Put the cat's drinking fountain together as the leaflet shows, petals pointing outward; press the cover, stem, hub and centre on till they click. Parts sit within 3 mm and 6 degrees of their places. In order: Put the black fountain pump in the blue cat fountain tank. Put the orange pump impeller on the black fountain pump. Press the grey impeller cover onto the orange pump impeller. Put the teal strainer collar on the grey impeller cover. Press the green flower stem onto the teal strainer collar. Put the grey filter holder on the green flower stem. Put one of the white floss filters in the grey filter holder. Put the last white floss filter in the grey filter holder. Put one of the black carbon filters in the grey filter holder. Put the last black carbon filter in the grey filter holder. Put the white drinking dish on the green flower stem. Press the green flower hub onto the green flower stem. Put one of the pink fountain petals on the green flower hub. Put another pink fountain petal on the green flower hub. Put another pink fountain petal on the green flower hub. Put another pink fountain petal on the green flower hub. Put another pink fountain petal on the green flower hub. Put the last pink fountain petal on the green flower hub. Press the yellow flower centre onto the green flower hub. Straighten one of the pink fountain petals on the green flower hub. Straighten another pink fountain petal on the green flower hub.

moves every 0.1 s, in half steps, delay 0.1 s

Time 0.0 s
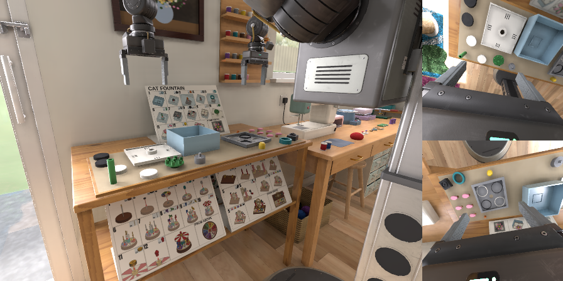C517 R546504478500600500421500439110e601399482 L451504416500600500579500561110e462419357

hold
B500500502
B500500507
B500500515
B500500523
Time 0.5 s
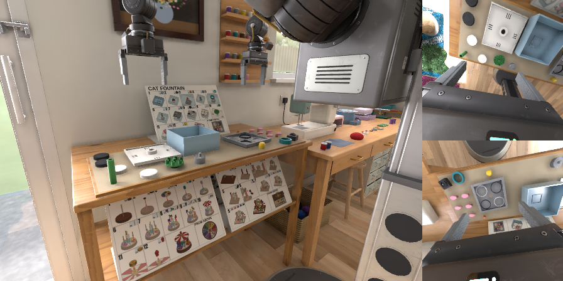C517 R545504477500600500422500438110e599399482 L450504413500600500578500563110e463419354

L498500496 B500500530
B500500537
R499500498 B500500544
L501500497 B500500550
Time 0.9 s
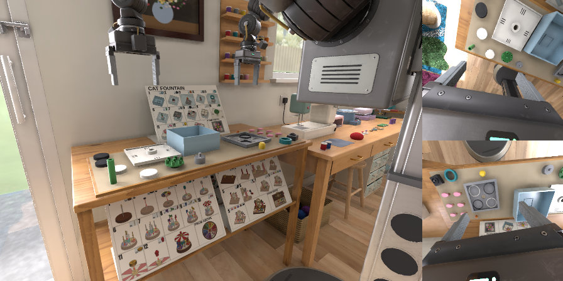C517 R535505469500600500429500430110e589399480 L447504397500600500571500570110e466419339

B500500556
B500500562
B500500567
R499498498 B500500572
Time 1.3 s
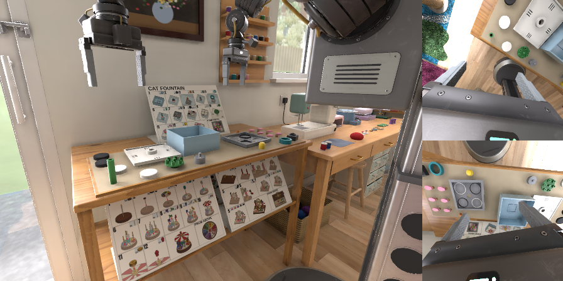C517 R520505455500600500442500418110e571399476 L447504368500600500558500582110e476419315

B500500576
B500500579
L501500497 B500500581
R502500499 B500500583
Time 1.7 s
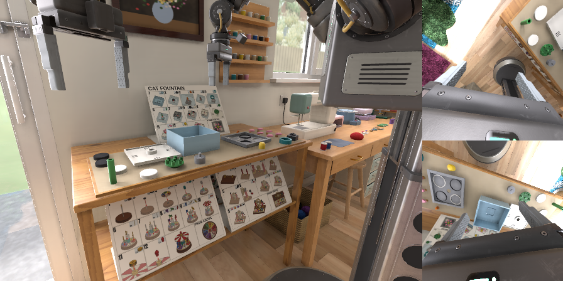C517 R505504433500600500463500407110e551399465 L454504331500600500537500593110e494419287

L502498499 B500500586
B500500586
B500500587
B500500585
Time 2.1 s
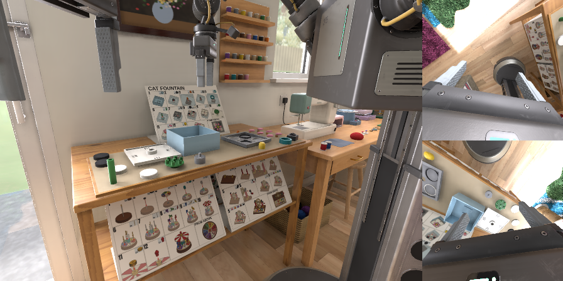C517 R495504406500600500487500401110e531399448 L472504294500600500513500599110e522419261

B500500585
B500500583
B500500580
B500500578
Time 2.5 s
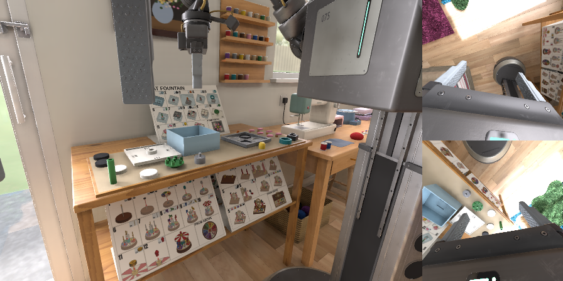C517 R492504378500600500512500401110e517399427 L497504264500600500488500599110e553419244

B500500574
B500500569
B500500565
L499500503 B500500560
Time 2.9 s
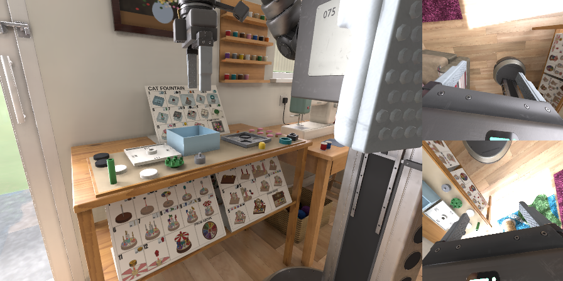C517 R496504354500600500532500405110e509399408 L523504244500600500468500595110e583419236

B500500554
B500500547
R499500503 L499498503 B500500541
B500500533
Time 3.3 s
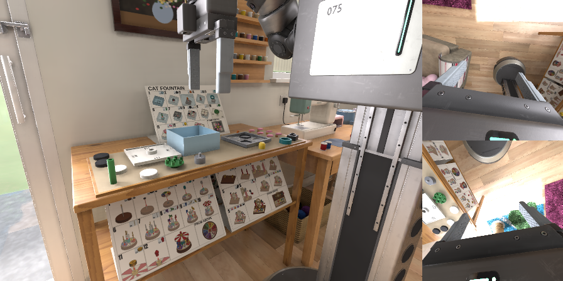C517 R501504339500600500545500411110e506399394 L544504233500600500455500589110e604419234

L497498504 B500500527
B500500519
B500500512
R499500503 L498500501 B501500504
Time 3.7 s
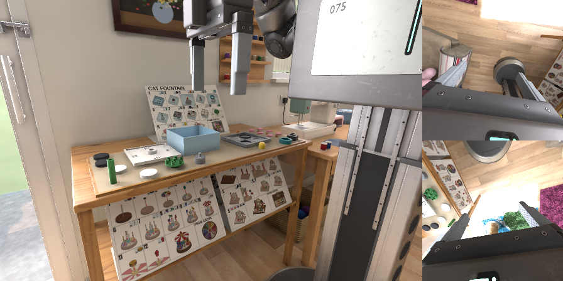C517 R503504332500600500551500414110e506399387 L553504230500600500449500586110e612419234

B508500500
B521500500
B535500500
L490506494 B547500500
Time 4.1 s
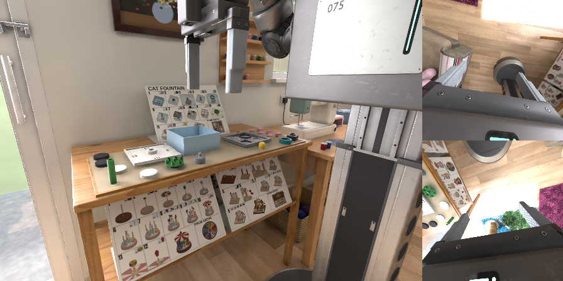C517 R498504329499600500551500414110e499399383 L547503227499600500449500586110e606419230

B556500500
B561500500
R498500501 B562500500
B560500500
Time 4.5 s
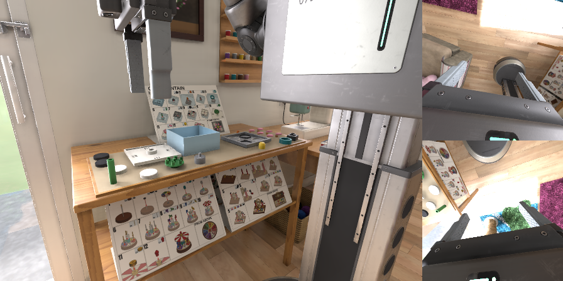C517 R475505315500600500551500414110e477399371 L524504213500600500449500586110e584419218

B553500500
B545500500
B534500500
B520500500
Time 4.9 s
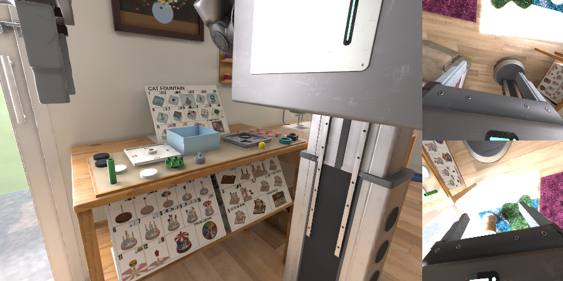C517 R457505305500600500551500414110e460399361 L507504203500600500449500586110e567419208

B506500499
B500500495
B499500487
B499500479
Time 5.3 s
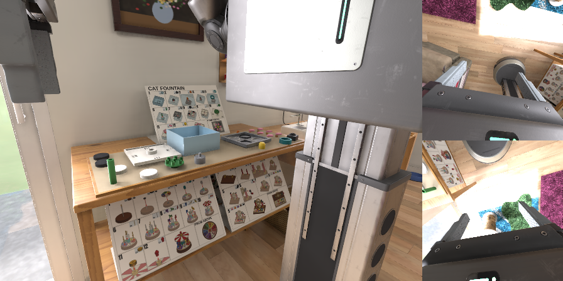C517 R457504307500600500550500413110e459399362 L505503204500600500450500587110e564419207

B500500472
L493502499 B500500465
R499500503 B500500458
L500498504 B500500452
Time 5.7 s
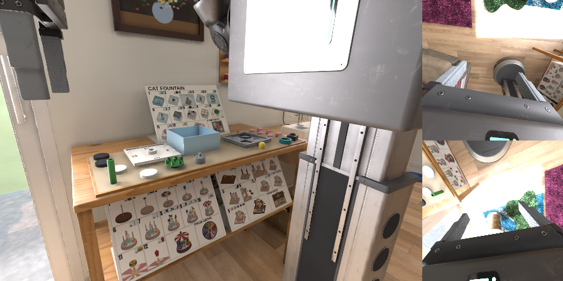C517 R452505317500600500541500409110e461399372 L489504209500600500459500591110e549419207

B500500446
R499500503 B500500440
B500500435
B500500432
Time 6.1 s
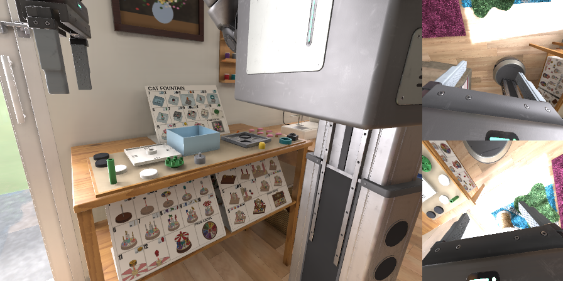C517 R447505336500600500525500403110e465399388 L465504224500600500475500597110e524419211

L501498502 B500500426
B500500424
L499498503 B500500420
B500500416
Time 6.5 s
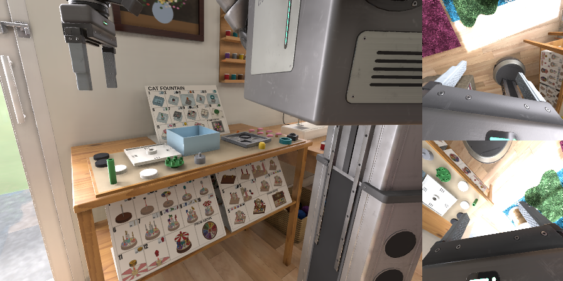C517 R446504362500600500502500400110e475399409 L439504248500600500497500600110e494419223

B500500414
B500500414
B500500413
B500500413
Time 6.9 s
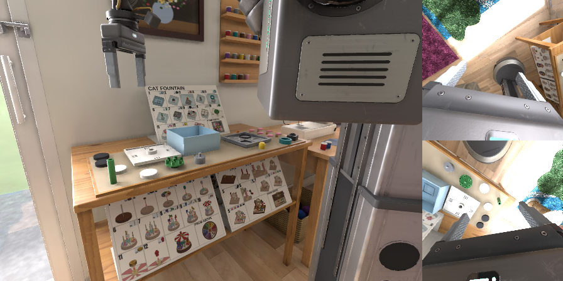C517 R452505390500600500477500403110e492399428 L416504282500600500523500597110e463419244

B500500413
R501500502 B500500414
B500500418
B500500419
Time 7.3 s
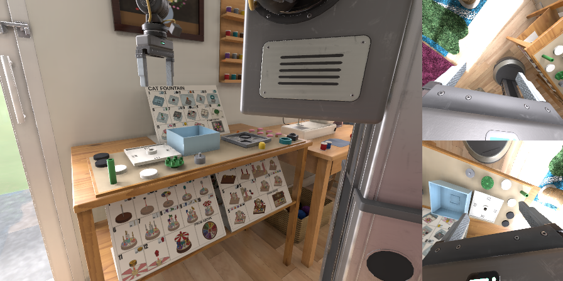C517 R465505416500600500454500411110e513399443 L403504320500600500546500589110e439419272

R502498499 B500500422
B500500427
B500500431
B500500436
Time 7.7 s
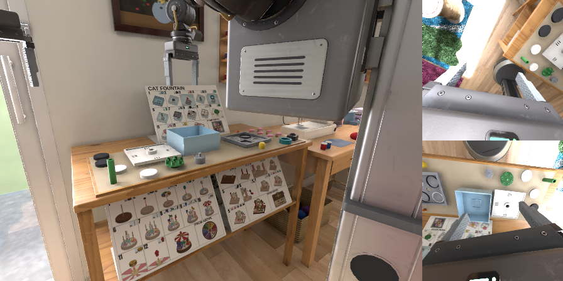C517 R481504435500600500436500424110e534399451 L400504355500600500564500577110e424419300

L501500497 B500500440
R499500498 B500500447
B500500453
B500500459
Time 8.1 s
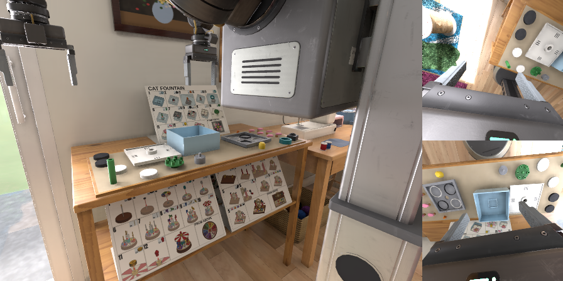C517 R495505447500600500424500435110e550399454 L403504381500600500576500565110e417419323

B500500466
L499498498 B500500473
R499500498 B500500480
L500500496 B500500487
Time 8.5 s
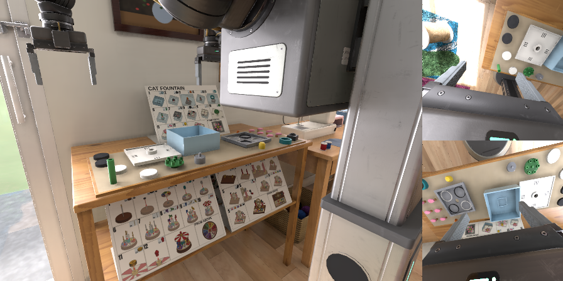C517 R503505452500600500419500442110e559399455 L406504394500600500581500558110e415419335

hold
R499498498
L499500498
hold
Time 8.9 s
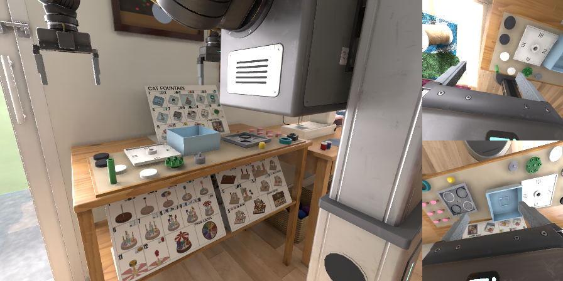C517 R504504453500600500418500443110e560399454 L406504395500600500582500558110e415419336

R500500500
hold
hold
R512504505500506500460
R526512511500516500460
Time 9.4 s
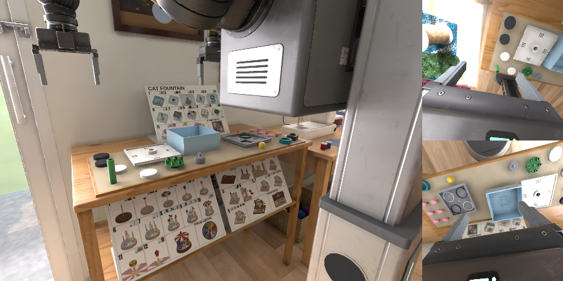C517 R505505453500600500417500444110e560399455 L406504395500600500582500558110e415419336

R544522520500528500460
R558528528500540500460e538518550
R571534535500550500500e554536578
R578538536500556500500e564548586
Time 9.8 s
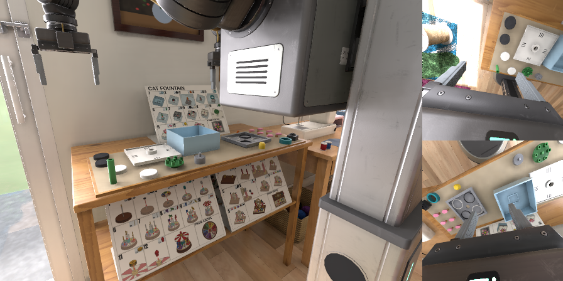C517 R516510458500600500405500468057e568403465 L406504395500600500582500558110e415419336

R578538536500560500500e568554582
R575536535500560500500e567550567
R573534532500560500500e566552560
R573534532502562499500e565546550
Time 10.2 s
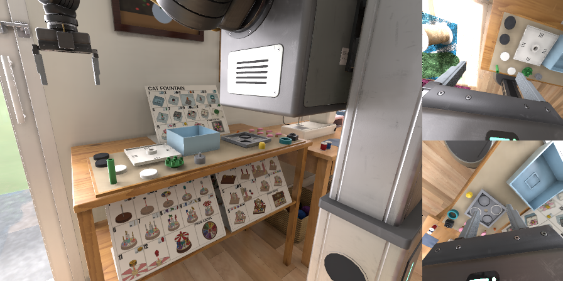C517 R532518465500600500401500511057e582414481 L406504395500600500582500558110e415419336

R569534532500560500500e564548545
R569534532500560500500e566550540
R566532531500560500500e567544533
R568532530499562498500e570548529
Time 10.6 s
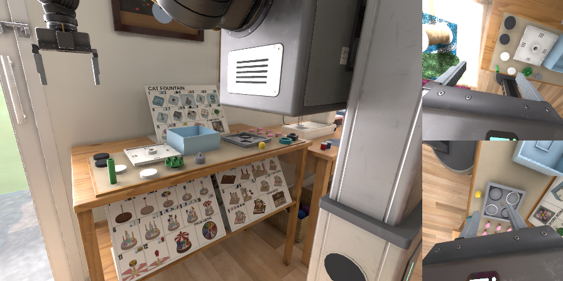C517 R546525472500600500415500553057e596423489 L406504395500600500582500558110e415419336

R566532531499560498500e570552526
R568532530502560499500e572548521
R566532531502560499500e574550515
R565532529500560500500e578554511
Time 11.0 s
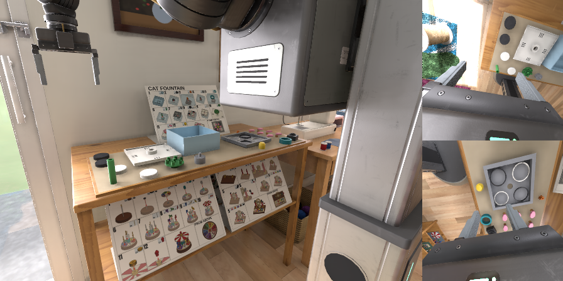C517 R560532478500600500445500584057e612434494 L406504395500600500582500558110e415419336

R566534531500560500500
R569532532502560499500
R570534531502560499500
R571534532500560500500
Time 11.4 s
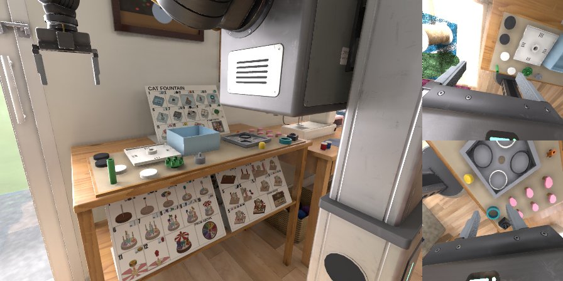C517 R574539485500600500486500599057e628443493 L406504395500600500582500558110e415419336

R571534532500560500500
R572534534500560500500
R575538535502560499500
R578540536502560499500
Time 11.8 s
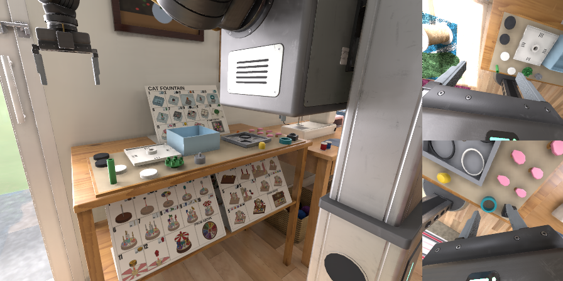C517 R589546492500600500530500595057e644452489 L406504395500600500582500558110e415419336

R571538532500554500500
R564536527500546500500
R544532520502532499500e532528483
R523526510502522499500e516526492
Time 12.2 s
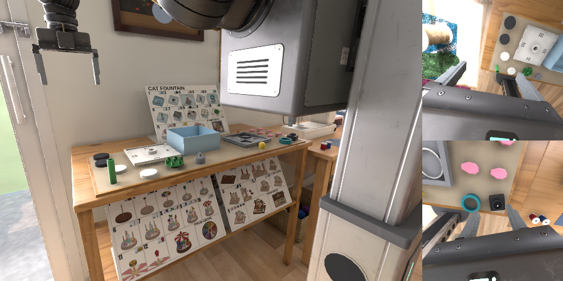C517 R602554497500600500559500580057e655459484 L406504395500600500582500558110e415419336

R507514505e505518497
R502506504500504500500e502510499
Re502508499
hold
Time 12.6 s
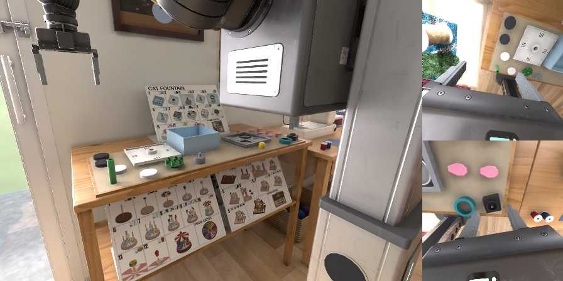C517 R603556498500600500563500577057e656461484 L406504395500600500582500558110e415419336

hold
R500500500
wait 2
R501512497
R501526497
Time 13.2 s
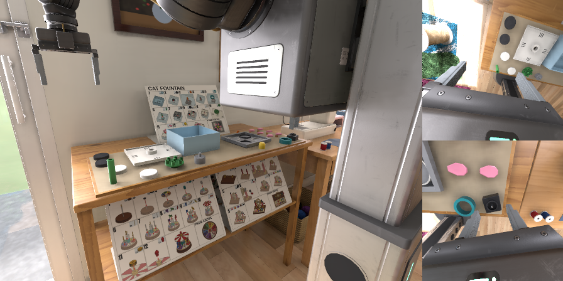C517 R603556498500600500563500577057e656462484 L406504395500600500582500558110e415419336

R501542497
R500552500
R499548498e490524507
R500534500502500499500e493520504 Le500502500
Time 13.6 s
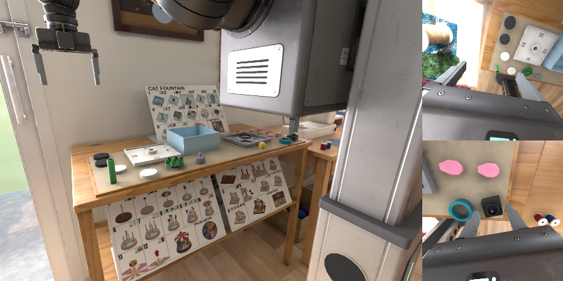C517 R603566498500600500563500577057e654466485 L406504395500600500582500558110e415419336

R500516500
hold
hold
hold
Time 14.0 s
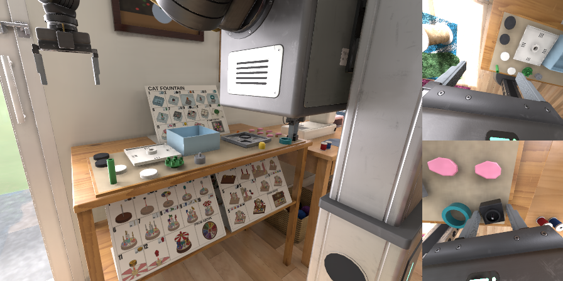C517 R603569498501600500563499577057e653467485 L406504395500600500582500558110e415419336

R500500500500500500480
hold
hold
hold
hold
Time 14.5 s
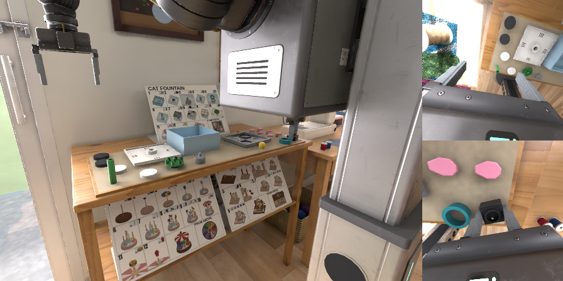C517 R603569498501600500563499577043e653467485 L406504395500600500582500558110e415419336

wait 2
R500498500
R500494500
R497484499
R494472497
R476456492500502500500
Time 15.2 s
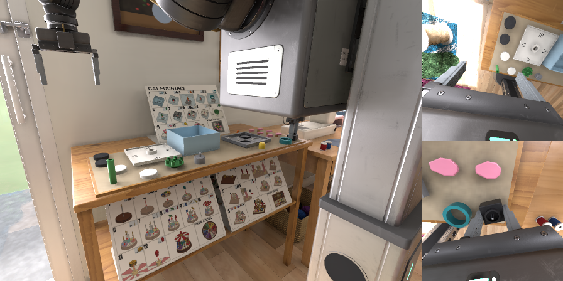C517 R603567498501600500563499577043e654466485 L406504395500600500582500558110e415419336

R450446486500504500500
R415452477500504500500
R392470471500506500500
R379482467498508501500e383482548
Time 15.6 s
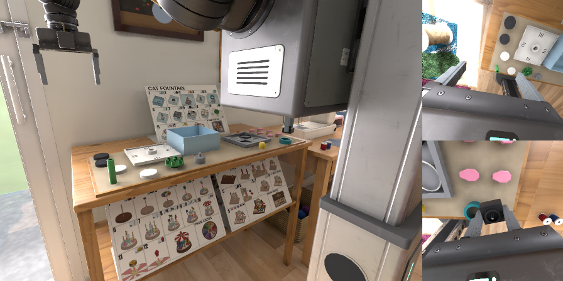C517 R591557494500600501565499576043e642462491 L406504395500600500582500558110e415419336

R379484467498508501500e375480541
R380482466500508500500
R380484466500508500500
R378484465498508501500
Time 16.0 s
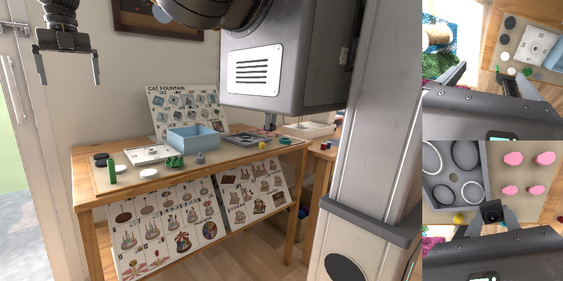C517 R566554487501600501570499572043e615459499 L406504395500600500582500558110e415419336

R379484467498508501500
R380482466500508500500e373486495
R383484467501510502500e380484486
R380482466501510502500e376472475
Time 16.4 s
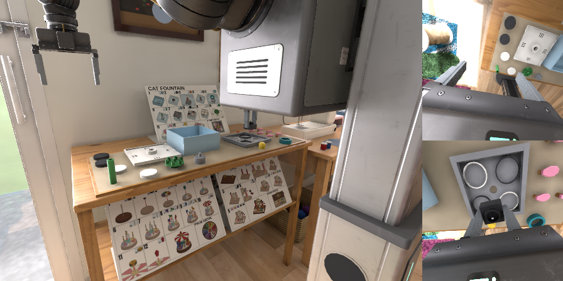C517 R540551480501600500574499567043e589457498 L406504395500600500582500558110e415419336

R380482466500508500500e379468467
R379482467500508500500e385478461
R381484468501508502500
R379484467501508502500
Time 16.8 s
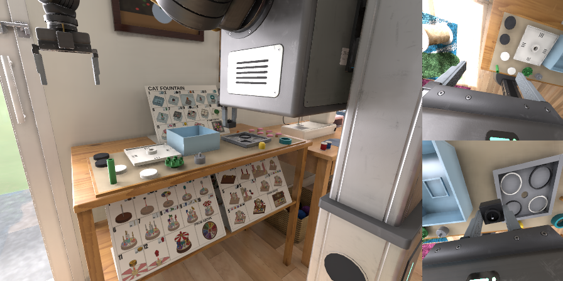C517 R515547474501600500578500562043e564453490 L406504395500600500582500558110e415419336

R381486468501508502500
R383490467500508500500
R386502468501506502500
R415532477501504502500
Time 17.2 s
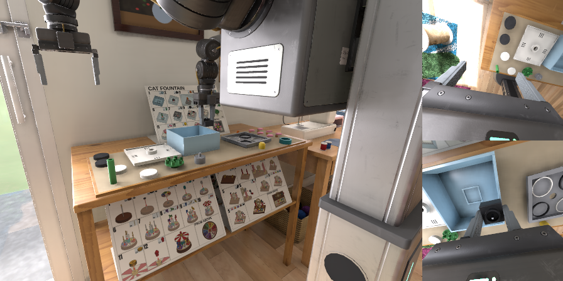C517 R490545467501600500582500557043e543454477 L406504395500600500582500558110e415419336

R452562487501504502500
R483562498
R498546501
R504526503
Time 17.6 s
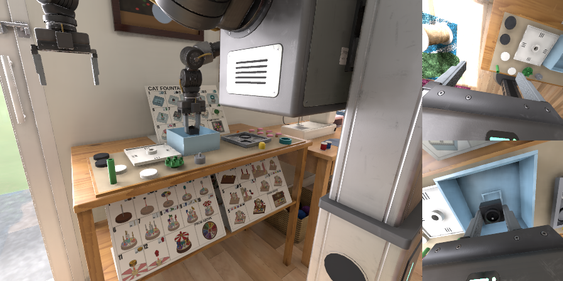C517 R481555464500600500583500556043e537463472 L406504395500600500582500558110e415419336

R503514501
R502508499
R502506499
R501506502
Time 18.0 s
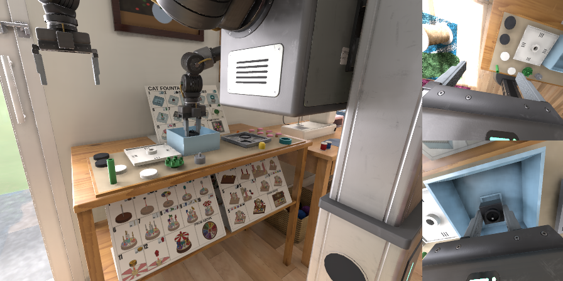C517 R481559464500600500583500556043e537464472 L406504395500600500582500558110e415419336

R501504502
R500504500
hold
hold
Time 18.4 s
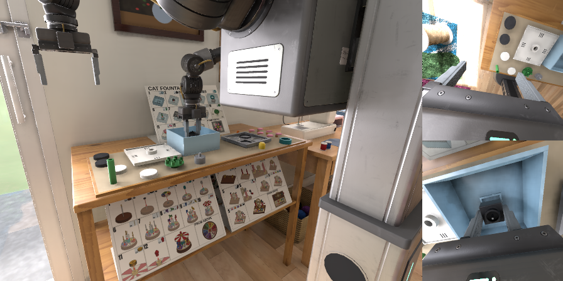C517 R481560464500600500583500556043e536465472 L406504395500600500582500558110e415419336

R502500499
hold
hold
hold
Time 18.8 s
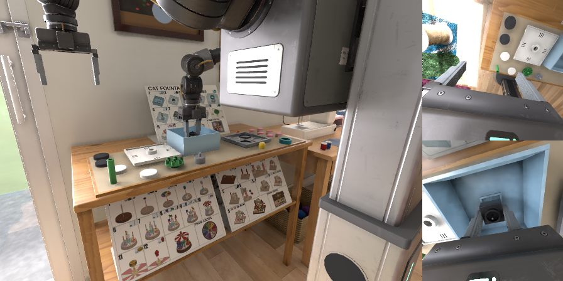C517 R481560464500600500583500556043e536465472 L406504395500600500582500558110e415419336

R500502500
R500506500
R502510499
R502512499
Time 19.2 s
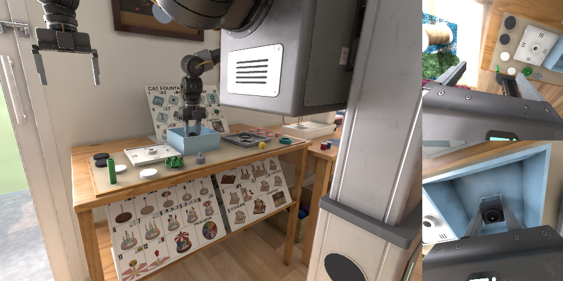C517 R481561464500600500583500556043e536466472 L406504395500600500582500558110e415419336

R502512499
R500512500
R500510500
R500510500
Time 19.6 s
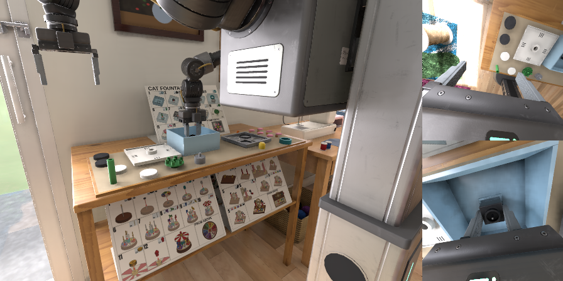C517 R481564464500600500583500556043e536468472 L406504395500600500582500558110e415419336

R500510500
R500512500
R502512499
R502512499
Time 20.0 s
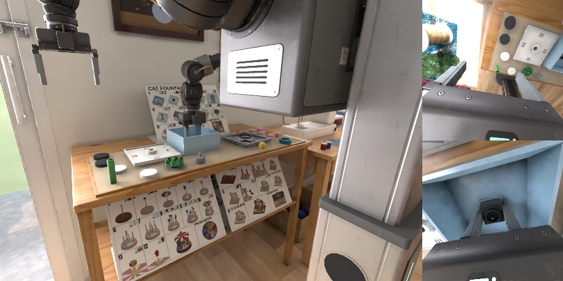C517 R481566464500600500583500556043e536470471 L406504395500600500582500558110e415419336

R500508500
R500504500
R501502502
hold
hold
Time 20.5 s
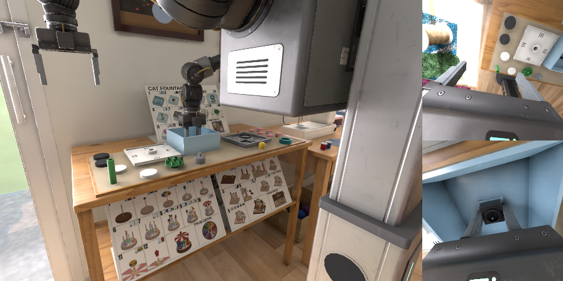C517 R481567464500600500583500556043e536471471 L406504395500600500582500558110e415419336

R501502502500500500510
R500502500500500500506
hold
hold
hold
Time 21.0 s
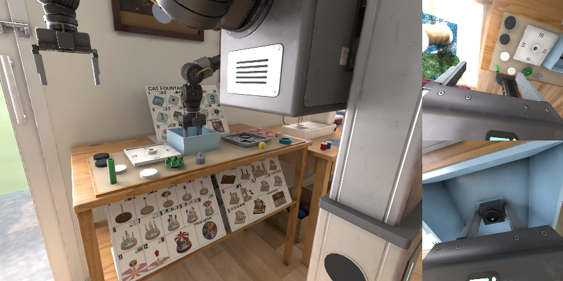C517 R481568464500600500583500556053e535471471 L406504395500600500582500558110e415419336

hold
hold
hold
R501494502
R501480502e501478502
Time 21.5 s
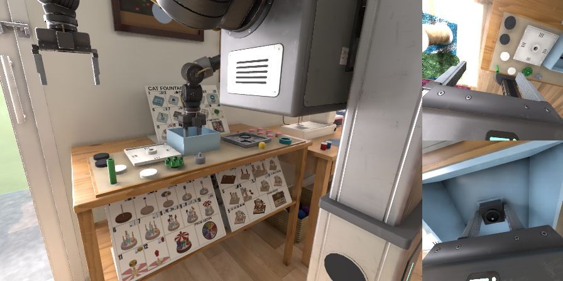C517 R481568464500600500583500556049e536471471 L406504395500600500582500558110e415419336

R502456499
R502428499
R510412511500506500500
R536418538500522500500
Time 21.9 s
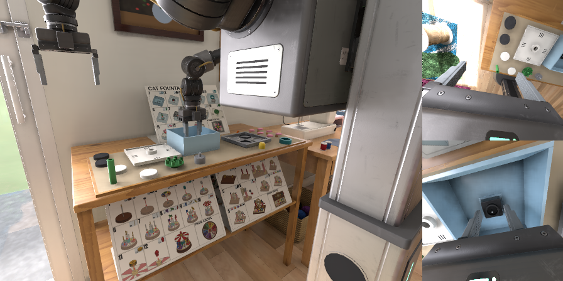C517 R482557464500600500583500555049e538461473 L406504395500600500582500558110e415419336

R561444565500540500500
R578480583499554498500e575478556
R584506591499560498500e577486552
R584514591500564500500
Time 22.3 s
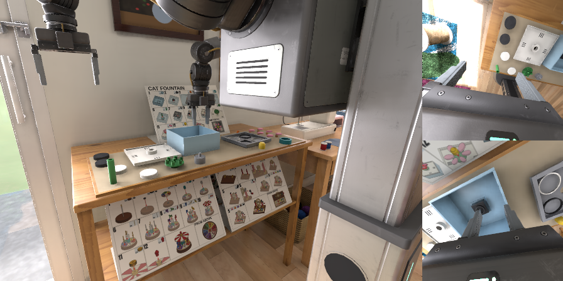C517 R494548478500600500596500528049e553455484 L406504395500600500582500558110e415419336

R581514586500564500500
R577514582500562500500
R581514584500562500500
R581514584500562500500
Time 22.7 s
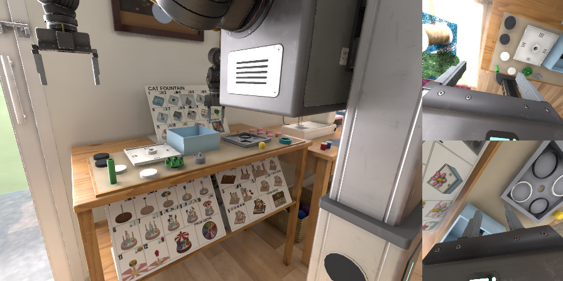C517 R511550496500600500598500482049e569458493 L406504395500600500582500558110e415419336

R579514585500562500500
R580514587500562500500
R582518588500560500500e560512516
R575524578500552500500
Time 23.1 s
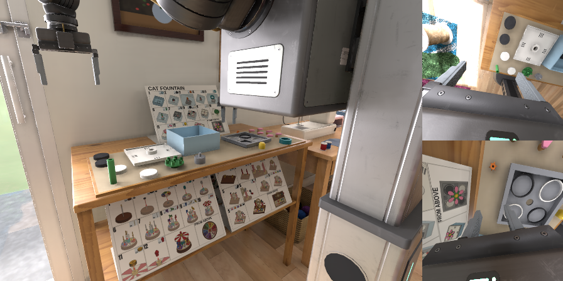C517 R528554514500600500581500441049e583462498 L406504395500600500582500558110e415419336

R557528561500540500500
R535532536500528500500
R513528516502516499500
R503516505502508499500
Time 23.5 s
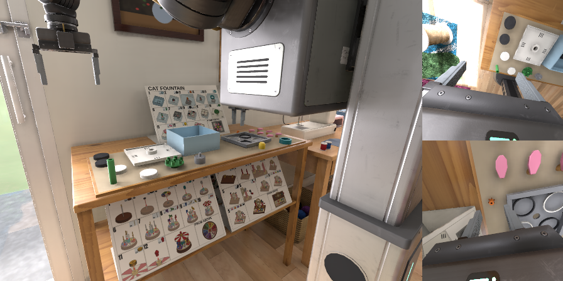C517 R538560525500600499562500422049e588467498 L406504395500600500582500558110e415419336

R500508500
hold
hold
hold
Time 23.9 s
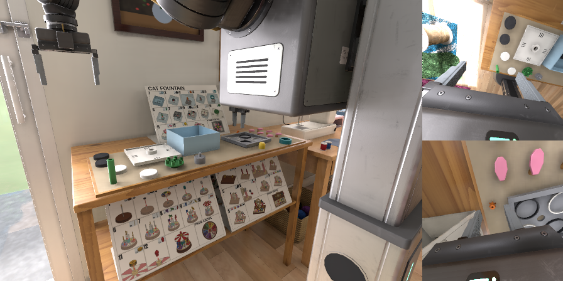C517 R538561525500600500561500421049e587467498 L406504395500600500582500558110e415419336

hold
R500514500500500500475
R498528501
R500536500
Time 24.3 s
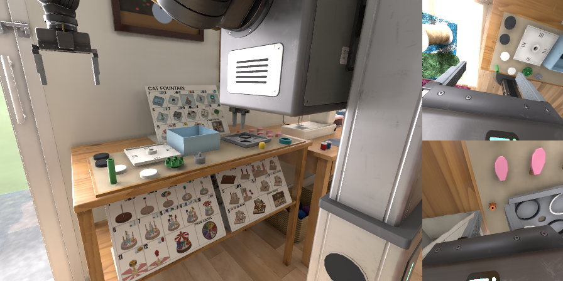C517 R538564525500600500561500421040e587469498 L406504395500600500582500558110e415419336

R500534500500498500500
R499522498
R499508498
hold
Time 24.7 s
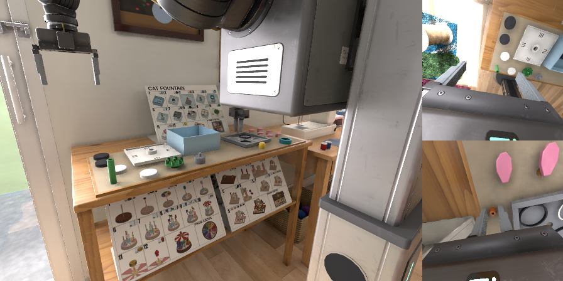C517 R538569525500600500561500421024e586472498 L406504395500600500582500558110e415419336

hold
hold
R500500500500500500485
hold
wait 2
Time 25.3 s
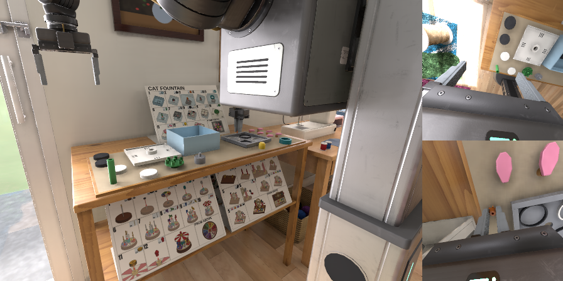C517 R538569525500600500561500421011e586472498 L406504395500600500582500558110e415419336

hold
R500498500
R500496500
R495488496
R489478488
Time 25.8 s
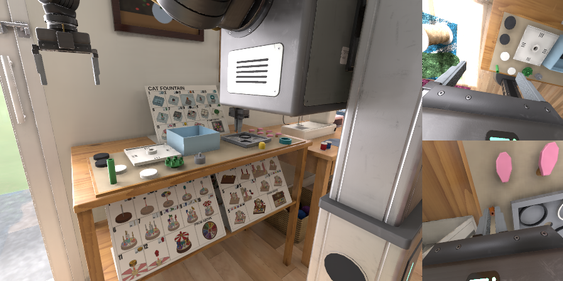C517 R538568525500600500561500421011e586472498 L406504395500600500582500558110e415419336

R473470471
R457466453
R438462433
R428462423e452474491
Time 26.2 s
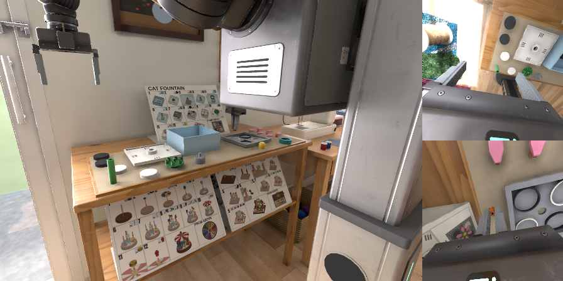C517 R530561516500600500561500421011e583468497 L406504395500600500582500558110e415419336

R422462417e440460484
R424462416e438464481
R423462414e432460475
R424464416e430464469
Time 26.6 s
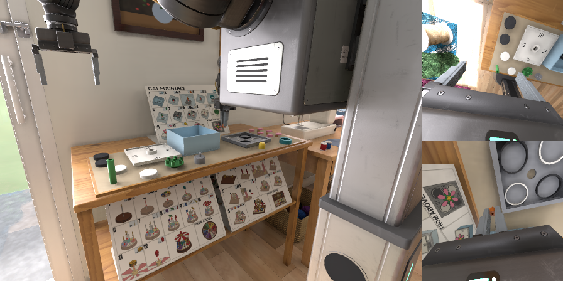C517 R514554498500600500561500421011e570461493 L406504395500600500582500558110e415419336

R422460417e427466464
R423462414e423468457
R421462415e422464451
R421462415e425468447
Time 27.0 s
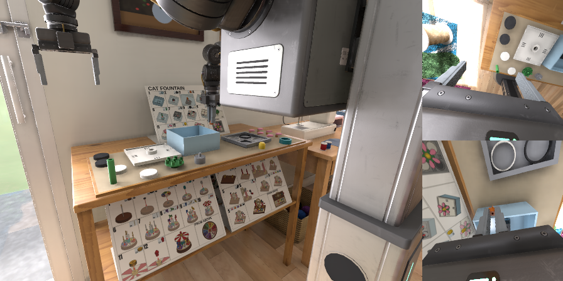C517 R497545481500600500561500421011e554453485 L406504395500600500582500558110e415419336

R423472414e428482445
R429486420
R447522442
R470554468
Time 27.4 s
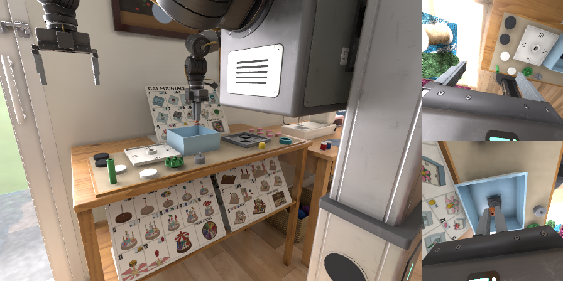C517 R483543465500600500561500421011e539453474 L406504395500600500582500558110e415419336

R491558491
R499542498
R501522502
R502512499
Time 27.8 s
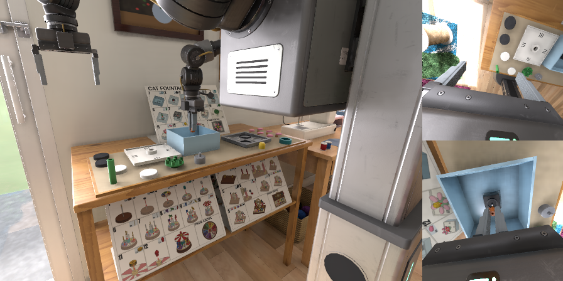C517 R482553464500600500561500421011e537459472 L406504395500600500582500558110e415419336

R502508499
R500508500
R501506502
R500504500
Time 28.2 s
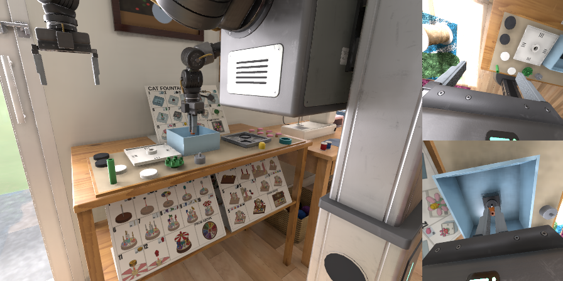C517 R481554464500600500561500421011e537461472 L406504395500600500582500558110e415419336

R502504499
hold
R500502500500502500500
hold
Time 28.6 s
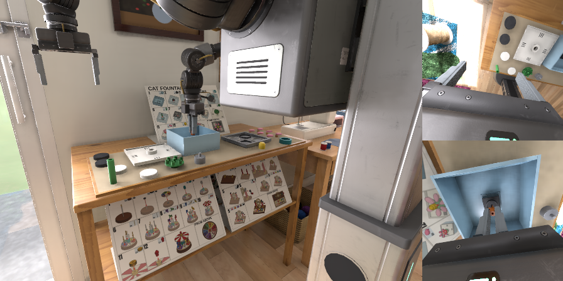C517 R482555464500600500561500421011e537461472 L406504395500600500582500558110e415419336

hold
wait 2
R501502502
R501506502
R499510503
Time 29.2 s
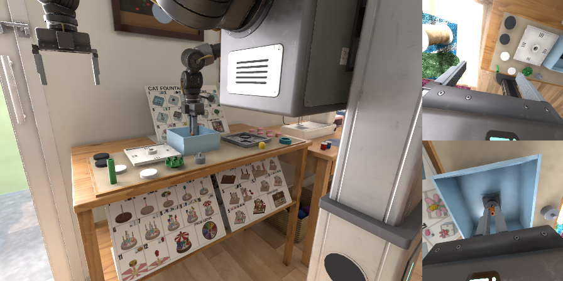C517 R482555464500600500561500421011e537462472 L406504395500600500582500558110e415419336

R499512503
R500512500
R502512499
R500512500
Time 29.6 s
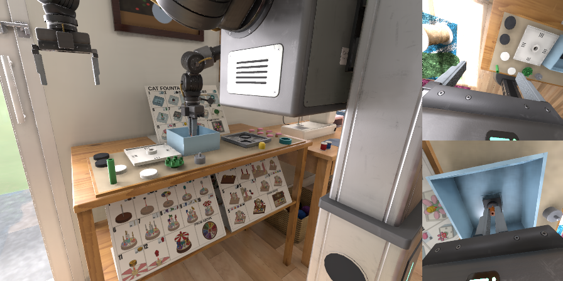C517 R481558464500600500561500421011e537463472 L406504395500600500582500558110e415419336

R500512500
R502512499
R500510500
R500510500
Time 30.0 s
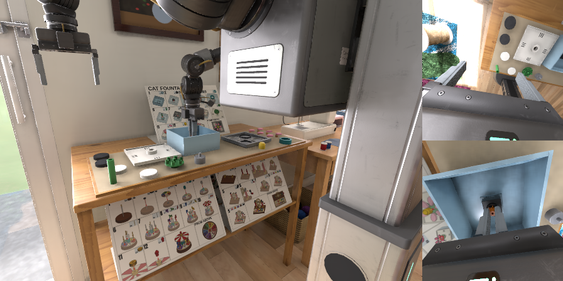C517 R481560464500600500561500421011e536465472 L406504395500600500582500558110e415419336

R500508500
hold
hold
R500500500500500500537
hold
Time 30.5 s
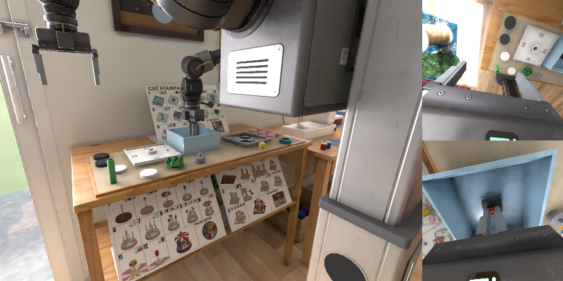C517 R481561464500600500561500421011e536466472 L406504395500600500582500558110e415419336

hold
hold
hold
hold
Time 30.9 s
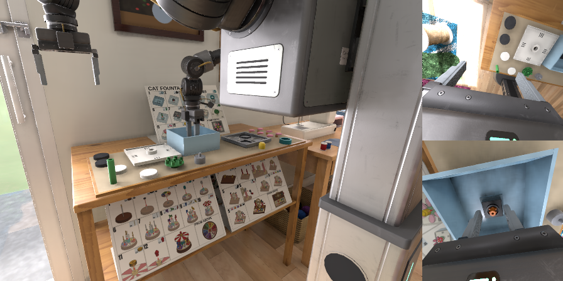C517 R481561464500600500561500421048e536466472 L406504395500600500582500558110e415419336

R502496499
R502486499
R501468497
R502446490e506456503
R507438471500502500500
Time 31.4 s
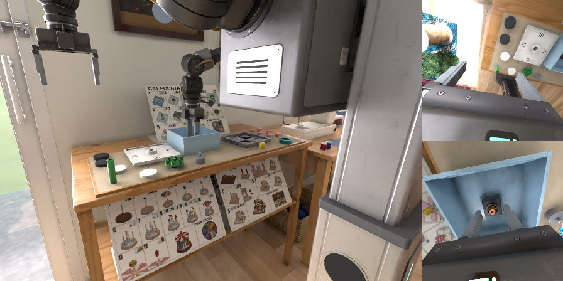C517 R481557464500600500561500421048e537461472 L406504395500600500582500558110e415419336

R517448437500508500500
R522466405500512500500e491468487
R527486388499512498500e482474478
R527496384499512498500e473490471
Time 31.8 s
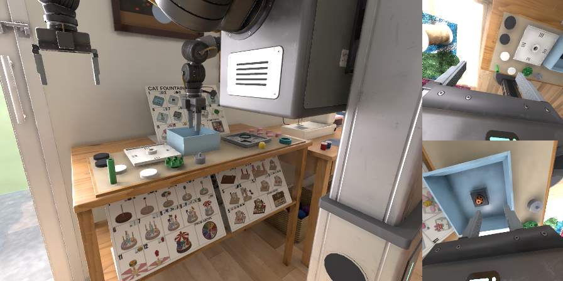C517 R485548449500600500556501417048e536454471 L406504395500600500582500558110e415419336

R527502384499512498500e471508470
R525508392500512500500e471512470
R521528416498510501500
R516540440498508501500
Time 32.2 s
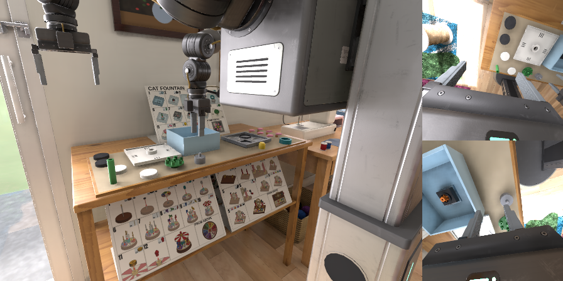C517 R490549427500600501549501413048e530457464 L406504395500600500582500558110e415419336

R507538469
R502528490
R501516497499500498500
R500508500
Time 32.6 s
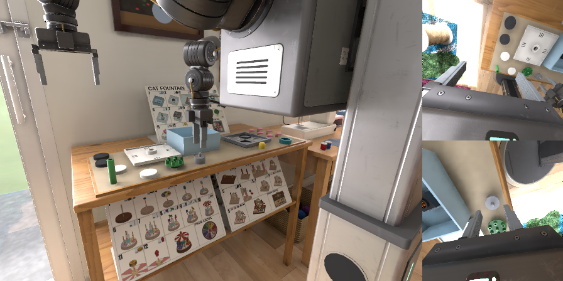C517 R491556421500600500546500411048e528462462 L406504395500600500582500558110e415419336

hold
hold
hold
R501512502
R503526501
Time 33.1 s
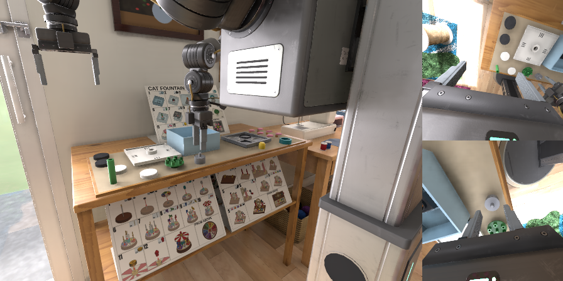C517 R491557421500600500546500411048e528463462 L406504395500600500582500558110e415419336

R503544501
R501554502
R501552502
R500536500
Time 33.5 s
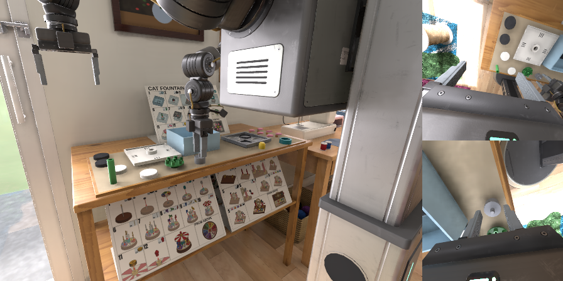C517 R492566421500600500546500411048e527471462 L406504395500600500582500558110e415419336

R500518500501500502500
hold
hold
hold
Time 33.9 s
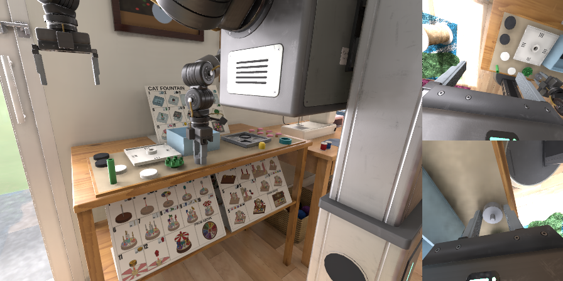C517 R492570421500600500546500411048e527473461 L406504395500600500582500558110e415419336

R500500500500500500482
hold
hold
hold
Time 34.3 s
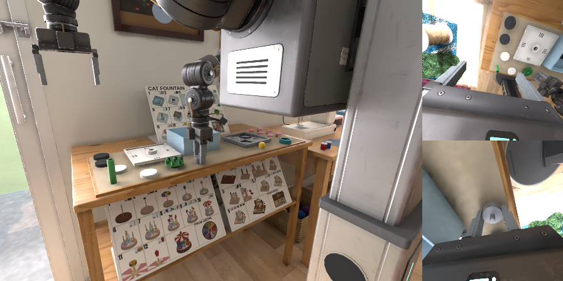C517 R492570421500600500546500411038e527473461 L406504395500600500582500558110e415419336

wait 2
R500496500
R500484500
R500470500
R502446499e500452504
R500424504
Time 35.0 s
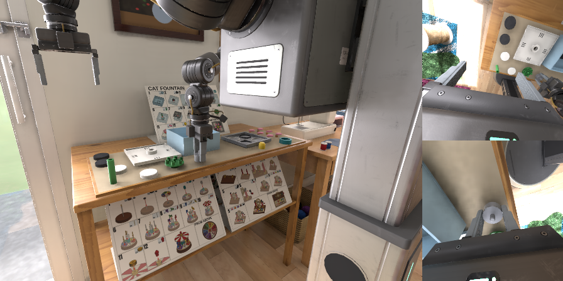C517 R492566421500600500546500411038e528468462 L406504395500600500582500558110e415419336

R494412528
R487416557
R479446588
R474480609
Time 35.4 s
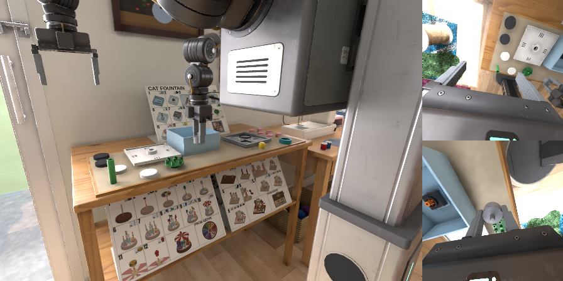C517 R490548429500600500547500411038e532455467 L406504395500600500582500558110e415419336

R471500621
R470502620e523492522
R475506608
R480508590
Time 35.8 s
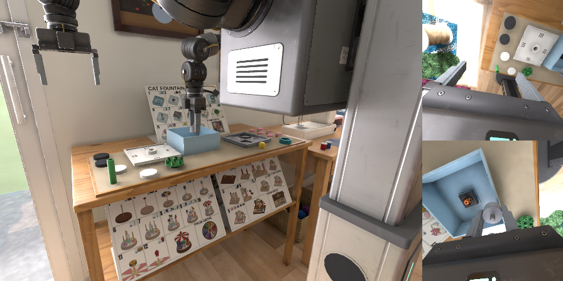C517 R484548453500600500546499411038e537454472 L406504395500600500582500558110e415419336

R486516559
R493522533
R497518511
R499512503
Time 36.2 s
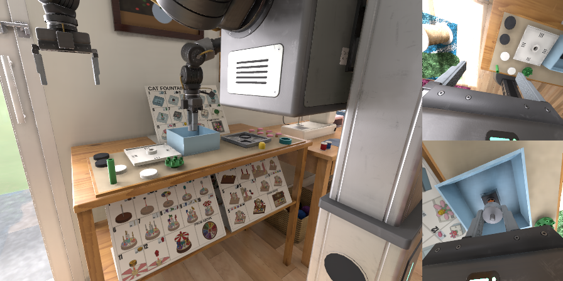C517 R481551464500600500546500411038e537457472 L406504395500600500582500558110e415419336

R500508500
R502508499
R500506500
R500506500
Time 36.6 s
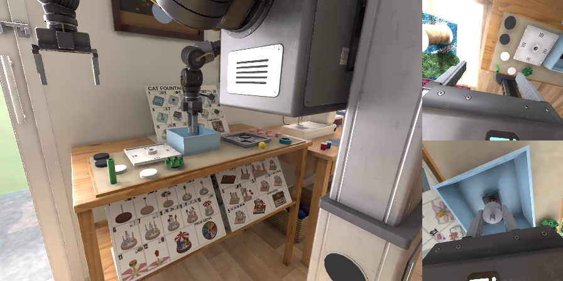C517 R481553464500600500546500411038e537459472 L406504395500600500582500558110e415419336

hold
R501502497
hold
hold
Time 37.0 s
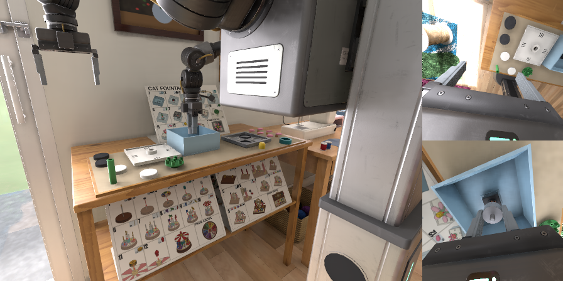C517 R481554464500600500546500411038e537459472 L406504395500600500582500558110e415419336

R501500502
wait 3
R500502500
R500506500
R500510500501500497500
R501512502
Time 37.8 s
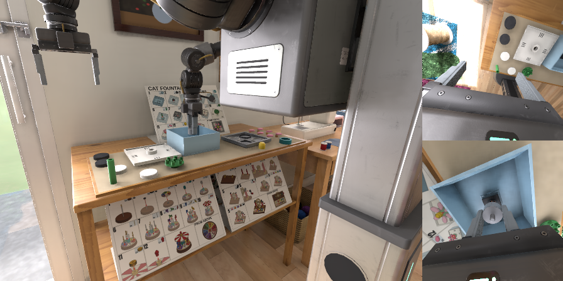C517 R481555464500600500546500411038e536460471 L406504395500600500582500558110e415419336

R500512500
R500512500
R500512500
R501512502
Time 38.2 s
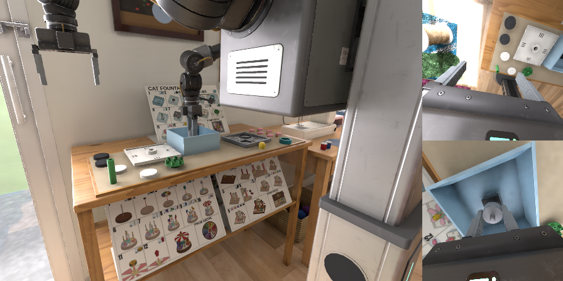C517 R481558464501600500546500411038e535462471 L406504395500600500582500558110e415419336

R500512500
R500512500
R502510499
R502510499
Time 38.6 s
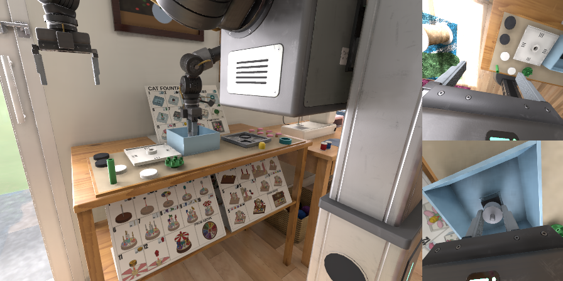C517 R481560464501600500546500411038e535464471 L406504395500600500582500558110e415419336

R500512500
R500512500
R500508500
R500506500
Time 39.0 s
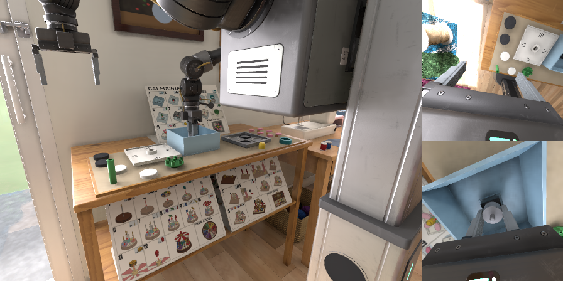C517 R481562464501600500546500411038e535465471 L406504395500600500582500558110e415419336

hold
hold
R500512500
R500516500
R500522500
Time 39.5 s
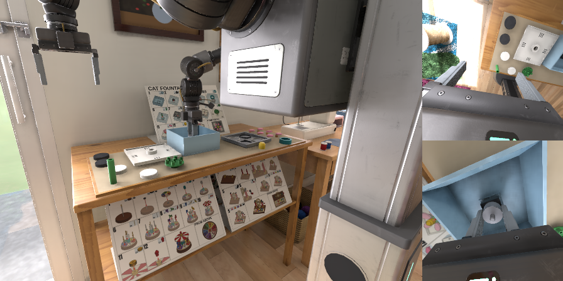C517 R481562464501600500546500411038e535465470 L406504395500600500582500558110e415419336

R500526500
hold
hold
R500514500
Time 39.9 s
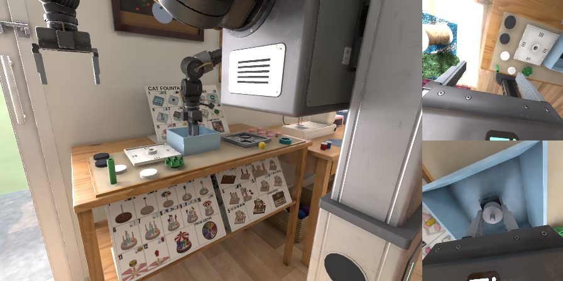C517 R481562464500600501546500411038e535466470 L406503395500600500582500558110e415419336

R500506500
R500504500
hold
hold
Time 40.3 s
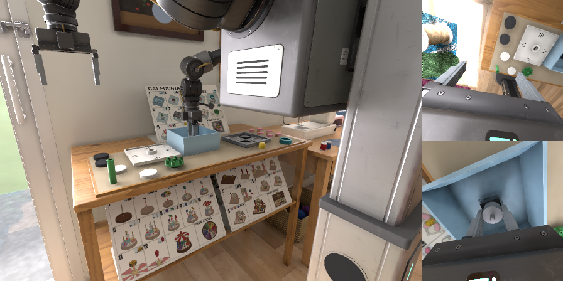C517 R481562464501600500546500411038e535466471 L406504395500600500582500558110e415419336

hold
R500500500
hold
hold
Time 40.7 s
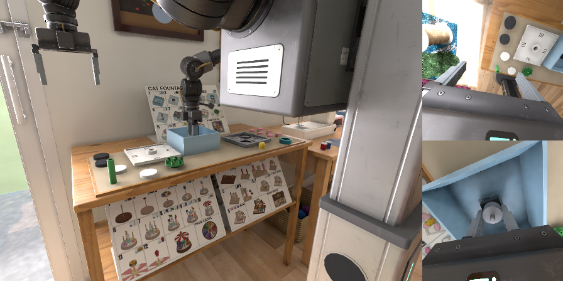C517 R481562464501600500546500411038e535465471 L406504395500600500582500558110e415419336

hold
R500500500500500500526
hold
hold
hold
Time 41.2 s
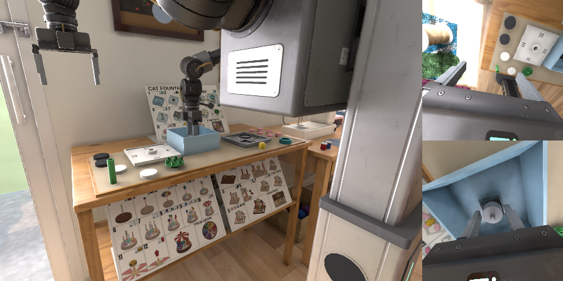C517 R481562464501600500546500411064e535466471 L406504395500600500582500558110e415419336

hold
R500490500
R503474501
R513446502
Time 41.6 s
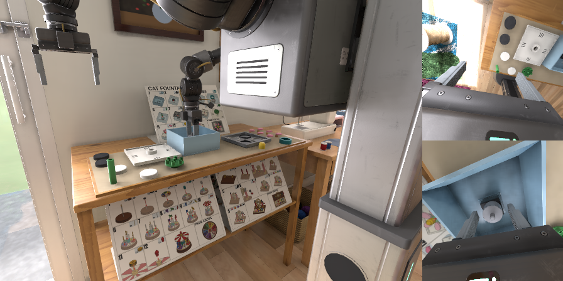C517 R481560464501600500546500411064e535464471 L406504395500600500582500558110e415419336

R527426504
R563438512
R601468519
R626494524e604482572
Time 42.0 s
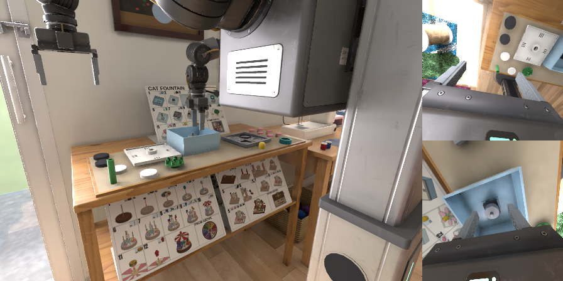C517 R493549466501600501546500411064e547455480 L406504395500600500582500558110e415419336

R634506527e611490568
R633510525e613494560
R629510522
R631510521
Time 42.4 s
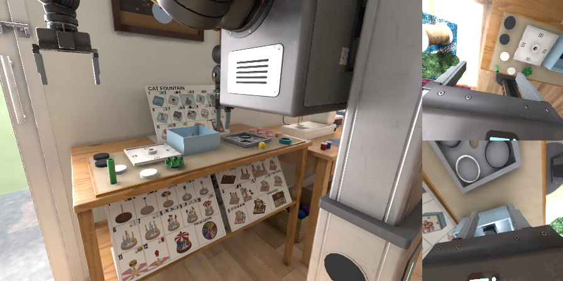C517 R520550472500600501546500411064e570454493 L406504395500600500582500558110e415419336

R634510522
R635510524498500501500e627502526
R630510524
R629508522
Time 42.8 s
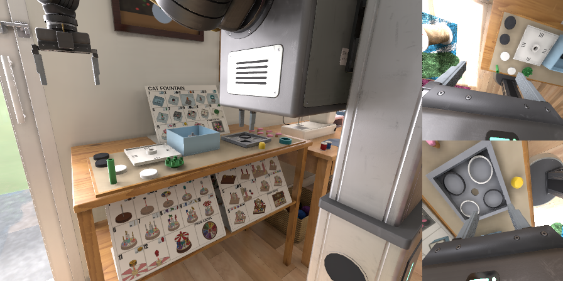C517 R547552476499600500546500411064e597455499 L406504395500600500582500558110e415419336

R629508522
R628508523
R629510522
R619516521e630516468
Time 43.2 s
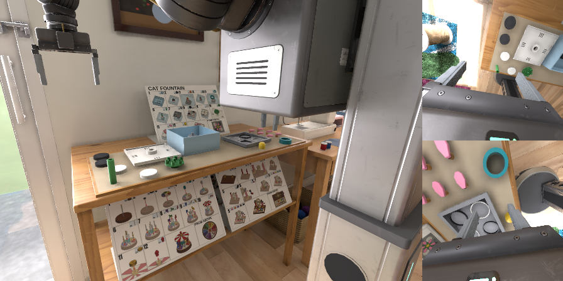C517 R574554481500600500546500411064e627458496 L406504395500600500582500558110e415419336

R604524517e610520465
R567530512e568520475
R532530506e524516490
R509520504e502508499
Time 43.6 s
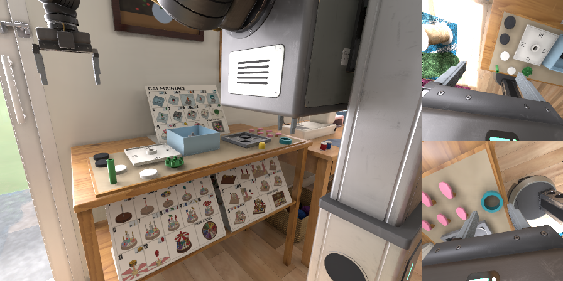C517 R590559484500600500546500411064e643462491 L406504395500600500582500558110e415419336

R501510502e498504501
R500504500e500504500
hold
hold
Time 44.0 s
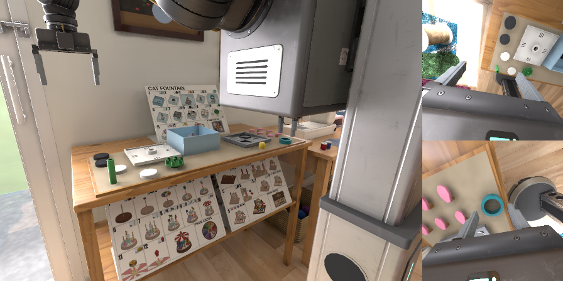C517 R590561484500600500546500411064e643463491 L406504395500600500582500558110e415419336

hold
hold
R498508501
R498518501
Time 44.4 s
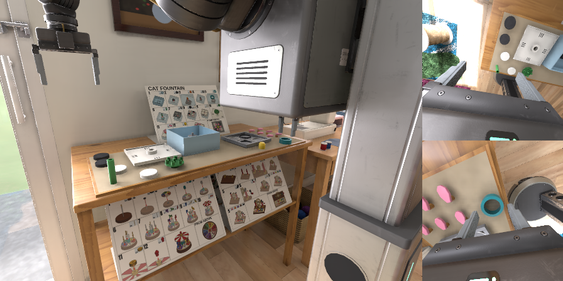C517 R590561484500600500546500411064e642463491 L406504395500600500582500558110e415419336

R500532500
R500540500e499534503
R500534500e500534500 Le498502501
R502524499
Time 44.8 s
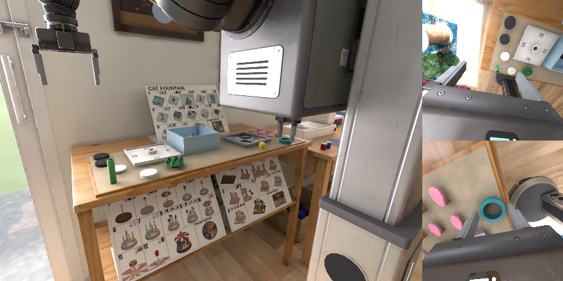C517 R590568484500600500546500411064e641468492 L406504395500600500582500558110e415419336

R500512500
hold
hold
hold
R500500500500500500486
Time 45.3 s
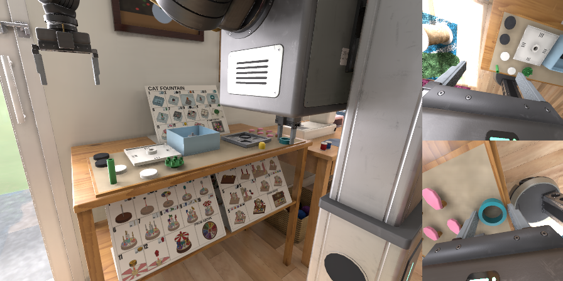C517 R590570484500600500546500411064e641469492 L406504395500600500582500558110e415419336

hold
hold
hold
R500498500
hold
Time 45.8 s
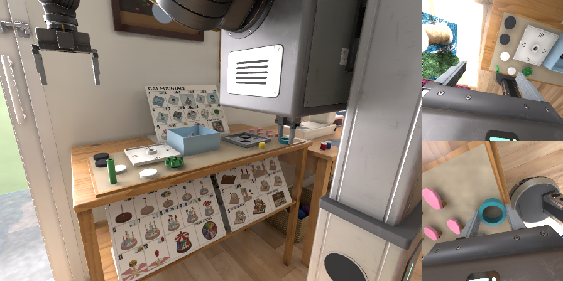C517 R590570484500600500546500411055e641469492 L406504395500600500582500558110e415419336

R498490501
R495480498
R478468496
R450460490
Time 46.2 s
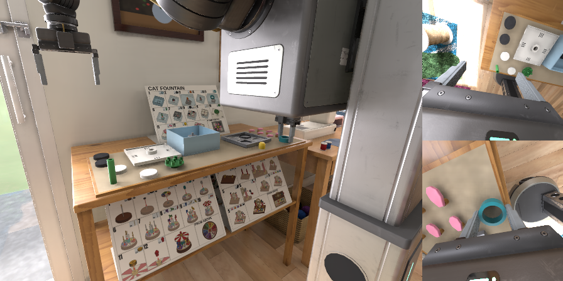C517 R588566484500600500546500411055e640468492 L406504395500600500582500558110e415419336

R419460484
R393466482
R381474479e368478529
R377476477e361474519
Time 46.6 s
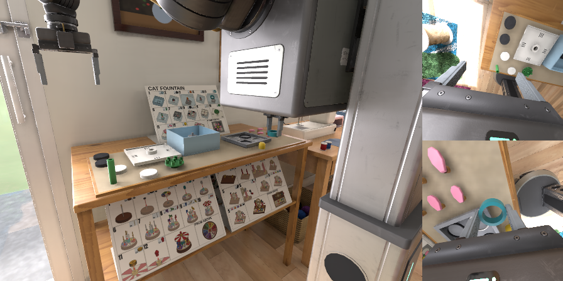C517 R568559480500600500546500411055e618463498 L406504395500600500582500558110e415419336

R379476476
R377474477
R379476476
R378476478
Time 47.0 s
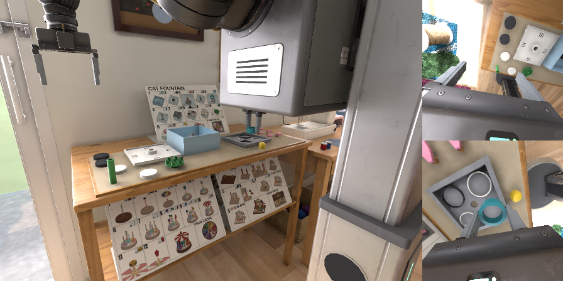C517 R542554475500600500546500411055e591459499 L406504395500600500582500558110e415419336

R378476478
R377476477e387478467
R377474477e385458454
R380476478e388464446
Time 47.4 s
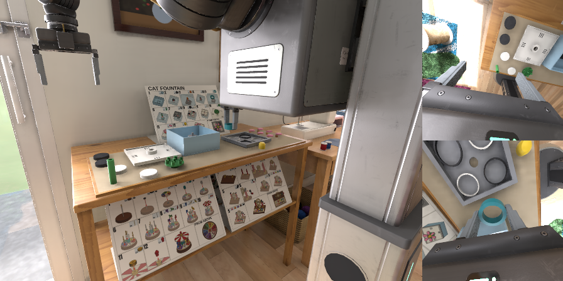C517 R516549471501600500546499411055e567454492 L406504395500600500582500558110e415419336

R380474478e399480445
R377476477e403492440
R385484479e407498436
R399498481
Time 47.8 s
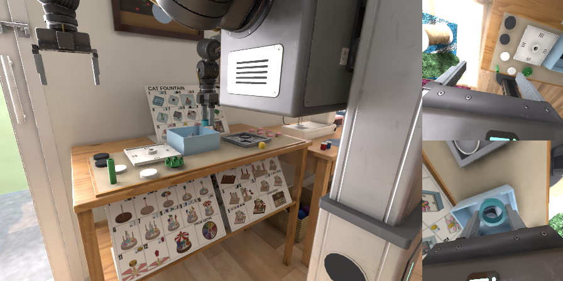C517 R491544466501600500546499411055e546452479 L406504395500600500582500558110e415419336

R430514487
R462526493
R487528500
R499520503
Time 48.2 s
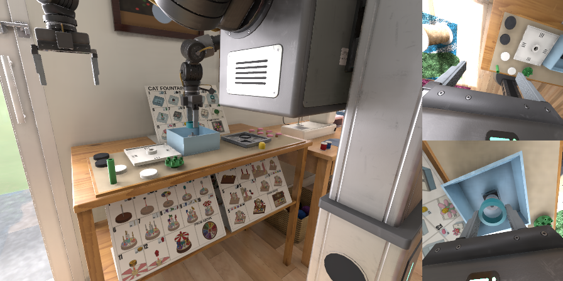C517 R481549464500600500546500411055e537456472 L406504395500600500582500558110e415419336

R501512502
R502508499
R502506499
R500504500
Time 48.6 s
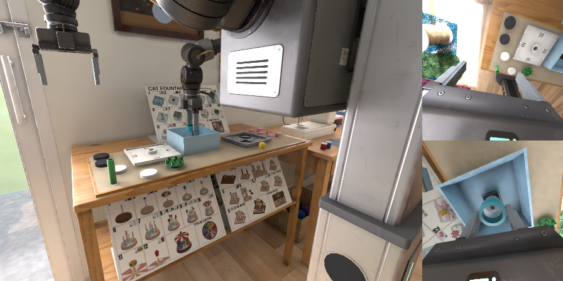C517 R481551464500600500546500411055e537457472 L406504395500600500582500558110e415419336

R501504502
hold
R502502499
hold
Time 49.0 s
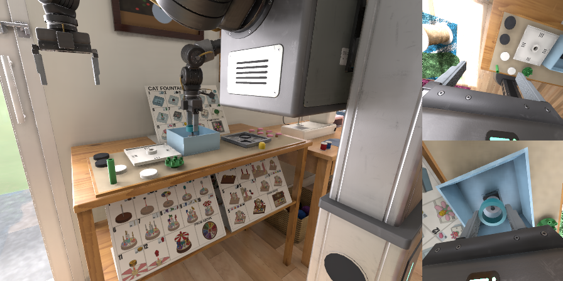C517 R481551464500600500546500411055e537458472 L406504395500600500582500558110e415419336

R500502500
hold
hold
hold
R500502500
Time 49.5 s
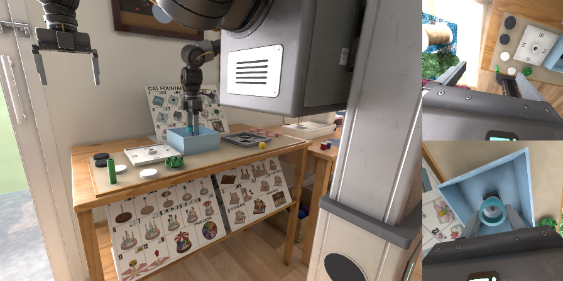C517 R481552464500600500546500411055e537458472 L406504395500600500582500558110e415419336

R499506498
R499510498
R500512500
R500512500
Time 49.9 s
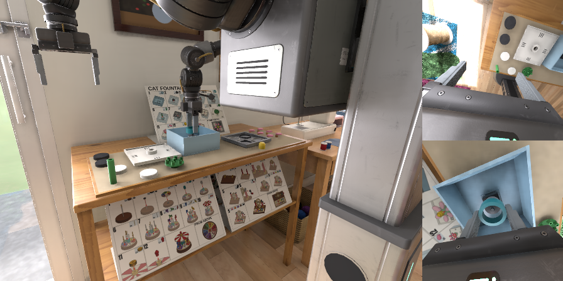C517 R481553464500600500546500411055e537459472 L406504395500600500582500558110e415419336

R500510500
R500510500502500499500
R500512500
R500512500
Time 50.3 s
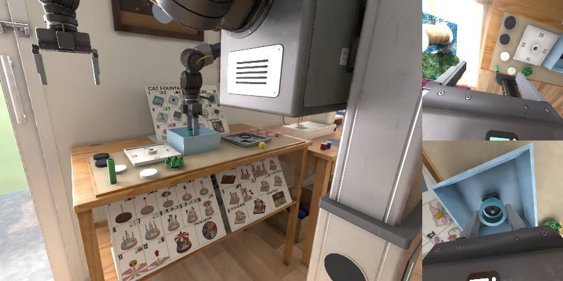C517 R481556464501600501546500411055e536461471 L406504395500600500582500558110e415419336

R500512500
R502512499
R502512499
R501510502
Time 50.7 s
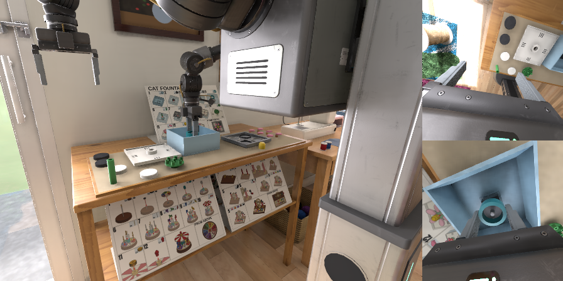C517 R481558464501600501546500411055e536463471 L406504395500600500582500558110e415419336

R500510500
R500512500
R500512500
R501512502
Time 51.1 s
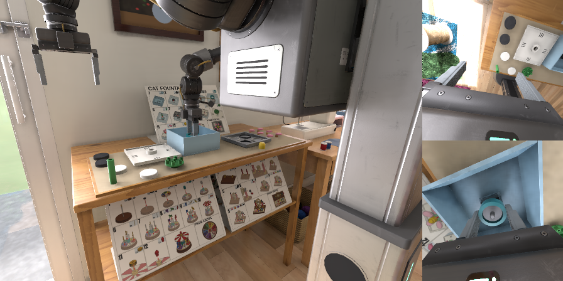C517 R481561464501600501546500411055e535465471 L406504395500600500582500558110e415419336

R500510500
R500508500
R500504500
hold
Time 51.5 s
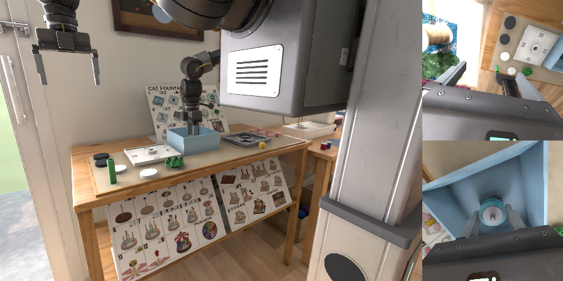C517 R481562464501600501546500411055e535466471 L406504395500600500582500558110e415419336

hold
R502502499500500500510
R502502499500500500509
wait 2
R500492500
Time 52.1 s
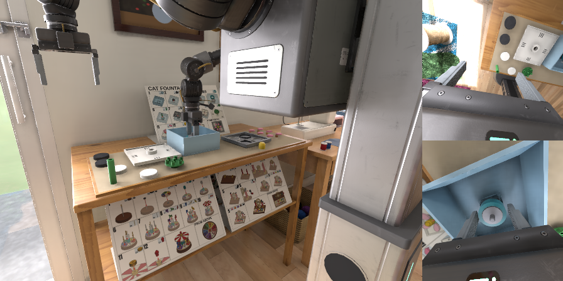C517 R481563464500600500546500411064e535466471 L406504395500600500582500558110e415419336

R500478500
R504456503
R515432508e519444515
R539424518500498500500
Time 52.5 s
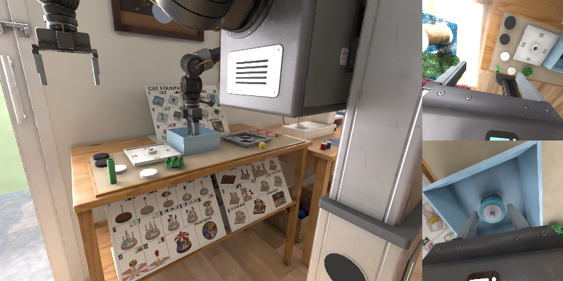C517 R482557464500600501546500411064e537460473 L406504395500600500582500558110e415419336

R574436533500494500500
R603454545497492499500
R618468553497492499500
R619474555498492501500e612468558
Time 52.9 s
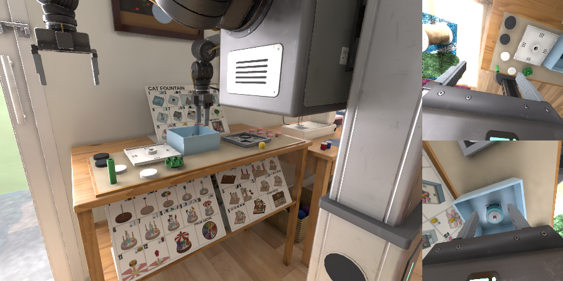C517 R498544472500600500550500413064e556450485 L406504395500600500582500558110e415419336

R618476553500492500500
R618474553499490498500
R620476552499490498500
R618476553499492498500
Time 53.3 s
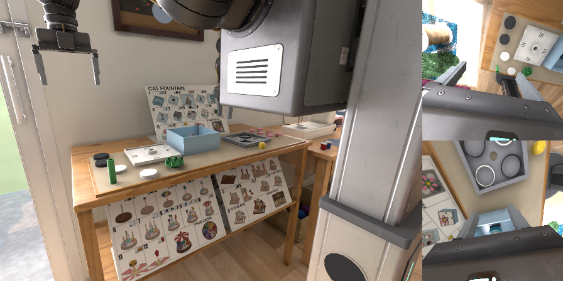C517 R522539483500600500555500417064e580445494 L406504395500600500582500558110e415419336

R619476555500492500500e626476515
R613478551500492500500
R603482545499494498500
R581490534499496498500
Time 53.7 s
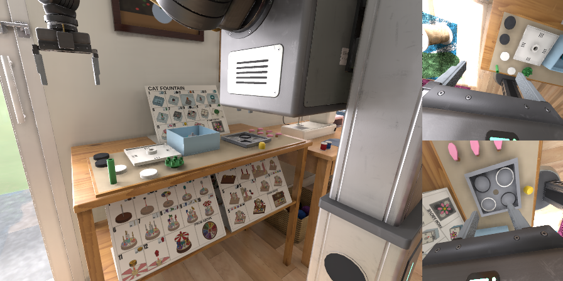C517 R546534493499600500560501420064e605442496 L406504395500600500582500558110e415419336

R553504524
R528512515500498500500
hold
R503502501
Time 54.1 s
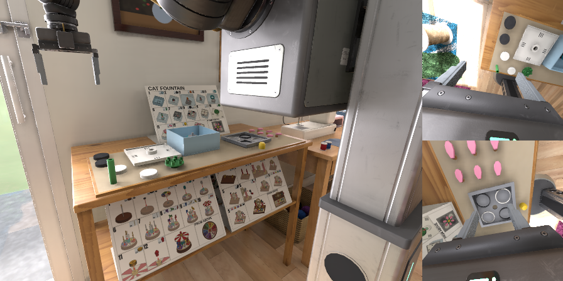C517 R556535498499600500562500421064e613443496 L406504395500600500582500558110e415419336

hold
hold
hold
L498498496
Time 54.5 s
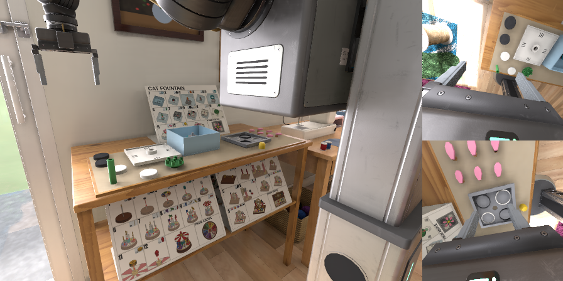C517 R556535498500600500562500421064e613443496 L406504395500600500582500558110e415419336

L494498492501498502500
L488496486501496502500
L483494477501494502500e505490479
L480490470502494504500e506488472
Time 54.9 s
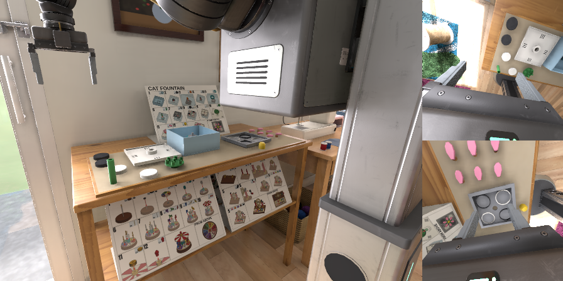C517 R556535498500600500562500421064e613443496 L404503392499600500580500560110e415419333

L477490465502492504500e505490466
L473490458502490504500e505494459
L469490451502490504500e507494453
L468492444503488505500e506496447
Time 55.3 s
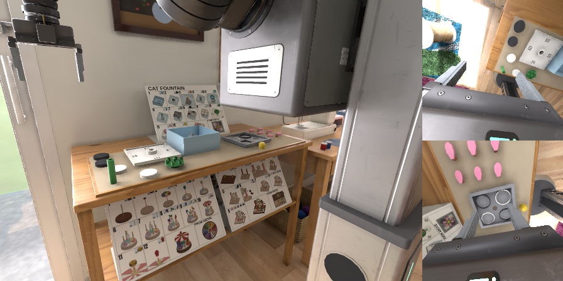C517 R556535498500600500562500421064e613443496 L398501384496600502576501565110e416417324

L468494440505488504500e508498442
L471498436504486503500e509502436
L475500432505486502500e510508434
L478506432504486500500e509512432
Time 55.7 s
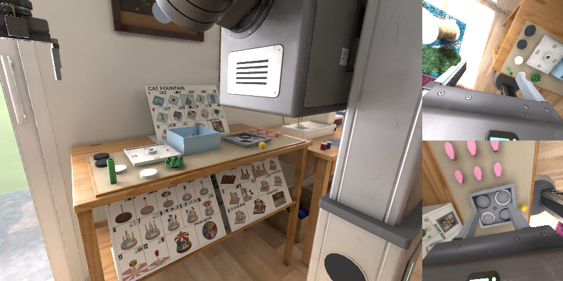C517 R556535498500600500562500421064e613443496 L392500371494600505570501572110e418418311

L482512431506486499500e510518429
L488520430508486498500e511524426
L494528433509486495500e511532426
L501536438508488494500e509538432
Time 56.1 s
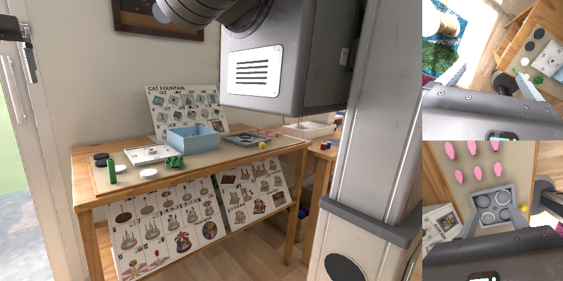C517 R556535498500600500562500421064e613443496 L389504357495599510562495578110e420423296

L508544446510490493500e508546435
L515550456511492490500e506554438
L523558467510494488500e503560446
L530562480510496488500
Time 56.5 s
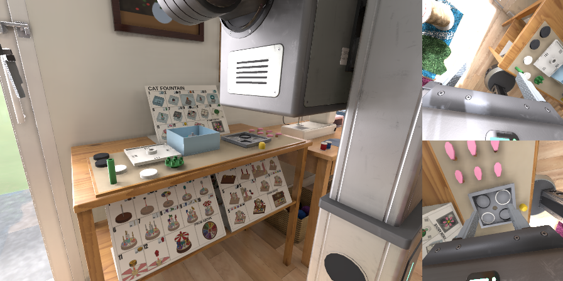C517 R556535498500600500562500421064e613443496 L392515347501598518557484581110e421434283

L537564492511498487500e500568462
L543564504510502485500e495576469
L550564517510506485500e491576482
L553564528510510485500e487576493
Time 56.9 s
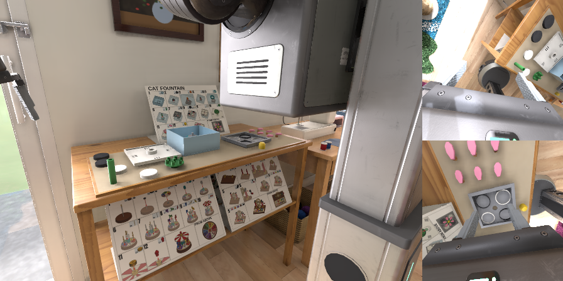C517 R556535498500600500562500421064e613443496 L401528348511596526555473579110e421449276

L557560540511514487500e486572503
L563554551510516488500e480574517
R500500500 L565546559510520488500e476566528
L564538561509522491500
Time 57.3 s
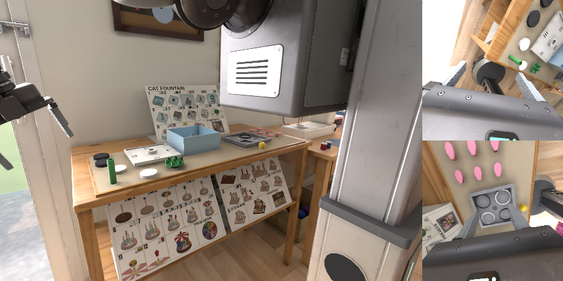C517 R556535498500600500562500421064e613443496 L413539358523592531561462569110e417464279

Re502500499 L566534560508524494500e475550543
L565526563507528496500e472542551
L561516565508530498500e472530558
L560512559504530500500e471520565
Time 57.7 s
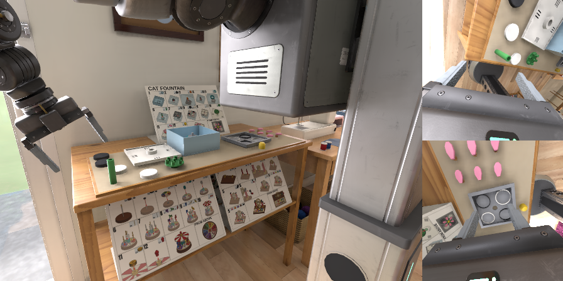C517 R556535498500600500562500421064e613443496 L427545371532590530572456554110e411473290

L554508551503530501500e475508563
L548502545502530504500e475498568
L543500538500530509500e478490566
L535496531499530512500e479478568
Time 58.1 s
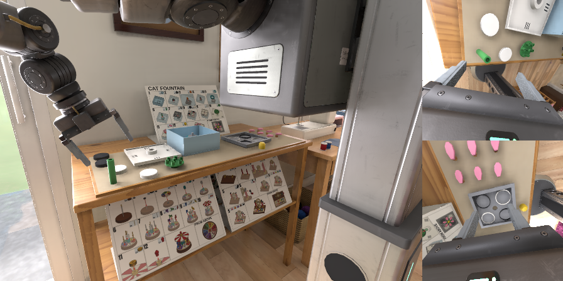C517 R556535498500600500562500421064e613443496 L437546380535591524583458537110e406473304

L526494524498528513500e481470567
L519492519498526513500e486464559
L512492514496524514500e491466557
L505490509495524516500e493458556
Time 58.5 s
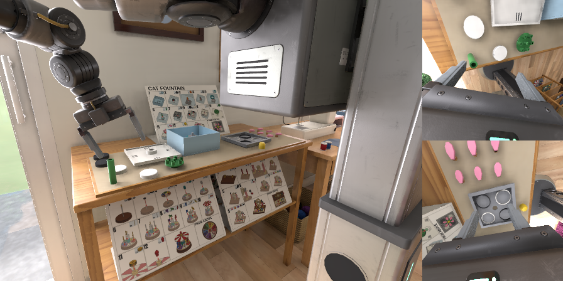C517 R556535498500600500562500421064e613443496 L441545385530594516592467521110e403466317

L499488503495522516500e495452546
L495486498495518516500e500450538
L489488497495516516500e503450535
L486488494493516517500e503452535
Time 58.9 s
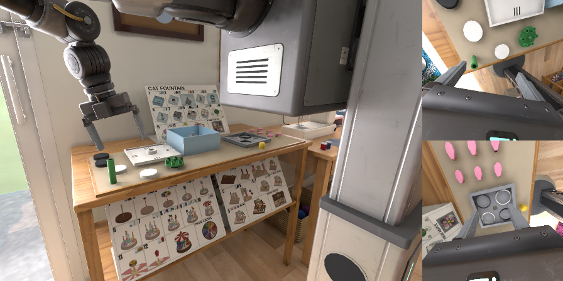C517 R556535498500600500562500421064e613443496 L440543385520598509597479508110e403457325

L484484495495514516500e505452531
L482484491495510516500e509452525
L482486491495508516500e508456520
L482486491496508514500e509460518
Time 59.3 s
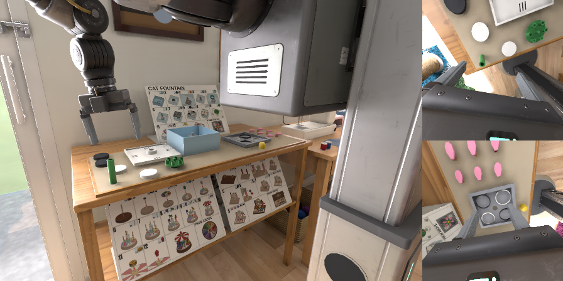C517 R556535498500600500562500421064e613443496 L436540383509600504600491501110e404447331

L482486491495506512500e507466514
L485488492496506509500e507474512
L487490493497504508500e506478508
L488492495498502505500e505484506
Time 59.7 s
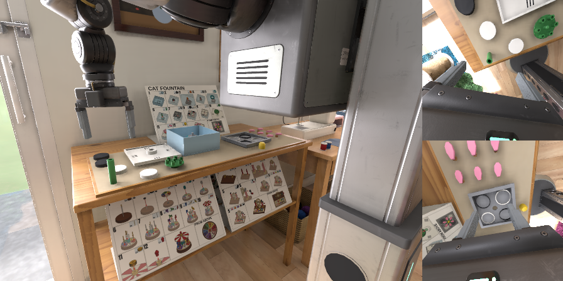C517 R556535498500600500562500421064e613443496 L433537382502600501600498497110e406441333

L493496495497502504500e505486504
Le503492505
L500498500
hold
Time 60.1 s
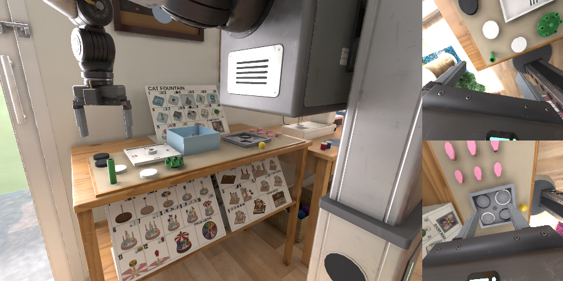C517 R556535498500600500562500421064e613443496 L432536381500600500600500496110e406439333

hold
hold
L499512498501500502460
L499524498501500502460e493530504
L499540498500500500460e489544506
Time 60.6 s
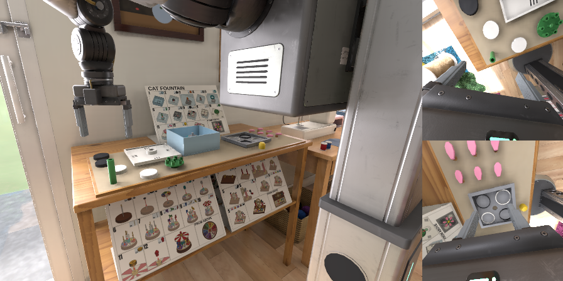C517 R556535498500600500562500421064e613443496 L432538381500600500600500496099e406441334

L500548500500500500460e489544510
L500542500500500500460e494536510
L500526500500500500469e496528505
L500514500e497522499
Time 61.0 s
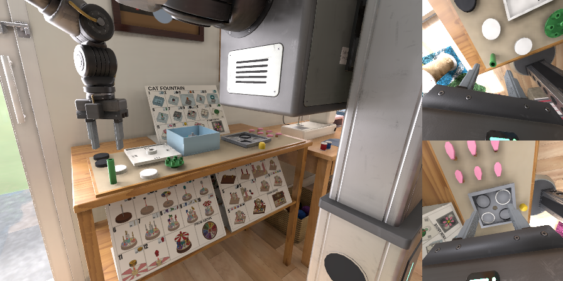C517 R556535498500600500562500421064e613443496 L432547381500600500600500496041e404449335

L502506499e496516497
L502504499e497510499
Le499506498
hold
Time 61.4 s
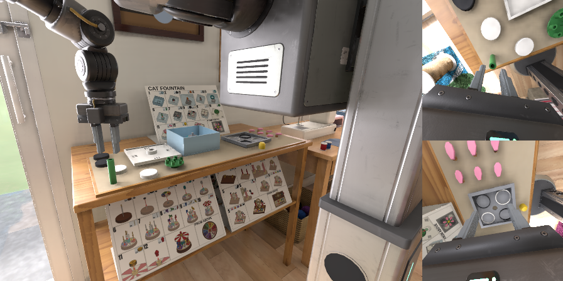C517 R556535498500600500562500421064e613443496 L432548381500600500600500496032e403452335

hold
hold
hold
L500512500
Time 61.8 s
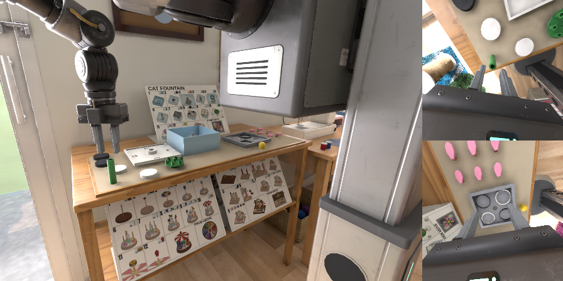C517 R556535498500600500562500421064e613443496 L432548381500600500600500496032e403452335

L499526503
L500542504
L501552502
L500548500
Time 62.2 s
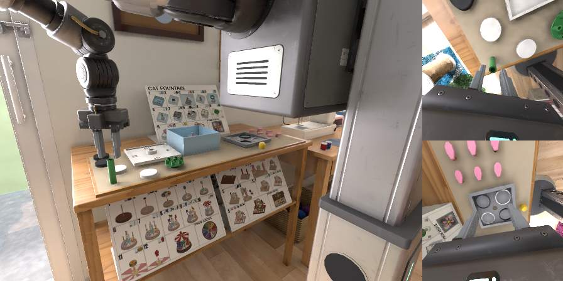C517 R556535498500600500562500421064e613443496 L432554382500600500600500496032e403457337

L500534500
L500516500
hold
hold
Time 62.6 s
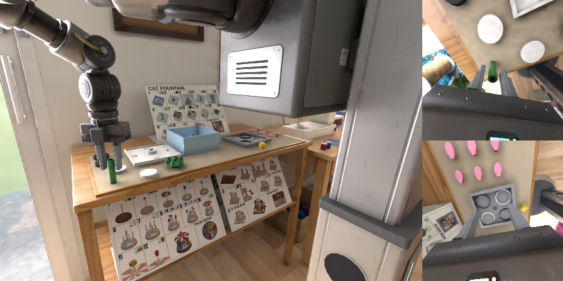C517 R556535498500600500562500421064e613443496 L432560381500600500600500496032e403460338

hold
L500500500
L500500500500500500477
hold
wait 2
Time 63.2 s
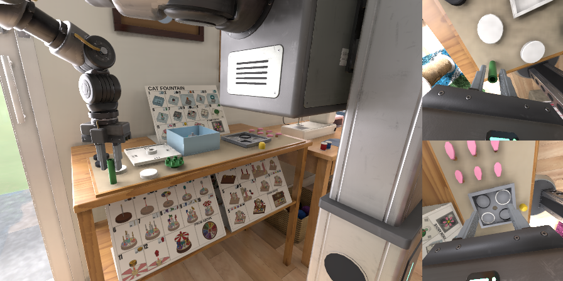C517 R556535498500600500562500421064e613443496 L432560381500600500600500496017e403460338

hold
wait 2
L500498500
L500496500
L500484500
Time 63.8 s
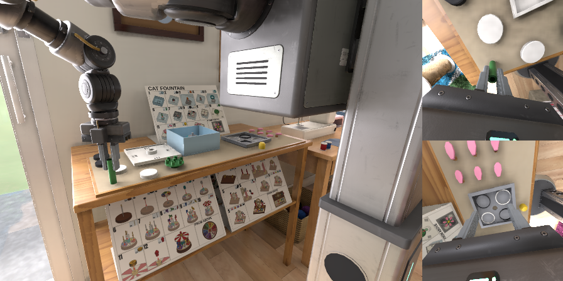C517 R556535498500600500562500421064e613443496 L432560382500600500600500496017e403460338

L502472504
L512456519
L523446540
L542452571
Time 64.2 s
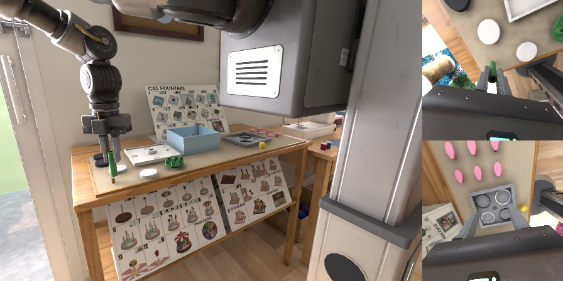C517 R556535498500600500562500421064e613443496 L434552385500600500600500496017e404455341

L557468595
L565476610
L564478609e546478621
L566478608e554478616
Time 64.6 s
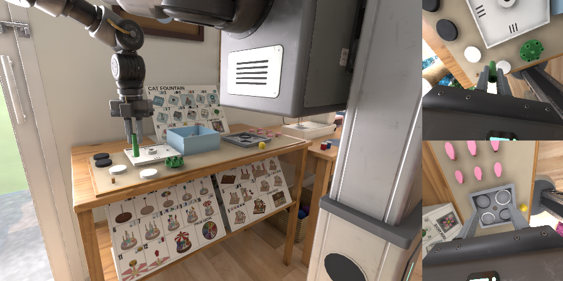C517 R556535498500600500562500421064e613443496 L446546406500600499600500496017e411450366

L565478606e559482607
L563478607e564488600
L564478609e571488596
L564480609
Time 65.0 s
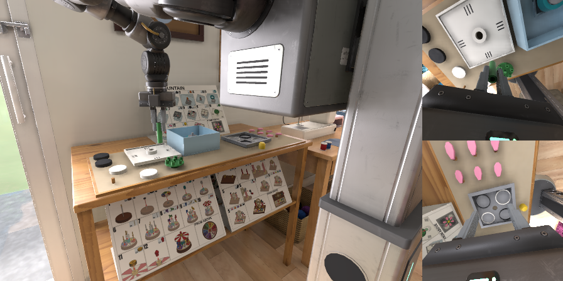C517 R556535498500600500562500421064e613443496 L460541429500600499600500496017e424446387

L563478607
L564478609
L562478605
L558484596e591494565
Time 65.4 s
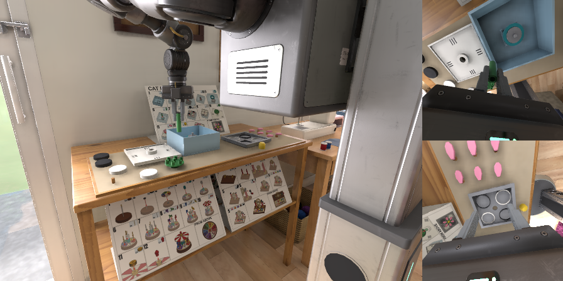C517 R556535498500600500562500421064e613443496 L473537451500600499600500496017e441446404

L548492583
L532504556
L519514531
L504516512
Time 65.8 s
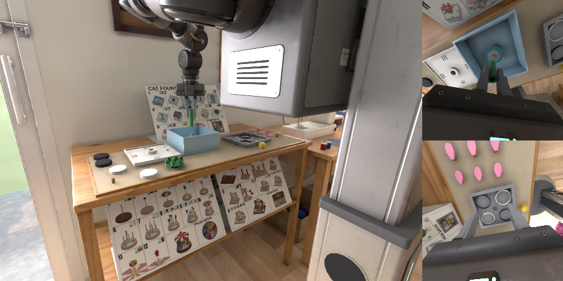C517 R556535498499600500562500421064e613443496 L481537464500600499600500496017e454447412

L499512503
L499508498
L500508500
L500506500
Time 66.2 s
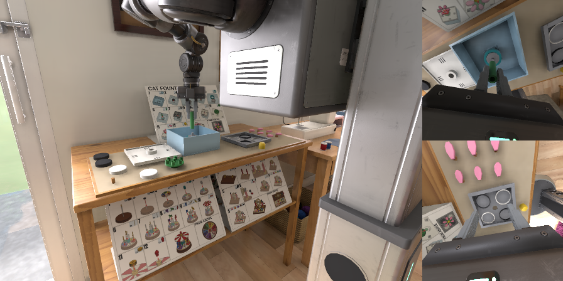C517 R556535498500600500562500421064e613443496 L481540464500600500600500496017e455449413

L500506500
L499504498
hold
hold
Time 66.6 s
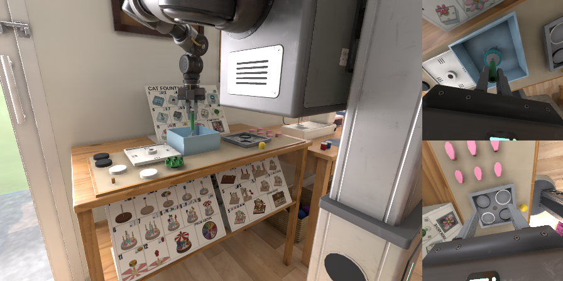C517 R556535498500600500562500421064e613443496 L481540464500600500600500496017e455449413

L500500500
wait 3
L502502499501500502500
L503506501
L503510501
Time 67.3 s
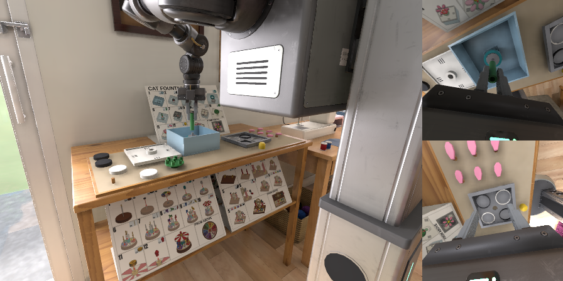C517 R556535498500600500562500421064e613443496 L481541464499600500600501496017e455450413

L501512502
L500512500502500499500
L500512500
L500512500
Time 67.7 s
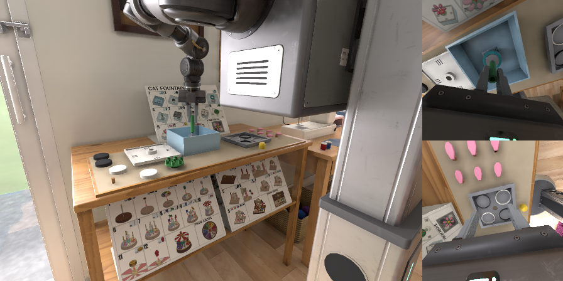C517 R556535498500600500562500421064e613443496 L481544465500600501600501496017e455451414

L500512500
L500512500
L500512500
L500510500
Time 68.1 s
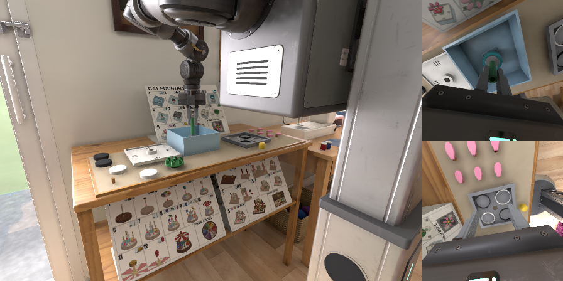C517 R556535498500600500562500421064e613443496 L481546465499600501600501496017e455453414

L500506500
L500504500
hold
hold
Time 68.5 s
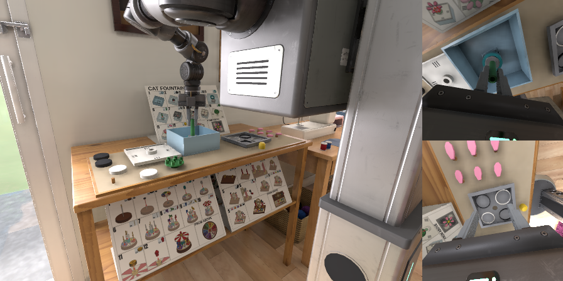C517 R556535498500600500562500421064e613443496 L481547465499600501600501496017e455454414

hold
L499508498
L499514498
L499518498
L500522500
L500522500
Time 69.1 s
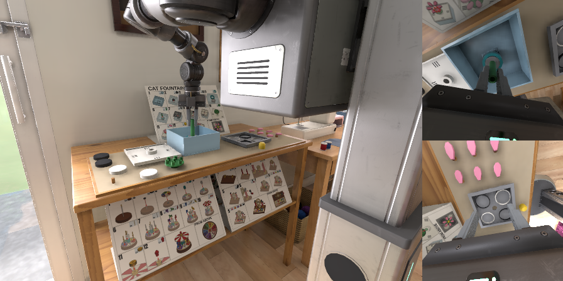C517 R556535498499600500562500421064e613443496 L481547465499600501600501496017e455454414

L500520500
L500512500
L500502500
L500500500
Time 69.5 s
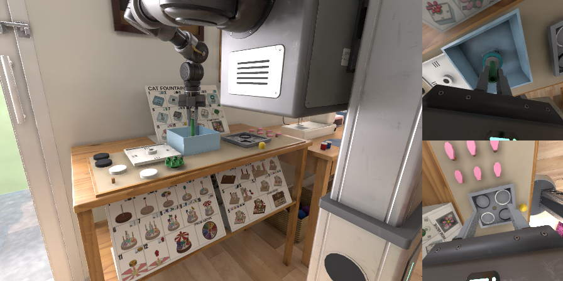C517 R556535498500600500562500421064e613443496 L481547465499600501600501496017e455454414

hold
hold
R500500500500500500460 L501500497501500502510
R500500500500500500460 L499500498500500500509
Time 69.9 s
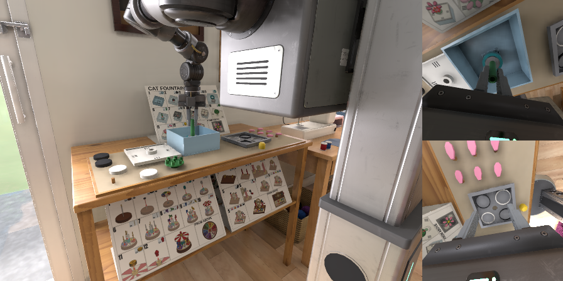C517 R556535498500600500562500421064e613443496 L481547465499600501600501496017e455454414

R500500500500500500460
R500500500500500500465 L500500500
hold
hold
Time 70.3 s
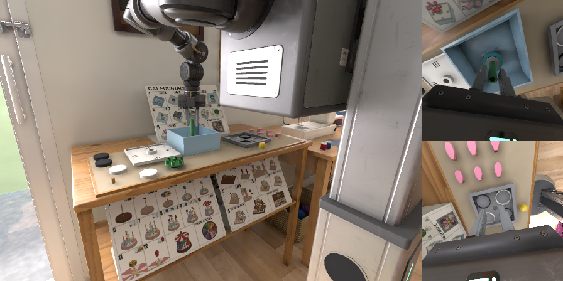C517 R556535498500600500562500421022e613443496 L481547465500600501600501496027e455454414

L500498500
L500488500
L500472500
L499446498e501456493
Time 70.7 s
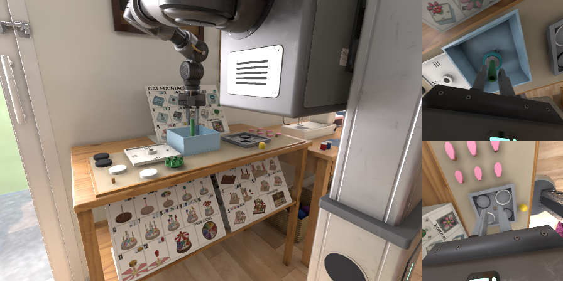C517 R556535498500600500562500421022e613443496 L481545465500600501600500496026e455453414

L494428492500502500500
L474426468500510500500
R500500496 L451442442500518500500
R496506488 L430466419500522500500
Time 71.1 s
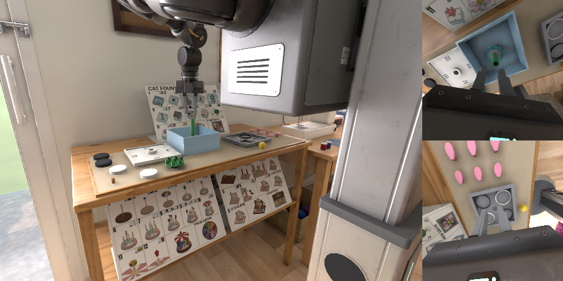C517 R557535498499600500562500421022e613443496 L477531459499600501599501489026e448441407

R495518478 L422492408498526501500e413478426
R498536462 L421504406497530499500e415486420
R502550447 L424506407497530499500e424490420
R502564431 L423504409498530501500e428490416
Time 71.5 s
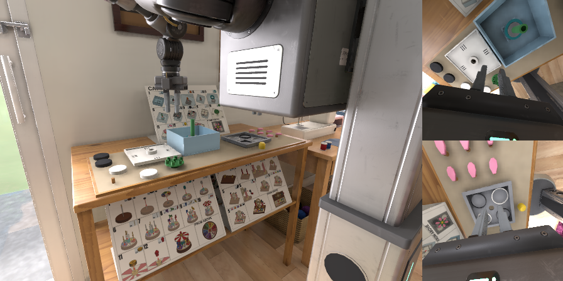C517 R556542491500600500562500421022e611447497 L460530440500600501595501470026e430438391

R499572421 L422506408498532501500e432494409
R498570427 L421506406499532498500e436498405
R498562440 L423506405499530498500
R500546462 L421504406498528501500
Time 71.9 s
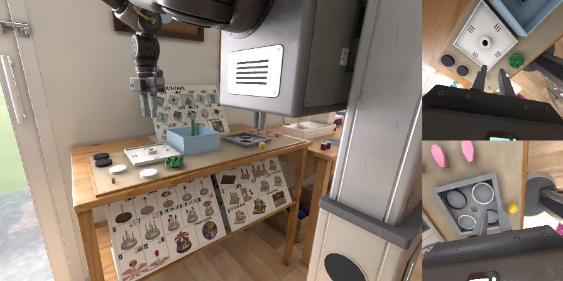C517 R556556476500600500562500421022e603457499 L444531421500600501586500449026e417437371

R501532481 L425506409498526501500
R501516493500500500500 L435506419498524501500
R501508497 L447510433500518500500e476508424
L462516454500512500500
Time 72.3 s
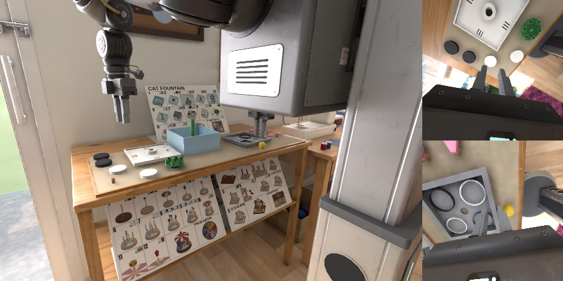C517 R556561474500600500562500421022e601461499 L430533404500600501576500435026e409439352

L477518474498508501500
L490512489498504501500
L497504499
hold
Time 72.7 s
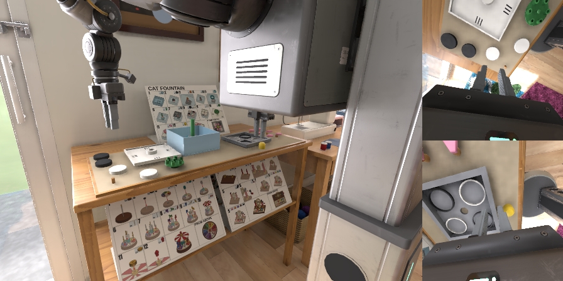C517 R556561474500600500562500421022e601461500 L427535400500600500574500432026e407441348

hold
R499508498
R499518498
R500530500
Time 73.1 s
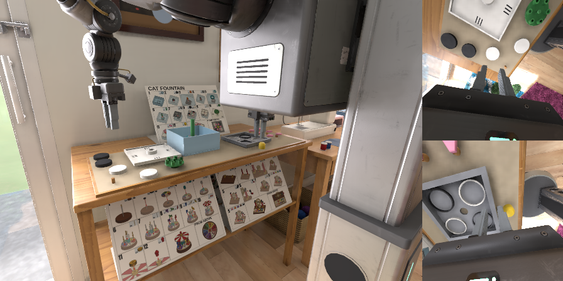C517 R556563473500600500562500421022e601462500 L427535400500600500574500433026e407441348

R500536500e487524500
R501532497
R500522500
R500512500
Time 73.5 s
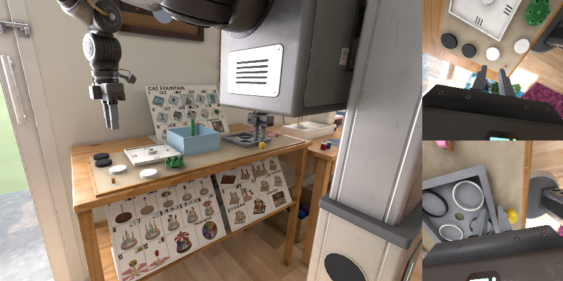C517 R556569473500600500562500421022e599466500 L427535400500600500574500433026e407441348

hold
hold
R500500500500500500484
hold
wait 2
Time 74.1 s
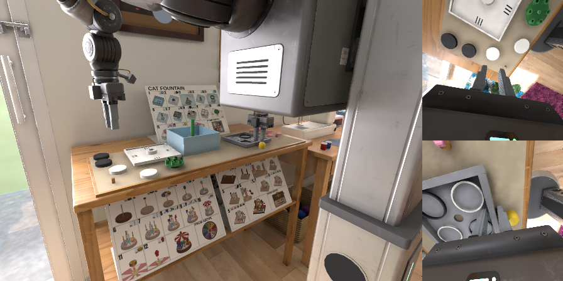C517 R555569473500600500562500421014e599467500 L427535400500600500574500433026e407441348

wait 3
R502498499
R500496500
R500486500
R500470500
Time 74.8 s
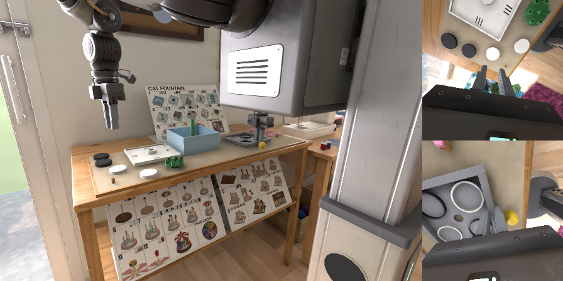C517 R556569473500600499562499421011e600466500 L427535400500600500574500433026e407441348

R500446500
R499422498
R493402499502494499500e506422495
R482394500502486499500e496414488
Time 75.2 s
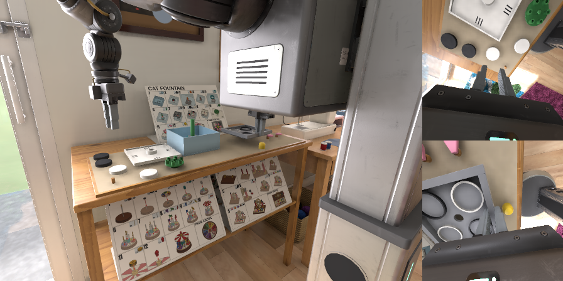C517 R555554473500600500563500422011e601455499 L427535400500600500574500433026e407441348

R460410501500468500500e476426485
R437434501500452500500
R423458504500444500500
R419474504501442502500
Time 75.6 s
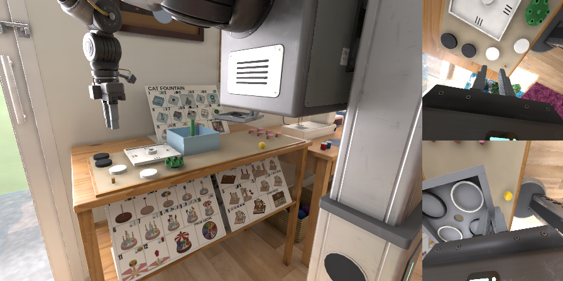C517 R544539474501600499583499444011e593443496 L427535400500600500574500433026e408441348

R421480505501442502500
R427480502501444502500
R428480502501444502500e440480480
R427482502502444504500e440480477
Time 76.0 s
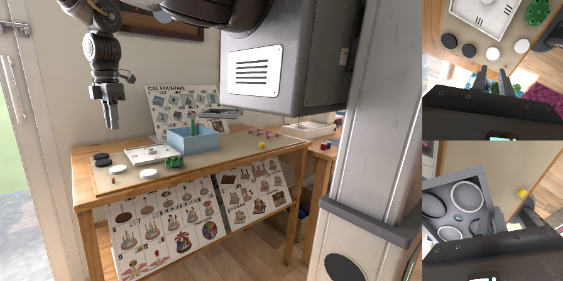C517 R528535474501600499599499483011e580440493 L427535400500600500574500433026e408441348

R428480504502444504500
R425480503501444502500
R422480503501444502500
R422480503501444502500
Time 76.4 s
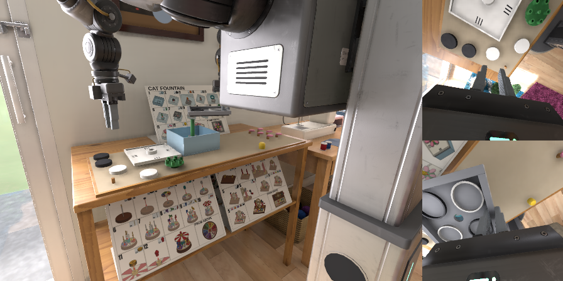C517 R513532475501600500597499524011e567437487 L427535400500600500574500433026e408441348

R425484503501450502500
R434492503501458502500
R454504502501470502500
R473514501499480503500
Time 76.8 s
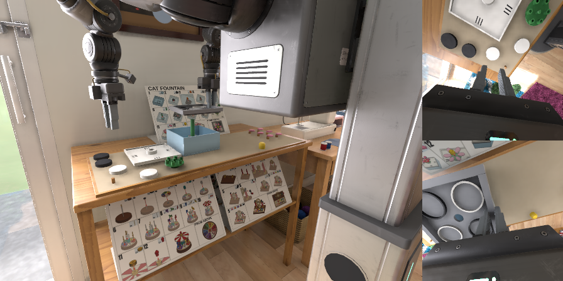C517 R499530476501600500585499552011e555436481 L427535400500600500574500433026e408441348

R489514501
R498510501
R502506499
R502506499
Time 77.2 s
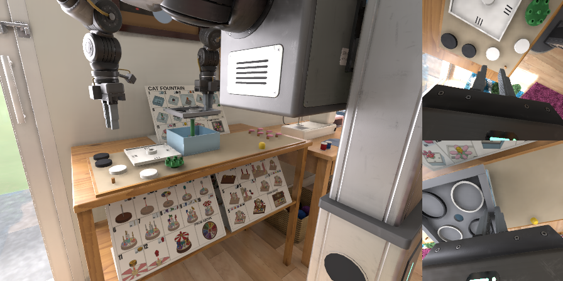C517 R498533476500600500583500556011e554438481 L427535400500600500574500433026e408441348

R500504500
R500504500
hold
hold
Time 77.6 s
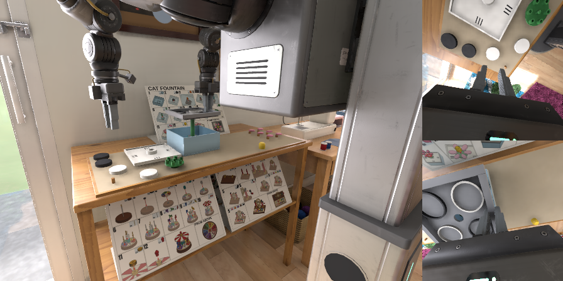C517 R498534476500600500583500556011e554439481 L427535400500600500574500433026e407441348

R500500500
hold
hold
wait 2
R501500497
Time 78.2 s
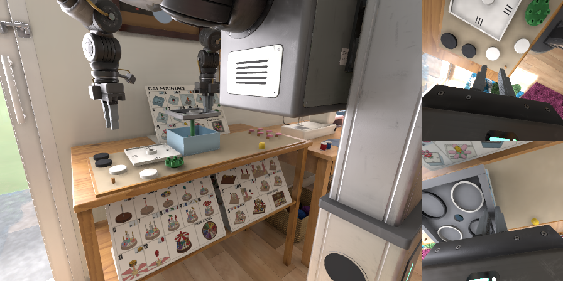C517 R498534476500600500583500556011e554439481 L427535400500600500574500433026e407441348

R501504497499498503500
R500510496
R499510498
R499510498
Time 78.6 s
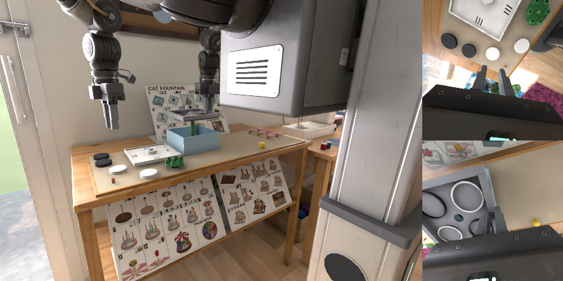C517 R498536475500600500583500556011e554440481 L427535400500600500574500433026e407441348

R500510500
R501512497e497502499
R502512499
R502510499
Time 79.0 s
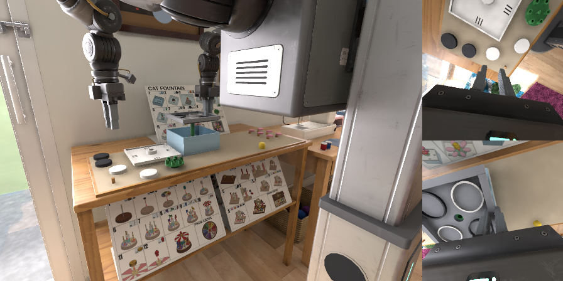C517 R498539475500600500583500556011e553441481 L427535400500600500574500433026e407441348

R500510500
R500510500
R500510500
R500510500
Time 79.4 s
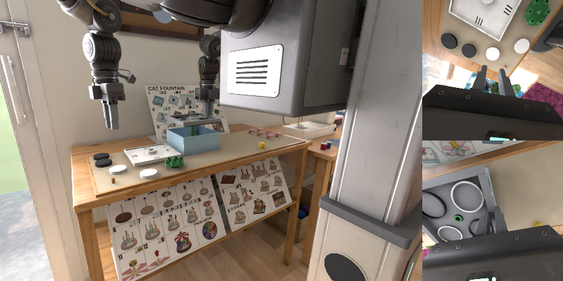C517 R498541475500600500583500556011e553443482 L427535400500600500574500433026e407441348

R500510500
R500510500
R500510500
R502510499
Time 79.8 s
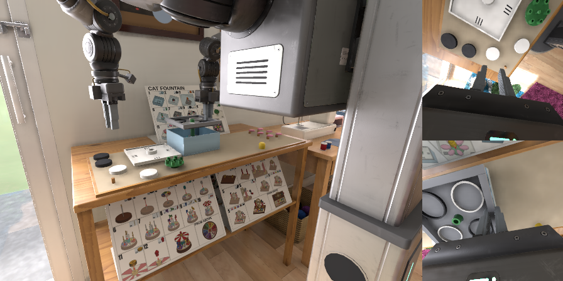C517 R498544475500600500583500556011e552445482 L427535400500600500574500433026e407441348

R501510497
R499510498
R500510500
R500510500
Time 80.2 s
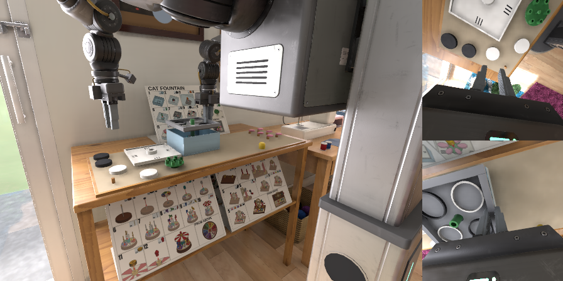C517 R498546475500600500583500556011e552447482 L427535400500600500574500433026e407441348

R500510500
R500510500
R500510500
R499510498
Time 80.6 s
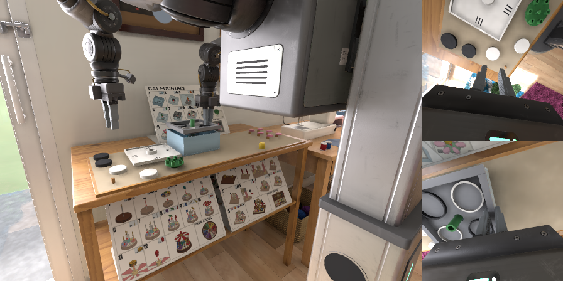C517 R498549476500600500583500556011e552448482 L427535400500600500574500433026e407441348

R499510498
R502510499
R502510499
R500510500
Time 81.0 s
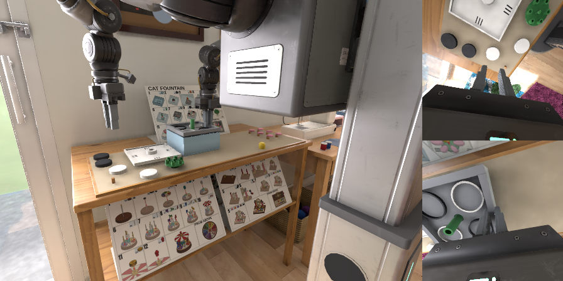C517 R498551475499600499583501556011e551450483 L427535400500600500574500433026e407441348

R500508500
R500502500
R500500500
hold
hold
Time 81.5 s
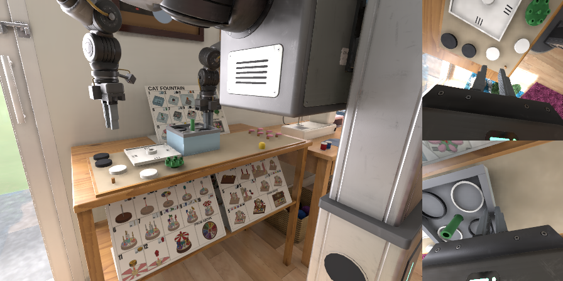C517 R498552475500600500583500556011e551451482 L427535400500600500574500433026e407441348

R500500500500500500510 L500500500500500500533
R500500500500500500509
hold
hold
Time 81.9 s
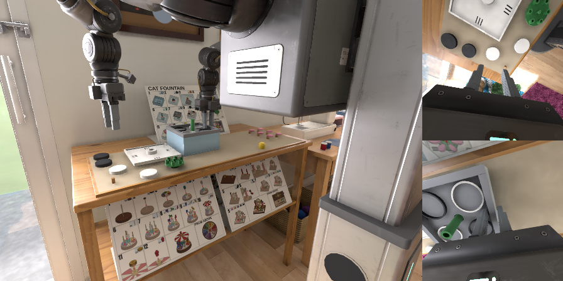C517 R498552475500600500583500556020e551451482 L427535400500600500574500433054e407441348

hold
hold
R502498499
R502484499
R503466501
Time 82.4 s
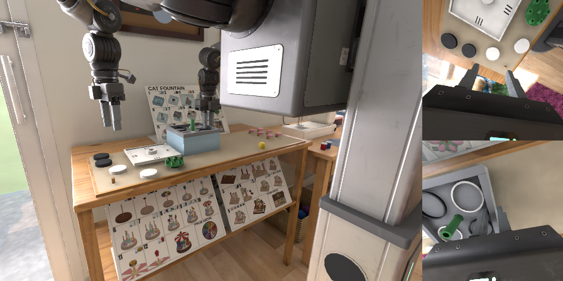C517 R498552475500600500583500556020e551450482 L427535400500600500574500433059e407441348

R509442509500506500500
R525430518500516500500
R555440544500530500500
R581462564500542500500e585472537 L503502501
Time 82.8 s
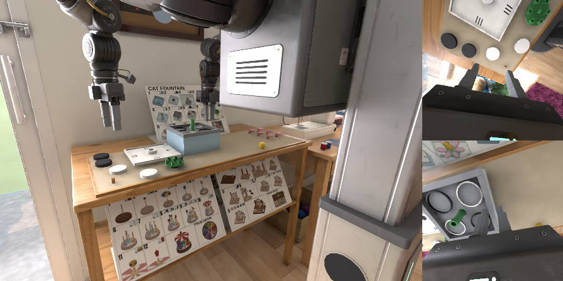C517 R501540478499600500587501550020e559442485 L427535400500600500574500433059e407441348

R596480576500550500500e596486540 L504514503
R600486578500556500500e601492537 L504534503
R600490578499558498500e600496531 L501562502
R600490578499558498500 L501582502
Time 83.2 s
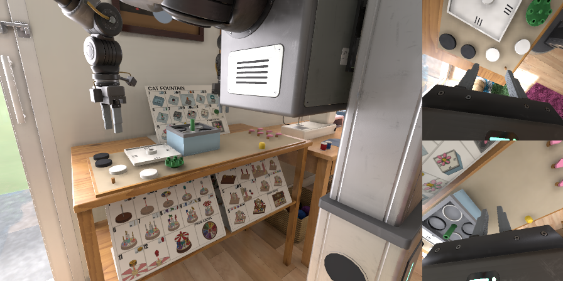C517 R521536494499600500599501515020e580440493 L428540401500600500574500433059e407445350

R599492577499558498500 L503594501e492568520
R599492577500558500500 L504588503e491574514
R600490578500556500500 L503564501
R596490576500552500500 L500538500
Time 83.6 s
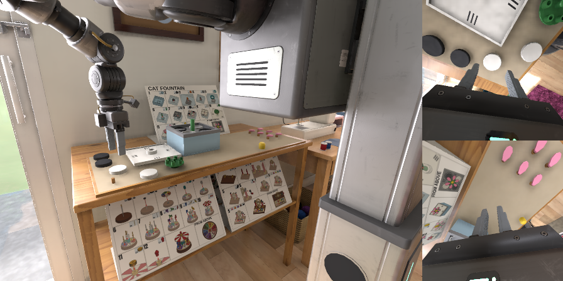C517 R542534510499600500596501473020e600441496 L428558401500600500574500433059e406459354

R589496566499546498500 L500520500
R573500557499536498500 L500508500
R550508539501524497500
R527514522502514499500 L499502498
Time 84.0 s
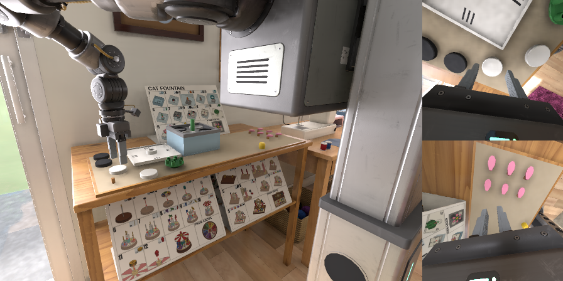C517 R559533523500600499584500445020e610443497 L428562401500600500574500433059e406461354

R511510508
R504504503500502500500
hold
hold
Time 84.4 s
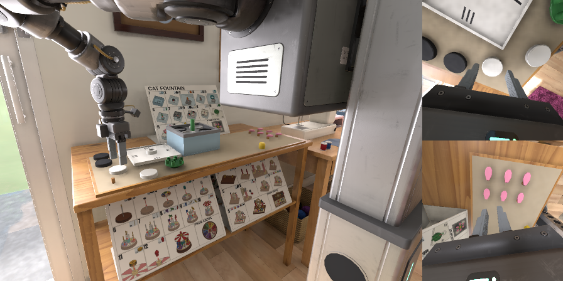C517 R561535525500600500581500442020e611445497 L428562401500600500574500433059e405461354

L503512501
L503526501
L503532501
L500528500
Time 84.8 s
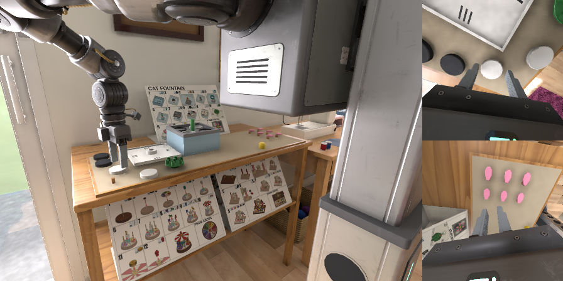C517 R561535525500600500581500442020e611445497 L428567401500600500574500433059e406464356

L500518500
hold
hold
L500500500
L500500500500500500488
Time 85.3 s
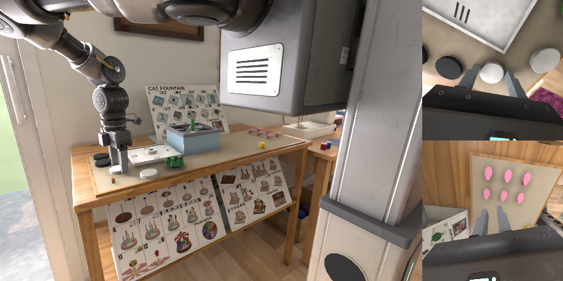C517 R561535525500600500581500442020e611445497 L428569401500600500574500433059e406465356

hold
hold
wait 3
L500496500
L503484501
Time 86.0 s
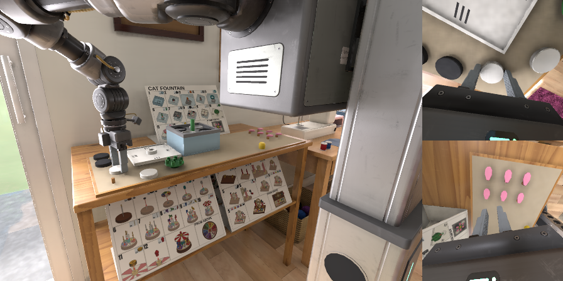C517 R561535525500600500581500442020e611445497 L428569401500600500574500433051e406465356

L508472507500498500500
L525458525500492500500
L544450545500486500500
R500500500 L566450565500480500500e531466576
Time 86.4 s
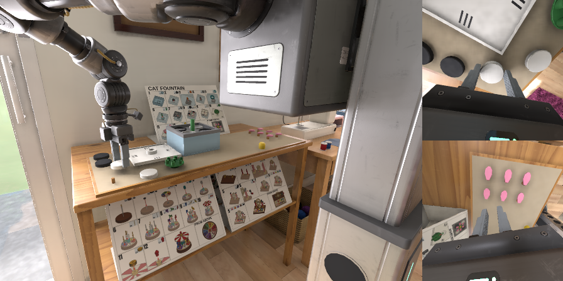C517 R561535525500600500581500442020e611445497 L432562405500600501576501435051e407461360

Re499494498 L579454578498476501500
L585456584498474501500
L587456588500472500500
L587460583502472499500
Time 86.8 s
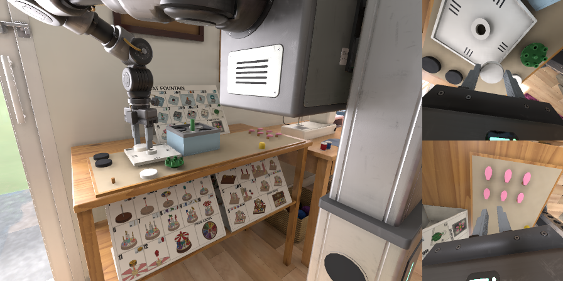C517 R561535525500600500581500442020e611444497 L448553421499600500586501450051e417455380

L588458585502472499500
L585458584500472500500
L584458582500474500500e582464579
L579464576502478499500e583456567
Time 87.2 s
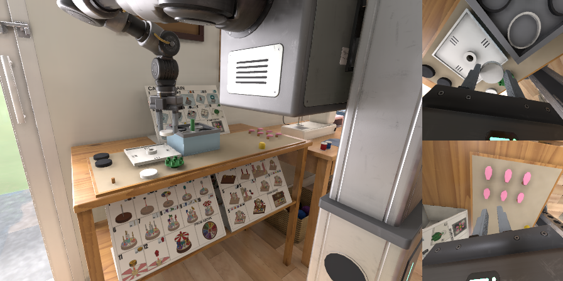C517 R561535525500600500581500442020e611444497 L466544438500600500595500468051e432450398

L566474565502482499500e575472556
L547492546500486500500
L526508527500492500500
L508516511
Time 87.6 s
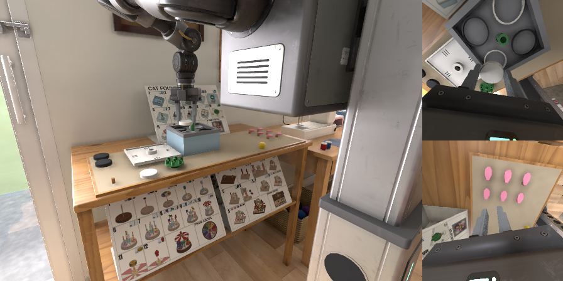C517 R561535525500600500581500442020e611444497 L478540450499600500598501480051e444448406

L501512502
L499508498502500499500
L501506497
L502506499
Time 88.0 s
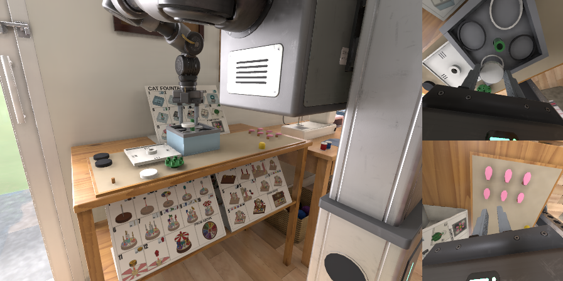C517 R561535525500600500581500442020e611444497 L479543451500600500598500481051e444449407

L500504500
L500504500
L500502500
L500502500
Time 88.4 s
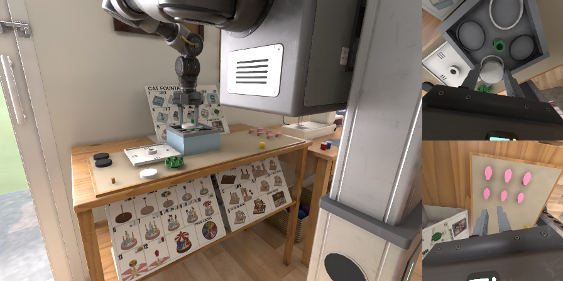C517 R561535525500600500581500442020e611444497 L479544451500600500598500481051e444450407

hold
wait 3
L500502500
L500506500
L501510502
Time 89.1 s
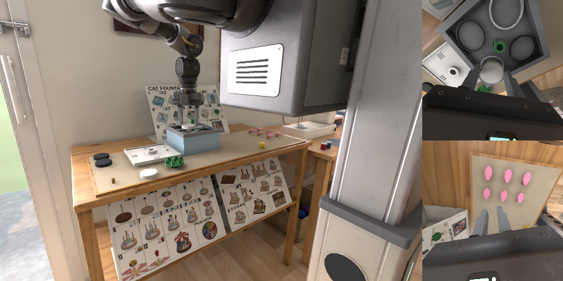C517 R561535525500600500581500442020e611444497 L479545451500600500598500481051e444450407

L501512502498500501500
L500512500
L500512500
L500512500
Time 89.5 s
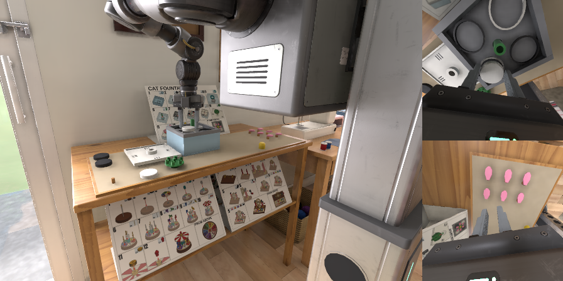C517 R561535525500600500581500442020e611444497 L479547451499600499598501481051e445452408

L500512500
L500510500
L500510500
L499510498
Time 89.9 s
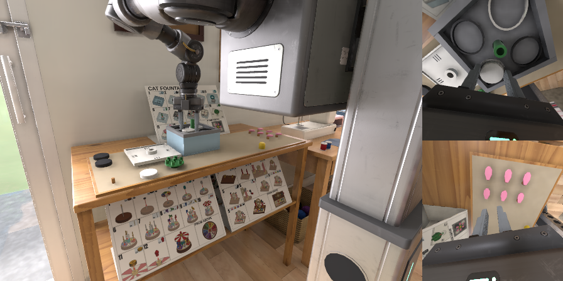C517 R561535525500600500581500442020e611444497 L479549451499600500598501481051e445454408

L499508498
L499506498
hold
hold
L500502500500500500510
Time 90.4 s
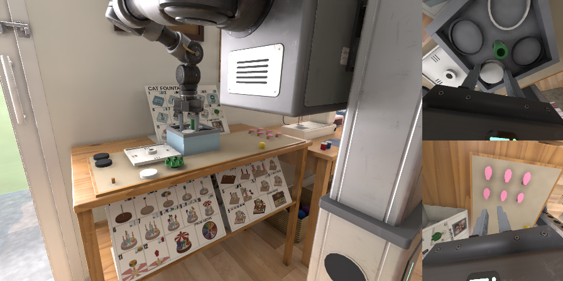C517 R561535525500600500581500442020e611444497 L479550451499600500598500481051e445455408

L500502500500500500505
hold
hold
L500498500
L499486498
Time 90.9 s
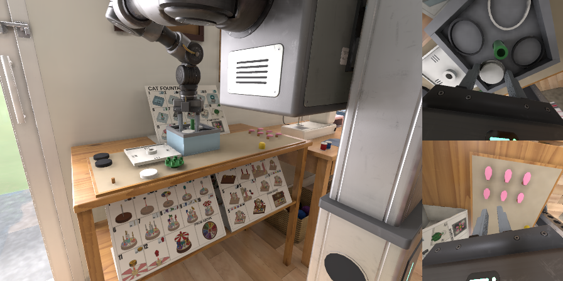C517 R561535525500600500581500442020e611444497 L479551451499600500598500481056e445455408

L495472491
L486464469
L477468444e457468462
L466490418e438482447
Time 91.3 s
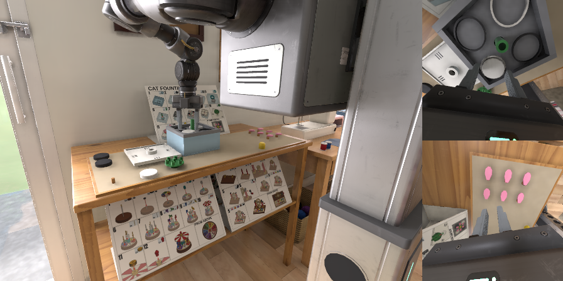C517 R561535525500600500581500442020e611444497 L477545447499600500598501481056e440450404

L459514400e429500438
L454526391500502500500
L455528393
L454528391
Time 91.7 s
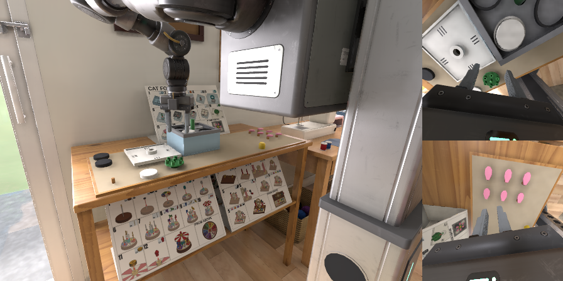C517 R561535525500600500581500442020e611444497 L469548427499600501598501480056e425452390

L454528391
L455528393499502498500e442520415
L456530394e448520414
L462534411
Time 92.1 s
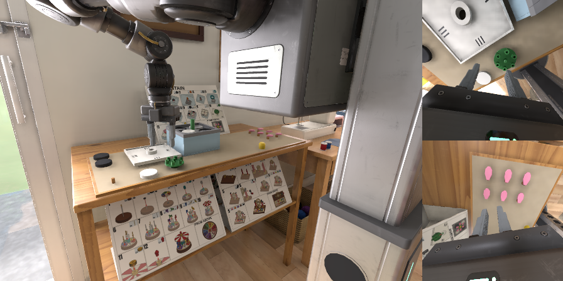C517 R561535525500600500581500442020e611444497 L459554405500600501598500479056e413456373

L474538433
L484536461
L493528483
L498516496
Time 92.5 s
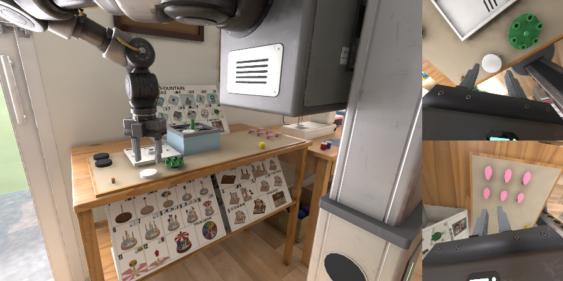C517 R561535525500600500581500442020e611444497 L454561393500600500598500479056e409462365

L499508498
hold
hold
hold
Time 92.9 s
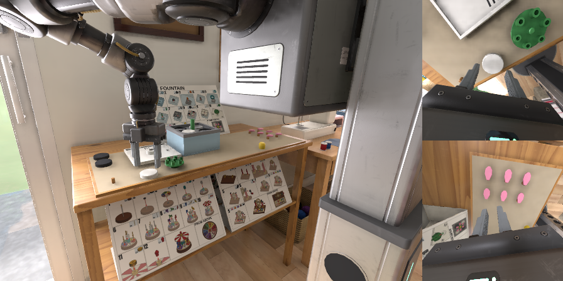C517 R561535525500600500581500442020e611444497 L454563392500600500598500479056e409463364

L500500500500502500503
hold
hold
L500508500
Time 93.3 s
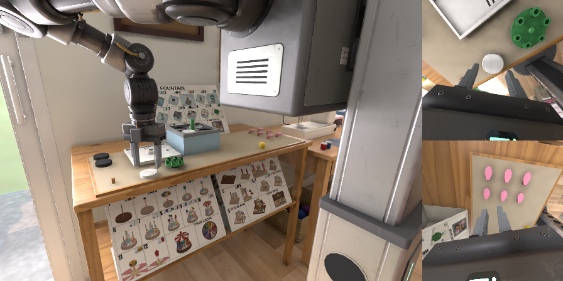C517 R561535525500600500581500442020e611444497 L454563392500600500598500478059e409463364

L500520500
L500528500
L500532500
L500524500
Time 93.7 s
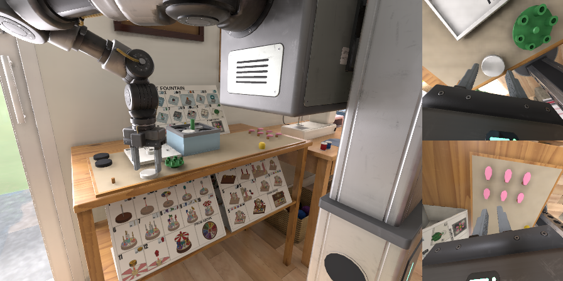C517 R561535525500600500581500442020e611444497 L454568392500600500598500478059e409468365

L500512500
hold
hold
L500500500500500500488
hold
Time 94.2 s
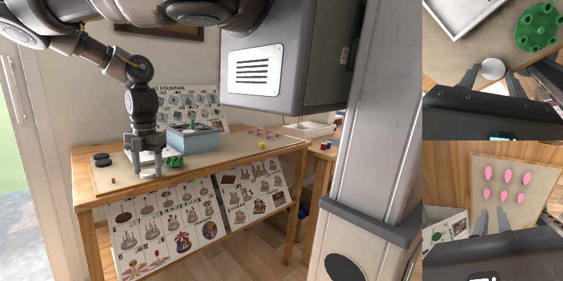C517 R561535525500600500581500442020e611444497 L454569392500600500598500478059e409469365

hold
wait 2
L499498498
hold
L500490500
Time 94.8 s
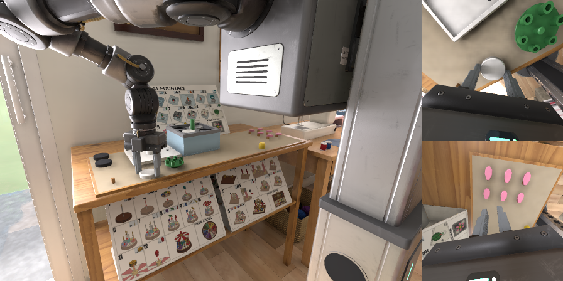C517 R561535525500600500581500442020e611444497 L453569392500600500598500478051e409469365

L500478500
L504456507
L507436517e507440514
L515428542e522434538
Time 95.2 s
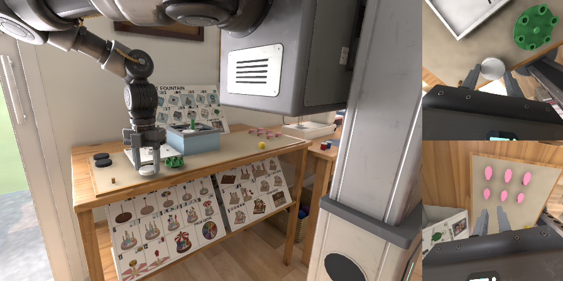C517 R561535525500600500581500442020e611444497 L454563393500600500598500478051e409462366

L527434572
L535448597498498501500
L538456611
L540462610
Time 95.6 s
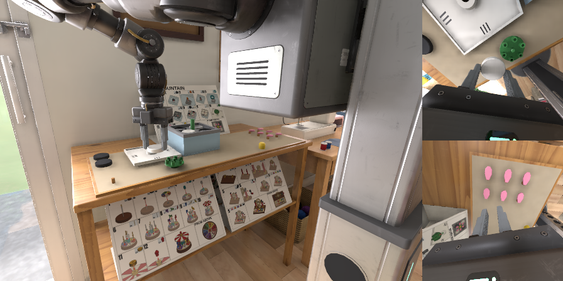C517 R561535525500600500581500442020e611444497 L459550409500600500598500479051e418452380

L540462610
L540462610e561470569
L540462610502498499500e567470567
L538462611
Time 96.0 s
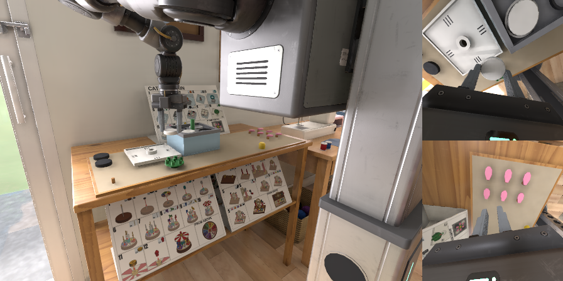C517 R561535525500600500581500442020e611444497 L468542432500600499598500479051e431446395

L538464611
L540464610
L540462610501498502500
L539466608
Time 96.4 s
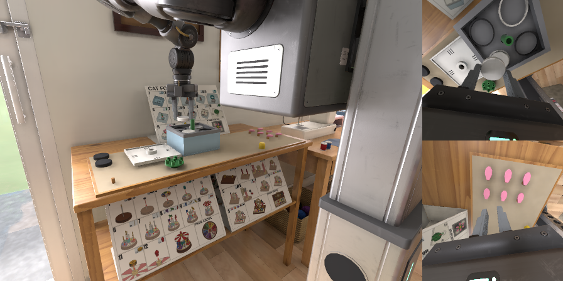C517 R561535525500600500581500442020e611444497 L476535455500600499598500480051e448444408

L538474611
L530504591
L520544560
L507562526
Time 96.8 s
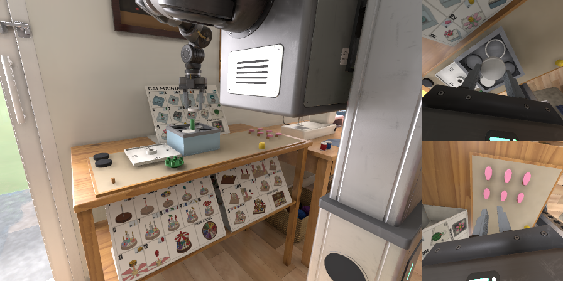C517 R561535525500600500581500442020e611444497 L483532475500600499598500481051e469448419

L499552507e505528506
L496532500
L499516498
L502510499
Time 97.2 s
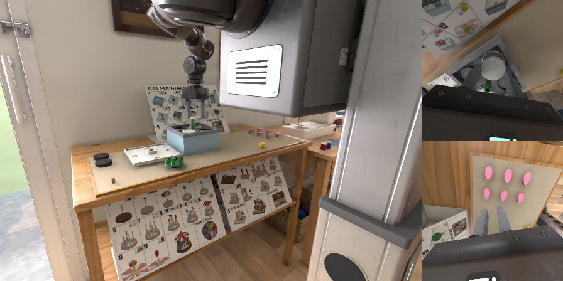C517 R561535525500600500581500442020e611444497 L484542477500600500598500481051e470453420

L500508500
L499508498
L499506498
L499504498
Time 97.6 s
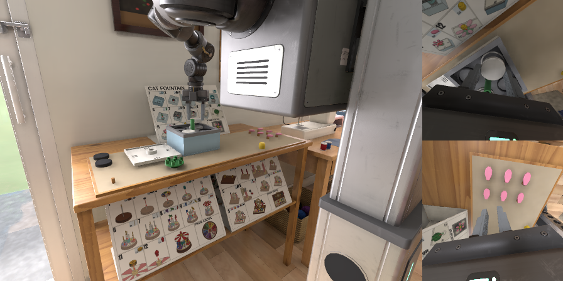C517 R561535525500600500581500442020e611444497 L484543477499600500598501481051e470454420

L500502500
hold
hold
hold
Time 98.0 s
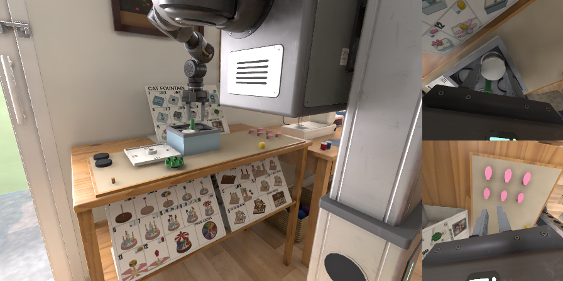C517 R561535525500600500581500442020e611444497 L484544477499600500598501481051e470454420

L499500498
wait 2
L500500500
L500504500
L500508500
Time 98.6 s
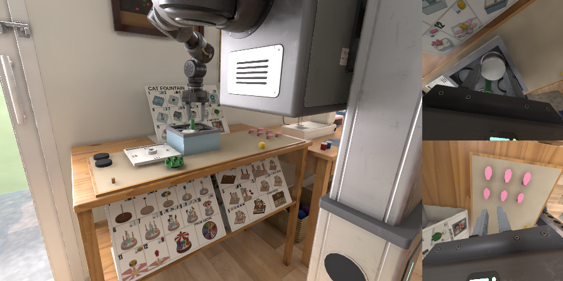C517 R561535525500600500581500442020e611444497 L484544477499600500598501481051e470455420

L500510500
L500512500
L499512498
L499512498
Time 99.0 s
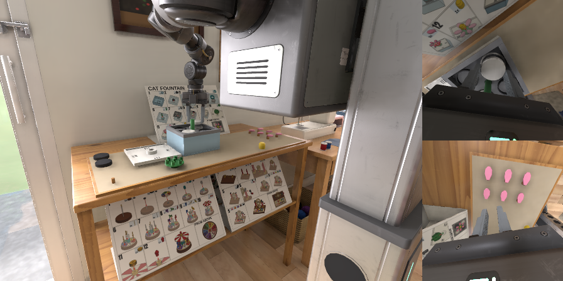C517 R561535525500600500581500442020e611444497 L484546477499600500598501481051e470456420

L500510500
L500512500
L500512500
L500512500
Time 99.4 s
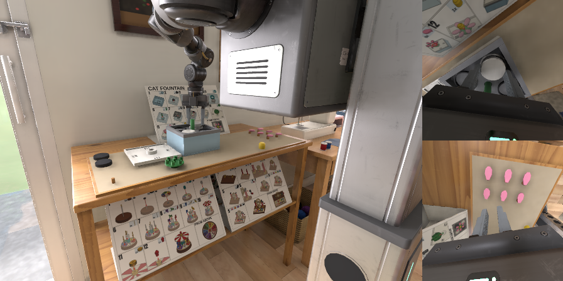C517 R561535525500600500581500442020e611444497 L484549477499600500598500481051e470458421

L500510500
L499508498
hold
hold
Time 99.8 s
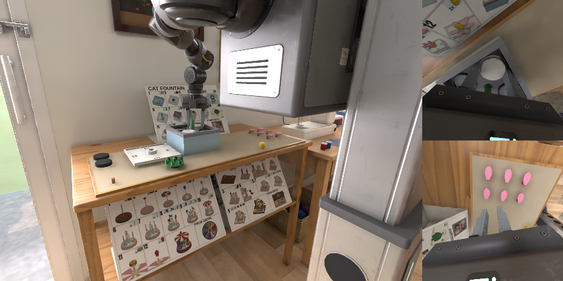C517 R561535525500600500581500442020e611444497 L484551477500600500598500481051e470459421

L500502500500500500510
L500502500500500500505
hold
hold
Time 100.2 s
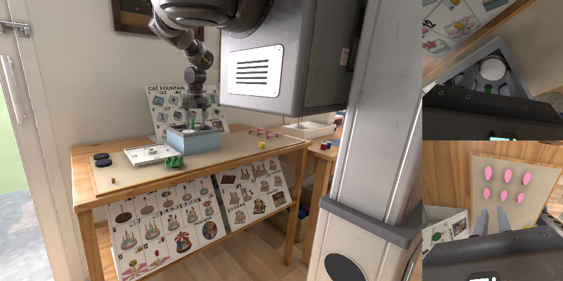C517 R561535525500600500581500442020e611444497 L484551477500600500598500481056e470459421

L499498498
L499486498
L500466500
L500438500
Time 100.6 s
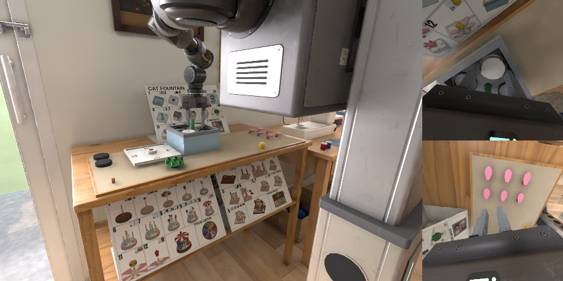C517 R561535525500600500581500442020e611444497 L484548477500600500598500481056e470457420

L493420495
L464426478500504500500
L432450461499510498500
L408490449499516498500e410470453
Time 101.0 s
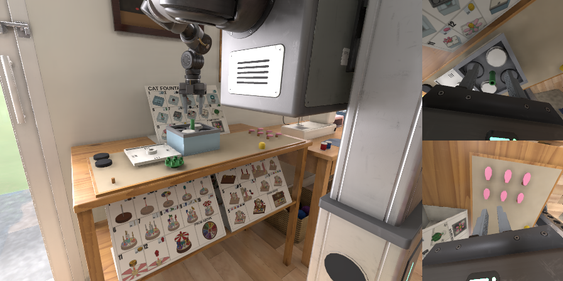C517 R562535525500600500581500442020e611444497 L477534473499600500597501478056e461447416

L397522441499518498500
L393536439500520500500
L393538439500520500500
L397538441500520500500
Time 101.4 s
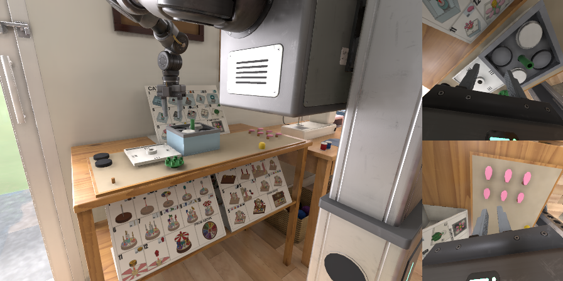C517 R561535525500600500581500442020e611444497 L455540461500600500593500464056e442447405

L396538440498520501500e434508447
L393538439500522500500e441504448
L396536440500522500500e439520444
L393538439500522500500e436534439
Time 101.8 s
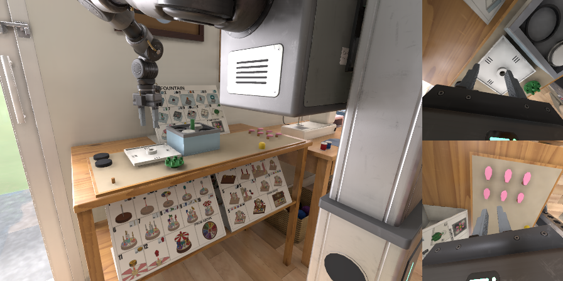C517 R561535525500600500581500442020e611444497 L433548449500600500587500450056e429449394

L394538441501520502500e445536443
L394538441501520502500e449538441
L397538441500518500500e455544445
L409536446500516500500e469536458
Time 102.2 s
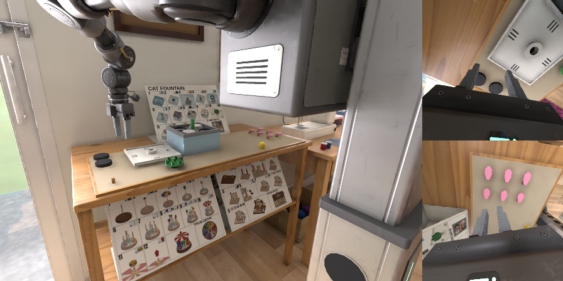C517 R561535525500600500581500442020e611444497 L412555437500600501579500438056e418458382

L425534456500514500500e480526470
L452528473501510502500e488522481
L475522486e492524489
L490512494e496518493
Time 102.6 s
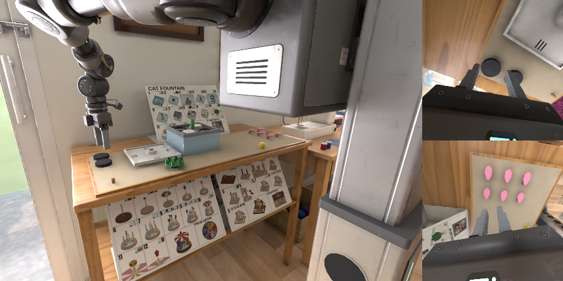C517 R561535525500600500581500442020e611444497 L400562430500600501574500433056e415463377

L496508497e498514496
hold
hold
hold
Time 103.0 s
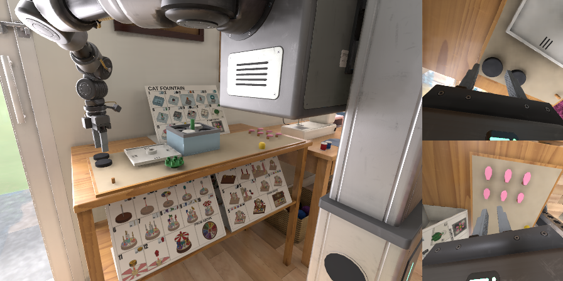C517 R561535525500600500581500442020e611444497 L400563430500600501574501433056e414465376

L500500500500500500503
hold
L499502498
L500514500
L500526500498502501500
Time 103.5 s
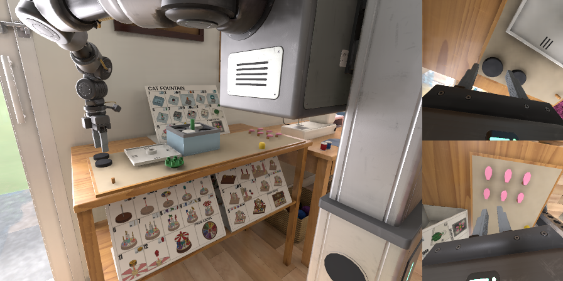C517 R561535525500600500581500442020e611444497 L400564430500600501574501433059e414465377

L500532500
L500528500
L500518500
hold
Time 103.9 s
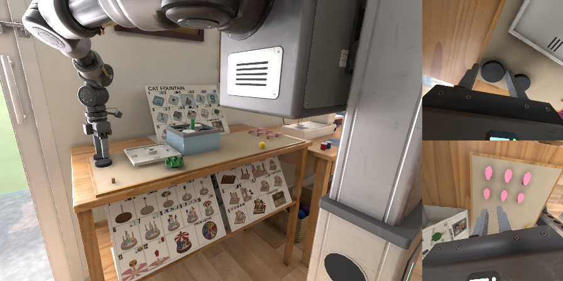C517 R561535525500600500581500442020e611444497 L400569430500600500573500432059e415469378

hold
L499498498500500500487
hold
hold
hold
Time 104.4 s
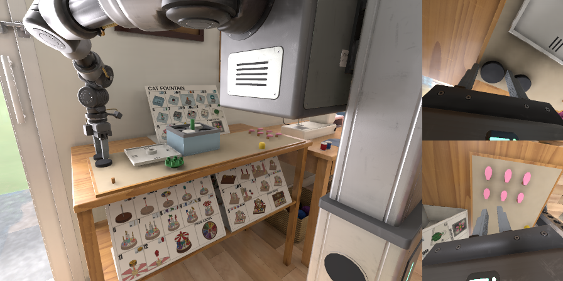C517 R561535525500600500581500442020e611444497 L400569430499600500573500432052e415469378

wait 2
L502498499
L505492502
L509482504
L525472514500506500500
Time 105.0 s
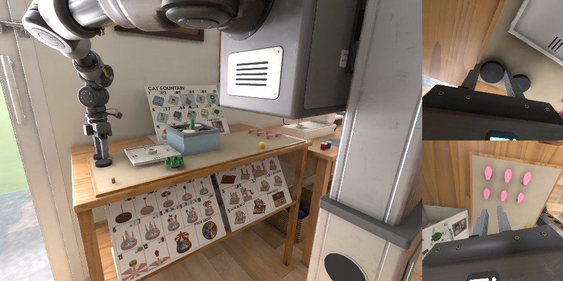C517 R561535525500600500581500442020e611444497 L400568430499600500573500432051e415468378

L547466525499516498500
L570462538499526498500
L588460546500534500500
L595460552500540500500
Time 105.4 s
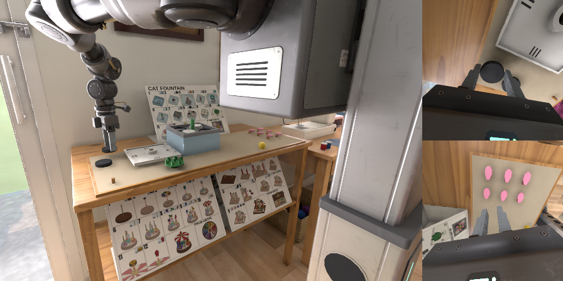C517 R561535525500600500581500442020e611444496 L411561436500600500564500423051e418463383

L599460554500544500500e540460551
L600460553500546500500e547460554
L600458553500548500500
L600458553501548497500
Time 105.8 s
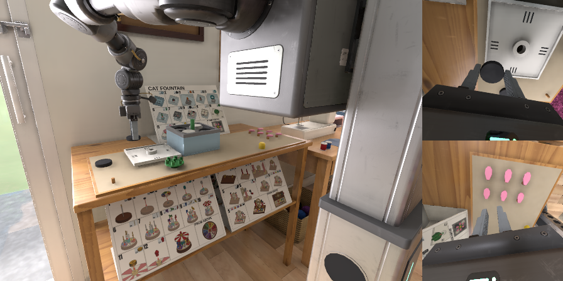C517 R561535525500600500581500442020e611444497 L431553447499600500536500407051e427455393

L600460552499546498500
L597460551500544500500
L600460552500544500500
L591464549502538499500
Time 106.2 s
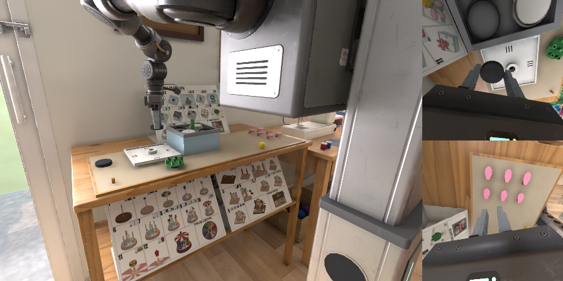C517 R561535525500600500581500442020e611444497 L452545458500600500504500400051e440449404

L580474544502530499500
L557490531500522500500
L535504520500514500500
L516512509500508500500e516502509
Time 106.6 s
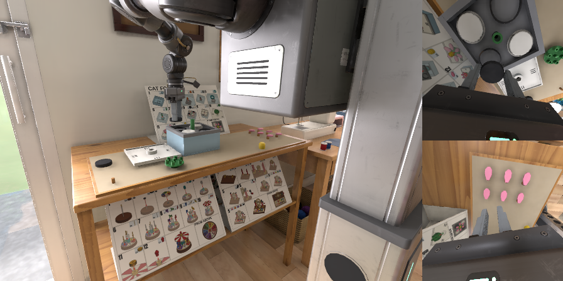C517 R561535525500600500581500442020e611444497 L467540466500600500483500401051e451448411

L505512502e507502505
L502510499e500502500
L499508498
L500506500
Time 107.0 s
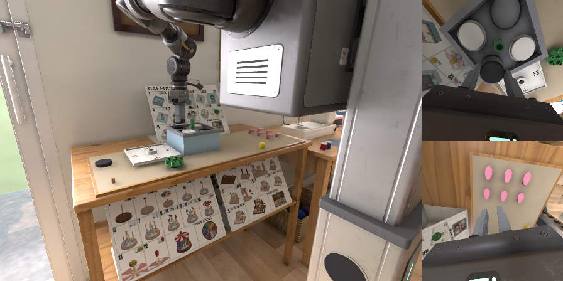C517 R561535525500600500581500442020e611444497 L468543467500600500481500402051e452449411

L500506500
hold
L499504498
hold
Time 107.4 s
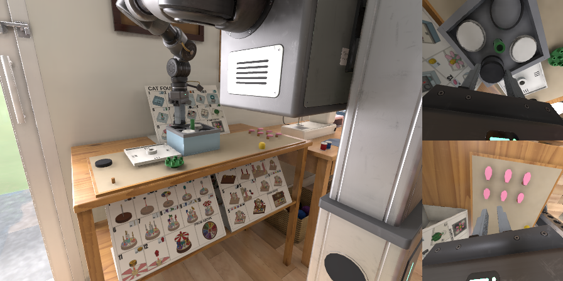C517 R561535525500600500581500442020e611444497 L468544467500600500481500402051e452449412

hold
hold
L500500500
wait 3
L500504500
L500510500
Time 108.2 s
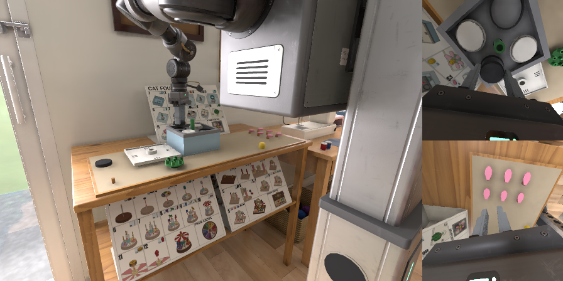C517 R561535525500600500581500442020e611444497 L468544467500600500481500402051e452450412

L500512500501500502500
L500512500
L500510500
L500510500
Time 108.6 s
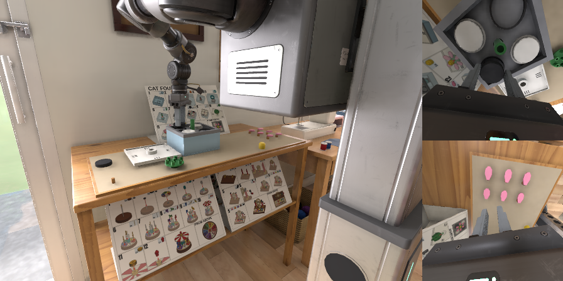C517 R561535525500600500581500442020e611444497 L468547467499600500481500402051e452452412

L500512500
L500512500
L500512500
L499510498
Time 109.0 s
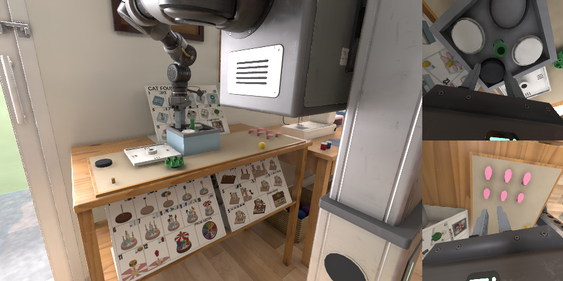C517 R561535525500600500581500442020e611444497 L468549467499600500481500402051e452453413

L499508498
hold
hold
L500502500500500500510
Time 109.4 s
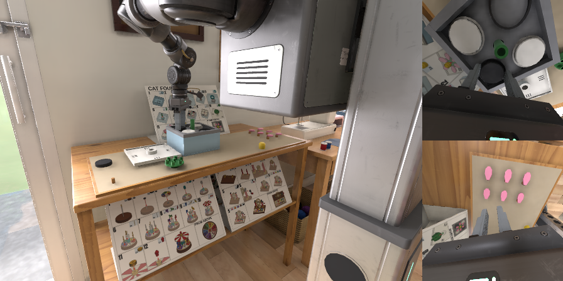C517 R561535525500600500581500442020e611444497 L468551467499600501481500402051e452454413

L500502500500500500505
hold
hold
L500498500
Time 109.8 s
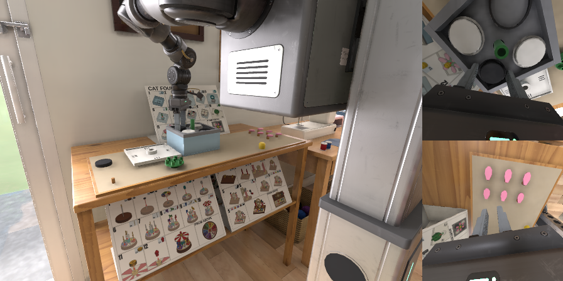C517 R561535525500600500581500442020e611444497 L468551467499600501481500402060e452454413

hold
L500498500
L499486498
L492472493
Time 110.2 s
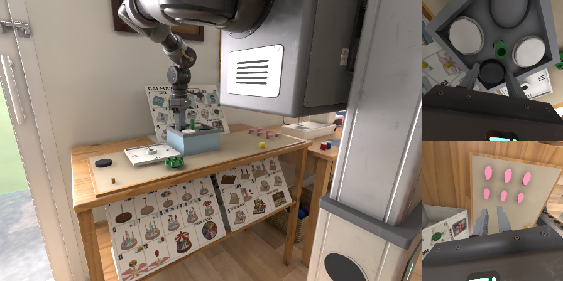C517 R561535525500600500581500442020e611444497 L468550467499600501481500402056e452454412

L474462477
L453466457
L429488438
L412512424499502498500e419490436
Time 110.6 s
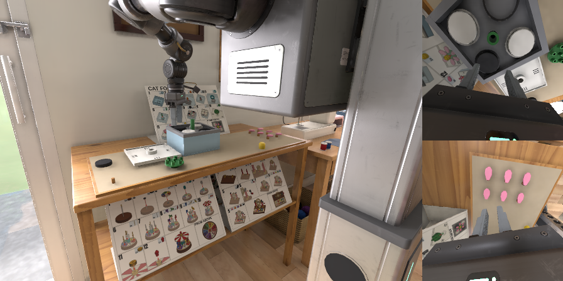C517 R561535525500600500581500442020e611444497 L461544461499600501481501402056e442448405

L408522420
L408522420
L410522419
L410522419500502500500
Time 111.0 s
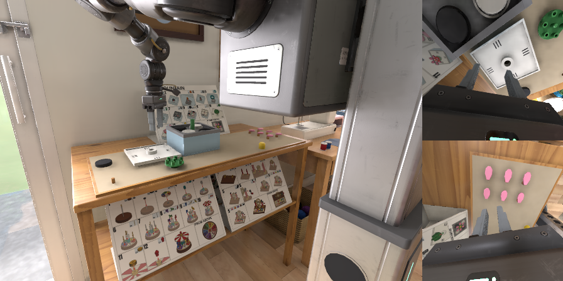C517 R561535525500600500581500442020e611444497 L442548444500600501480501402056e426449390

L408522420
L407522418e443520417
L408522420e449520416
L412524424e456524421
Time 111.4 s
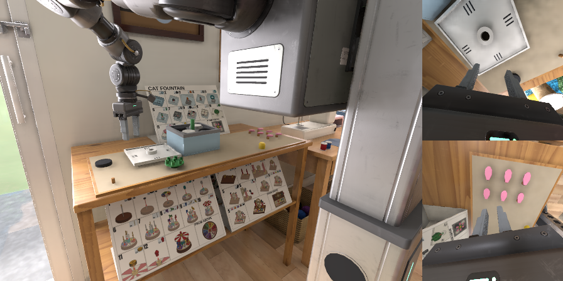C517 R561535525500600500581500442020e611444497 L423553428500600501479501402056e413452372

L424530434500502500500e466536435
L443536447e475534448
L465534469e488528473
L485526488
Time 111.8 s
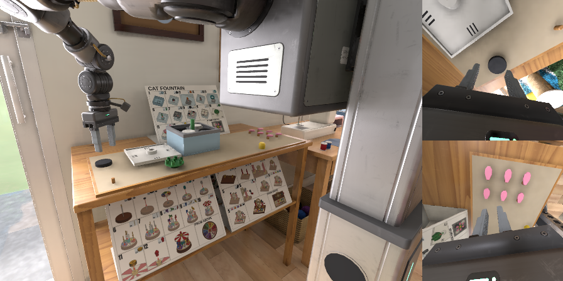C517 R561535525500600500581500442020e611444497 L409559415500600501478501402056e408458361

L496516497
L500508500
hold
L500502500
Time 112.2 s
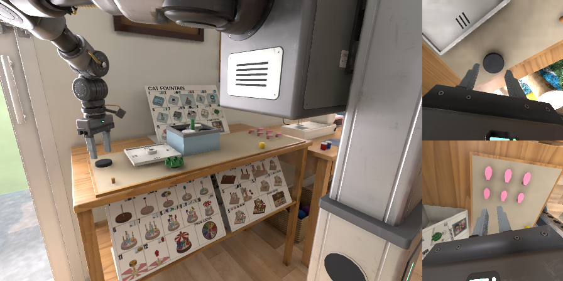C517 R561535525500600500581500442020e611444496 L408562414500600501478501402056e408460361

hold
hold
hold
L500498500500500500503
hold
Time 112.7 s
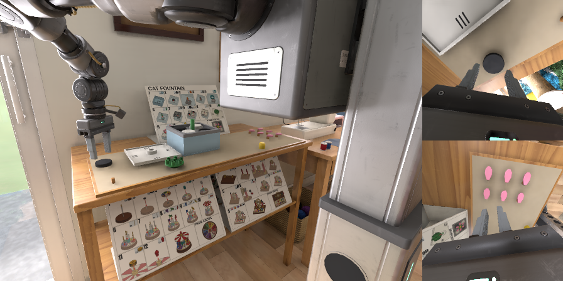C517 R561535525500600500581500442020e611444496 L408563414500600501478501402056e408460361

L500502500
L502514499
L501526497498500501500
L501530497
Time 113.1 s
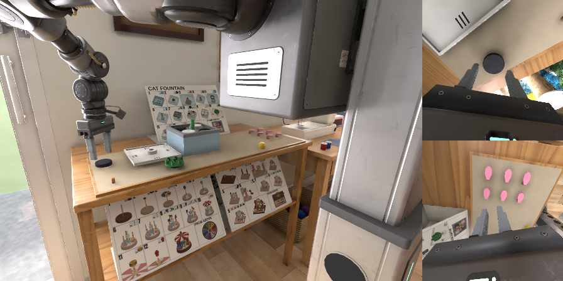C517 R561535525500600500581500442020e611444496 L408564414500600501478501402059e408462362

L501528497
L500516500
L500506500
hold
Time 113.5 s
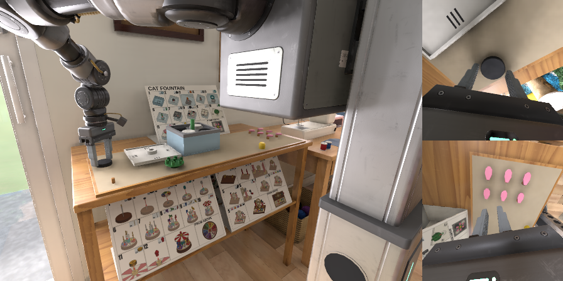C517 R561535525500600500581500442020e611444496 L408569414500600500478500402059e408464363

hold
L502500499499500498487
hold
L500500500500500500500
hold
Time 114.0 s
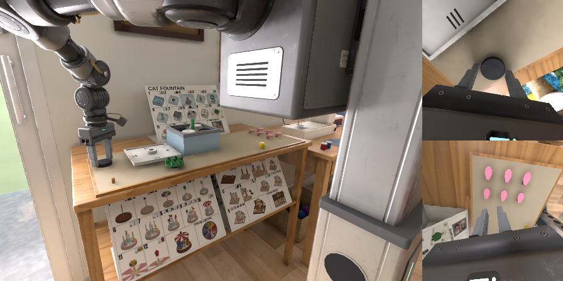C517 R561535525500600500581500442020e611444496 L408569414500600500478500402052e408465363

hold
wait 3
L500494500
L501484502
L506470503
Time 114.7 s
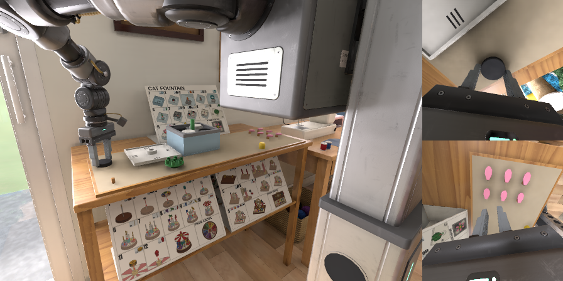C517 R561535525500600500581500442020e611444496 L408568414500600500478500402051e408464363

L522452511
L542438523
L570444538
L592456551e527468556
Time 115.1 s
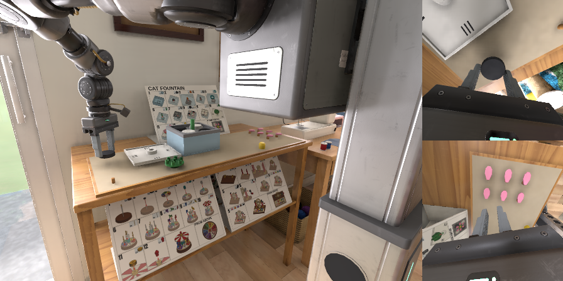C517 R561535525500600500581500442020e611444496 L414558417500600500479500402051e410457365

L602462557500498500500
L603464559
L604466556
L605466558
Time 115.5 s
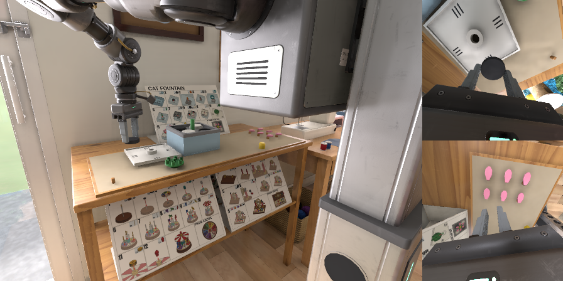C517 R561535525500600500581500442020e611444497 L435550429500600500479500402051e417453379

L605466558
L606466559499498498500e562480574
L605466558e567476571
L605464558
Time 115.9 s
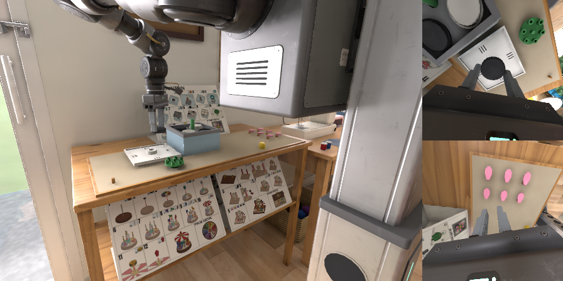C517 R561535525500600500581500442020e611444497 L457543441500600500480500402051e430449395

L604466556
L602466557
L603466559502498499500e596466558
L600474556e597466551
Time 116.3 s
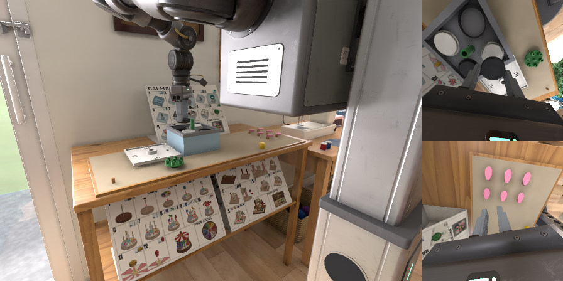C517 R561535525500600500581500442020e611444497 L478536453501600500480500402051e447444408

L582502545
L561530531
L532542517
L508536507
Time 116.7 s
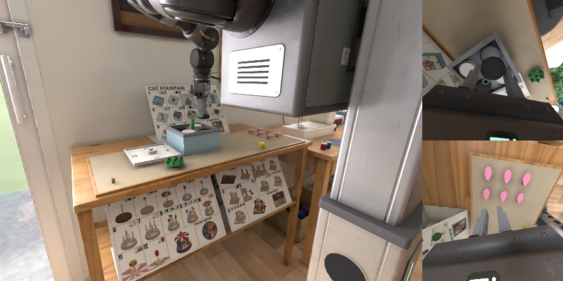C517 R561535525500600500581500442020e611444497 L494538461500600500481500402051e460447415

L498524501
L499512498
L502506499
L502506499
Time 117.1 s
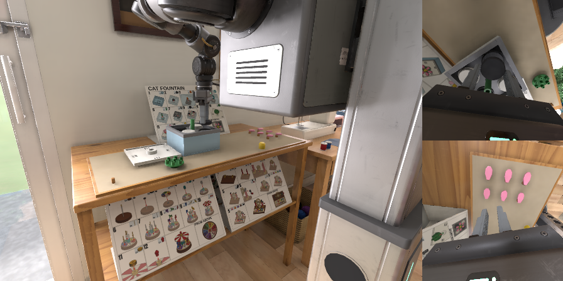C517 R561535525500600500581500442020e611444497 L494542462501600500481500402051e460449416

L500506500
L497506499
hold
L500502500
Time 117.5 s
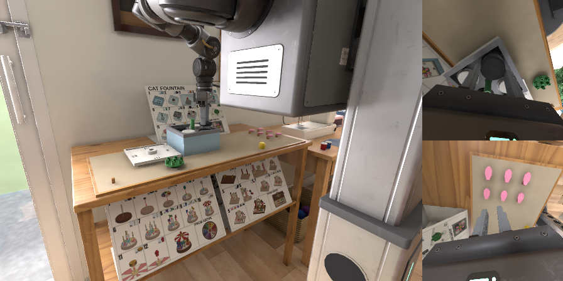C517 R561535525500600500581500442020e611444497 L494544462501600500481500402051e460450416

hold
hold
hold
hold
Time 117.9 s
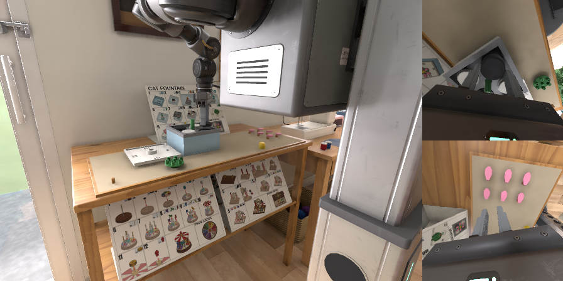C517 R561535525500600500581500442020e611444497 L495544462501600500481500402051e460450416

hold
L499500498
L499506498
L500510500
L500512500499500503500
L500512500
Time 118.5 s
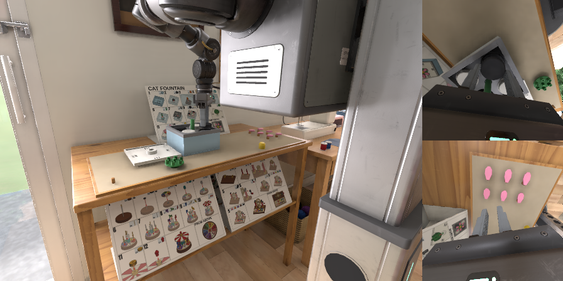C517 R561535525500600500581500442020e611444497 L494546462500600500481500402051e461451416

L501512497500500500500
L501512497
L499512498
L498512501
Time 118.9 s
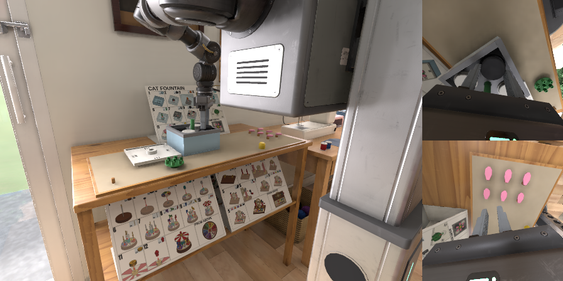C517 R561535525500600500581500442020e611444497 L494548461500600500481500402051e461453417

L500510500
L502510499
L502508499
L500506500
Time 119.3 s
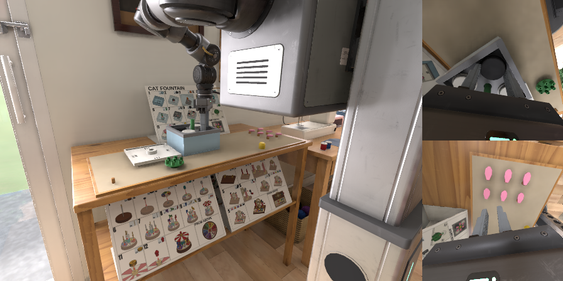C517 R561535525500600500581500442020e611444497 L495550462500600500481500402051e461455417

hold
hold
L500504500500500500510
L500504500500500500505
hold
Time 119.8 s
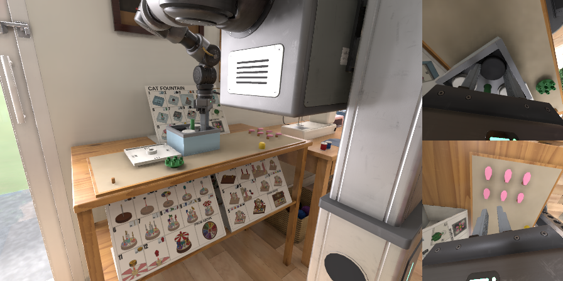C517 R561535525500600500581500442020e611444497 L495551462500600500481500402060e461455417

hold
L500498500
L500486500
L497468499
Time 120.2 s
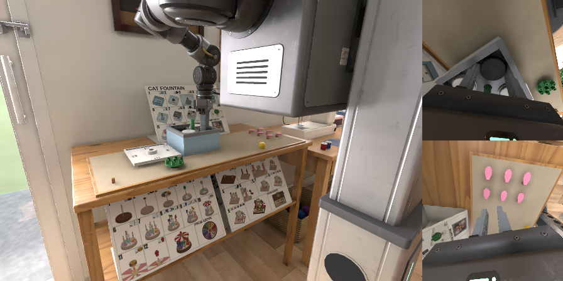C517 R561535525500600500581500442020e611444497 L495550462500600500481500402056e461455417

L491442496500496500500
L481422490500490500500
L447440472500474500500e450452465
L410474454500456500500
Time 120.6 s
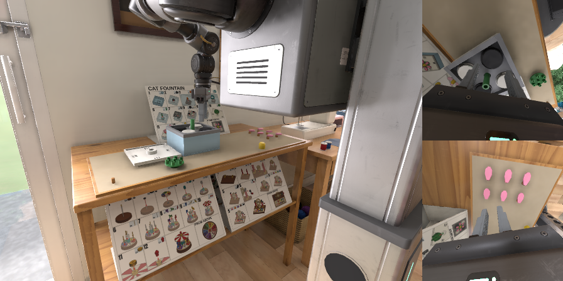C517 R561535525500600500581500442020e611444497 L490537459500600500490500401056e456445413

L387502444500444500500
L383516444499440498500
L384520443499438498500
L389520443500438500500
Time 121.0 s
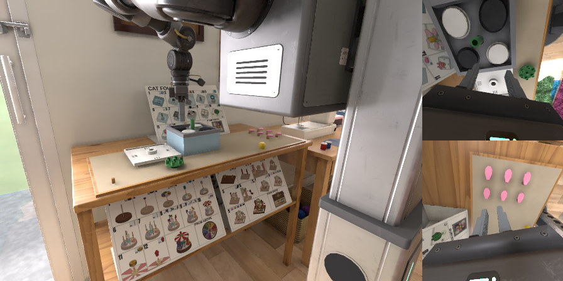C517 R561535525500600500581500442020e611444497 L466539448500600501532500405056e435448399

L391530444500440500500e428522432
L398544448498444501500
L426564462498460501500
L463580481500478500500
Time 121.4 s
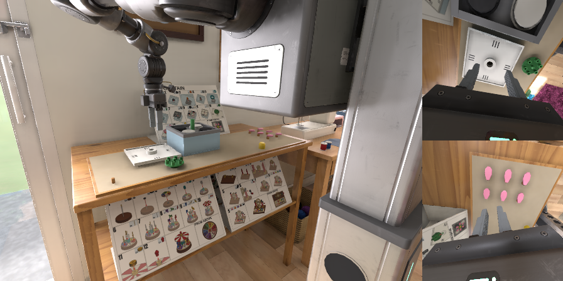C517 R561535525500600500581500442020e611444497 L446548438500600500565500424056e422455387

L488570495501490502500
L497548499
L501522502
L502510499
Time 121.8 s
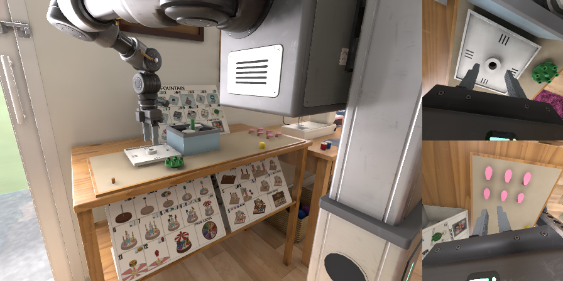C517 R561535525500600500581500442020e611444497 L444559437499600500568501427056e421463387

hold
L500502500
hold
hold
hold
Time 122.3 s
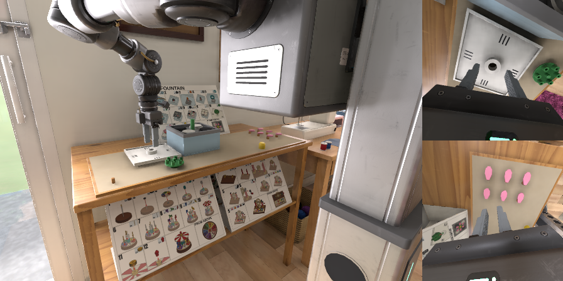C517 R561535525500600500581500442020e611444497 L444560437499600500568501427056e422463387

L500508500
L500516500499500498500
L500528500
L500534500
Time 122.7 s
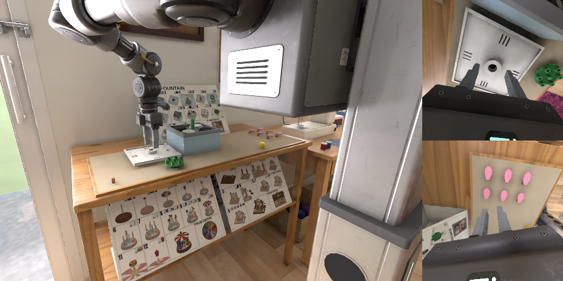C517 R561535525500600500581500442020e611444497 L444563437500600500568500427056e422465388

L499532498500502500500
L499522498
L500512500
L500504500
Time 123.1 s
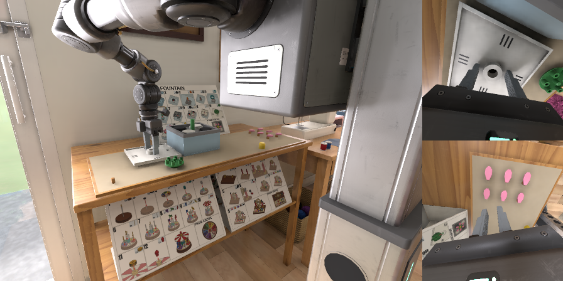C517 R561535525500600500581500442020e611444497 L444568437500600500568500426056e422469388

hold
hold
L500500500500500500474
hold
hold
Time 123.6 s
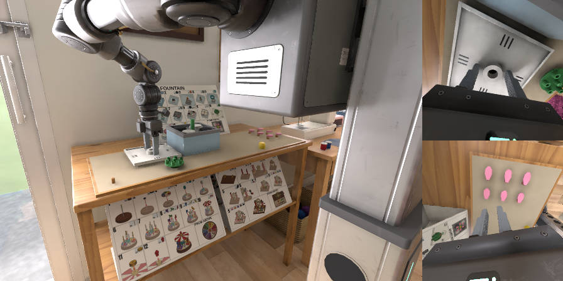C517 R561535525500600500581500442020e611444497 L444568437500600500568500426046e422469389

hold
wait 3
L500498500
L500490500
L500478500
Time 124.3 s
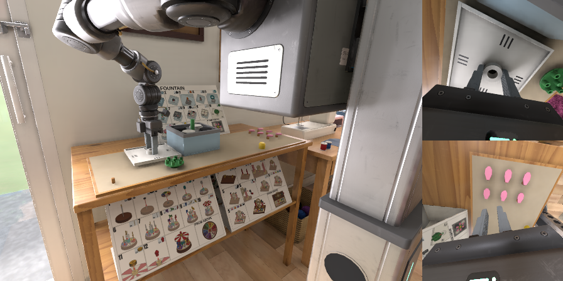C517 R561535525500600500581500442020e611444497 L444568437500600500568500426038e422469388

L499456498e495466494
L499432498e496448493
L502406499
L503388501
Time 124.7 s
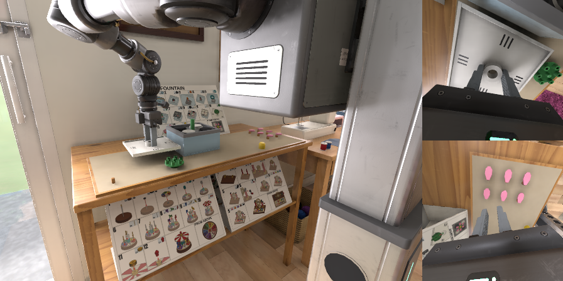C517 R561535525500600500581500442020e611444497 L444555437500600500568500426038e421459387

L515388510e515410499
L537402528500498500500e536414522
L565428547e554442546
L585460563e566476565
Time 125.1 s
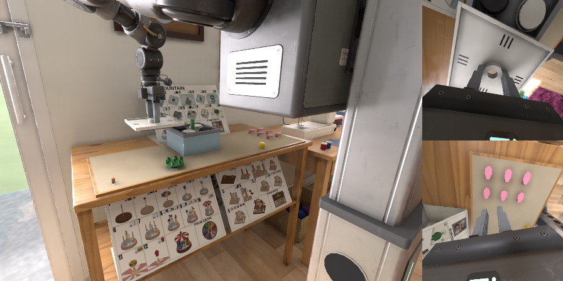C517 R561535525500600500581500442020e611444497 L451535442500600500568500427038e427444390

L597482573500498500500e579492576
L600490574e587492574
L594492568e592486567
L583492558e583490554
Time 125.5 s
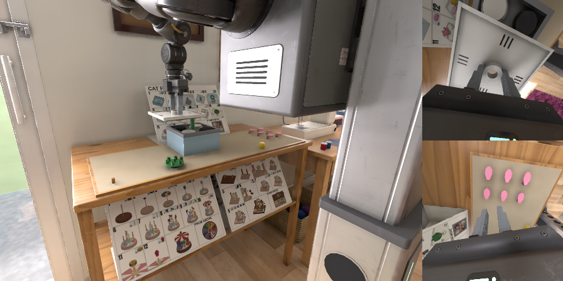C517 R561535525500600500581500442020e611444497 L471532457500600500569500428038e445441405

L564494543501498502500e563500539
L544498531e543506525
L523504517e526506516
L506506508e510504506
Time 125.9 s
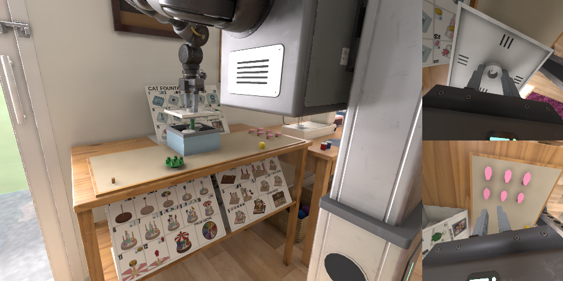C517 R561535525500600500581500442020e611444497 L481532464499600500570500428038e456442412

L500508500e501504502
L499506498
L500506500
L500504500
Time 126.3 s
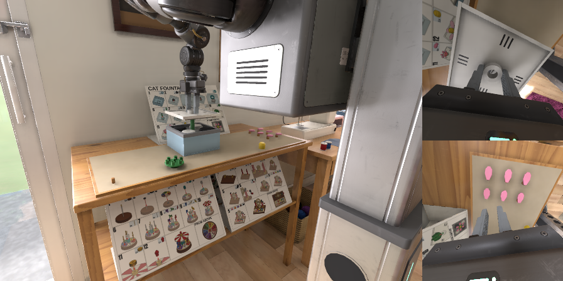C517 R561535525500600500581500442020e611444497 L481533464499600500570501428038e456443412

L500504500
hold
hold
L502500499
hold
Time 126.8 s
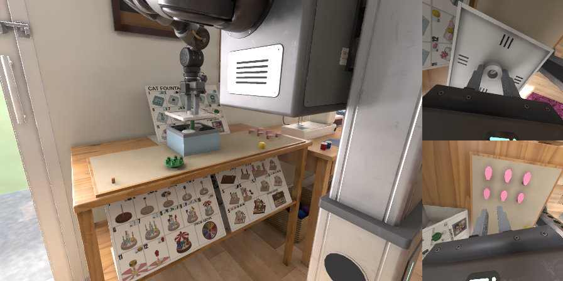C517 R561535525500600500581500442020e611444497 L481534464499600500570500428038e456444412

hold
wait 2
L499500498
L499506498501500497500
L497510499
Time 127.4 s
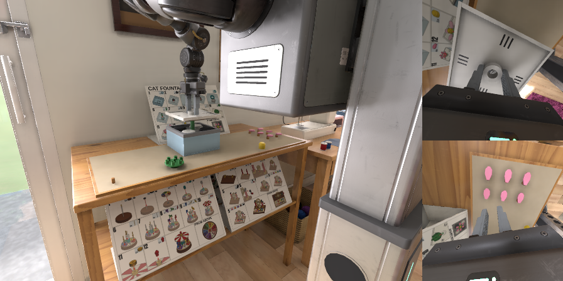C517 R561535525500600500581500442020e611444497 L482535464499600500570500428038e455444412

L497510499
L499510498
L501510497
L501510497
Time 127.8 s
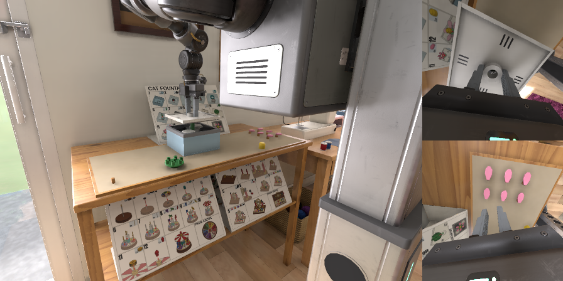C517 R561535525500600500581500442020e611444497 L481537464501600500570500428038e455446412

L500512500
L500512500
L500510500
L500510500
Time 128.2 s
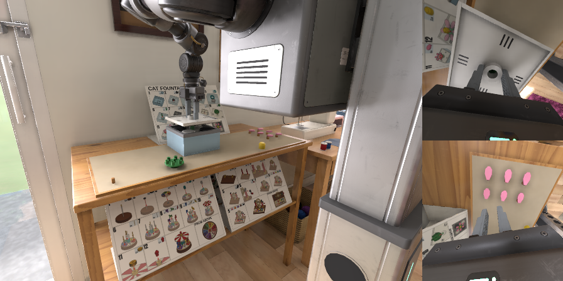C517 R561535525500600500581500442020e611444497 L481540464501600500570500428038e455448413

L500510500
L501510497
L501510497
L500512500
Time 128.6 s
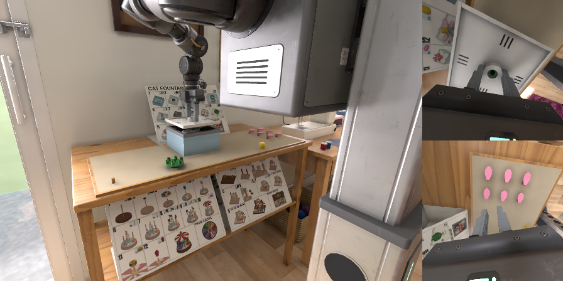C517 R561535525500600500581500442020e611444497 L481542464501600500570500428038e455449413

L500510500
L500510500
L500510500
L500510500
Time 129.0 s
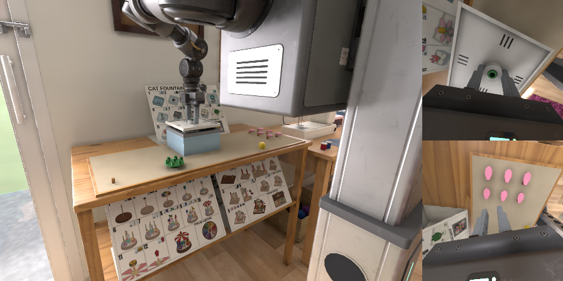C517 R561535525500600500581500442020e611444497 L481545464501600500570500428038e455451413

L499510498
L499510498
L499508498
hold
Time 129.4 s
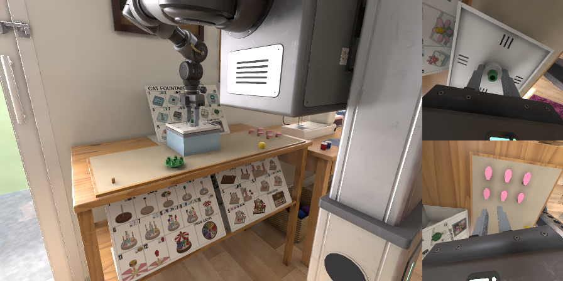C517 R561535525500600500581500442020e611444497 L481547464501600500569500428038e455453414

L500500500
L500500500500500500500
hold
hold
L500500500500500500537
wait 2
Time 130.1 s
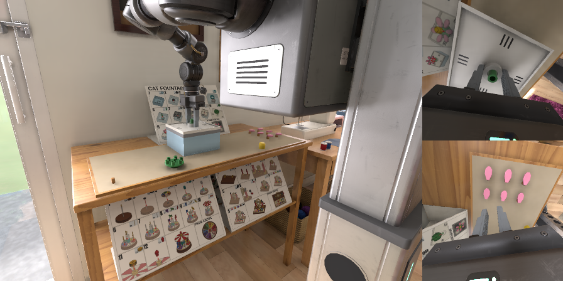C517 R561535525500600500581500442020e611444497 L481547464501600500569500428044e455453414

hold
hold
hold
L499492498
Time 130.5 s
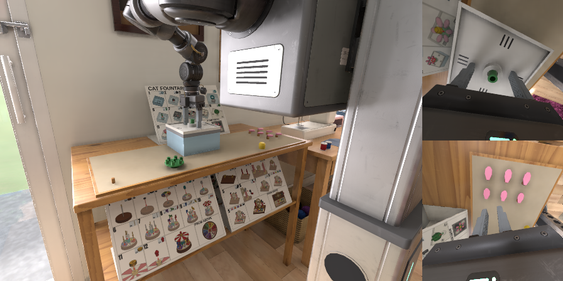C517 R561535525500600500581500442020e611444497 L481547464501600500569500428075e455453414

L499478498
L498464483500498500500
L493456456500496500500e465460473
L485468424500490500500e442468458
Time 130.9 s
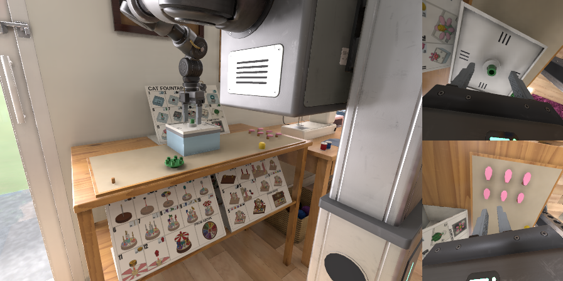C517 R561535525500600500581500442020e611444497 L481541460500600500570500429075e451448411

L477496397500486500500e425486447
L473520381500484500500
L474528378498482501500
L475530375498480501500
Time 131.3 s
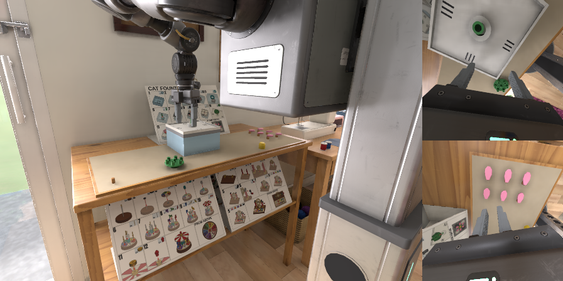C517 R561535525500600500581500442020e611444497 L476543438500600501578501437075e436447400

L477532374498480501500
L479540387499484498500
L481552413499486498500e463538463
L489556445
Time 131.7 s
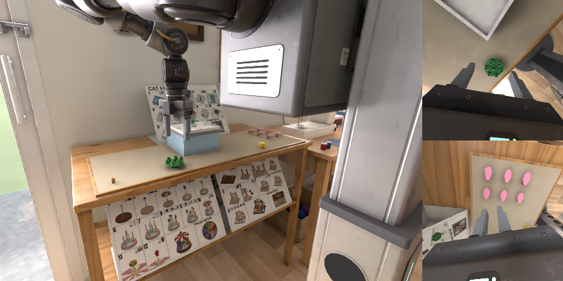C517 R561535525500600500581500442020e611444497 L471551415500600501585501448075e424454389

L495544473498496501500
L499528494
L502514499
L502506499
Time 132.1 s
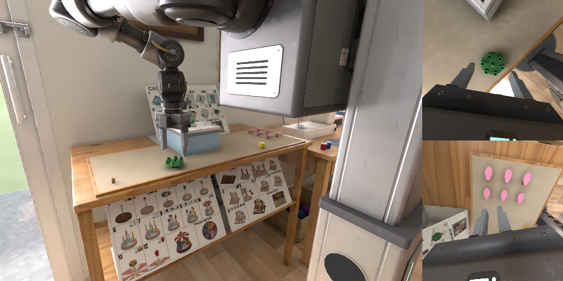C517 R561535525500600500581500442020e611444497 L471558412500600500586501449075e423459389

L499502498
hold
hold
hold
L500516500
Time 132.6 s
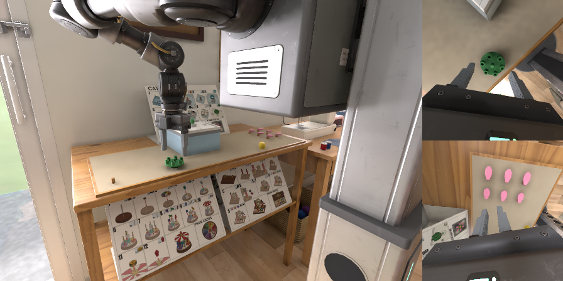C517 R561535525500600500581500442020e611444497 L470558412500600500586501449075e423460389

L497530499
L496540497499500498500
L497536499
L500524500
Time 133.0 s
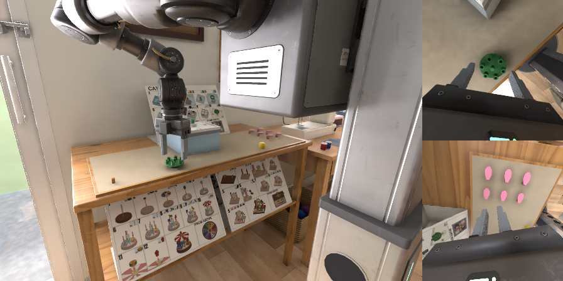C517 R561535525500600500581500442020e611444497 L470564412500600500586500449075e422466389

hold
L502500499
hold
L500500500500500500476
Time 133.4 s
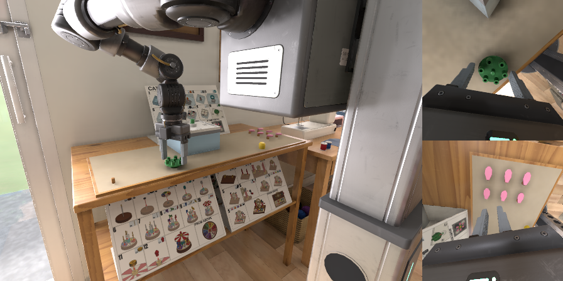C517 R561535525500600500581500442020e611444497 L470566411500600500586500449075e422467389

hold
hold
hold
hold
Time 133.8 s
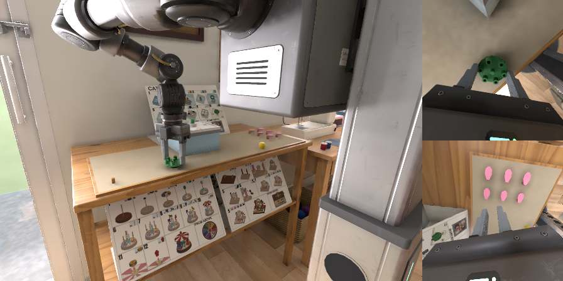C517 R561535525500600500581500442020e611444497 L470566412500600500586500449061e423467389

L499498498
L499494498
L500484500
L500472500
L500448500
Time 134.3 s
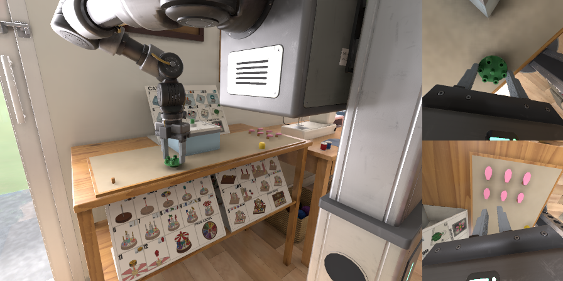C517 R561535525500600500581500442020e611444497 L470564412500600500586500449061e422465388

L501424502e502432495
L505406522500506500500e512416501
L510404545500512500500e523418508
L517424575498518501500
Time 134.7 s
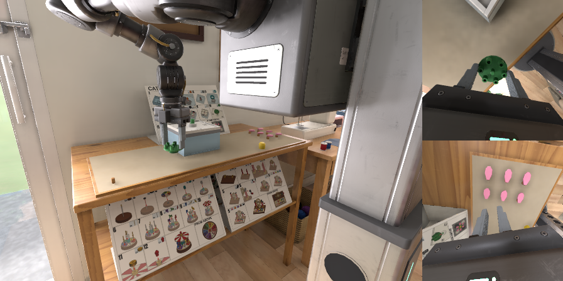C517 R561535525500600500581500442020e611444497 L471548414500600500585500447061e424449388

L521446600498524501500
L524462614500528500500
L525466616503530501500
L525466616503530501500
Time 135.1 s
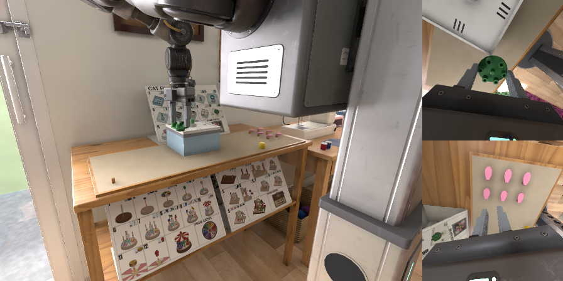C517 R561535525500600500581500442020e611444497 L475537435500600499574499433061e436443399

L524466610503526501500e578478554
L522470602503524501500e577480548
L519476587503520501500e571484540
L512486561500512500500e552498529
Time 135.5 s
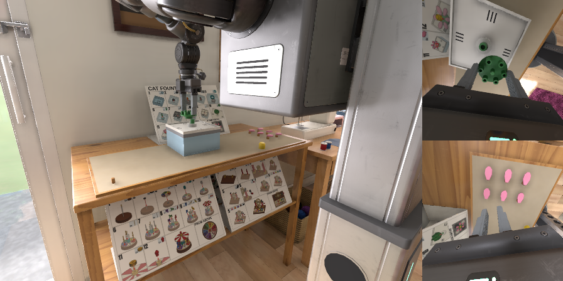C517 R561535525500600500581500442020e611444497 L480531457500600500560500420061e452439409

L507494539500506500500e535502520
L503502519
L501506506503502501500
L500508500
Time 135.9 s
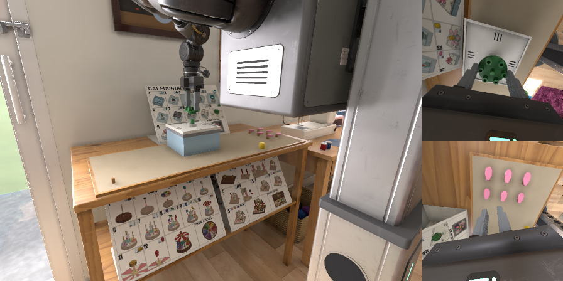C517 R561535525500600500581500442020e611444497 L482530464500600500557500418061e457440411

L499506498
L499506498
hold
L500504500
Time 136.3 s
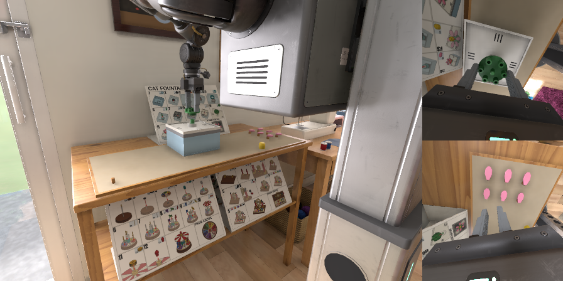C517 R561535525500600500581500442020e611444497 L482531464500600501556501417061e456441411

hold
L500502500
hold
hold
L499500498
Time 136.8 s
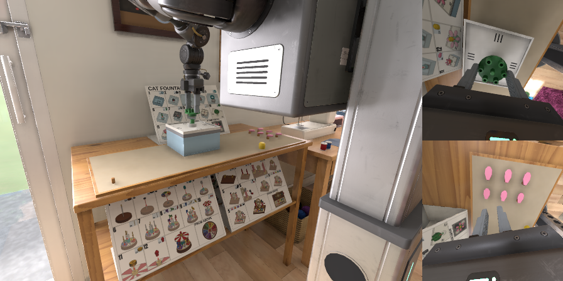C517 R561535525500600500581500442020e611444497 L482532464500600501556501417061e456441412

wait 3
L500502500
L499506498
L498510496497500499500
L498512496
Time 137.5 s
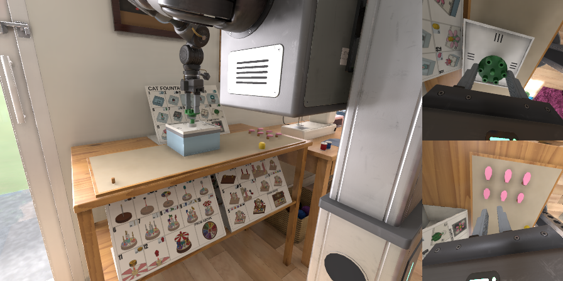C517 R561535525500600500581500442020e611444497 L481533464500600500556501417061e456442412

L499512498
L500512500
L500512500
L500512500
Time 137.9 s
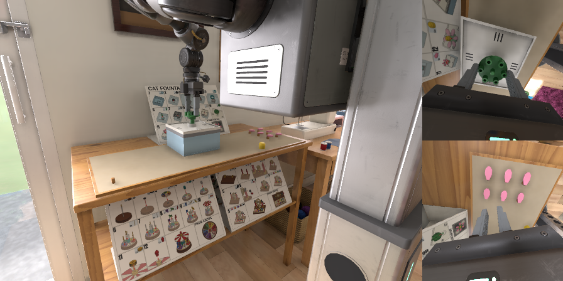C517 R561535525500600500581500442020e611444497 L481535464500600499556499417061e456444412

L500510500
L500510500
L500510500
L500508500
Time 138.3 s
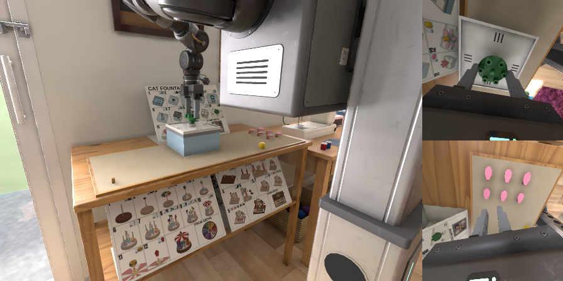C517 R561535525500600500581500442020e611444497 L481538464500600499556500417061e456445413

hold
hold
L499508498
L499514498
L499518498
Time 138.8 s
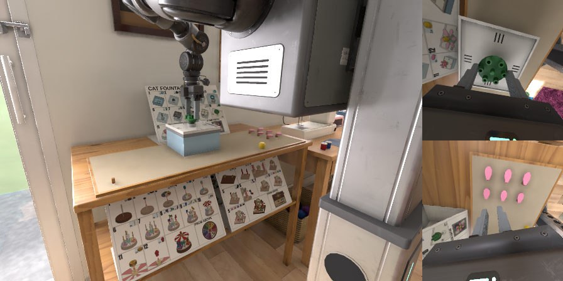C517 R561535525500600500581500442020e611444497 L481538464500600500556500417061e456446413

L499522498
hold
hold
L499510498
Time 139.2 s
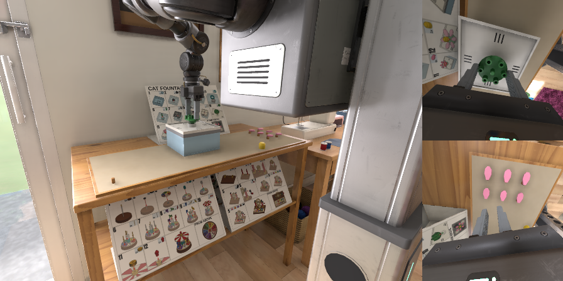C517 R561535525500600500581500442020e611444497 L481538464500600500556500417061e456446413

L499502498
L499500498
hold
hold
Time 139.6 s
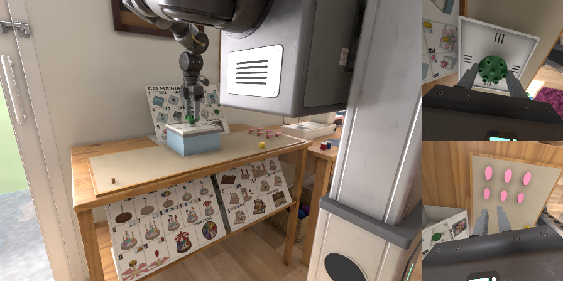C517 R561535525500600500581500442020e611444497 L481538464500600500556500417061e456446413

hold
hold
R500500500
R500500500500500500511 L499500498500500500510
L499500498500500500509
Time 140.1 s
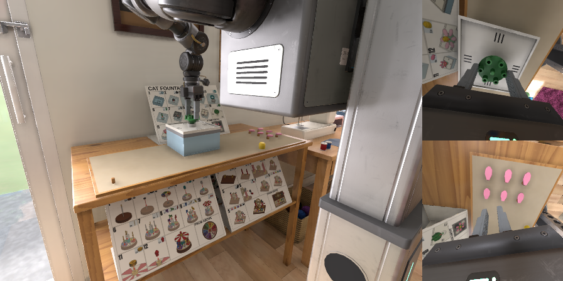C517 R561535525500600500581500442024e611444497 L481538464500600500556500417061e455446413

hold
hold
L502492499
L500480500
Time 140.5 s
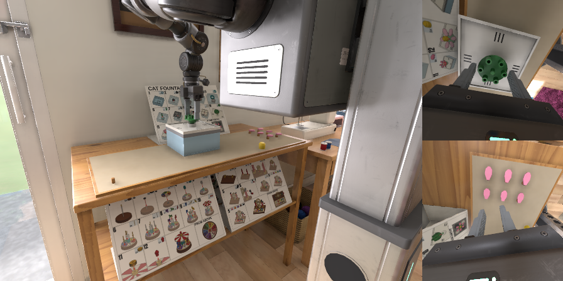C517 R561535525500600500581500442031e611444497 L481538464500600500556500417070e455445413

L489464492
L471450479
R503504501500502500500 L446454463
R505512506500504500500 L421476444e431470446
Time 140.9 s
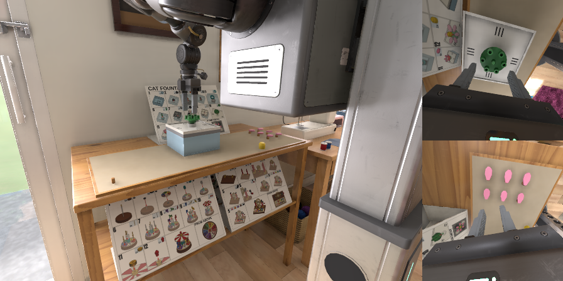C517 R561535525500600500581500441031e611444497 L476529460500600500556500417070e450439408

R513526516500510500500 L406498432
R519542528502516499500 L400504431
R529560539500522500500 L400506431
R539574547500528500500 L400506431
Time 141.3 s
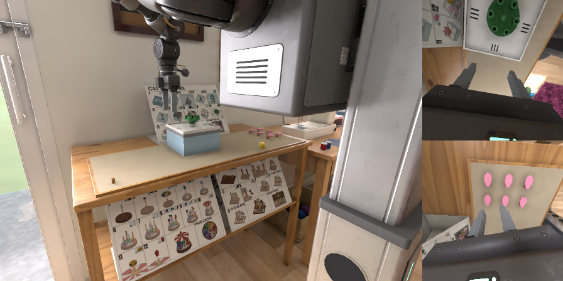C517 R565543530500600500574500433031e611450498 L455529446500600500556500417070e433437393

R540576547500530500500e504564507 L402508430e437494423
R532570540502528499500 L401506428
R521554527502520499500 L401506428
R512536514503512501500 L401506428
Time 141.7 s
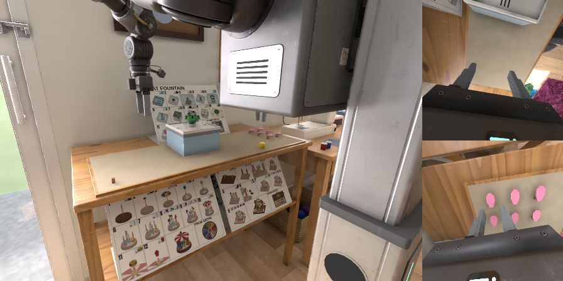C517 R572558538500600499560499420031e611461499 L435531432500600500556500417070e420437377

R505520506501506502500 L406508432501500502500
R504510503 L419510441
R501504502 L441514457
L464518474e489508479
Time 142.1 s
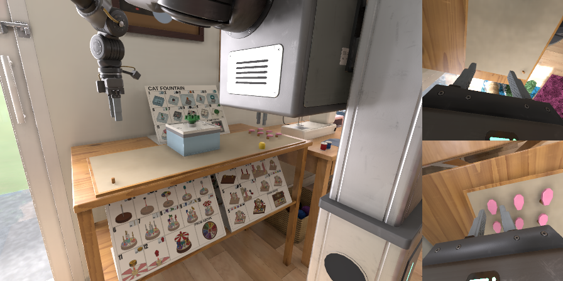C517 R573561539500600500558500419031e611463499 L418533419500600501556501417070e412439363

L480516488
hold
hold
hold
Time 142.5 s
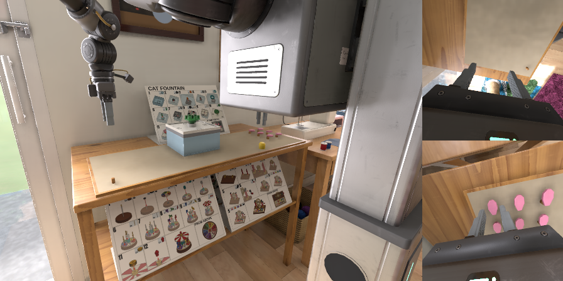C517 R573561539500600500558500419031e611463499 L416535418499600500556501417070e412440362

R499508498502502499500
R497518499
R497528499500504500500
R498534501500504500500
R499532498
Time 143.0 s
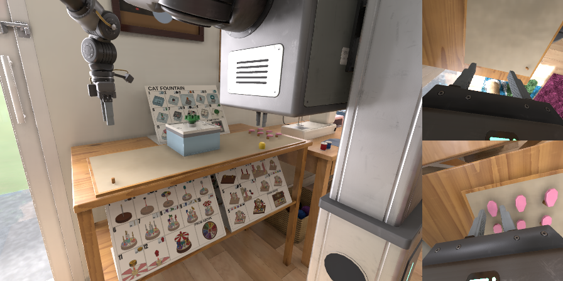C517 R572565539500600500556500417031e609467500 L416535418499600500556501417070e412440362

R500522500
R500510500
hold
hold
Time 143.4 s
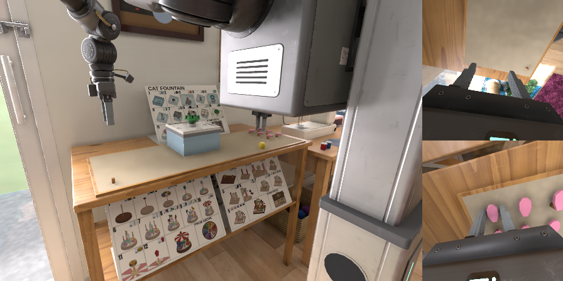C517 R572569539500600500556500417031e609469500 L416535418499600500556501417070e412440362

R500500500500500500488
hold
hold
hold
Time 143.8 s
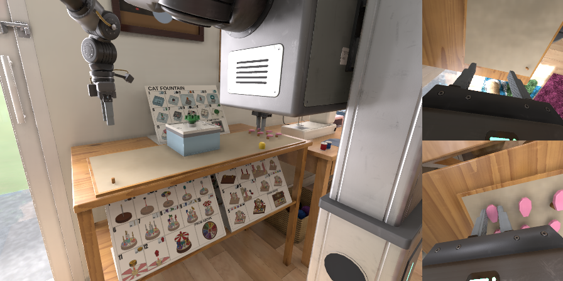C517 R572569539500600500556500417023e608469500 L416535418499600500556501417070e412440362

hold
R500498500
R500494500
R500484500
R498472496
R484456486500494500500
R464446474502486499500
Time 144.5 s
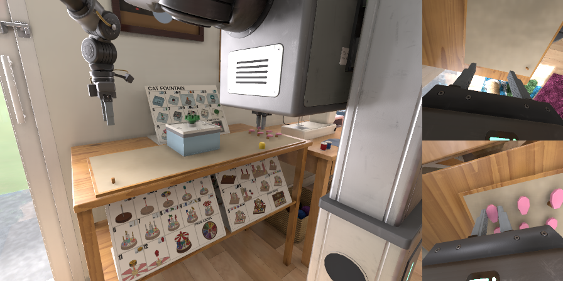C517 R572565539500600500556500417023e610465499 L416535418499600500556501417070e412440362

R436448455501474497500
R412456440501464497500e454462499
R402464434499458498500
R401466432499456498500
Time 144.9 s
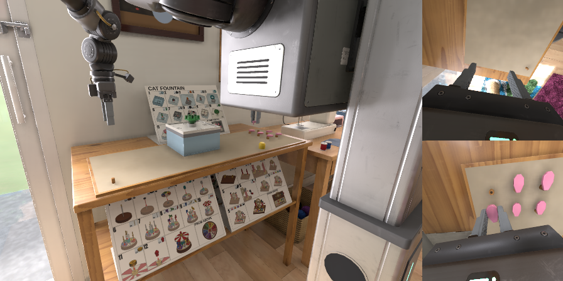C517 R558555529501600502572500431023e602458499 L416535418499600500556501417070e412440362

R402466430502452499500
R403466431502452499500
R404466433502450499500e422468485
R401466432502450499500e419466479
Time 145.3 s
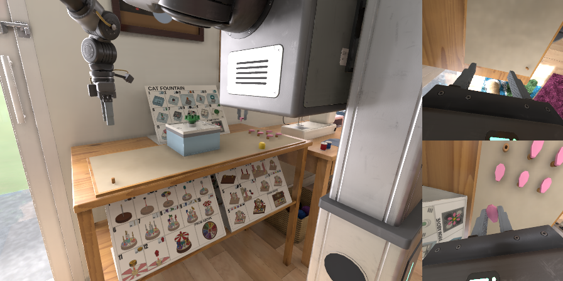C517 R537548515502600503591500459023e587452497 L416535418499600500556501417070e412440362

R400464431502448499500
R403466431500450500500
R402464434501450502500
R404466433503450501500
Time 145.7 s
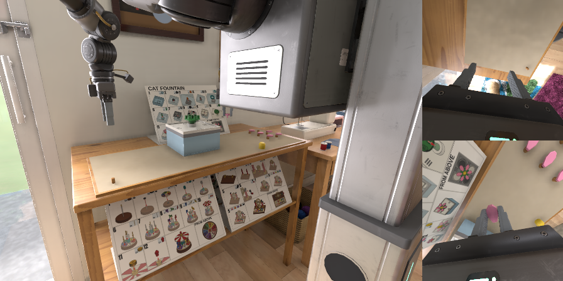C517 R517541501500600505600500495023e570446491 L416535418499600500556501417070e412440362

R403466431503450501500
R400464431503452501500e413472446
R401466432501456502500e417472442
R404466433501456502500
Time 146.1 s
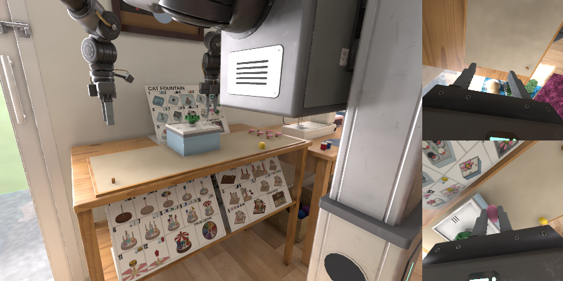C517 R496534487498600506595500530023e552441481 L416535418499600500556501417070e412440362

R414470439501462502500
R426476451503470501500
R446484465501480502500
R465492476501488502500
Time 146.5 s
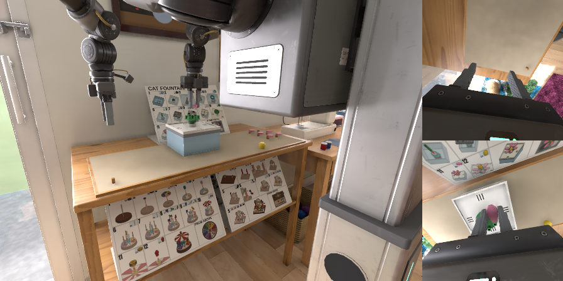C517 R479528475496600507585500553023e539439469 L416535418499600500556501417070e412440362

R485500488
R495506496500498500500
R501508502
R501508502
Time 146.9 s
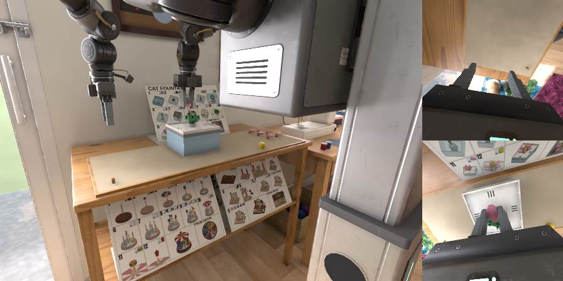C517 R475528473496600506583500556023e537439467 L416535418499600500556501417070e412440362

R500506500
R502504499
R502504499
hold
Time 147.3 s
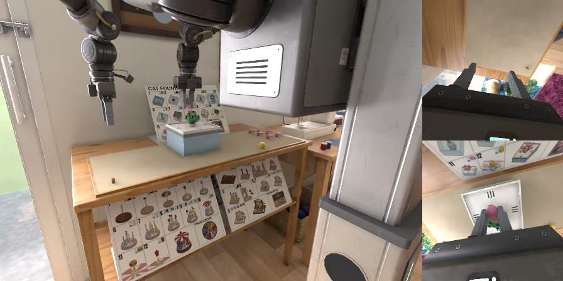C517 R476529473496600506583500556023e537440468 L416535418499600500556501417070e412440362

hold
hold
R500500500
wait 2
R500502500
R500508500504504503500
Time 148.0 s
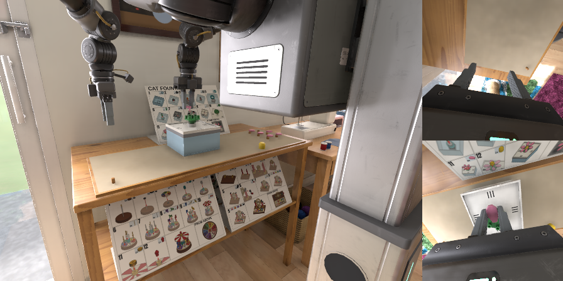C517 R476530473496600506583500556023e537440468 L416535418499600500556501417070e412440362

R500510500505506504500
R499512498504504503500
R500512500
R500512500
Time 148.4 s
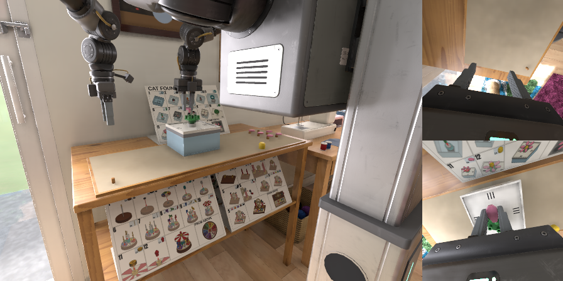C517 R475532473494599509584500554023e537442468 L416535418499600500556501417070e412440362

R500510500
R500512500
R500512500
R500512500
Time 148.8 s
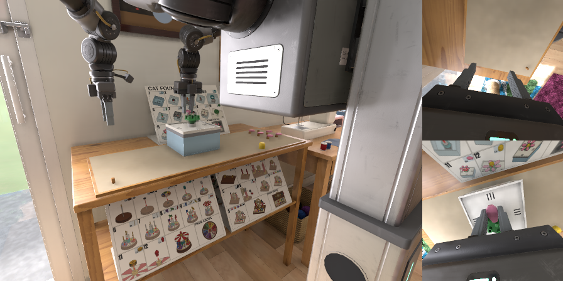C517 R475535473494599509584500554023e537444469 L416535418499600500556501417070e412440362

R500510500
R500506500
hold
hold
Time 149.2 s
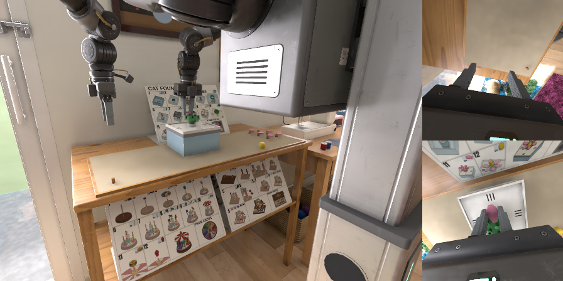C517 R475536473494599509584500554023e537445469 L416535418499600500556501417070e412440362

R502500499500500500510
R500500500500500500509
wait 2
R502498499
R502486499
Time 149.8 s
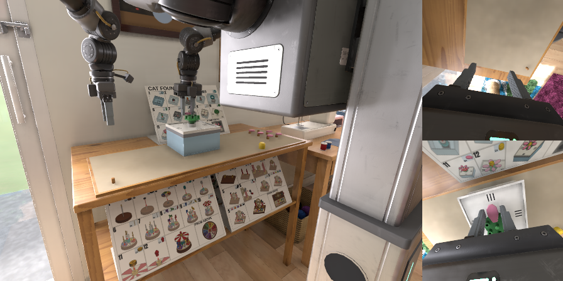C517 R475536473494599509584500554032e537445469 L416535418499600500556501417070e412440362

R504470503
R512448510500496500500
R528438519500488500500
R558466537499472498500
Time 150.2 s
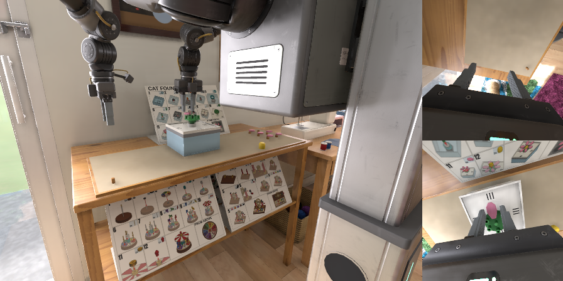C517 R477529474494599509583500556032e541438470 L416535418499600500556501417070e412440362

R584506557496460497500e577480557
R597534569496452497500
R600540569496448497500
R598542566498444496500
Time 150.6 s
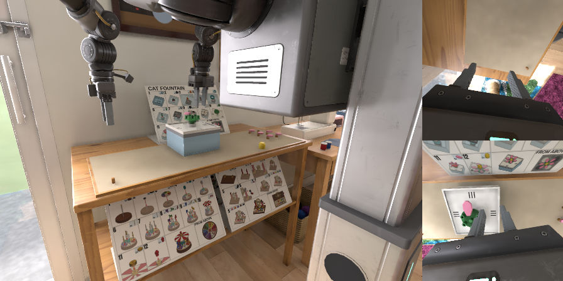C517 R494530485493600506563500577032e558436482 L416535418499600500556501417070e412440362

R598540566498442496500
R597540564498442496500e583530547
R598540566498442496500e585542546
R598542566498440496500e581544539
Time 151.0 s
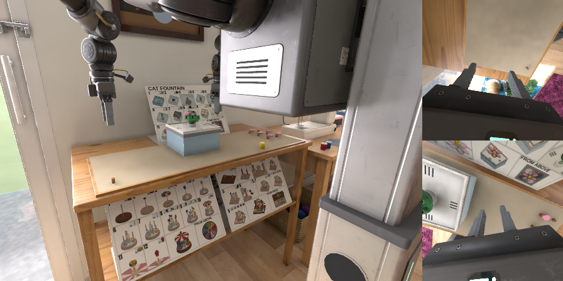C517 R514539499494600502527500596032e575441492 L416535418499600501556501417070e412440362

R596542567500440496500e578544531
R598542566502442495500e575544526
R599540568502442495500e572544521
R599540568501444497500e565540516
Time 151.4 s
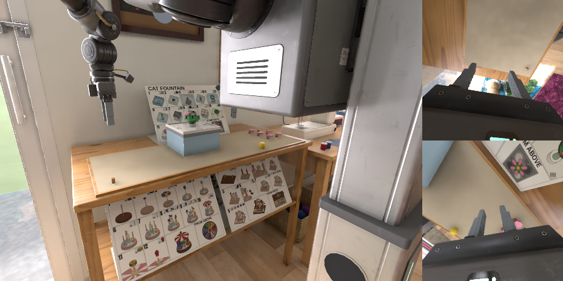C517 R534547513497600500485500599032e591450497 L416535418499600500556501417070e412440362

R597542569501448497500e563540512
R586538561503454496500e549538508
R571536549503462496500e541536505
R545530530502474499500
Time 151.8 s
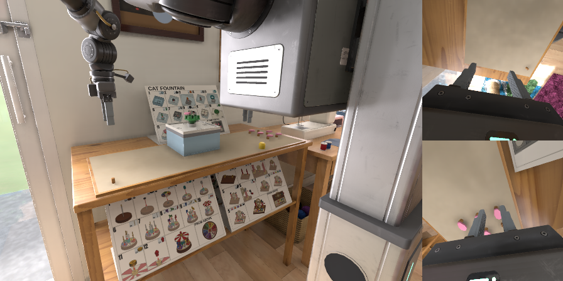C517 R553556526499600499452500587032e602458499 L416535418499600500556501417070e412440362

R525524516502484499500 L499500498
R511514508
R504506503
R500502500
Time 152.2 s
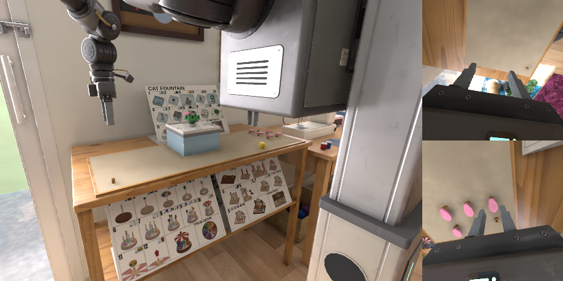C517 R558560530500600500443500582032e603461500 L416535418499600500556501417070e412440362

R500502500
hold
hold
hold
R500506500
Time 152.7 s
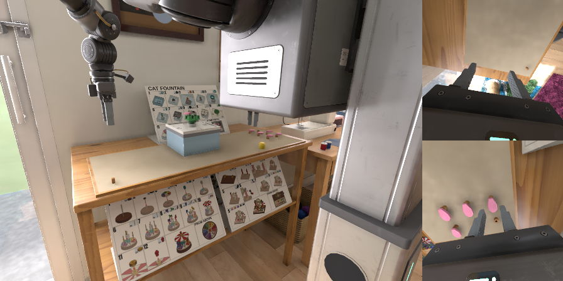C517 R559560530500600500443500582032e603461500 L416535418499600500556501417070e412440362

R500516500
R500528500
R500536500
R500532500
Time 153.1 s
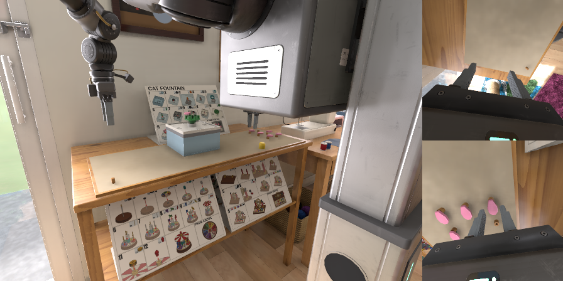C517 R558566530500600500443500582032e602464500 L416535418499600500556501417070e412440362

R502522499
R500510500
hold
hold
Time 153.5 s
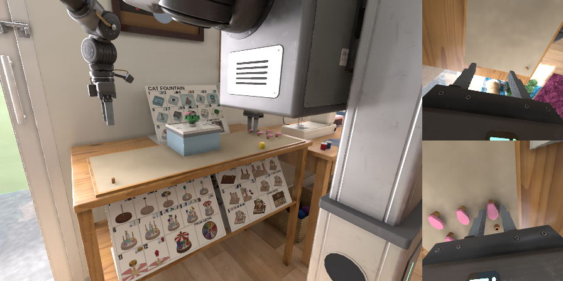C517 R558569530500600500443500582032e601466500 L416535418499600500556501417070e412440362

hold
R500500500500500500488
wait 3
R500498500
hold
R500490500
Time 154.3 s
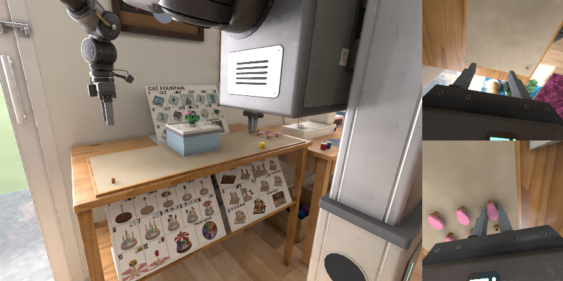C517 R558569530500600500443500582023e601466500 L416535418499600500556501417070e412440362

R502480499
R494464492500504500500
R479448477500512500500
R457442457499524498500
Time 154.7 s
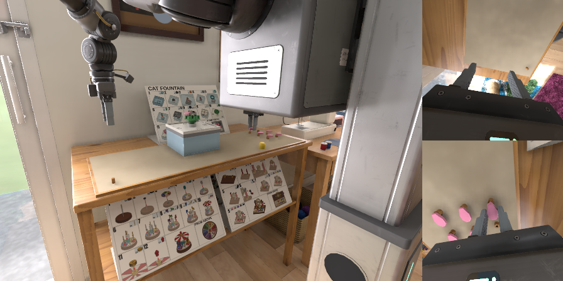C517 R557563529500600501445499583023e603462500 L416535418499600500556501417070e412440362

R439450435499534498500
R423458418501544497500
R419460414501550497500
R417460415501552497500
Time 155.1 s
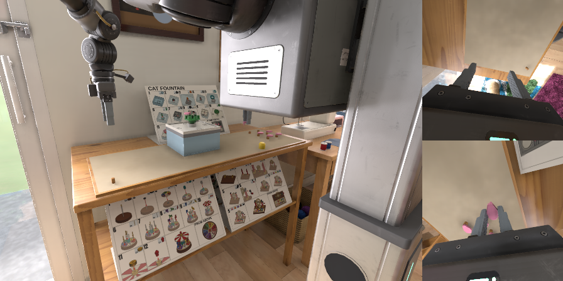C517 R544553515501600501469499595023e595458499 L416535418499600500556501417070e412440362

R419462416498554496500e425466486
R420462413498556496500e417460480
R419460414499558498500e414458473
R420462413499558498500e416466470
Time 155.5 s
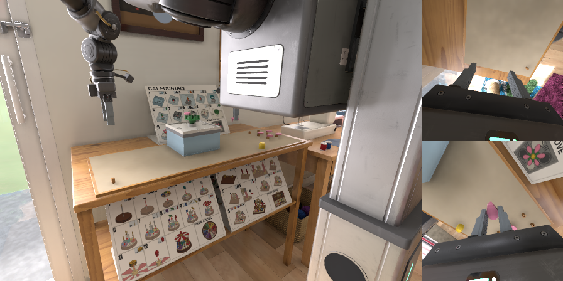C517 R527545497504600500507500600023e579451495 L416535418499600500556501417070e412440362

R420462413498558496500e414460462
R419462416498558496500e418468460
R419462416499556498500e419468454
R419460414499554498500e422472451
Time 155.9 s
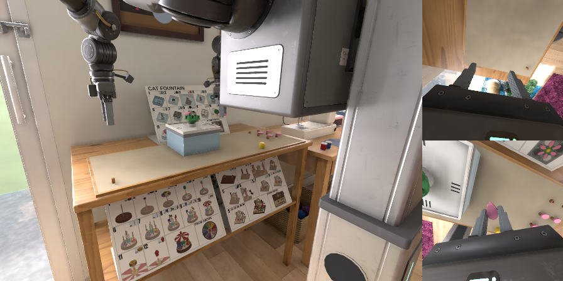C517 R511537480505600498547500588023e561444487 L416535418499600500556501417070e412440362

R419460414499552498500e424470445
R424464420497546499500e429472442
R433468429497538499500e441478448
R449478446497530499500
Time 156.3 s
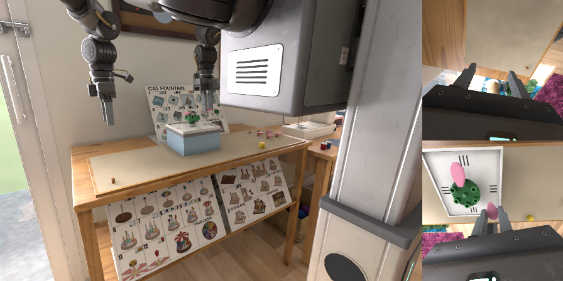C517 R494529462505600495574499567023e547438475 L416535418499600500556501417070e412440362

R462486461498520501500
R480498479500512500500
R493504490
R499506498
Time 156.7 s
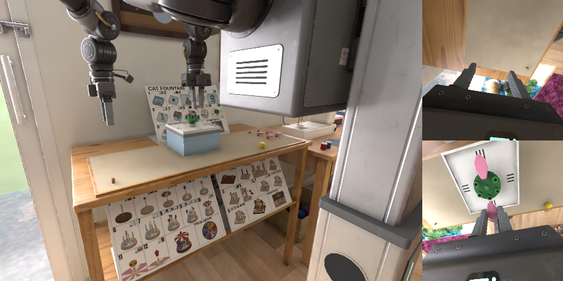C517 R487527455505600494583499556023e542439471 L416535418499600500556501417070e412440362

R500506500
R500508500
R500506500
R500504500
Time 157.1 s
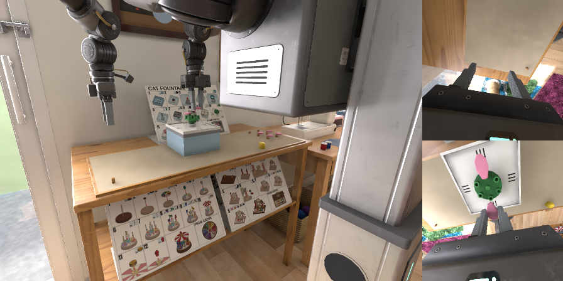C517 R487529455505600494583500556023e541440471 L416535418499600500556501417070e412440362

R502504499
hold
hold
hold
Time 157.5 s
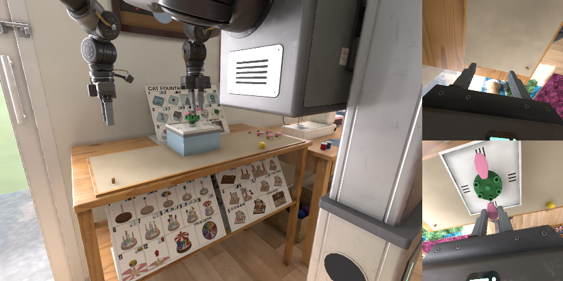C517 R487529455505600494583500556023e541440472 L416535418499600500556501417070e412440362

hold
hold
R501500502
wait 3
R500502500
R498506501498500501500
R498510501498502501500
R498512501
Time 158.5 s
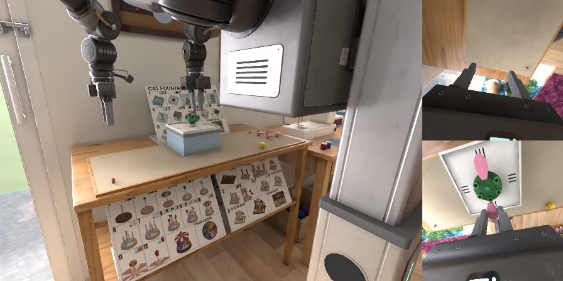C517 R487530455504600493583500556023e541441472 L416535418499600500556501417070e412440362

R500512500
R500512500
R500512500
R500512500
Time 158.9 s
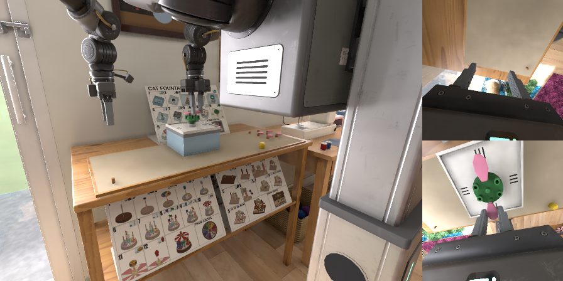C517 R487533455504600493583500556023e541443472 L416535418499600500556501417070e412440362

R502512499
R502512499
R500512500
R498508501
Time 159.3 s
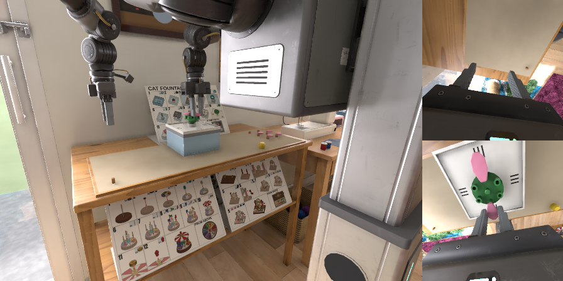C517 R487535455504600493583500556023e541445473 L416535418499600500556501417070e412440362

R500504500
hold
hold
hold
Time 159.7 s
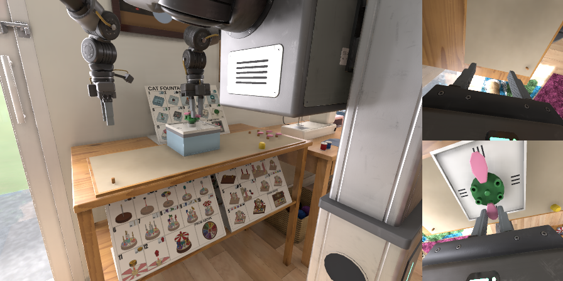C517 R487536455504600493583500556023e541445473 L416535418499600500556501417070e412440362

R500500500499500498510
R500500500499500498509
hold
hold
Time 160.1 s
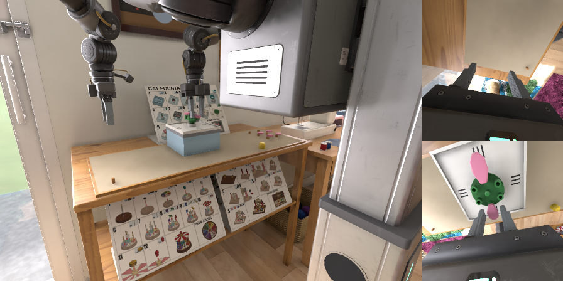C517 R487536455505600492583500555032e540445472 L416535418499600500556501417070e412440362

R500492500
R500478500
R509458504501504502500
R522440511501508502500
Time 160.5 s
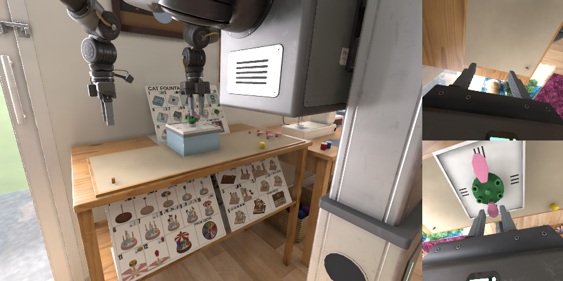C517 R487532456505600493584500555032e541442472 L416535418499600500556501417070e412440362

R547450525500520500500e553448524
R578488540500532500500e576470546
R600522553502544499500e594506568
R607538557503548501500e601526571
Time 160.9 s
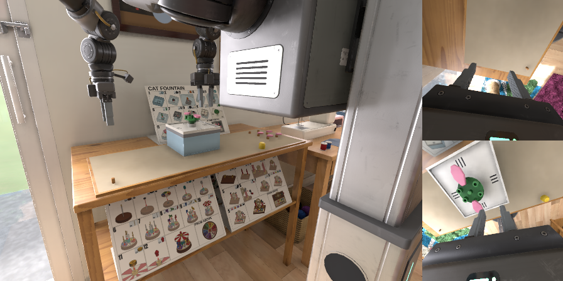C517 R501528463503600493593500536032e556437481 L416535418499600501556501417070e412440362

R608542559503552501500e603530563
R606542555503554501500e605530553
R603540554502556499500
R605540553502558499500
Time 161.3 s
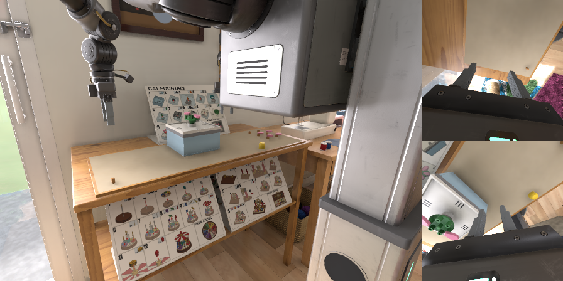C517 R523537475499600494600501498032e578443493 L416535418499600500556501417070e412440362

R606540555504558498500
R607542557504556498500
R605540558504556498500e604526513
R607542557504556498500
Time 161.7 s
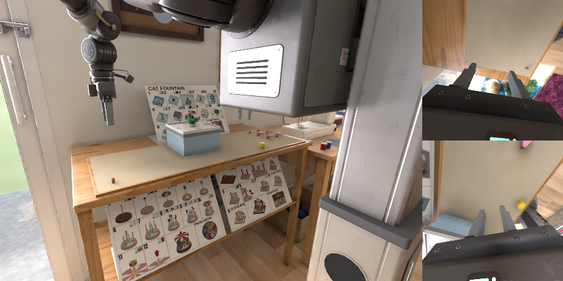C517 R545545486498600497591500458032e601450498 L416535418499600500556501417070e412440362

R604540556504554498500
R605542553503552496500
R600540552501546497500
R587538545501538497500
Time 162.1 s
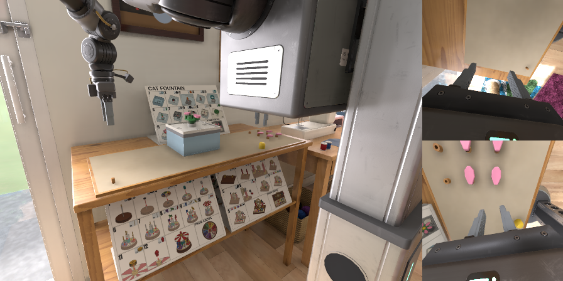C517 R567554498499600499569500428032e622457497 L416535418499600500556501417070e412440362

R565534534502528499500
R538528521502518499500
R518518509502510499500
R506510503
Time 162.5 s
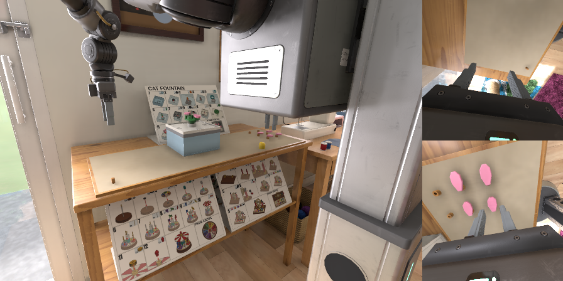C517 R576560503500600500557500418032e630462496 L416535418499600500556501417070e412440362

R503504501
R501502502
hold
hold
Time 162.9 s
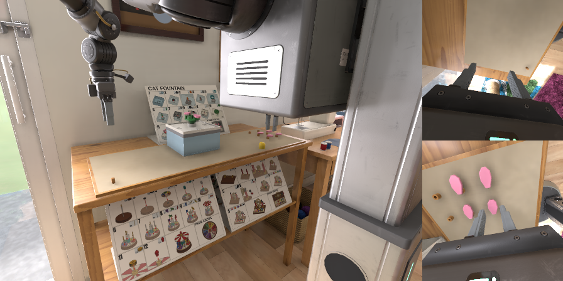C517 R577560503500600500557500418032e630462496 L416535418499600500556501417070e412440362

hold
R499508498500502500500
R499516498
R499528498
R500534500
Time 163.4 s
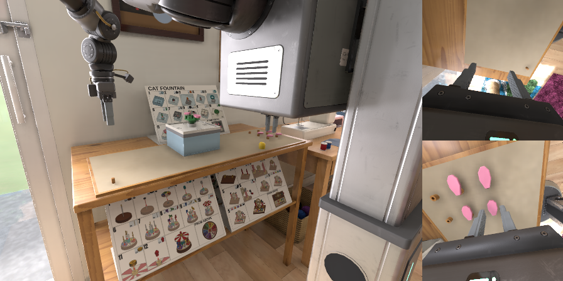C517 R577564503500600500556500417032e629464496 L416535418499600500556501417070e412440362

R500532500
R500522500
R500510500
hold
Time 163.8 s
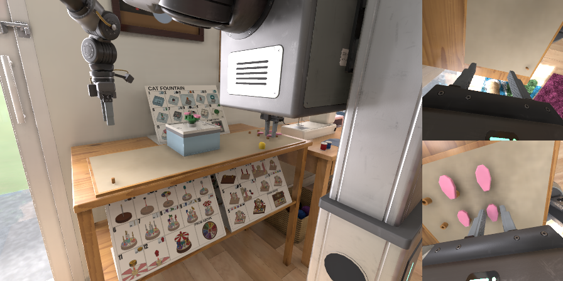C517 R577569503500600500556500417032e628467496 L416535418499600500556501417070e412440362

hold
R500500500499500498488
hold
hold
hold
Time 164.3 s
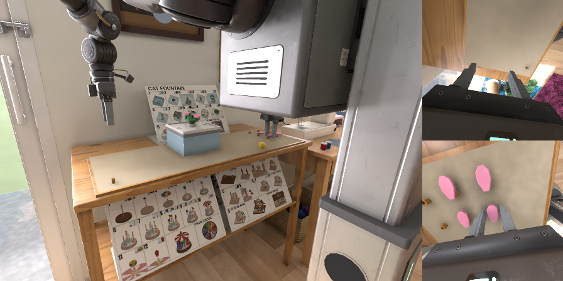C517 R577569503501600499556499417023e627467497 L416535418499600500556501417070e412440362

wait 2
R499496498
R499484498
R496470497
R479452491500504500500
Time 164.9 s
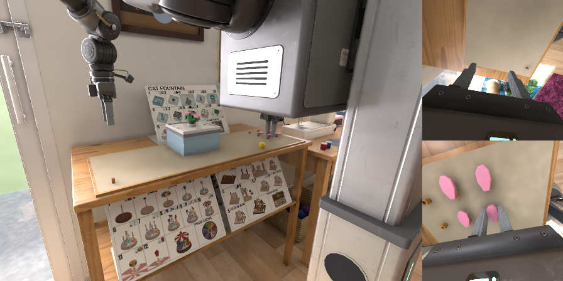C517 R577567503501600500556499417023e628465496 L416535418499600500556501417070e412440362

R456440480500506500500
R426444467502510499500e439464512
R404452456501514497500e408466514
R393456452501518497500e390470510
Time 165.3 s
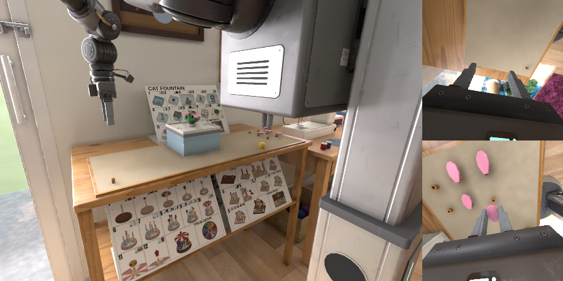C517 R566556498501600501551500414023e616459498 L416535418499600500556501417070e412440362

R391456451501518497500
R390456450501518497500e376456493
R391456451501520497500e376452484
R391456451501520497500e380456475
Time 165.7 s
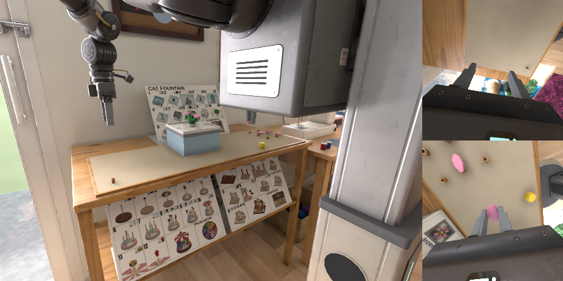C517 R543547488503600501540500408023e591450497 L416535418499600500556501417070e412440362

R390456450501520497500e382452465
R392458450501520497500e384454455
R393458452501520497500e393466452
R392458450499518498500e400476448
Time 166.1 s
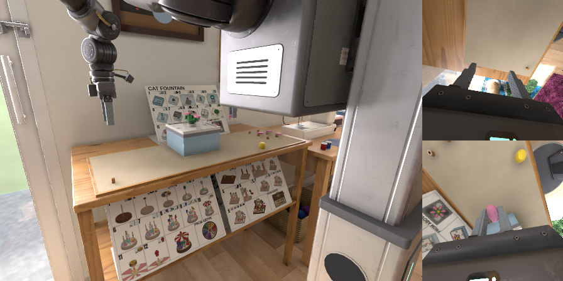C517 R520538478506600501526500403023e567442489 L416535418499600500556501417070e412440362

R392456450500516500500e400464435
R402462455502514499500e410466432
R416468461502512499500e424478438
R440478473500510500500
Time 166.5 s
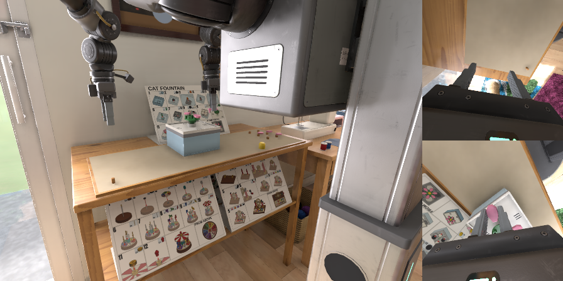C517 R499529468507600501514500401023e548436476 L416535418499600500556501417070e412440362

R460488485500506500500
R481500494
R495506498
R500508500
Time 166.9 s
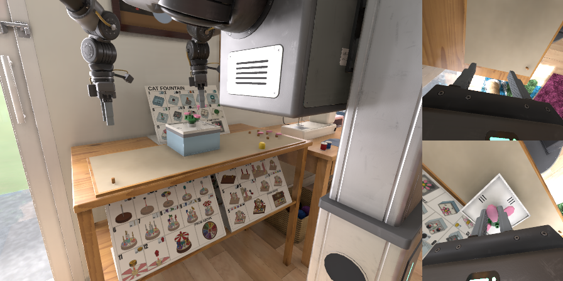C517 R492528465508600501511500401023e544436472 L416535418499600500556501417070e412440362

R502506499
R502506499
R500506500
hold
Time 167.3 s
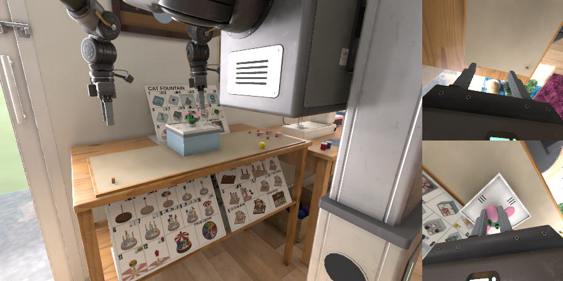C517 R492529465508600501511500401023e544437472 L416535418499600500556501417070e412440362

R500502500
R502502499
hold
hold
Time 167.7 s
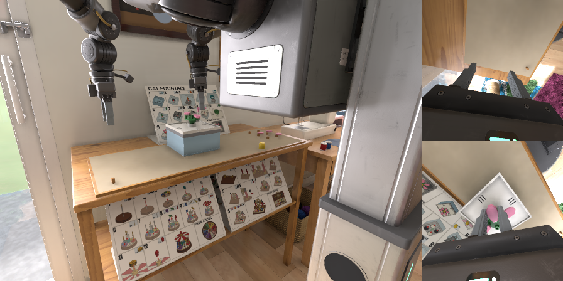C517 R492530465508600501511500401023e543438472 L416535418499600500556501417070e412440362

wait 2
R500502500500502500500
R500506500500506504500
R500510500499510507500
R501512502498508505500
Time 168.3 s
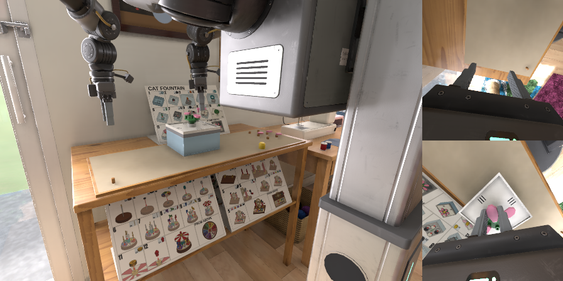C517 R492531465506600501508500400023e545439474 L416535418499600500556501417070e412440362

R501512502
R500512500
R499512498
R500512500
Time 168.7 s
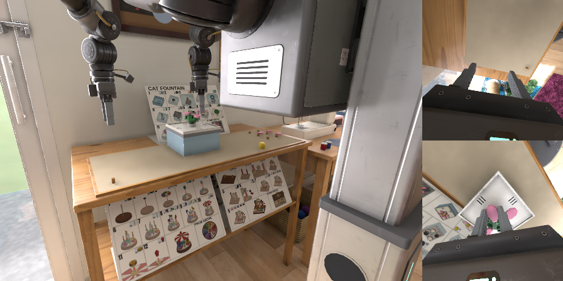C517 R492533465504600500505500400023e545441475 L416535418499600500556501417070e412440362

R500512500
R500510500
R500508500
R500506500
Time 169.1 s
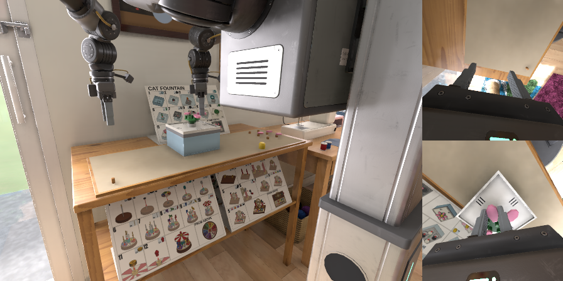C517 R492536465504600500505500400023e545443475 L416535418499600500556501417070e412440362

hold
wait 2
R502500499500500500510
R502500499500500500509
hold
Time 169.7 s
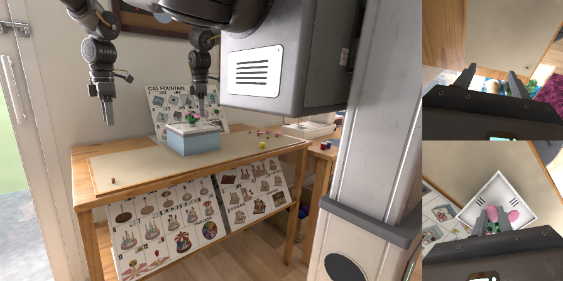C517 R492536465504600500505500400023e545443475 L416535418499600500556501417070e412440362

hold
R500496500
R500482500
R504464503
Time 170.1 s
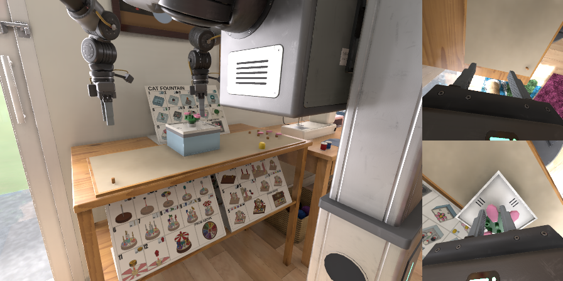C517 R492536465505600500505500400032e545442475 L416535418499600500556501417070e412440362

R518444513500498500500
R539444527500494500500
R571480549501488502500e570470538
R593522562501482502500
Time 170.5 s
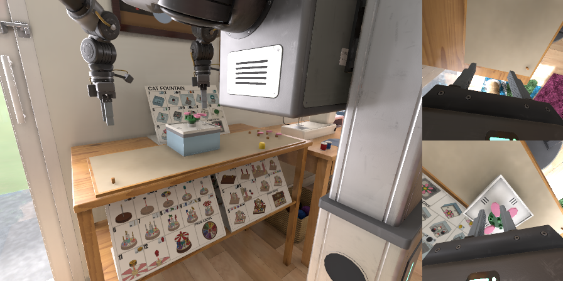C517 R497526468504600500508500400032e554435479 L416535418500600501556501417070e412440362

R603542570498480501500
R602546569498478501500
R599546568498478501500
R601546567501478502500e595518538
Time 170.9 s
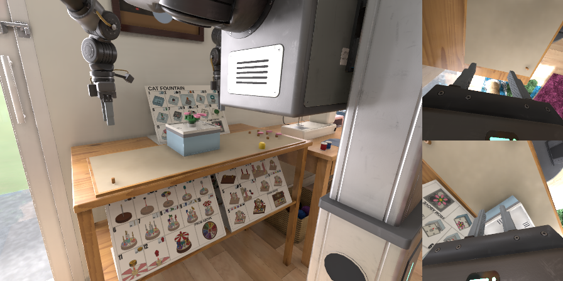C517 R518534483503600500523500403032e574439491 L416535418499600500556501417070e412440362

R601546567501478502500
R601546567501476502500
R602548569498476501500
R602546569498478501500e599546520
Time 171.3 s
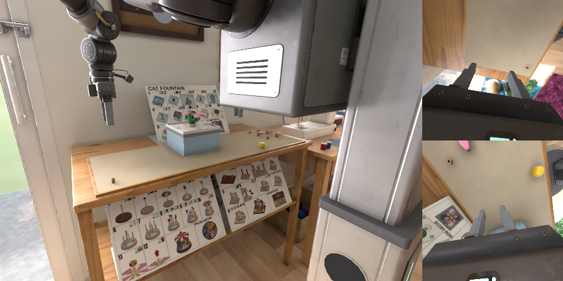C517 R539544497501600501539500408032e593444497 L416535418499600500556501417070e412440362

R599546568501480502500e603556516
R597546564501480502500e592552508
R587544558500482500500e573538502
R570540547500486500500e556536500
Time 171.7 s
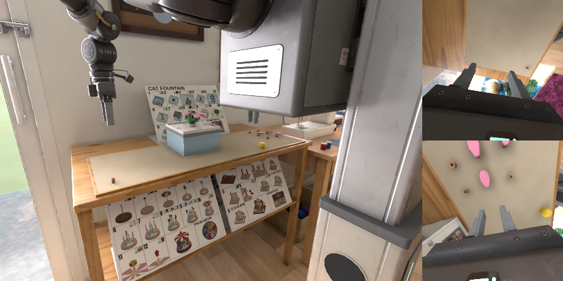C517 R559554510500600500552500415032e612455499 L416535418499600500556501417070e412440362

R544532531500490500500e534532500
R524524515e518524500
R507514505e504514500
R503506501
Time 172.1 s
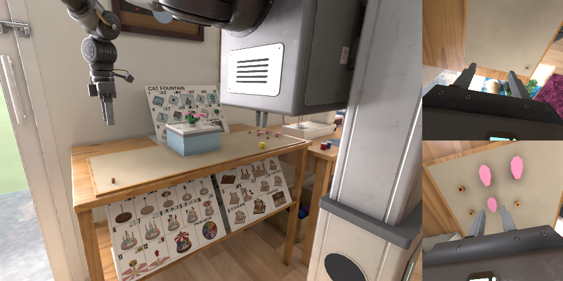C517 R568560516500600499557499418032e617460498 L416535418499600500556501417070e412440362

hold
hold
R500500500
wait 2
R500508500
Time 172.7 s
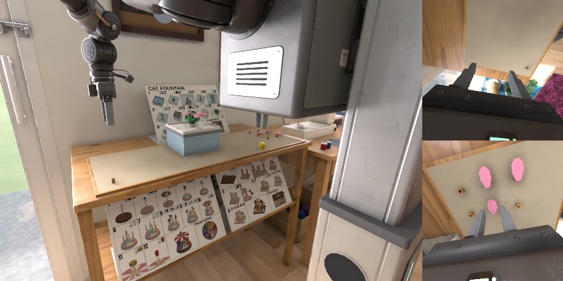C517 R568560516500600500557500418032e617460498 L416535418499600500556501417070e412440362

R500518500
R500528500
R498534501503502501500
R498532501
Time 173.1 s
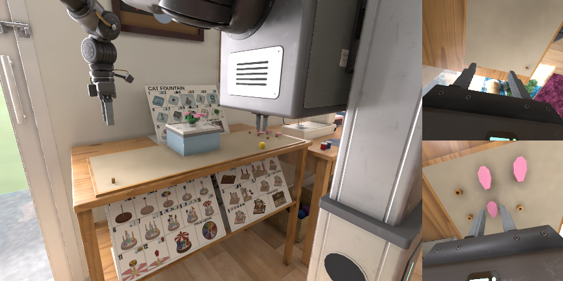C517 R568566516500600500557500418032e616463499 L416535418499600500556501417070e412440362

R500524500
R502510499500500500500
hold
R500500500
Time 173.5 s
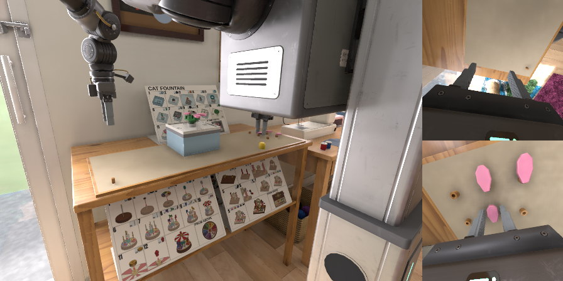C517 R568569516500600501557500418032e616465499 L416535418499600500556501417070e412440362

hold
R499500498500500500488
hold
hold
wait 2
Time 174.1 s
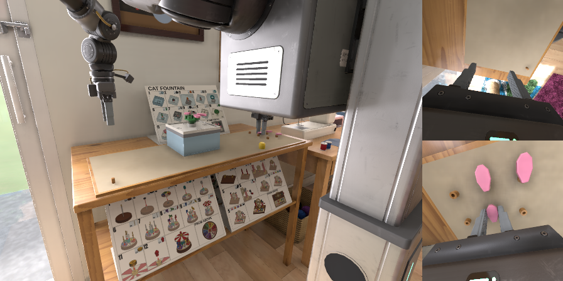C517 R568569516500600501557501417023e616465499 L416535418499600500556501417070e412440362

R500498500
R500496500
R500484500
R497470499
R481454490500498500500
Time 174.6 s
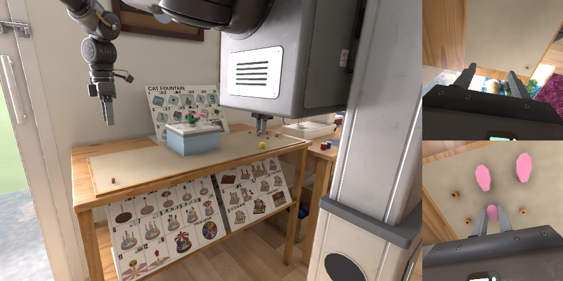C517 R568567516500600501556501417023e616464499 L416535418499600500556501417070e412440362

R459442479500494500500
R430444462501488497500
R406450450501484497500e422464503
R396456444501482497500e404466498
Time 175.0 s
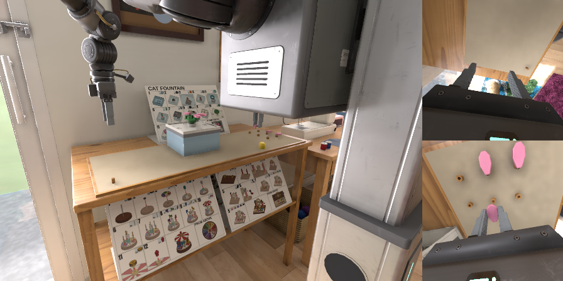C517 R557556511500600501561501421023e607457499 L416535418499600500556501417070e412440362

R394456445501482497500e404468494
R395458442501482497500e399474488
R396456444501480497500e397468480
R396456444502480499500
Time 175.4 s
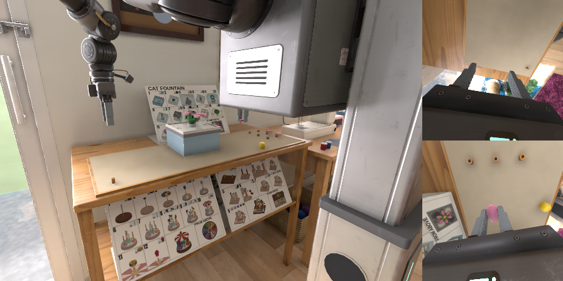C517 R535547499502600502571500430023e586450497 L416535418499600500556501417070e412440362

R396456444504480498500
R394456445504480498500
R393456443501480497500e393462448
R396458444501480497500e397452437
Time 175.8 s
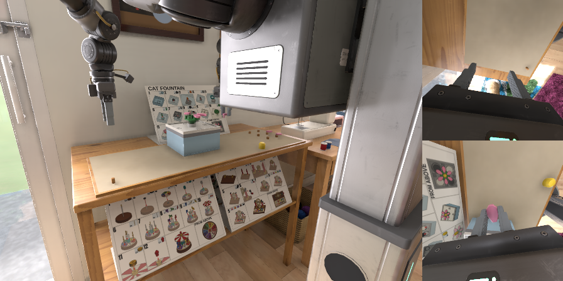C517 R513538488503600505581500441023e564444488 L416535418499600500556501417070e412440362

R399456445502482499500e403458431
R408462449503484501500
R420468456503488501500
R441478470502492499500
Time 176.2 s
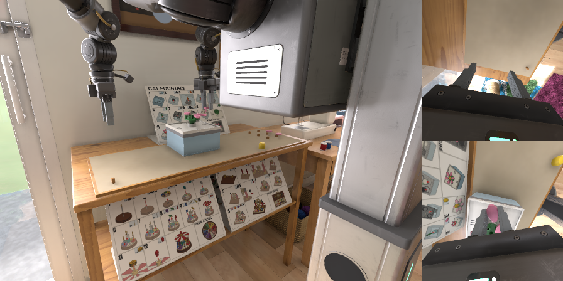C517 R493529477504600506587500451023e546438475 L416535418499600500556501417070e412440362

R463488481500494500500
R482500491
R495506498
R502508499
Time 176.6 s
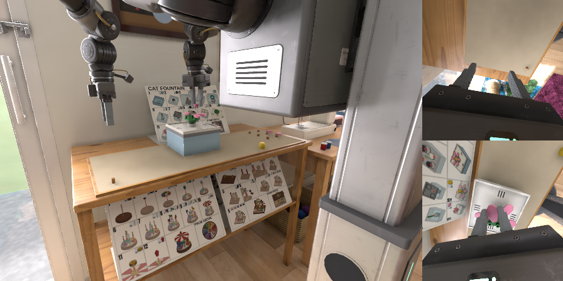C517 R486527473504600507589500454023e542438471 L416535418499600500556501417070e412440362

R503508501
R500506500
R500504500
R500504500
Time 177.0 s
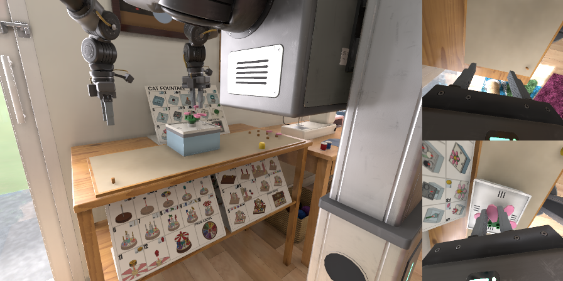C517 R486529473504600507589500454023e542439471 L416535418499600500556501417070e412440362

hold
hold
R500500500
hold
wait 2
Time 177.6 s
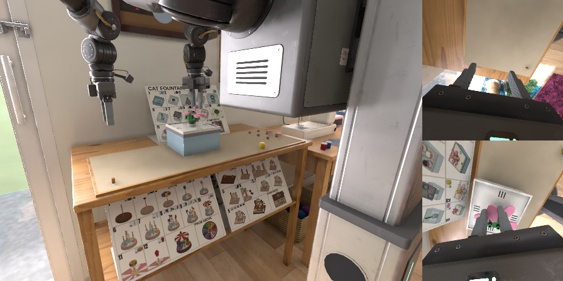C517 R486530473504600507589500454023e541439471 L416535418499600500556501417070e412440362

R500502500
R500506500502498499500
R500510500
R500512500502498499500
R500512500
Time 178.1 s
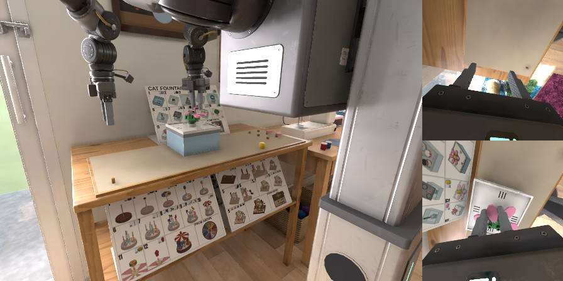C517 R486531473504600508589500455023e541440471 L416535418499600500556501417070e412440362

R500512500
R502512499
R503512501
R501512502
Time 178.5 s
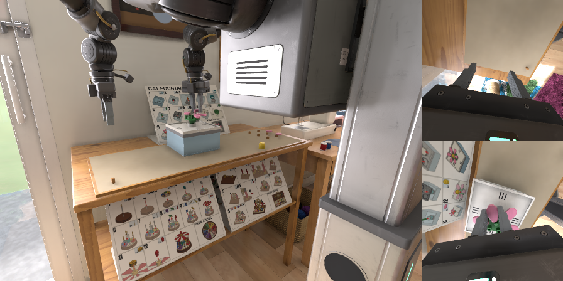C517 R486534473504600508589500455023e540442471 L416535418499600500556501417070e412440362

R500512500
R500510500
R500508500
hold
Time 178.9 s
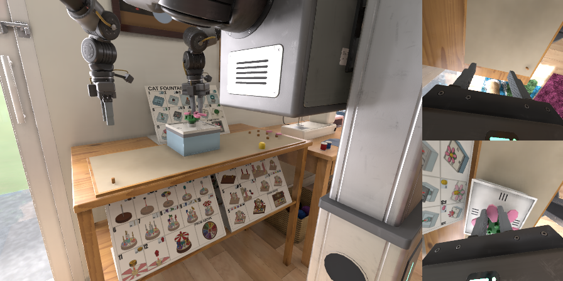C517 R486536473504600508589500455023e540444472 L416535418499600500556501417070e412440362

hold
hold
R502500499500500500509
hold
hold
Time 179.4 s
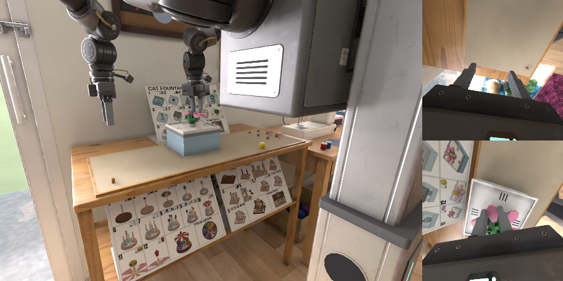C517 R486536473504600508589500455032e540444472 L416535418499600500556501417070e412440362

hold
R500494500
R500482500
R504464503
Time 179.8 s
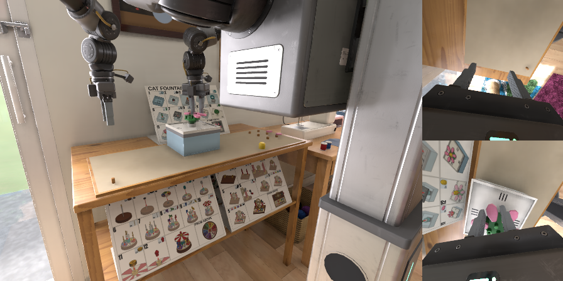C517 R486535473504600508589500455032e540443471 L416535418499600500556501417070e412440362

R514444506500502500500
R534444518500504500500
R567474537498508501500e564470541
R592508551496512502500
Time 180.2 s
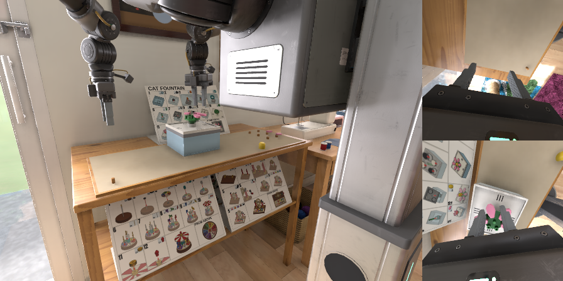C517 R493526477504600508588500453032e548436476 L416535418500600501556501417070e412440362

R603528559496514502500
R603536559498514501500
R601538555498516501500
R602538552497516499500
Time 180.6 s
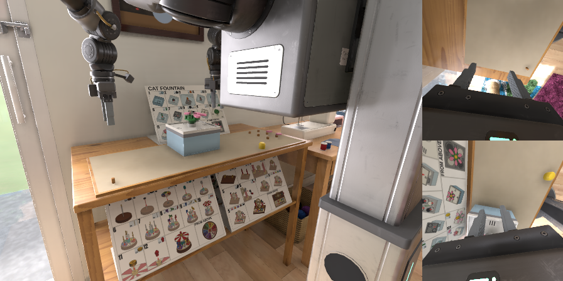C517 R514533489503600506583500444032e568439489 L416535418499600500556501417070e412440362

R600536553496516502500e595520538
R601536555496516502500
R601536555498516501500
R601536555498516501500
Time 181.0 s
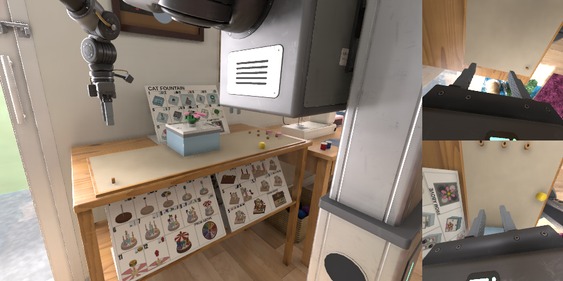C517 R535540500503600503576500435032e588444496 L416535418499600500556501417070e412440362

R601536555498516501500
R601536555498516501500e589524510
R600538553498516501500e586522504
R600538556499514503500e591538502
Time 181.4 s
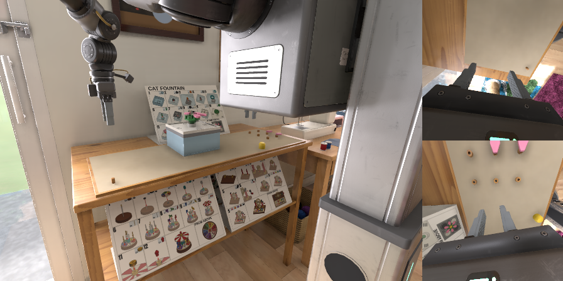C517 R556548512502600501567499426032e607450498 L416535418499600500556501417070e412440362

R599536554499514503500e585544498
R598536552498514501500e576534494
R585534546500512500500e557524493
R566532535500508500500
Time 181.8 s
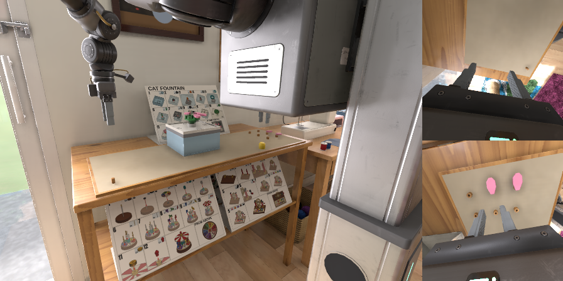C517 R576556523501600500560499420032e623457497 L416535418499600500556501417070e412440362

R536526522501506502500
R517518511
R506512503e506520499
Re506518499
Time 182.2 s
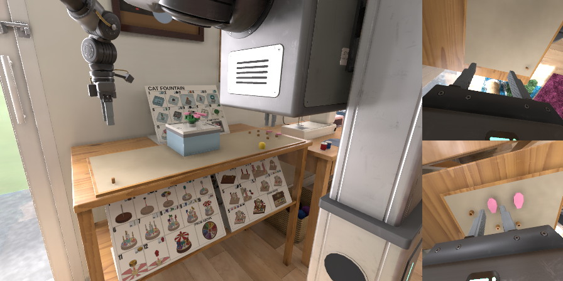C517 R582560526500600500558500419032e626461497 L416535418499600500556501417070e412440362

R503502501
hold
R500500500
hold
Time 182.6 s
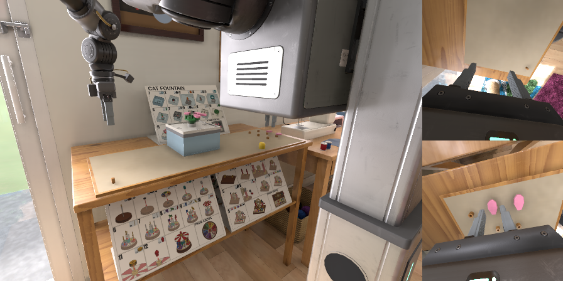C517 R582560526500600500558500418032e627462497 L416535418499600500556501417070e412440362

hold
hold
R499508498
R497516499500502500500
R497528499
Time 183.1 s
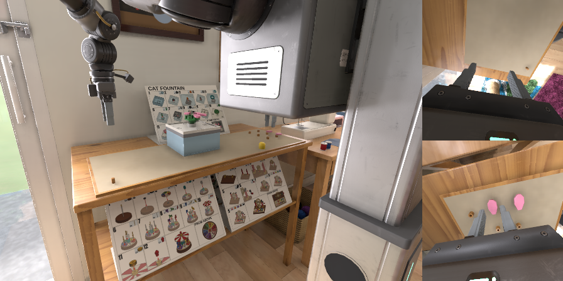C517 R582562526500600500558500418032e627463497 L416535418499600500556501417070e412440362

R497534499499504498500
R500532500
R500522500
hold
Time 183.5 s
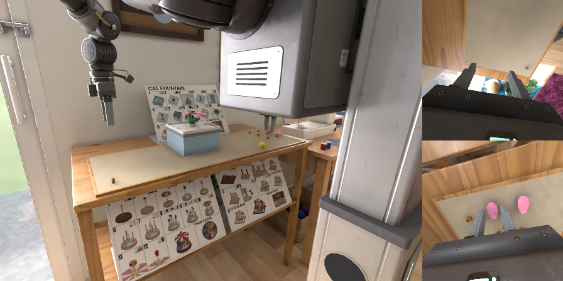C517 R581568526501600500556499417032e624467497 L416535418499600500556501417070e412440362

R500504500
R500500500
hold
R500500500500500500488
hold
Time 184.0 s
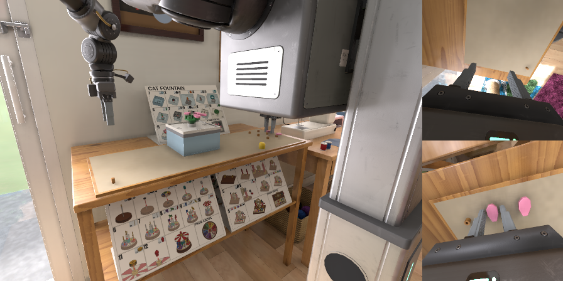C517 R581569526501600500556499417032e624467497 L416535418499600500556501417070e412440362

hold
hold
hold
R500498500
R500494500
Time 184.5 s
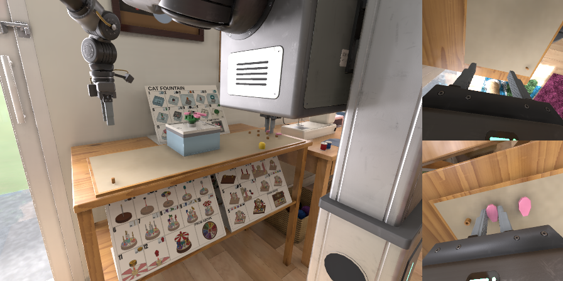C517 R581569526501600500556499417023e624467497 L416535418499600500556501417070e412440362

R500484500
R496472497501498502500
R481456490501490502500
R461446478500478500500
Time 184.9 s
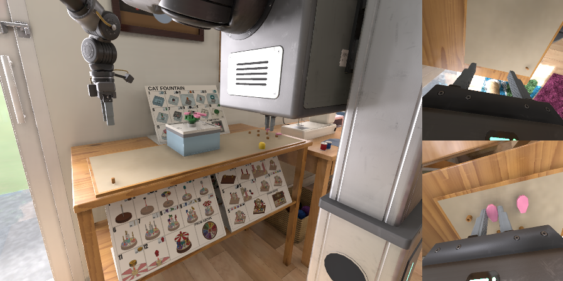C517 R580563525500600500558500419023e626464497 L416535418499600500556501417070e412440362

R435448462499462498500e463460506
R415458450501448497500
R406466446501442497500
R409470448502442499500
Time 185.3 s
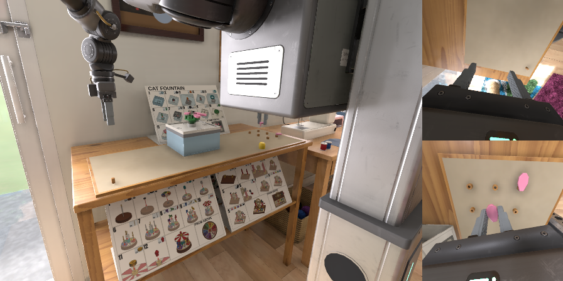C517 R564554516501600501582500443023e615457498 L416535418499600500556501417070e412440362

R413472451500442500500
R418472453500440500500
R418472453500440500500e426472496
R419474454502442499500e424470493
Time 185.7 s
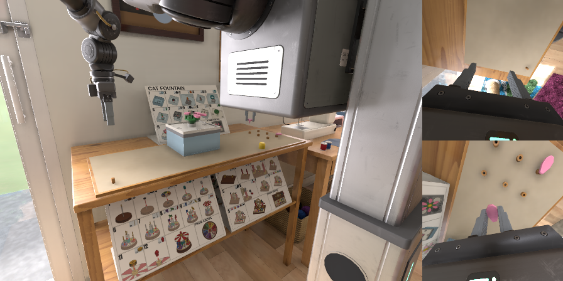C517 R547548506501600502598500482023e601452499 L416535418499600500556501417070e412440362

R419474454503442501500e426472489
R420474456501440502500
R423474457501440502500
R425474456501442502500
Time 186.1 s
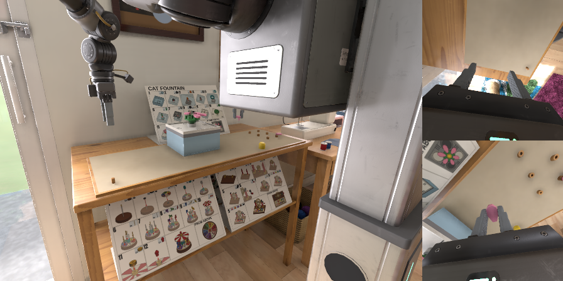C517 R530543497499600503597500525023e586447496 L416535418499600500556501417070e412440362

R423474457503442501500
R423474457503442501500
R422474455501442502500
R422472455501442502500e432472466
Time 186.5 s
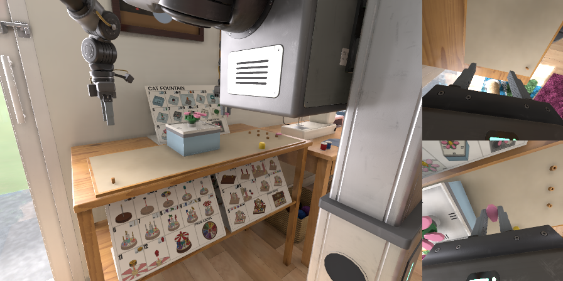C517 R514538488497600504578500562023e571443491 L416535418499600500556501417070e412440362

R422472455501442502500
R419472454501442502500
R416472452501442502500
R413472451501442502500
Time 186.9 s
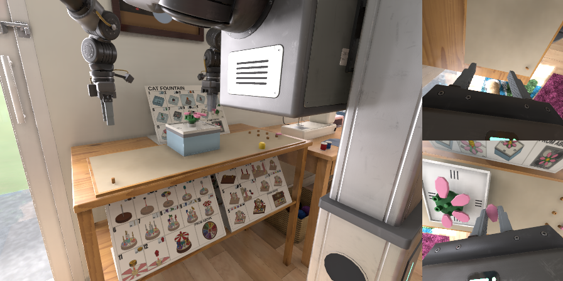C517 R497532478495600503546500589023e557438482 L416535418499600500556501417070e412440362

R411472447501442502500
R411470447499442503500
R418474451499448503500
R426482458499456503500
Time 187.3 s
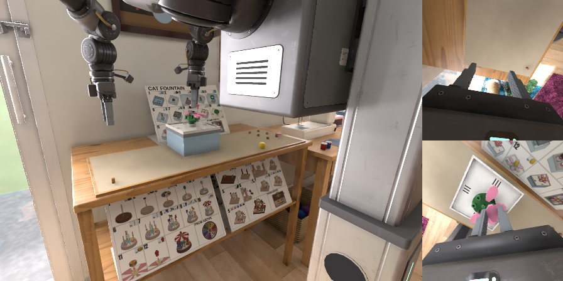C517 R479526468493600500507500600023e543435470 L416535418499600500556501417070e412440362

R447498469501468502500
R468512483501480502500
R487516493501490502500
R497512499
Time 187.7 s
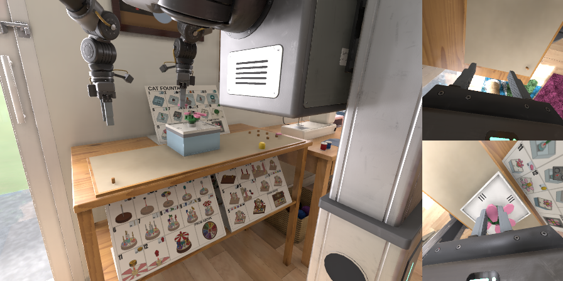C517 R471527463492600499490500599023e536436464 L416535418499600500556501417070e412440362

R503508501
R502506499
R500506500
R500506500
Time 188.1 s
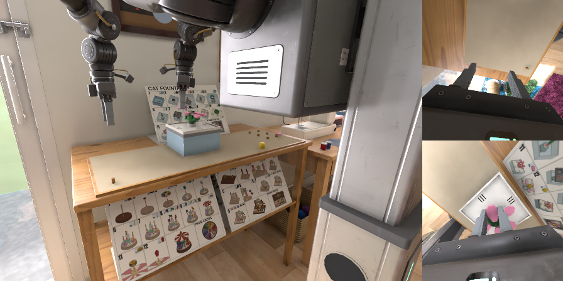C517 R471529463492600499489500599023e536437465 L416535418499600500556501417070e412440362

hold
R502502499
hold
hold
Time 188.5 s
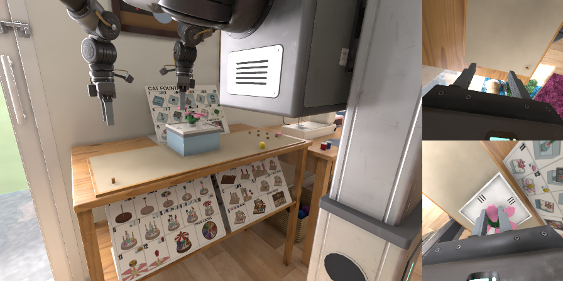C517 R471530463492600499489500599023e536438465 L416535418499600500556501417070e412440362

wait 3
R500502500500502500500
R501508502500504500500
R501512502500506500500
R501512502500506500500
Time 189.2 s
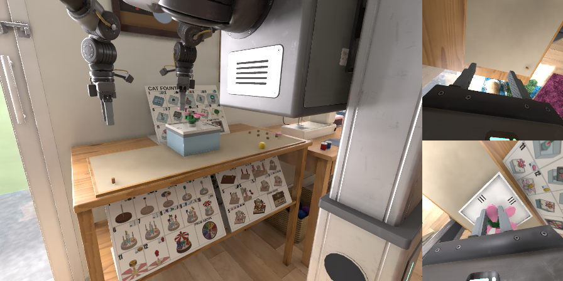C517 R471531463492600500491500600023e536439465 L416535418499600500556501417070e412440362

R500512500
R500512500
R500512500
R500510500
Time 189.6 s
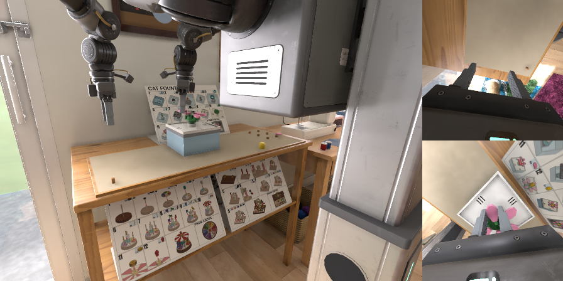C517 R471533463492600500493500600023e535441465 L416535418499600500556501417070e412440362

R500510500
R500512500
R500512500
R500508500
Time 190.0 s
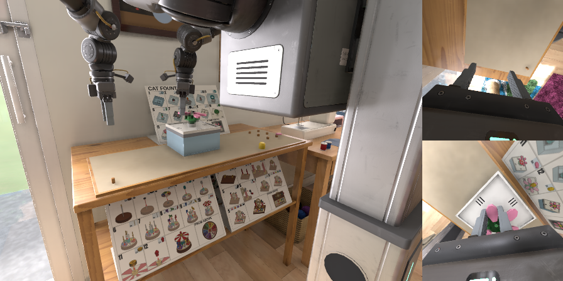C517 R471536463492600500493500600023e535442465 L416535418499600500556501417070e412440362

hold
hold
R500500500500500500510
R500500500500500500509
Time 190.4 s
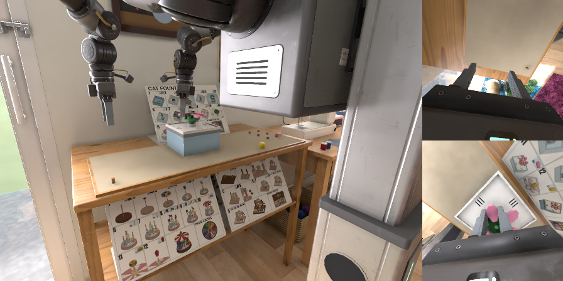C517 R471536463492600500493500600023e534443465 L416535418499600500556501417070e412440362

hold
hold
hold
R502490499
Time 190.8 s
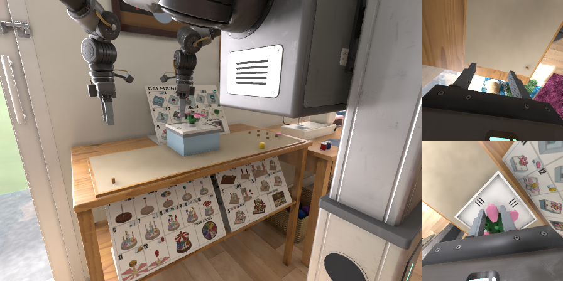C517 R471536463492600500493500600032e534443465 L416535418499600500556501417070e412440362

R502474499
R511452503
R525436509500498500500e529446507
R555452523500494500500
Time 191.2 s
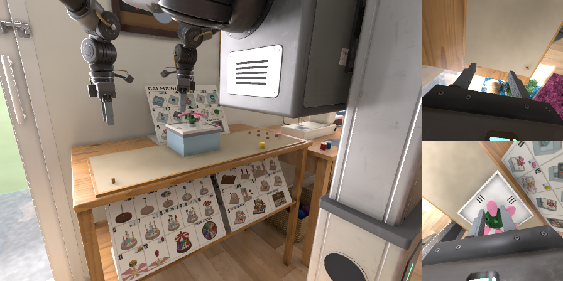C517 R473528464492600500493500600032e538436466 L416535418500600500556501417070e412440362

R589488537499490498500
R610518546499488498500
R614530549499486498500
R613534547498486496500
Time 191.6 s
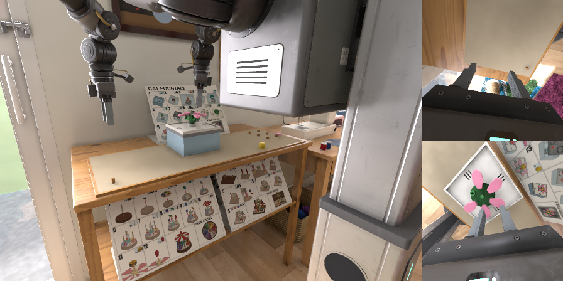C517 R493529473493600499484500599032e555432479 L416535418499600500556501417070e412440362

R614534544500486496500
R611532543501484497500e586502543
R615534546501484497500e596514544
R615532546501484497500e598528544
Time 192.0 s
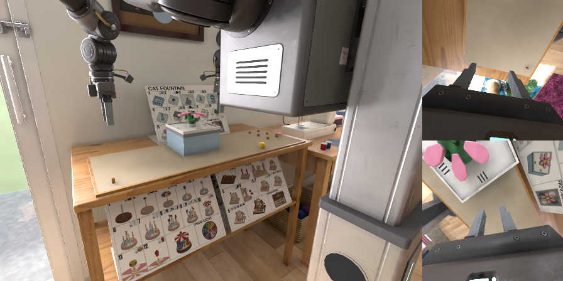C517 R517536482495600499474500596032e574434489 L416535418499600501556501417070e412440362

R615534546500484496500e602532539
R613532547501484497500e605536533
R615534546501484497500e607546527
R613534547501484497500e610548521
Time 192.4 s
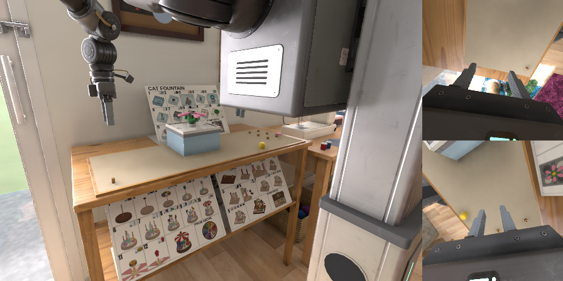C517 R541543492496600499462500593032e596442496 L416535418499600500556501417070e412440362

R613532547501484497500e605544510
R613532547501484497500e610544503
R612532545503484496500e606540496
R612534545503486496500e598538489
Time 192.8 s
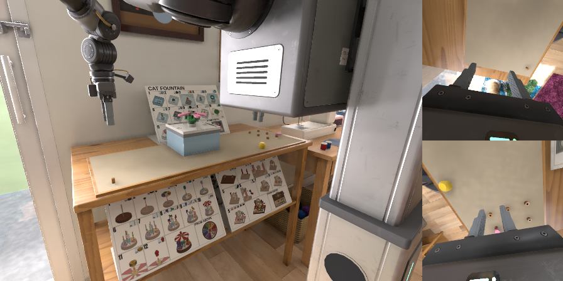C517 R564550501498600499452500588032e619451497 L416535418499600500556501417070e412440362

R612534545501486497500e597540483
R604532543501488497500
R590532538501490497500
R564530527502492499500
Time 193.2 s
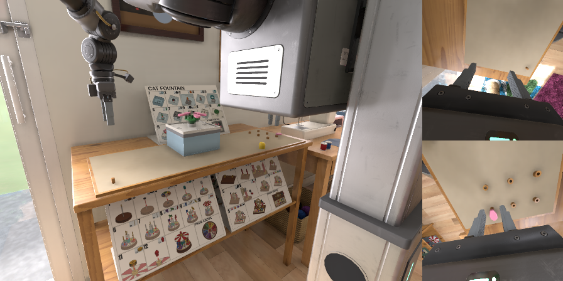C517 R586557510500600499444500583032e636458493 L416535418499600500556501417070e412440362

R535524515
R514516506502498499500e510516497
R505508502e506516499
R503502501e502512499
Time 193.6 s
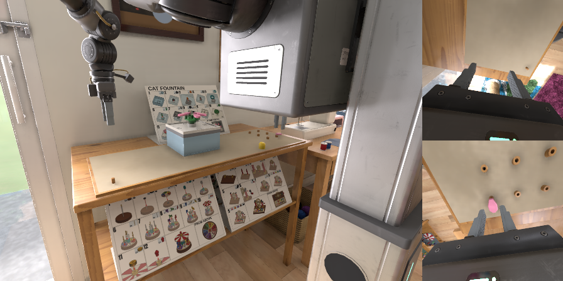C517 R590560512500600500442500582032e640462492 L416535418499600500556501417070e412440362

hold
hold
R500500500
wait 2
R500508500
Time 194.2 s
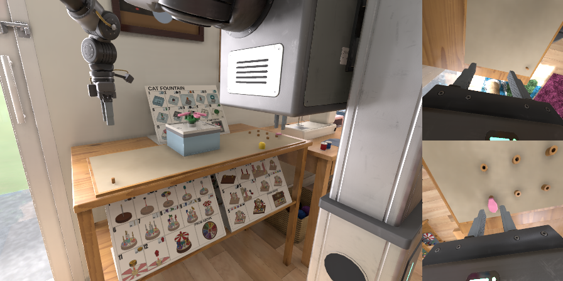C517 R591560512500600500442500582032e640462492 L416535418499600500556501417070e412440362

R500518500
R500528500
R500534500500502500500
R500532500
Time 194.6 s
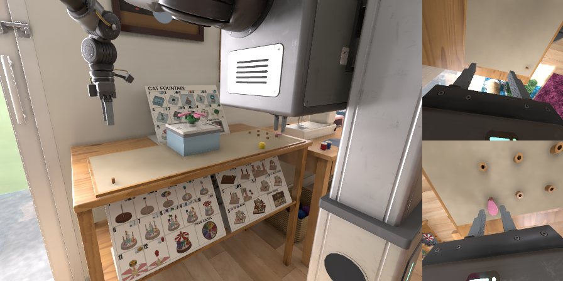C517 R591566512500600500443500582032e639465493 L416535418499600500556501417070e412440362

R500522500
R502510499
hold
R500500500
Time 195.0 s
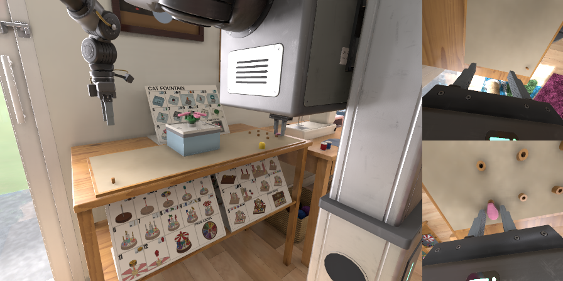C517 R591569512500600500443500582032e638466493 L416535418499600500556501417070e412440362

hold
R500500500500500500488
hold
hold
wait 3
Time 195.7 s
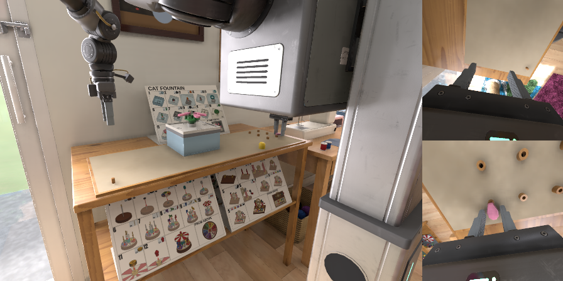C517 R591569512500600500443500582028e638466493 L416535418499600500556501417070e412440362

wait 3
R499498498
R499496498
R499484498
R496470497
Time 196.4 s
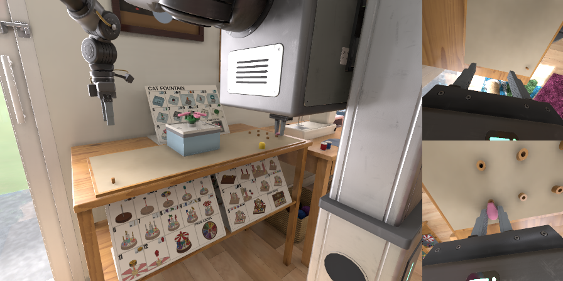C517 R591568512500600500443500582023e639466493 L416535418499600500556501417070e412440362

R481456490500510500500
R459446479500522500500
R430450467500538500500
R409458455499552498500
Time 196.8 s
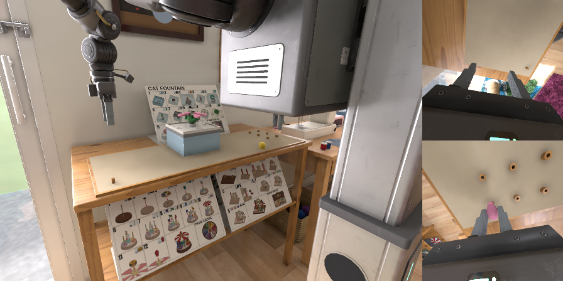C517 R583558508500600501456499590023e636462494 L416535418499600500556501417070e412440362

R404466451499558498500e410478522
R407470452501560497500e411478520
R410470454501560497500e414480516
R415472454499560498500e405470509
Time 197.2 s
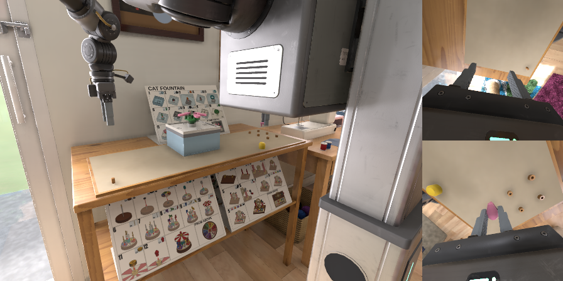C517 R564551499502600501497499600023e618458498 L416535418499600500556501417070e412440362

R416472456499560498500e412468505
R417474458499560498500e412480501
R420474459499558498500e416472495
R421474458499558498500e416466490
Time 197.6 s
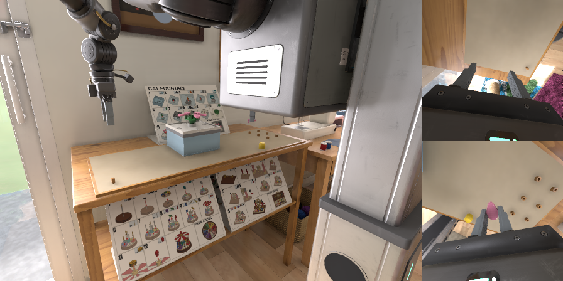C517 R546546490503600499538500592023e599452498 L416535418499600500556501417070e412440362

R421474458499560498500e422476489
R420474459498560501500e425486486
R421476458498560501500e424478479
R420474461497558499500e423472475
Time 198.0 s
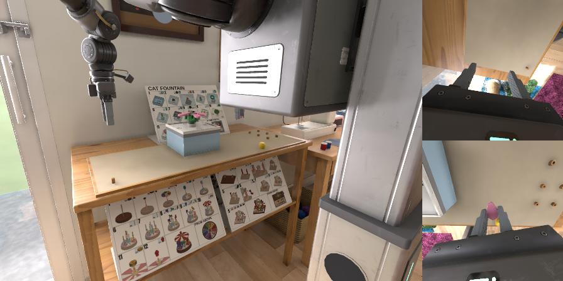C517 R530540481503600497573500568023e582447495 L416535418499600500556501417070e412440362

R420472461497558499500e424478472
R420472459499560498500e430492474
R419474457500560500500e431498473
R416474456498560501500e430490467
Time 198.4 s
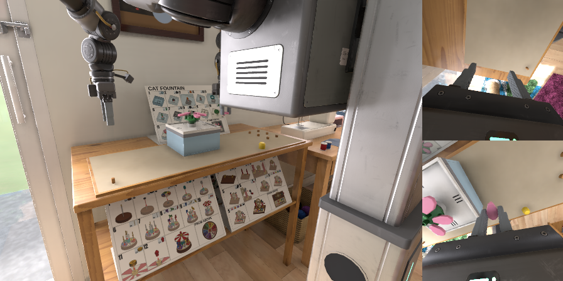C517 R513535473502600495595500531023e567444490 L416535418499600500556501417070e412440362

R414472457498560501500e428478459
R410472454498560501500e429484456
R410472453498558501500
R410470453498556501500e429490447
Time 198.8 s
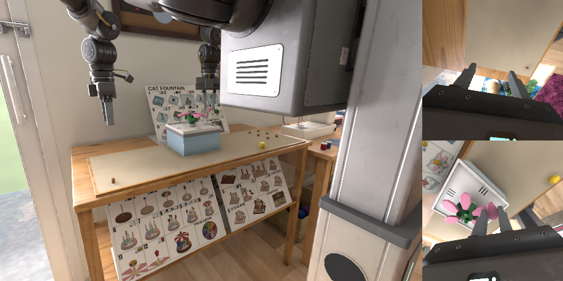C517 R494529463499600493599500489023e552441481 L416535418499600500556501417070e412440362

R413474455498552501500e431484442
R421482462498544501500e440492446
R445498473498532501500
R468512483498520501500
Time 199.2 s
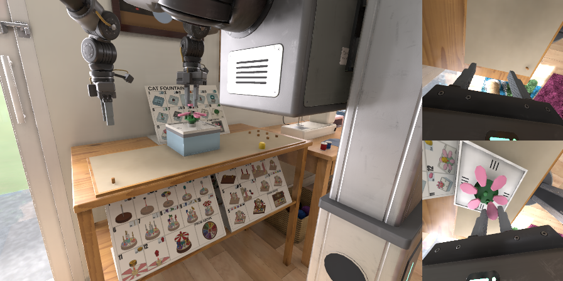C517 R478525455497600493591499458023e540440470 L416535418499600501556501417070e412440362

R488516495501510502500
R496512500
R500508500
R502506499500500500500
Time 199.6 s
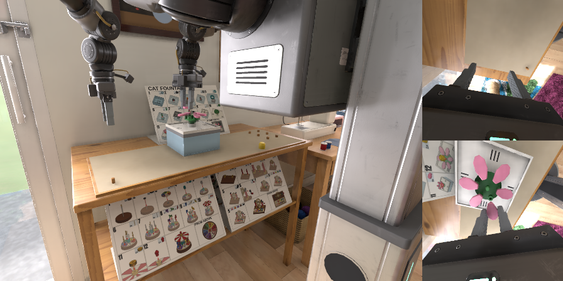C517 R477528455496600493589500454023e538442469 L416535418499600500556501417070e412440362

R502506499
R500506500
hold
R500502500
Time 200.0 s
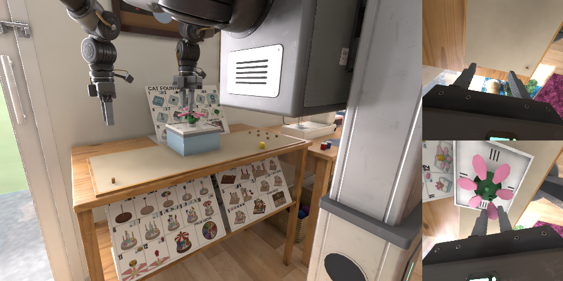C517 R477529454496600493589500454023e538443469 L416535418499600500556501417070e412440362

hold
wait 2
R501500502
hold
hold
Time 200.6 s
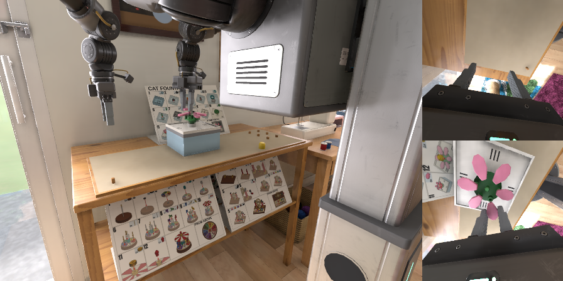C517 R477530455496600493589500454023e538443470 L416535418499600500556501417070e412440362

hold
R500502500
R500508500502496499500
R500510500503494496500
R499512498
R500512500502498499500
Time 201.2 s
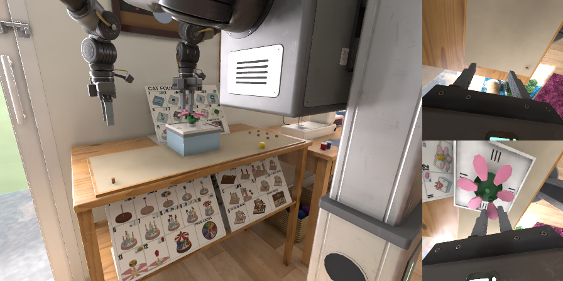C517 R477531455498600494590499456023e536444468 L416535418499600500556501417070e412440362

R501512502
R503510501
R502512499
R500512500
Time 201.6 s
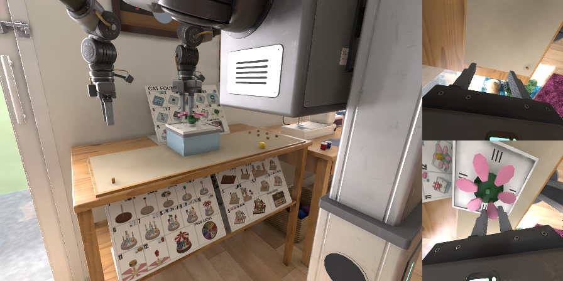C517 R477534455498600495590500457023e536446468 L416535418499600500556501417070e412440362

R500514500
R500512500
R500508500
hold
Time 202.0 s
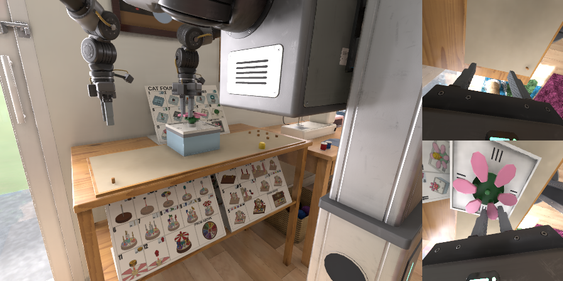C517 R477536455498600494590499457023e536447469 L416535418499600500556501417070e412440362

hold
R500500500500500500511
hold
hold
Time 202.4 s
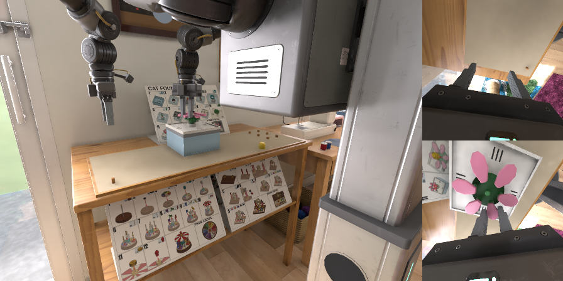C517 R477536455498600494590499457030e536447469 L416535418499600500556501417070e412440362

hold
R502498499
R502488499
R500474500
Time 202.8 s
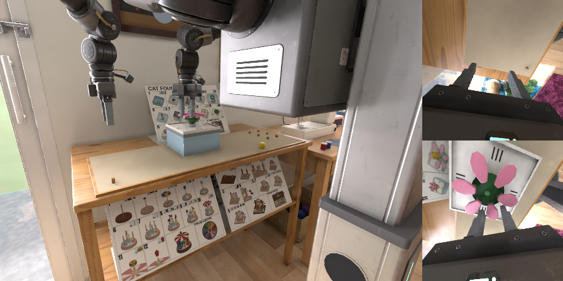C517 R477536455498600494590499457034e536447469 L416535418499600500556501417070e412440362

R509454500500502500500
R523440501500504500500
R556460507502510499500
R589496510502518499500e568488557
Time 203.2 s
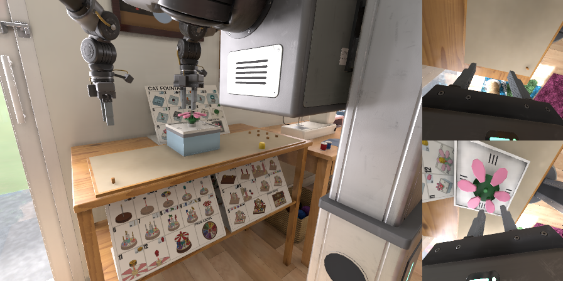C517 R482526455498600495589500454034e541440472 L416535418500600501556501417070e412440362

R610526512502522499500e581508568
R616538514501524497500e582518565
R615542512501526497500e577510552
R611542509501526497500e574504542
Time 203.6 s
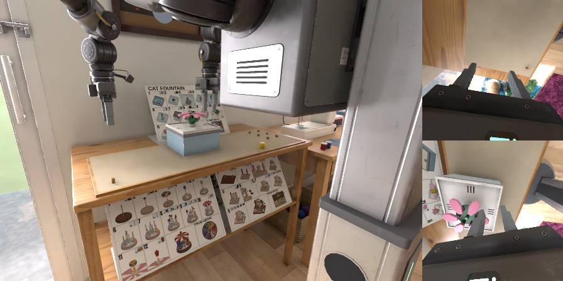C517 R505533458498600497580500439034e558442485 L416535418499600500556501417070e412440362

R613542508501528497500e576512541
R614542510501528497500e579526542
R613542513501526497500e579530538
R613544513501526497500e578530531
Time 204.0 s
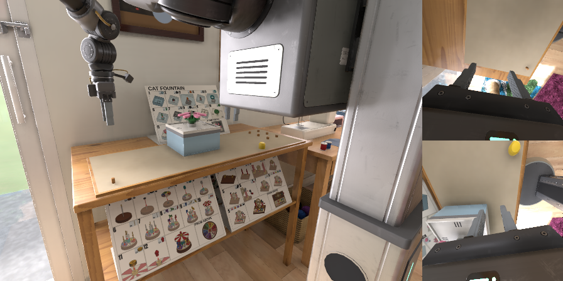C517 R528542460498600499566500425034e574447493 L416535418499600500556501417070e412440362

R612542511501526497500
R608540508501524497500
R594544507501520497500
R576550507501518497500
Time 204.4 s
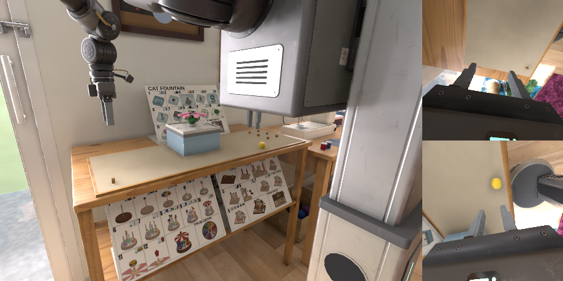C517 R550551462499600499552500415034e591454498 L416535418499600500556501417070e412440362

R546544505501512497500
R522532502502508499500
R504518500
R502510499
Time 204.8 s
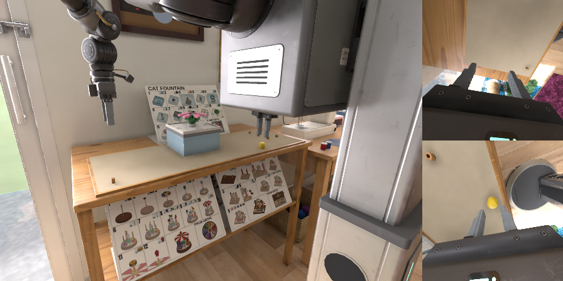C517 R557558462500600500546500411034e596461499 L416535418499600500556501417070e412440362

hold
hold
hold
R500500500
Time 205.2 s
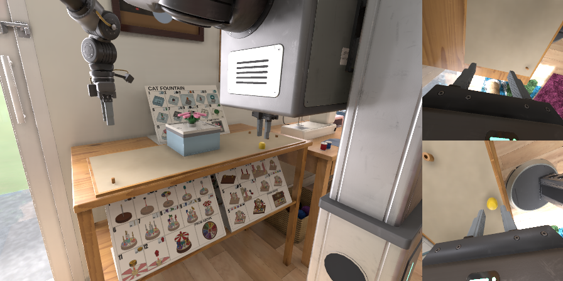C517 R557558462500600500546500411034e596461499 L416535418499600500556501417070e412440362

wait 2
R501508502500500500508
R501518502
R501530502
R502538499497500499500
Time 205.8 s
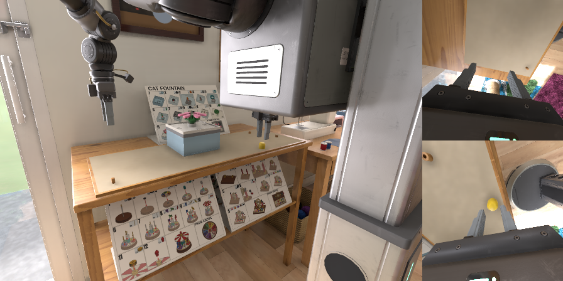C517 R557561463500600500546500411041e596464499 L416535418499600500556501417070e412440362

R500534500e496522502
R500524500e496514500 Le500502500
R500512500
hold
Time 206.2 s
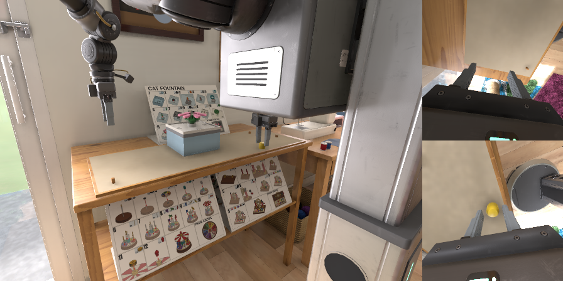C517 R557567463501600499546499411042e595468499 L416535418499600500556501417070e412440362

hold
hold
R500500500500500500478
hold
hold
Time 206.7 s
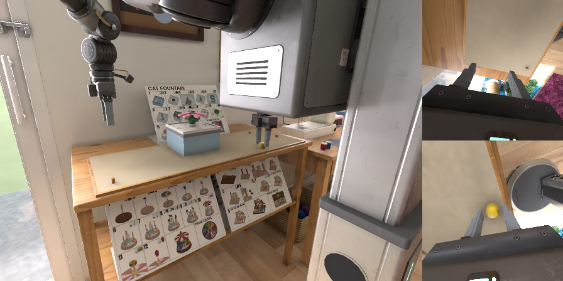C517 R557567463500600499546499411031e595468499 L416535418499600500556501417070e412440362

hold
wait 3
R500498500
R497490499
R490478498
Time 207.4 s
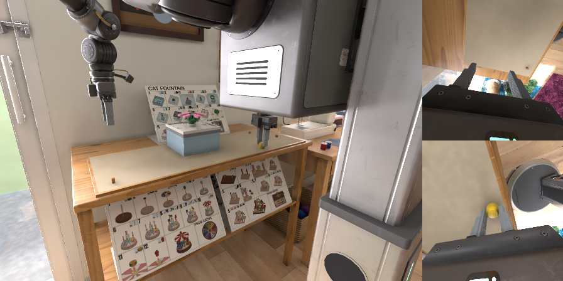C517 R557567463500600499546499411027e595468499 L416535418499600500556501417070e412440362

R470464500
R446450501
R421440501
R402434502
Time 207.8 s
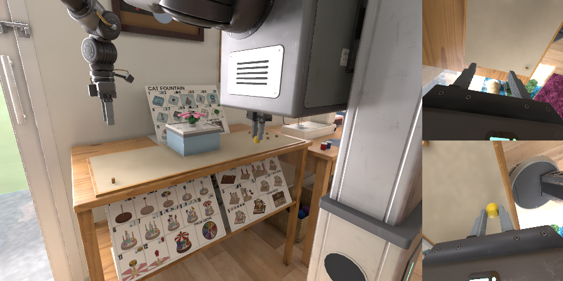C517 R547557463500600499546499411027e587460498 L416535418499600500556501417070e412440362

R390430501
R388428502e420438468
R392428501
R390428501501500502500
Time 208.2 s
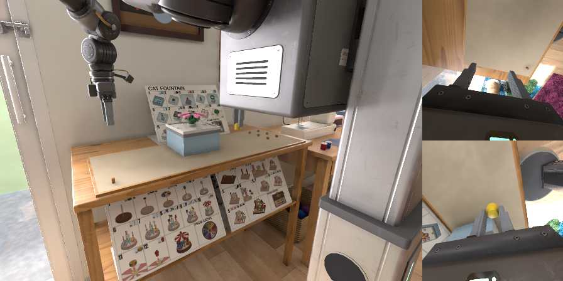C517 R524542463501600499546499411027e571447492 L416535418499600500556501417070e412440362

R390430501
R390430501
R390428501e426438437
R390428501e422436426
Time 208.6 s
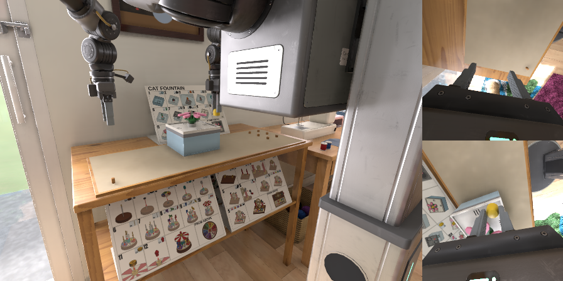C517 R501528464501600499546499411027e556437482 L416535418499600500556501417070e412440362

R396446500e427462430
R410480500
R436510502
R470530502
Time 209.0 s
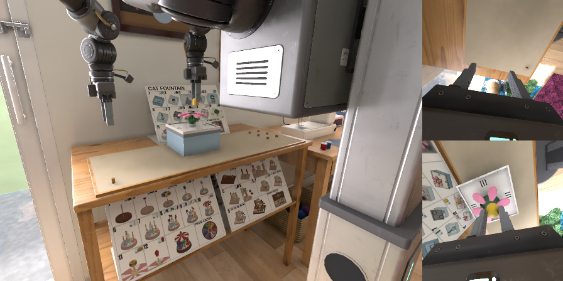C517 R482522464501600499546499411027e542434469 L416535418499600501556501417070e412440362

R495532503
R504522503501500502500
R501510502
R499508498
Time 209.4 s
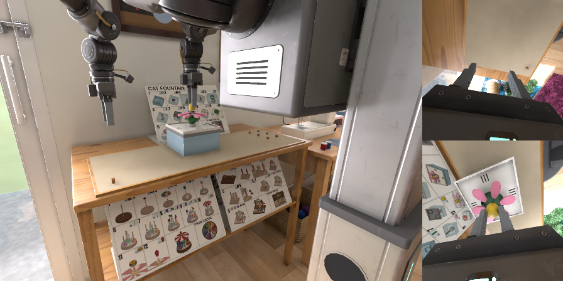C517 R482527464500600500546500411027e540438469 L416535418499600500556501417070e412440362

R499508498
R500506500
R503504501
R503502501
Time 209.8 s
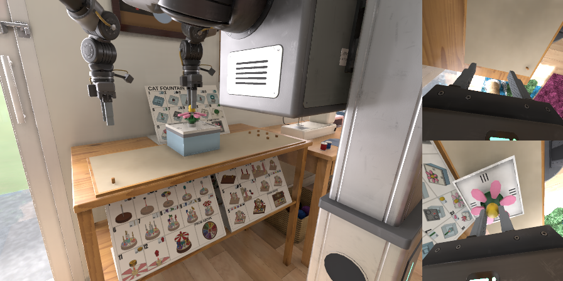C517 R481528464500600500546500411027e540438470 L416535418499600500556501417070e412440362

hold
R500500500
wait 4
R500504500
R500508500
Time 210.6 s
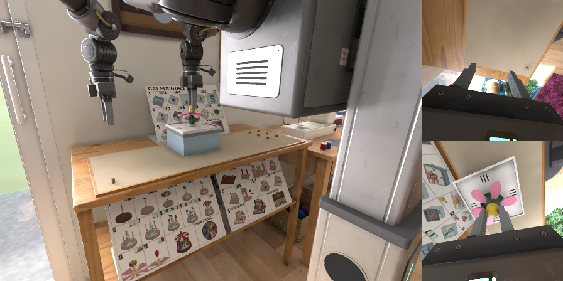C517 R481528464500600500546500411027e540439470 L416535418499600500556501417070e412440362

R500510500
R500510500
R500512500
R502512499
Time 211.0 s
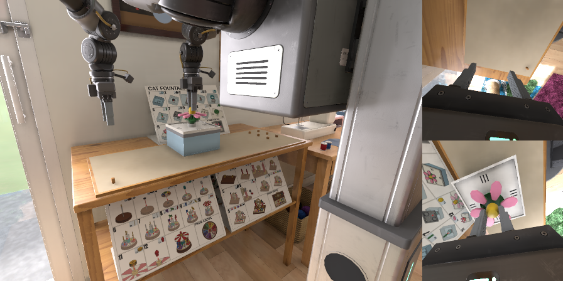C517 R481531464500600500546500411027e540440470 L416535418499600500556501417070e412440362

R502512499
R500510500
R500508500
R500504500
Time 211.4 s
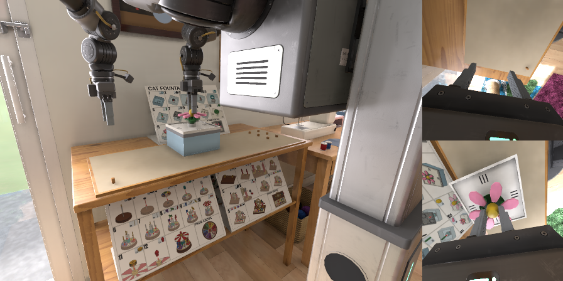C517 R481533464500600500546500411027e539442470 L416535418499600500556501417070e412440362

R500502500
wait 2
R500500500500500500510
R500500500500500500506
hold
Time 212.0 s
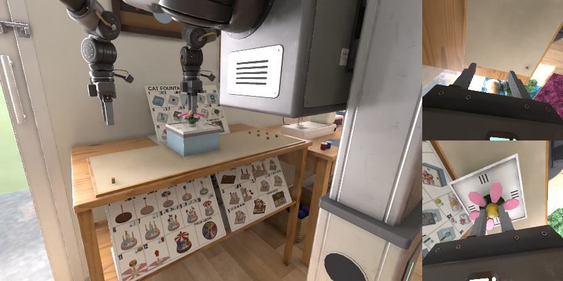C517 R481533464500600500546500411032e539442470 L416535418499600500556501417070e412440362

hold
hold
R502490499
R500480500
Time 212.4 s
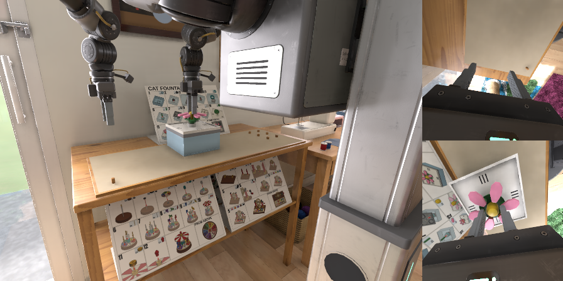C517 R481533464500600500546500411033e539442470 L416535418499600500556501417070e412440362

R497478504
R496486509
R492492515
R489498522
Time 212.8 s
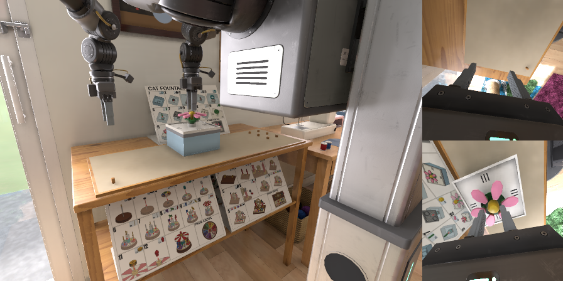C517 R481530465500600500546500411033e539440469 L416535418499600500556501417070e412440362

R491504521
R493510513
R497516504
R500520500
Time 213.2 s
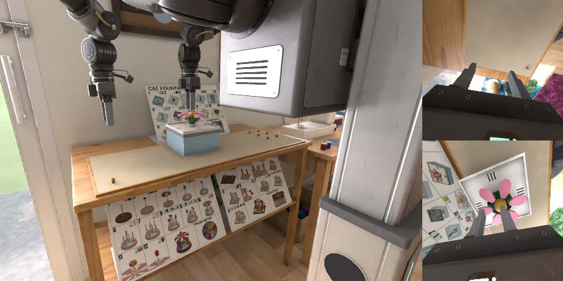C517 R479531469500600500546500411033e538442469 L416535418499600500556501417070e412440362

R501518502
R501520502
R501522502
hold
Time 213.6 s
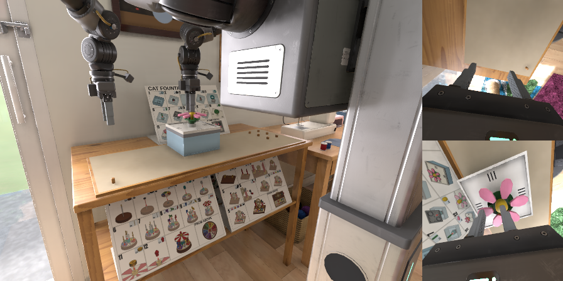C517 R479532468500600499546500411032e538443469 L416535417499600501556501417070e412440362

R501510502
R501496502
R499492503e500486496
hold
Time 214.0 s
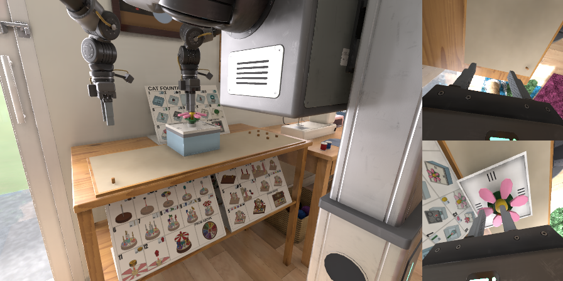C517 R479531469500600499546499411033e538442469 L416535418499600500556501417070e412440362

hold
hold
R501490497500500500511
R500476496
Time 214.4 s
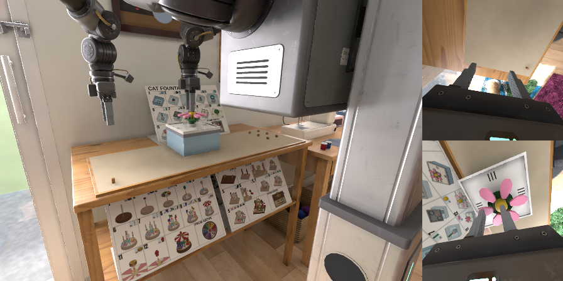C517 R479531469500600500546500411033e538441468 L416535418499600501556501417070e412440362

R501456493
R502440487
R502422483
R501410481
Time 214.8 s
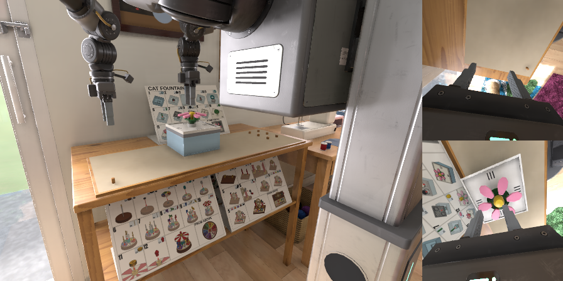C517 R479521467500600500546500411044e539433467 L416535418499600500556501417070e412440362

R501414484e510432468
R501430486e509438466
R502458490
R501480493
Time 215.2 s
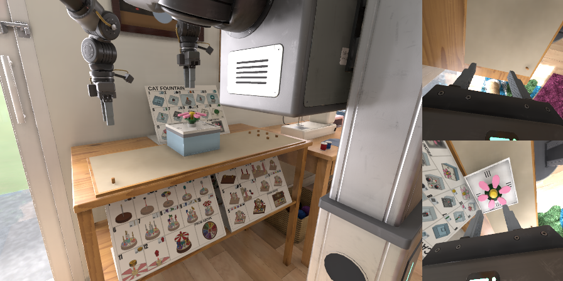C517 R479505463500600500546500411044e541422461 L416535418499600500556501417070e412440362

R501494497
R500496500
R502498499
R501498497
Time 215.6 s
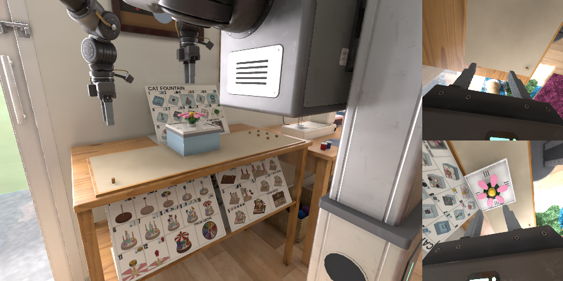C517 R479503463500600500546500411044e541421460 L416535418499600500556501417070e412440362

hold
hold
hold
R504512507500494500500
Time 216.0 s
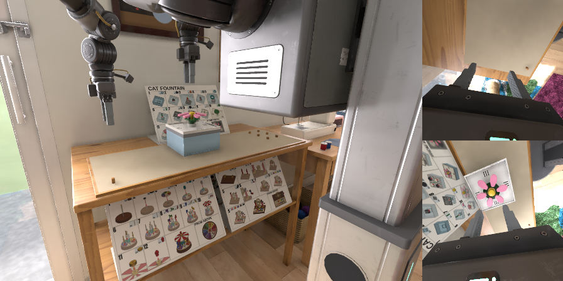C517 R479503463500600500546500411044e541421460 L416535418499600500556501417070e412440362

R509528513500486500500
R518550525500474500500
R521568536500462500500
R526582545500450500500
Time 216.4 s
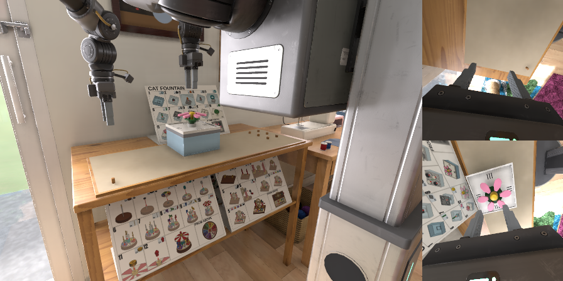C517 R482512467500600500561500421044e543426465 L416535418499600500556501417070e412440362

R529590546500444500500
R525590539501446502500
R519580528501454502500e502536521
R511560517500468500500e497526511
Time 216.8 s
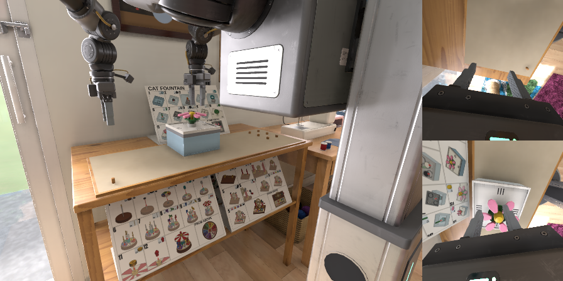C517 R487530476500600500586500449044e544434472 L416535418499600500556501417070e412440362

R504536507500482500500
R501518502501492502500
R503510501
R500504500500500500500
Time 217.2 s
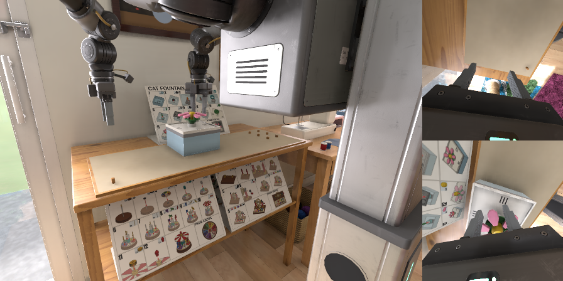C517 R488536477500600500590500456044e544437473 L416535418499600500556501417070e412440362

hold
hold
hold
hold
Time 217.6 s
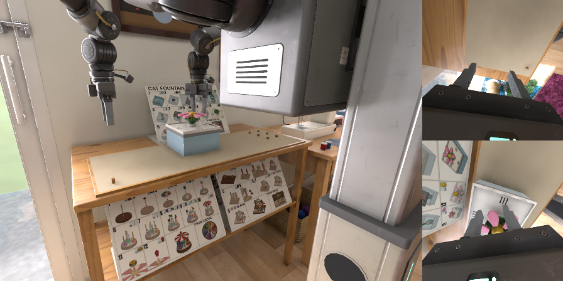C517 R487536476500600500590500456044e544437472 L416535418499600500556501417070e412440362

hold
hold
R502500504500502500478
R503500505500506500500
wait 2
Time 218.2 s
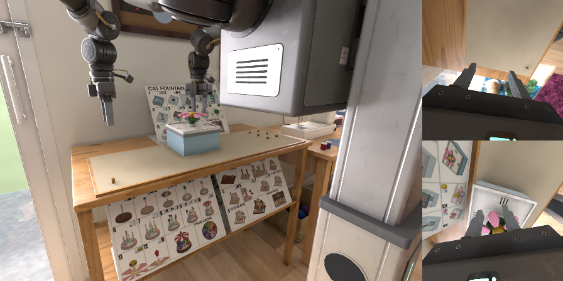C517 R488536477500600500589500454027e544437473 L416535418499600500556501417070e412440362

hold
hold
hold
hold
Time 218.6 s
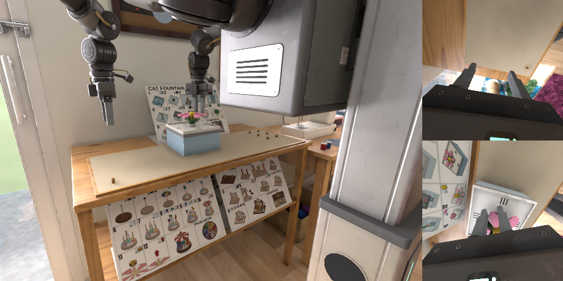C517 R488536477500600500589500454022e544437473 L416535418499600500556501417070e412440362

R502500499500500500520
hold
hold
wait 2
R500500500
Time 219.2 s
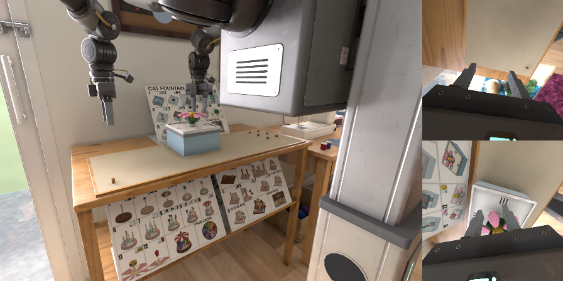C517 R488536477500600500589500454042e544437473 L416535418499600500556501417070e412440362

R499494498
R501482497
R502470490501492502500
R501466481501478502500
R502472470500462500500
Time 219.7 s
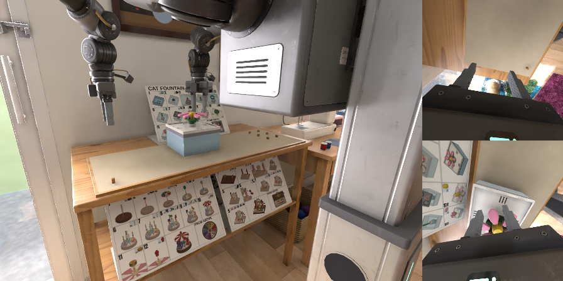C517 R488532476500600500591500458042e545433472 L416535418499600500556501417070e412440362

R504478460499452498500
R503486453500448500500
R502490452500444500500e494472476
R504496452500444500500e491474475
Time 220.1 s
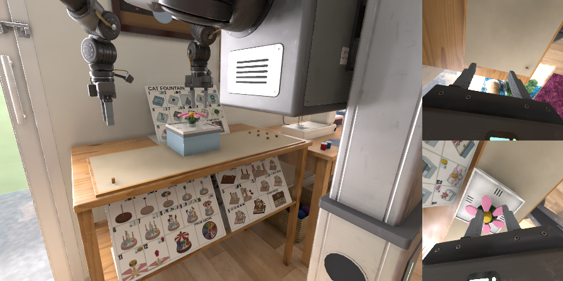C517 R488528467500600500600500491042e545428468 L416535418499600500556501417070e412440362

R505496454500446500500
R504502455500446500500
R504510455500446500500
R502520461499448498500
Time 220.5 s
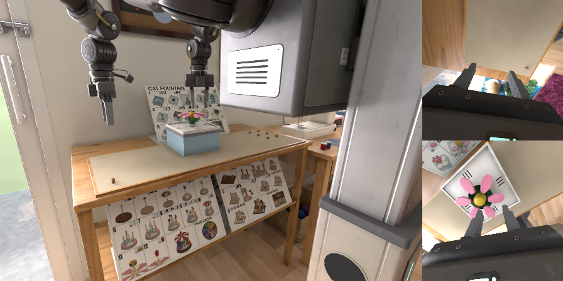C517 R489528458500600500595500530042e543424464 L416535418499600500556501417070e412440362

R502528470500456500500e486518499
R501532481500468500500e490526507
R502528490e493526508
R501520497e493518504
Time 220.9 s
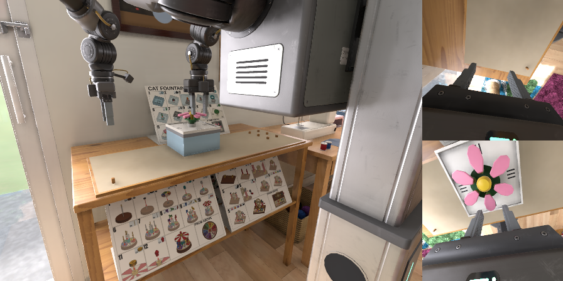C517 R489534452500600500583500556042e540428464 L416535418499600500556501417070e412440362

R501512497
R500506500500500500500
hold
hold
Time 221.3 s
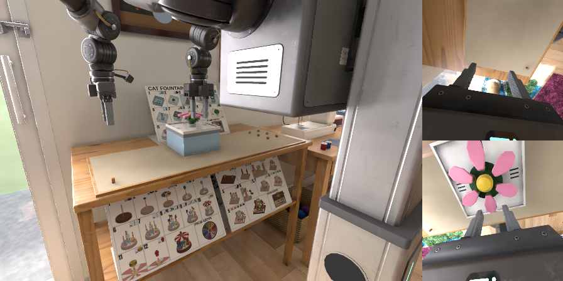C517 R489536452500600500583500556042e539430464 L416535418499600500556501417070e412440362

hold
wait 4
R500500500500500500479
hold
hold
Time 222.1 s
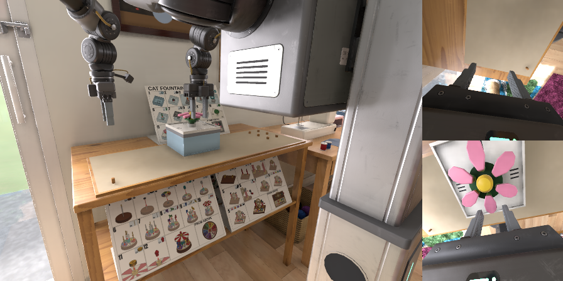C517 R489536452500600500583500556038e539430464 L416535418499600500556501417070e412440362

R502500499
hold
hold
hold
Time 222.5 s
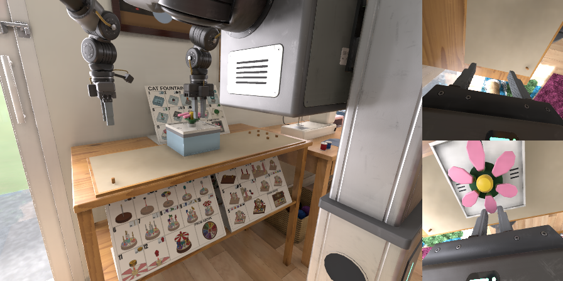C517 R489536452500600500583500556022e539430464 L416535418499600500556501417070e412440362

R500500500500500500520
hold
hold
hold
hold
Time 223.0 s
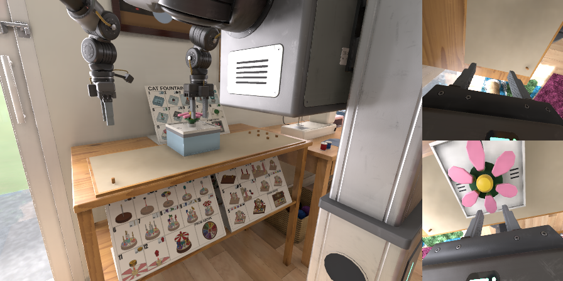C517 R489536452500600500583500556042e539430464 L416535418499600500556501417070e412440362

hold
R500494500
R499482503
R489470517
R475464538
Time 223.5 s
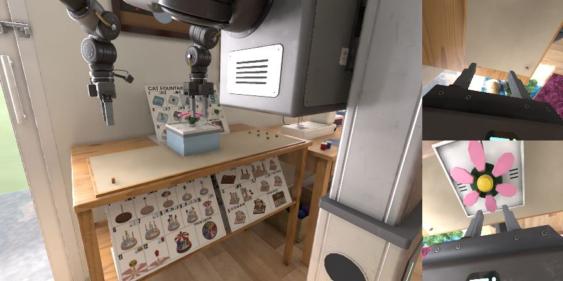C517 R488533453500600500583500556042e540428464 L416535418499600500556501417070e412440362

R460472562
R445486583e481538503
R442506587e472566508
R450524576e467576502
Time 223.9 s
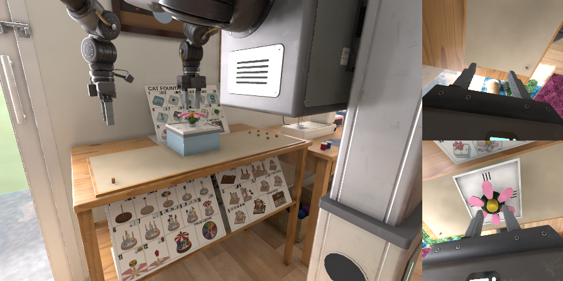C517 R478530468500600500583500556042e537434464 L416535418499600500556501417070e412440362

R464530553e470564495
R482530525e480546497
R496522509e492526502
R499514503
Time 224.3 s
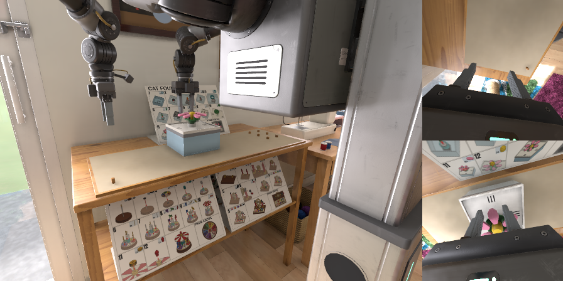C517 R474535476501600500583500556042e532444464 L416535418499600500556501417070e412440362

R499506503
hold
hold
hold
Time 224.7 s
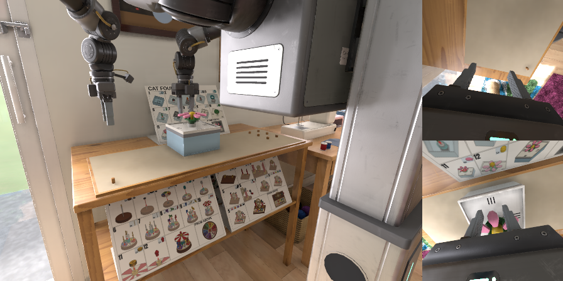C517 R473536476500600500583500556042e532445464 L416535418499600500556501417070e412440362

hold
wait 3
R500502500500500500479
R497502499
hold
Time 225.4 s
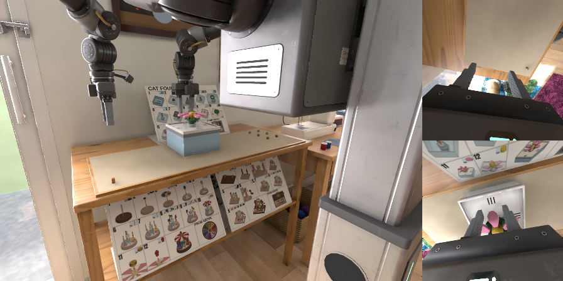C517 R473536476500600500583500556040e532445463 L416535418499600500556501417070e412440362

hold
hold
hold
hold
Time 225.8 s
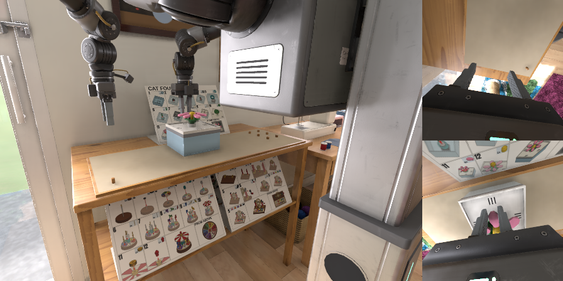C517 R473536476500600500583500556022e532445463 L416535418499600500556501417070e412440362

hold
R500500500500500500522
hold
hold
hold
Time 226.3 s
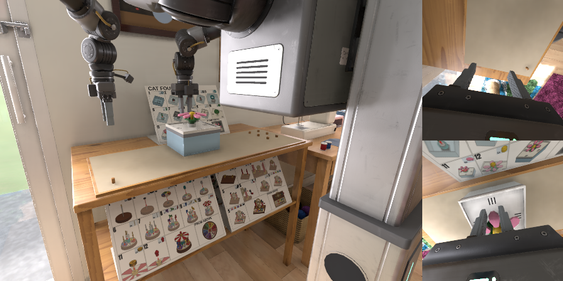C517 R473536476500600500583500556040e532445463 L416535418499600500556501417070e412440362

hold
hold
R502492499
R504478498
R509456491
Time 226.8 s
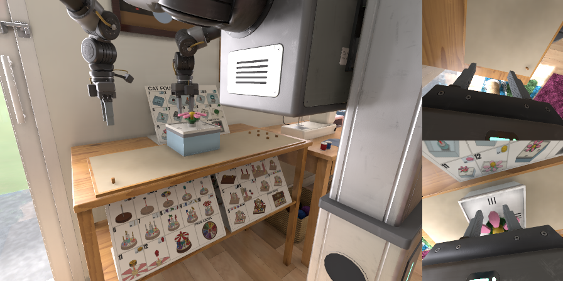C517 R473535476500600500583500556044e532444463 L416535418499600500556501417070e412440362

R514434479
R522414468
R530398459
R533396455
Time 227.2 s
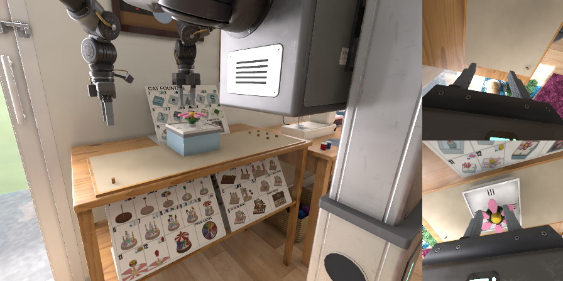C517 R476521471500600500583500556044e538431464 L416535418499600500556501417070e412440362

R530406457
R523434466
R516464478
R510486488
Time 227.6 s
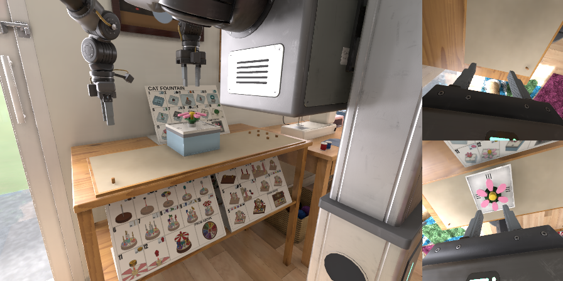C517 R482504463500600501583500556044e544421463 L416535418499600500556501417070e412440362

R505496493
R504498495
hold
hold
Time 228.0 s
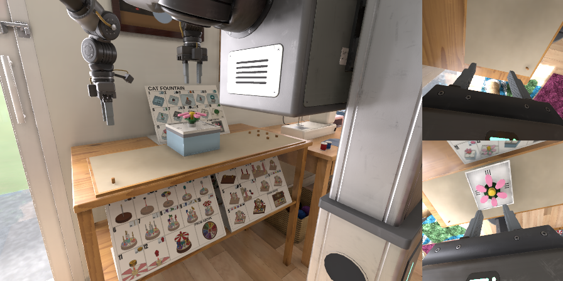C517 R483503462500600500583500556044e545420463 L416535418499600500556501417070e412440362

hold
hold
hold
hold
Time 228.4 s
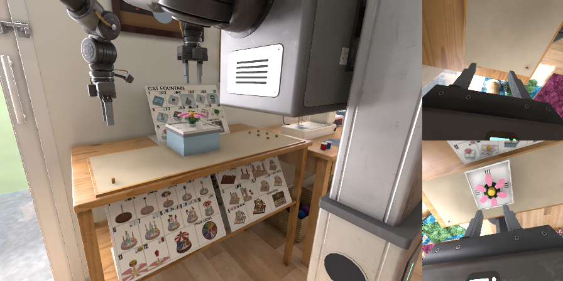C517 R483503462500600500583500556044e545420463 L416535418499600500556501417070e412440362

hold
hold
hold
hold
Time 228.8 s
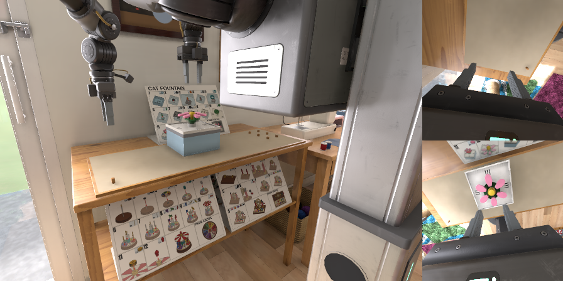C517 R483503462500600500583500556044e545420463 L416535418499600500556501417070e412440362

done
